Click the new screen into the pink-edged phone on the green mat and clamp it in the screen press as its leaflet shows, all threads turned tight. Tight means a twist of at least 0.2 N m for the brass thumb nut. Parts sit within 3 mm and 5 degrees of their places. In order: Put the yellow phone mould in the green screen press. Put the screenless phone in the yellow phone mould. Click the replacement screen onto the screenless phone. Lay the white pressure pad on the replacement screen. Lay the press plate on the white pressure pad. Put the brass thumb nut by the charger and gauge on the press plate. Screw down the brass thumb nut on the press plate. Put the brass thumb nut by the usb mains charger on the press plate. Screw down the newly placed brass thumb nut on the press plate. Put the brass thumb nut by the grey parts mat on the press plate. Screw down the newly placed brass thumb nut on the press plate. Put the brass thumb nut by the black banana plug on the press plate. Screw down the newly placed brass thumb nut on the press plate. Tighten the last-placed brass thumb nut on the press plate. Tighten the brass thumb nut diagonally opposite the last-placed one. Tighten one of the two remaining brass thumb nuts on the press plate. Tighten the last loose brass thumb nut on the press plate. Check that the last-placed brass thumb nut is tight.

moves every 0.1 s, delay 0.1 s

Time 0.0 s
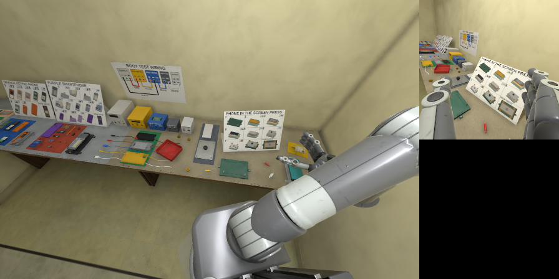C550 R606642357443507582581486557152t500408676i530590678m500590678r470590678e600550294

hold
B500500502
B500500508
B500500517
B500500526
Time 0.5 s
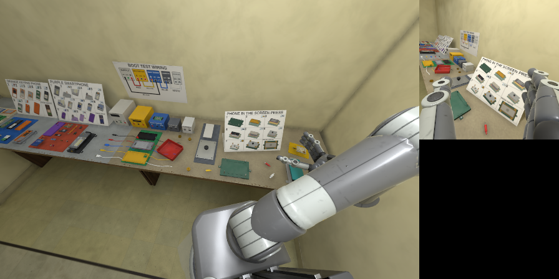C550 R606642357443507582581486557152t500408676i530590678m500590678r470590678e600550294

R499500501 B500500533
B500500540
B500500548
B500500555
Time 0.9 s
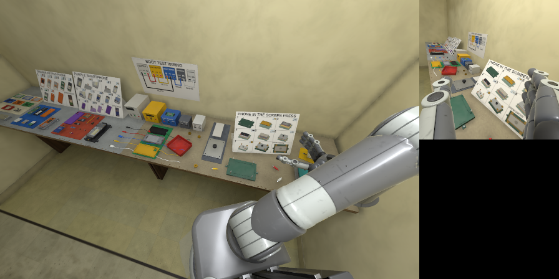C550 R605642357443507582581486557152t500408676i530590678m500590678r470590678e600550294

R499500500 B500500560
B500500565
B500500570
B500500574
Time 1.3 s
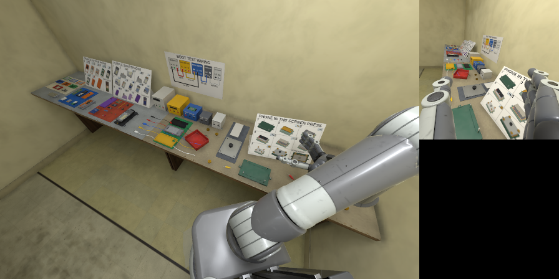C550 R605642357443507582581486557152t500408676i530590678m500590678r470590678e600550294

B500500577
B500500579
B500500580
B500500581
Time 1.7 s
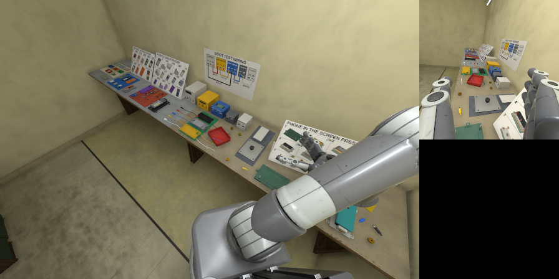C550 R605642357443507582581486557152t500408676i530590678m500590678r470590678e600550294

B500500581
R499500500 B500500580
B500500578
B500500575
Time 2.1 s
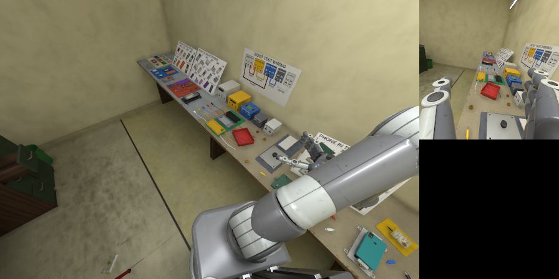C550 R605642357443507582581486557152t500408676i530590678m500590678r470590678e600550294

B500500571
B500500566
B500500561
B500500555
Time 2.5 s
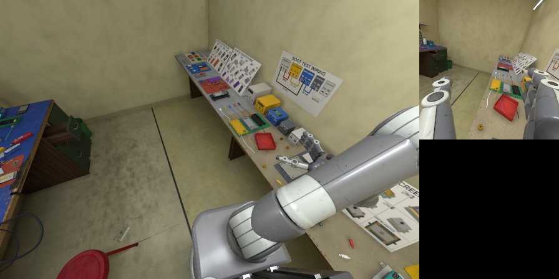C550 R605642357443507582581486557152t500408676i530590678m500590678r470590678e600550294

R501499500 B500500549
B500500543
R500500499 B500500535
R500500499 B500500527
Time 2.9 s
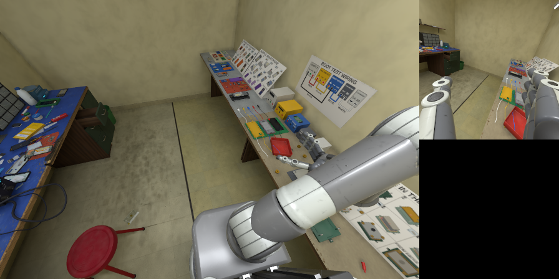C550 R605642357443507582581486557152t500408676i530590678m500590678r470590678e600549294

B500500519
B500500511
R501500499 B502500503
B509500500
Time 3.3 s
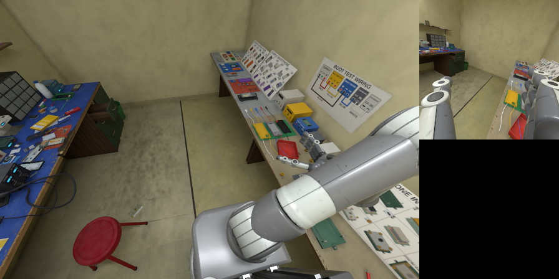C550 R606642357443507582581486557152t500408676i530590678m500590678r470590678e600550294

B521500499
R499501503 B533500499
B543500500
B551500500
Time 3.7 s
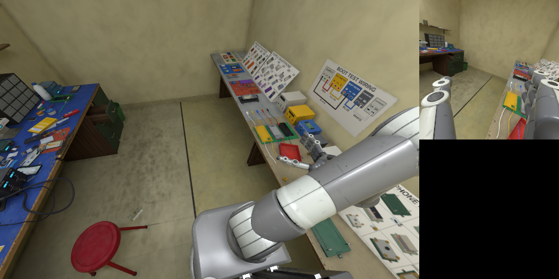C550 R606642357443507582581486557152t500408676i530590678m500590678r470590678e600550294

B558500500
B562500500
B563500500
B563500500
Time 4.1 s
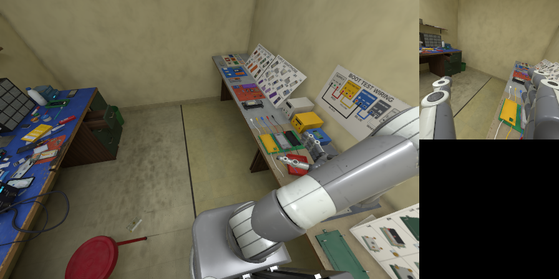C550 R606642357443507582581486557152t500408676i530590678m500590678r470590678e600550294

B559500500
B553500500
B545500500
B535500500
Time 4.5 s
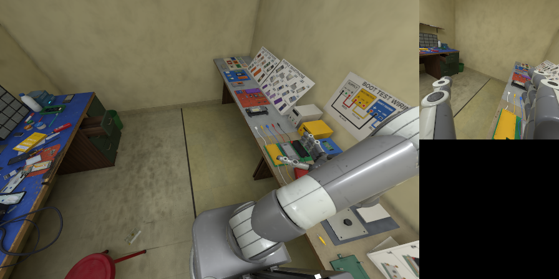C550 R606642357443507582581486557152t500408676i530590678m500590678r470590678e600550294

B523500500
B512500500
B503500497
B499500490
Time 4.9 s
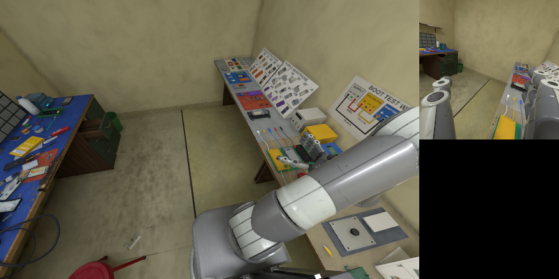C550 R606642357443507582581486557152t500408676i530590678m500590678r470590678e600550294

B499500481
B500500471
R500500500 B500500462
B500500454
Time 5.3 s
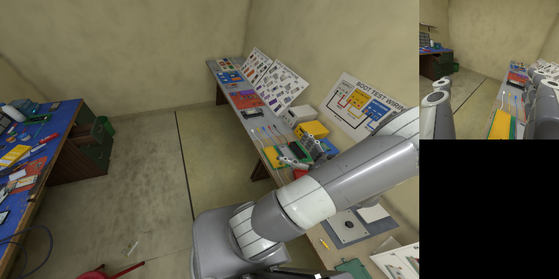C550 R606642357443507582581486557152t500408676i530590678m500590678r470590678e600550294

R501500499 B500500447
B500500440
B500500435
R500499499 B500500430
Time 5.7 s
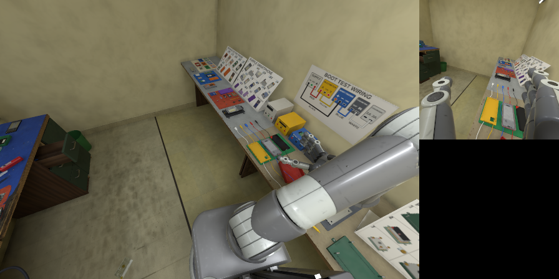C550 R606642357443507582581486557152t500408676i530590678m500590678r470590678e600550294

B500500426
B500500423
R500500500 B500500421
B500500420
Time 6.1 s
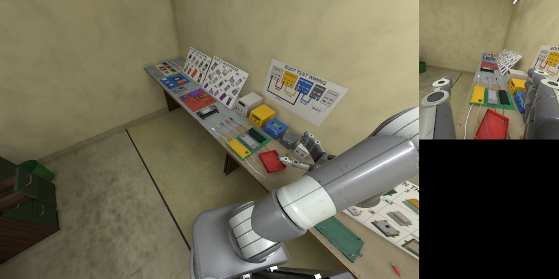C550 R606642357443507582581486557152t500408676i530590678m500590678r470590678e600550294

B500500420
R500500500 B500500422
B500500424
B500500428
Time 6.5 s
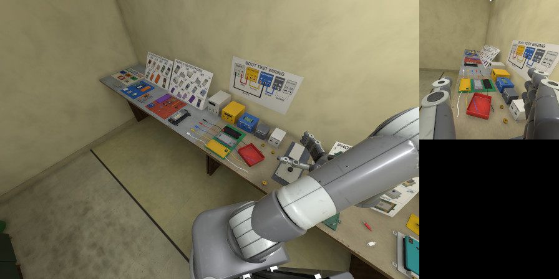C550 R606642357443507582581486557152t500408676i530590678m500590678r470590678e600550294

B500500433
B500500438
B500500444
R499500500 B500500452
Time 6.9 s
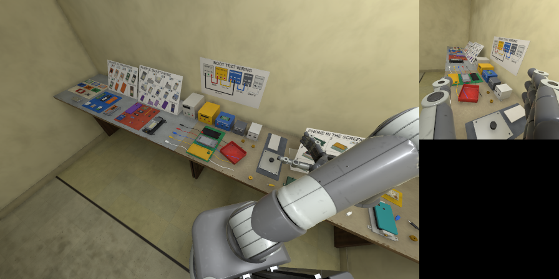C550 R606642357443507582581486557152t500408676i530590678m500590678r470590678e600550294

B500500460
R499500501 B500500468
B500500477
B500500487
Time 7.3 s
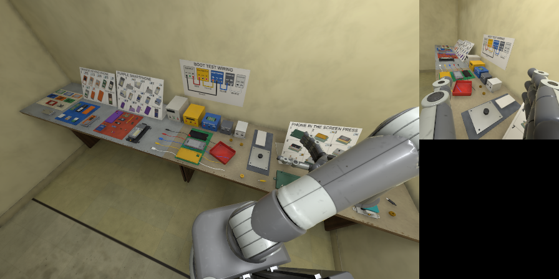C550 R606642357443507582581486557152t500408676i530590678m500590678r470590678e600550294

R499500501 B500500495
hold
hold
hold
R491502503495501495500t500505500i500495500m500495500r500495500
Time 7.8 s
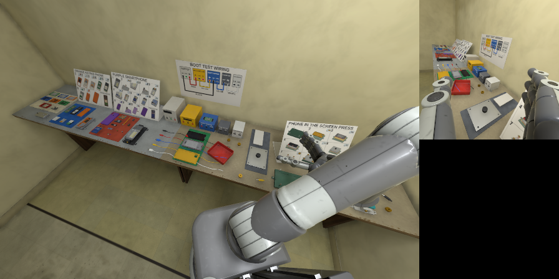C550 R606642357443507582581486557152t500408676i530590678m500590678r470590678e600550294

R482504506490502488500t500512500i500488500m500488500r500488500
R472505509486502482500i500489500m500489500r500489500
R467507510483502479500t500510499i500490499m500490499r500490499
R467507510482503479500t500508499i500490499m500490499r500490499
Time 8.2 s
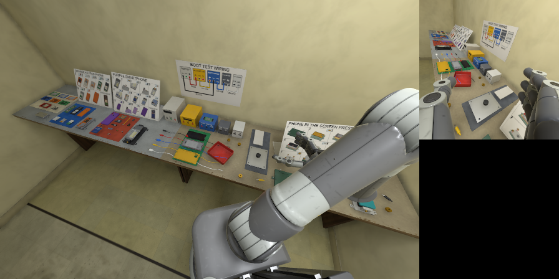C550 R597645360449531580579479558136t500419676i530578679m500578679r470578679e580536299

R468507510482503480500t500507500i500489500m500489500r500489500
R468507509483502480500t500506500i500488500m500488500r500488500
R468508509484501481500t500507500i500487500m500488500r500488500
R467509510485501482500t500507500i500488500m500488500r500488500
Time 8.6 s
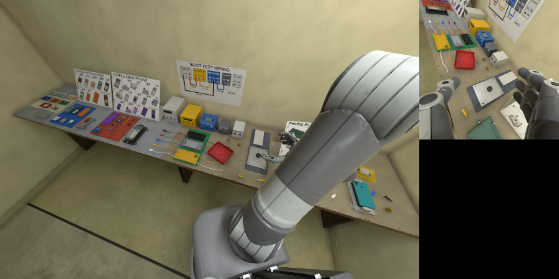C550 R583649365466563570574472562115t500427676i530565678m500565678r470565678e554523291

R466509510486501483500t500508499i500488500m500488500r500488500
R465510510487500484500t500509499i500488500m500488500r500488500
R465510510488500485500t500510500i500490500m500490500r500490500
R469509510490499488500t500510500i500495500m500495500r500495500
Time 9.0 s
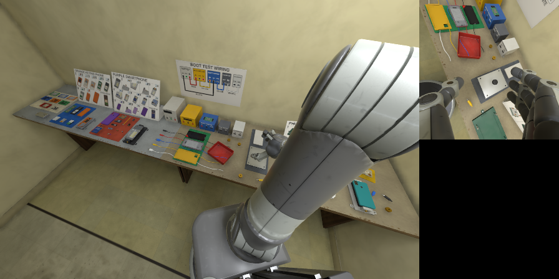C550 R568654369484582555567468567092t500436676i530550678m500551678r470551678e541520282

R474507508493499491500t500511500i500497500m500497500r500497500
R477507507495499493500t500511500m500498500r500498500
R477508506495499494500t500499500i500499500m500499500r500499500
R476508507495499495500t500505500i500495500m500495500r500495500
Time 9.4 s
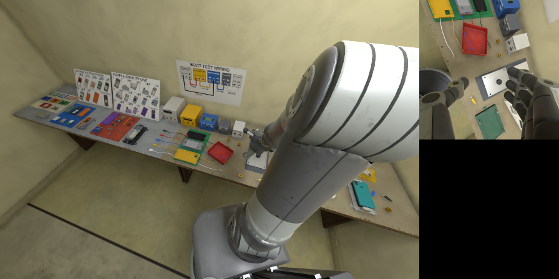C550 R556658372494589546562467572076t500447676i530546678m500546678r470546678e538520283

R472509508496498496500t500505500i500499500m500499500r500499500
R468510508497498496500t500505500
R467511508497498496500t500501500i500501500
R460513510499497498500t500502500i500501500
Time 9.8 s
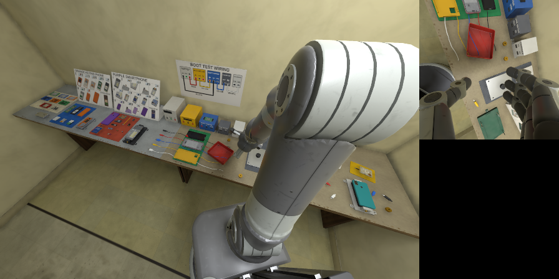C550 R543662375499592540557467575071t500450676i530545678m500545678r470545678e533521289

R451516511501496501500
R447518512501495502500
R445518512501494502500
R444518513500494502500
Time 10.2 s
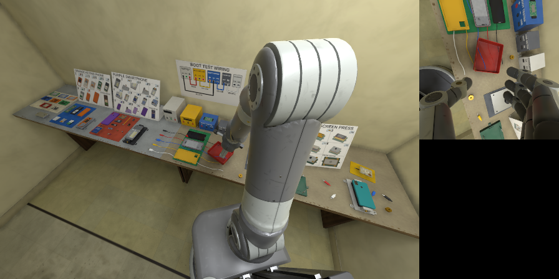C550 R522670381496591540552467579070t500451676i530545678m500545678r470545678e526524300

R445517513498494502500
R447516513497495501500
R450516513495495499500e463517518
R450516513493495498500
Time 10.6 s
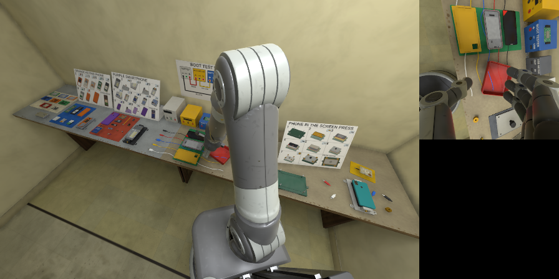C550 R498678386492593536545471584070t500452676i530545678m500545678r470545678e511531310

R448516515490495497500
R446517516488495496500
R446518516486495495500
R451520514486495495500
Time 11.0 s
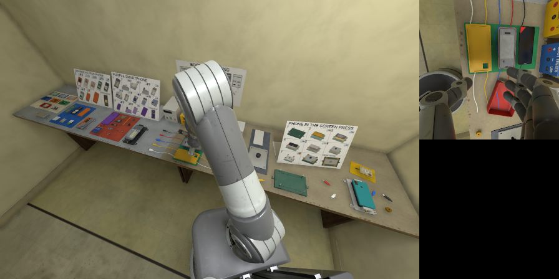C550 R475685393495598519537484591070t500452676i530545678m500545678r470545678e491544318

R458523512489496496500
R470523508492497498500
R485520504
R496514502499499500500
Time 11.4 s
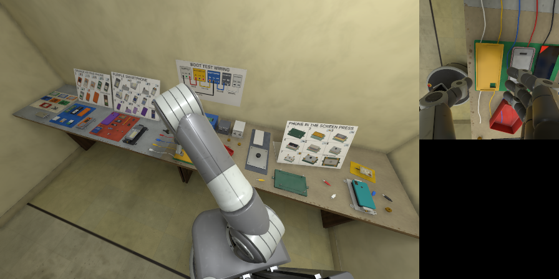C550 R459695397501600503531497595070t500452676i530545678m500545678r470545678e482559327

R500507500
R500502500
hold
hold
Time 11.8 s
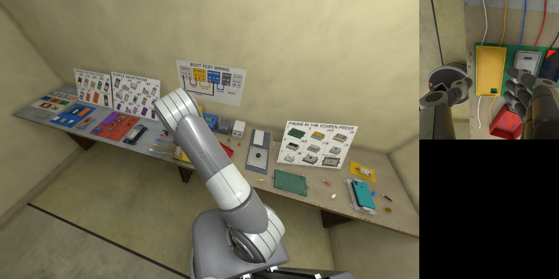C550 R458698397501600503531497595070t500452676i530545678m500545678r470545678e481560328

hold
hold
R503513501500501500500
R506525502
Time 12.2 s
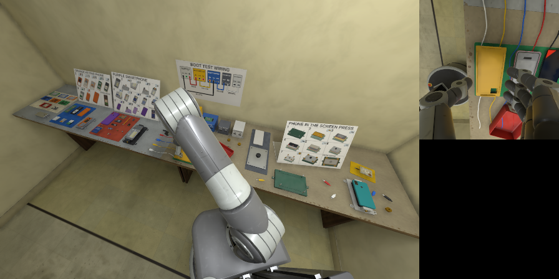C550 R459700398501600503532497595070t500452676i530545678m500545678r470545678e480562329

R507529503
R506526503499500501500
R504521501
R502514501
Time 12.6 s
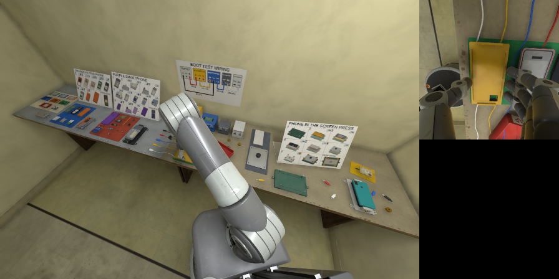C550 R461712398500600502532498595070t500452676i530545678m500545678r470545678e480569334

R500506500
hold
hold
Rt500504500i500496500m500496500r500496500
Rt500511500i500495500m500495500r500495500
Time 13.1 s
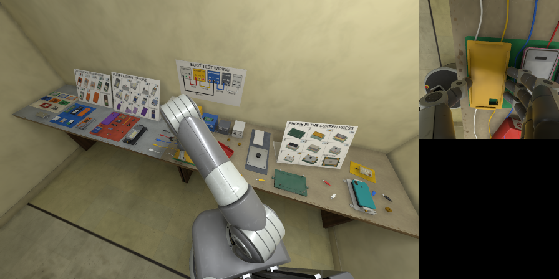C550 R461713398500600502532498595070t500452676i530545678m500545678r470545678e480570335

Rr500499500
Rt500505500i500498500m500498500r500498500
Rt500506499i500496500m500496500r500495500
Rt500506498i500495499m500495499r500494499
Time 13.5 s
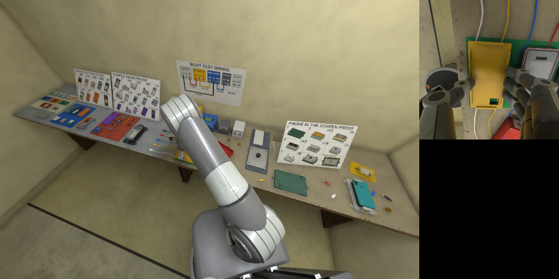C550 R461713398500600501532499595060t500458676i530541678m500541678r470542678e480570335

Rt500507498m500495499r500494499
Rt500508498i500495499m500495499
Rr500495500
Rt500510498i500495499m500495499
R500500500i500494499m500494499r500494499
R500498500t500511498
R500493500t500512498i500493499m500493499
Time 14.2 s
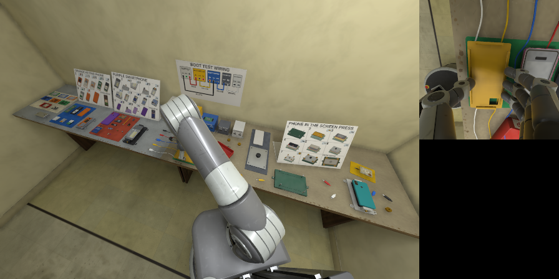C550 R461713398500600502532498595058t500458675i530540678m500540678r470539678e480569335

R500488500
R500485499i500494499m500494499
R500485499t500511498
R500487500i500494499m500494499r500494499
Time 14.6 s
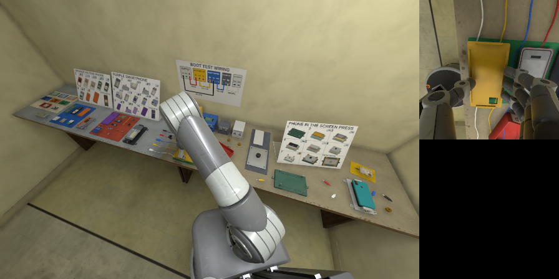C550 R461707398500600502532498595046t500466674i530535677m500535677r470535677e481565332

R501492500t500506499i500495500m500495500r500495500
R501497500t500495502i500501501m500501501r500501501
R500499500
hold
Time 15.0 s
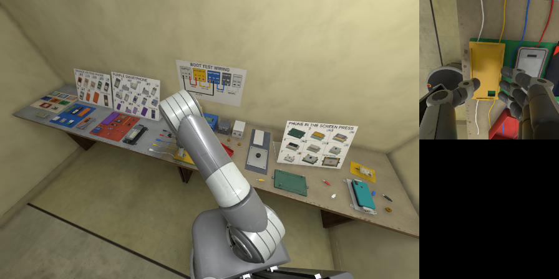C550 R461705398500600502532498595045t500466675i530534678m500534678r470534678e482564332

Rt500496501i500502500m500502500r500502500
Rt500489500i500510500m500510500r500510500
Rt500489500i500511500m500511500r500511500
hold
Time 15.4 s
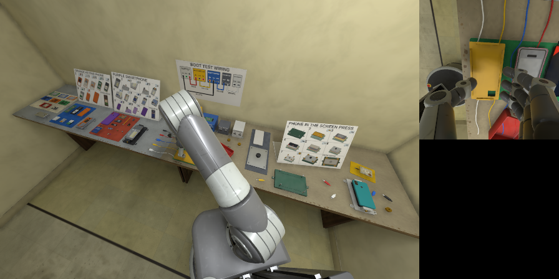C550 R461705398500600502532498595061t500457676i530541678m500541678r470541678e482564332

hold
hold
hold
hold
R500510497501500499500
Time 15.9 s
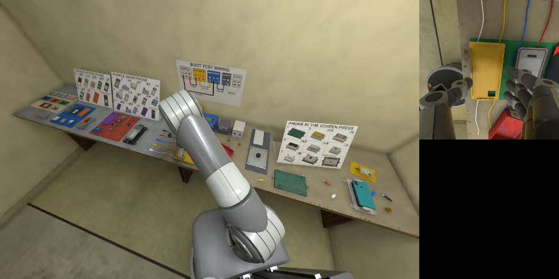C550 R461705398500600502532498595069t500453676i530545678m500545678r470545678e482564332

R499520495
R499520496501500499500
R500514499
R501507500
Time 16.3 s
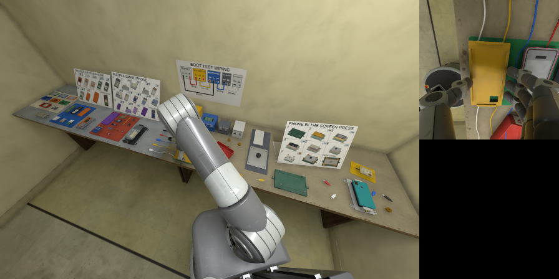C550 R461712397502600503532496595069t500453676i530546678m500545678r470545678e479568333

hold
hold
hold
Rt500505500i500492500m500492500r500492500
Ri500490500m500490500r500490500
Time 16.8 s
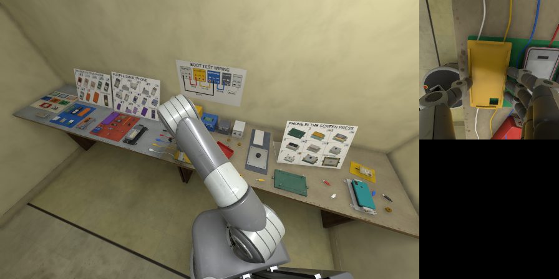C550 R461713397502600503532496595068t500453676i530545678m500544678r470544678e479569333

Ri500495500m500495500r500495500
Rt500505500i500495500
Rt500505500i500501500m500501500r500501500
Rm500501500r500501500
Rt500505500
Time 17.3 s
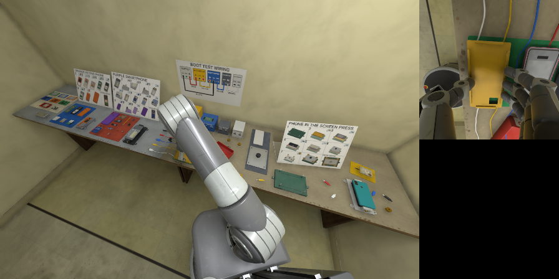C550 R461713397501600503532497595058t500458676i530540678m500540678r470540678e479569333

Ri500497500m500498500r500498500
Rt500511498i500493499m500493499r500493499
Rt500518495i500489498m500489498r500489498
Rt500520495i500488498m500489498r500489498
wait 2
R500499500t500517496i500490498m500490498r500490498
R500497500t500515497i500491499m500491499r500491499
R500493500t500514497i500492499m500492499r500492499
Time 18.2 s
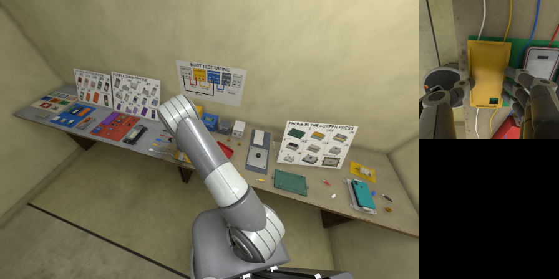C550 R461712397501600503532496595058t500458676i530540678m500540678r470540678e479568333

R500489500t500513498m500493499r500493499
R500485500t500512498i500493499
R500483500t500511498
R500487500m500494499r500494499
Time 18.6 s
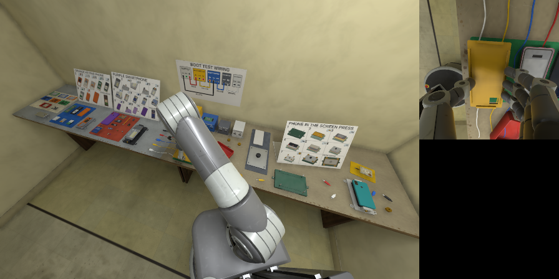C550 R461706397501600504532496595058t500458676i530540678m500540678r470539678e480564330

R500492499i500494499
R500496500t500510498
hold
hold
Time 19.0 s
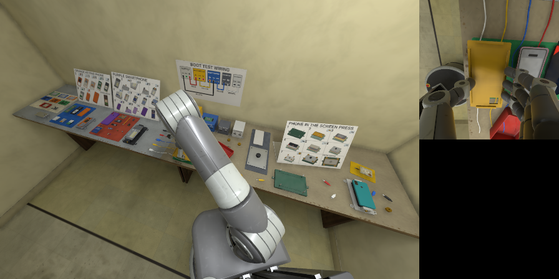C550 R461704397502600503532496595058t500458676i530540678m500540678r470539678e480563330

R509492497502500500500
R520484494504500501500
R534479490508500502500
R546480487510500503500
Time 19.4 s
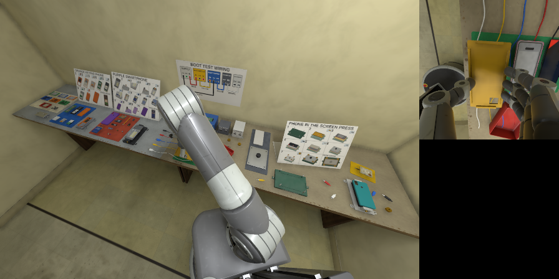C550 R469698394500599510532490594058t500458676i530540678m500539678r470539678e486554325

R551481484511500503500
R553482484511500502500
R553484485510500502500
R551486485508500502500
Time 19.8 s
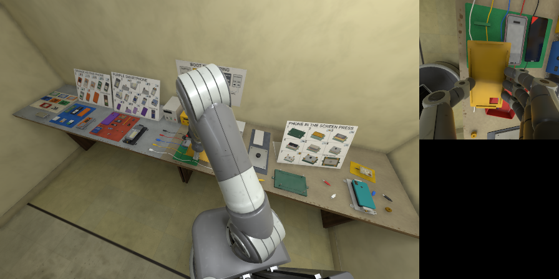C550 R492690388496596527532476591058t500458676i530539678m500539678r470539678e504539320

R549488486506500500500
R546490487505500499500
R546492487504500499500
R550493487502500499500
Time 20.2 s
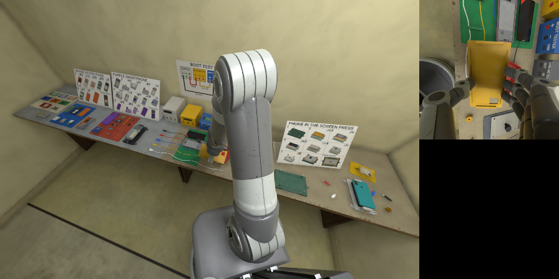C550 R514686382496593536532467589058t500458676i530539678m500539678r470539678e523532316

R553494487501501498500
R554496486500501497500
R554497485499501496500
R555498486498501496500
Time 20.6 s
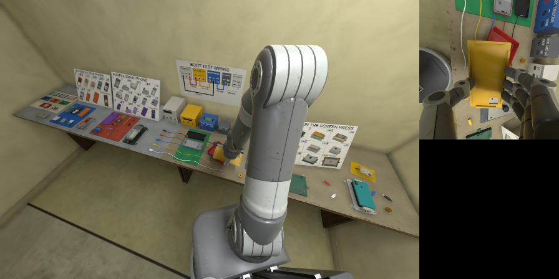C550 R537684376500593536531465588058t500458676i530539678m500539678r470539678e538529311

R556499486496501496500
R555501486495501496500
R555502487496501496500
R555502487495501496500
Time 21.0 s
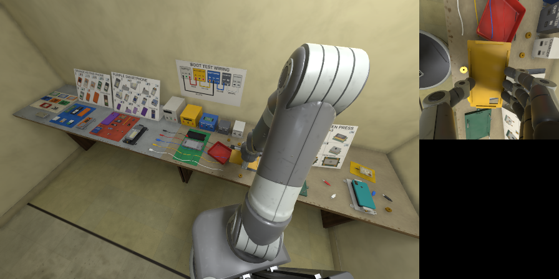C550 R562684369506595531530469590058t500458676i530539678m500539678r470539678e549528308

R555503486495501497500
R554505486495500498500
R555507486494500499500
R555508486493501500500e534511497
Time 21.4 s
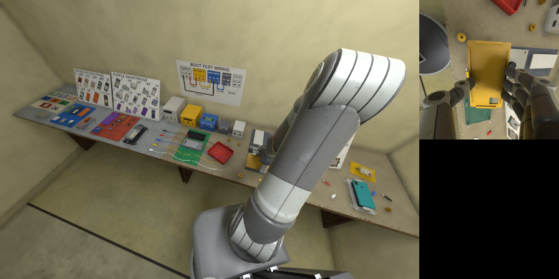C550 R586686363508597523529476592058t500458676i530539678m500539678r470539678e562531306

R555509486493501500500e536513497
R554511485493500501500e537515498
R553512485493500503500e536518499
R553513486492500503500e534521500
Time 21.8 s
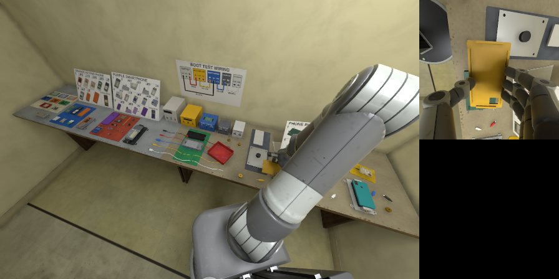C550 R610691356505599512530487594058t500458676i530539678m500539678r470539678e579538305

R550514487493500503500e532523502
R543515489494500503500e528522504
R531515492495500502500e522520505
R517515496e514515506
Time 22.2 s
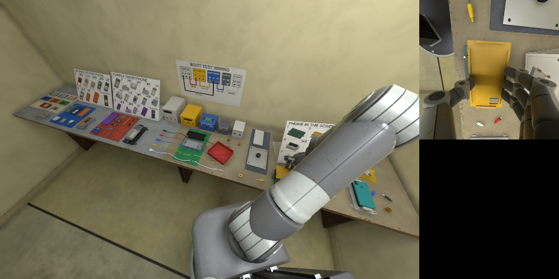C550 R629698351500600502530498595058t500458676i530539678m500539678r470539678e592548306

R507511499
R502506500
hold
hold
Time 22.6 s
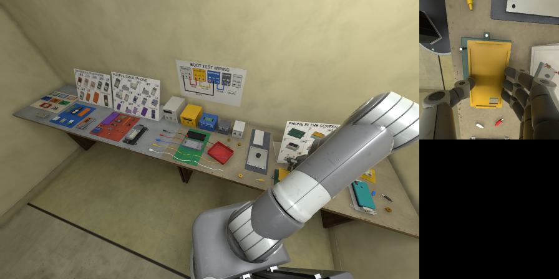C550 R631702350501600502530498595058t500458676i530539678m500539678r470539678e594551307

R500500500
hold
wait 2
R499508498
R499516496500501500500
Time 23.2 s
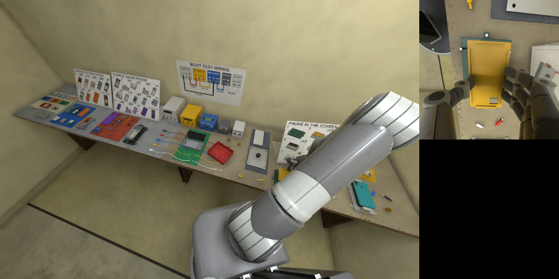C550 R631703350501600502530498595058t500458676i530539678m500539678r470539678e595551308

R499519495
R500517496
R499513498
R500507500
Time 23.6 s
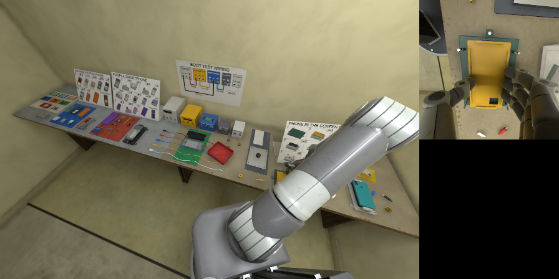C550 R631711349501600502531498595058t500458676i530539678m500539678r470539678e598556310

R500503499
hold
hold
R500500500
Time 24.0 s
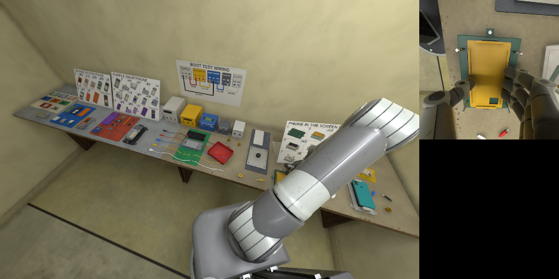C550 R631712348501600502531498595058t500458676i530539678m500539678r470539678e598556310

hold
Rt500507499i500496499m500497499r500497499
Rt500501500i500501500m500501500r500501500
R500499500t500497500i500503500m500503500r500504500
Rt500496500i500504500m500504500
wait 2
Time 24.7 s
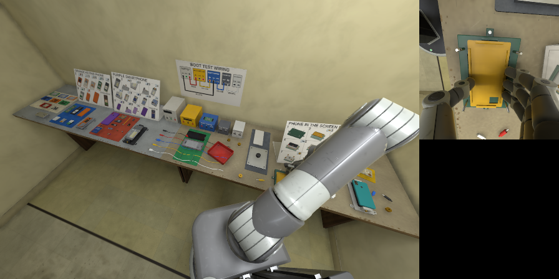C550 R631711348501600502531498595063t500456676i530542678m500542678r470542678e598556310

hold
hold
R500498500
R500496500
R499492500
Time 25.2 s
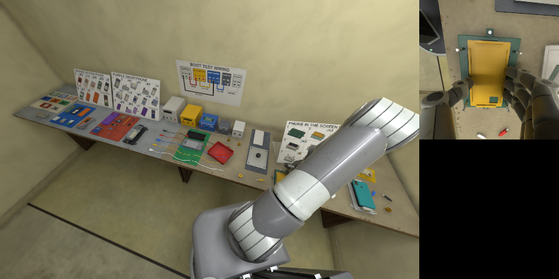C550 R631710348501600502531498595065t500455676i530543678m500543678r470543678e598556310

R499490500
R500490500
R501492500
R500495500
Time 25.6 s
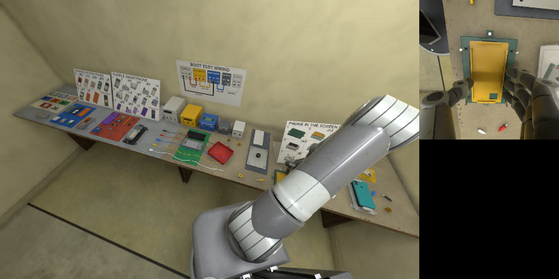C550 R631706348501600502531498595065t500455676i530543678m500543678r470543678e596553308

hold
hold
hold
R497487502t500502500i500499500m500499500r500499500
R491475504502500499500t500508499i500496499m500496499r500496499
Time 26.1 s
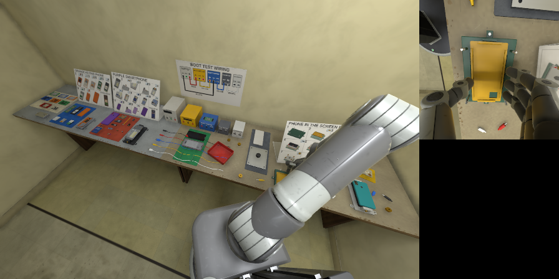C550 R630705348501600502531498595065t500455676i530543678m500543678r470543678e595551307

R475472511505500498500t500502500i500499500m500499500r500499500
R459476517508500496500t500509498i500495499m500495499r500495499
R451480522510501495500t500499500i500498500m500498500r500499500
R448484523510500495500t500505500i500497500m500497500r500497500
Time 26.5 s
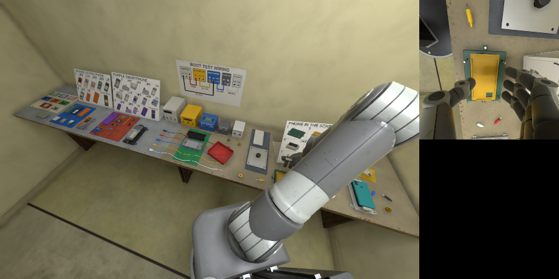C550 R617694355506599511531487594056t500461675i530540678m500540677r470540678e581540305

R447487523510500496500t500497501i500500501m500500501r500500501
R447488523510500497500
R449489522509499498500i500501500
R449491522508499499500
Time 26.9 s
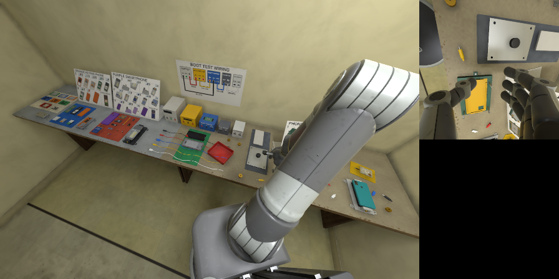C550 R594688365512596526530471591057t500460676i530539678m500539678r470539678e565533308

R448493523507499500500
R448494524506499501500
R447496524506499502500
R447497524505499503500
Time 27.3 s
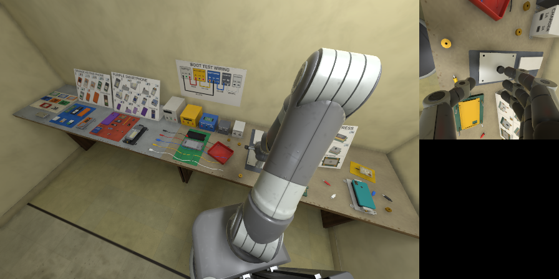C550 R572685376511593536529462588057t500459676i530540678m500539678r470539678e550531312

R447498525504499504500
R447499525504499505500
R447500525504498505500
R447501524502498505500
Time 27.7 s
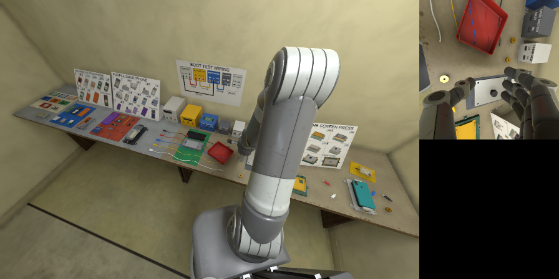C550 R548684387505591542531458586058t500459676i530540678m500539678r470539678e539532317

R447502525500499505500
R447502525499499504500
R447503525498499503500
R447504525496499503500
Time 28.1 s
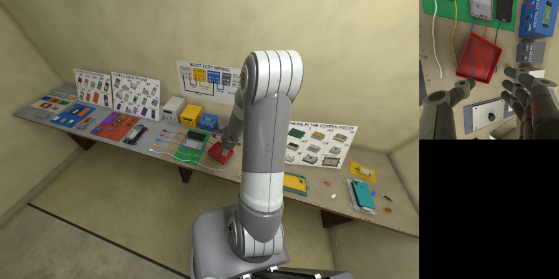C550 R524685398499591542532461586058t500459676i530540678m500539678r470539678e525536323

R447505526494499502500
R447506526492499500500
R446507526489500499500
R447508526487500499500
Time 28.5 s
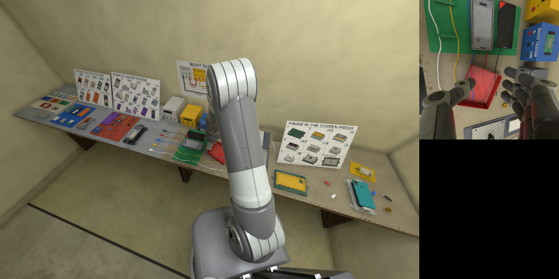C550 R500688410497595531532472591058t500459676i530540678m500539678r470539678e505546329

R450509525487500499500
R453510524488500498500
R457513521489500498500
R463518518490500499500
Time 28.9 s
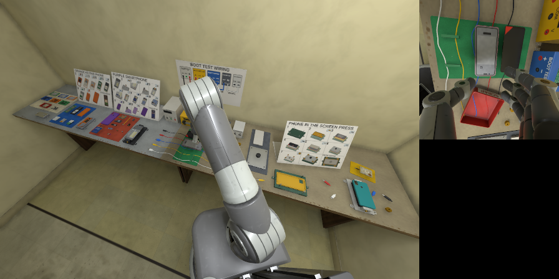C550 R479692420500599511531489594058t500459676i530540678m500539678r470539678e492563338

R476519512493500500500
R489517506
R497511502500500501500
R500505500
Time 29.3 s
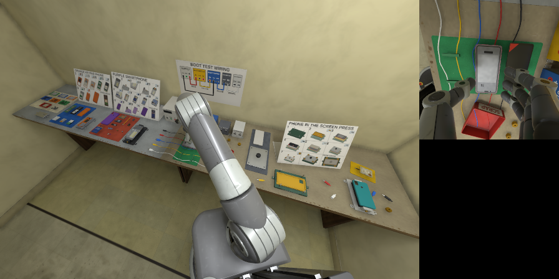C550 R470700424501600502531498595058t500459676i530540678m500539678r470539678e489575344

R500501501
hold
R500500500
hold
hold
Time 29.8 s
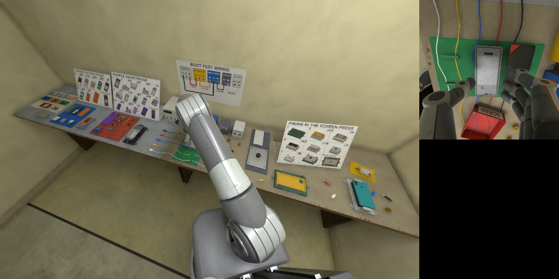C550 R470701424500600503532498595058t500459676i530540678m500539678r470539678e489575344

R501510500
R501520499
R501524499499500499500
R501521500
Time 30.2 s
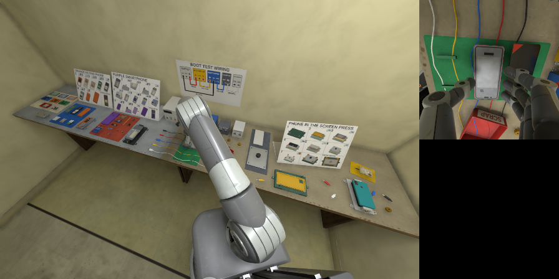C550 R470708424501600502531498595058t500459676i530540678m500539678r470539678e488580346

R501516499
R501510500
R500505500
R500502500
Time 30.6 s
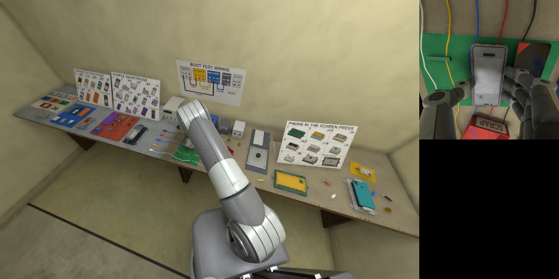C550 R470713424501600502532498595058t500458676i530540678m500539678r470539678e488583347

hold
hold
Rt500504500i500496500m500495500r500495500
Rt500512500i500488500m500488500r500487500
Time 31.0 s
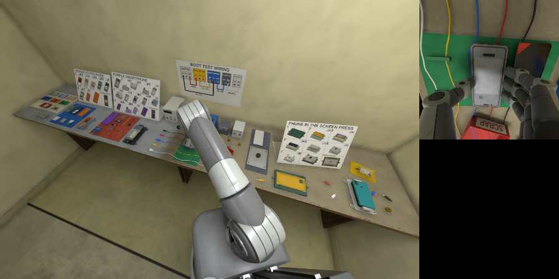C550 R470713424501600502531498595057t500459676i530539678m500539678r470539678e488583347

Rm500488500
Rt500511500i500490500m500494500r500494500
Rt500504499i500498499m500498499r500497499
Rt500513496i500494498m500493497r500493497
Rt500521493i500490496m500489496r500489496
Rt500523493i500489497m500488497r500487497
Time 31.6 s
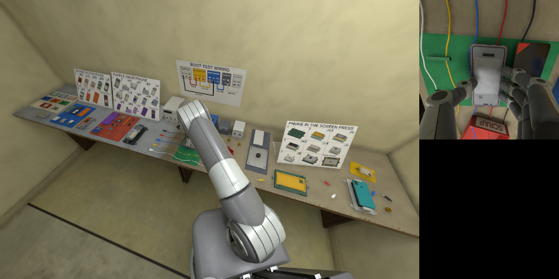C550 R470713424501600502532498595047t500463676i530534678m500533678r470533679e488583347

Rr500487497
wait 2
R500501499
R500499499
R500494499
R500488500
R500484500
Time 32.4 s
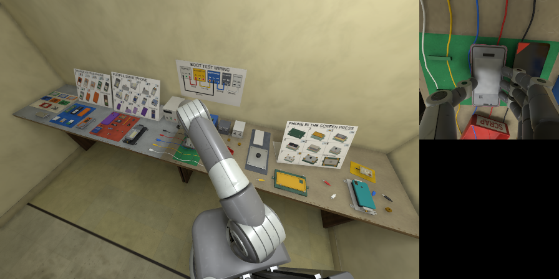C550 R470710424501600502531498595047t500463676i530534678m500533678r470533679e488581346

R500484499
R500486500
R500491500
R500496500
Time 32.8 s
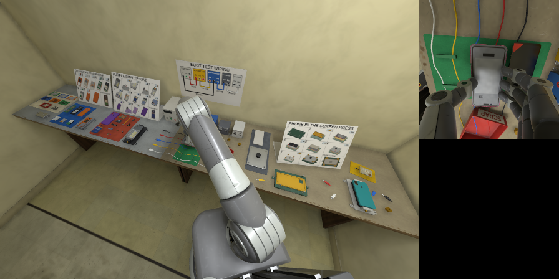C550 R470705424501600502531498595047t500463676i530534678m500533678r470533679e489577345

hold
R500499500
hold
R501497500
R506487498503500501500
R513476495507500501500
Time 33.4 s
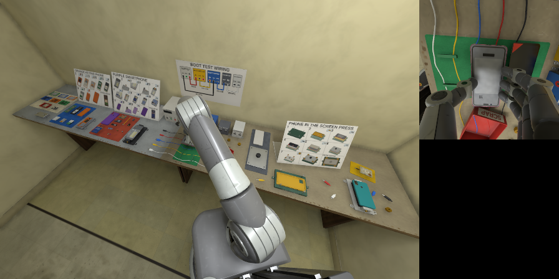C550 R471703424501600502531497595047t500463676i530534678m500533678r470533679e489574343

R525473489511500501500
R535475485513500502500
R545479482514500502500
R554484480514500502500
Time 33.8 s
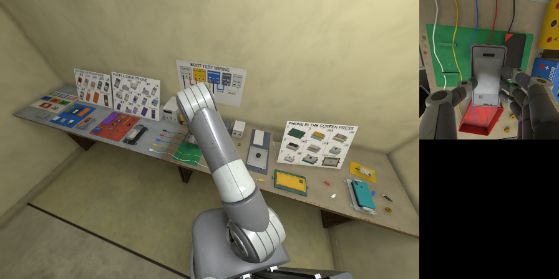C550 R483692419498598520532481593047t500463676i530534678m500533678r470533679e497554333

R554490480513500502500
R546494483510500501500
R539497486508500501500
R540498486507500500500
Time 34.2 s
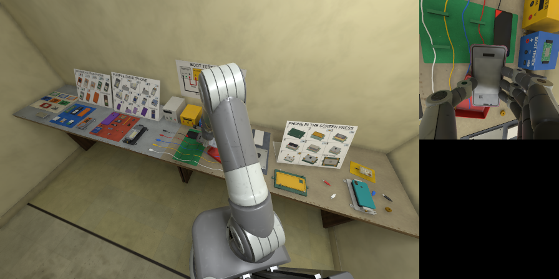C550 R504688412496592538532465588047t500463676i530534678m500533678r470533679e515542329

R548498483505500499500
R554499481503501498500
R558501480500501497500
R559501479498501496500
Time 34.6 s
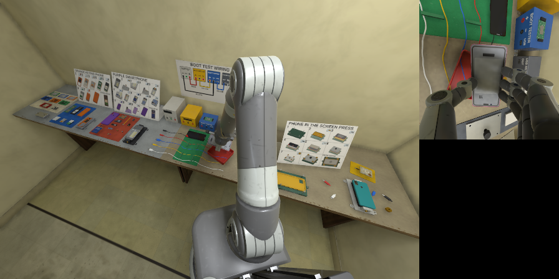C550 R526688404498590544532458585047t500463676i530534678m500533678r470533679e533538327

R560502478497501495500
R559503478497501494500
R559504477497502494500
R558504476497502495500
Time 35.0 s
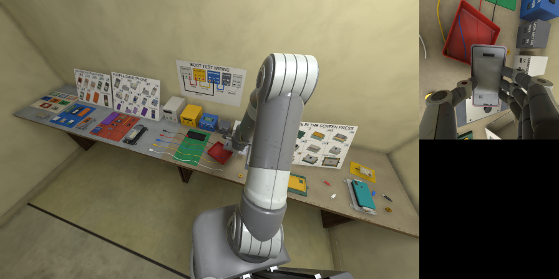C550 R553689394506591541530459586047t500463676i530534678m500533678r470533679e545537323

R559504475497502495500
R558505473497501495500
R556505472496501495500
R555505471496501496500
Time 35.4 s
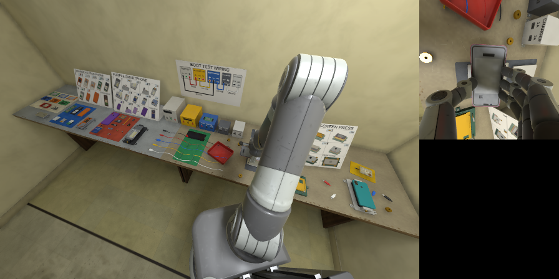C550 R579691382513592537528461588047t500463676i530534678m500533678r470533679e557537320

R551504472494501499500
R547504472492501502500
R548504470491501504500
R551505468490500505500e541509477
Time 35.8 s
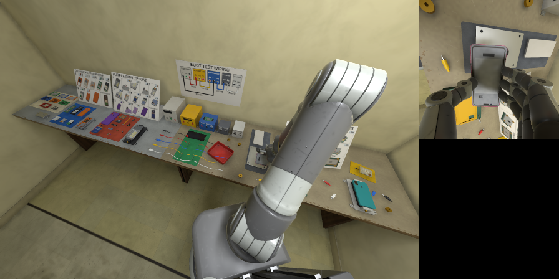C550 R601694370513595527529470591047t500463676i530534678m500533678r470533679e574539312

R553506466489500505500e537512481
R551507466489500505500e532514487
R544510470488500505500e527517496
R534515477489500505500e523521505
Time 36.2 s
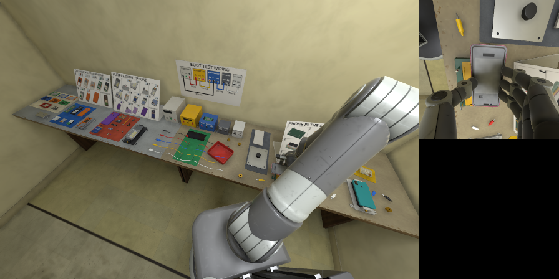C550 R623697354505599511531488594047t500463676i530534678m500533678r470533679e589545306

R521517486492501504500e516519509
R507516495e509514509
R500512499e504508507
R499506501e501503504
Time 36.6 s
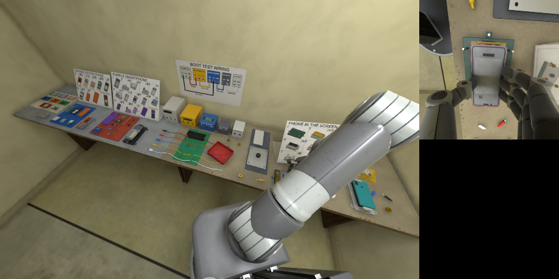C550 R631704349500600501532499595047t500463676i530534678m500533678r470533679e594552309

Re500500502
R500500500
hold
hold
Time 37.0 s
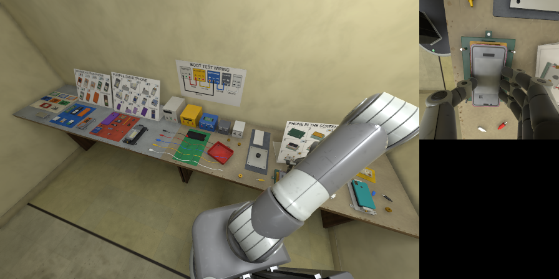C550 R631705349501600502532498595047t500463676i530534678m500533678r470533679e595552309

R500507500500499500500
R500513500
R500513500500499500500
R500508500
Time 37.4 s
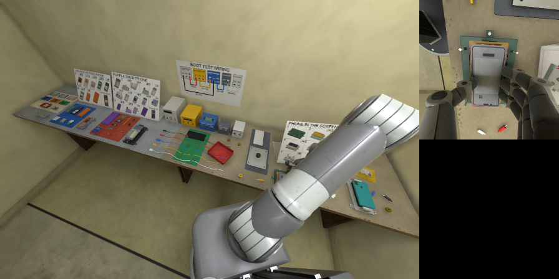C550 R631709349500600502531498595047t500463676i530534678m500533678r470533679e597555311

R499504500
hold
hold
Rt500522493
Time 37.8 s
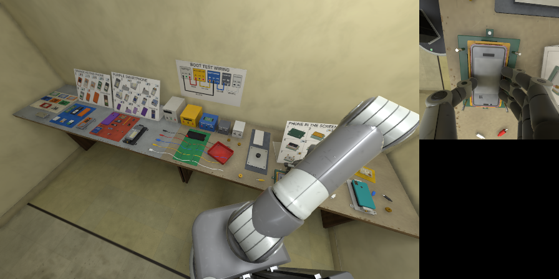C550 R631711349500600502530498595047t500463676i530534678m500534678r470533679e597556311

Rt500517496i500492498m500491498r500491498
Rt500506498i500498499m500498499r500498499
R500499500t500499500i500503500m500503500r500503500
Rt500498500m500504500r500504500
Rt500497500i500503500m500504500r500504500
Rm500502500
Rt500499500r500501500
hold
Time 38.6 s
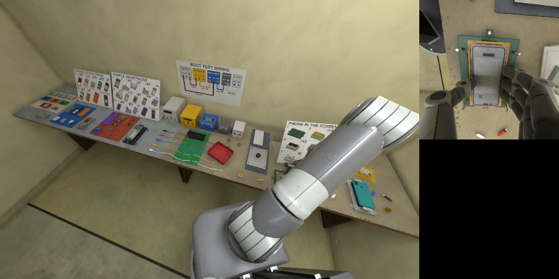C550 R631711349501600502530498595053t500461676i530537678m500537678r470537679e597556311

R500498500
R500496500
R500492499
R499490499
R500490500
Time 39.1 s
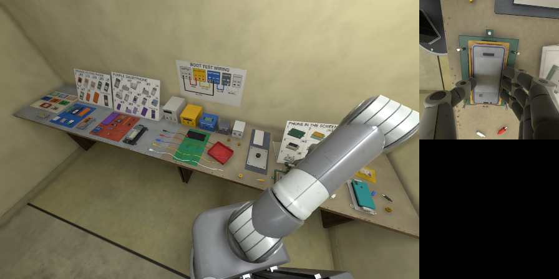C550 R631708349501600502530498595053t500461676i530537678m500537678r470537679e596554310

R500492501
R500495501
hold
hold
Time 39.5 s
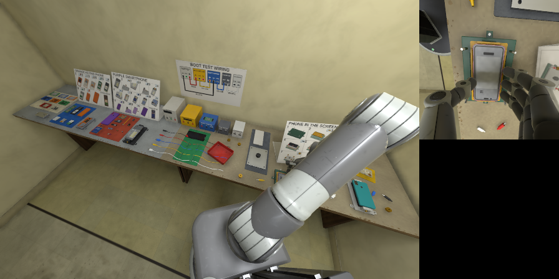C550 R631705349501600502530498595053t500461676i530537678m500537678r470537679e595552309

R500500500
R499498500
R496487502501500499500
R490476506503500498500
R473474515507500497500
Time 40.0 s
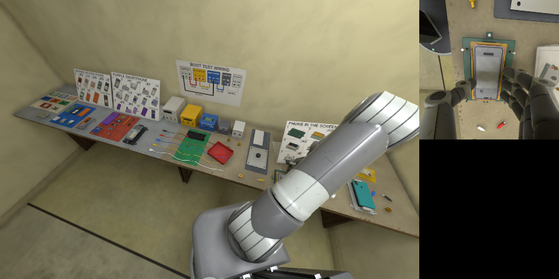C550 R629701350502600503530497595053t500461676i530537678m500537678r470537679e591548307

R458478524510500496500
R451482528512500495500
R449485529513500494500
R450487529512500495500
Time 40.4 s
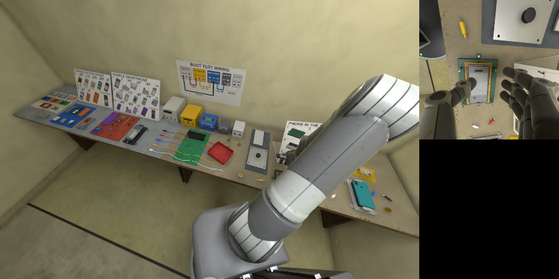C550 R612692361509598519530479593053t500461676i530537678m500537678r470537679e577538307

R449488530511499496500
R449490530510499497500
R449492530509500499500
R449493531508500500500
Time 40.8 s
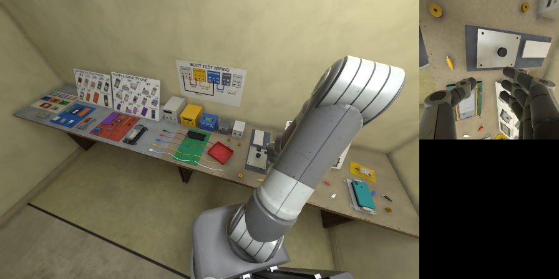C550 R589687374514593534527463589053t500461676i530537678m500537678r470537679e560533312

R449494531507499501500
R449496531506498502500
R449497531505499503500
R449498532503499504500
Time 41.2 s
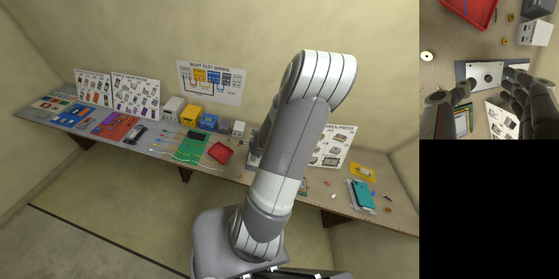C550 R566685389512589544527455585053t500461676i530537678m500537678r470537679e546534318

R449499532502498505500
R449500532502498505500
R449501532501499505500
R449502532499499505500
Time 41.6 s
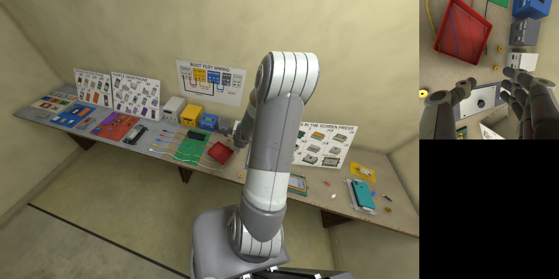C550 R543684403505589546529454584053t500461676i530537678m500537678r470537679e535537325

R449503532498498505500
R449504532496499504500
R449505532494499503500
R448507533493499502500
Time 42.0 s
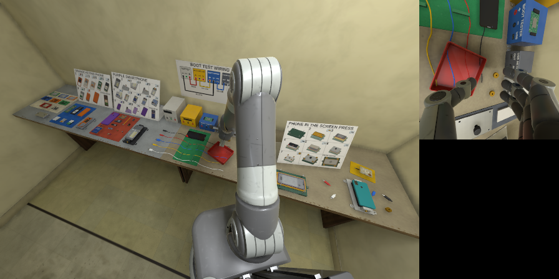C550 R521686417499591541531461587053t500461676i530537678m500537678r470537679e520544332

R450508533491500501500
R452509532489500500500
R453510530488499499500
R458510527489499499500
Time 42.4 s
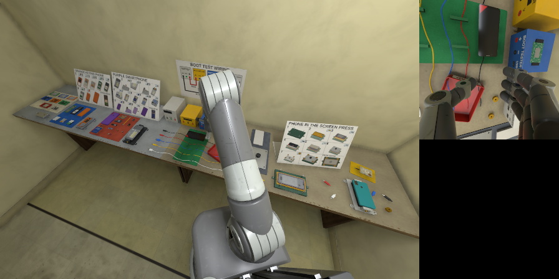C550 R499690431498596526531476592053t500461676i530537678m500537678r470537679e503560341

R464509524490500500500
R468508522491500500500
R471510519492500500500
R474514517493500500500
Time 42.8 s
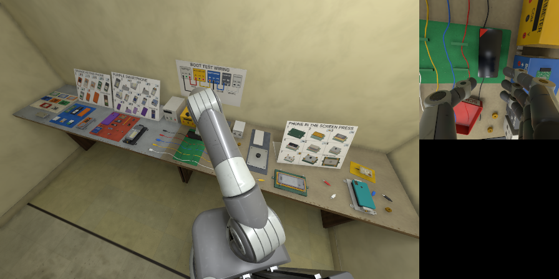C550 R483694441499599511530490595053t500461676i530537678m500537678r470537679e496579350

R478515515494500500500
R486516510496500500500
R493515505
R498510502
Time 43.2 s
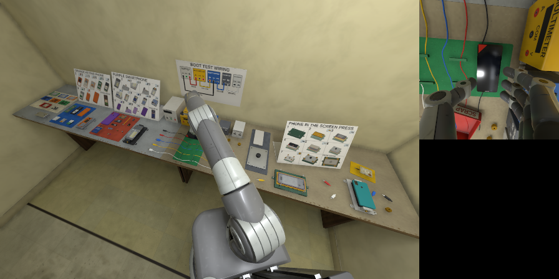C550 R475701446500600502530498595053t500461676i530537678m500537678r470537679e496597355

R499505501
hold
hold
hold
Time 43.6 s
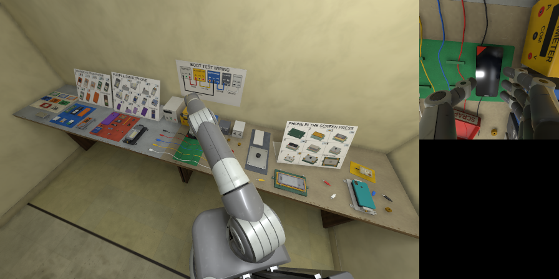C550 R475704447499600502530498595053t500461676i530537678m500537678r470537679e496598355

R501512500500501500500
R501524500500502499500
R500526500
R499520501
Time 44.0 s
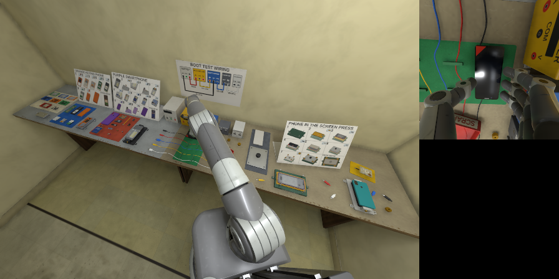C550 R475710446500600502532498595053t500461676i530537678m500537678r470537679e496604356

R501515500
R501511501
R501508500
hold
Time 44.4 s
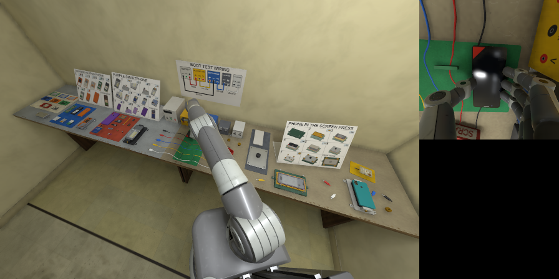C550 R474715448500600503532498595053t500460676i530537678m500537678r470537678e496607358

hold
Rt500505500i500495500m500495500r500494500
hold
Rm500495500
Ri500495500m500494499r500494499
Ri500499500m500495500
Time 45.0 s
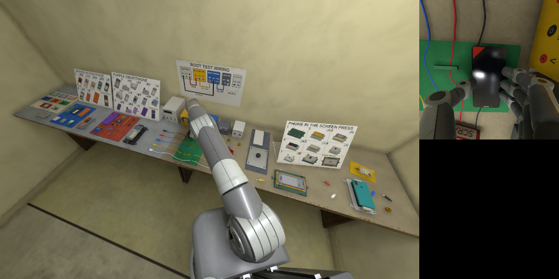C550 R475714448500600503532498595050t500460676i530534678m500533678r470534678e496607358

Rt500501500m500499500r500499500
Rt500503499i500498499m500499499r500498499
Rt500505499i500497499m500498499r500497499
hold
hold
Rt500506500m500497500
R500506499t500507499i500496499
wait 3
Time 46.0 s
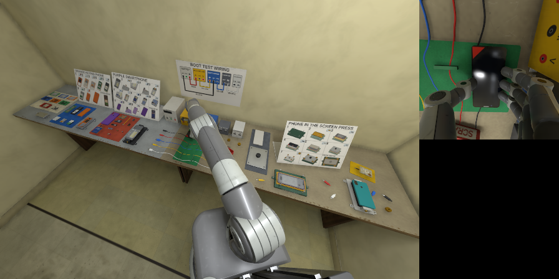C550 R475714447500600503532498595046t500464675i530533678m500533678r470533678e496607357

R500505499
R500503499
R500501499
R500498499
R500493499
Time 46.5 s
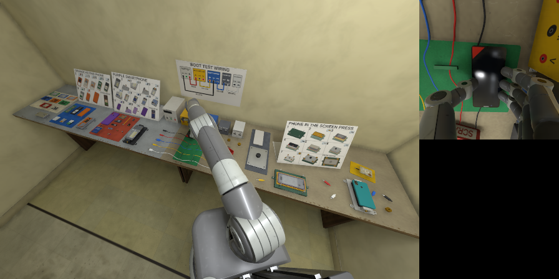C550 R475714447500600502532498595045t500464675i530533678m500533678r470532678e496606357

R500487500r500497500
R500484500
R500485499
R500489499
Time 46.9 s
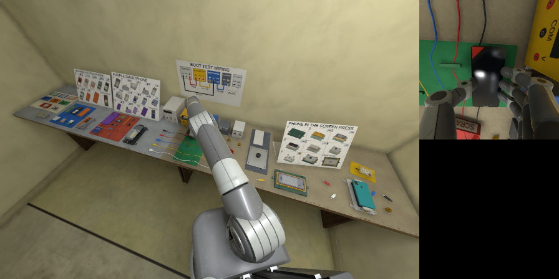C550 R475708447500600503532497595045t500464675i530532677m500532678r470532678e496601356

R500493500
R501496500
hold
R500500500
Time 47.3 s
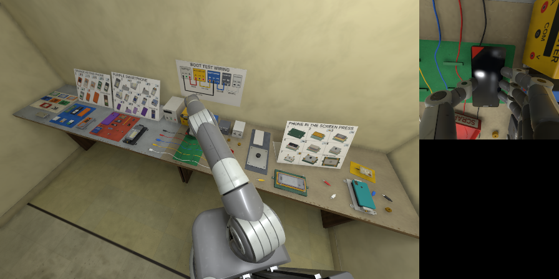C550 R475706447500600503532497595045t500464675i530532677m500532678r470532678e495599356

hold
R502499499
R509491495502500500500
R517483489505500501500
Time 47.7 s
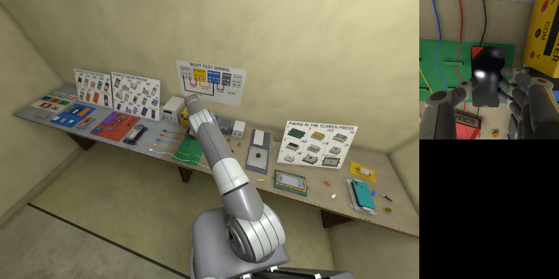C550 R477705446500600504532496595045t500464675i530532677m500532678r470532678e496596355

R523481484507500501500
R527485481508500500500
R528487480508500500500
R533486478508500501500
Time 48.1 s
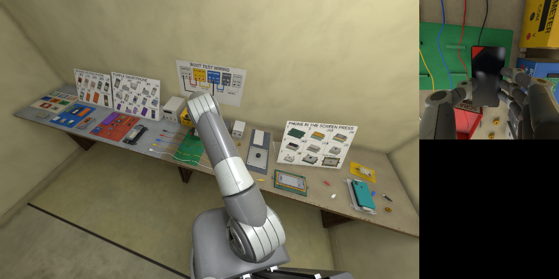C550 R488698438499599516532485594045t500464675i530532677m500532678r470532678e498573347

R539484475509500501500
R543484473510500500500
R545484470510500500500
R548485468510500500500
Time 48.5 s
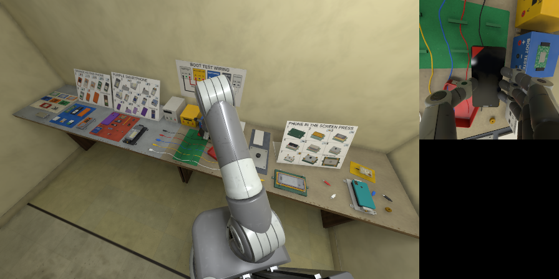C550 R506691427498595531532471590045t500464675i530532677m500532678r470532678e509553338

R551487467508500499500
R552490467506501498500
R550492468505501497500
R550493468504500496500
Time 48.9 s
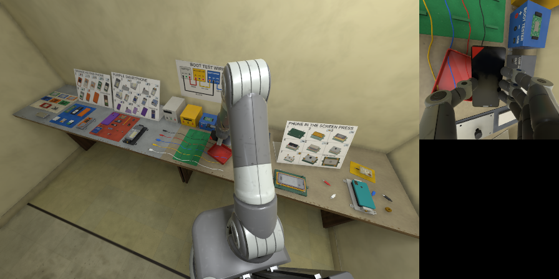C550 R528686413501591542531460586045t500464675i530532677m500532678r470532678e527540329

R551495468502501496500
R551497468501501496500
R551499468500501495500
R551500468498501495500
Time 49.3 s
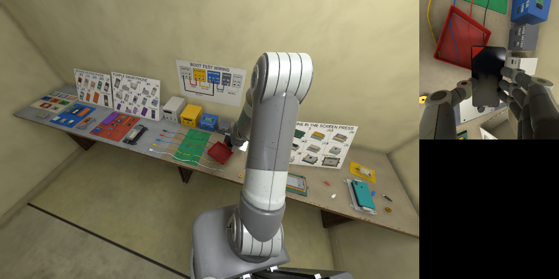C550 R551684398507589545529455584045t500464675i530532677m500532678r470532678e541535321

R551501469497501495500
R551502469497501496500
R551503469496501497500
R551505468495501498500
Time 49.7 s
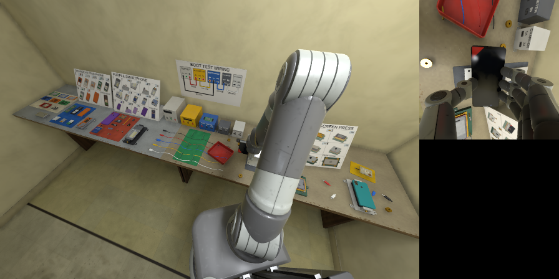C550 R574685384513590541528457586045t500464675i530532677m500532678r470532678e552533315

R551506469494501499500
R551508469492501500500
R552509470491501501500
R551510470490500503500
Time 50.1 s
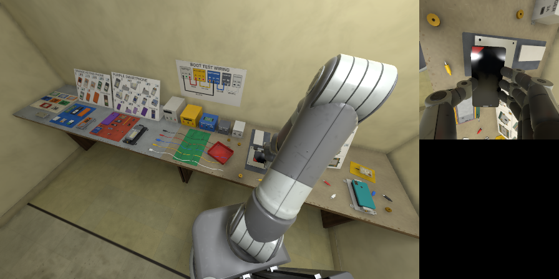C550 R596688370513594530528467590045t500464675i530532677m500532678r470532678e568535310

R551512470488500504500
R550514470488500505500
R549515472488501506500
R546517474488501505500
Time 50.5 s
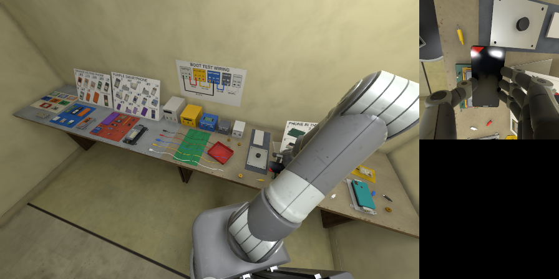C550 R618695356506599513530486594044t500464675i530532677m500532678r470532678e584542306

R537522479490500504500
R525524485493500502500
R513521492496500501500
R504515498
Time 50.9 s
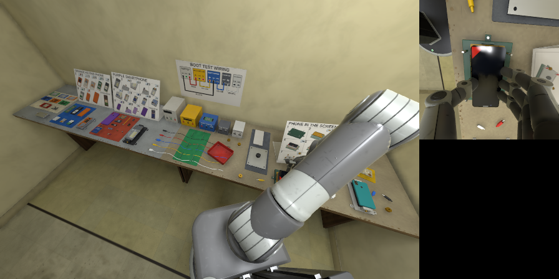C550 R630704349500600502531498595044t500464675i530532677m500532678r470531678e594552309

R500509500
hold
R500501500
hold
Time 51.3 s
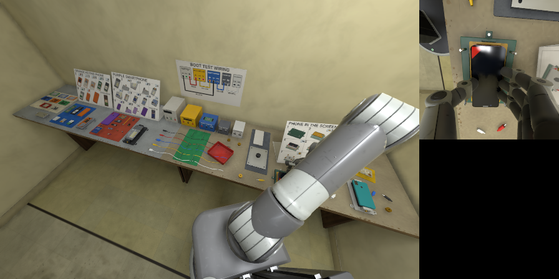C550 R631707349501600502531498595044t500464675i530532677m500532678r470531678e595553310

hold
hold
R500504500501500500500
R500508500501500501500
R500508500
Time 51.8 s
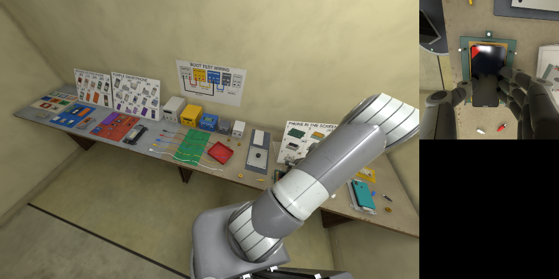C550 R631708349501600503531497595043t500465675i530532677m500531678r470531678e597555310

R500506501
hold
hold
hold
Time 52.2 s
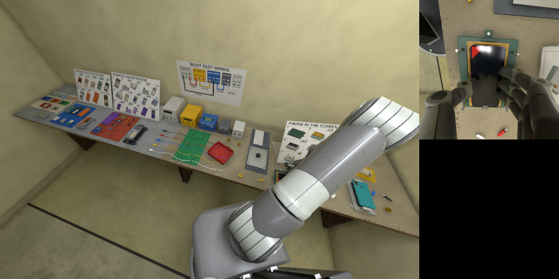C550 R631710349500600503531497595043t500465675i530531677m500531678r470531678e597556310

hold
Rt500502500i500501501m500500499r500500499
Rt500499501i500503501m500502500r500503500
Rt500497501i500505501m500504500r500504500
R500500500r500504501
hold
Rt500497500
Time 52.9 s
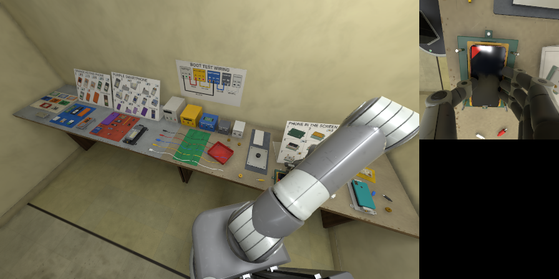C550 R631710349500600503531497595049t500463676i530535678m500535678r470535678e597556310

R500498500r500501500
R500496500
R500492500t500499500
R500489500t500501500
R500489500
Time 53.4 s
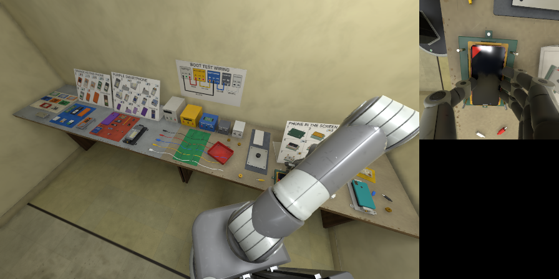C550 R630708349500600503531497595051t500461676i530536678m500535678r470536678e596553309

R500492500
R500496500
hold
hold
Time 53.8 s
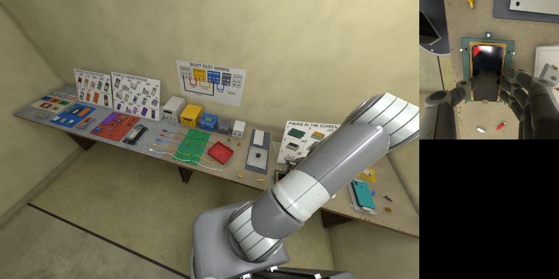C550 R630705349500600503531497595050t500462676i530536678m500535678r470536678e595552308

R500503499t500504500i500496500m500497500r500495500
R500506498499500500500t500510500i500490500m500490500r500494500
R500507498i500495500m500495500
R500507499499500500500t500504500i500495500m500496500r500494500
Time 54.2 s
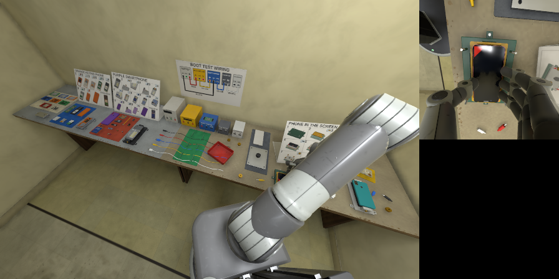C550 R631707349500600502531498595037t500469676i530529678m500529678r470531678e596553309

R499507499499500499500i500499500m500501500r500499500
R499507499499500499500t500502500i500497500m500498500r500498500
R500508499m500497500r500497500
R501508499t500502500i500499500m500499500r500498500
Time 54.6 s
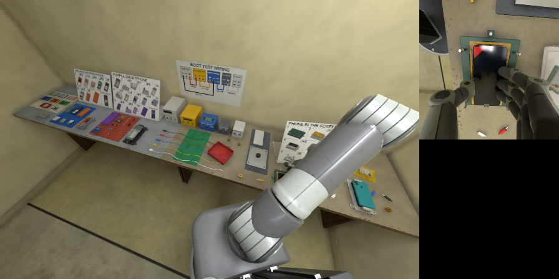C550 R631710348501600501531499595034t500470676i530527678m500528678r470528678e596555312

R500510499t500505499i500498499m500499500r500496499
R500513500t500507498i500497499m500498499r500496499
R500513500r500496499
R500512500500500500500t500506499m500498500
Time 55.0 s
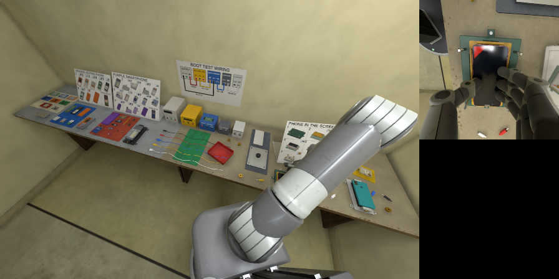C550 R631710349501600500531500595031t500472674i530525677m500526677r470525677e597556313

R500512500
hold
R499510499
R499503499t500501501i500501501m500501501r500501501
R499495500t500496501i500504501m500503501r500504501
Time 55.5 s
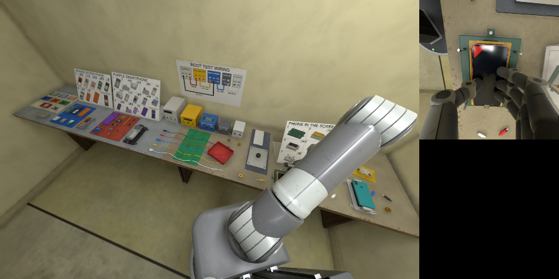C550 R631710349501600500531500595028t500474674i530524677m500525677r470524677e596556312

R500488500t500493502i500506501m500505501r500506501
R500484499
R500489499t500495501
R500497500r500502500
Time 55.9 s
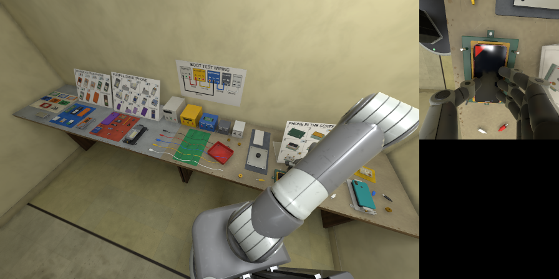C550 R631705348501600500531499595037t500469676i530529678m500530678r470529678e594552310

hold
hold
R499486501501501500500t500496500i500504500m500504500r500504500
R497473503502503499500t500492500i500508500m500508500r500508500
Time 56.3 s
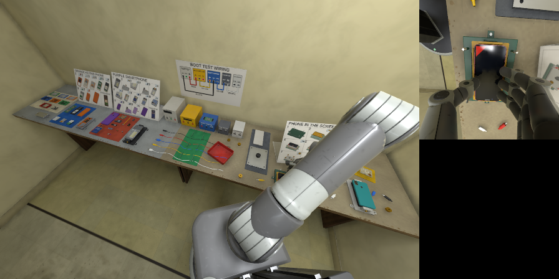C550 R630705348501600500531499595039t500467676i530530678m500530678r470531678e593551309

R488475512508511494500r500507500
R478485523515519491500
R470491533518521491500
R467493539519521492500
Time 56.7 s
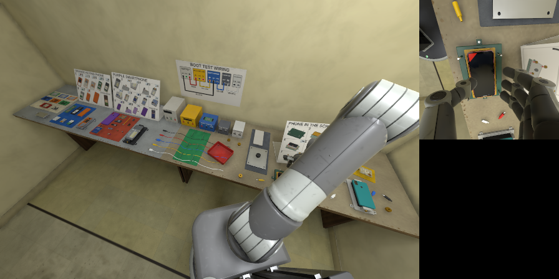C550 R624695356512598515549481585054t500460676i530538678m500538678r470538678e581541309

R465494544518521494500
R463494549516520498500
R463495552513520503500
R466496554510520508500
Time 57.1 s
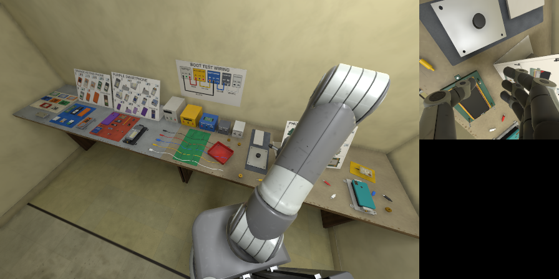C550 R609692377525591533570459558055t500460676i530538678m500538678r470538678e566540321

R469498557508520510500
R473499559507520511500
R479500561507520511500
R487501561506521512500
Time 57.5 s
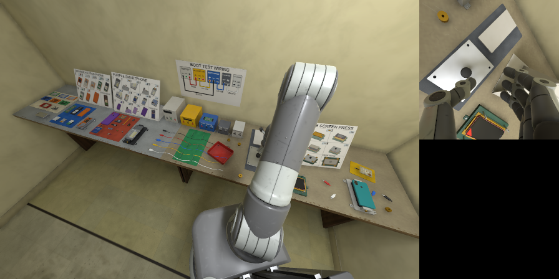C550 R596691402522591536590467528055t500460676i530538678m500538678r470538678e553546333

R495503556501519512500
R502504548495516510500e474536535
R505504543492514510500
R507503536491513509500
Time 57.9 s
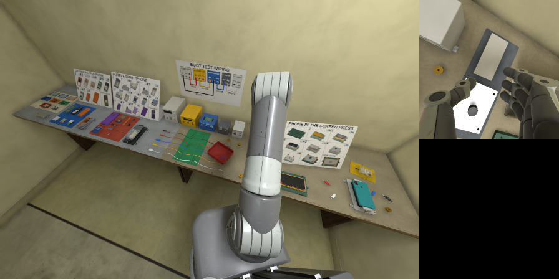C550 R595693425515595529599484501055t500460676i530538678m500538678r470538678e543562348

R508504529491512507500
R507504526492511506500
R507504525492511506500
R508507520493510505500
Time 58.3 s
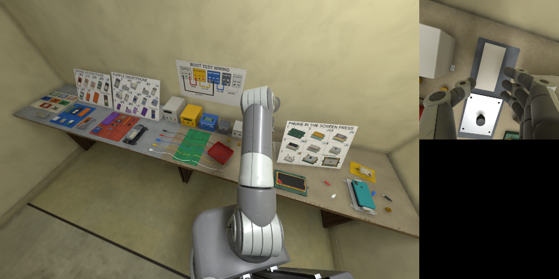C550 R598695438508599513598494484055t500460676i530538678m500538678r470538678e546582358

R507511515493509504500
R504512513494509504500
R503514509496506503500
R501516504
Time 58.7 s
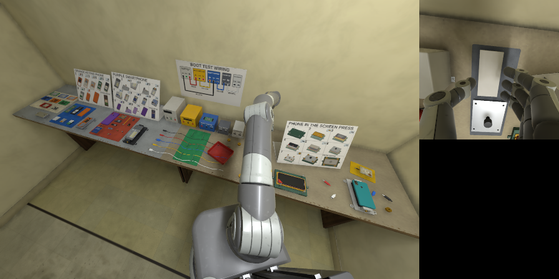C550 R600700445503600501595497470055t500460676i530538678m500538678r470538678e554601362

R500512501500500500500
R500506500
hold
R500501500
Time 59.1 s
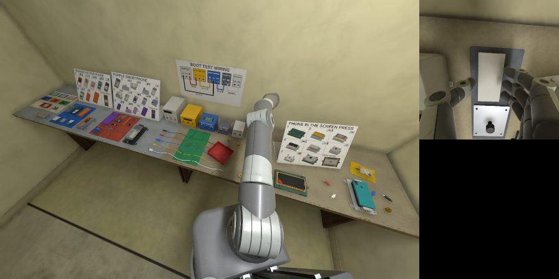C550 R600704445503600500595498470055t500460676i530538678m500538678r470538678e555604362

hold
hold
hold
R501507494
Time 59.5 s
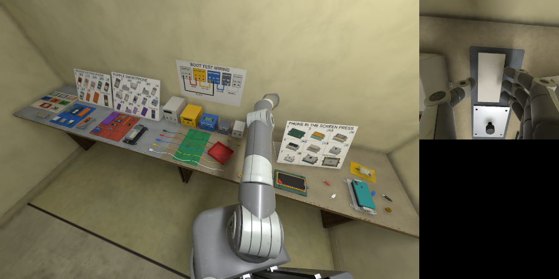C550 R600704445502600500595498470055t500460676i530538678m500538678r470538678e554604362

R501514489499501501500
R500517489
R501516492
R500512496
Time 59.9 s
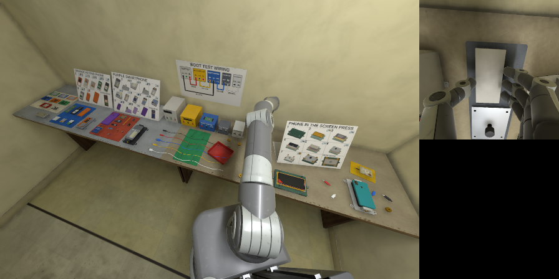C550 R600710441501600499595498469055t500460676i530538678m500538678r470538678e554604362

R500508498
R500504500
R500502500
hold
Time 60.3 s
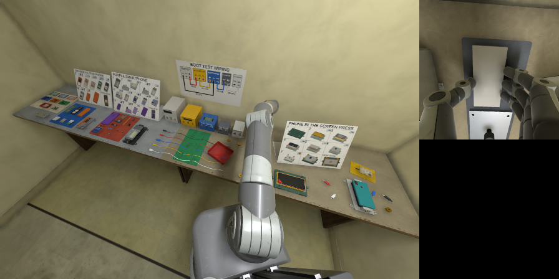C550 R600713441501600499595498469055t500460676i530538678m500538678r470538678e554605363

hold
Rt500505500i500495500m500495500r500495500
hold
Rm500495500r500495500
Rt500505500i500495500m500495500r500495500
Rt500505500i500500501m500495500r500495500
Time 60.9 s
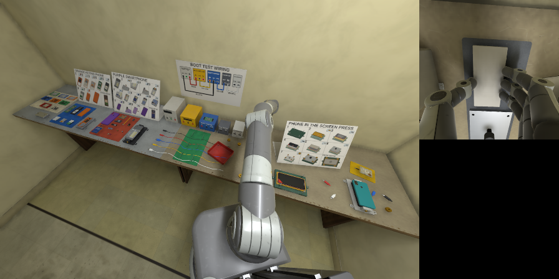C550 R601713441502600499595498469048t500462676i530534678m500534678r470534678e554605363

Rt500505500m500499500r500499500
Rt500505500i500501500
Rt500503499i500497499m500497499r500497499
Rt500510497i500493498m500493498r500493498
Rt500516495i500489498m500489498r500489498
Rt500519494i500489497m500488497r500488497
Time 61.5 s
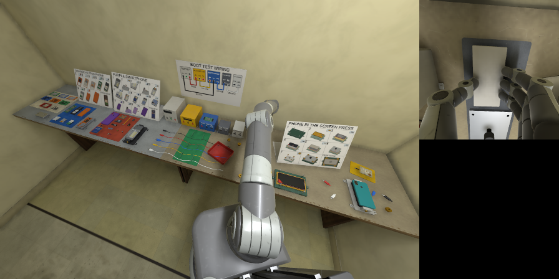C550 R601713441502600499595498469044t500466676i530533678m500533678r470533678e554605362

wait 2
R500501500t500515496i500491498m500490498r500490498
R500499500t500512496i500492498m500492498r500492498
R499494500t500511497i500493498m500493498r500493498
R499489500t500509498i500494499m500494499r500494499
R500485500t500509498i500495499
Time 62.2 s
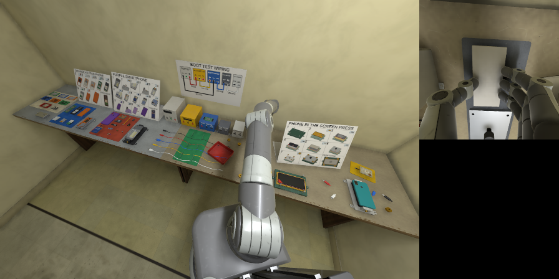C550 R600711440502600499595498469044t500466676i530533678m500533678r470533678e553603362

R500484500t500508498m500495499r500495499
R500487500
R499491500499500500500t500507498i500496499
R500495500
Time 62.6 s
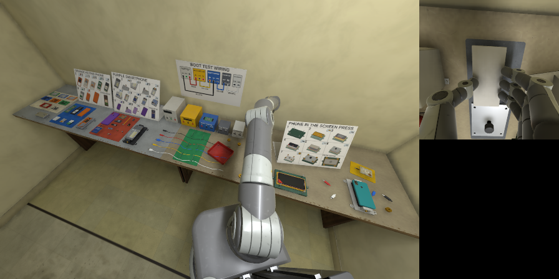C550 R600705440502600499595498469044t500465676i530533678m500533678r470533678e553600362

Rm500496499
Rr500496499
hold
R499499499
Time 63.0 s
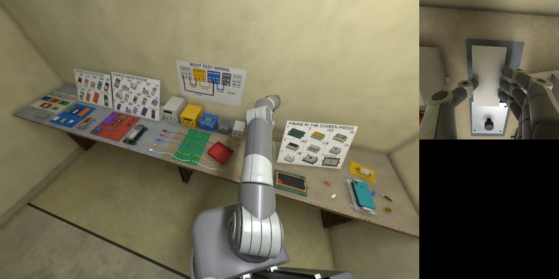C550 R600705441502600499595498469044t500465676i530533678m500533678r470532678e553600362

R498492496503497499500
R496485492506493497500
R494485484507490496500
R492491479507489495500
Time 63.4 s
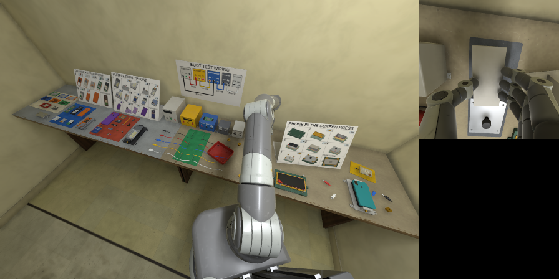C550 R599700437505600506597497478044t500465676i530533678m500533678r470532678e548586359

R492494477508488495500
R491494473508487494500
R492493466508487492500
R492493463509486492500
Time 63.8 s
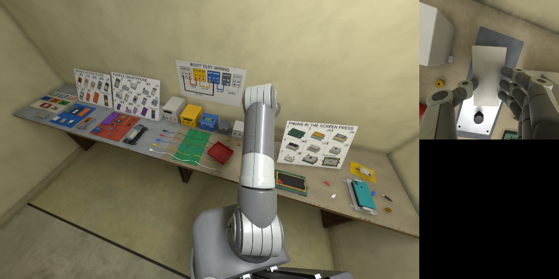C550 R595697425512597521599488496044t500465676i530533678m500532678r470532678e543565350

R496494456507484491500
R503494445504481490500
R509495440500479489500
R517496440496478490500
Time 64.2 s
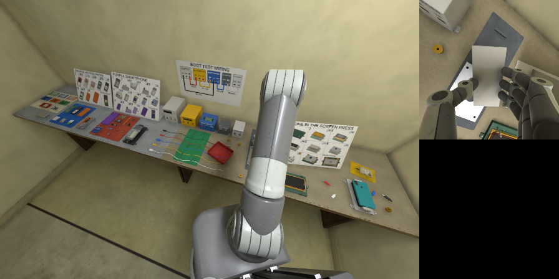C550 R596694403519593532593473523044t500465676i530533678m500532678r470532678e553548335

R523499443493478491500
R529500445493478491500
R533501446492479492500
R535501448491479494500
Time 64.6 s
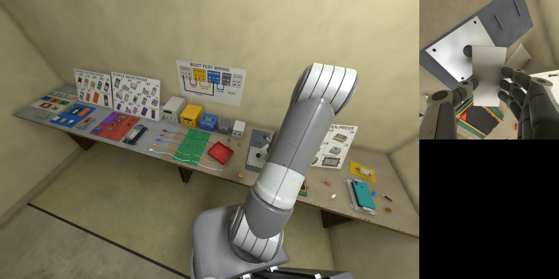C550 R608694378522593530575464555044t500465676i530533678m500532678r470532678e567542321

R535502452488478497500
R536502455485478502500
R534502460483479506500
R531502465483479508500
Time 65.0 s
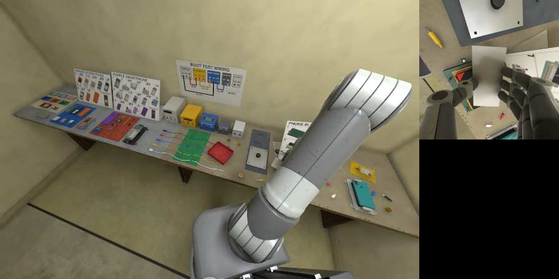C550 R623695358513598516551479584044t500465676i530533678m500532678r470532678e581542310

R524507474486482508500
R515516484489486507500
R508521492493491505500
R503519498
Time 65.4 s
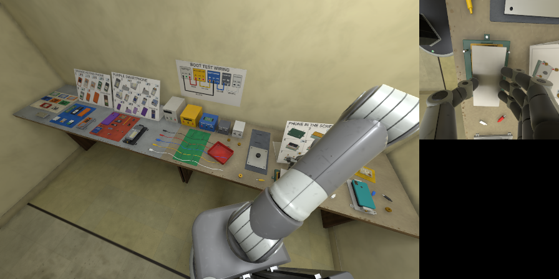C550 R630701349500600502531498595044t500465676i530533678m500532678r470532678e592549309

R500513500
R499506500
R499502500
R500501500
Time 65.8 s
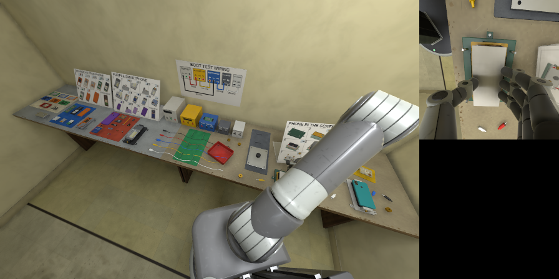C550 R630705349500600501531499595044t500465676i530533678m500532678r470532678e593552311

hold
hold
hold
R500504501500500499500
R500509502499500498500
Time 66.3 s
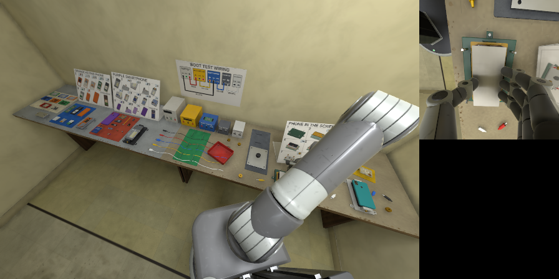C550 R631705349501600501531499595044t500465676i530533678m500532678r470532678e593553311

R500509501
R499506500
hold
hold
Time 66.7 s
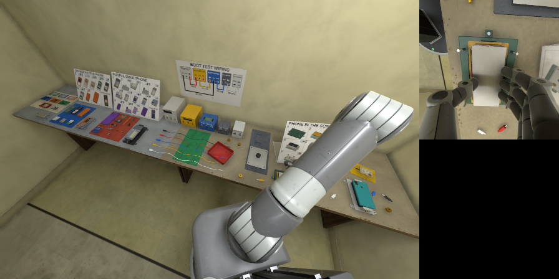C550 R630709349502600500531499595044t500465676i530533678m500532678r470532678e593554314

hold
R500501500t500506498
Rt500504499i500498499m500498499r500498499
Rt500501500i500501500m500501500r500501500
Rt500498500i500502500m500502500r500503500
R500500500i500503500m500503500
R500498500t500497501i500503501
R500496500t500497501
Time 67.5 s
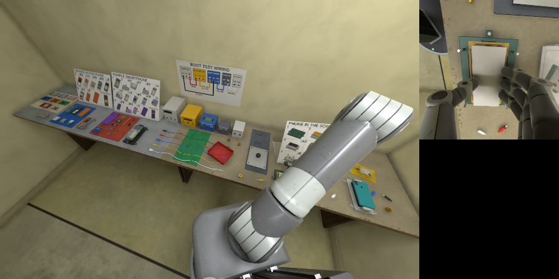C550 R630709349502600500531499595047t500464675i530534678m500534678r470534678e593554313

R500492500t500498500
R500489500t500499500i500499500
R500490500t500501500
R500492500t500501500
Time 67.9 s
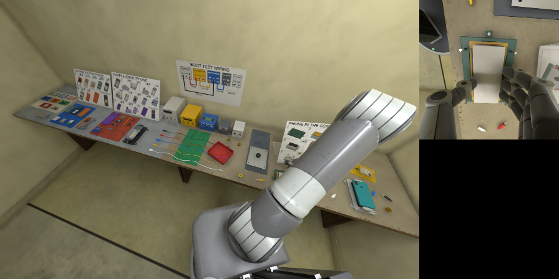C550 R630705349502600500531499595050t500462676i530536678m500535678r470535678e592551312

hold
R500499500
hold
hold
R500494500
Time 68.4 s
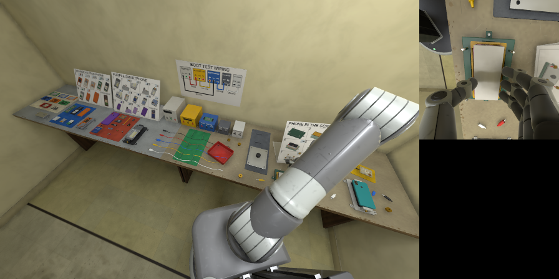C550 R631703349502600500531499595049t500463676i530535678m500535678r470535678e591551312

R500489500
R499491500
hold
R500500500
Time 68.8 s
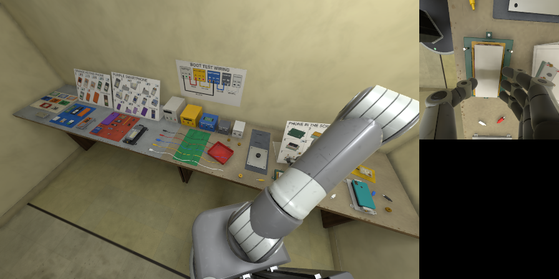C550 R630700349502600500531499595049t500463676i530535678m500535678r470535678e590549311

hold
Rt500499500i500501500r500501500
Rt500492503i500513502m500508503r500512502
Rt500474506i500537503m500525505r500537503
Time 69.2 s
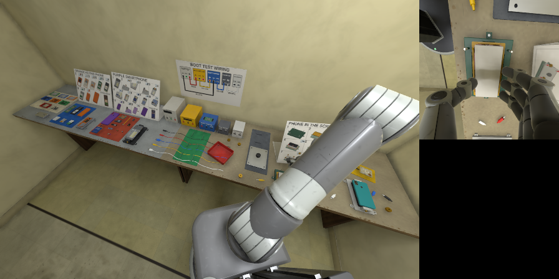C550 R630700349502600500531499595050t500462676i530536678m500536678r470535678e590549310

Rt500457503i500571490m500541503r500571490
Rt500453497i500567483m500541498r500568483
Rt500467495i500545481m500532495r500551478
Rt500483496r500523486
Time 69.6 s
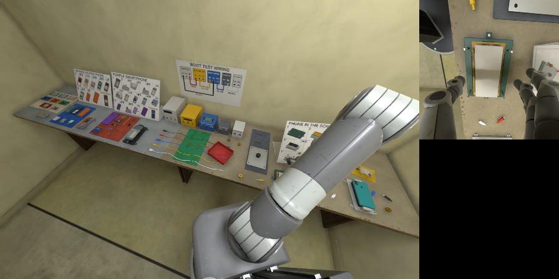C550 R630700349502600500531499595135t500420680i530606670m500578681r470607670e590549310

Rt500490497i500513490r500512490
Rt500495498r500505495
R500500500501501500500t500502499i500507494m500497500
R500499499503508499500t500512500m500489500
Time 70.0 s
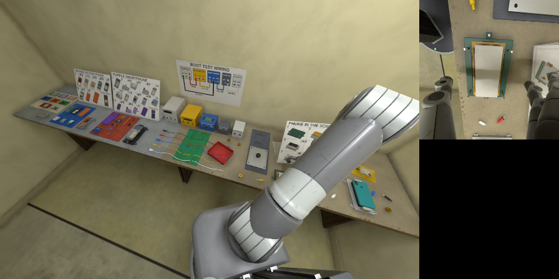C550 R630700349502600500532499595152t500408676i530623659m500590678r470623658e590549310

R499497498505516499500m500489500
R499496498507522499500t500510499m500490499
R500496498508525499500t500508499m500490499
R500496498509526499500t500507499m500489499
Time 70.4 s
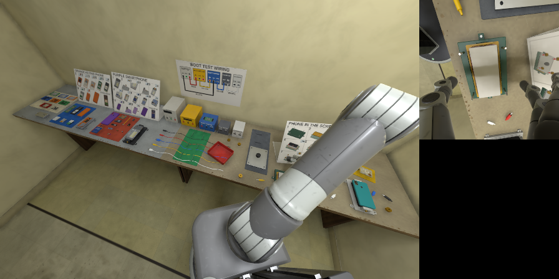C550 R630699349505600508556491583132t500421676i530624657m500576678r470624657e588546307

R499496498509526500500t500506500m500488500
R499496498509526501500t500507500m500488500
R499497498510525502500t500507500m500487500
R499497498511525503500t500508500m500488500
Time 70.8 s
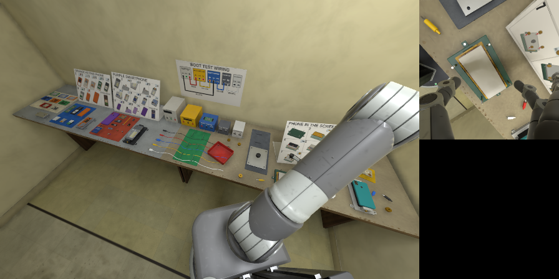C550 R630697348510598519584482552110t500428676i530624656m500562678r470624657e589543302

R500496498511525503500t500508499m500488500
R499496498511525504500t500509499m500488500
R499497498511525505500t500509500m500488500
R500497498511524505500t500510500m500488500
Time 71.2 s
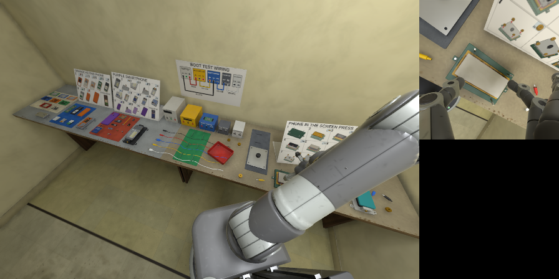C550 R630696347515594530597481512086t500437676i530624656m500547678r470624657e593542291

R499497498512524506500t500510500m500488500
R499497499512523507500t500510500m500495500
R500499499512521506500t500511500m500495500
R500506499508514504500t500512500m500496500
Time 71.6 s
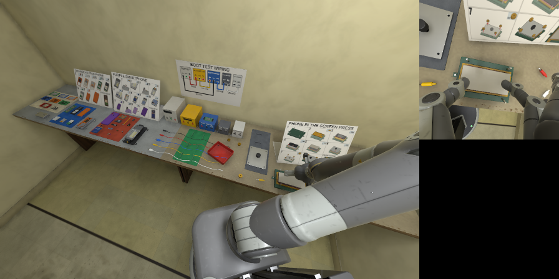C550 R630694347519590539596492473065t500448676i530624656m500536678r470624657e601546274

R500511499505506502500t500512500
R499510501502502501500t500512500m500498500
R500505500t500502500i500500501m500495499r500499501
Rt500507499i500498502m500486497r500497503
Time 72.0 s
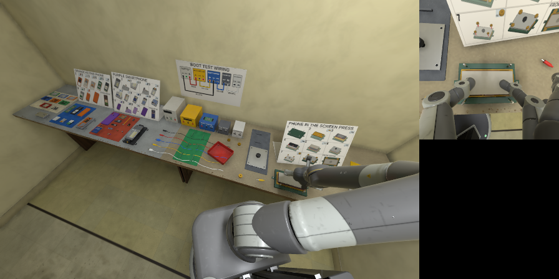C550 R630698347520588543593496463048t500461676i530625656m500532678r470624657e606551269

R500501500501500500500t500501500i500500501m500499500r500501500
R500500500t500509498i500497503m500493498r500497503
Rt500502501i500504496m500508502r500501499
Rt500501500i500503497r500501499
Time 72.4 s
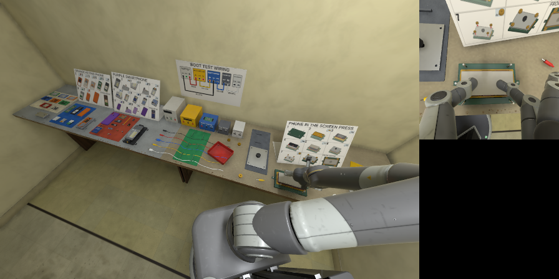C550 R630698347520588543593497463036t500465675i530622659m500525676r470623658e607552268

Rt500499501
R498500501499499500500
R488498505498494500500
R476495511496488500500
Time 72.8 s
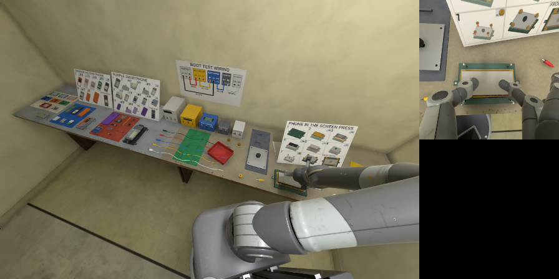C550 R629698348519588543594496465043t500465676i530625657m500532678r470625657e606551270

R463493518494482500500
R453491524493476500500
R449490527493473500500
R450491528494472501500
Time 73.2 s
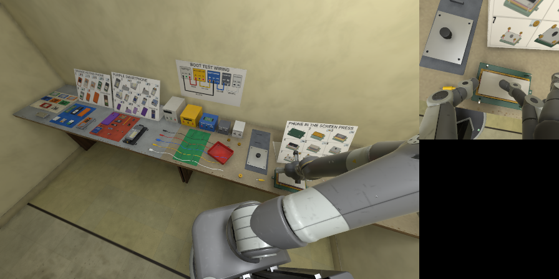C550 R611695356507592539600494496043t500465676i530625657m500532678r470625657e594542288

R454492529496471502500
R458494531497471502500
R463496532498472503500
R469498534499472503500
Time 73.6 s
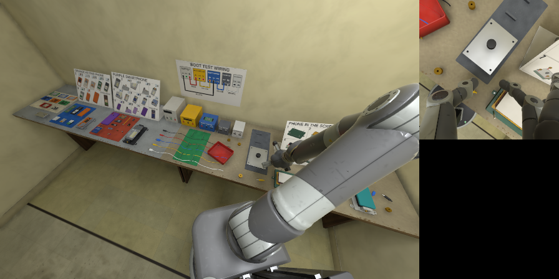C550 R591692369489594533592497539043t500465676i530625657m500532678r470625657e586541302

R480501536501471503500
R490504538503471504500
R502508538504473505500
R511512537505474505500
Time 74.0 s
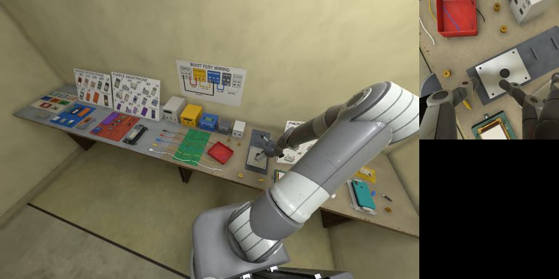C550 R583693385471592526566500575043t500465676i530625657m500532678r470625657e592551311

R516515530505477505500
R516516521505482504500
R510515511504490502500
R504514504502497501500
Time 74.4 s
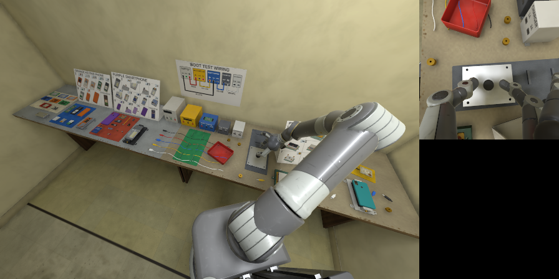C550 R589699397458588520539498592043t500465676i530625657m500532678r470625657e602567316

R501510501
hold
R500501500
hold
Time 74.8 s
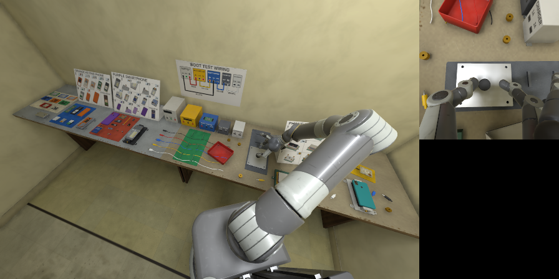C550 R589703397457588520538497592043t500465676i530625657m500532678r470625657e604570317

hold
R500508496
R501515493500501500500
R501518494
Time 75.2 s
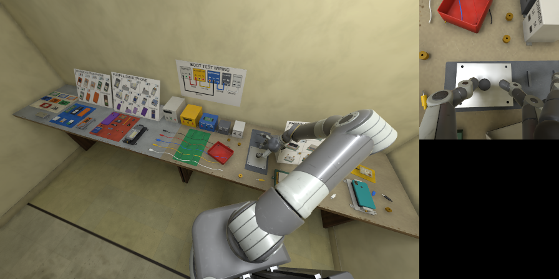C550 R589705396457588521538497592043t500465676i530625657m500532678r470625657e605572317

R501516497
R500514498
R500511499
hold
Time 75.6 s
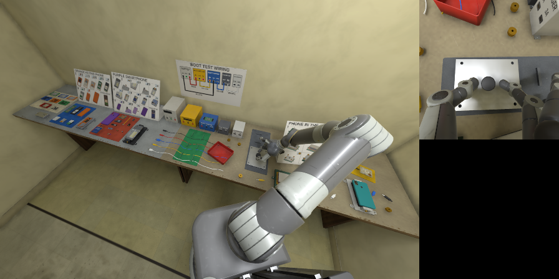C550 R590712395457588521539497592043t500465676i530625657m500532678r470625657e607576318

hold
hold
R500500500
Rt500504500m500495500
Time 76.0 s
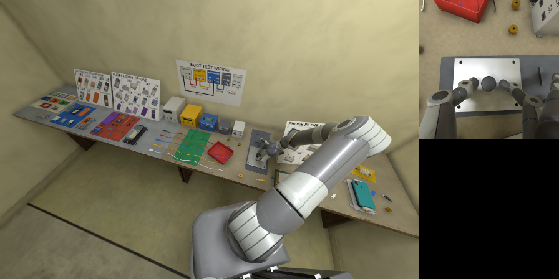C550 R590713395457588521539497592043t500465676i530625657m500532678r470625657e607576318

Rt500512500m500488500
Rt500512500m500488500
Rt500503499i500499501m500495498r500499501
Rt500508497i500495505m500488495r500495504
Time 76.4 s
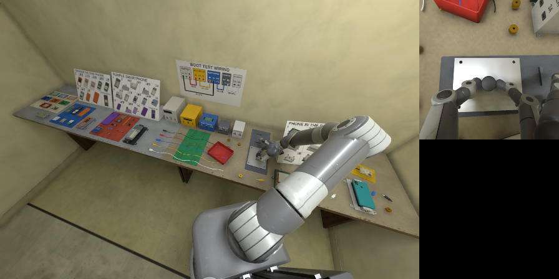C550 R590713395457588521539497592028t500473676i530625657m500524679r470625657e607576318

Rt500515494i500493506m500477490r500493506
R500499500t500519493i500493506m500473489r500492506
R500494500i500492506m500475489r500492506
R500489500t500519493i500492506m500474489r500492506
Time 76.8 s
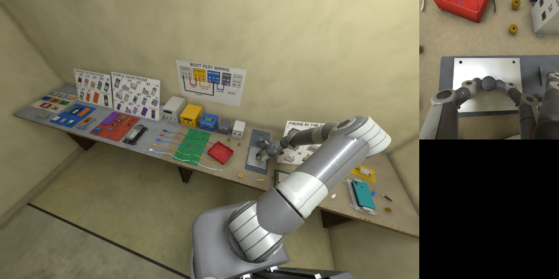C550 R590712395457588521539497592025t500473675i530617664m500522677r470616664e607576318

R500483500i500492506r500492505e499490493
R500479500i500492505r500492505
R501479500i500492505r500492505
R500484500r500492505
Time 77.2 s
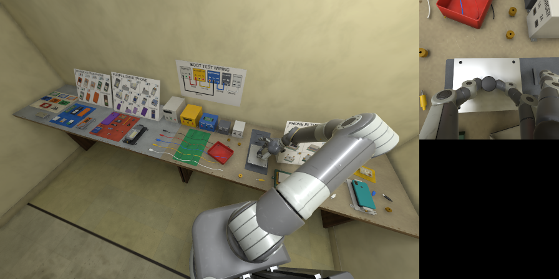C550 R590705395458588521539497592025t500474675i530607671m500522677r470606670e605570315

R500491499i500493504r500492505
R500497499r500492504
hold
hold
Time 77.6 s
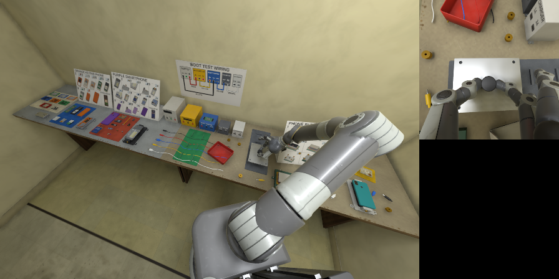C550 R590703395457588521539497592025t500474675i530600674m500522677r470597675e605569315

R496495492499504499500i500498501r500497501
R492492482498509498500
R488488473497514497500
R487486468496517497500
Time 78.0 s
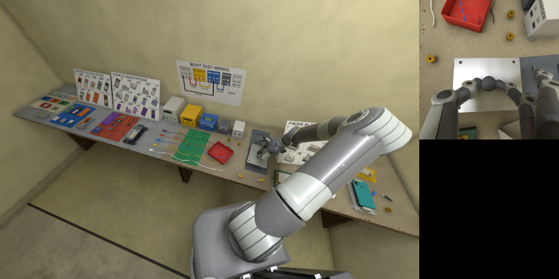C550 R587700388463590524551498586025t500474675i530599675m500522677r470594676e601561311

R491486466496518497500
R498488467496518497500
R507490469496519498500
R513492472497519498500
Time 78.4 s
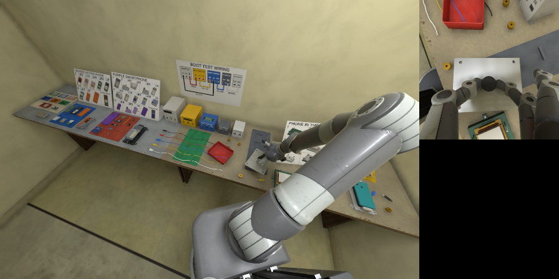C550 R586695374475593528573500568025t500474675i530599675m500522677r470594676e593547303

R518494475498519498500
R522495476499519498500
R526496478500519498500
R529497479500520498500
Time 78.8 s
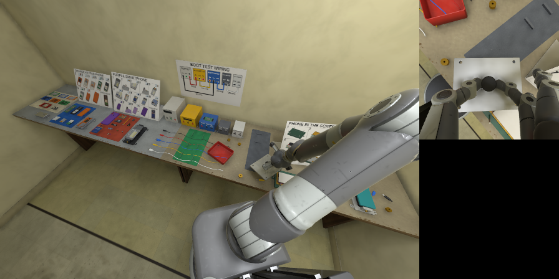C550 R596694363487594533590498543025t500474675i530599675m500522677r470594676e591542295

R531498480500520499500
R531498482501519499500
R532498483502519499500
R532499484503520499500
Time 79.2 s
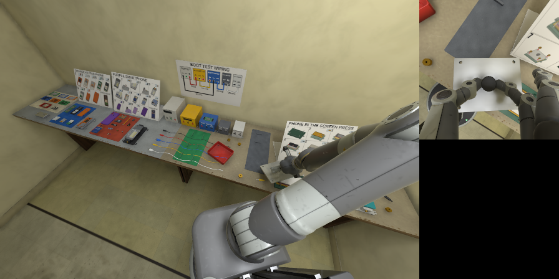C550 R610693355498593536599496514025t500474675i530599675m500522677r470594676e593541288

R530499485503520499500
R529499486504519499500
R527499488505519499500
R523500489505518499500
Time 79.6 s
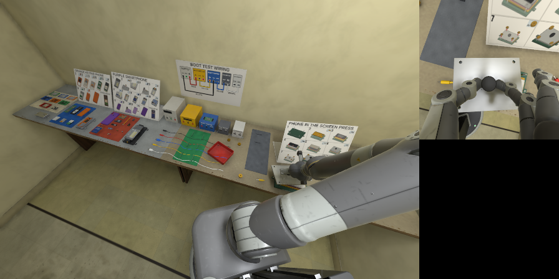C550 R623694349511591540598496483025t500474675i530599675m500522677r470594676e598544277

R517501491505516500500
R512503494504513500500
R507508497503508500500
R502512499502504500500
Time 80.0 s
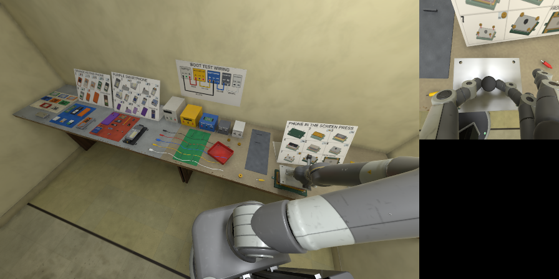C550 R629696347519588543593497464025t500474675i530599675m500522677r470594676e605549269

R501509499
R500503500
R500500500
hold
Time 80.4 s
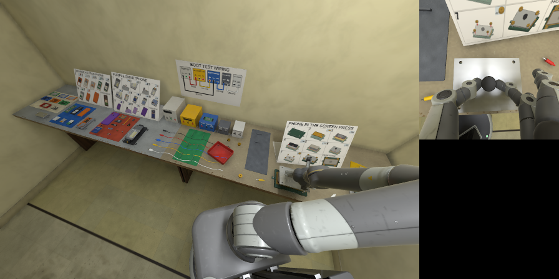C550 R630699346520588543593497463025t500474675i530599675m500522677r470594676e608553267

hold
hold
hold
R499502499500501499500
R499506499
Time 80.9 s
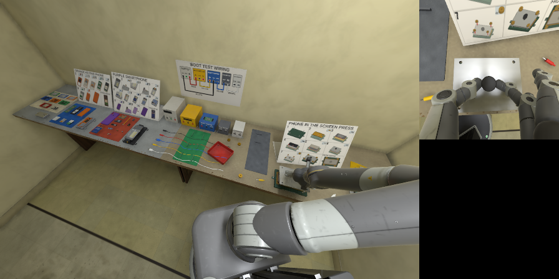C550 R630699346520588543593497463025t500474675i530599675m500522677r470594676e608554267

R498508500
R499508500
R500507499
R500506499e504507502
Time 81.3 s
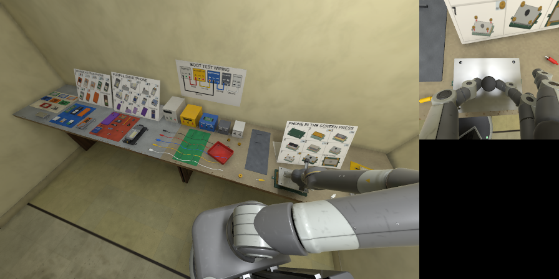C550 R629703346521588543592497462025t500474675i530599675m500522677r470594676e612558266

R500503500e501502504
R499501500e500500504
Re499500503
hold
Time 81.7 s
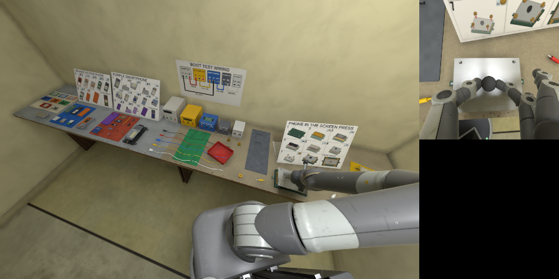C550 R630705346521588543592497462025t500474675i530599675m500522677r470594676e612559268

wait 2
R500500500t500510497m500487496
Rt500499500m500499500
Rt500498500m500501500
Rt500497500m500502500
Rt500497500m500503500
Rt500493500i500507496m500508500r500509496
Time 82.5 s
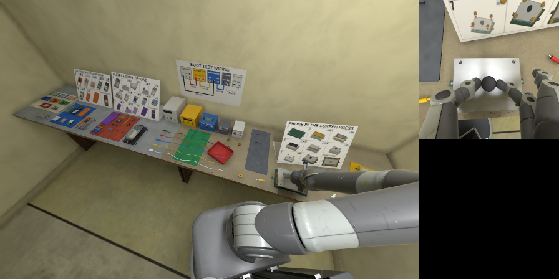C550 R630705346521588543592496462031t500470676i530599675m500525678r470594676e612559268

Ri500515491m500508500r500519490
Ri500520487r500520489
Rr500516489
Ri500511491r500511491
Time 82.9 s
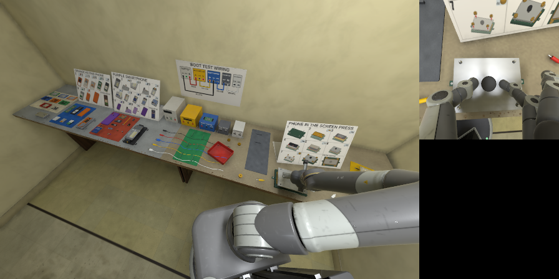C550 R630705346521588543592497462045t500465676i530617664m500532678r470615665e612559268

R500495500i500507494m500501500r500509493
R500487500r500507494
R500480500i500503497
R499475500
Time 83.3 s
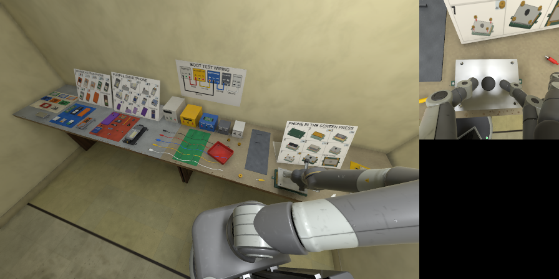C550 R630700346521588543592496462046t500464676i530624658m500533678r470623658e608553268

R499475500r500501499
R500480500
R500488500
hold
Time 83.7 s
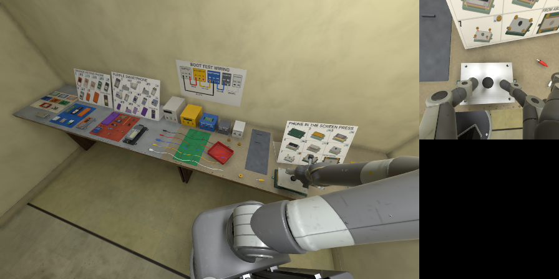C550 R630691346521588543592496462046t500464676i530624657m500533678r470624657e601545269

hold
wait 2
Rt500497501i500499501m500503501r500499501
Rt500484505i500491508m500516505r500491508
Rt500463505i500479515m500534504r500479515
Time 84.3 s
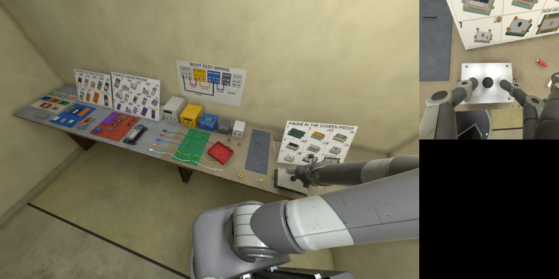C550 R630691346521588543592497462054t500461677i530623659m500538680r470623659e601545269

Rt500449500i500472518m500548500r500473518
Rt500457496i500476514m500537497r500477513
Rt500472494i500484508m500522496r500484508
Rt500488496m500511497
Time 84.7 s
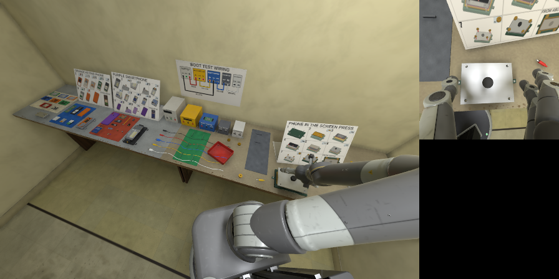C550 R630691346521588543592497462149t500412678i530594677m500584680r470595677e601545269

hold
Ri500499500m500504499
R495499505t500507499i500491500m500492499r500491500
R486497514500501499500t500511500i500488500m500489500r500487500
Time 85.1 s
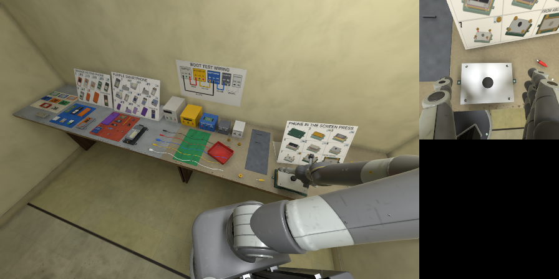C550 R629691347521588543592497462152t500409677i530588679m500588679r470589679e600545270

R475495525t500511499i500489499m500489499
R466494534499502499500t500509499i500490499m500489499r500490499
R462494538t500507500i500489500m500489500r500489500
R459494540500502500500t500507500i500488500m500488500r500489500
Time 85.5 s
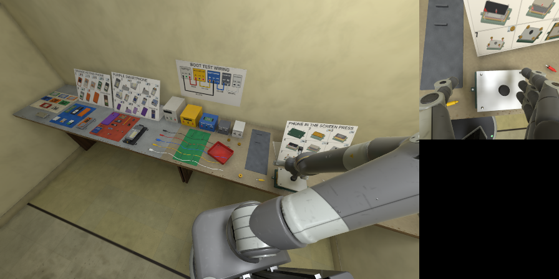C550 R615689361523588542591495460126t500422676i530573678m500572678r470573678e595542284

R459494540t500507500i500488500m500487500r500488500
R459495540501501501500t500507499i500488500m500488500r500489500e482498535
R459496540501501503500t500508499i500488500m500488500r500489500e485501531
R460497540502501503500t500508499i500488500m500488500r500488500
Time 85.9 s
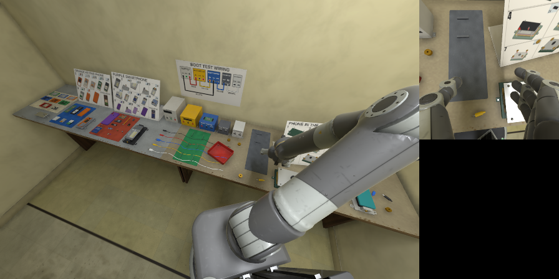C550 R597687379522588542590498457104t500430676i530558678m500557678r470559678e587541300

R459498540502500504500t500509500i500488500m500488500r500488500
R459499540502500505500t500510500i500488500m500488500r500488500
R460500540502500505500t500511500i500488500m500488500r500488500e488508527
R460501540500500505500t500511500i500488500m500488500r500488500e485509529
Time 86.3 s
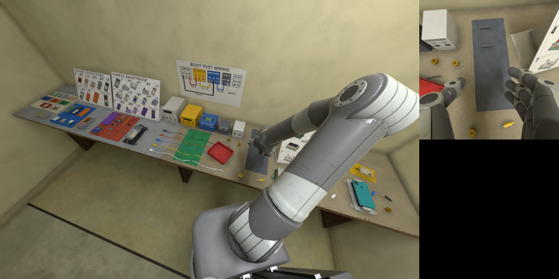C550 R579686397517588545590505457079t500441676i530544678m500543678r470545678e581543313

R463503537498501505500t500511500i500488500m500488500r500488500e482509529
R468503533496501504500t500512500i500488500m500489500r500488500e490512525
R471503530495500504500t500512500i500495500m500495500r500494500e505520521
R472505530492501504500t500512500i500495500m500496500r500494500e516529522
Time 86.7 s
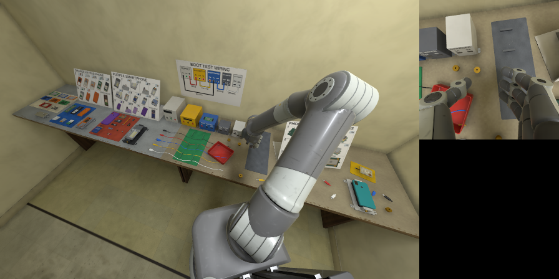C550 R564688412511591539589508455054t500453676i530531678m500530678r470532678e578550324

R470508532489502504500t500512500e513538529
R468510534487501504500t500512500
R468511533485501504500t500503500i500498500m500498500r500497500
R470511531484502503500t500501500i500499500m500499500r500499500e489548539
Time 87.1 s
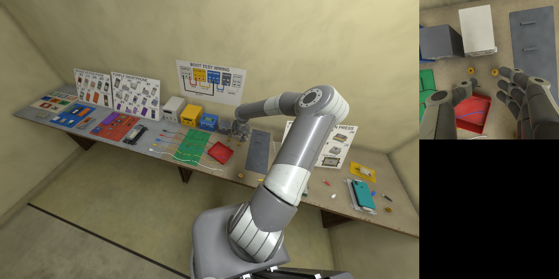C550 R551692426506598520588504452040t500465676i530528678m500528678r470528678e580567339

R472515529485501503500t500503500e484551537
R475521526487501503500t500510498i500496499m500496499r500497499e477551535
R483521518491501502500t500504500i500501500m500501500r500501500
R492517509496501500500t500504499i500499500m500499500r500499500
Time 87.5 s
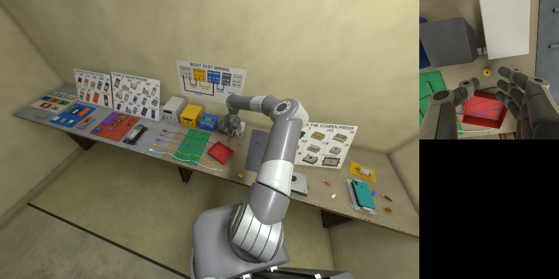C550 R540701436502600499587498451033t500470675i530526678m500526677r470526678e571589353

R499511503t500499500i500502500m500502500r500502500
R500506500501500500500
R500502500
hold
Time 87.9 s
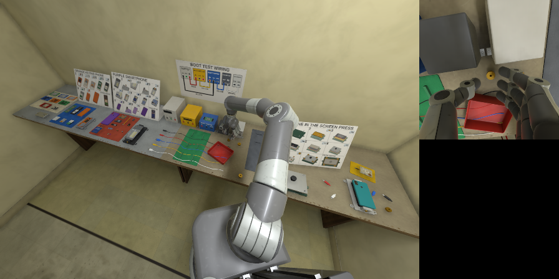C550 R539704437502600499587498450035t500470675i530528678m500528678r470528678e570592355

hold
R500500500
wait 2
R500502500
R501510499
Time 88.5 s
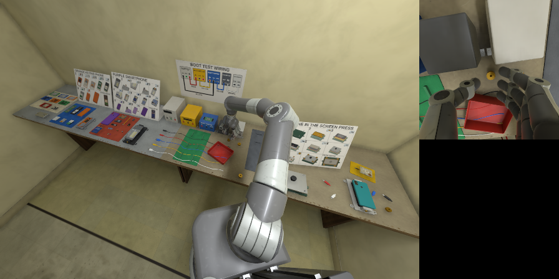C550 R539704437502600499587498450035t500469675i530528678m500528678r470528678e570592355

R502519497
R502523497
R501522497
R500517498
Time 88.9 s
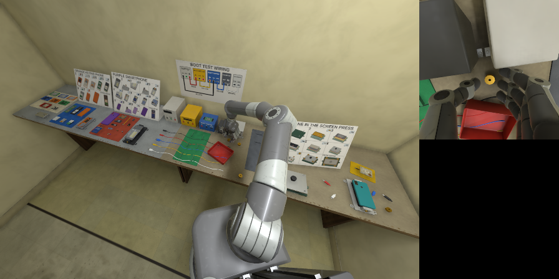C550 R540713436502600499587498450035t500469675i530528678m500528678r470528678e570597356

R500512499
R500506500
hold
Rt500499501
hold
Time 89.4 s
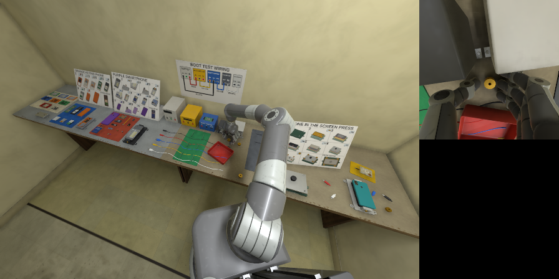C550 R540716436502600499587498450035t500470675i530528678m500528678r470528678e570599357

Rt500502501i500497500m500497500r500496500
Rt500511500i500489500m500489500r500488500
Rt500511500
Rt500502499i500500501m500501500r500499500
R501501499t500504498i500500499m500500499r500500499
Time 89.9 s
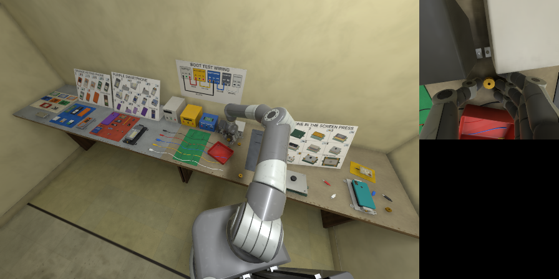C550 R540716436502600499587498450021t500476676i530519678m500521678r470519678e570598357

Rt500505498m500498499
Ri500498499r500498499
R500495500
R500489500m500496499
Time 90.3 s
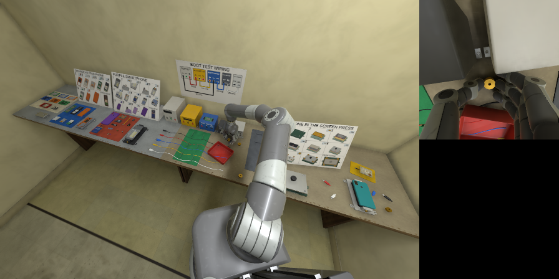C550 R540716436502600499587498450021t500478675i530520677m500523678r470520677e570598356

R500483500
R500481500
R500483500
R500487500
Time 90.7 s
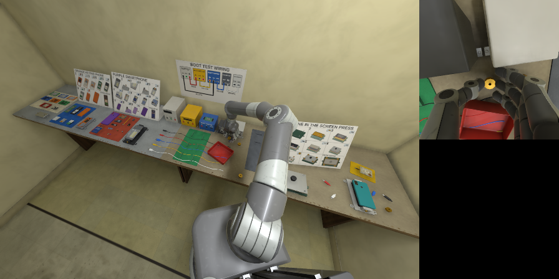C550 R540709436502600499587498450021t500479675i530520677m500523678r470519677e571593355

R500493500
hold
hold
R501487498500499500500
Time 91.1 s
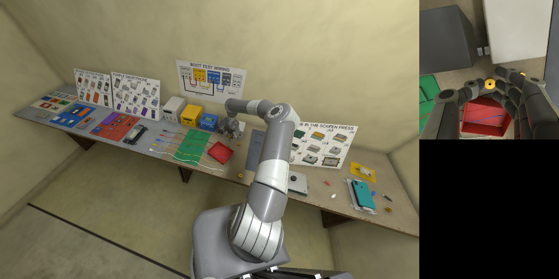C550 R540707436502600499587498450021t500479675i530520677m500523678r470519677e571592355

R504474493502496500500
R512472481505490499500
R519477468508485498500
R524480462510482497500m500495499
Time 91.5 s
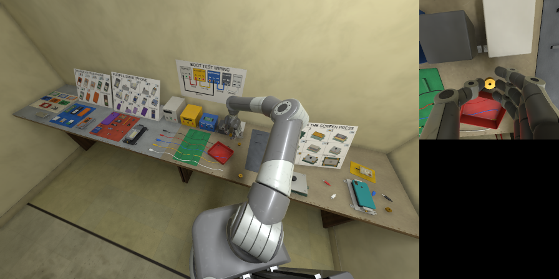C550 R544697430503600505591499460021t500479675i530520677m500523678r470519677e579578345

R526482458510479495500e531460455
R528485454510478494500e528463452
R531487452510477493500e524464448
R533489452510476492500i500499500e519467447
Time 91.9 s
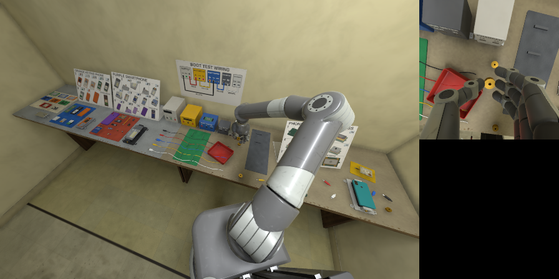C550 R556690411507597523599495491021t500479675i530520677m500523678r470519677e591560324

R536491453508477491500e516473449
R539494455506478490500e515478450
R541496457505478489500e514484451
R542498458504478488500r500499500e515490451
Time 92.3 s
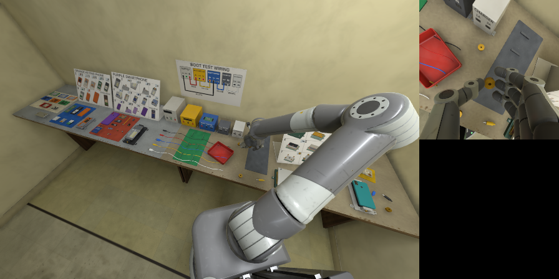C550 R572686391510592538595479524021t500479675i530519677m500523678r470519677e597550301

R543500459503479488500
R544502461503480488500
R545503462502481488500e512501452
R546503462501481487500m500495498e510503452
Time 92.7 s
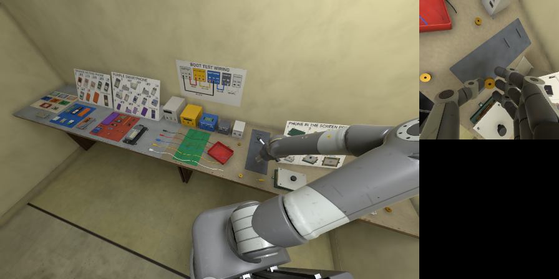C550 R591686373513587547577461551021t500479675i530519677m500523678r470518677e603549279

R547503463501481487500e507503454
R543503466500483488500e502502461
R535503474499486490500e497497477
R529502480498488491500e493493491
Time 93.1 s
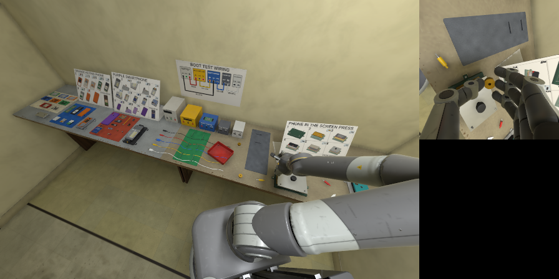C550 R611687358516584551551449569021t500478675i530519677m500522678r470518677e604549263

R526502483498489492500e492492498
R526502487495488494500e489488513
R527502493490486495500e483483534
R527501500487484495500
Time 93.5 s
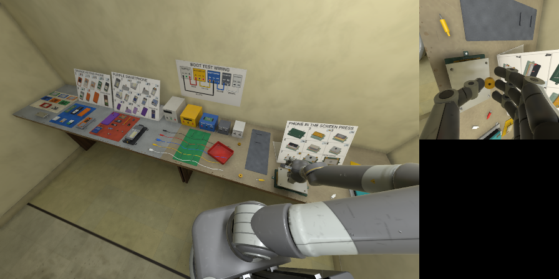C550 R623688351515586549531449580021t500478675i530519677m500522678r470518677e599544269

R528500503486484495500
R528500504485483497500e486495548
R527500506483482498500e492503544
R528502506482482499500e496509542
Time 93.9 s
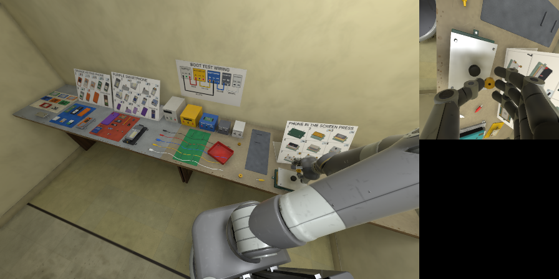C550 R635689351508594533505466594021t500478675i530519677m500522678r470518677e595542287

R529504508481480500500
R531507509481478502500
R525511508485482502500
R514514505491490501500
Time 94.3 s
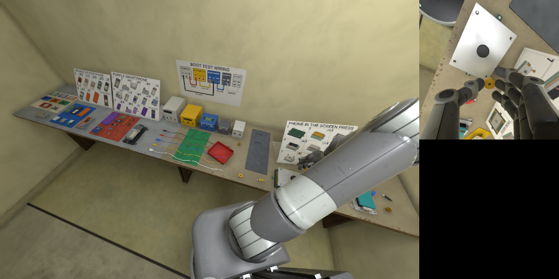C550 R648691353500600508475492596021t500478675i530519677m500522678r470518677e599552302

R505511502496496500500
R501506501499498500500
hold
hold
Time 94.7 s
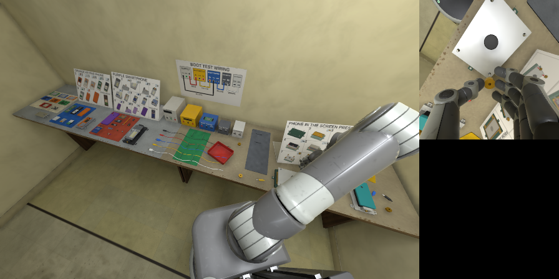C550 R651695354499600503468497595021t500478675i530519677m500522678r470518677e601556305

hold
hold
R500502500
R500511501
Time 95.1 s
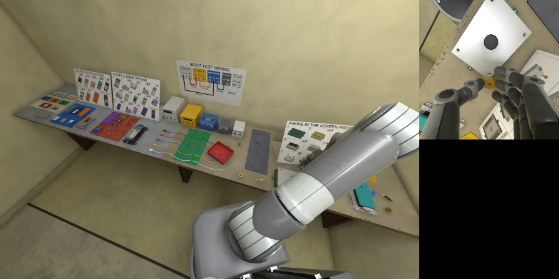C550 R650695354499600503468497595021t500478675i530519677m500522678r470518677e601556305

R500519502
R500519501
R500515500
R500509500
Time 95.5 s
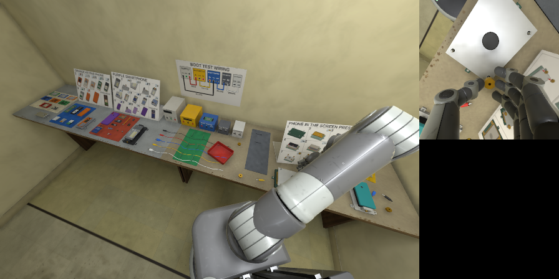C550 R650703355499600503468497595021t500478675i530519677m500522678r470518677e603561307

R500506500
R500503500
Rt500503500
R500501500
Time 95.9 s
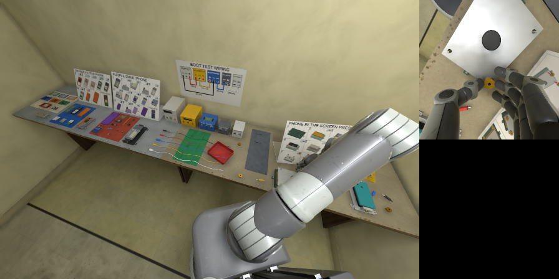C550 R650705355499600503468497595020t500478675i530519677m500522677r470518677e604562308

R500501500
Rt500504499
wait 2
R499501500500515500500
R499501500500531500500
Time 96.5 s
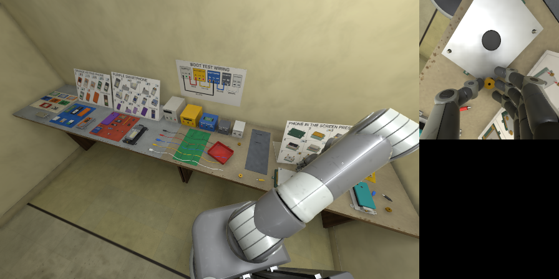C550 R650705355499600503477497597020t500478676i530519677m500522677r470518677e603561309

R499501501499542500500
R499501501499548500500
R499501501500549500500
R499500501500550500500
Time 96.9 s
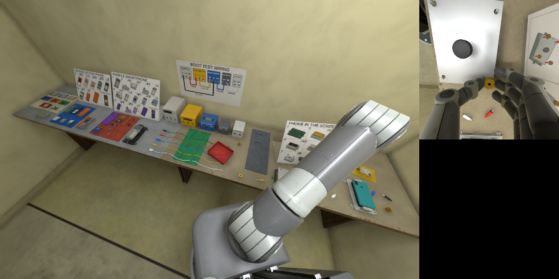C550 R650705355501600502545498589020t500478676i530519677m500522677r470518677e598561316

R500500501500550500500
R500501501500550499500
R500501501500550499500
R500501501500548500500
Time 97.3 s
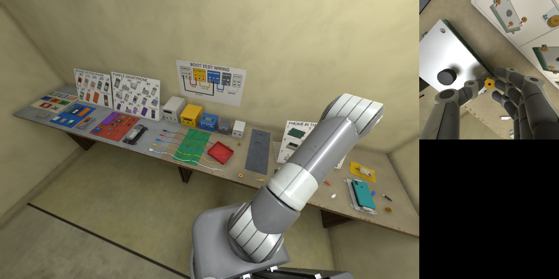C550 R650705355503600501595497532020t500478676i530519677m500522677r470518677e591561325

R500500501500543500500
R500500500500535500500
R500501500500520500500
hold
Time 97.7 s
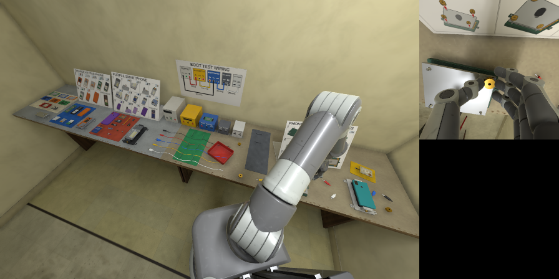C550 R650705355503600500598497481020t500478676i530519677m500522677r470518677e587563330

R500500500500501500500
hold
hold
Rt500503499m500497500
Rt500501500m500499500
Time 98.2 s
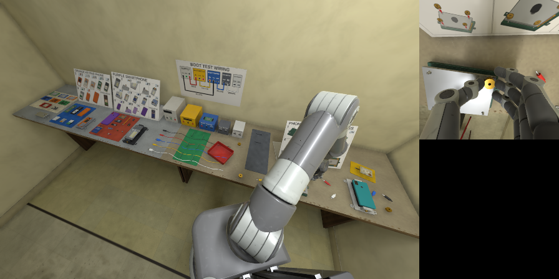C550 R650705355503600500598497480022t500478676i530519677m500523678r470518677e586563331

Rt500499500i500501500m500501500r500501500
Rt500498500i500503500m500502500r500503500
Rt500496500i500504500m500503500r500504500
Rt500495500i500505500m500504500r500505500
Rt500493500i500506501m500505500r500507501
Ri500505501m500503500r500506501
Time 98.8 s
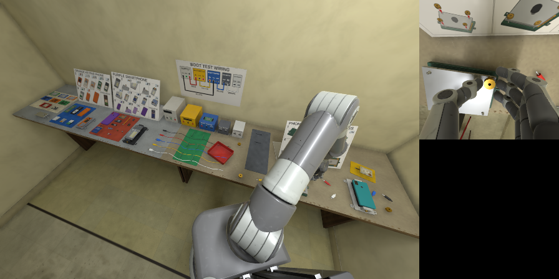C550 R650705355503600500598497480030t500473676i530524677m500527678r470523677e586563331

Ri500504501r500505501
hold
R501500500
R505497499i500501500
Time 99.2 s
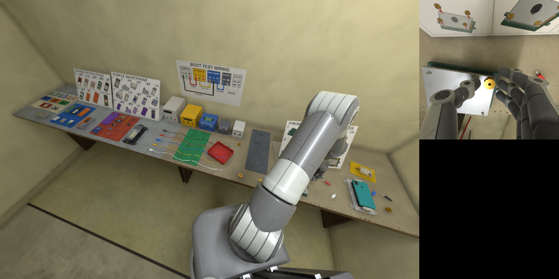C550 R650705355503600500598497480035t500470676i530528678m500528678r470528678e586563331

R509494498
R510495504
R511499509
R514501509
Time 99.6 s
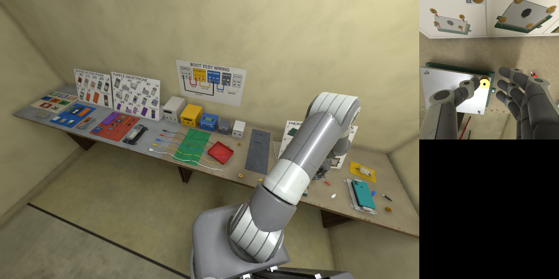C550 R655703357502600500598498480037t500467676i530528678m500528678r470528678e588565331

R517501505
R517501498t500503500
R516501491
R511501485t500505499
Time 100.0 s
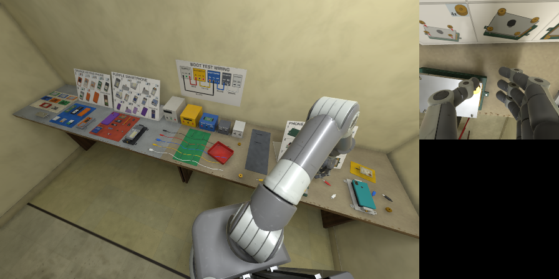C550 R661703358502600500598498480038t500467676i530528678m500528678r470528678e591568330

R505502479
R497502475t500503499
R489501480
R485501491t500498501
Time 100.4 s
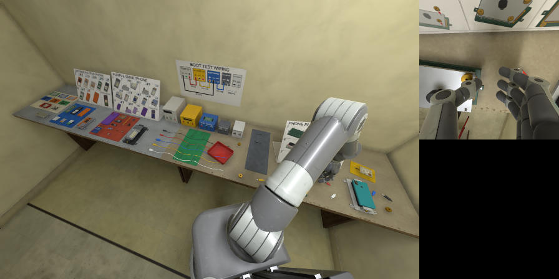C550 R661703350503600500598498480031t500473675i530528678m500528678r470528678e592565328

R483501497499500500500t500497501
R482501503t500494502
R484501510t500492502
R489502516t500491502
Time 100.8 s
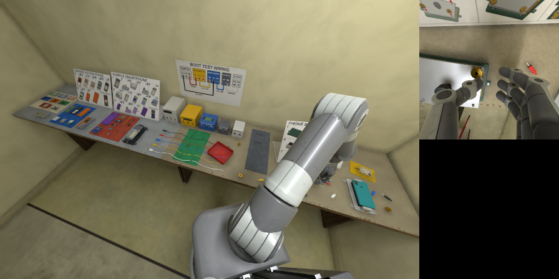C550 R655703350503600499598497480030t500474674i530528678m500528678r470528678e589563328

R495502519t500491502
R502502518t500493502
R508503515
R513501510
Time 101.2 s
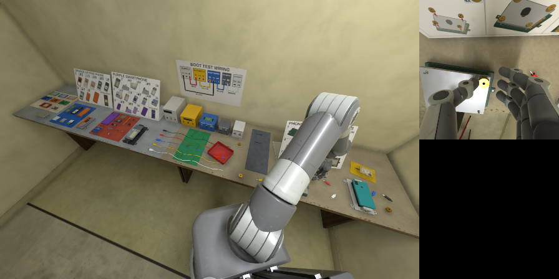C550 R655704357502600499598498480040t500465677i530528678m500528678r470528678e588565331

R515500505
R516500499t500503500
R516501492t500505499
R512501485t500507499
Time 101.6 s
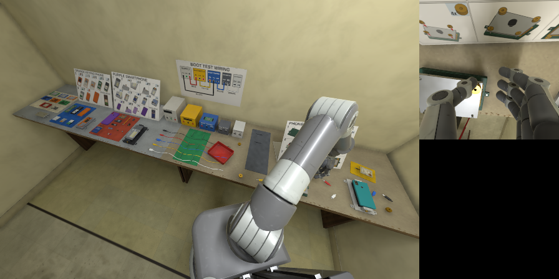C550 R661704358502600500598498479042t500462677i530528678m500528678r470528678e591569331

R507501478t500508499
R499502473t500507499
R491502471t500505499
R483500486
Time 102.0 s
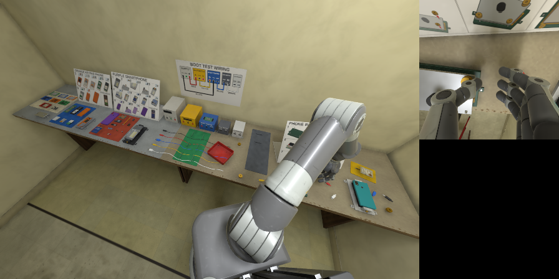C550 R661704350503600500598498478031t500473675i530528678m500528678r470528678e592566328

R481500498t500498500
R483501505t500496501
R485500510t500493501
R488501516t500491502
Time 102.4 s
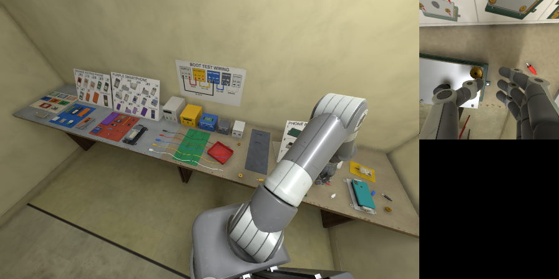C550 R655704350503600499598497480029t500476674i530528678m500528678r470528678e589563329

R493502521t500490502
R501502520t500492502
R508503515t500494502
R513501509
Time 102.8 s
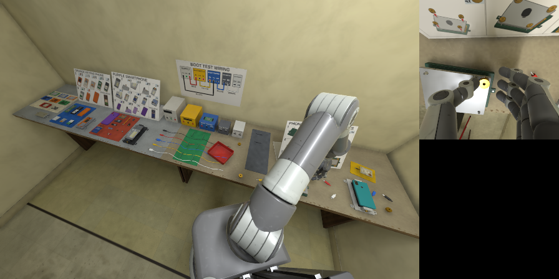C550 R655704357502600499598498480039t500466676i530528678m500528678r470528678e588566331

R515500504t500499501
R516500498t500502500
R516501492t500504499
R513500485t500506499
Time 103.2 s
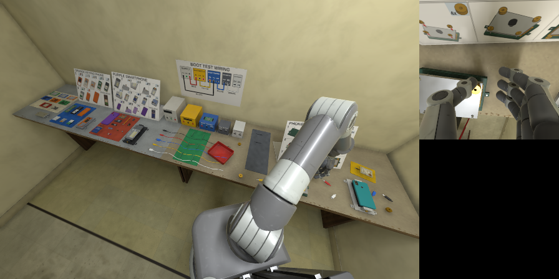C550 R661704358502600500598498479043t500461677i530528678m500528678r470528678e591569331

R507501478t500508499
R499503473t500508499
R491503470t500506499
R483502483
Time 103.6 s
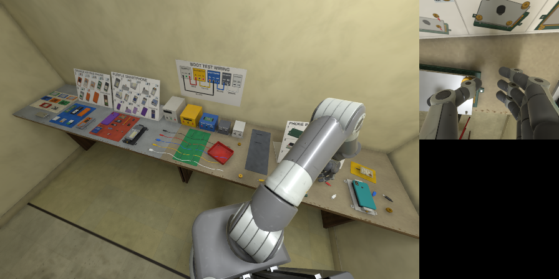C550 R661704350502600500598498478032t500473675i530528678m500528678r470528678e592566328

R481500498t500498500
R483500505t500497500
R485500510t500494501
R488501517t500491502
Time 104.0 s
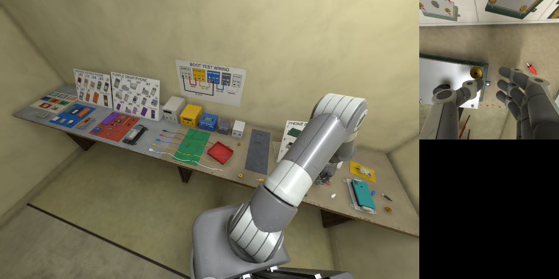C550 R655704350503600499598497480029t500476674i530528678m500528678r470528678e589563329

R493502521t500490503
R501502520t500491503
R508503515
R513501509e508509501
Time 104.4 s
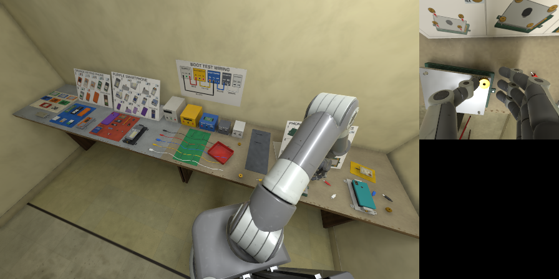C550 R655704357502600499598498480039t500465677i530528678m500528678r470528678e588566332

R515500504
R517499498t500502500
R516500492t500505499
R512501485t500507498
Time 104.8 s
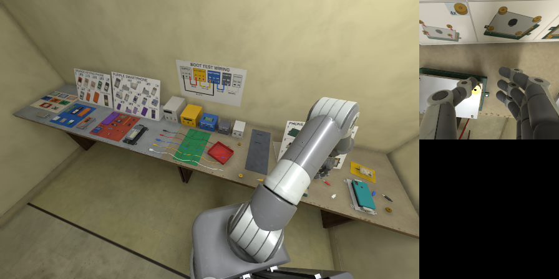C550 R661704358502600500598498479043t500462678i530528678m500528678r470528678e591569330

R507501478t500509498
R499502473t500508498
R491502471t500505499
R484500484
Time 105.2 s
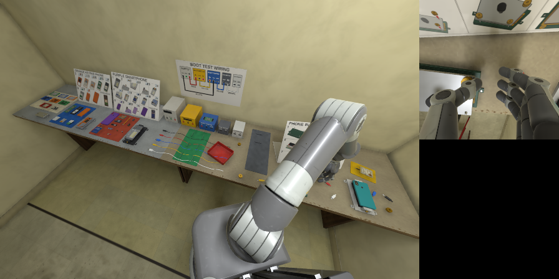C550 R661705350502600500598498478031t500474675i530528678m500528678r470528678e592566328

R482500497t500497501
R483500505t500496501
R484500510t500494502
R488501516t500491502
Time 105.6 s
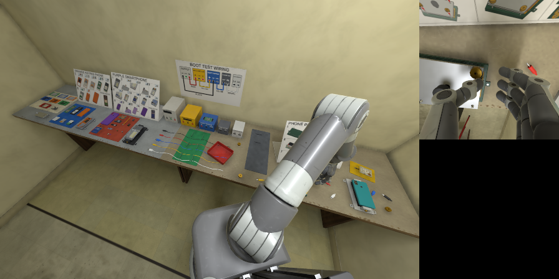C550 R655704350503600499598497480029t500476674i530528678m500528678r470528678e589563328

R493502520t500490503
R496501517t500491502
R498498510t500494502
R499491503t500499500
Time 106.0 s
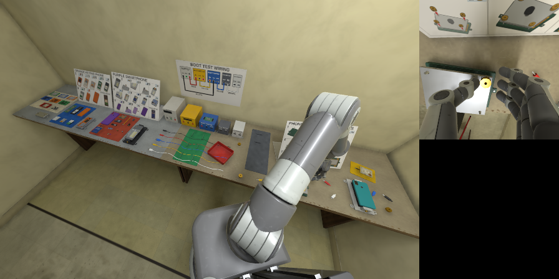C550 R652704356502600499598498480039t500466677i530528678m500528678r470528678e587564330

R500487501t500502499
R497487498t500504499
R494489496
R496493497
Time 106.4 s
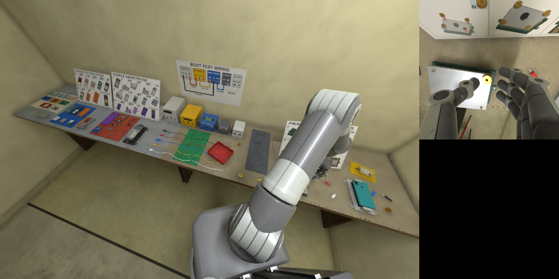C550 R651699355503600499598497480037t500468676i530528678m500528678r470528678e584560329

hold
hold
hold
R491493505503490497500
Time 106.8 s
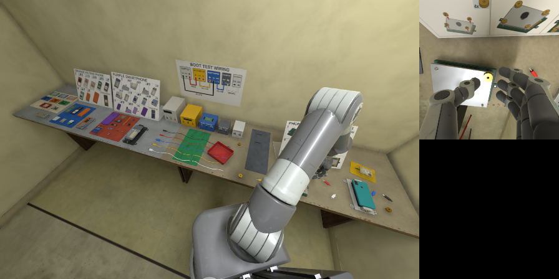C550 R651698355503600499598497480036t500469676i530528678m500528678r470528678e584559329

R481487512506479494500
R471485520509468489500
R463486525510459484500
R460486527508455481500
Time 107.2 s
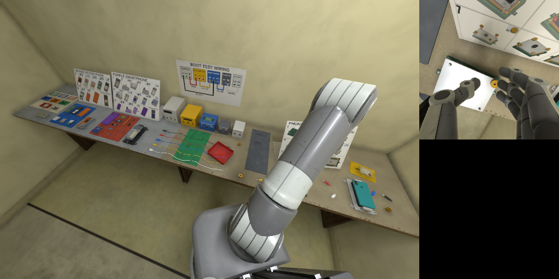C550 R639692364515598516595481525036t500469676i530528678m500528678r470528678e579547319

R459488529505454480500
R459490530502454480500
R459492531499454480500
R458494532496455481500
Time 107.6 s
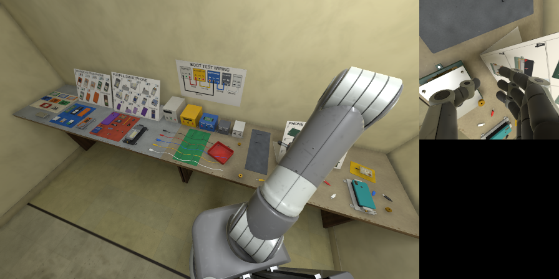C550 R622687377527590535546457577036t500469676i530528678m500528678r470528678e573540314

R457497532494455482500
R458498532493455482500
R459500532491455483500
R459501533489455484500
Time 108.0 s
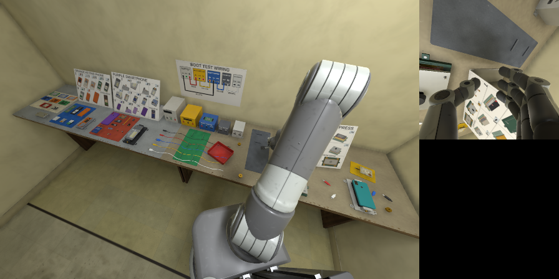C550 R603686392524587543472464589036t500469676i530528678m500528678r470528678e562540322

R459503533488456484500
R459504532487455485500
R459506532485455487500
R463507531483457490500
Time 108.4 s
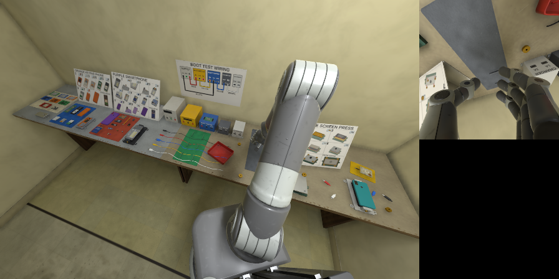C550 R584688406515591538415493552036t500469676i530528678m500528678r470528678e557543328

R465509530482459493500
R469510529482462496500
R471510526483465499500
R472512524484467501500
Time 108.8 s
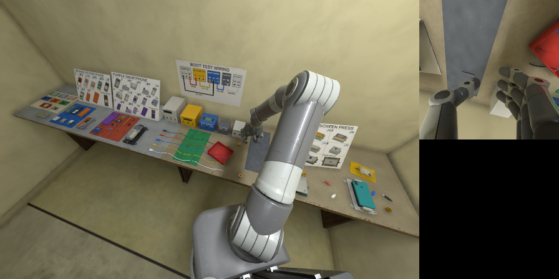C550 R570693419506598517400507495036t500469676i530528678m500528678r470528678e569556336

R473517522485468503500
R475522520487470504500
R485522513492481503500
R494517505497493501500
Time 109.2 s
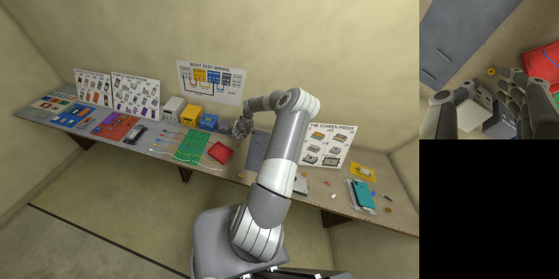C550 R560701426498600499411498455036t500469676i530528678m500528678r470528678e571574347

R498509500500498500500
R500504499
R501502500
hold
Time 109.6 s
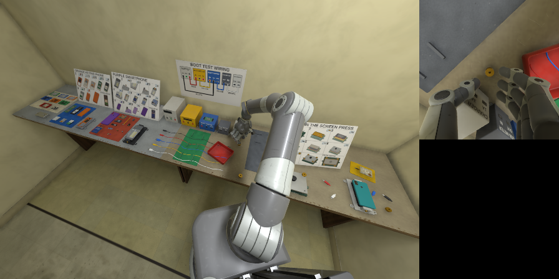C550 R559704427498600499412498453036t500469676i530528678m500528678r470528678e571576349

hold
R500501500
R500510498
R501519496
R501523496
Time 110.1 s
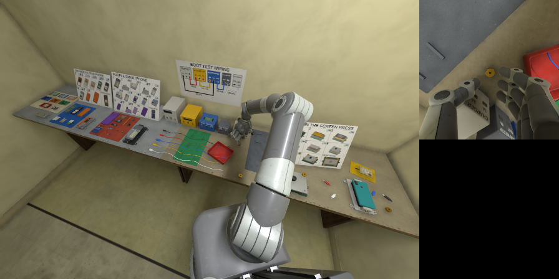C550 R559707426498600499412498453036t500469676i530528678m500528678r470528678e571579350

R501522497
R500517498
R500512499
hold
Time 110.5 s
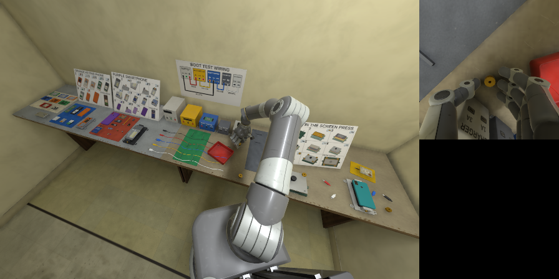C550 R560716425498600499412497453036t500469676i530528678m500528678r470528678e571583351

hold
Rt500503500i500496500m500496500r500496500
Rt500511500i500488500m500489500r500488500
Rt500505500i500496500m500497500r500496500
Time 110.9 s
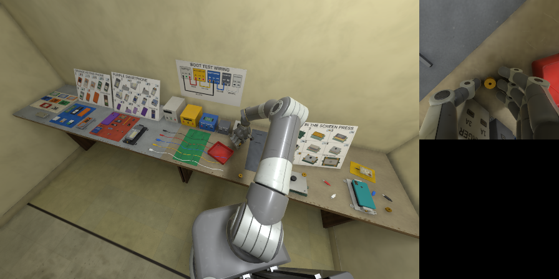C550 R560716425498600499412498453029t500472676i530525678m500525678r470524678e571583351

Rt500503499
Rt500506498i500498499m500498499r500498499
Rm500496499
hold
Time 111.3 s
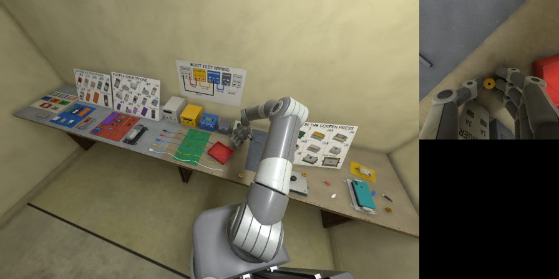C550 R560717425498600499412498453021t500478675i530521678m500522678r470521678e571583351

hold
hold
R500495500m500496499
R500489500
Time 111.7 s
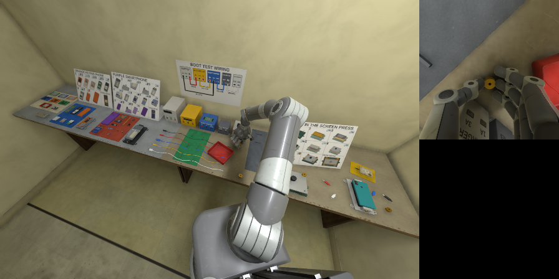C550 R560716425498600499412498453021t500479674i530519677m500523678r470519677e571583351

R500483500
R500481500t500502500
R500483500
R500487500
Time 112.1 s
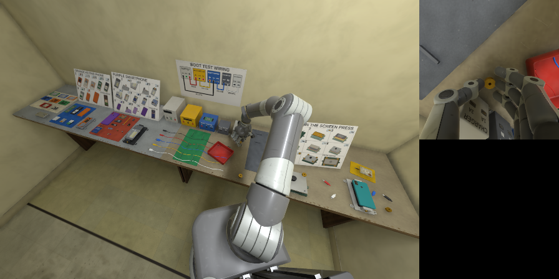C550 R560708425498600499412498453021t500478675i530519677m500523678r470519677e571578349

R500493500t500503499i500499500m500495499r500499500
R500498500
hold
hold
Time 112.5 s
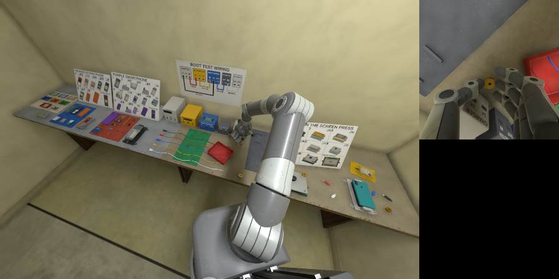C550 R560707425498600499412498453021t500478675i530519677m500522678r470518677e571577349

R503489495502504500500
R507478488505509499500
R512474477510517498500
R516477468513524497500
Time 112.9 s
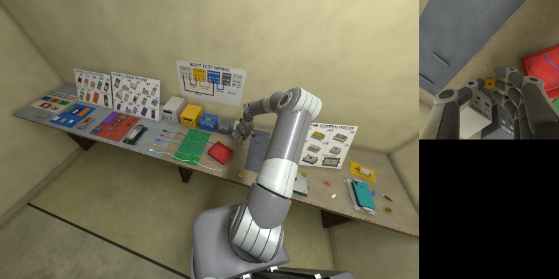C550 R563700420500600508406503467021t500478675i530518677m500522678r470518677e572565341

R519479463515527499500
R521481460516530501500
R524483457515532502500
R525486455512534505500
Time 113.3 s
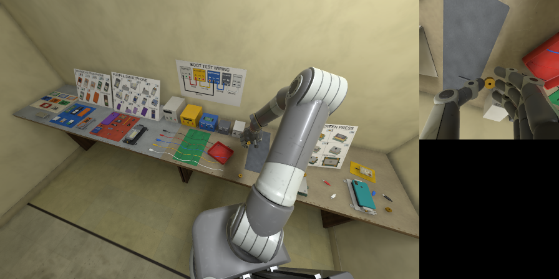C550 R572691403509595529401505513021t500478675i530518677m500522678r470518677e562544327

R526489453510537508500
R529493452507538509500
R529497451504538510500
R529500451501538511500
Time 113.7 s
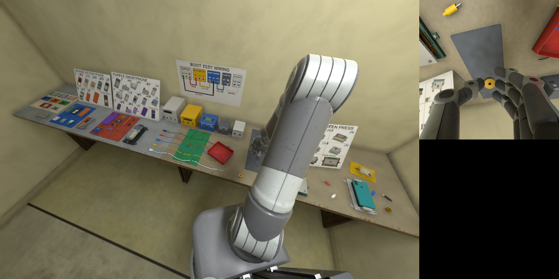C550 R585687382514593534425488565021t500478675i530518677m500522678r470518677e557535317

R529501452499538512500
R529501452497538512500
R529502453495538513500
R529504454492537514500
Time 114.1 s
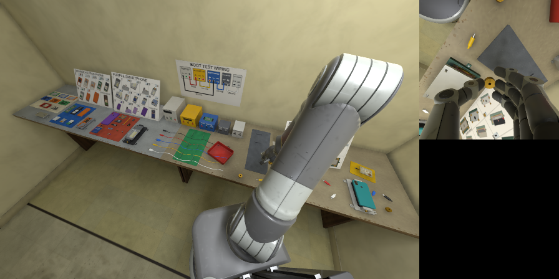C550 R598688360513597522477481595021t500478675i530518677m500522678r470518677e566533307

R529505456490536514500
R525508462490532512500
R519511471491525508500
R511513483494515504500
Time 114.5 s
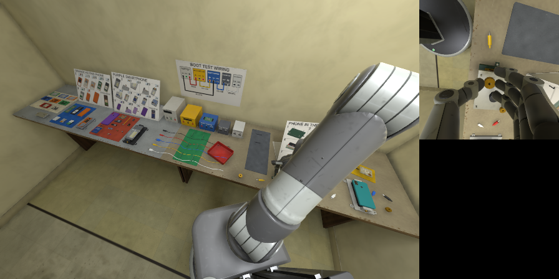C550 R608692343502600505527495596021t500478675i530518677m500522678r470518677e575536304

R505512492497506502500
R502508497499502501500
R501503499
R500501500
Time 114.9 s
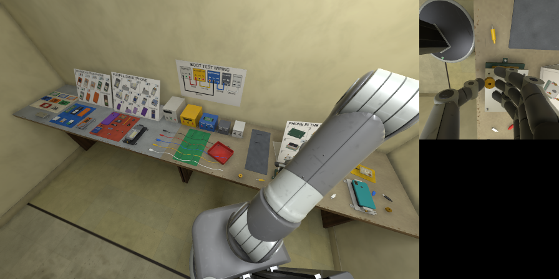C550 R610695340500600502533498594021t500478675i530518677m500522678r470518677e578538306

hold
hold
R500510500
R501520500
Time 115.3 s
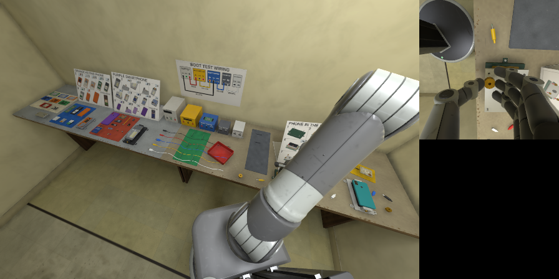C550 R610697340500600502533498594021t500478675i530518677m500522678r470518677e580539307

R501520500
R501514500
R500509499
R500506500
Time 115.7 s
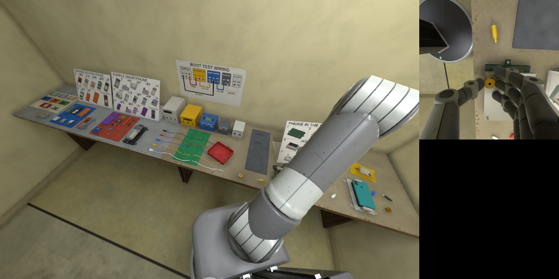C550 R610704340500600502533498595021t500478675i530518677m500522678r470518677e584544311

R500504500
hold
Rt500504499
hold
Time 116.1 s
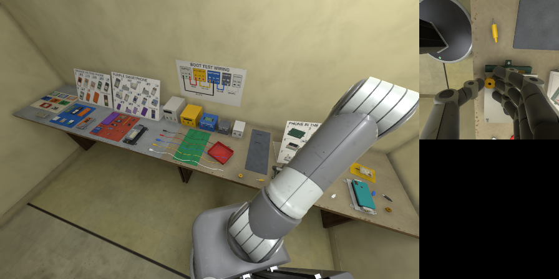C550 R610705340501600502533497595020t500478675i530518677m500522678r470518677e584545311

hold
R500500500500516500500
R500500500500533500500
R499501501500544500500
R499501501500550500500
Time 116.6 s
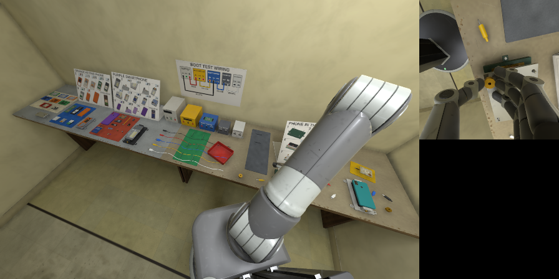C550 R610705340501600502569497572021t500478675i530518677m500522678r470518677e581544315

R500500501500552500500
R500500501499552500500
R500501501499552500500
R500501501500553499500
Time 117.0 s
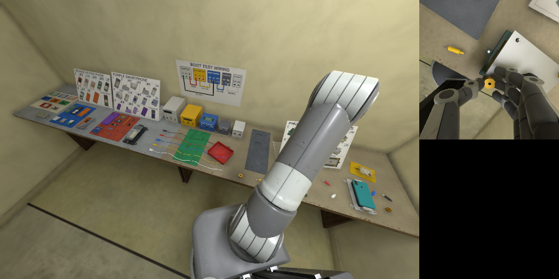C550 R610705341502600500600498500021t500478675i530518677m500522678r470518677e573546323

R501500501500553499500
R501500500500552500500
R501501501500552500500i500499500m500495499r500499500
R501501501500553500500
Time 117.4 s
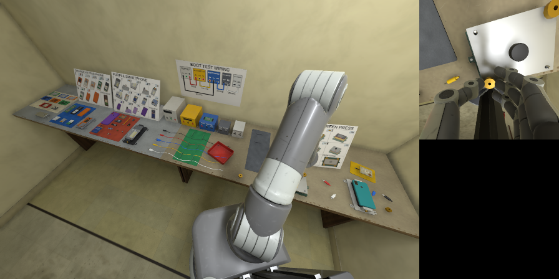C550 R610705341501600498568498427021t500478675i530518677m500522678r470518677e564548331

R501500500499553500500
R501500500499552500500
R501501500500552499500
R501501500500552499500
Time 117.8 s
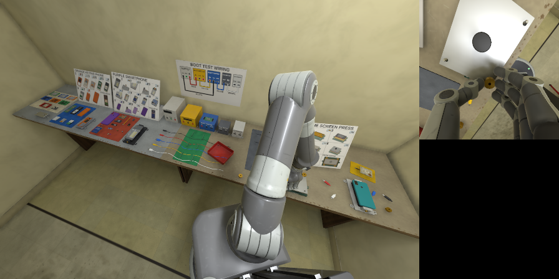C550 R610705341500600498493497400021t500478675i530518677m500522678r470517677e555554340

R501501499500553500500
R501501499500552500500
R501501500500546500500
R500501500500537500500
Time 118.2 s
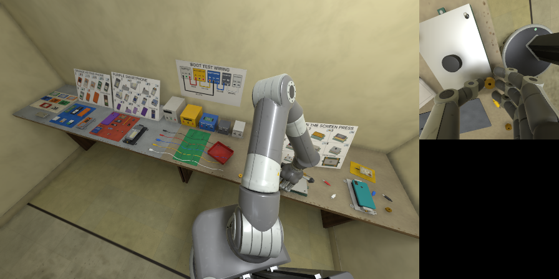C550 R610705341498600499425498434021t500478675i530518677m500522678r470517677e548561347

R500501499500521500500
hold
R500500500
hold
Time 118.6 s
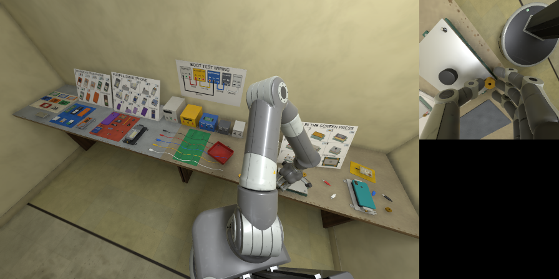C550 R610705341498600499414498449021t500479675i530518677m500522678r470517677e546563348

R500501500t500503499m500496499
Rt500501500m500498500
Rt500499500i500501500m500501500r500501500
Rt500498500i500503500m500502500r500503500
Rt500496500i500504500m500503500r500504500
Rt500495500i500505500m500504500r500505500
Rt500493500i500508500m500505499r500508500
Ri500507501m500503500r500507501
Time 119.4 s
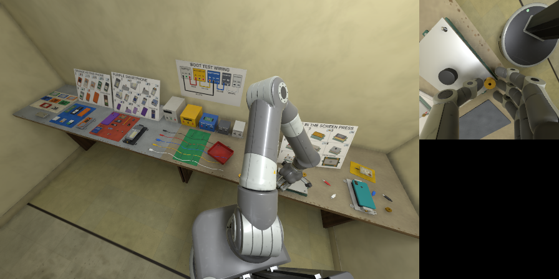C550 R610706341498600499414498449029t500474675i530522677m500526679r470522677e546563348

hold
hold
R500499499
R496496497i500501500r500501500
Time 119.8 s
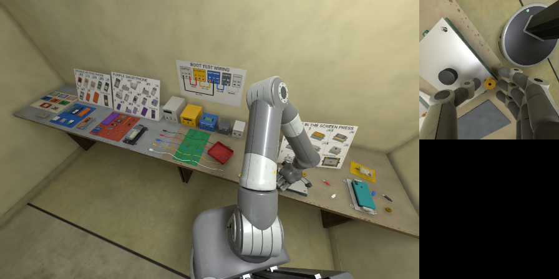C550 R610705341498600499414498449036t500470675i530528678m500529678r470528678e546563348

R492494494
R494496489
R498499486t500500501
R496501484
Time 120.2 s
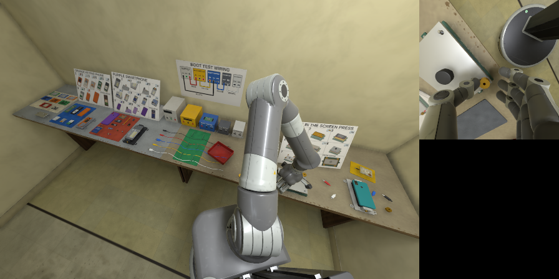C550 R608704336498600499414498449038t500468676i530528678m500529678r470528678e546560346

R491501485
R486500490e498493495
R482500496t500504499e493494496
R481501503499500501500t500505499e488497499
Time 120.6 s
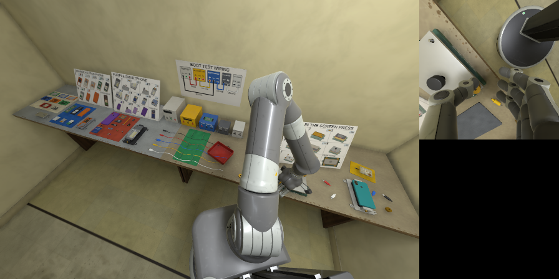C550 R604703332499600499414498449039t500467677i530528678m500529678r470528678e545557345

R482502511t500505499
R487502520
R495501521
R504501518t500497501
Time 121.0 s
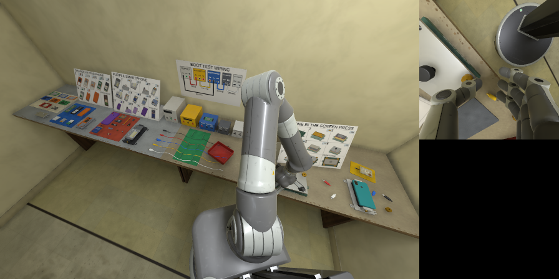C550 R599704337498600498414497450031t500474675i530528678m500529678r470528678e539557345

R511500514t500496501
R516500510t500493502
R519500503t500491502
R519501495t500490502
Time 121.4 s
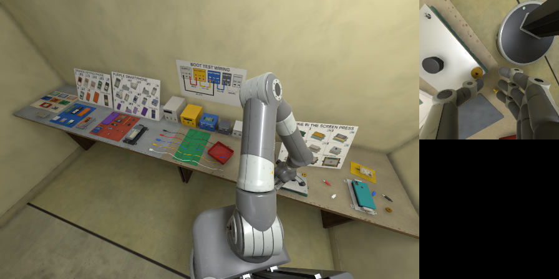C550 R604704342497600498414497449030t500475674i530528678m500529678r470528678e541560347

R516501489t500489502
R510502485t500491502
R504502484
R497501484
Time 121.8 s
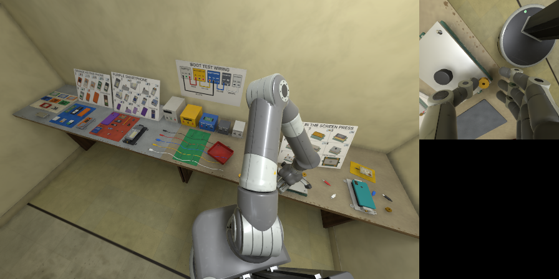C550 R608704336497600498414497449041t500464677i530528678m500529678r470528678e546560346

R492500486t500501500
R487500490t500503500
R484500496t500505499
R482500503t500507499
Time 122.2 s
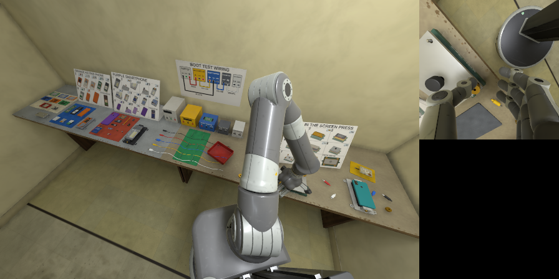C550 R604704332498600498414498450044t500462677i530528678m500529678r470528678e545557345

R481501512t500509499
R485502521t500508499
R492502527t500504499
R504501520
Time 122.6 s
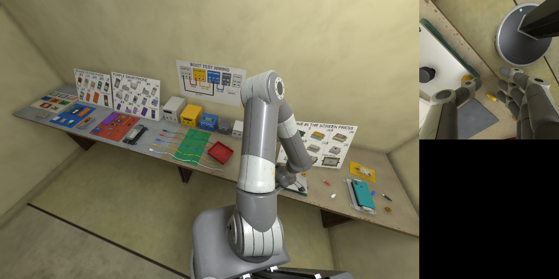C550 R599704337498600498413497450032t500474675i530528678m500529678r470528678e539558345

R512500514t500497501
R516499509t500494502
R519499503t500492502
R519500496t500490503
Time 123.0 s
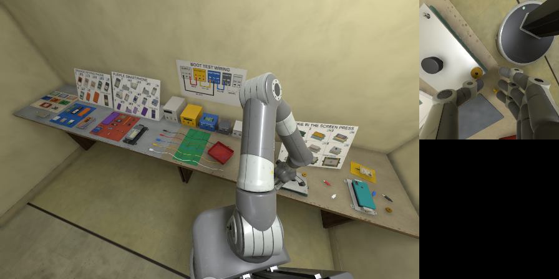C550 R604704342497600499414497449029t500476674i530528678m500529678r470528678e541560347

R517502489t500489503
R511502484t500491502
R504502483t500494501
R497501484
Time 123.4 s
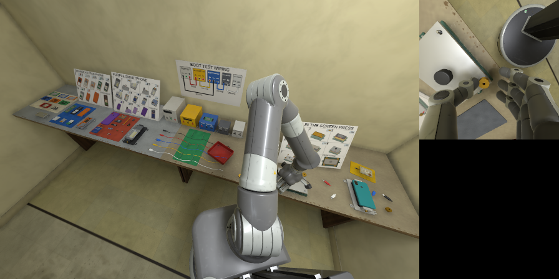C550 R608704336497600499414497449041t500465677i530528678m500529678r470528678e546560347

R492500487t500500499
R487500491t500502500
R483500495t500505500e494492495
R481501503t500507500
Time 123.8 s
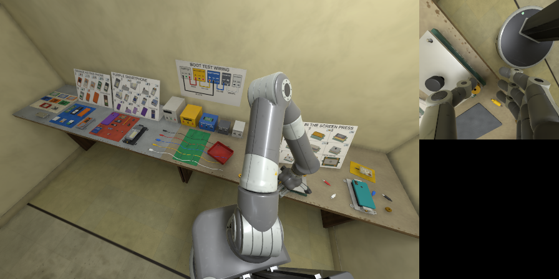C550 R604704331498600498414498450044t500462677i530528678m500529678r470528678e545557345

R482501511t500508499
R486502521t500507499
R493501526t500503499
R504500520
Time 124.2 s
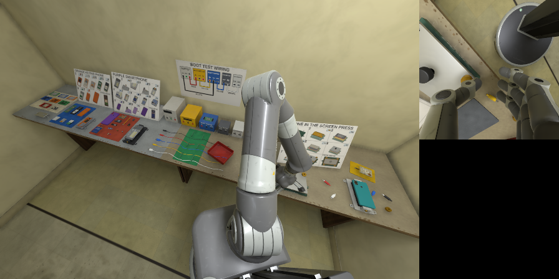C550 R599704337498600498413497450032t500474675i530528678m500529678r470528678e540557345

R511500514t500497501
R517500510t500494502
R519500504t500492502
R519500496t500490502
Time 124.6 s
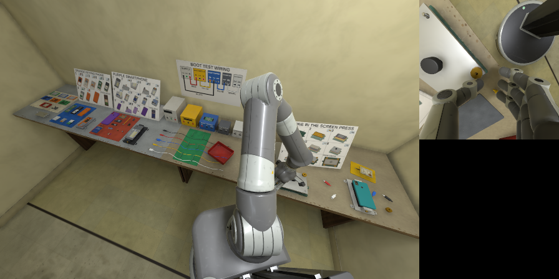C550 R604704342497600498414497449029t500476674i530528678m500529678r470528678e542560347

R518501489t500489502
R512502484t500491502
R504502484
R497501485
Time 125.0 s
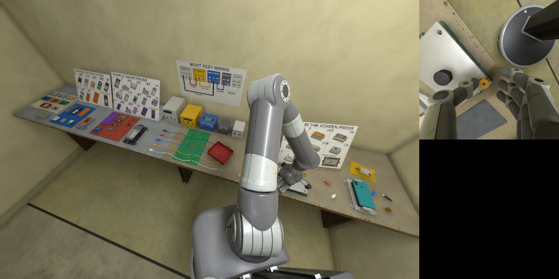C550 R608705336497600499414497449041t500465676i530528678m500529678r470528678e546560346

R492500486t500500501
R487500490t500503500
R483500495500500500500t500506500
R481500503t500508499
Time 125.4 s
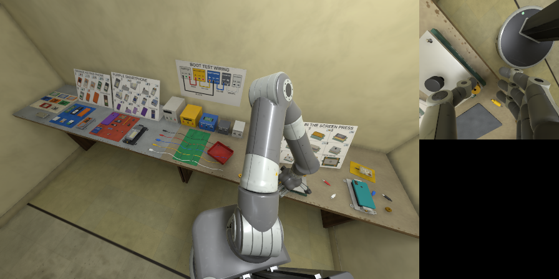C550 R604704332498600499414498450044t500462677i530528678m500529678r470528678e545557345

R482501512t500509498
R486502521t500508498
R492501525
R498498517t500499500
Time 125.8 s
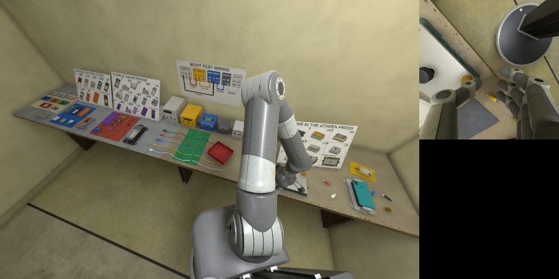C550 R599704337498600498413497450031t500474675i530528678m500529678r470528678e540557345

R500495510t500497501
R500491506t500497501
R502489504t500497501
R511489501
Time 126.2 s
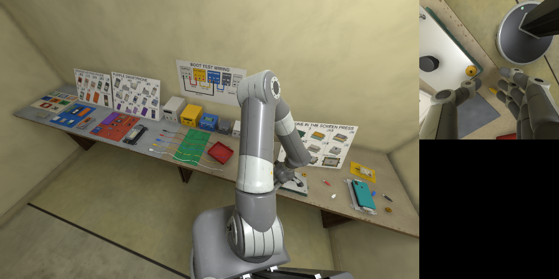C550 R599701340498600498414497449034t500471676i530529678m500529678r470528678e537556344

R521490500
R526494500
R524497501
R515498500
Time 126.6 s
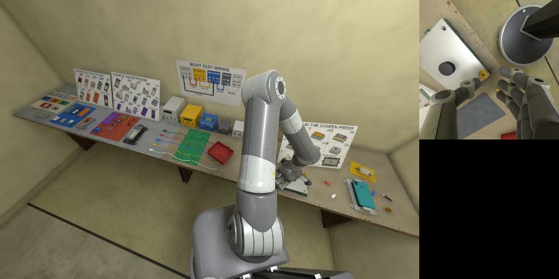C550 R608698340497600499414497449035t500470676i530528678m500529678r470528678e542557345

hold
hold
hold
R495493504501490499500
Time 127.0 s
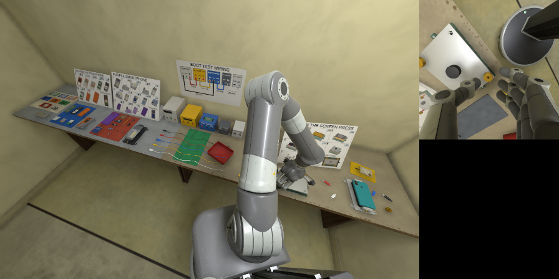C550 R610698340498600499414497449035t500470676i530529678m500529678r470528678e543557345

R489486509502478499500
R481482513503466498500e491471475
R476483516503456497500e491468470
R474484518503452496500e491471470
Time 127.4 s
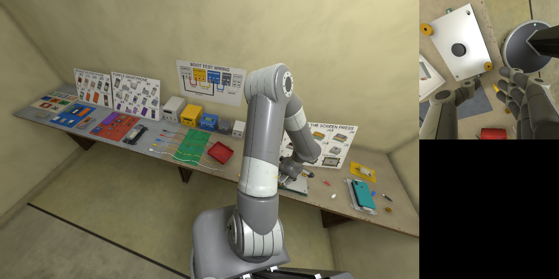C550 R602691346501600502449502414035t500470676i530529678m500529678r470528678e539546335

R473487518502451496500e493476473
R471491517500451497500e495481477
R471494516499451497500
R470496516500451497500
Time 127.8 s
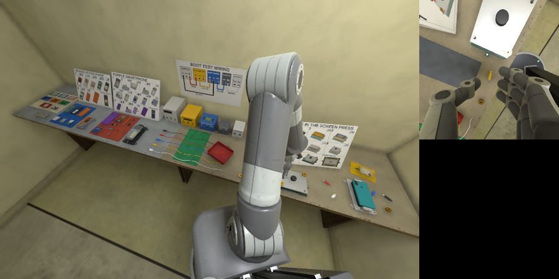C550 R590686353504600505523504403035t500470676i530528678m500529678r470528678e536537324

R469499515499452498500
R468502513498451498500
R467504512498451498500
R466506508498451498500
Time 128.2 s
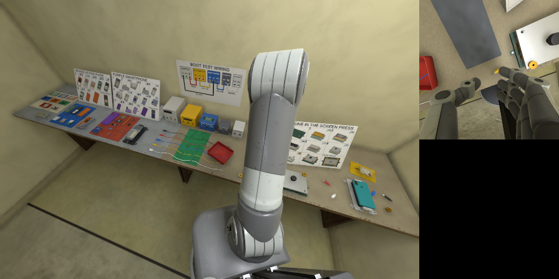C550 R576687359504600505584500446035t500470676i530529678m500529678r470528678e535534320

R466509505498451498500
R465514502497452499500
R465518499496453499500
R468522497497458500500
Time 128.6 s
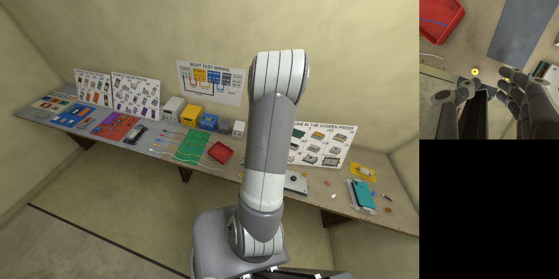C550 R560693361503600503598496518035t500470676i530529678m500529678r470528678e535535322

R473525497498466500500
R485523498499480500500
R494517500499492501500
R498510500
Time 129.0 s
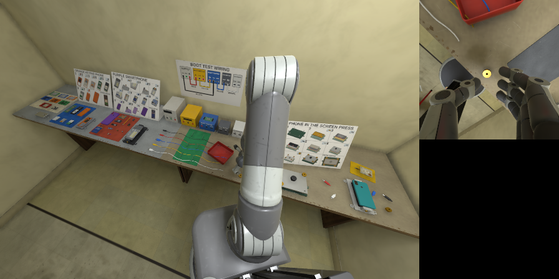C550 R553703360503600501586497551035t500470676i530528678m500529678r470528678e536540329

R500504500
R500501499
hold
hold
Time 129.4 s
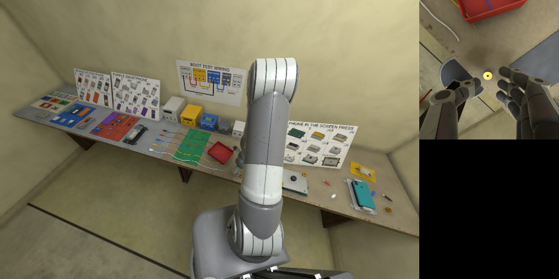C550 R552704360502600501586498550035t500470676i530528678m500529678r470528678e537541330

hold
R500510499
R499520497
R499524497
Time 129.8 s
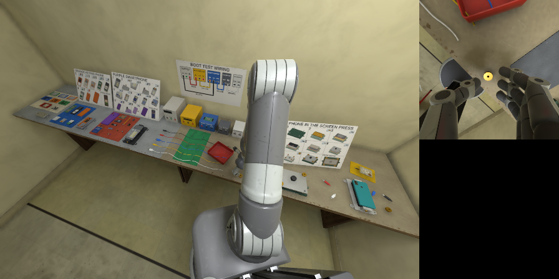C550 R552708359502600501586498550035t500470676i530528678m500529678r470528678e539544334

R499522498
R500517498
R500511499
R500506500
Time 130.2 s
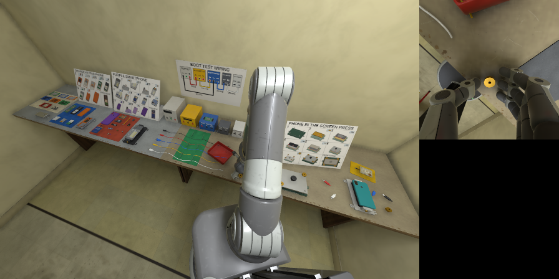C550 R552716358502600501587498550035t500470676i530528678m500529678r470528678e542550339

hold
Rt500499500
hold
Rt500504500i500496500m500495500r500496500
Rt500511500i500488500m500488499r500488500
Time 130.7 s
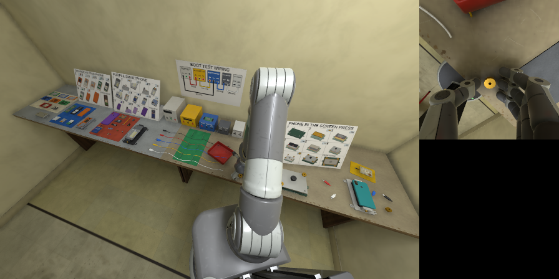C550 R552716358502600501586498550035t500470676i530528678m500529678r470528678e543550339

Rt500502500i500498500m500498500r500498500
Rt500506498i500497499m500497499r500497499
Rt500506498i500498499m500497499r500498499
Rt500507499
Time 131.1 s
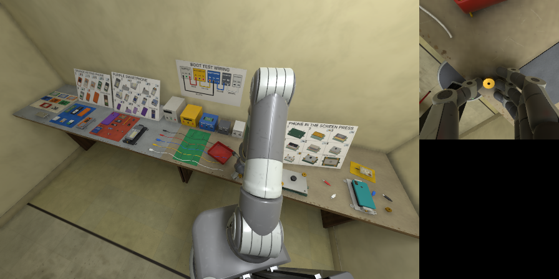C550 R552716358502600501587498550024t500475675i530523678m500523678r470522678e543551340

hold
hold
R501500500i500499500m500496499r500499500
R501496500m500495499
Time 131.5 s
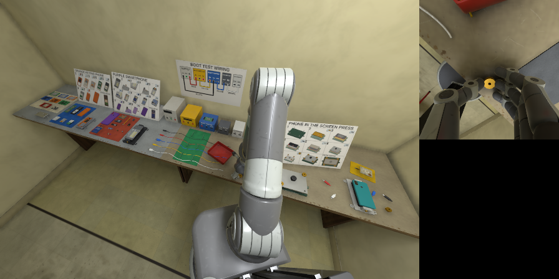C550 R552716358502600501587498550021t500478675i530520677m500522678r470520677e543550339

R500490500i500499500r500499500
R500483500t500504499i500499500
R500480500m500494499r500499500
R500483500i500499500
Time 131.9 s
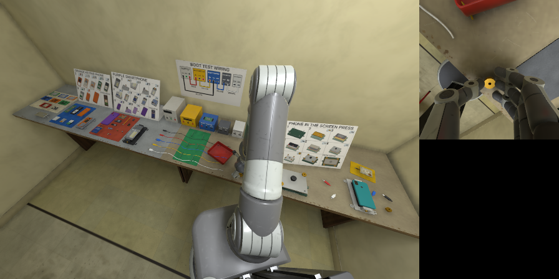C550 R552711358502600501587497550021t500478675i530519677m500522678r470519677e540545335

R499488500r500499500
R500494500m500493498
hold
hold
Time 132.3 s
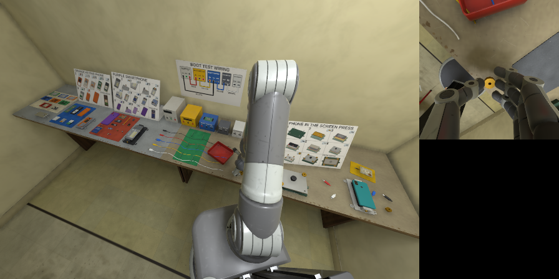C550 R552707358502600501587498550020t500479675i530518677m500522679r470518677e539543332

hold
R505488502501495500500
R512476504501487499500
R525470506502474498500
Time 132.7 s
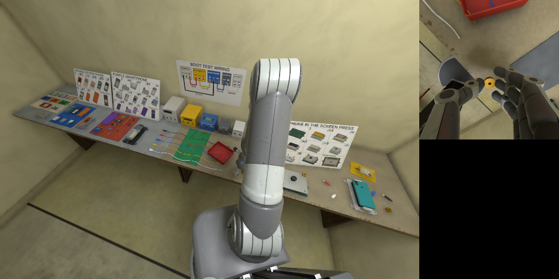C550 R555702359503600502581496558020t500478675i530518677m500522679r470518677e539539328

R536470510503463497500
R543474511503458497500
R544479509502456496500
R542485505501454494500
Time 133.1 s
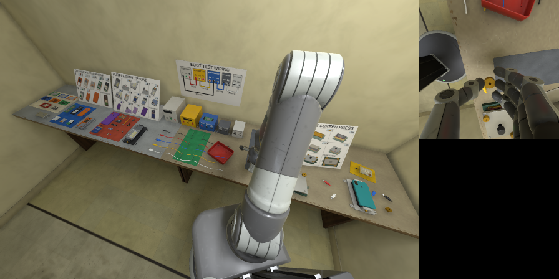C550 R572690364504600509532490594020t500478675i530518677m500522679r470518677e552533316

R541491502500453493500
R541495501499453493500
R541499499499454493500
R540501499497455494500
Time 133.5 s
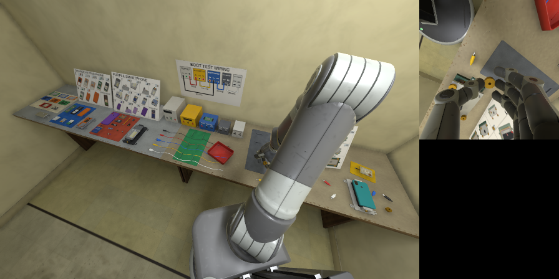C550 R590687364507599512460491591020t500478675i530518677m500522679r470518677e566534309

R539501500496455496500
R538502502495458498500
R537503503494461500500
R534506504493462501500
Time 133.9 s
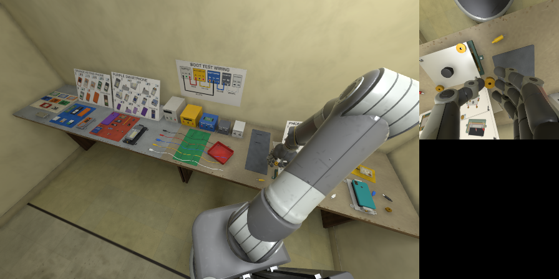C550 R607688365503600508413499549020t500478675i530518677m500522679r470518677e583540305

R532509505494465502500
R525512504495472503500
R514513502497484502500
R505511501499493500500
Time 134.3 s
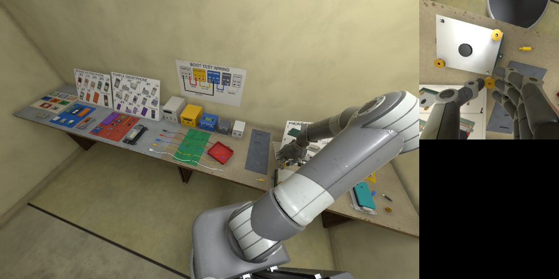C550 R618693366497600500400497509020t500478675i530518677m500522679r470518677e595550305

R501507500
hold
R501500500501500500500
hold
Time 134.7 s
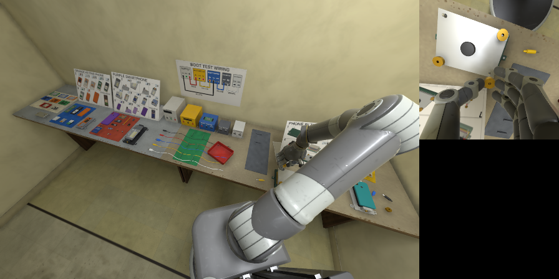C550 R619695366498600500400498507020t500478675i530518677m500522679r470518677e596551305

hold
hold
R499511500
R499520500
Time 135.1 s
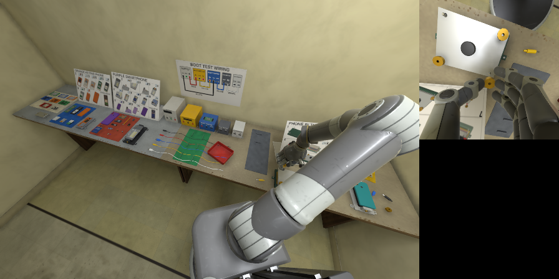C550 R619697366498600501400498507020t500478675i530518677m500522679r470518677e597552306

R500520501
R501514500
R500510499
R500506500500500500500
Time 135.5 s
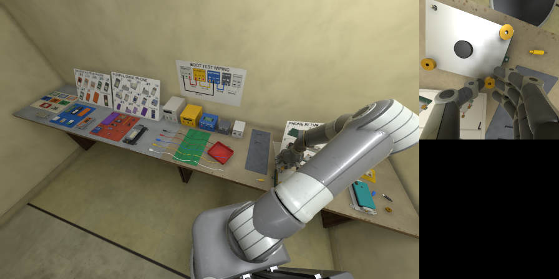C550 R619704366497600501400497507020t500478675i530518677m500522679r470518677e599557309

R500503501
hold
R499500500
hold
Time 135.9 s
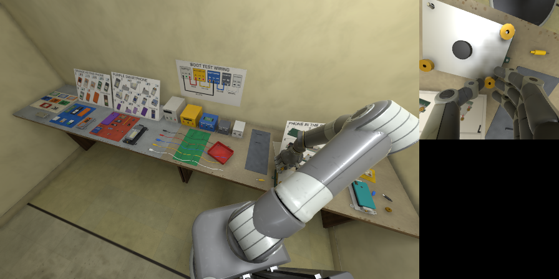C550 R619705366497600500400497507020t500478675i530518677m500522679r470518677e599557309

hold
R500500500500515500500
R500500500500531500500
R500500499500541500500
R500500499500547500500
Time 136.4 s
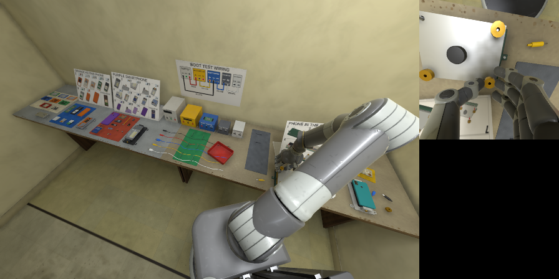C550 R619705366498600501407497538020t500478675i530518677m500521679r470518677e596556312

R499500499500550500500
R499501499499550500500
R499500499499550500500
R499500499500550500500
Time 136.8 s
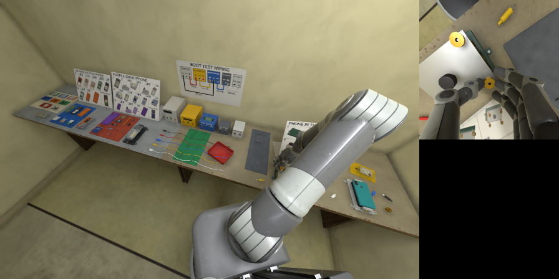C550 R618705366499600502459498591020t500478675i530518677m500521679r470518677e589554318

R499500500500550500500
R499500500500549500500
R499500500500543500500
R499500500500535500500
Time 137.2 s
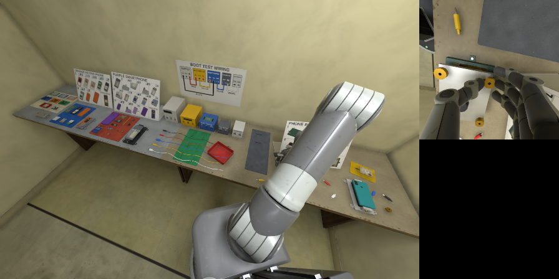C550 R618705365501600503533497594020t500478675i530518677m500522679r470518677e582553324

R499500500500520500500
hold
hold
Rt500503499m500495498
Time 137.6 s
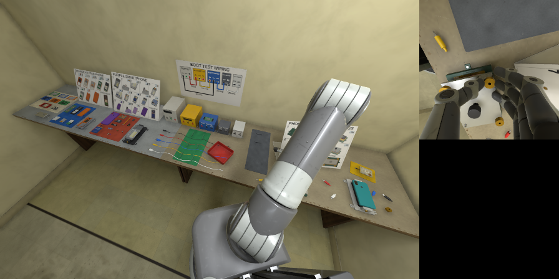C550 R618705365501600502556497583020t500478675i530518677m500522679r470518677e580553325

Rt500501500m500498500
Rt500499500i500501500m500501500r500501500
Rt500498500i500503500m500502500r500503500
Rt500496500i500504500m500503500r500504500
Rt500495500i500505500m500504500r500505500
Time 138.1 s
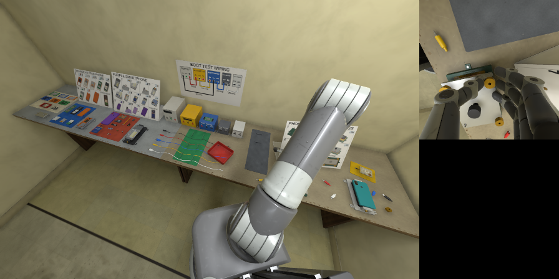C550 R618705365501600502555497583024t500476676i530520677m500524679r470520677e580553325

Rt500493500i500507500m500505499r500508500
Ri500506501r500507501
Ri500505501
Rm500501500
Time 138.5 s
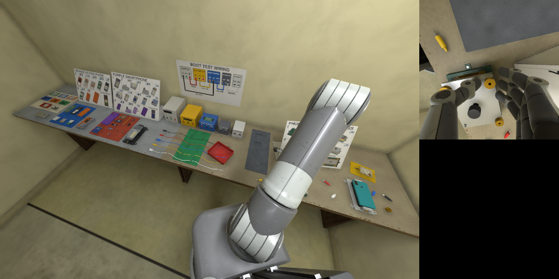C550 R618705365501600502555497583035t500470676i530527678m500529678r470528678e580553325

hold
R502498504
R504495509500501500500
R500496513
R495499514
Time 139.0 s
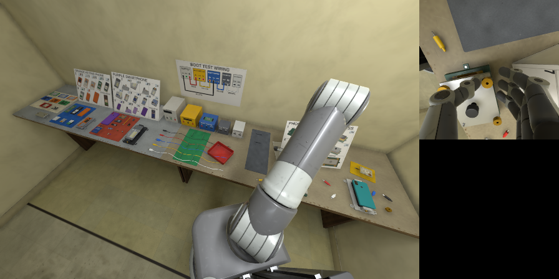C550 R619704368501600502556497583037t500469676i530528678m500529678r470528678e579553327

R497500516
R501501517
R508501515t500503500
R514500512
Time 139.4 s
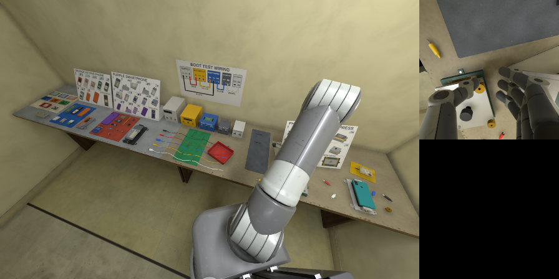C550 R618704375501600502556498583039t500467676i530528678m500529678r470528678e579555330

R518501505t500504500
R520501497t500504499
R520501488
R515501482
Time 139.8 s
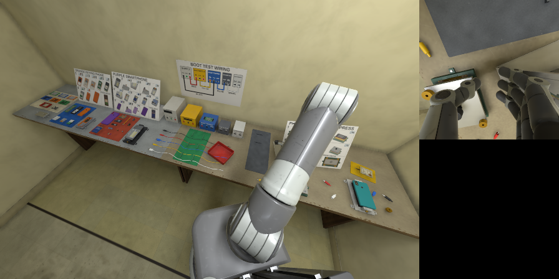C550 R625704376501600502556498583033t500472675i530528678m500529678r470528678e582558329

R504501482t500497501
R497501482t500495502
R490501484t500492502
R484502488t500490503
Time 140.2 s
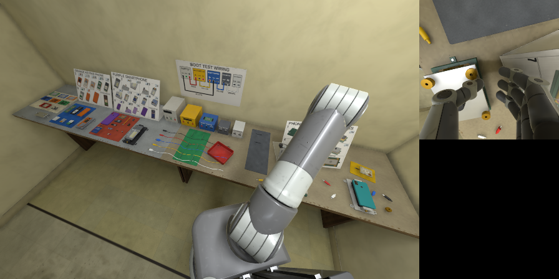C550 R627704369501600503556497583029t500476674i530528678m500529678r470528678e583555326

R481502496t500490503
R481502503t500490503
R484502509t500492502
R488503513
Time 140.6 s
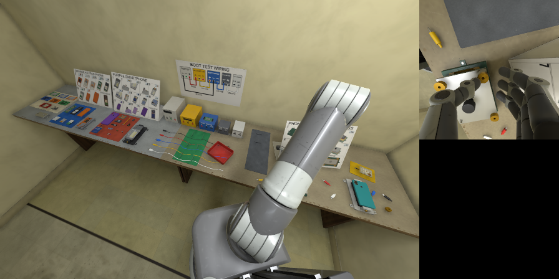C550 R620703368501600502556497583039t500466677i530528678m500529678r470528678e579553327

R494501515t500499500
R501500515t500502499
R508500514t500503499
R513500511t500505499
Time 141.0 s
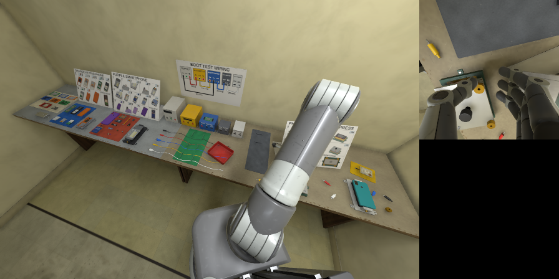C550 R618704375501600502556498583043t500463677i530528678m500529678r470528678e579556330

R518500505t500507499
R522501498500499499500t500508499e512505496
R521502488t500507499
R518501480
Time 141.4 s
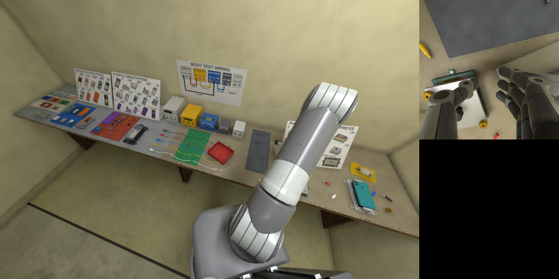C550 R625704377501600502557498582035t500471676i530528678m500529678r470528678e583558329

R505500480
R495501482t500497500
R489501485t500494501
R484500490t500492502
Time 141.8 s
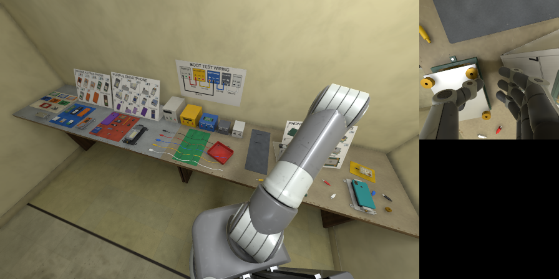C550 R626704369502600502556497583029t500476674i530528678m500529678r470528678e583555326

R481501496t500491502
R480502502t500491502
R483502509t500492502
R487503513
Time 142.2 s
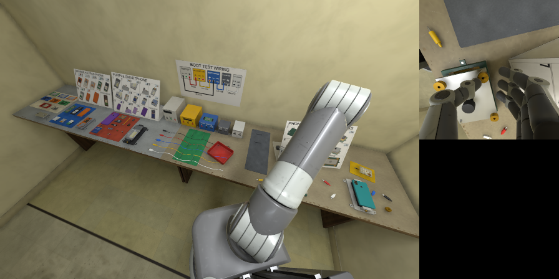C550 R620704368502600502556498583037t500469675i530528678m500529678r470528678e580553327

R494502515
R501501516t500501501
R508500514t500502500
R513500511t500504500
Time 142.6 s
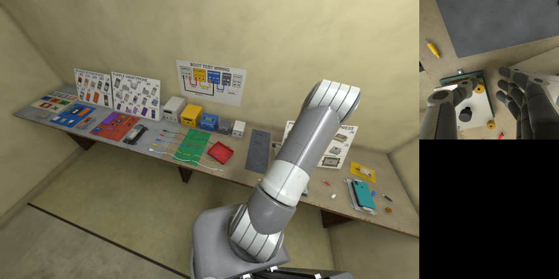C550 R618704375501600502556498583043t500463677i530528678m500529678r470528678e579556330

R518501506t500507499
R522501498t500508499
R522502487t500507498
R518501479t500503499
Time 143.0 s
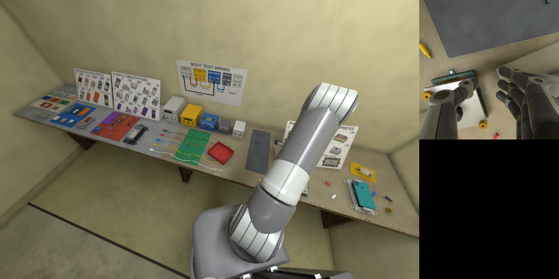C550 R625704377501600502557498582035t500471676i530528678m500529678r470528678e583558329

R505500480t500499500
R495501483t500497501
R488501486t500495501
R484501489t500493502
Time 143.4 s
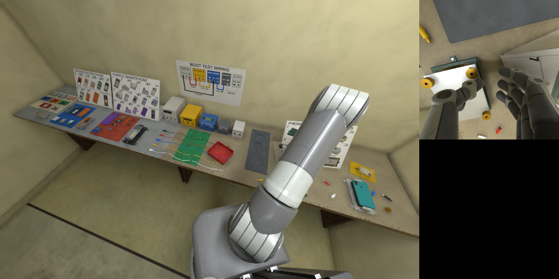C550 R627704369502600502556497583030t500476674i530528678m500529678r470528678e583555326

R481501495t500491502
R480502503t500491502
R483502509t500492502
R487503512t500494502
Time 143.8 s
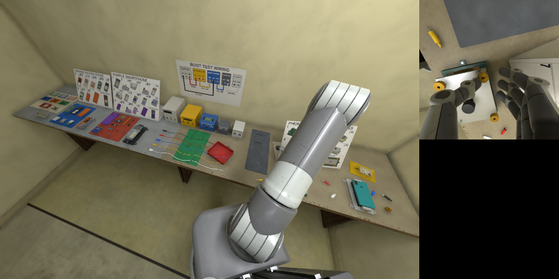C550 R620704369502600502556498583037t500469675i530528678m500529678r470528678e580554327

R494502515t500497501
R501501516t500500501
R508500514t500502500
R513500511t500504499
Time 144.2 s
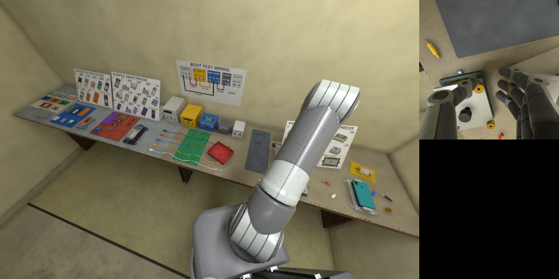C550 R618704375501600502556498583043t500462677i530528678m500529678r470528678e579556330

R518501505t500507499
R522501498t500508498
R522502487t500507499
R518501479i500501500
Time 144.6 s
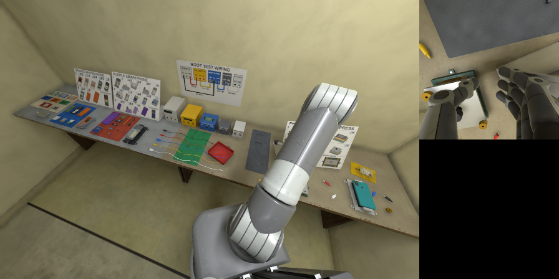C550 R625704377501600502557498582035t500470676i530528678m500529678r470528678e583558329

R505500480
R495501483t500497501
R488501486t500495501
R485500489t500493501
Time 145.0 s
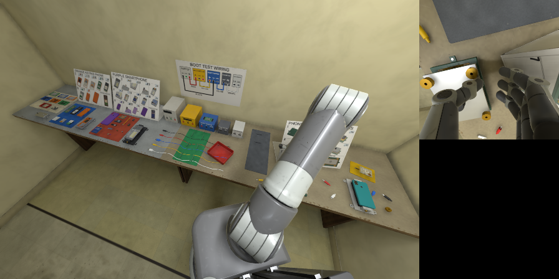C550 R627705369502600502556497583030t500476675i530529678m500529678r470528678e583556326

R485499491t500491502
R487498494t500490502
R492493497t500492502
R496489498t500498501
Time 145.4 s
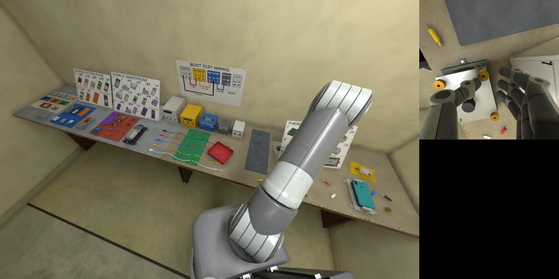C550 R622703366501600502556497583037t500468676i530529678m500529678r470528678e581552325

R493487499t500501500
R489488500t500503500
R492493501
hold
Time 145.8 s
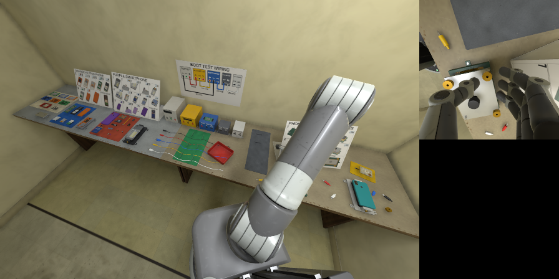C550 R618698366502600502556497583037t500468676i530529678m500529678r470528678e577549323

hold
hold
hold
R500491499
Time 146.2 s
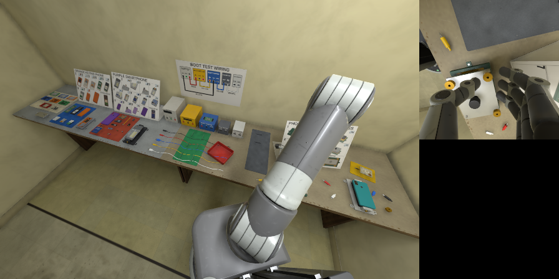C550 R618698366501600502556498583036t500469676i530529678m500529678r470528678e577549323

R500483500
R499482500
R499486500
R500493500
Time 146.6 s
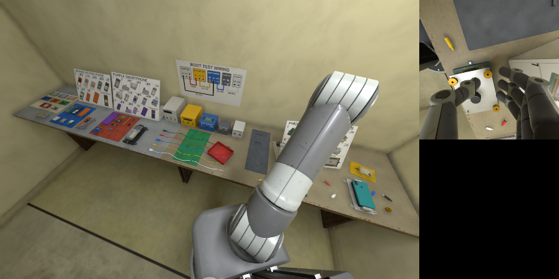C550 R618692366502600502556497583036t500469676i530529678m500529678r470528678e575545320

hold
R500500500
hold
hold
B500500504
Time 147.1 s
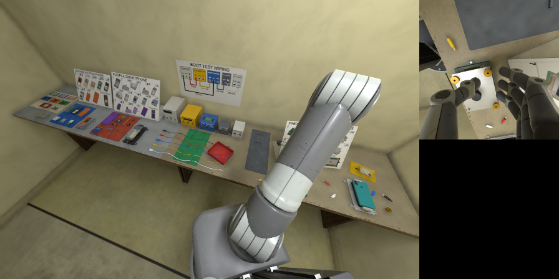C550 R618691366501600502556498583036t500469676i530529678m500529678r470528678e574544320

B500500512
B500500522
B500500530
R499500500 B500500538
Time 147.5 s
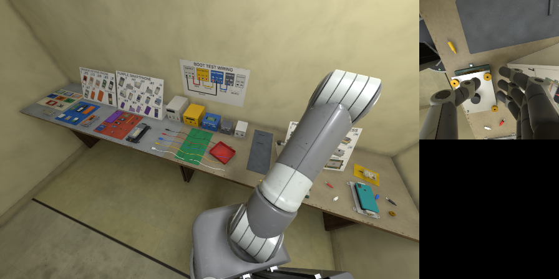C550 R618691366501600502556498583036t500469676i530529678m500529678r470528678e574544320

B500500545
B500500552
B500500558
B500500564
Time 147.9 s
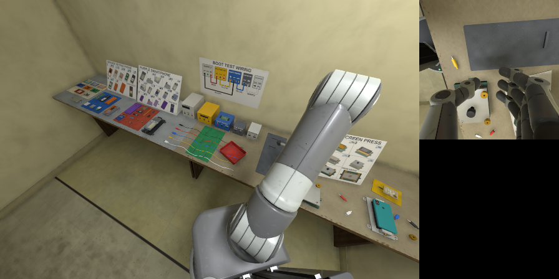C550 R618691366501600502556498583036t500469676i530529678m500529678r470528678e573544321

R499500501 B500500569
B500500573
B500500576
B500500579
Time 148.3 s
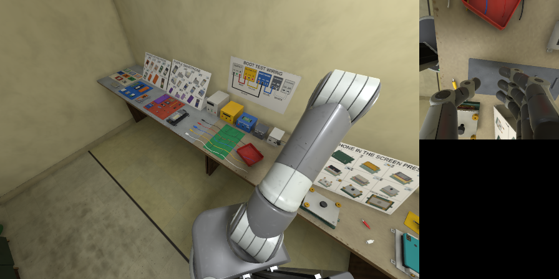C550 R618691367501600502556498583036t500469676i530529678m500529678r470528678e572545321

B500500581
B500500581
B500500580
B501500578
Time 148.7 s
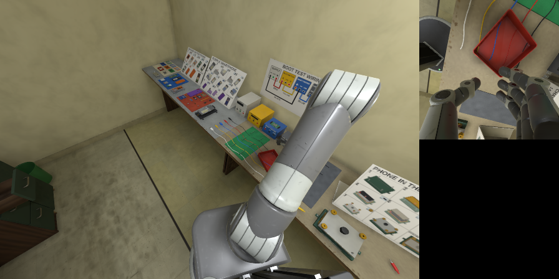C550 R618691367501600502556498583036t500469676i530529678m500529678r470528678e572545321

B501500577
B500500573
B500500569
B500500564
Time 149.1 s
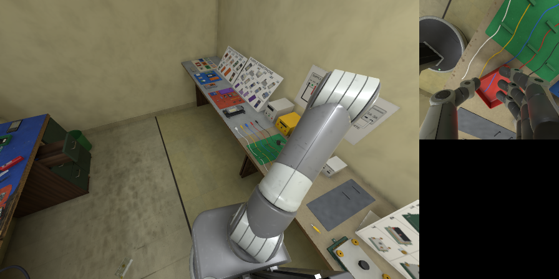C550 R618691367501600502556498583036t500469676i530529678m500529678r470528678e572545321

B500500558
B500500551
R501499499 B500500545
B500500537
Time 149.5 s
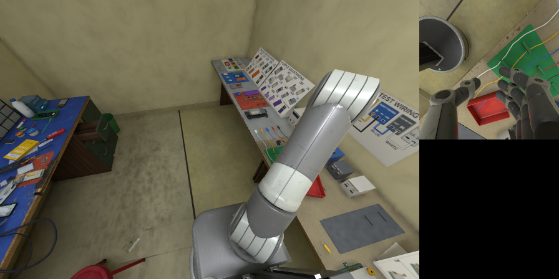C550 R618691367501600502556498583036t500469676i530529678m500529678r470528678e573544321

B500500529
B500500521
R500500499 B500500512
R501500499
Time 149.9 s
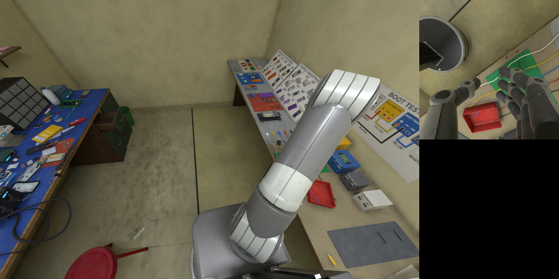C550 R618690366501600502556498583036t500469676i530529678m500529678r470528678e574544320

B496500493
B489500483
B481500472
R501499498 B475501462
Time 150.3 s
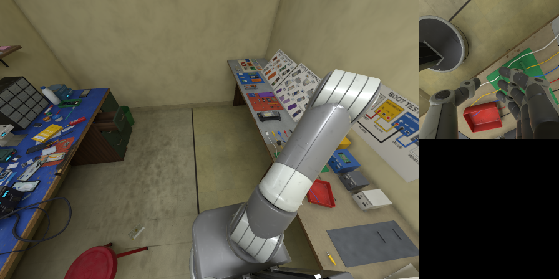C550 R618691366502600502556498583036t500469676i530529678m500529678r470528678e575544318

R501500498 B469501452
B464502445
B459502438
B455503433
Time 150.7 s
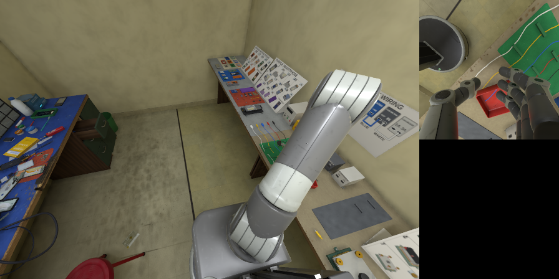C550 R619691366501600502556498583036t500469676i530529678m500529678r470528678e577545316

R500499499 B451503428
B449503425
B448504423
B447504421
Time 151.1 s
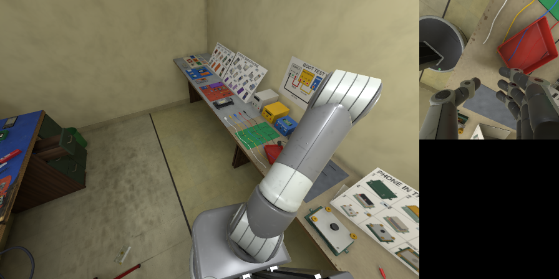C550 R619691366501600502556498583036t500469676i530529678m500529678r470528678e577544316

B447504424
B449504426
B451504428
B455503434
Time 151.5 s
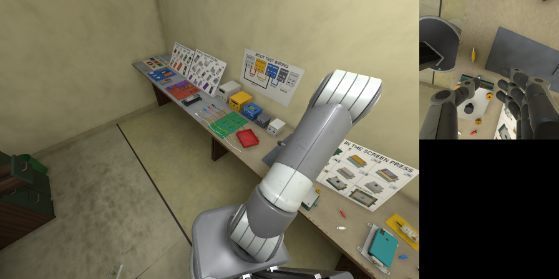C550 R619690366501600502556498583036t500469676i530529678m500529678r470528678e577544316

B459503440
R499500501 B463502446
B469502456
R499500501 B475501464
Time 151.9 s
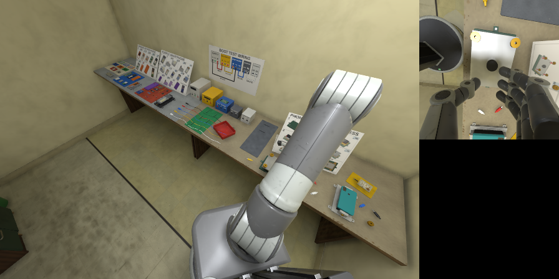C550 R619690366501600502556498583036t500469676i530529678m500529678r470528678e576545318

B481501473
R498500501 B488501483
R498500501 B495501492
hold
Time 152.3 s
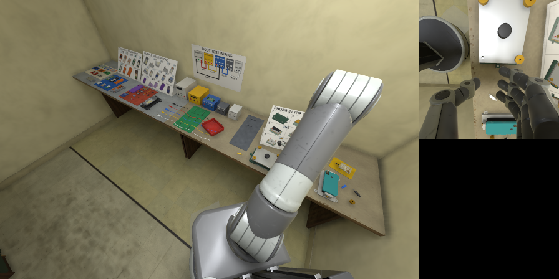C550 R618690366501600502556497583036t500469676i530529678m500529678r470528678e574544320

hold
hold
hold
hold
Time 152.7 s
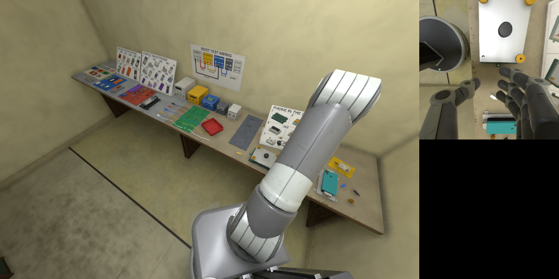C550 R618690366501600502556498583036t500469676i530529678m500529678r470528678e574544320

hold
R511498494503501496500 B500500500
R524496486506502492500
R535494480509504488500
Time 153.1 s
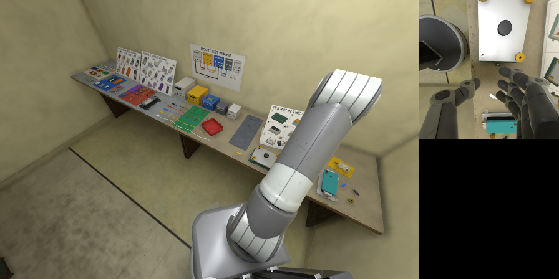C550 R622690364506600505556493582036t500469676i530529678m500529678r470528678e575543317

R544494476511505486500
R548494474511505487500
R549495474509505488500
R549496474507504490500
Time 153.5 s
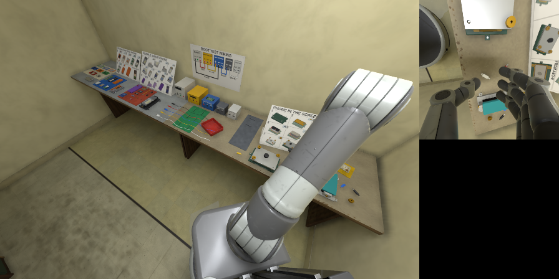C550 R642687354525595518558470575036t500470676i530529678m500529678r470528678e580540307

R550497474505504492500
R551498474502505495500
R551500475500506498500
R550503476498505501500
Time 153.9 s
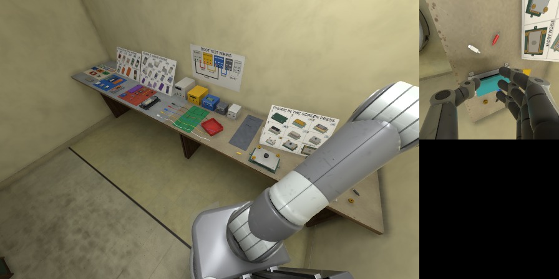C550 R664686343535591521560460569036t500470676i530529678m500529678r470528678e591544299

R551505475497505504500
R552507475496505507500
R550510477495505510500
R543512480495504512500
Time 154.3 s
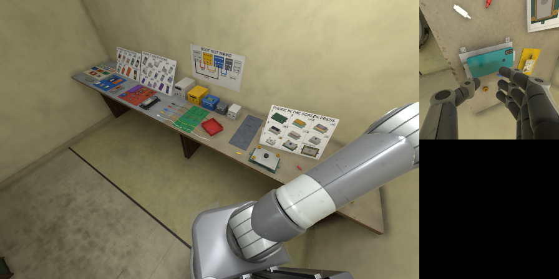C550 R687689332529595514568470566036t500470676i530529678m500529678r470528678e604555296

R536513484495503512500
R533513485495503512500
R529516487496503511500
R526520488496502510500
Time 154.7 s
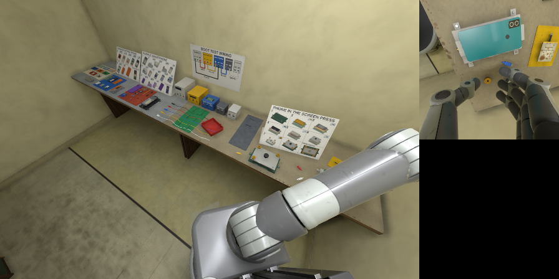C550 R702695324510599505576489564036t500470676i530529678m500529678r470528678e617575296

R517520492497501506500
R507517498499501502500
R502509500
R501504500
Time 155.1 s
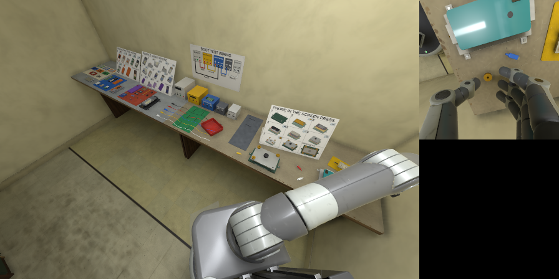C550 R708703321501600502578498563036t500470676i530529678m500529678r470528678e622589297

hold
hold
R499499500
hold
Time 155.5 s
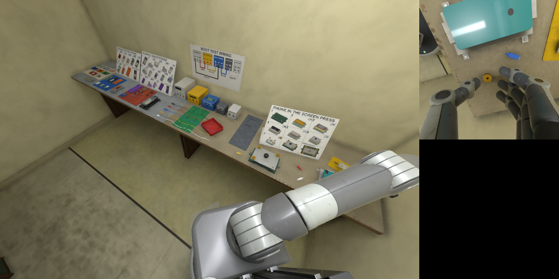C550 R708704321502600502578497563036t500470676i530529678m500529678r470528678e622589297

R500500500
hold
R500500500500499500500
R500500499500492500500
R500500498499482500500
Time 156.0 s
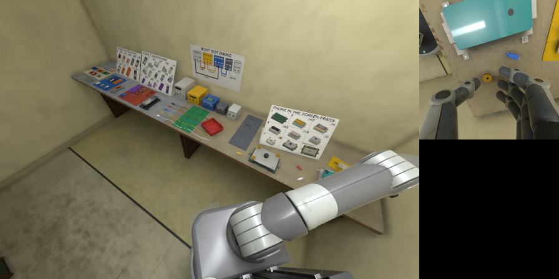C550 R708704321502600502576497565036t500470676i530529678m500529678r470528678e623589296

R501500498499476500500
R501500498500473500500
R501499498500472501500
R501499498500472501500
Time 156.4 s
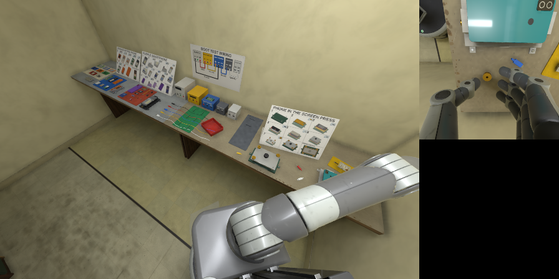C550 R709704320501600502547498588036t500470676i530529678m500529678r470528678e624590294

R501500498500472500500
R501500497500472500500
R501500498500472500500
R501500498500472500500
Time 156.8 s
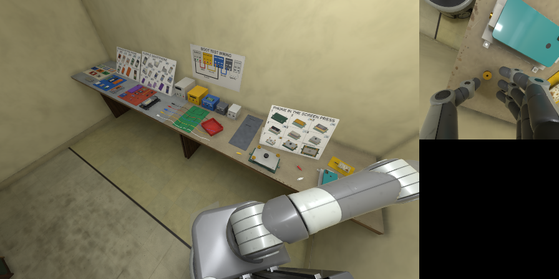C550 R709704319500600502505498600036t500470676i530529678m500529678r470528678e625591291

R501500498500472500500
R501500498500473500500
R501500498501478500500
R501500499501484500500
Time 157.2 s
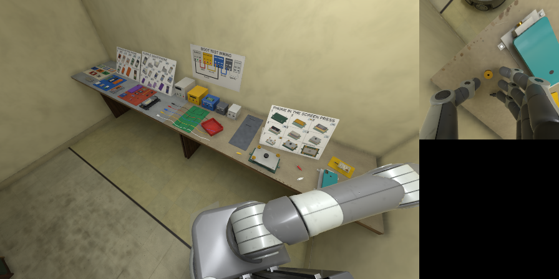C550 R710704319499600502464498593036t500470676i530529678m500529678r470528678e626593288

R500499499500490500500
R500500500500495500500
R500500500
hold
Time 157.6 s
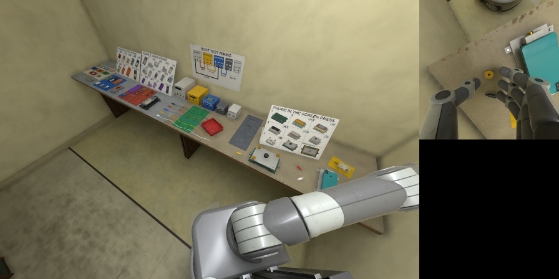C550 R710704318499600502451497587036t500470676i530529678m500529678r470528678e626593287

hold
R499510500
R499519500
R500524500
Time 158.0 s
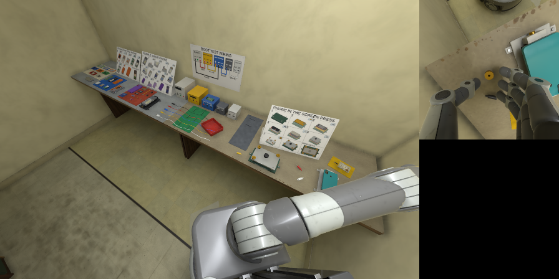C550 R710709318498600502452497588036t500470676i530529678m500529678r470528678e627596288

R501521501
R500517500
R500512500
R500506500
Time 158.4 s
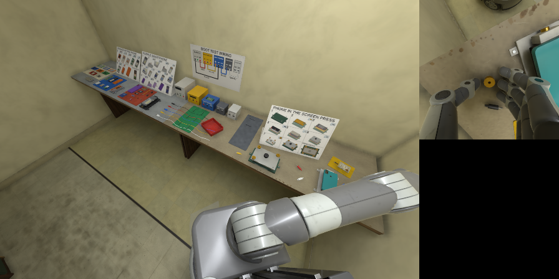C550 R710716318498600502452497588036t500470676i530529678m500529678r470528678e628602288

hold
Rt500499500
hold
Rt500505500i500496500m500496500r500496500
Rt500511500i500488500m500488500r500489500
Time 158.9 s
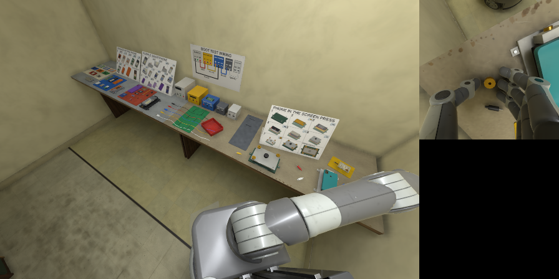C550 R710716318499600502452498588035t500470676i530528678m500528678r470527678e628602288

Rt500505500i500496500m500496500r500497500
Rt500504498i500498499m500498499r500498499
Rt500507498i500497499m500497499r500497499
hold
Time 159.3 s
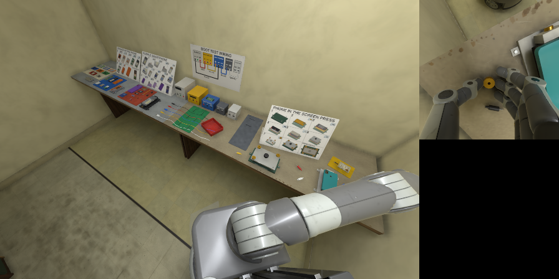C550 R710716318499600502452498588023t500477675i530522678m500522678r470522678e628602288

R499500501
R499495500t500504499
R500489500m500495499r500499500
R501483500r500499500
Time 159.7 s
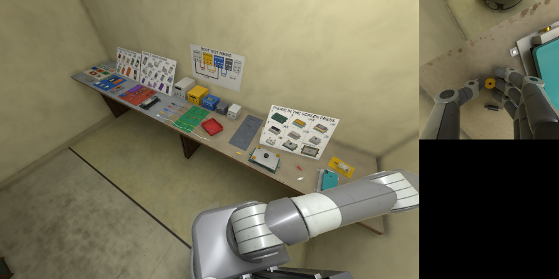C550 R710714318499600503452497588021t500479675i530519677m500523678r470518677e627600288

R500481500m500494498
R499483500
R500486500
R500493499
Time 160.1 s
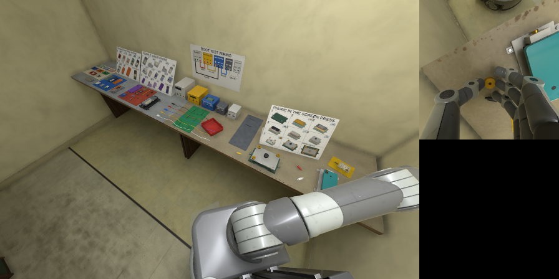C550 R710707318499600503452497588020t500479675i530519677m500523678r470518677e627595288

hold
hold
hold
R493488503501502498500
R486478506502504495500
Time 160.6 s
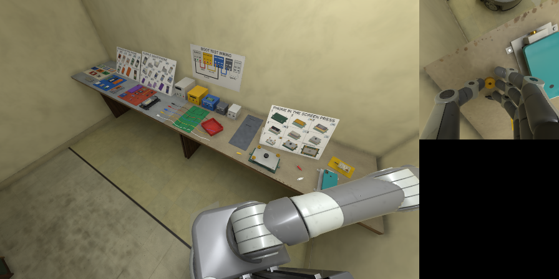C550 R709706318499600503452497588020t500479675i530518677m500523678r470518677e625591287

R480478508503506492500
R476484510505507490500
R474487512505508490500e479454494
R472486512506509490500e477458498
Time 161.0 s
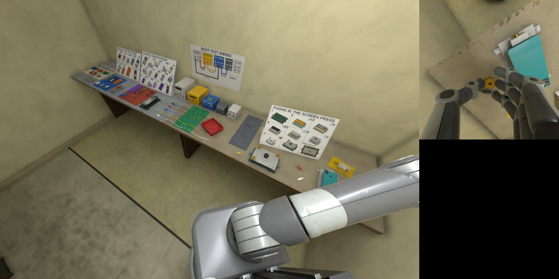C550 R701698323513599508460498592020t500479675i530518677m500523678r470518677e617569285

R467486514508510489500
R462486516509511488500
R457487519510512489500
R452488522511513492500
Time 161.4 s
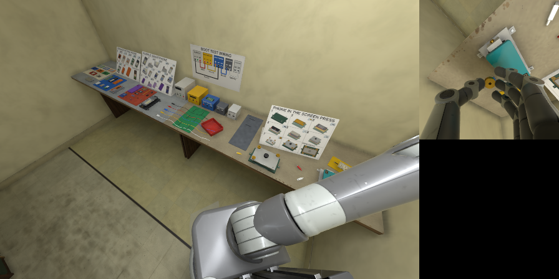C550 R686692330532593516475492597020t500479675i530518677m500523678r470518677e603552290

R448490524512514495500
R447493525512514499500
R447496525511514503500
R448499525510514506500
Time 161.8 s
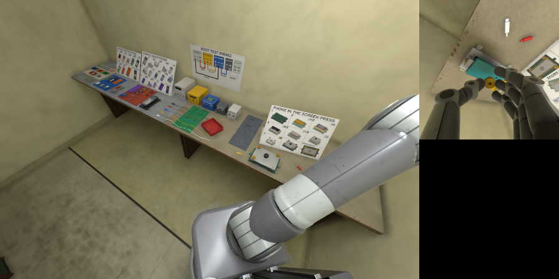C550 R664688340541588525496475597020t500479675i530518677m500523678r470518677e589542298

R448500525508514508500
R448500525506514510500
R451501525504514512500
R456502523501513513500
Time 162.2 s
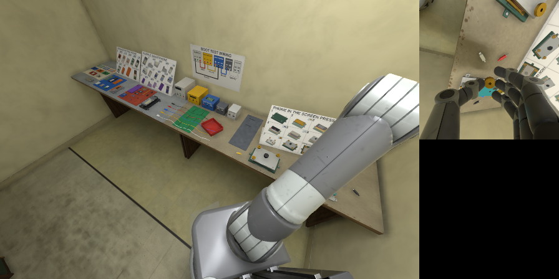C550 R640688352536589526521465591020t500479675i530518677m500523678r470518677e578538306

R458502522498512514500
R461502521496511514500e472502526
R464502520493511514500e477505524
R466503519492512514500
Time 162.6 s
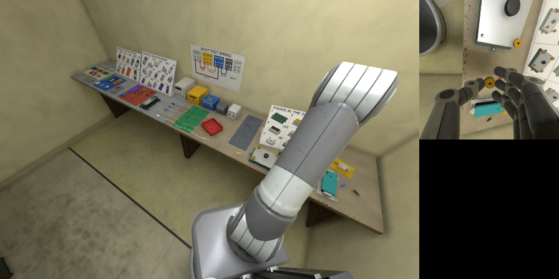C550 R622689361521596518544474586020t500479675i530518677m500523678r470518677e566538317

R466507518491512514500
R469511517491510513500
R481513511494506508500
R492512504497503504500
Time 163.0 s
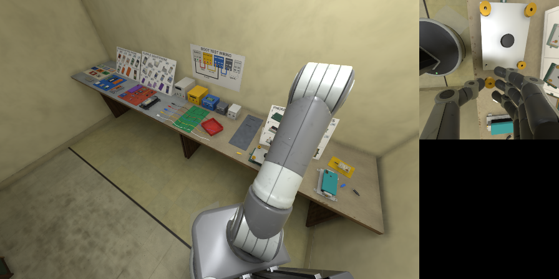C550 R608692368504600503561495579020t500479675i530518677m500523678r470518677e562544327

R497508500
R499503501
hold
R500500500
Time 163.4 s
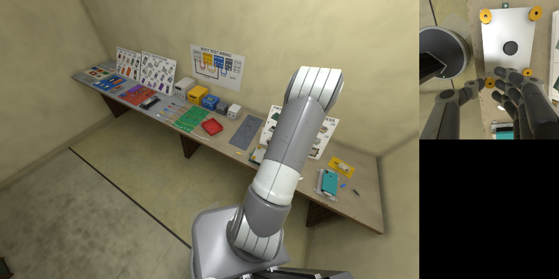C550 R606695369502600502562498578020t500479675i530518677m500523678r470518677e563546329

hold
hold
R500510500
R500520499
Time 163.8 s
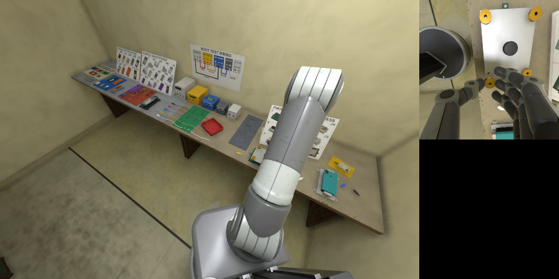C550 R606696369502600502562497578020t500479675i530518677m500523678r470518677e564547329

R500520499
R500514500
R499509500
R500505500
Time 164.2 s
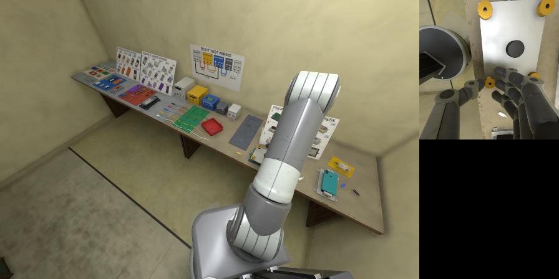C550 R606704369502600502562498578020t500479675i530518677m500523678r470518677e566551333

R500503500
hold
R500500500t500503499m500494498
hold
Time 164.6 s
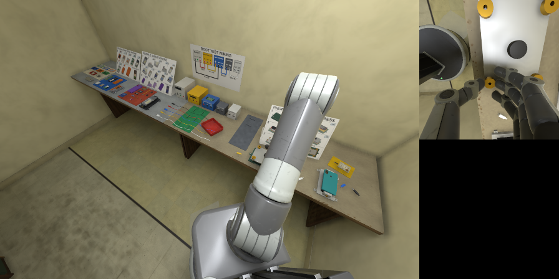C550 R606705369502600502562498578020t500479675i530518677m500522678r470518677e567551333

hold
R500500500500515500500
R499500500500531500500
R499500500500541500500
R499500500500547500500
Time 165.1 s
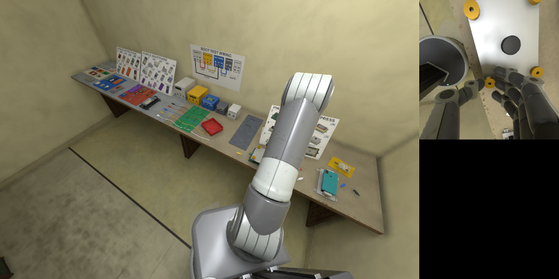C550 R606705369502600501583498555020t500479675i530518677m500522678r470518677e562552336

R499500501500550500500
R500500501500550500500
R500500501500550500500
R500500501500550500500
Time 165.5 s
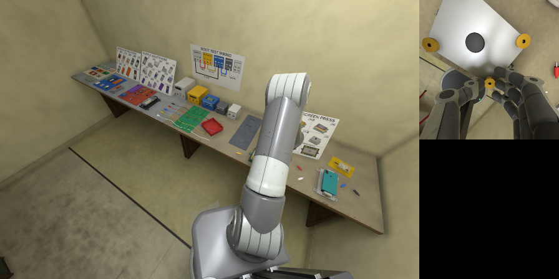C550 R606705369502600500598498481020t500479675i530518677m500522678r470518677e552556343

R500500501499550499500
R500500501499549499500
R500500501500543500500
R501500500500535500500
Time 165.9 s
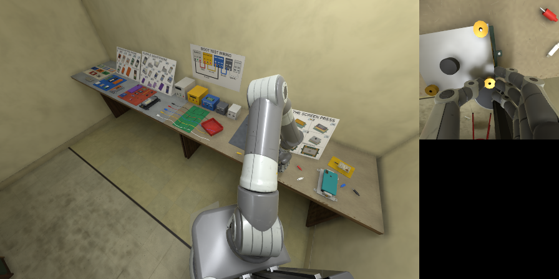C550 R606705369502600497559497419020t500478675i530518677m500522678r470518677e543563349

R501500500500520500500
hold
R500500500
hold
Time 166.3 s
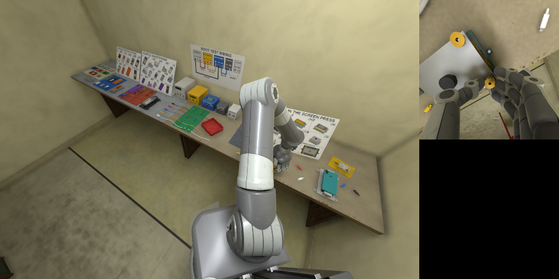C550 R606705369501600497537497407020t500479675i530518677m500522678r470518677e541564350

R500500500500500500500m500496499
Rt500501500m500498500
Rt500499500i500501500m500501500r500501500
Rt500498500i500503500m500502500r500503500
Rt500496500i500504500m500503500r500504500
Rt500495500i500505500m500504500r500505500
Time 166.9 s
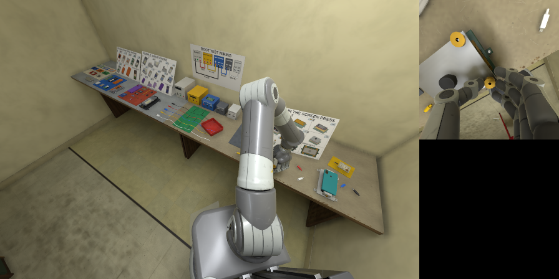C550 R606705369501600497537497407024t500477675i530520677m500524678r470519677e541564350

Rt500493500i500507500m500505500r500508500
Ri500506501m500503500r500507501
hold
hold
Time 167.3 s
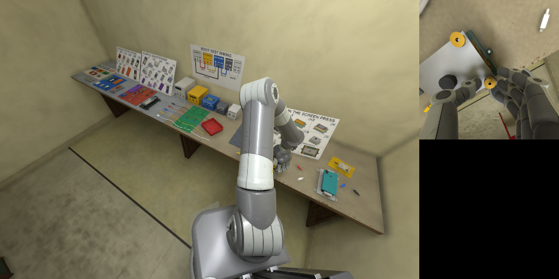C550 R606705369501600497537497407034t500471676i530527678m500528678r470527678e541564350

Ri500501500
R502497495r500501500
R505495491
R510496492
R515499495
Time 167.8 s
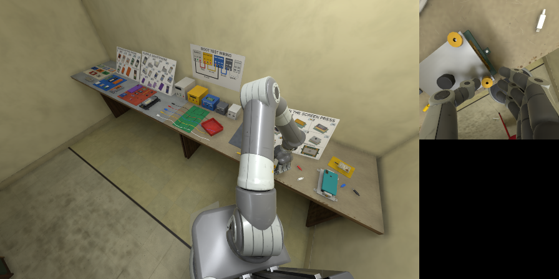C550 R607704367501600498537498407036t500469676i530528678m500528678r470528678e542563349

R516501494t500501500
R514501489t500502500
R508501484t500503500
R502501481t500504500
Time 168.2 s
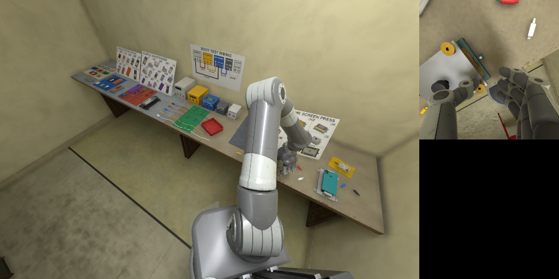C550 R613703364500600498536498407039t500466676i530528678m500528678r470529678e547563348

R494501482t500505499
R485502484t500505499
R479502491t500503499
R480501499
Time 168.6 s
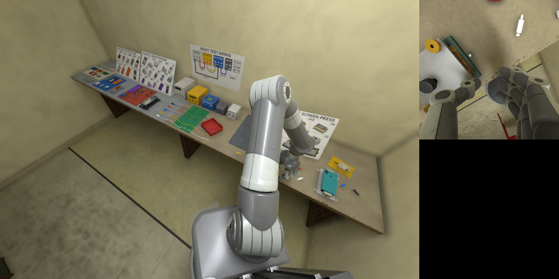C550 R611703357501600498536498407033t500472675i530528678m500528678r470529678e546560347

R484501507t500499501
R487501512t500496501
R492501517t500493502
R499501519t500491503
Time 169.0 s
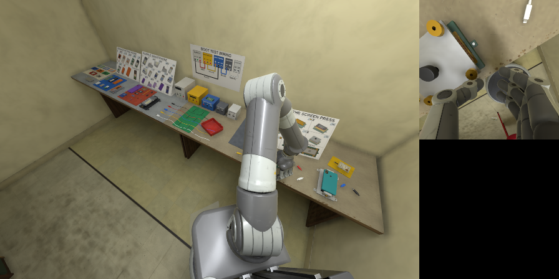C550 R605704360501600497536497407029t500476674i530528678m500528678r470529678e541560347

R507501517t500490503
R513502513t500490503
R517502507t500491502
R518502502
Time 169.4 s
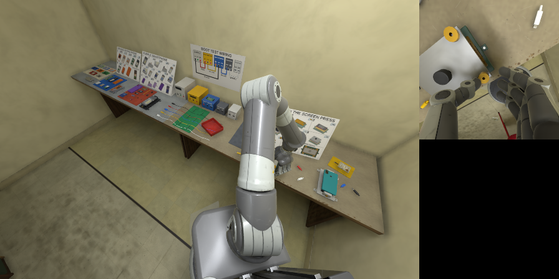C550 R607703366500600498537498407038t500467677i530528678m500528678r470529678e543563349

R516501495t500498500
R513501490t500501500
R507500485t500504499
R502500482t500506499
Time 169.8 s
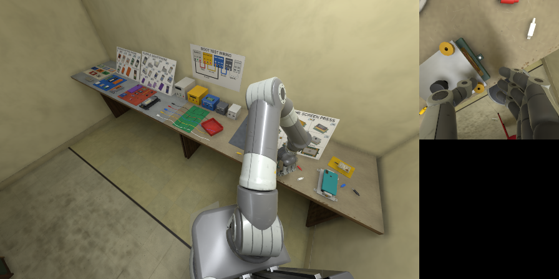C550 R613704364500600498537498407043t500462677i530528678m500528678r470529678e547563348

R494501481t500509498
R486502483t500510498
R477502490t500509498
R476501499
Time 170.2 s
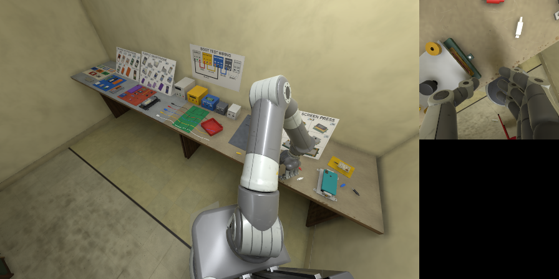C550 R611704357501600498535498406034t500471675i530528678m500528678r470529678e546560347

R482501507t500500501
R488501512t500497501
R493501516t500494502
R499501519t500491503
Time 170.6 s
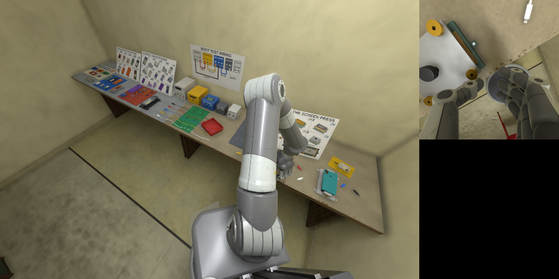C550 R605704360501600497536497407028t500478674i530528678m500528678r470529678e541560348

R507501518t500489503
R514502514t500488503
R517502507t500490502
R517502501t500493502
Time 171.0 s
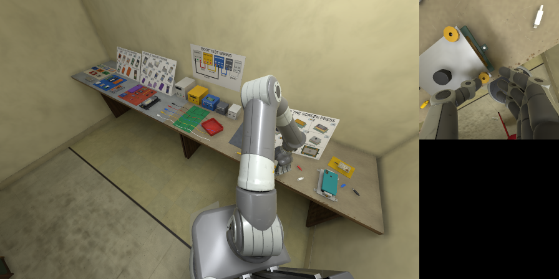C550 R607704366500600498537498407037t500468676i530528678m500528678r470529678e543563349

R516502495t500497501
R513501490
R508500486t500502499
R502500482t500505499
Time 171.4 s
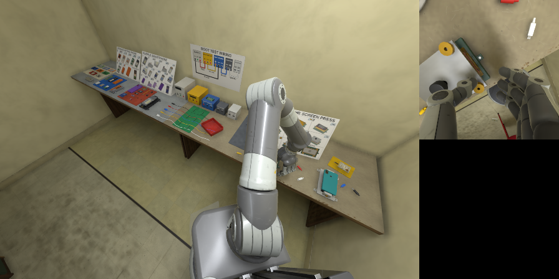C550 R613704364500600498537498407044t500461678i530528678m500528678r470529678e547563348

R494501481t500508498
R486502483t500511498
R477503489t500510498
R472502497t500506499
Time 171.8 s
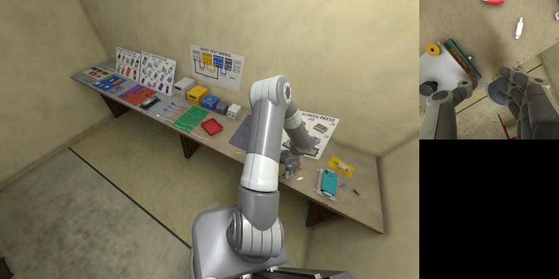C550 R611704357501600498535498406036t500470675i530528678m500528678r470529678e546560347

R480500508
R487501514t500499501
R493500517t500495502
R499500519t500491503
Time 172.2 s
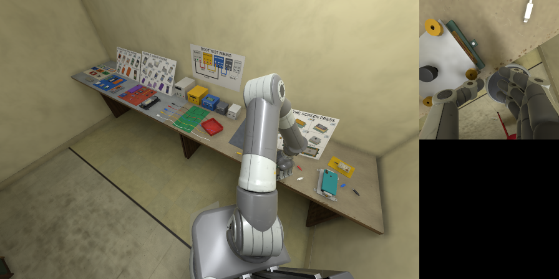C550 R604704360501600497536497407027t500478673i530528678m500528678r470529678e541560348

R507500518t500489503
R514501515t500487503
R517502508t500489503
R517503502t500492502
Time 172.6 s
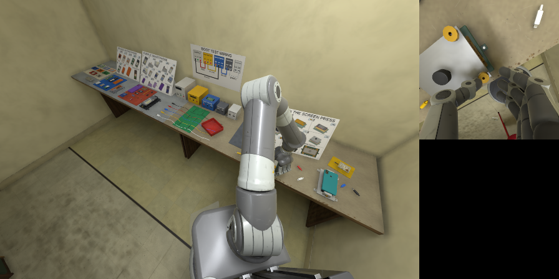C550 R607704366500600497537498407036t500469676i530528678m500528678r470529678e543563349

R515502495
R513501490t500500501
R508500486t500502500
R502500482t500505499
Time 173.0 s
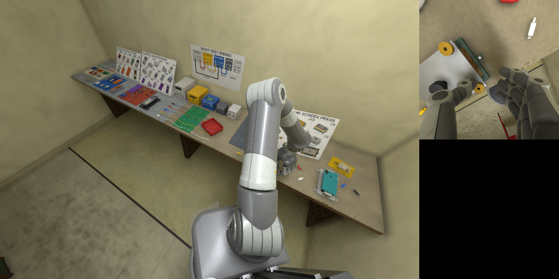C550 R613704364500600498537498407044t500461678i530528678m500528678r470529678e547563349

R494501482t500508498
R485502483t500510498
R477502490t500509498
R474502499t500504499
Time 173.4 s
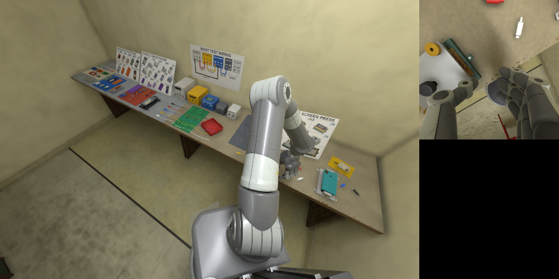C550 R611704357501600498535498406035t500470676i530528678m500528678r470529678e546560347

R481501508
R486501512t500497501
R489499511t500493502
R491496509t500490503
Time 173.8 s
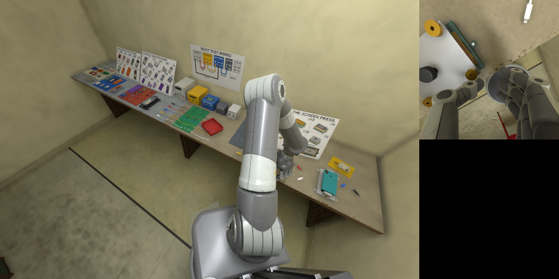C550 R605704360501600497536497407027t500478673i530528678m500528678r470529678e541560347

R495492506t500492502
R499488504t500497501
R503488508
R506490513
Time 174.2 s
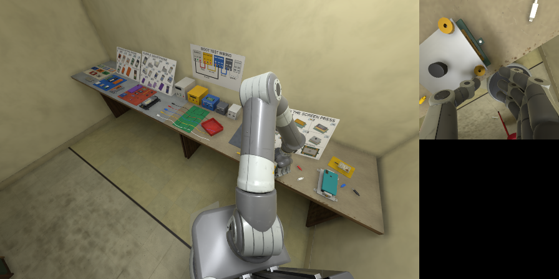C550 R603700362501600497537497407036t500469676i530528678m500528678r470529678e539558346

R508494516
R508497514
R505499508
hold
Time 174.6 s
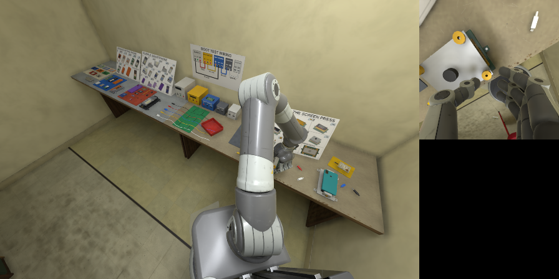C550 R606698368501600497537497407036t500469676i530528678m500528678r470529678e539560347

hold
R499501502498484498500t500501500r500499500
R498502503497467497500i500499500m500499500
R497503502498456498500
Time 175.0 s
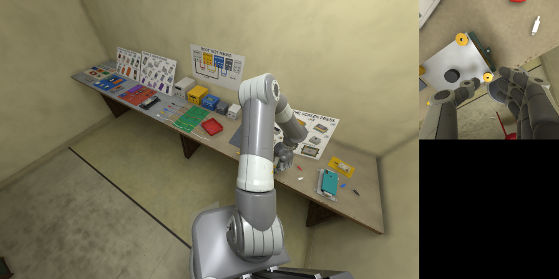C550 R606698369503600496552495415036t500469676i530528678m500528678r470528678e539559347

R499503499499449500500t500501500
R500503498500446500500
R500503499500447500500
R499503499500447500500
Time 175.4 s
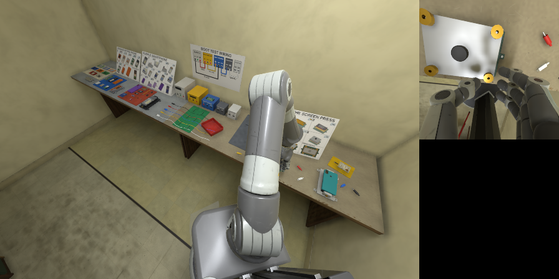C550 R606700369507600498597493476034t500470676i530527678m500528678r470528678e548553340

R499503499500446500500
R501503499500447500500
R501503499500447501500
R501504499500447501500
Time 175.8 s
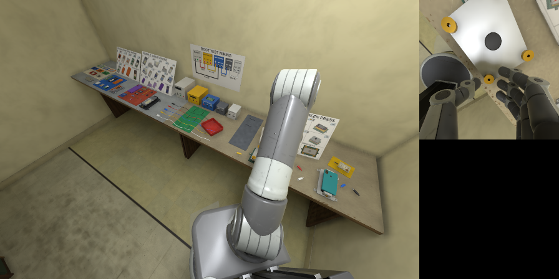C550 R606701369506600503583493555034t500470676i530527678m500527678r470528678e562549332

R501504498500447501500
R501504499500447501500
R501503500501446500500
R501503500501447500500
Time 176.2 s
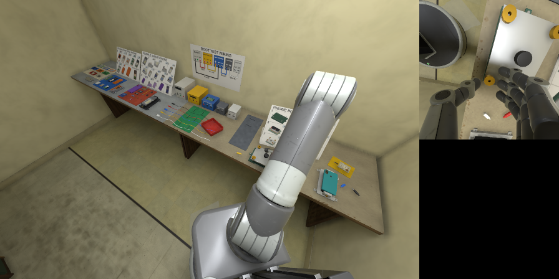C550 R606703369501600506515493599034t500470676i530527678m500527678r470528678e576549325

R501504500500447501500
R502504500500447501500
R502503501500449500500
R501503500500458500500
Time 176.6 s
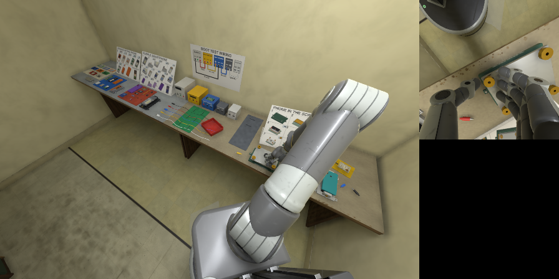C550 R607705369496600505438493578034t500470676i530527678m500527678r470528678e587552318

R500502500500470500500
R500504500501485502500
R501505500502496503500
R501503500
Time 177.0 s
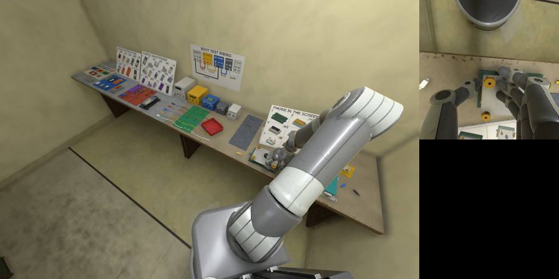C550 R607706369492600504413491549034t500470676i530527678m500527678r470528678e593555316

R500500500501501501500
hold
hold
Rt500504500i500496500m500496500r500496500
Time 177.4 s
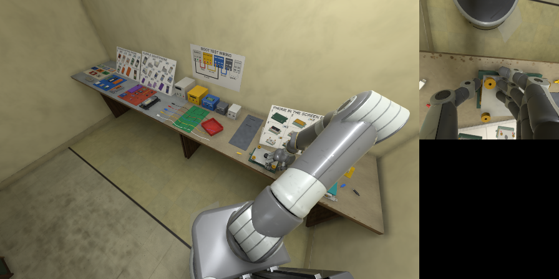C550 R607707369491599505414489549034t500470676i530527678m500527678r470528678e593555315

Rt500512500i500488500m500488500r500488500
Rt500512500i500488500m500488500r500488500
Rt500504499i500498500m500498500r500498500
Rt500509496i500499498m500496497r500499498
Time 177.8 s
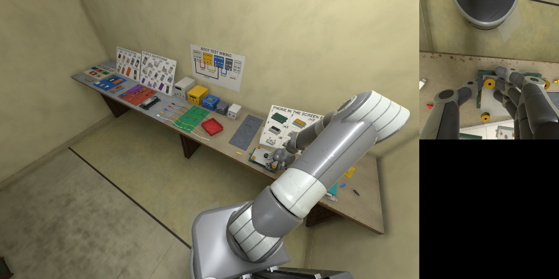C550 R607706369491599506414489549021t500478677i530517678m500522679r470518678e593555315

Rt500518491i500495496m500490495r500495496
R500501500500502500500t500522489i500491496m500486495r500490496
R500501499500516500500i500492497m500485495r500492497
R500501498499532500500t500521490i500493498m500481494r500493498
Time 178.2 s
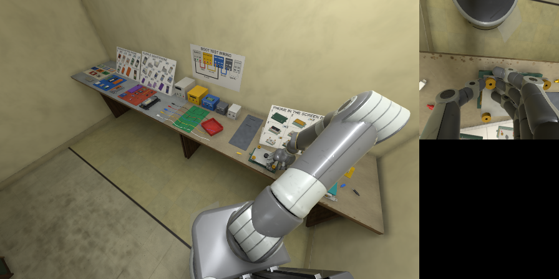C550 R607707369491599506416489553018t500482674i530512674m500523678r470512675e593555315

R498500498499543500500t500520491m500480494
R497500498499551499500m500479494
R497501499499554499500i500498500r500498500
R497501500499554499500m500477493
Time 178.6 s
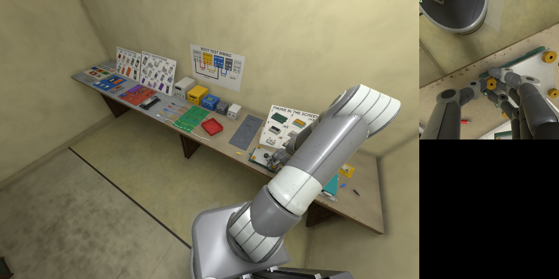C550 R607707368496599510469489594018t500484673i530507673m500525678r470507673e584551320

R497501501499554500500
R497501501499555500500
R497501502499554499500
R498501502499553499500
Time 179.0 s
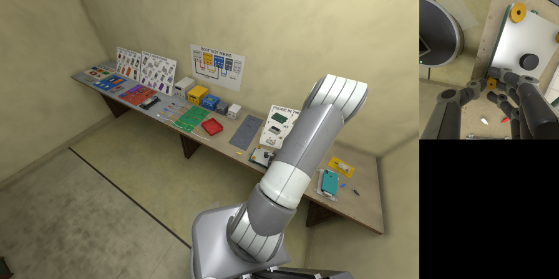C550 R606707368505599510548489587018t500484674i530506673m500525678r470506673e570550330

R498501503499548500500
R499501503499539500500
R500501502499522500500
hold
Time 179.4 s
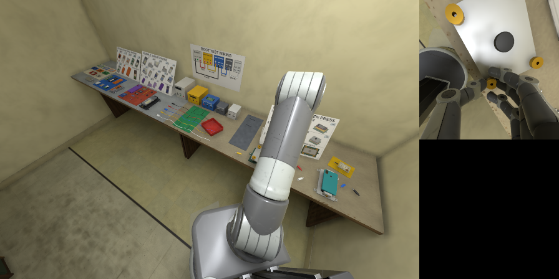C550 R605707369510599505591489540018t500484674i530506673m500525678r470506673e558552337

Rt500519492i500499500m500476492r500499500
hold
Rt500515494m500482495
Rt500505498m500494499
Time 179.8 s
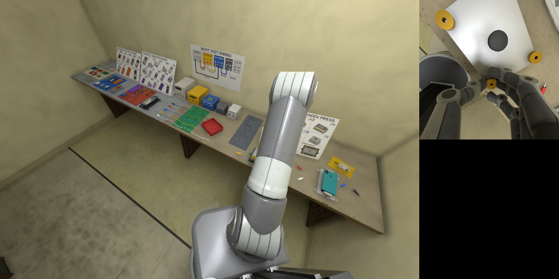C550 R605707369510599504592489538018t500484674i530505673m500525678r470506673e557552338

Rt500499499i500502500m500501500r500502500
Rt500498499i500503500m500502500r500503500
Rt500497499i500505500m500503500r500505500
Rt500497500i500505501m500505500r500505501
Rt500491501i500514503m500508500r500514503
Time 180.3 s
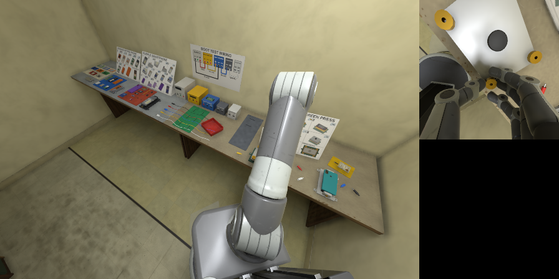C550 R605707369510599504592489538023t500480674i530509673m500526678r470509673e557552338

Rt500491502i500515504m500508500r500515504
Ri500514503m500507500r500513503
Ri500508502r500508502
R500499500500498501500i500505501
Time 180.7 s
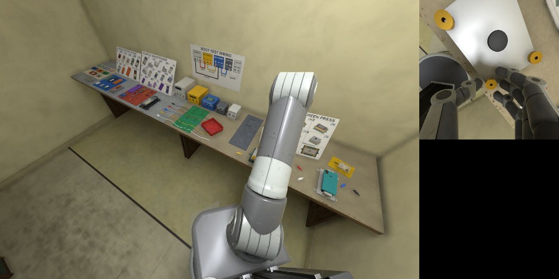C550 R605707369510599504592489538039t500472675i530524677m500535678r470524677e557552338

R502497500499486502500m500498500r500503501
R504495500498473503500t500499500m500494500
R503496500499463502500m500492500
R501499500500456501500
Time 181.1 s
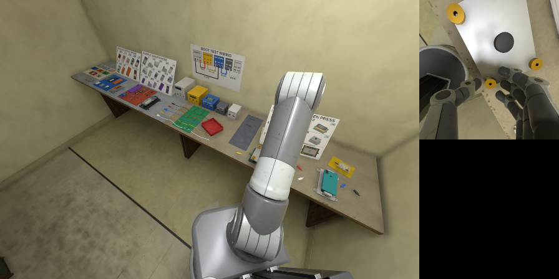C550 R606705369506600504577493563038t500471676i530527678m500532678r470527678e565551333

R501500499500453501500
R501500499500454500500
R501500499500454500500
R501500500500454501500e521502487
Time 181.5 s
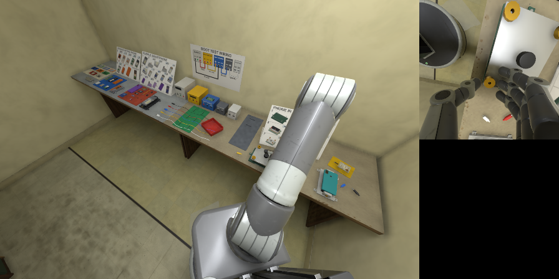C550 R606706368502600507517493598034t500471676i530527678m500528678r470527678e576550326

R502500500500454501500
R501500501500454500500
R501500500500454500500
R501500500500455500500
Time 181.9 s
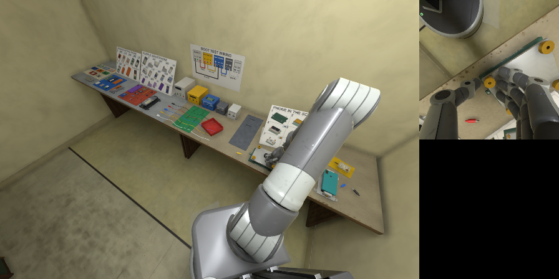C550 R606705369497600506448493585034t500471676i530527678m500528678r470527678e584552321

R501500501500464500500
R500501501500475501500
R500503500501487502500
R501504500502496503500
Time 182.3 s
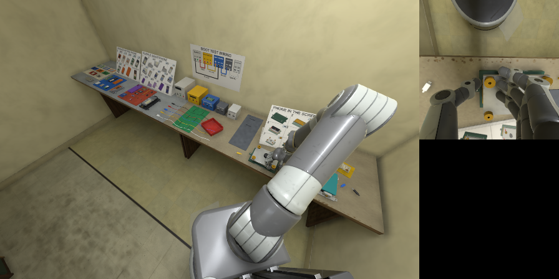C550 R607706369493600503414493550034t500471676i530527678m500528678r470527678e590554317

hold
R500501500
hold
hold
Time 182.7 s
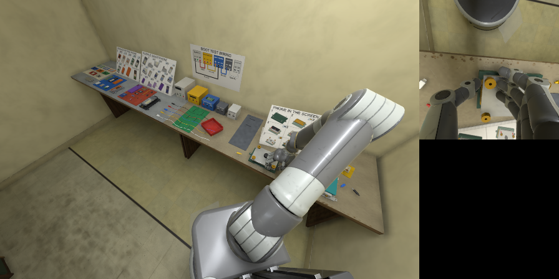C550 R607707369491599505413490549034t500471676i530527678m500528678r470527678e592555316

hold
hold
Rt500508500i500493500m500492500r500492500
Rt500512500i500489500m500488500r500488500
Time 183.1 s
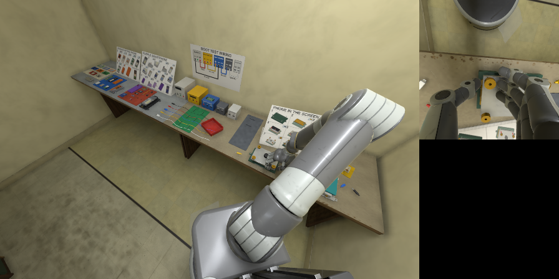C550 R607707369491599505413490549032t500472676i530526678m500526678r470527678e592555316

Rt500512500i500489500m500488500r500488500
R501501500500500500500t500501499i500501500m500500499r500500499
Rt500509495i500500498m500495497r500500498
Rt500518491i500495497m500489495r500496497
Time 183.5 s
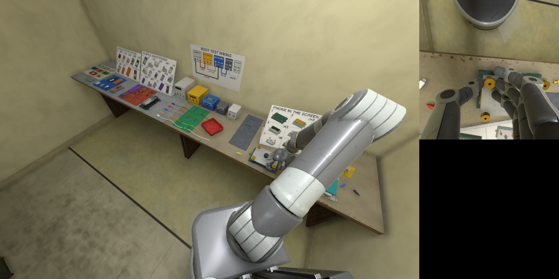C550 R607706369491599505413489549022t500478675i530520677m500523678r470519677e592555316

Rt500522489i500491496m500486495r500491496
Rm500485495
R499500499500509500500t500521490i500493498m500481494r500493498
R499500498500523500500t500520491
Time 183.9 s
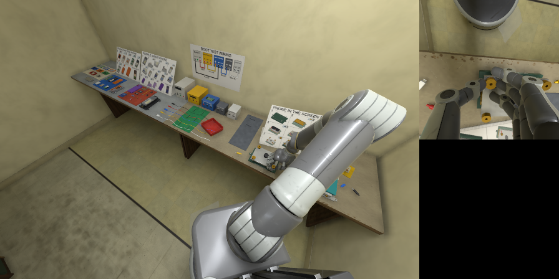C550 R607707369491599506416489553019t500482673i530511674m500524678r470510673e592555316

R499500498499536500500m500480494
R498500498499545500500i500498500m500478494r500498500
R497501499499550499500
R497501499499551499500
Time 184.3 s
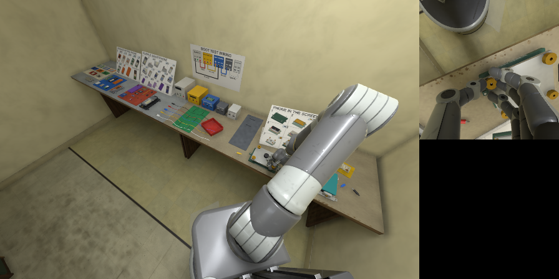C550 R607707368496599510465489593018t500483673i530507673m500525678r470507673e585551320

R497501500499551499500t500519492i500499500m500477493r500499500
R497501501499551500500
R497501501499551500500
R497501502499551500500t500520491i500499500m500475492r500498500
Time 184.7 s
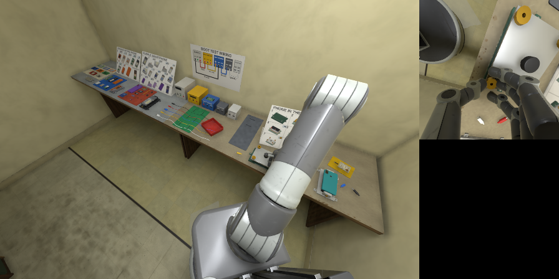C550 R606706368504599510541489591019t500483674i530507673m500526679r470506673e573550328

R498501502499542500500
R497501504499525500500
R499501503499512500500
Rt500517492
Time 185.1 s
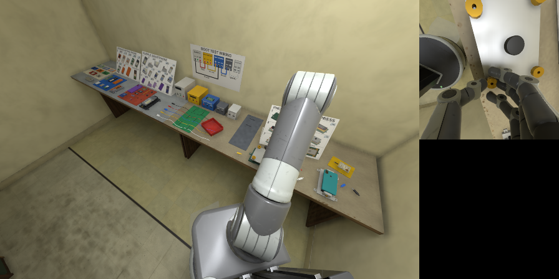C550 R605706368508599507575489565017t500485674i530506673m500525679r470505673e564550333

Rt500516494r500501501
Rt500515494i500501501m500476492
hold
R500502502499508500500t500514494i500501501r500501500
R499502502499521500500t500513495i500501501m500478493r500502501
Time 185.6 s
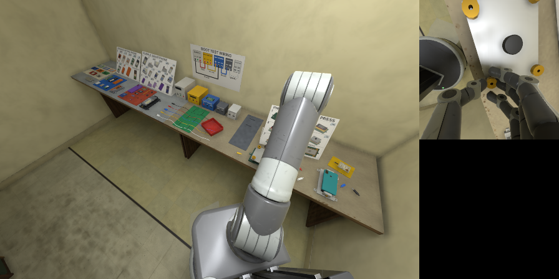C550 R605706368508599506579490561018t500484674i530507674m500525679r470506674e562551335

R499502502500524500500t500512495m500481494
R500502501500517500500i500501500
R501502501500509500500t500512495i500501500r500502500
Rt500511496i500502500
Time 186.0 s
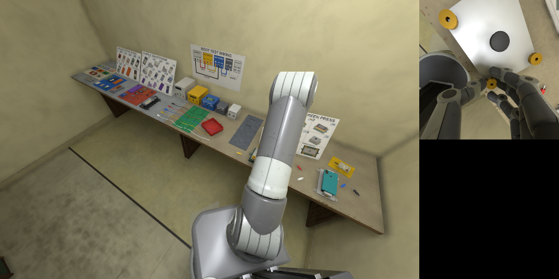C550 R605706369510599505591489539019t500483675i530508675m500526679r470508675e557552338

Rm500481494
Rt500512495m500478492
hold
Rt500507498i500499500m500488497
Rt500501500m500500501
Rt500499500i500501500m500502500r500501500
R501502499t500497500i500504500m500503500r500503500
Rt500496499i500505500m500504499r500505500
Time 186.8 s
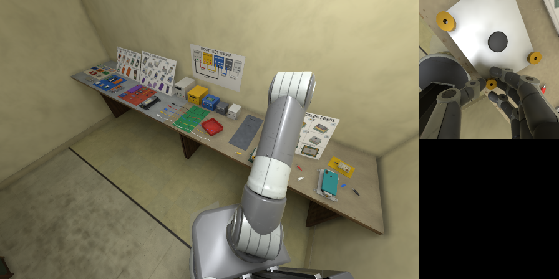C550 R605706369510599505592489538023t500481676i530509675m500527680r470509675e557552338

Rt500491500i500512502m500507500r500512502
Rt500490500i500513502m500508499r500514502
Rt500493500i500512502r500512502
Ri500507502r500508502
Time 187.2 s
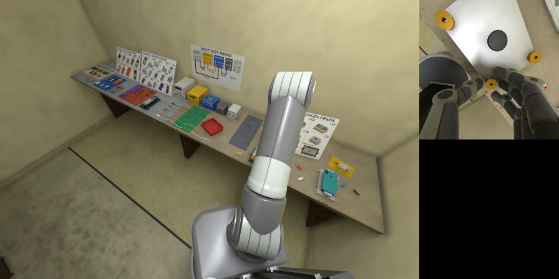C550 R605707369510599504592489538037t500473675i530521676m500533678r470521676e557553338

Rt500499500i500504501m500498499
R499494502500502500500m500494500
R498483506500504500500i500502500m500493500
R494478518500511501500r500501500
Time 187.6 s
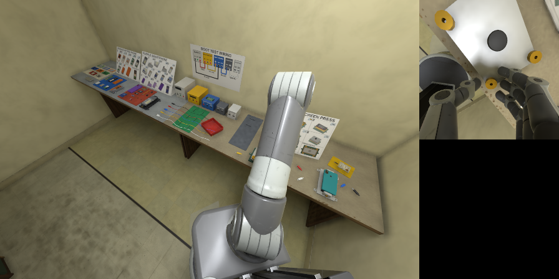C550 R605705369510599504593489536037t500471675i530526678m500531678r470527678e554551338

R488481536499522501500
R483489548499529501500
R481495554499532500500
R482501552499533499500
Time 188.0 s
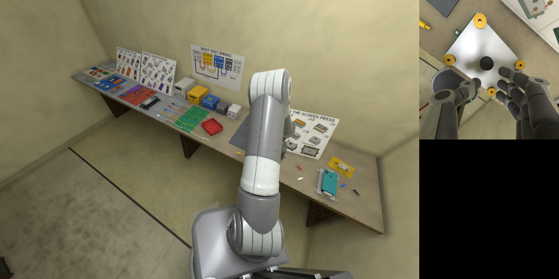C550 R599698385509600500600491502034t500471675i530527677m500528678r470527678e537558346

R483507551500531499500
R485512544500527499500
R489516533500520499500
R493516520501513500500
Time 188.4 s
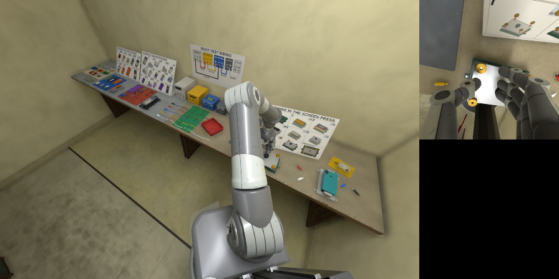C550 R592701406509599494590489459034t500471675i530527677m500528678r470527678e527576356

R498514508
R500510502501501500500
R500505500
R500502500
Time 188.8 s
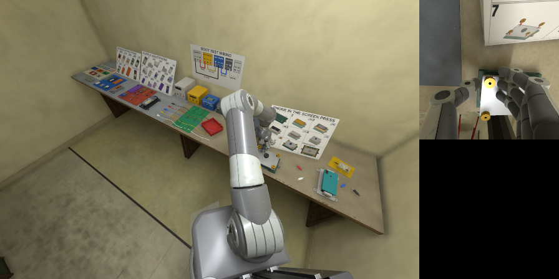C550 R591707410509599494587489451034t500471675i530527677m500528678r470527678e527580358

hold
hold
hold
Rt500507500i500493500m500492500r500492500
Rt500511500i500489500m500489500r500488500
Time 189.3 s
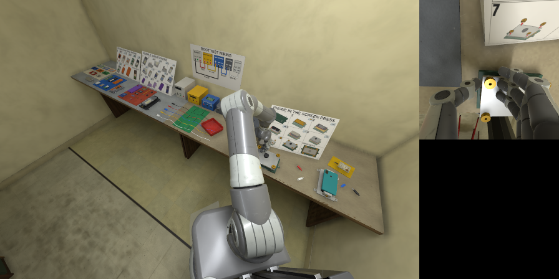C550 R591707410509599494587489451032t500472675i530526677m500527678r470526678e527580358

Rm500489500r500488500
Rt500500499i500501500m500500499r500501500
Rt500508496i500500499m500496498r500499498
Rt500518491i500495497m500490495r500495496
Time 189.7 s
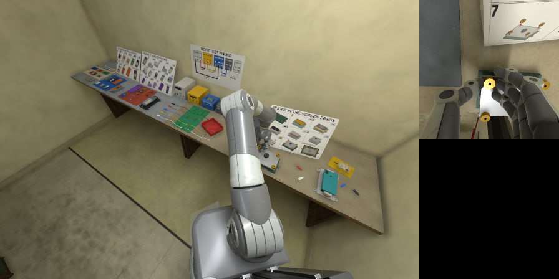C550 R591707410509599494587489451022t500478675i530520677m500523678r470519677e527580358

Rt500522490i500490496m500486495r500490496
Rr500492497
R501500501500509500500t500520491i500493498m500482495r500493498
R501500502500525500500m500480494
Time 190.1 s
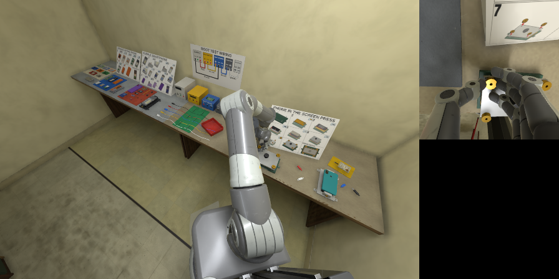C550 R591707410509599494584489447019t500482673i530511674m500524677r470509674e526581358

R501500502501540500500t500519492
R502500502501550500500t500519492i500498500m500478494r500498500
R503500501500554501500
R503501500500555501500
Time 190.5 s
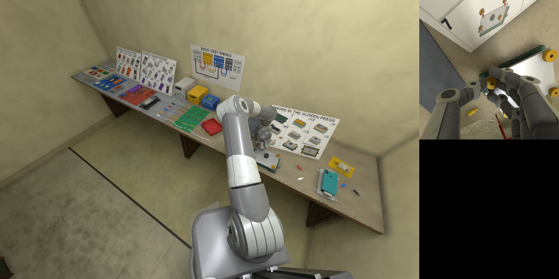C550 R591707411503599489530489405018t500484674i530508673m500525678r470506673e524590361

R504501499501555500500t500519491i500498500m500476492r500498500
R503501498501555500500
R503501498501546500500e499516504
R501501499500528500500
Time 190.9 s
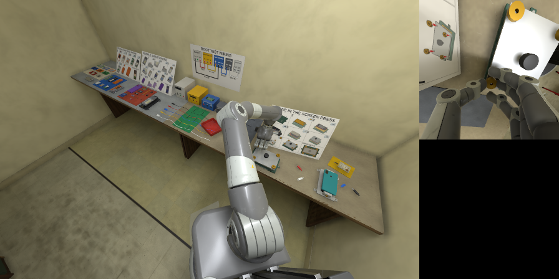C550 R592707411495599490454489412018t500484674i530506673m500525678r470505673e524597363

R500501499500513500500
hold
hold
R500501499501514500500t500518492
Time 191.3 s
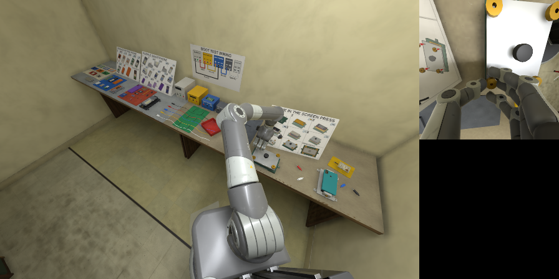C550 R592707411494599491444489418018t500484674i530506673m500525678r470504673e524599363

R501501498501527500500
R500501498501522500500
R500501499500512499500
R500501499500505499500
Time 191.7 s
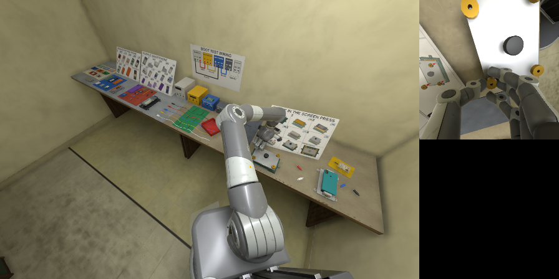C550 R593707411491599493422489438018t500483674i530506673m500525678r470504673e523601363

hold
Rt500517493
Rr500501501
Rt500513495m500482495
Rt500504498m500494499r500500499
Rt500499499i500501500m500501500r500500499
Rt500498500i500502500m500502500r500502500
Rt500497500i500504501m500503500r500504501
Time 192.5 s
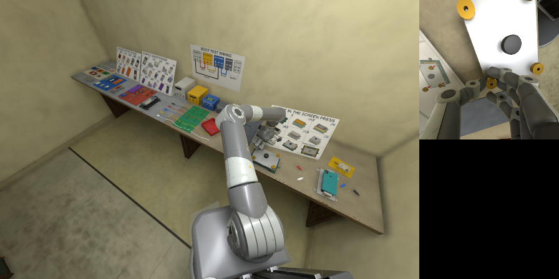C550 R593707411492599493421489439022t500481674i530506673m500526678r470505673e523601363

Rt500496500i500505501m500504500r500505501
Rt500490501i500515503m500508500r500516503
Ri500516503m500508500r500517503
Ri500514503m500508500r500515503
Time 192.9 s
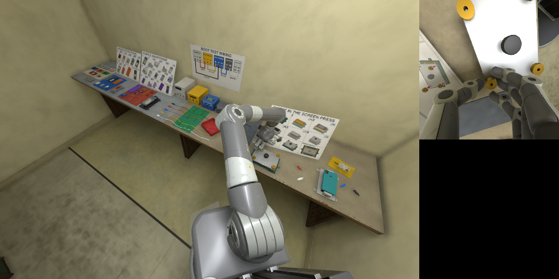C550 R593707411492599493421489439035t500474675i530519676m500532678r470518676e523601363

Ri500508502
R499499500500498500500r500505502
R498497499501485499500i500503501m500498500
R497495499503471498500m500494500
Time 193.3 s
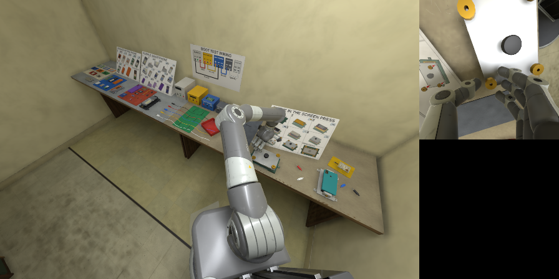C550 R592707410493600493428490431042t500471675i530526678m500537678r470527678e522599363

R497495499503461498500m500492500
R498498499501454499500m500493500
R499500501500451500500
R499500501500451500500
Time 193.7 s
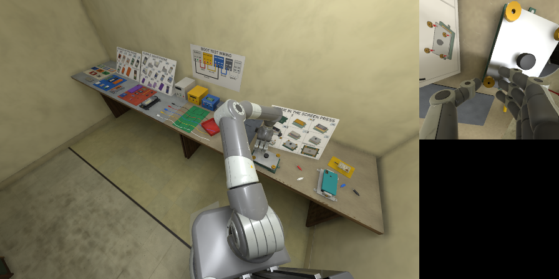C550 R592706410499600493487493401034t500471675i530527678m500528678r470527678e523592361

R499500500500452500500
R499499499500452500500
R499500499500451500500e504484495
R499500500500453500500
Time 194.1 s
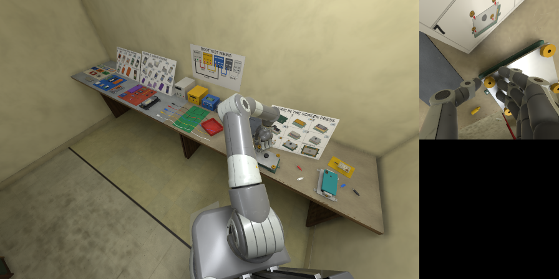C550 R591706410504600494558493419034t500471675i530527678m500528678r470527678e525584359

R499500499500462500500
R500500499500473499500
R500502500499486498500
R499504501498496497500
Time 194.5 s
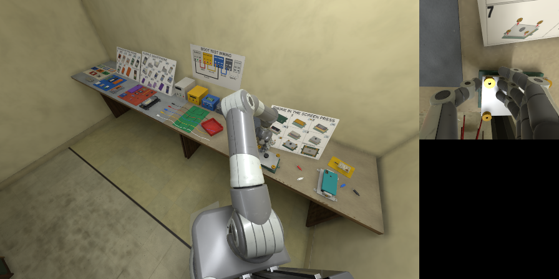C550 R591706410507600496587492451033t500471675i530527678m500528678r470527678e527580358

hold
hold
hold
Rt500503500i500496500m500496500r500495500
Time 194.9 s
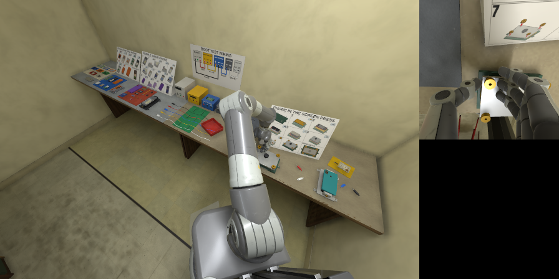C550 R591707410509599495587490451033t500471675i530527678m500527678r470527678e526581359

Rt500511500i500488500m500488500r500488500
Rm500488500r500488500
Rt500501501i500499500m500499500r500499500
Rt500504498i500501499m500497498r500500499
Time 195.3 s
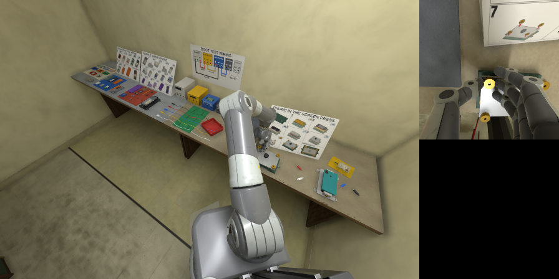C550 R591706410509599495587489451022t500477676i530518678m500522679r470518678e526581359

Rt500514493i500496497m500491496r500496497
Rt500523488i500489495m500486494r500489495
Rm500485495
R500501500500503500500t500522490i500492497m500482494r500491497
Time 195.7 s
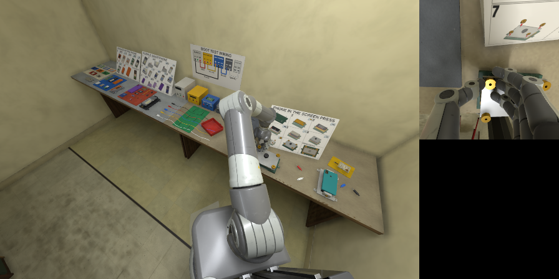C550 R591707410509599495587489451019t500482673i530511674m500524678r470511674e526581358

R500500500500517500500t500519492i500496499m500480494r500495499
R500500501500532500500
R501501501500544501500t500518492i500498500m500478493r500498500
R502501501501552501500m500477492
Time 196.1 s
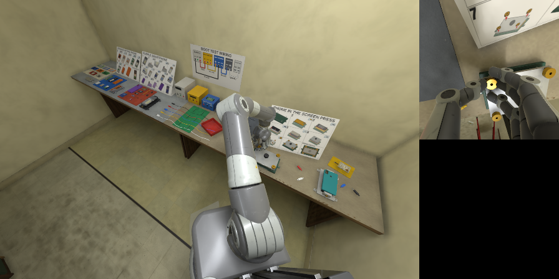C550 R591707411507599491558489419018t500484673i530507673m500525678r470506673e523587360

R503501500501555500500
R503501499500553500500
R501501499500537501500t500518492i500499500m500476492r500499500
R501501499501519501500
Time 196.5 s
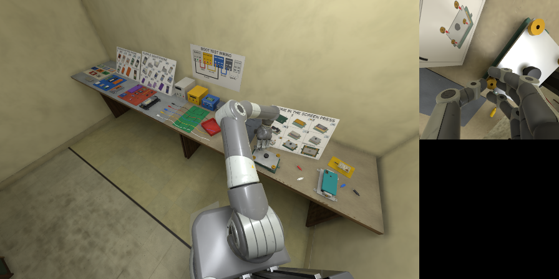C550 R592707411499599489491489401018t500484673i530506673m500525678r470505673e523595362

R500501499501508500500
R499501499500503500500
hold
hold
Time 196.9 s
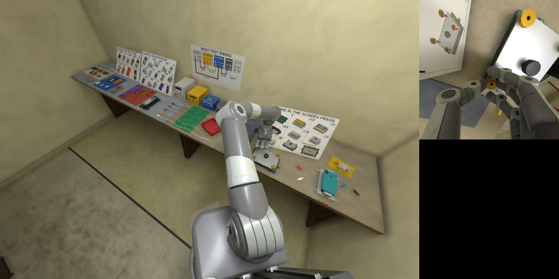C550 R592707411498599489483489402017t500484673i530505673m500525678r470504673e524596362

R500501499501514500500
R501501499501527500500
R500501499500523500500
R500501499500513500500
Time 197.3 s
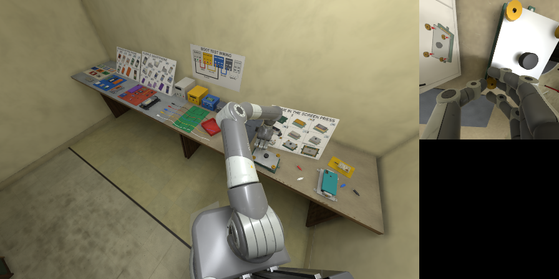C550 R592707411496599490458489410017t500484673i530505673m500525679r470504673e524598363

hold
Rt500517493i500499500m500474491
hold
hold
R500501499500515500500
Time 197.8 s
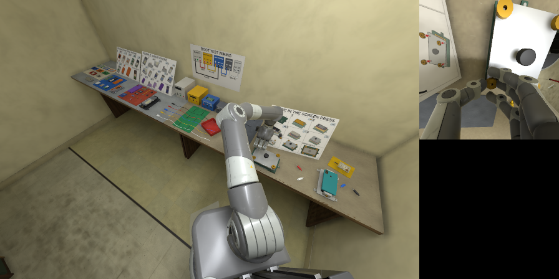C550 R593707411495599490454489412017t500484674i530505673m500525679r470504673e524598363

R500501498500527500500
R500501499501522500500t500515494i500501501m500475492
R499501499501513500500
R499501499500506500500
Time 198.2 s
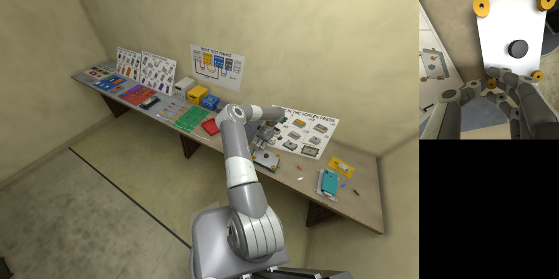C550 R593707411493599493430490429018t500484674i530505673m500525679r470504673e523600363

Rt500515494m500476492r500501501
Rt500514494i500501500m500478492
Rt500513495i500501501m500478493r500502501
Rt500510497m500483495
Rt500503499i500499500m500494499r500500499
Rt500499500i500500499m500501500
Rt500498500i500502500m500502500r500501500
Rt500497500i500504500m500503500r500504501
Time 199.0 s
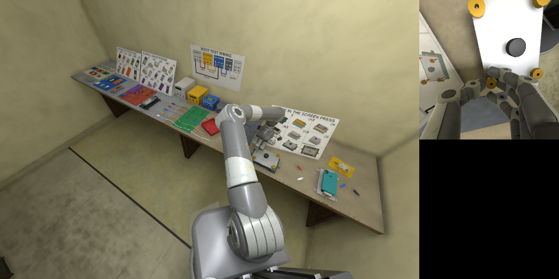C550 R593707411493599493429490430021t500481675i530506674m500526679r470506673e523600363

Rt500496500i500505501m500504500r500505501
Rt500489500i500515502m500508499r500516502
R500501500i500516503m500508499r500516503
Rt500493501i500514503m500507499r500514503
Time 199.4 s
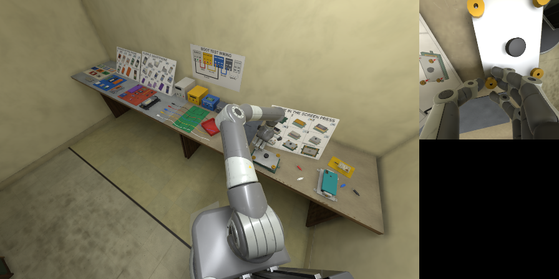C550 R593707411493599493429490430035t500473675i530519676m500532678r470518675e523600363

Ri500508502m500502500r500508503
R500499500500498500500i500504501m500496500r500505501
R498497499502486499500m500493500
R497495498503472498500e491488497
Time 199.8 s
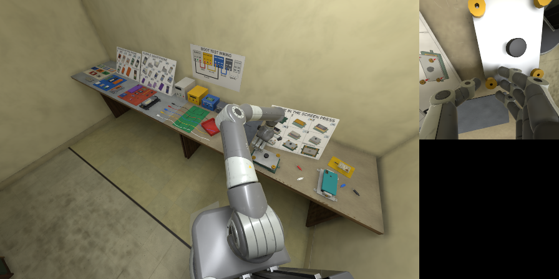C550 R592707410494600493436491424037t500470676i530526678m500531678r470527678e522599363

R497495498502462499500i500501500r500501500e495487497
R498499499501457499500
R500500501500455500500
R499500500500454500500
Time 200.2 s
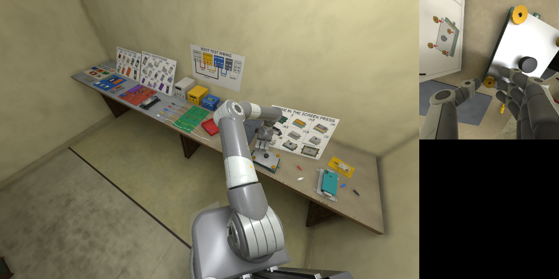C550 R592706410499600493493493400034t500470676i530527678m500528678r470527678e522592361

R499500500500454500500
R499500500500455500500
R499500499500455500500
R499500499500456500500
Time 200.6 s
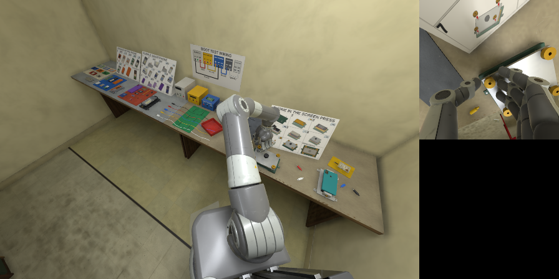C550 R591706410504600494560493420034t500470676i530527678m500528678r470527678e525585359

R499499499500464500500
R499500500500475499500
R499502500499487498500
R499504500498496497500
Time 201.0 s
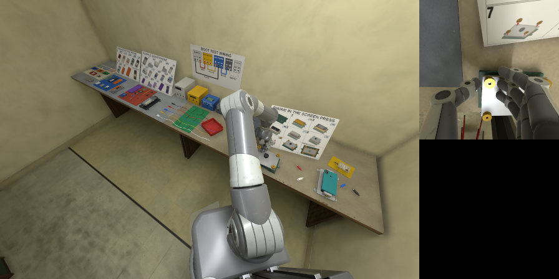C550 R591706410507600496587492451034t500470676i530527678m500528678r470527678e526580358

hold
hold
R500500500
hold
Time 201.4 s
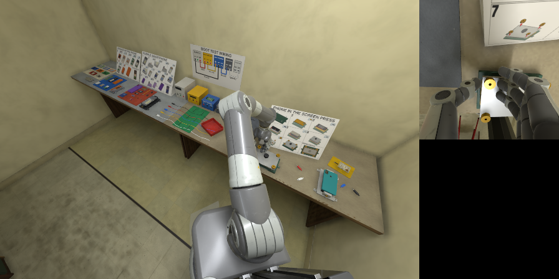C550 R591707410509599495586490451034t500470676i530527678m500528678r470527678e525582359

hold
hold
hold
Rt500509500i500492500m500492500r500493500
Rt500512500i500489500m500489500r500489500
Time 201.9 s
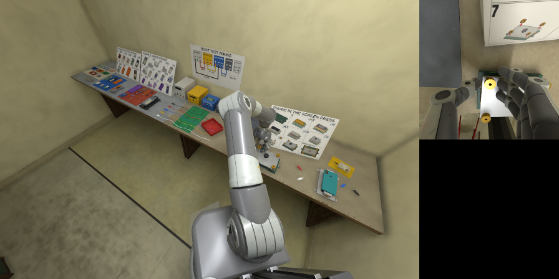C550 R591707410509599495586490451032t500472676i530526678m500526678r470526678e525582359

Rt500512500i500489500m500488500r500489500
Rt500501499i500501500m500500499r500501500
Rt500509495i500499498m500495497r500500498
Rt500519490i500495497m500489495r500495497
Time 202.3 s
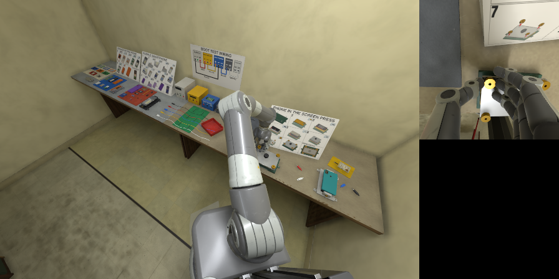C550 R591707410509599495586489451022t500478676i530519678m500523678r470520677e525582359

R499501501500509500500t500522489i500491496m500486495r500491496
R499500502500524500500t500523490i500490497m500483495r500490497
R500500502500538500500m500481494r500493498
R502500501500549501500t500518492m500479493
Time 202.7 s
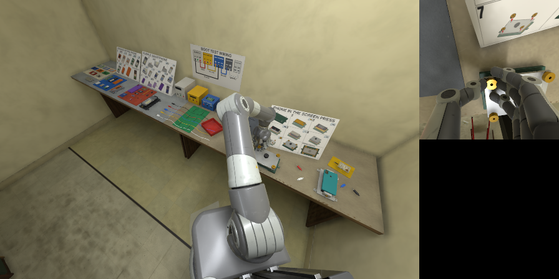C550 R591707411507599492566489425018t500485673i530509674m500526679r470510674e523587360

R503501500501554501500t500518492i500497499m500476492r500497499
R505501500500556500500m500474492r500498500
R507501499500546500500i500498500
R507501499500528500500
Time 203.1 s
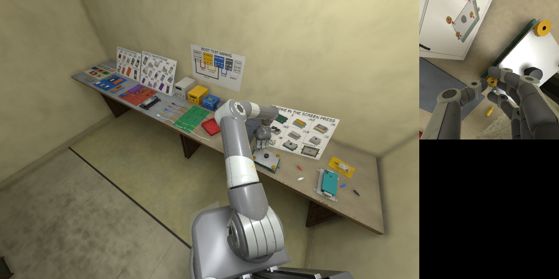C550 R591707411500599489495489401018t500486673i530506673m500526679r470507673e523595362

R503501498500513500500
Rm500473491r500499500
R502501498501502500500
Rt500516493m500474491
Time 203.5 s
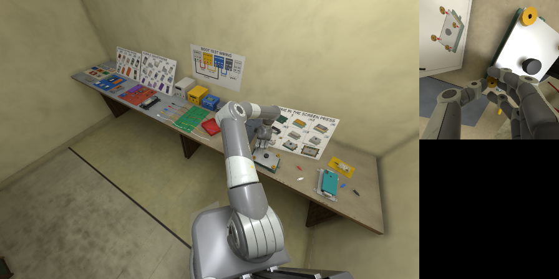C550 R591707412498599490484489402018t500485673i530506673m500527679r470506673e523596362

hold
R503501498500508500500
R503501498500522500500t500515494i500501500r500501500e499510502
R504501497500525500500
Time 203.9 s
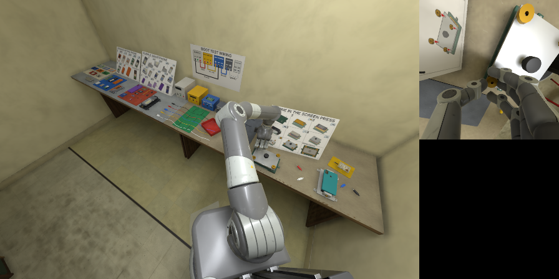C550 R591707412496599490469489405016t500485673i530506673m500525679r470506673e523598363

R505501497500517499500
R505501496500509500500t500514495i500501501m500478492r500501501
R505501496500504500500t500513495r500502501
Rt500513495i500501501
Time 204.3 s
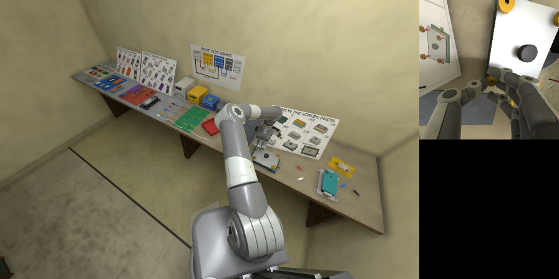C550 R591707412495599491455490412016t500485674i530507674m500524679r470507674e523599363

Rt500512495i500501500m500479492
Rt500511496r500501501
Rt500505498m500489497
Rt500501500i500499500m500499500r500499500
Rt500499500i500501500m500501500r500501499
Rt500498500i500503501m500503500r500502500
Rt500497500i500505501m500503500r500505500
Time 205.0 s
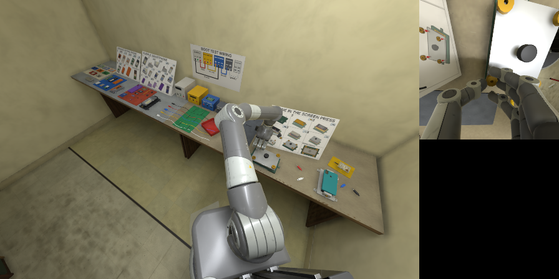C550 R592707412495599491454490412020t500483675i530508674m500526679r470509674e523599363

Rt500492500i500512502m500507500r500511502
Rt500488500i500514502m500508499r500514502
Rt500489501i500513503r500512503
Rt500494501i500509502m500505499r500508502
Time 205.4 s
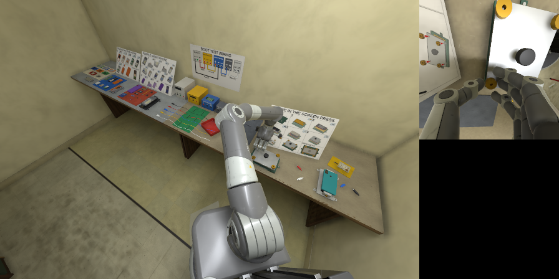C550 R592707411495599491454489412035t500474675i530520676m500532679r470520676e523599363

R499500501m500498499r500505501
R499494500500497500500i500504501m500494500r500503501
R498484498501491501500m500493500
R498480494502480501500
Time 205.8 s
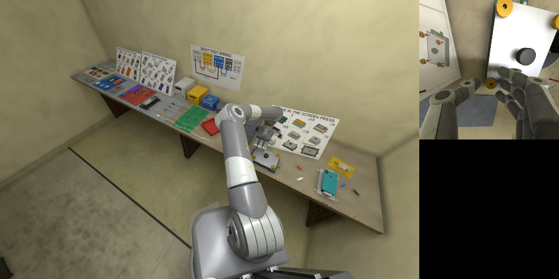C550 R592705411495599491457490410038t500470676i530527678m500531678r470527678e522596362

R495485490504464502500
R493490488504453502500
R493493487504450502500
R492495487504450502500
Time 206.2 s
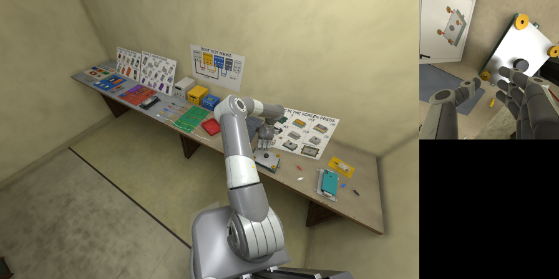C550 R590699407497600494514495401035t500470676i530528678m500528678r470527678e522581358

R493496487504450501500
R493497487504449501500
R492498487503449500500
R492499488503449499500
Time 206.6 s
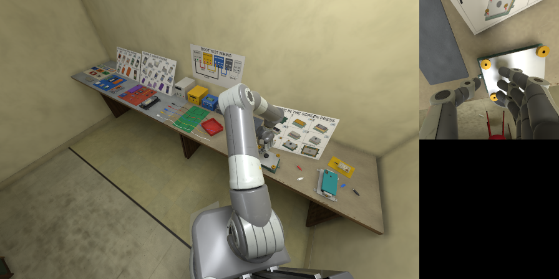C550 R586698401498600499580501440035t500470676i530528678m500528678r470527678e527567352

R492500488503449499500
R493501487503450499500
R493501487503450498500
R492502487503449497500
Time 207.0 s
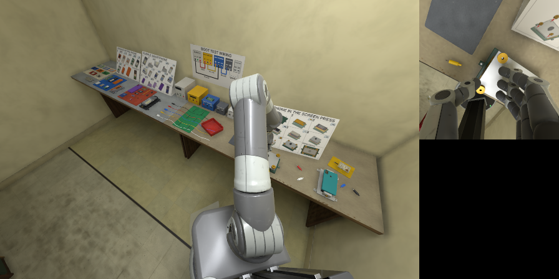C550 R583698395499600503599500514034t500470676i530528678m500528678r470527678e535557345

R492504487503449497500
R493505487503451497500
R494505488502453496500
R493507489502457496500
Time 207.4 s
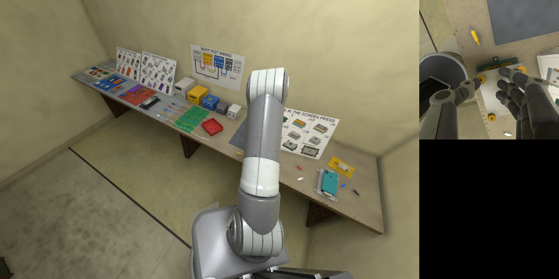C550 R580700390501600508561493579034t500470676i530528678m500528678r470527678e544550339

R494511491501464496500
R497513494501476497500
R498513497500489499500
R499510499500497500500
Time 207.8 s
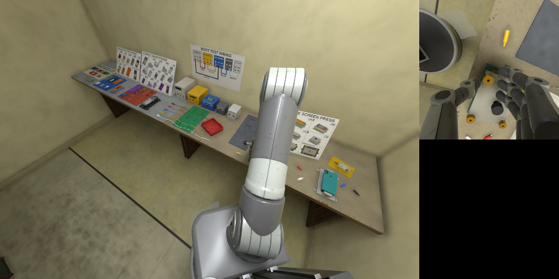C550 R578705387502599510518489598034t500470676i530528678m500528678r470527678e551551338

R499505500500499500500
R500502499
hold
hold
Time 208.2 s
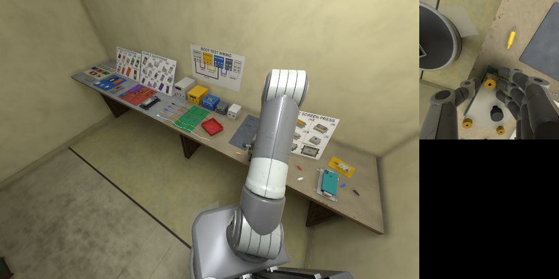C550 R577707387502599510516490598034t500470676i530528678m500528678r470527678e551552339

hold
Rt500508500i500491500m500492500r500491500
Rt500512500i500487500m500489500r500488500
Rt500512500m500489500r500488500
R500501500t500501499i500501499m500500499r500501499
Rt500509495i500500498m500495497r500500498
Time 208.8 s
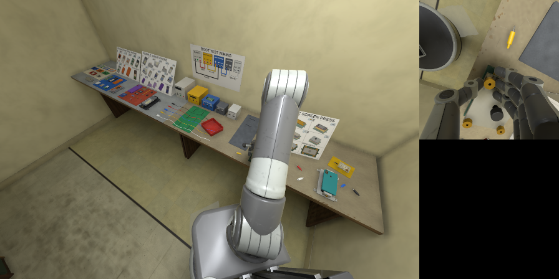C550 R577707387502599510516489598022t500478677i530517678m500523679r470517678e551551339

Rt500518490i500495496m500490495r500495496
R500500499500509500500t500522489i500491496m500487495r500491496
R499500499500524500500t500523490i500489497m500483495r500489497e479502506
R498500500500538500500t500520491i500493498r500493498
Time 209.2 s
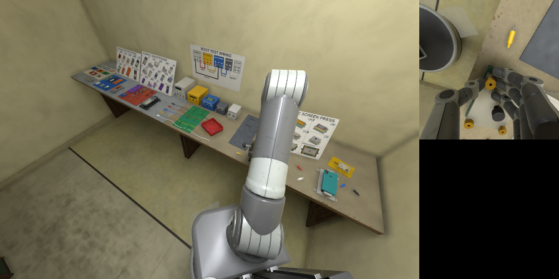C550 R577707386503599510526489596019t500482673i530512674m500524677r470512674e547552340

R498500501500548500500m500481494
R499500502500553500500t500519492i500497500m500478494r500497500
R499500503499554500500i500498500m500478493
R500500503499554500500m500477493
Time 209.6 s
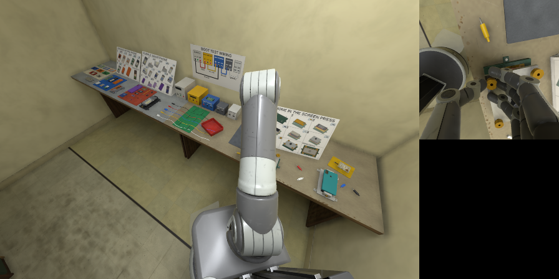C550 R576707386508599506584490554018t500484673i530506673m500525678r470507673e529557345

R501501503499554500500
R502501503500554500500i500498500m500476493r500498500
R502501502500554500500
R502501502499550500500
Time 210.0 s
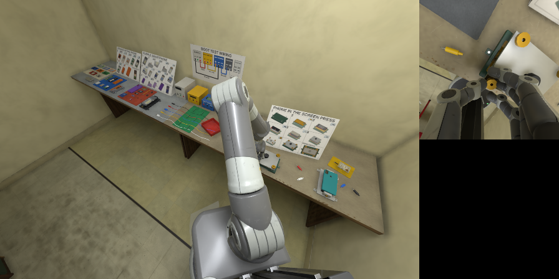C550 R576707388510599498596490475018t500484674i530505673m500525679r470505674e513568350

R502501501499544500500t500518493i500501500m500478493r500501500
R502501500500531500500t500516493m500479493
R502501499500514500500t500515494i500502501m500480494r500502501
R501501499t500514494
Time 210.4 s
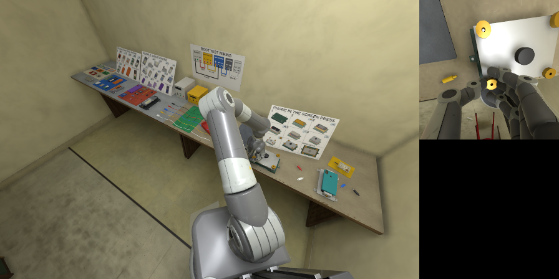C550 R577707389508599492568489427018t500484674i530505673m500525679r470505674e508575352

Rt500513495i500502501m500478493r500502501
Rm500479493
Rt500506498m500489497
Rt500501500i500499500m500501500r500499500
Rt500499500i500501500m500502500r500501500
Rt500498500i500502500m500503500r500502500
Rt500497499i500504500m500503500r500504500
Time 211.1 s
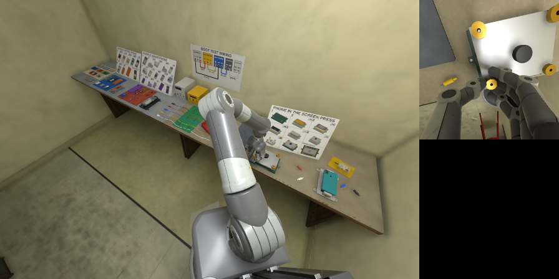C550 R577707389507599492567489427022t500481675i530507674m500527679r470507674e508575352

Rt500492500i500513502m500507500r500513502
Rt500488500i500516502m500509499r500516502
Rt500491501i500515503r500515503
Rm500503499
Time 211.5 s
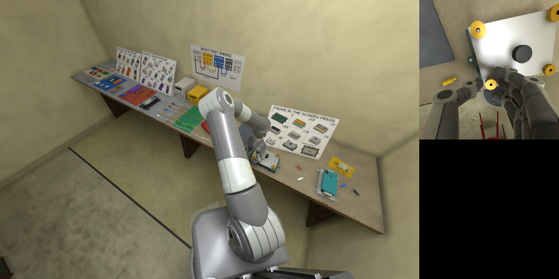C550 R577707388507599492567489427039t500472675i530522676m500534678r470522677e508575352

Ri500505502m500497500r500505502
R500498499501493501500m500493500
R501496498502479503500i500502500m500493500r500502500
R502495497502467503500e518478493
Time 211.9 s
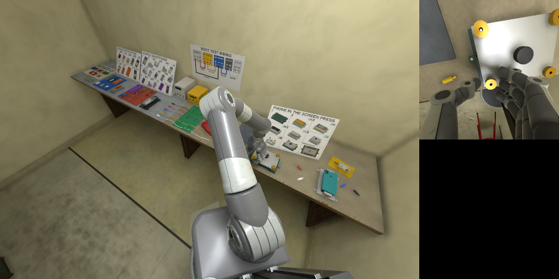C550 R577706388506600494578492438036t500470676i530527678m500530678r470527678e511571351

R502497497501459501500i500501500
R500499498500455500500
R499500499500454500500
R500500499500453500500
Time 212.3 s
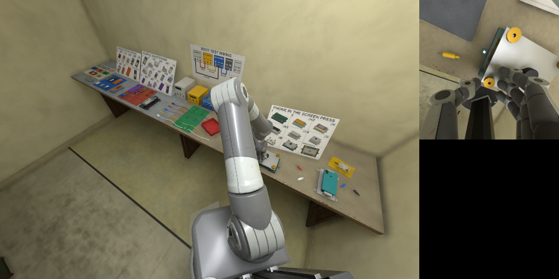C550 R577706387507600500600493499034t500470676i530528678m500528678r470528678e520562348

R501500499500453500500
R500500499500454501500
R500500499500454501500
R501499499500453500500
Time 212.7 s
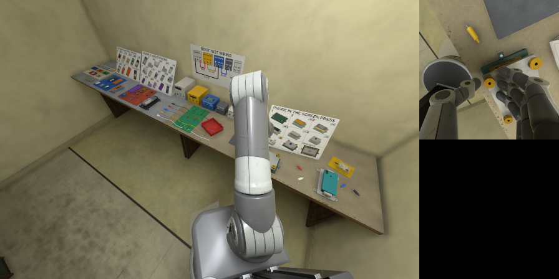C550 R577706387505600505575493566034t500470676i530528678m500528678r470528678e534555344

R501499499500454500500
R501500499500459500500
R501500500500469500500
R500502500501481500500
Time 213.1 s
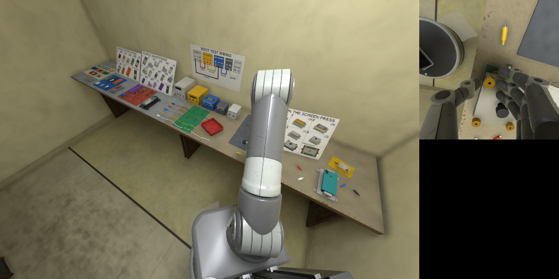C550 R577706387502600507523493597034t500470676i530528678m500528678r470528678e546552340

R500504499503492500500
R500504498503498500500
hold
hold
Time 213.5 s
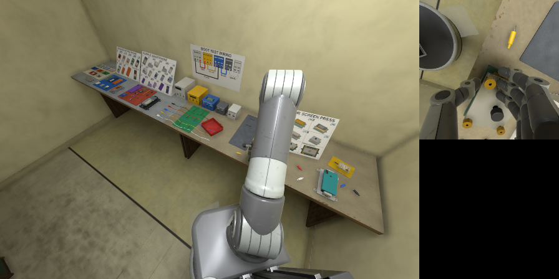C550 R577707387502599510515489598034t500470676i530528678m500528678r470527678e550552339

hold
Rt500504500i500496500m500496500r500496500
Rt500512500i500488500m500488500r500489500
Ri500488500r500489500
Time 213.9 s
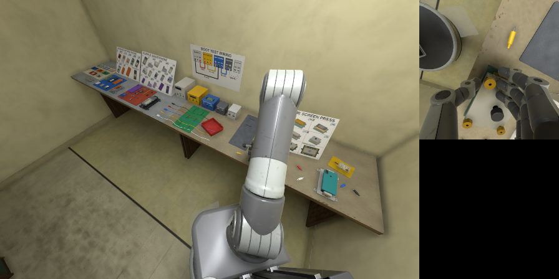C550 R578707387502599510516489598027t500474676i530524678m500524678r470524678e550552339

Rt500502500i500498500m500499500r500499500
Rt500507496i500499498m500496498r500499498
Rt500517491i500495496m500491495r500495496
R500501500500503500500t500523489i500490496m500486495r500489496
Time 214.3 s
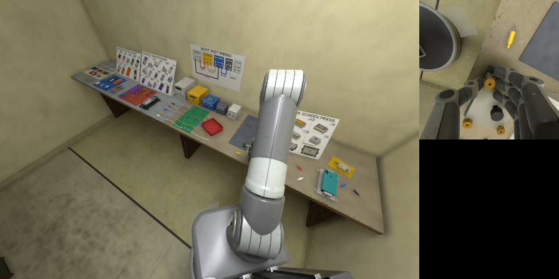C550 R578707387502599510516489598020t500480674i530517676m500523678r470518676e550552339

R499500499500515500500t500521490m500486495r500491497
R498499499500530500500t500521491i500493498m500483495r500493498
R497500501499542500500i500495498m500480494r500495499
R498500502499548500500i500496499
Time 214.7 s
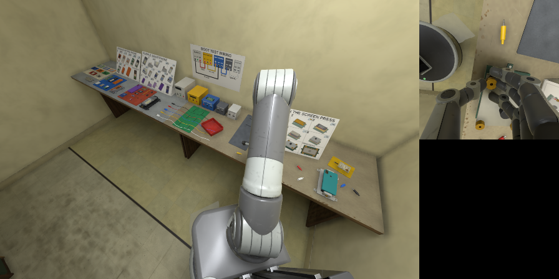C550 R577707386505599509554489584018t500484673i530508673m500525678r470508673e541553342

R498500503500550500500m500478493
R499500503500551500500
R500500503499551500500e453524513
R500500504499551500500t500519492i500499500m500477493r500499500
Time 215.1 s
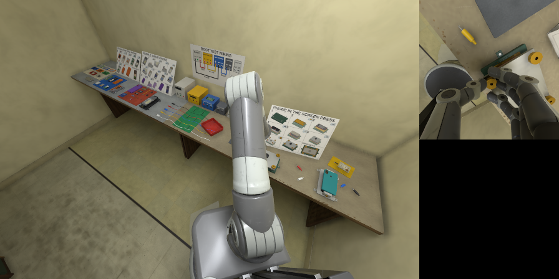C550 R576707387510599502597490522018t500484674i530506673m500525678r470507673e522560347

R501500504500551500500
R502500503500548500500
R502501502500533500500t500519491i500499500m500475492r500499500
R502501501500517500500
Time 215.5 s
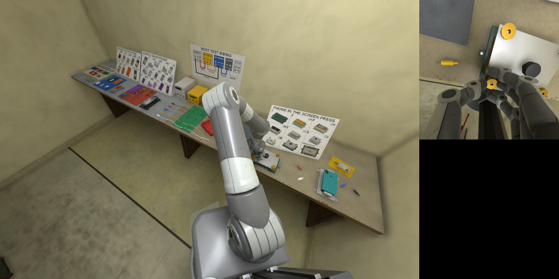C550 R576706388510599496590490457019t500484674i530505673m500526679r470506673e510570350

R502501498500508500500t500517492m500475491
R501501497t500516493i500500501m500474491r500500501
Ri500501501m500475492r500501501
Rt500515494
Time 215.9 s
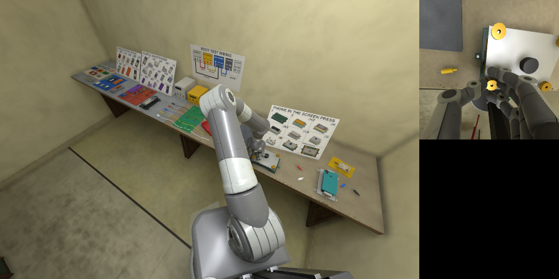C550 R576706389510599496587489451018t500484674i530505674m500526679r470506674e509571351

R500501497499502501500t500513495i500502501m500478493r500502501
R500502497499514501500m500479493
R501502498499525500500t500512496m500480494r500502501
R500502498499521500500t500511496i500502501m500481494
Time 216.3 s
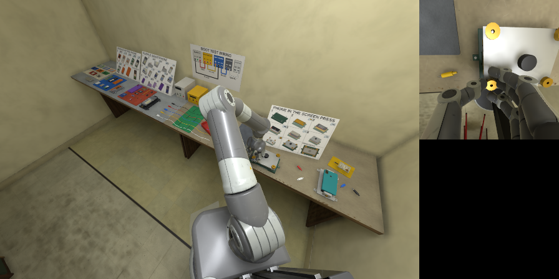C550 R577706389508599493575489435018t500484674i530506674m500525680r470507675e507575352

R499502497500512501500t500510496r500502500
R499502497500505501500t500509497
Rt500508497i500502501r500502501
Ri500502500m500480493
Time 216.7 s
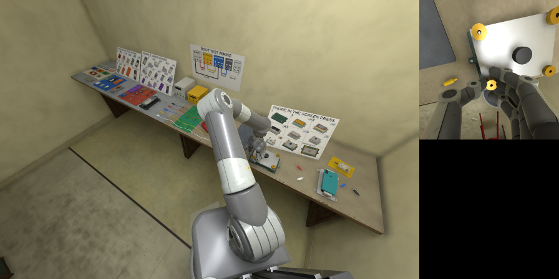C550 R577706389507599493568490427018t500483675i530508675m500525680r470509675e507576352

Rt500509497i500501500m500479493r500500501
Rt500507498m500484495
Rt500502499i500499500m500495499
Rt500499500i500500501m500501500r500501499
Rt500498500i500502501m500502500r500503500
R499502498t500497500i500504500m500503500r500504500
Rt500496500i500505500m500504500r500505501
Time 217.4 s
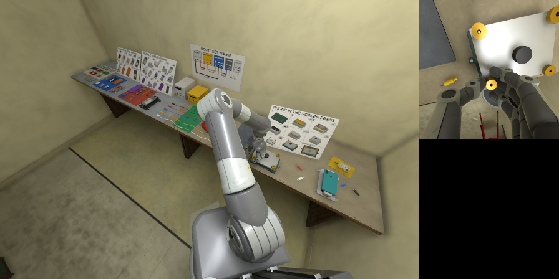C550 R577706389507599493567490427023t500481675i530510676m500527680r470512675e507576352

Rt500489500i500514501m500508499r500513501
R500501499500500500500i500514502m500508499r500513502
R500501499i500512502m500507499r500511502
Rm500500499
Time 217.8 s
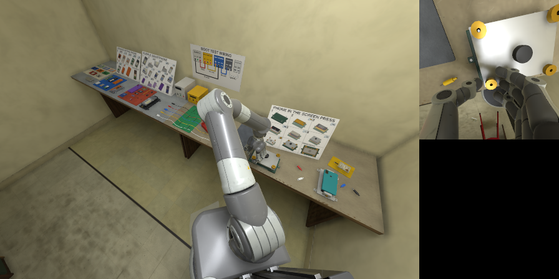C550 R577707388507599492567490427040t500471675i530524677m500534679r470524677e507576352

R500498500500499500500m500495500r500503501
R502489500499494501500i500502500m500493499
R505481500499486502500m500495500
R510482501498471503500i500501500m500497500
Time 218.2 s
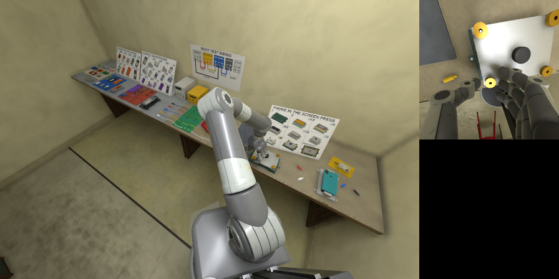C550 R578702388507599492575490435036t500470675i530527678m500529678r470527678e509572351

R514489501497456505500
R517494502497449506500
R518496502497449506500
R517496501498449505500e535487496
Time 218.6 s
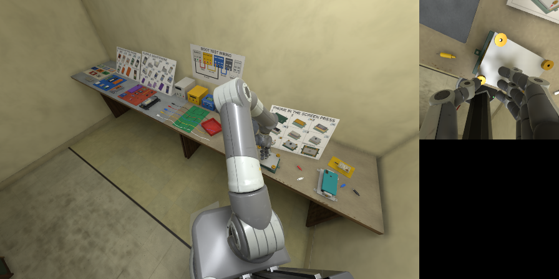C550 R584699389504600492600496502034t500470675i530527678m500528678r470527678e524564349

R516496502498448506500e535488495
R517497501498448506500e536490494
R518498501499448506500
R517498501499448506500
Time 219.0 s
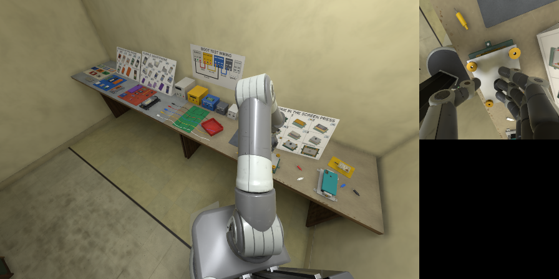C550 R592698390502600492568504574034t500470675i530527678m500528678r470527678e540559347

R517498501499448505500
R517499502500449506500
R517500502500449506500
R517500501501448506500
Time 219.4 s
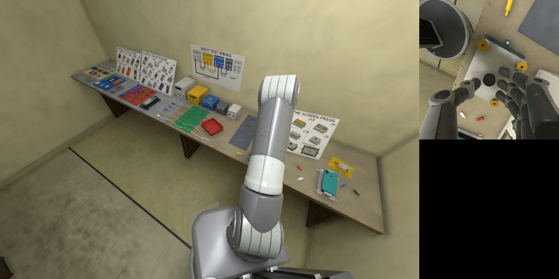C550 R599697390500600492494508599034t500470675i530527678m500528678r470527678e555558343

R516501501501448506500
R517502501501449505500
R517503501501449505500e527506492
R516503501501449506500e527507492
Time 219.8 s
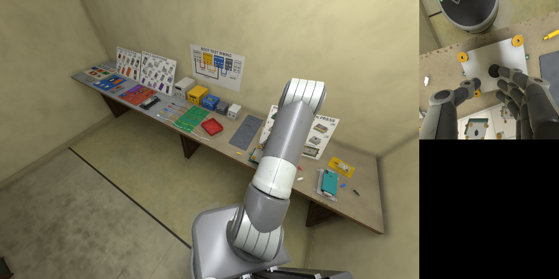C550 R607698391497600492424503564034t500470675i530527678m500528678r470527678e569559339

R516502502502448506500
R517503501503449506500
R517504501503450505500
R516504502503451505500
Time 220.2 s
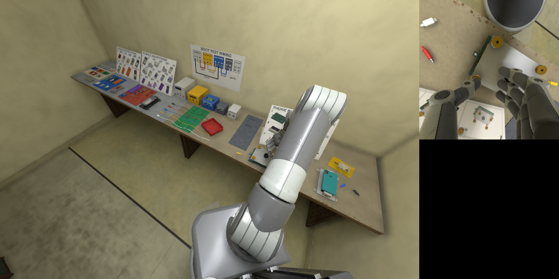C550 R614700391495600492401494491034t500470675i530527678m500528678r470527678e582563334

R515505501503452505500
R513508501503459504500e527515488
R510512501502467504500e531519485
R507512501502480502500e525517489
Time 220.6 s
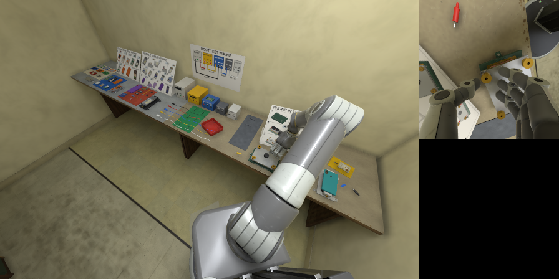C550 R620703392493599492427489433034t500470675i530527678m500528678r470527678e595570329

R503511500501492501500e514512494
R500508500e507508497
R500505500e505504497
Re505502496
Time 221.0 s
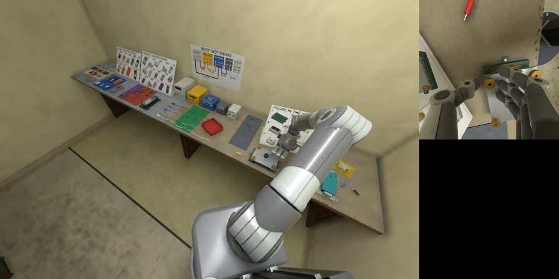C550 R621707392492599492432489428034t500470675i530527678m500528678r470527678e599574327

R500500499500500500500
hold
Rr500501500
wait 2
Rt500506500i500493500m500492500r500492500
Rt500511500i500488500m500488500r500488500
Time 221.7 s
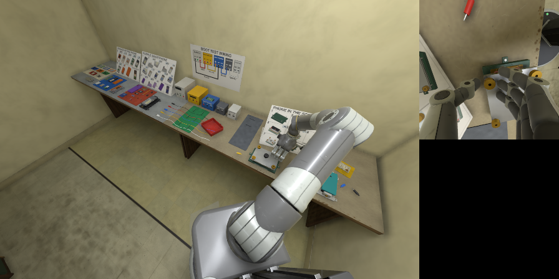C550 R621707392492599492432489428034t500470675i530527678m500528678r470528678e600575326

Ri500488500m500488500r500488500
Rt500509501i500495500m500499500r500494500
Rt500502499m500496498r500498499
Rt500512495i500496498m500490496r500495497
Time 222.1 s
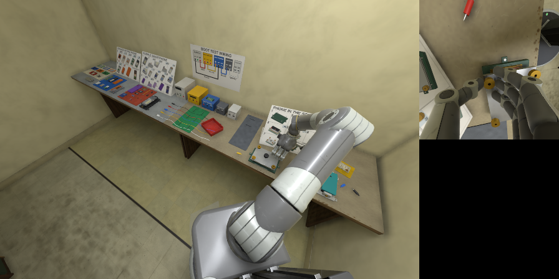C550 R621706392492599492432489428021t500478677i530516678m500523679r470516678e600575326

Rt500520490i500490495m500484494r500490495
Rt500523489i500489495m500483494r500490496
R500501500500506500500m500482494r500492497
R501501500500518499500t500523489i500495498m500479493r500495498
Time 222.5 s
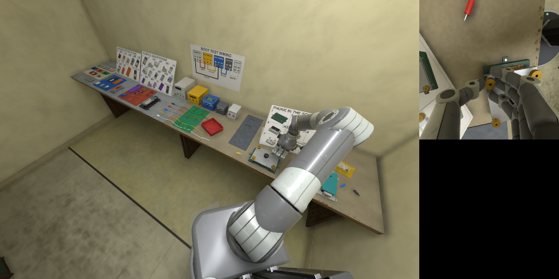C550 R621707392492599492431489429018t500481675i530507674m500523678r470507674e600575326

R501501500501530499500t500522490i500497500m500478493
R501501499501539500500t500520491r500498500
R501501498500543500500m500479494
R500501498500544500500t500518492
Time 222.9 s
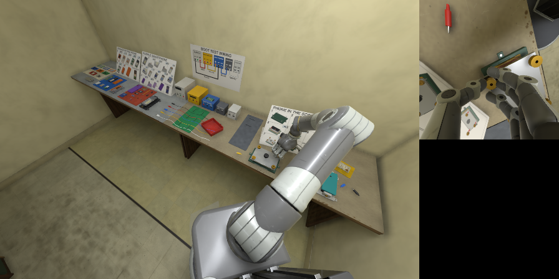C550 R622707392489599496406489469018t500483674i530504673m500524679r470503673e599573326

R499501498501545499500t500516493m500479494r500500501
R499502498500545499500t500515494i500501501m500480494r500501501
R499502499500538499500t500514494i500502501r500502501
R499502500500524499500t500513495m500481495
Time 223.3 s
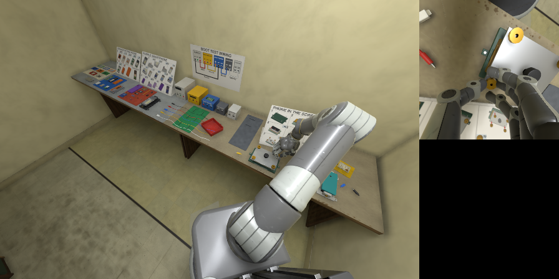C550 R622707391489599503407489534018t500483674i530504674m500525679r470504674e596569326

R499502500500512499500t500512495i500502501r500502501
Rt500511496m500482495
R500502501
Rt500511496i500501501r500501501
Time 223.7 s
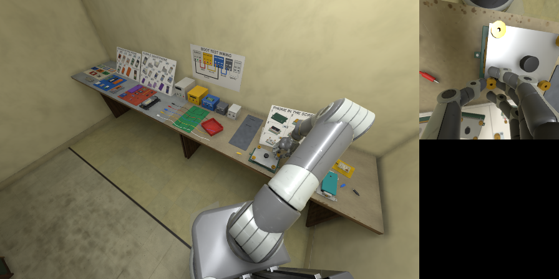C550 R622706391491599505413489548018t500482675i530506675m500524679r470505675e595567326

hold
R500502500500507500500t500510496i500501500m500483495r500502500
R499502500500520500500t500509496i500501500r500501500
R499502500500525499500t500508497m500484496r500501500
R500502500500518499500t500509497
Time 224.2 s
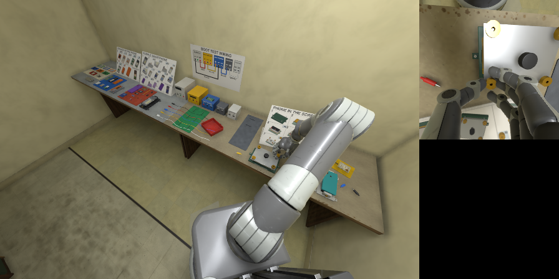C550 R621707391491599507424489564018t500482675i530507675m500524679r470507675e593566327

R500502500499509500500t500510496m500484495
hold
hold
Rt500508497m500487496
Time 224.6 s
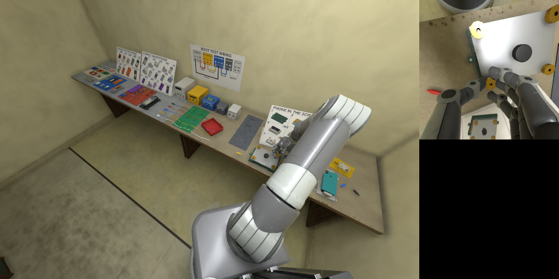C550 R621706391492599508432489573018t500482675i530507675m500524679r470507675e592565328

Rt500503499m500495499
Rt500499500m500501500
Rt500498500i500502500m500502500r500502500
Rt500497500i500504500m500503500r500504500
Rt500496500i500505500m500504500r500505500
Rt500490500i500515502m500509500r500516502
Rt500492500i500515502m500509499r500516502
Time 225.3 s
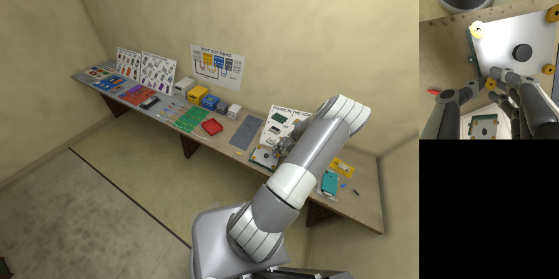C550 R621707391492599508432489573025t500478675i530511675m500526679r470511675e592566328

Ri500513502r500513502
Ri500507501r500507501
R500500500500498499500
R499497501499486498500i500503501m500497500r500502501
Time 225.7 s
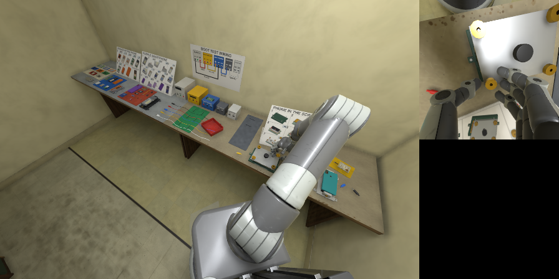C550 R621707390493599507432490573040t500471675i530526677m500534678r470526677e592566328

R498495503498472497500m500493500
R499496503499460498500
R500499502499453499500
R501500501500450500500
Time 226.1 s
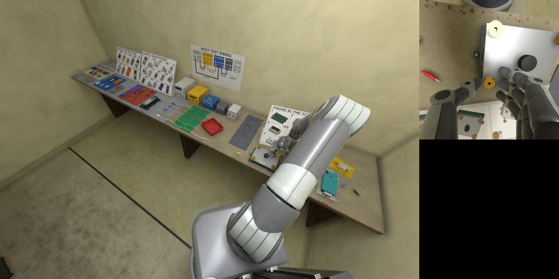C550 R621706391494600502406493533034t500471675i530528678m500529678r470528678e594567327

R500500501500450500500
R499500501500450500500
R499500502500451500500
R500501502500459500500
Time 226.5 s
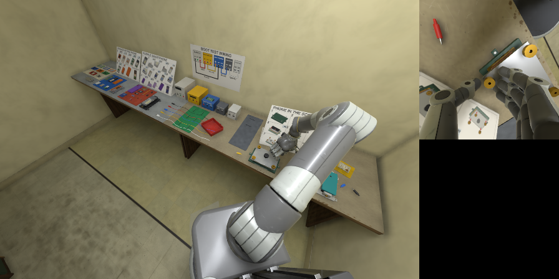C550 R621705392494600497410493457034t500471675i530528678m500528678r470528678e599571325

R500501500500471500500
R500502500499484501500
R499504501498495502500
R500504501498500502500
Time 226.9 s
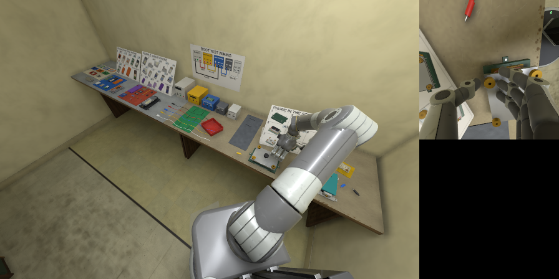C550 R621706392494600494432492427034t500471675i530528678m500528678r470528678e600574326

hold
hold
Rt500502500i500496500m500497500r500497500
Rt500511500i500488500m500489500r500488500
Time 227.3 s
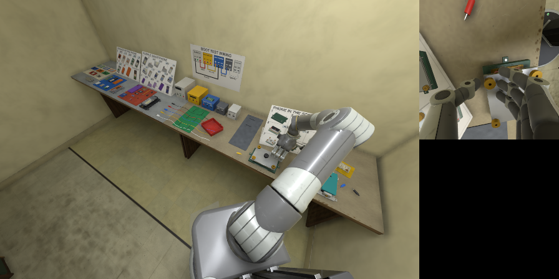C550 R621707392493599493432490427033t500471675i530528678m500528678r470527678e600575326

Ri500488500m500489500
Rt500510500i500494500m500490500r500489500
Rt500499501i500495500m500501500
Rt500508496i500496498m500493497r500497498
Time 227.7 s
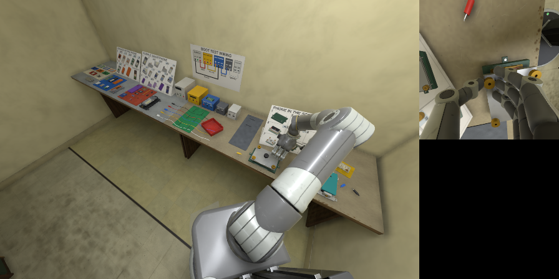C550 R621706392493599492432489427021t500478676i530517678m500522679r470516678e600575326

Rt500517492i500491496m500488495r500494496
Rt500524489i500489495m500484494r500491495
R500501500500501500500t500523489i500491496m500483494
R500501500500512500500m500482494r500495498
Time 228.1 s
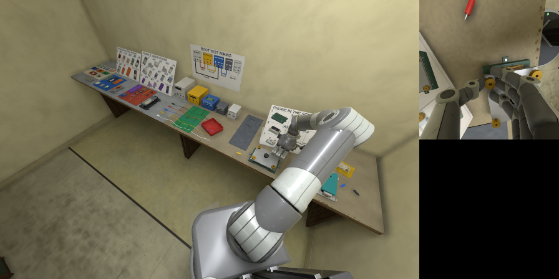C550 R621707392493599492432489428018t500481675i530508674m500523678r470509674e600575326

R501501499500525500500t500522490i500496499m500479494r500496499
R501501499500535500500i500498500
R501501498500541499500t500520491m500478493
R500501497501544499500t500518492m500480494
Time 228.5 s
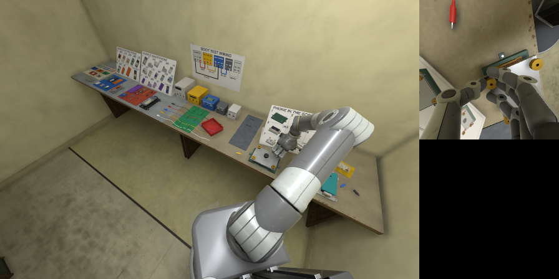C550 R622707392490599495409489461018t500484674i530503673m500525679r470504673e599574326

R499501497501545499500t500516493m500480494r500501501
R499501498500545500500t500515494i500501501m500481495
R498501498500543500500t500514494i500502501r500502502
R498501499500531499500
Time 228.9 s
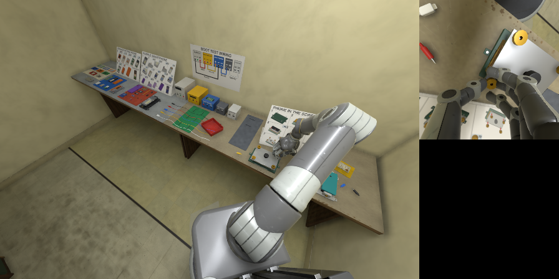C550 R622707391489599503404489527018t500484674i530504674m500525679r470504673e597569326

R499501500500517499500t500513495m500482495
R499502500500507499500t500512495i500502501m500483495r500501500
Rt500511496r500502500
Rt500510496i500502501
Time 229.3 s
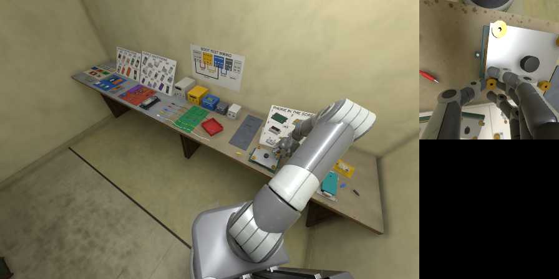C550 R622707391491599505413489548018t500483675i530505674m500525679r470506675e595568326

Rm500484496r500502501
R500502500500502500500
R499502500500513500500t500510496
R499502499500525500500
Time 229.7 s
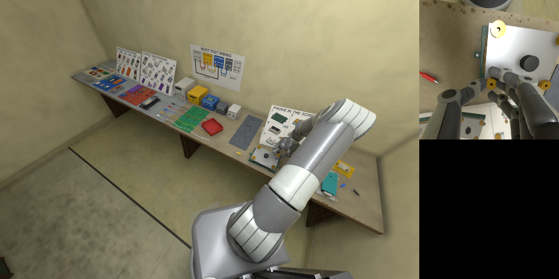C550 R622707391491599506417489555018t500483675i530507675m500525679r470508675e595567326

R499502499499522499500
R499502500499513499500
R499502500500506500500
R500502500
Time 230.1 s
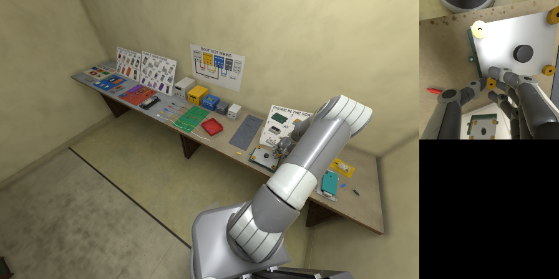C550 R621707390492599508432489573018t500483675i530507675m500524679r470508675e592565327

Rt500509496
Rt500509497
Rt500507497m500487496
Rt500503499m500495499
Rt500499500m500501500r500501500
Rt500498500i500502500m500502500r500502500
Rt500497500i500504500m500503500r500504500
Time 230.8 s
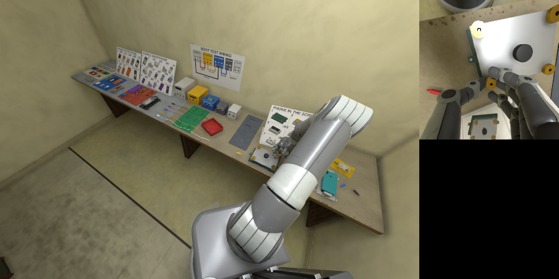C550 R621707390492599508432489573021t500481675i530507675m500526679r470509675e592565327

Rt500496500i500505500m500504500r500505500
Rt500490500i500516502m500509500r500514502
Ri500516502m500509499r500514502
Ri500513502m500508499r500512502
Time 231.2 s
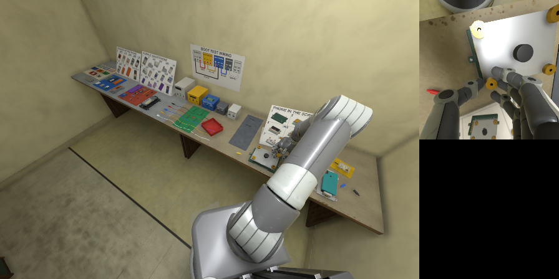C550 R621707390492599508432489573035t500474675i530520676m500532679r470520677e592566327

Ri500507501r500507501
R500499500500498499500m500499500
R499497502499486498500i500503501m500495500
R498495503497472497500m500492501
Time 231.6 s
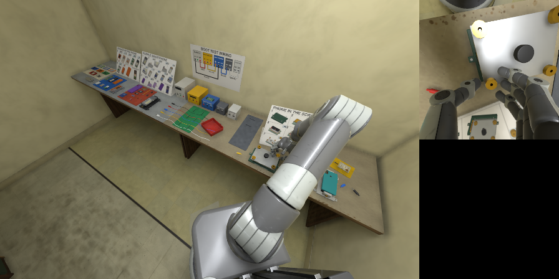C550 R621706391493600507426490566040t500471675i530527677m500534678r470527678e592566327

R499496503498460498500m500494500
R499499502500453499500
R501500501500450500500
R500500501500450500500
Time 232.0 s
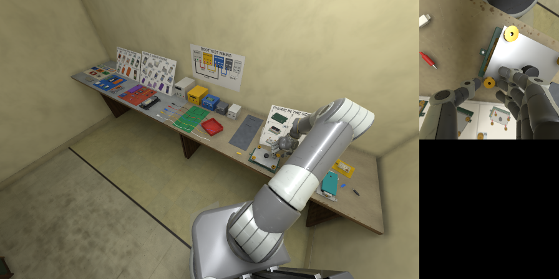C550 R621706391493600500400493504034t500470675i530528678m500528678r470527678e596569326

R499501502500450500500
R499500501500451500500
R500500501500460500500
R500501501500471500500
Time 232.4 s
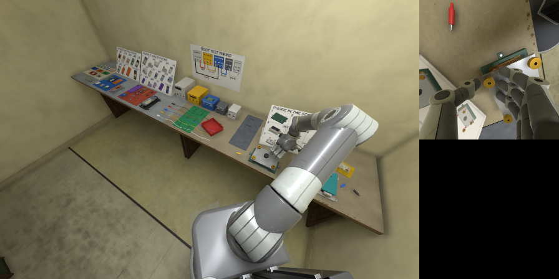C550 R621706392494600496422493438034t500470675i530528678m500528678r470527678e599572325

R499502501499484501500
R500504500498495502500
R500504500498499502500
hold
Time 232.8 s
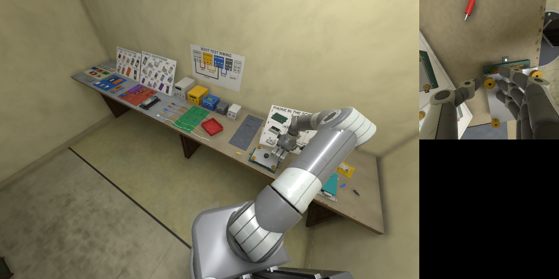C550 R621707392493599493432490427034t500470675i530528678m500528678r470527678e600575325

hold
R500500500t500502500i500497500m500497500r500497500
Rt500511500i500489500m500489500r500489500
Ri500488500m500489500r500489500
Rt500510500i500490500m500489500r500494500
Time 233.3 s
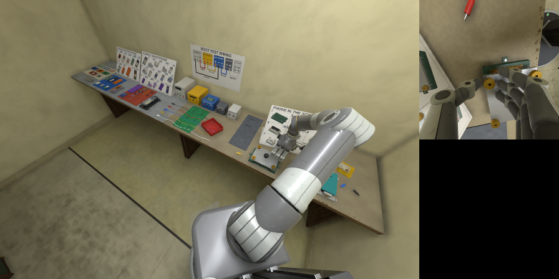C550 R621707392493599492432489427024t500475675i530522678m500523678r470522678e601575326

Rt500503498i500499499m500498499r500499499
Rt500513494i500497497m500492496r500496497
R500502500500502500500t500522489i500493496m500487494r500491496
R502501501500515500500t500522489i500492496m500486494r500491496
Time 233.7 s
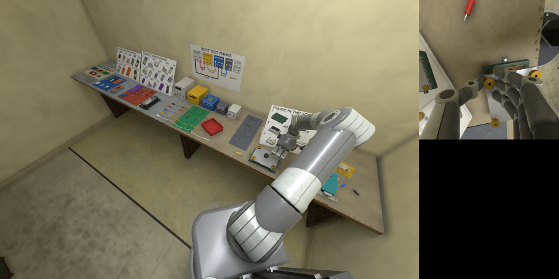C550 R621707392493599492432489427020t500479675i530515676m500522678r470516676e601575326

R502501500500531500500t500522490i500492498m500483495r500491498
R501500498500543499500m500480494
R500500497500551499500t500518492m500479494
R500500497501555500500t500518492i500497499m500477493
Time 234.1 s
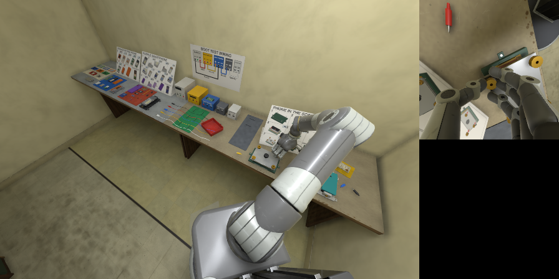C550 R622707392490599496405489470018t500484673i530507674m500525678r470506673e599573326

R499501497501553500500t500519492r500499499
R499501498500538499500m500475492
R498501501500521499500
R500501504500509499500
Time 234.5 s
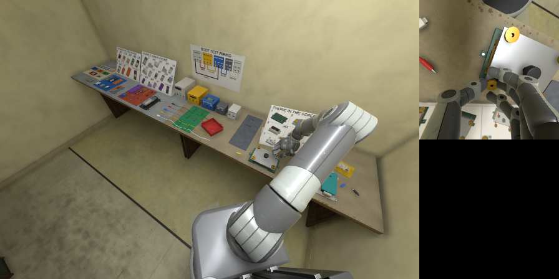C550 R622707391490599503407489534017t500485673i530505673m500526679r470505673e597569326

R500501504t500517493r500499501
hold
Rt500516494i500500501r500500501
R500501504501502500500t500515494m500477493
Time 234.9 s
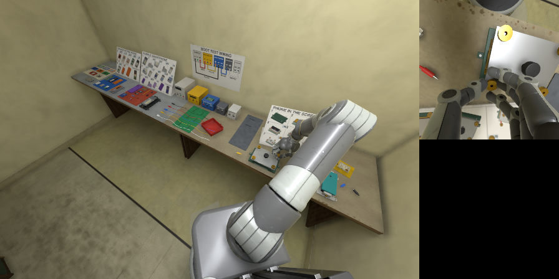C550 R622707390490599503408490539018t500485674i530505673m500526679r470504674e596568326

R500501503501513500500t500514494i500501501m500479494r500501500
R500502503500525499500t500512495r500502501
R499502502500523499500t500510496i500502501m500476492r500502501
R499502502500513500500t500509496m500480494r500503501
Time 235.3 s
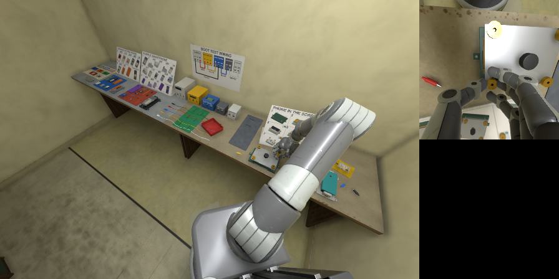C550 R622706390492599506422490561018t500484674i530506674m500525679r470506674e594566326

R499502502500506500500i500502501m500481494
Rm500481494
Rt500510496m500479493
hold
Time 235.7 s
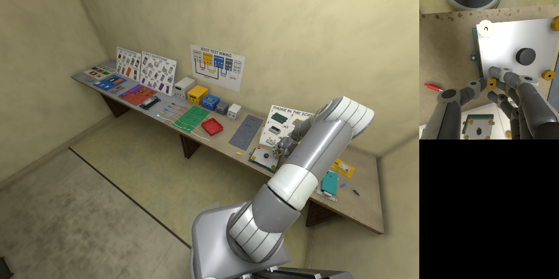C550 R622706391492599507425489565018t500483674i530507675m500525679r470508675e593566327

Rt500509497m500483495
Rt500503499m500493498
Rt500499500m500501500
Rt500498500i500502500m500502500r500502500
Rt500497500i500504500m500503500r500504500
Rt500496500i500505500m500505500r500505500
R500501500t500490501i500515502m500509500r500514502
Rt500490501i500515503m500509500r500515503
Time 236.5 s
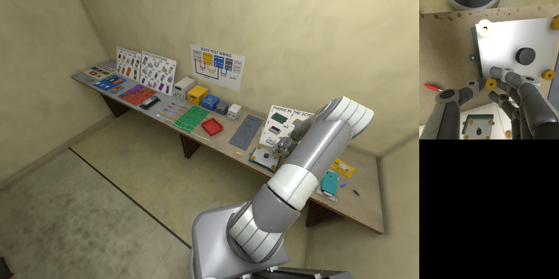C550 R621707391492599507425489566025t500479675i530511675m500527679r470512675e593566327

Rt500493501i500513503m500507500
Rm500503499r500507502
R500499500i500504501
R499490498m500497499r500502500
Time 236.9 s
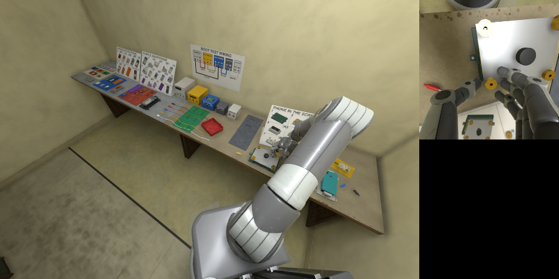C550 R621707391492599507425490565041t500471676i530525678m500535678r470526678e593566327

R496480494500498500500m500494500
R487478481500495500500i500501500m500493500r500501500
R479482468500492500500
R475493463500490500500
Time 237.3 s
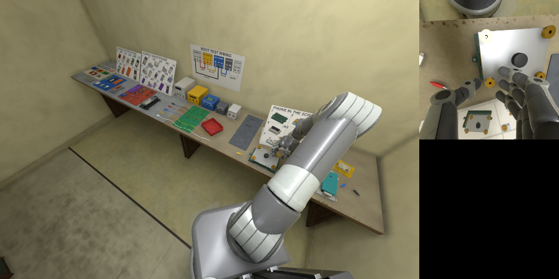C550 R617699385492599507422490561035t500471676i530527678m500529678r470527678e590556320

R475504463500490500500
R481514471499492501500
R487518481499495501500
R493517490
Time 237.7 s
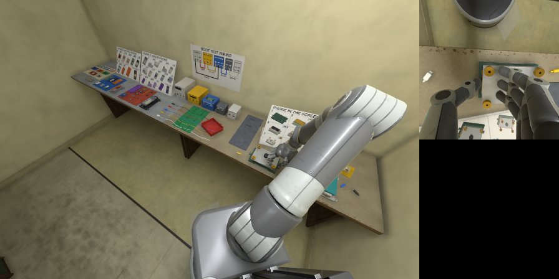C550 R608702371491599506414490550033t500471676i530528678m500528678r470527678e590553316

R497512497500499500500
R499507500
R500503500
R501501500
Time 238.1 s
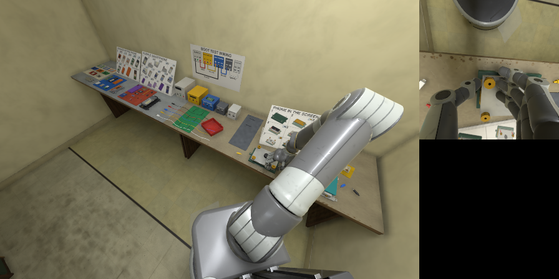C550 R607707369491599505413489549033t500471676i530528678m500528678r470527678e591555317

hold
R500500500
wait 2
Rt500507500i500492500m500493500r500493500
Rt500512500i500488500m500489500r500488500
Ri500488500m500489500r500488500
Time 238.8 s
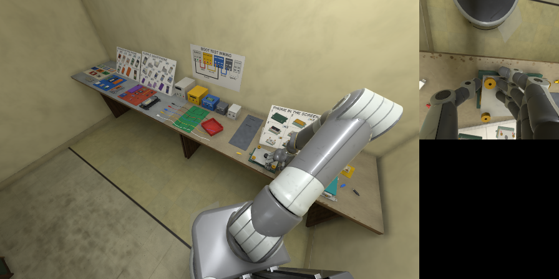C550 R607707369491599505414489549028t500473676i530524678m500525678r470525678e591555317

Rt500501499i500500499m500500499r500500499
Rt500508495i500499498m500495497r500500498
Rt500518491i500495496m500490495r500496497
Rt500523489i500490496m500486495r500491496
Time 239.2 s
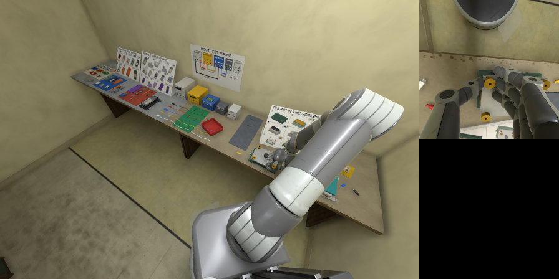C550 R607707369491599505414489549022t500478675i530518677m500523678r470519677e591555317

Rt500521490i500492497
R499500500500507500500t500521491i500493498m500482495r500493498
R499500498500523500500m500480494
R498500498499538500500t500520491
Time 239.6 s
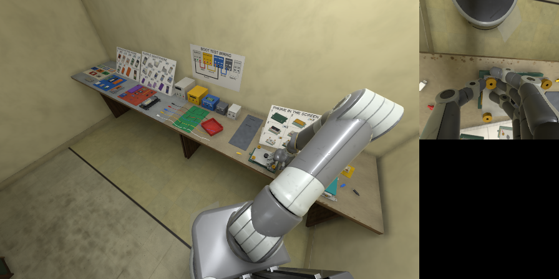C550 R607707369491599506419489557019t500482674i530508673m500525678r470510673e590554317

R498500499499548499500i500498500m500478494r500498500
R497500500500553499500t500518492i500498500m500477493r500498500
R496500500500555500500
R494501500499548500500t500519492m500475492r500498500
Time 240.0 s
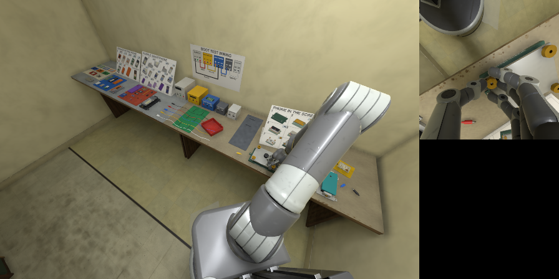C550 R607707368498599511477489597018t500484673i530506673m500525679r470507673e581551322

R493501501499530500500
R495501501500514500500
R497501502500506500500
R498501502t500516493
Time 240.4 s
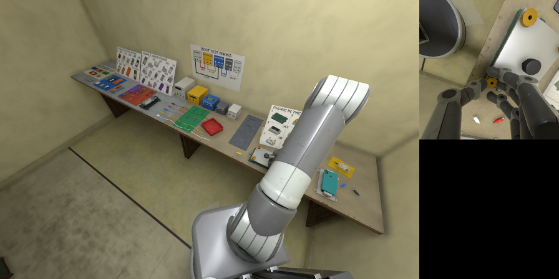C550 R606707367502599511516489598017t500485674i530505673m500526679r470505673e576550326

Rt500515494i500501501m500476492r500501501
Rt500514494
R498501502499506500500i500501501m500477493r500502501
R497501502499520500500t500513494
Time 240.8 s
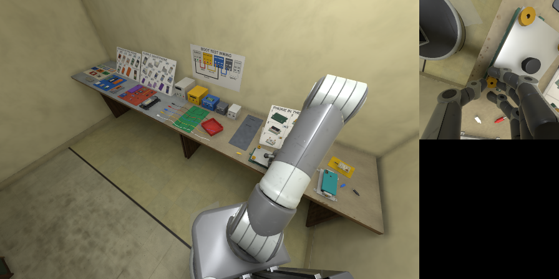C550 R606707368502599511518489598018t500484674i530506674m500525679r470506674e575550327

R496501502500526500500t500512495i500501500m500478492
R497502502500519500500r500501500
R498502502500509500500m500478492
hold
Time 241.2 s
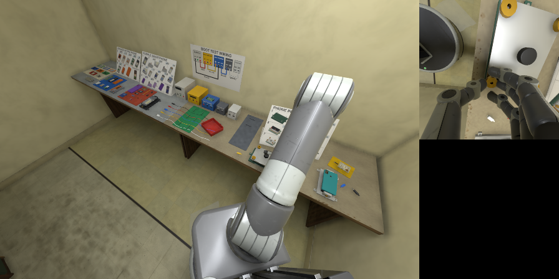C550 R606707368505599509545489589018t500484674i530507674m500525679r470507674e570550330

hold
R496501503500515501500t500514494m500478492
R496501503500528501500
R496501504500523500500
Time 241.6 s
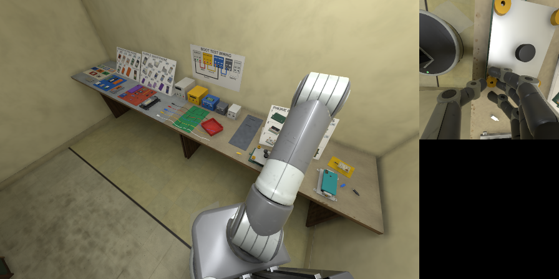C550 R606707367506599509558490581017t500484674i530507674m500524679r470508674e566550332

R496501504500512500500
R497501504500506500500
hold
hold
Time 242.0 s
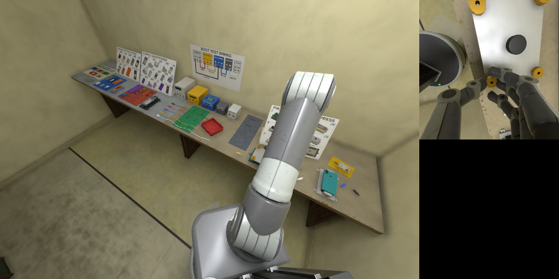C550 R606707368508599507571489569018t500484674i530507674m500525679r470508674e564551334

hold
Rt500507498m500488497r500499500
Rt500501500m500499500r500499500
Rt500499500i500502500m500501500r500502500
Rt500498499i500503500m500503499r500504500
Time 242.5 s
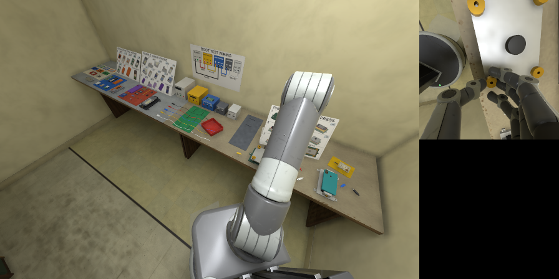C550 R606707368508599507571489569020t500482675i530507674m500526679r470507674e564551334

Rt500497499i500505500m500504499r500505500
Rt500491500i500513502m500508500r500513502
Rt500489501i500515503r500514503
Rt500491501i500513503m500504500r500513503
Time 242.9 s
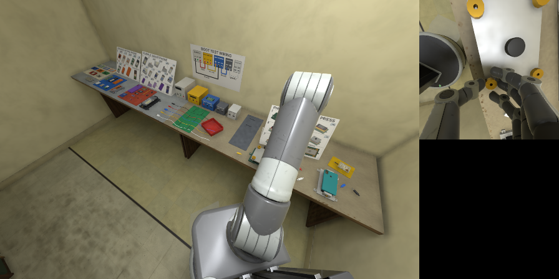C550 R605707368508599507571489569031t500477674i530515675m500531678r470516675e564551334

Rt500495501i500508502m500501500r500508502
Ri500505502m500498500
R500495500i500503501m500496500
R500487500m500495500r500502501
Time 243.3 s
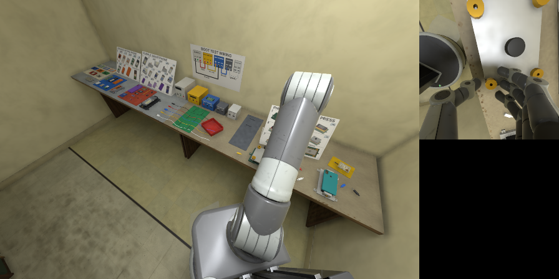C550 R605707368507599507571490569039t500470675i530526678m500532678r470526678e563550333

R500480500r500501500
R500477500r500501500
R500480500
R500484500m500499500
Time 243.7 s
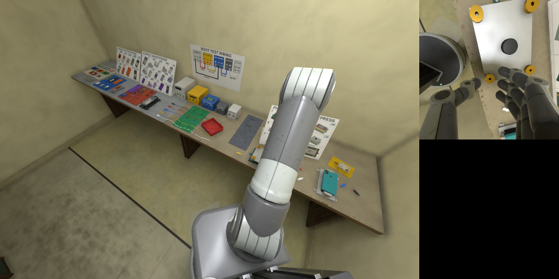C550 R605698368508599508571489569035t500470676i530527678m500528678r470527678e559545330

R500490500
hold
hold
R501500500
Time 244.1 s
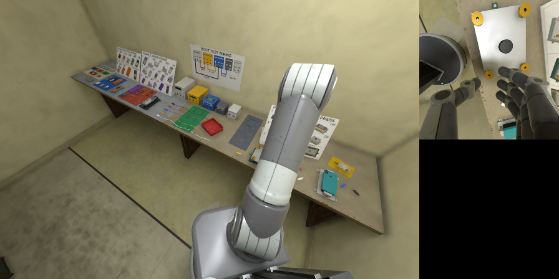C550 R605695368508599507571489569034t500470676i530527678m500528678r470527678e558543328

hold
hold
R498492497503506499500t500496500i500505500m500504500r500505500
R495484494506513499500t500487500i500513500m500513500r500513500
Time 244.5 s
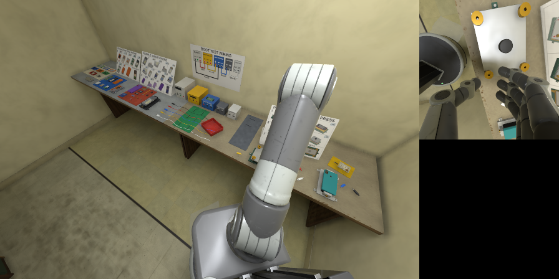C550 R605693367508599509574488566035t500470676i530528678m500528678r470528678e557542326

R493476490508518499500t500480500i500520500m500520500r500520500
R492472489510521498500
R492471489511523499500
R492472488511523500500
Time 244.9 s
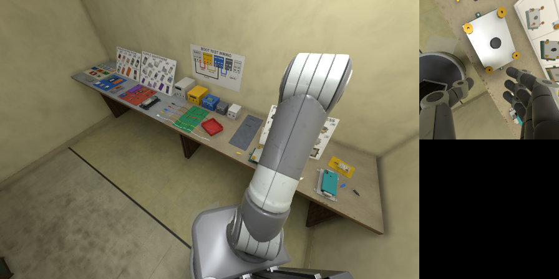C550 R602681363515597520590478538071t500452676i530547678m500547678r470547678e551532314

R493474489511520500500
R493476491510518501500
R495482493507514501500
R497488496505509501500
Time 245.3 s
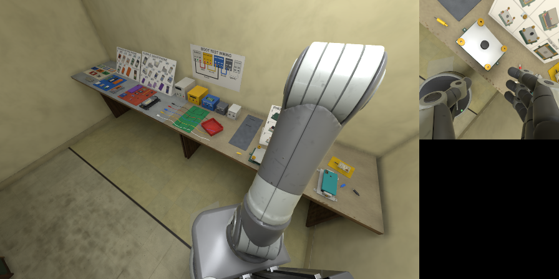C550 R599671360521593529597476508074t500450676i530548678m500548678r470548678e545525301

R498495498
R500499499500501500500
hold
R500500501500500500500
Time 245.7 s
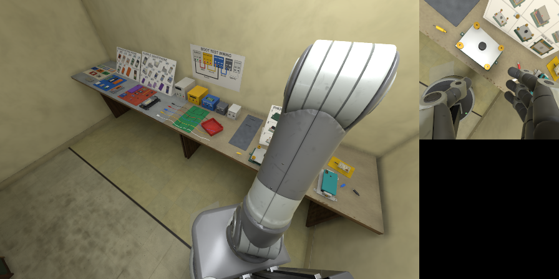C550 R599669359522593530597476504074t500450676i530548678m500548678r470548678e544524298

hold
hold
hold
hold
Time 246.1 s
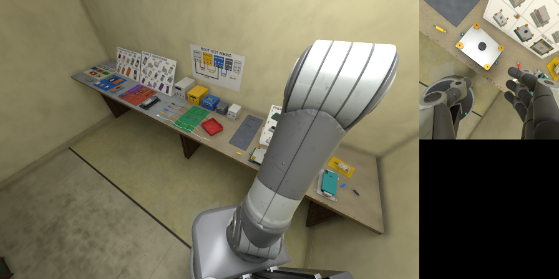C550 R599669359522593530597476504074t500450676i530548678m500548678r470548678e544524298

hold
hold
hold
hold
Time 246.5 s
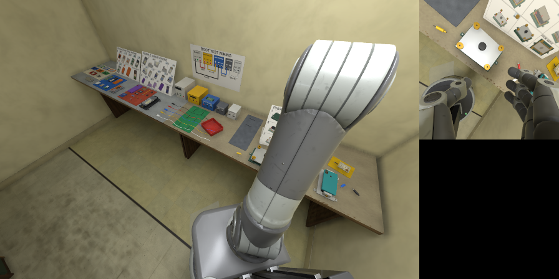C550 R599669359522593530597476504074t500450676i530548678m500548678r470548678e544524298

hold
hold
hold
hold
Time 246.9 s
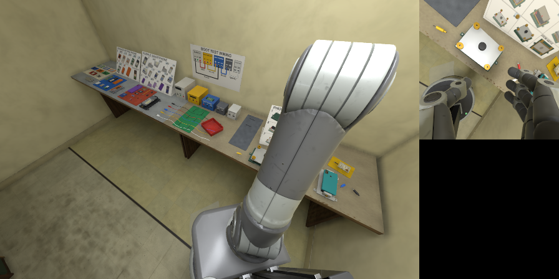C550 R599669359522593530597476504074t500450676i530548678m500548678r470548678e544524298

done
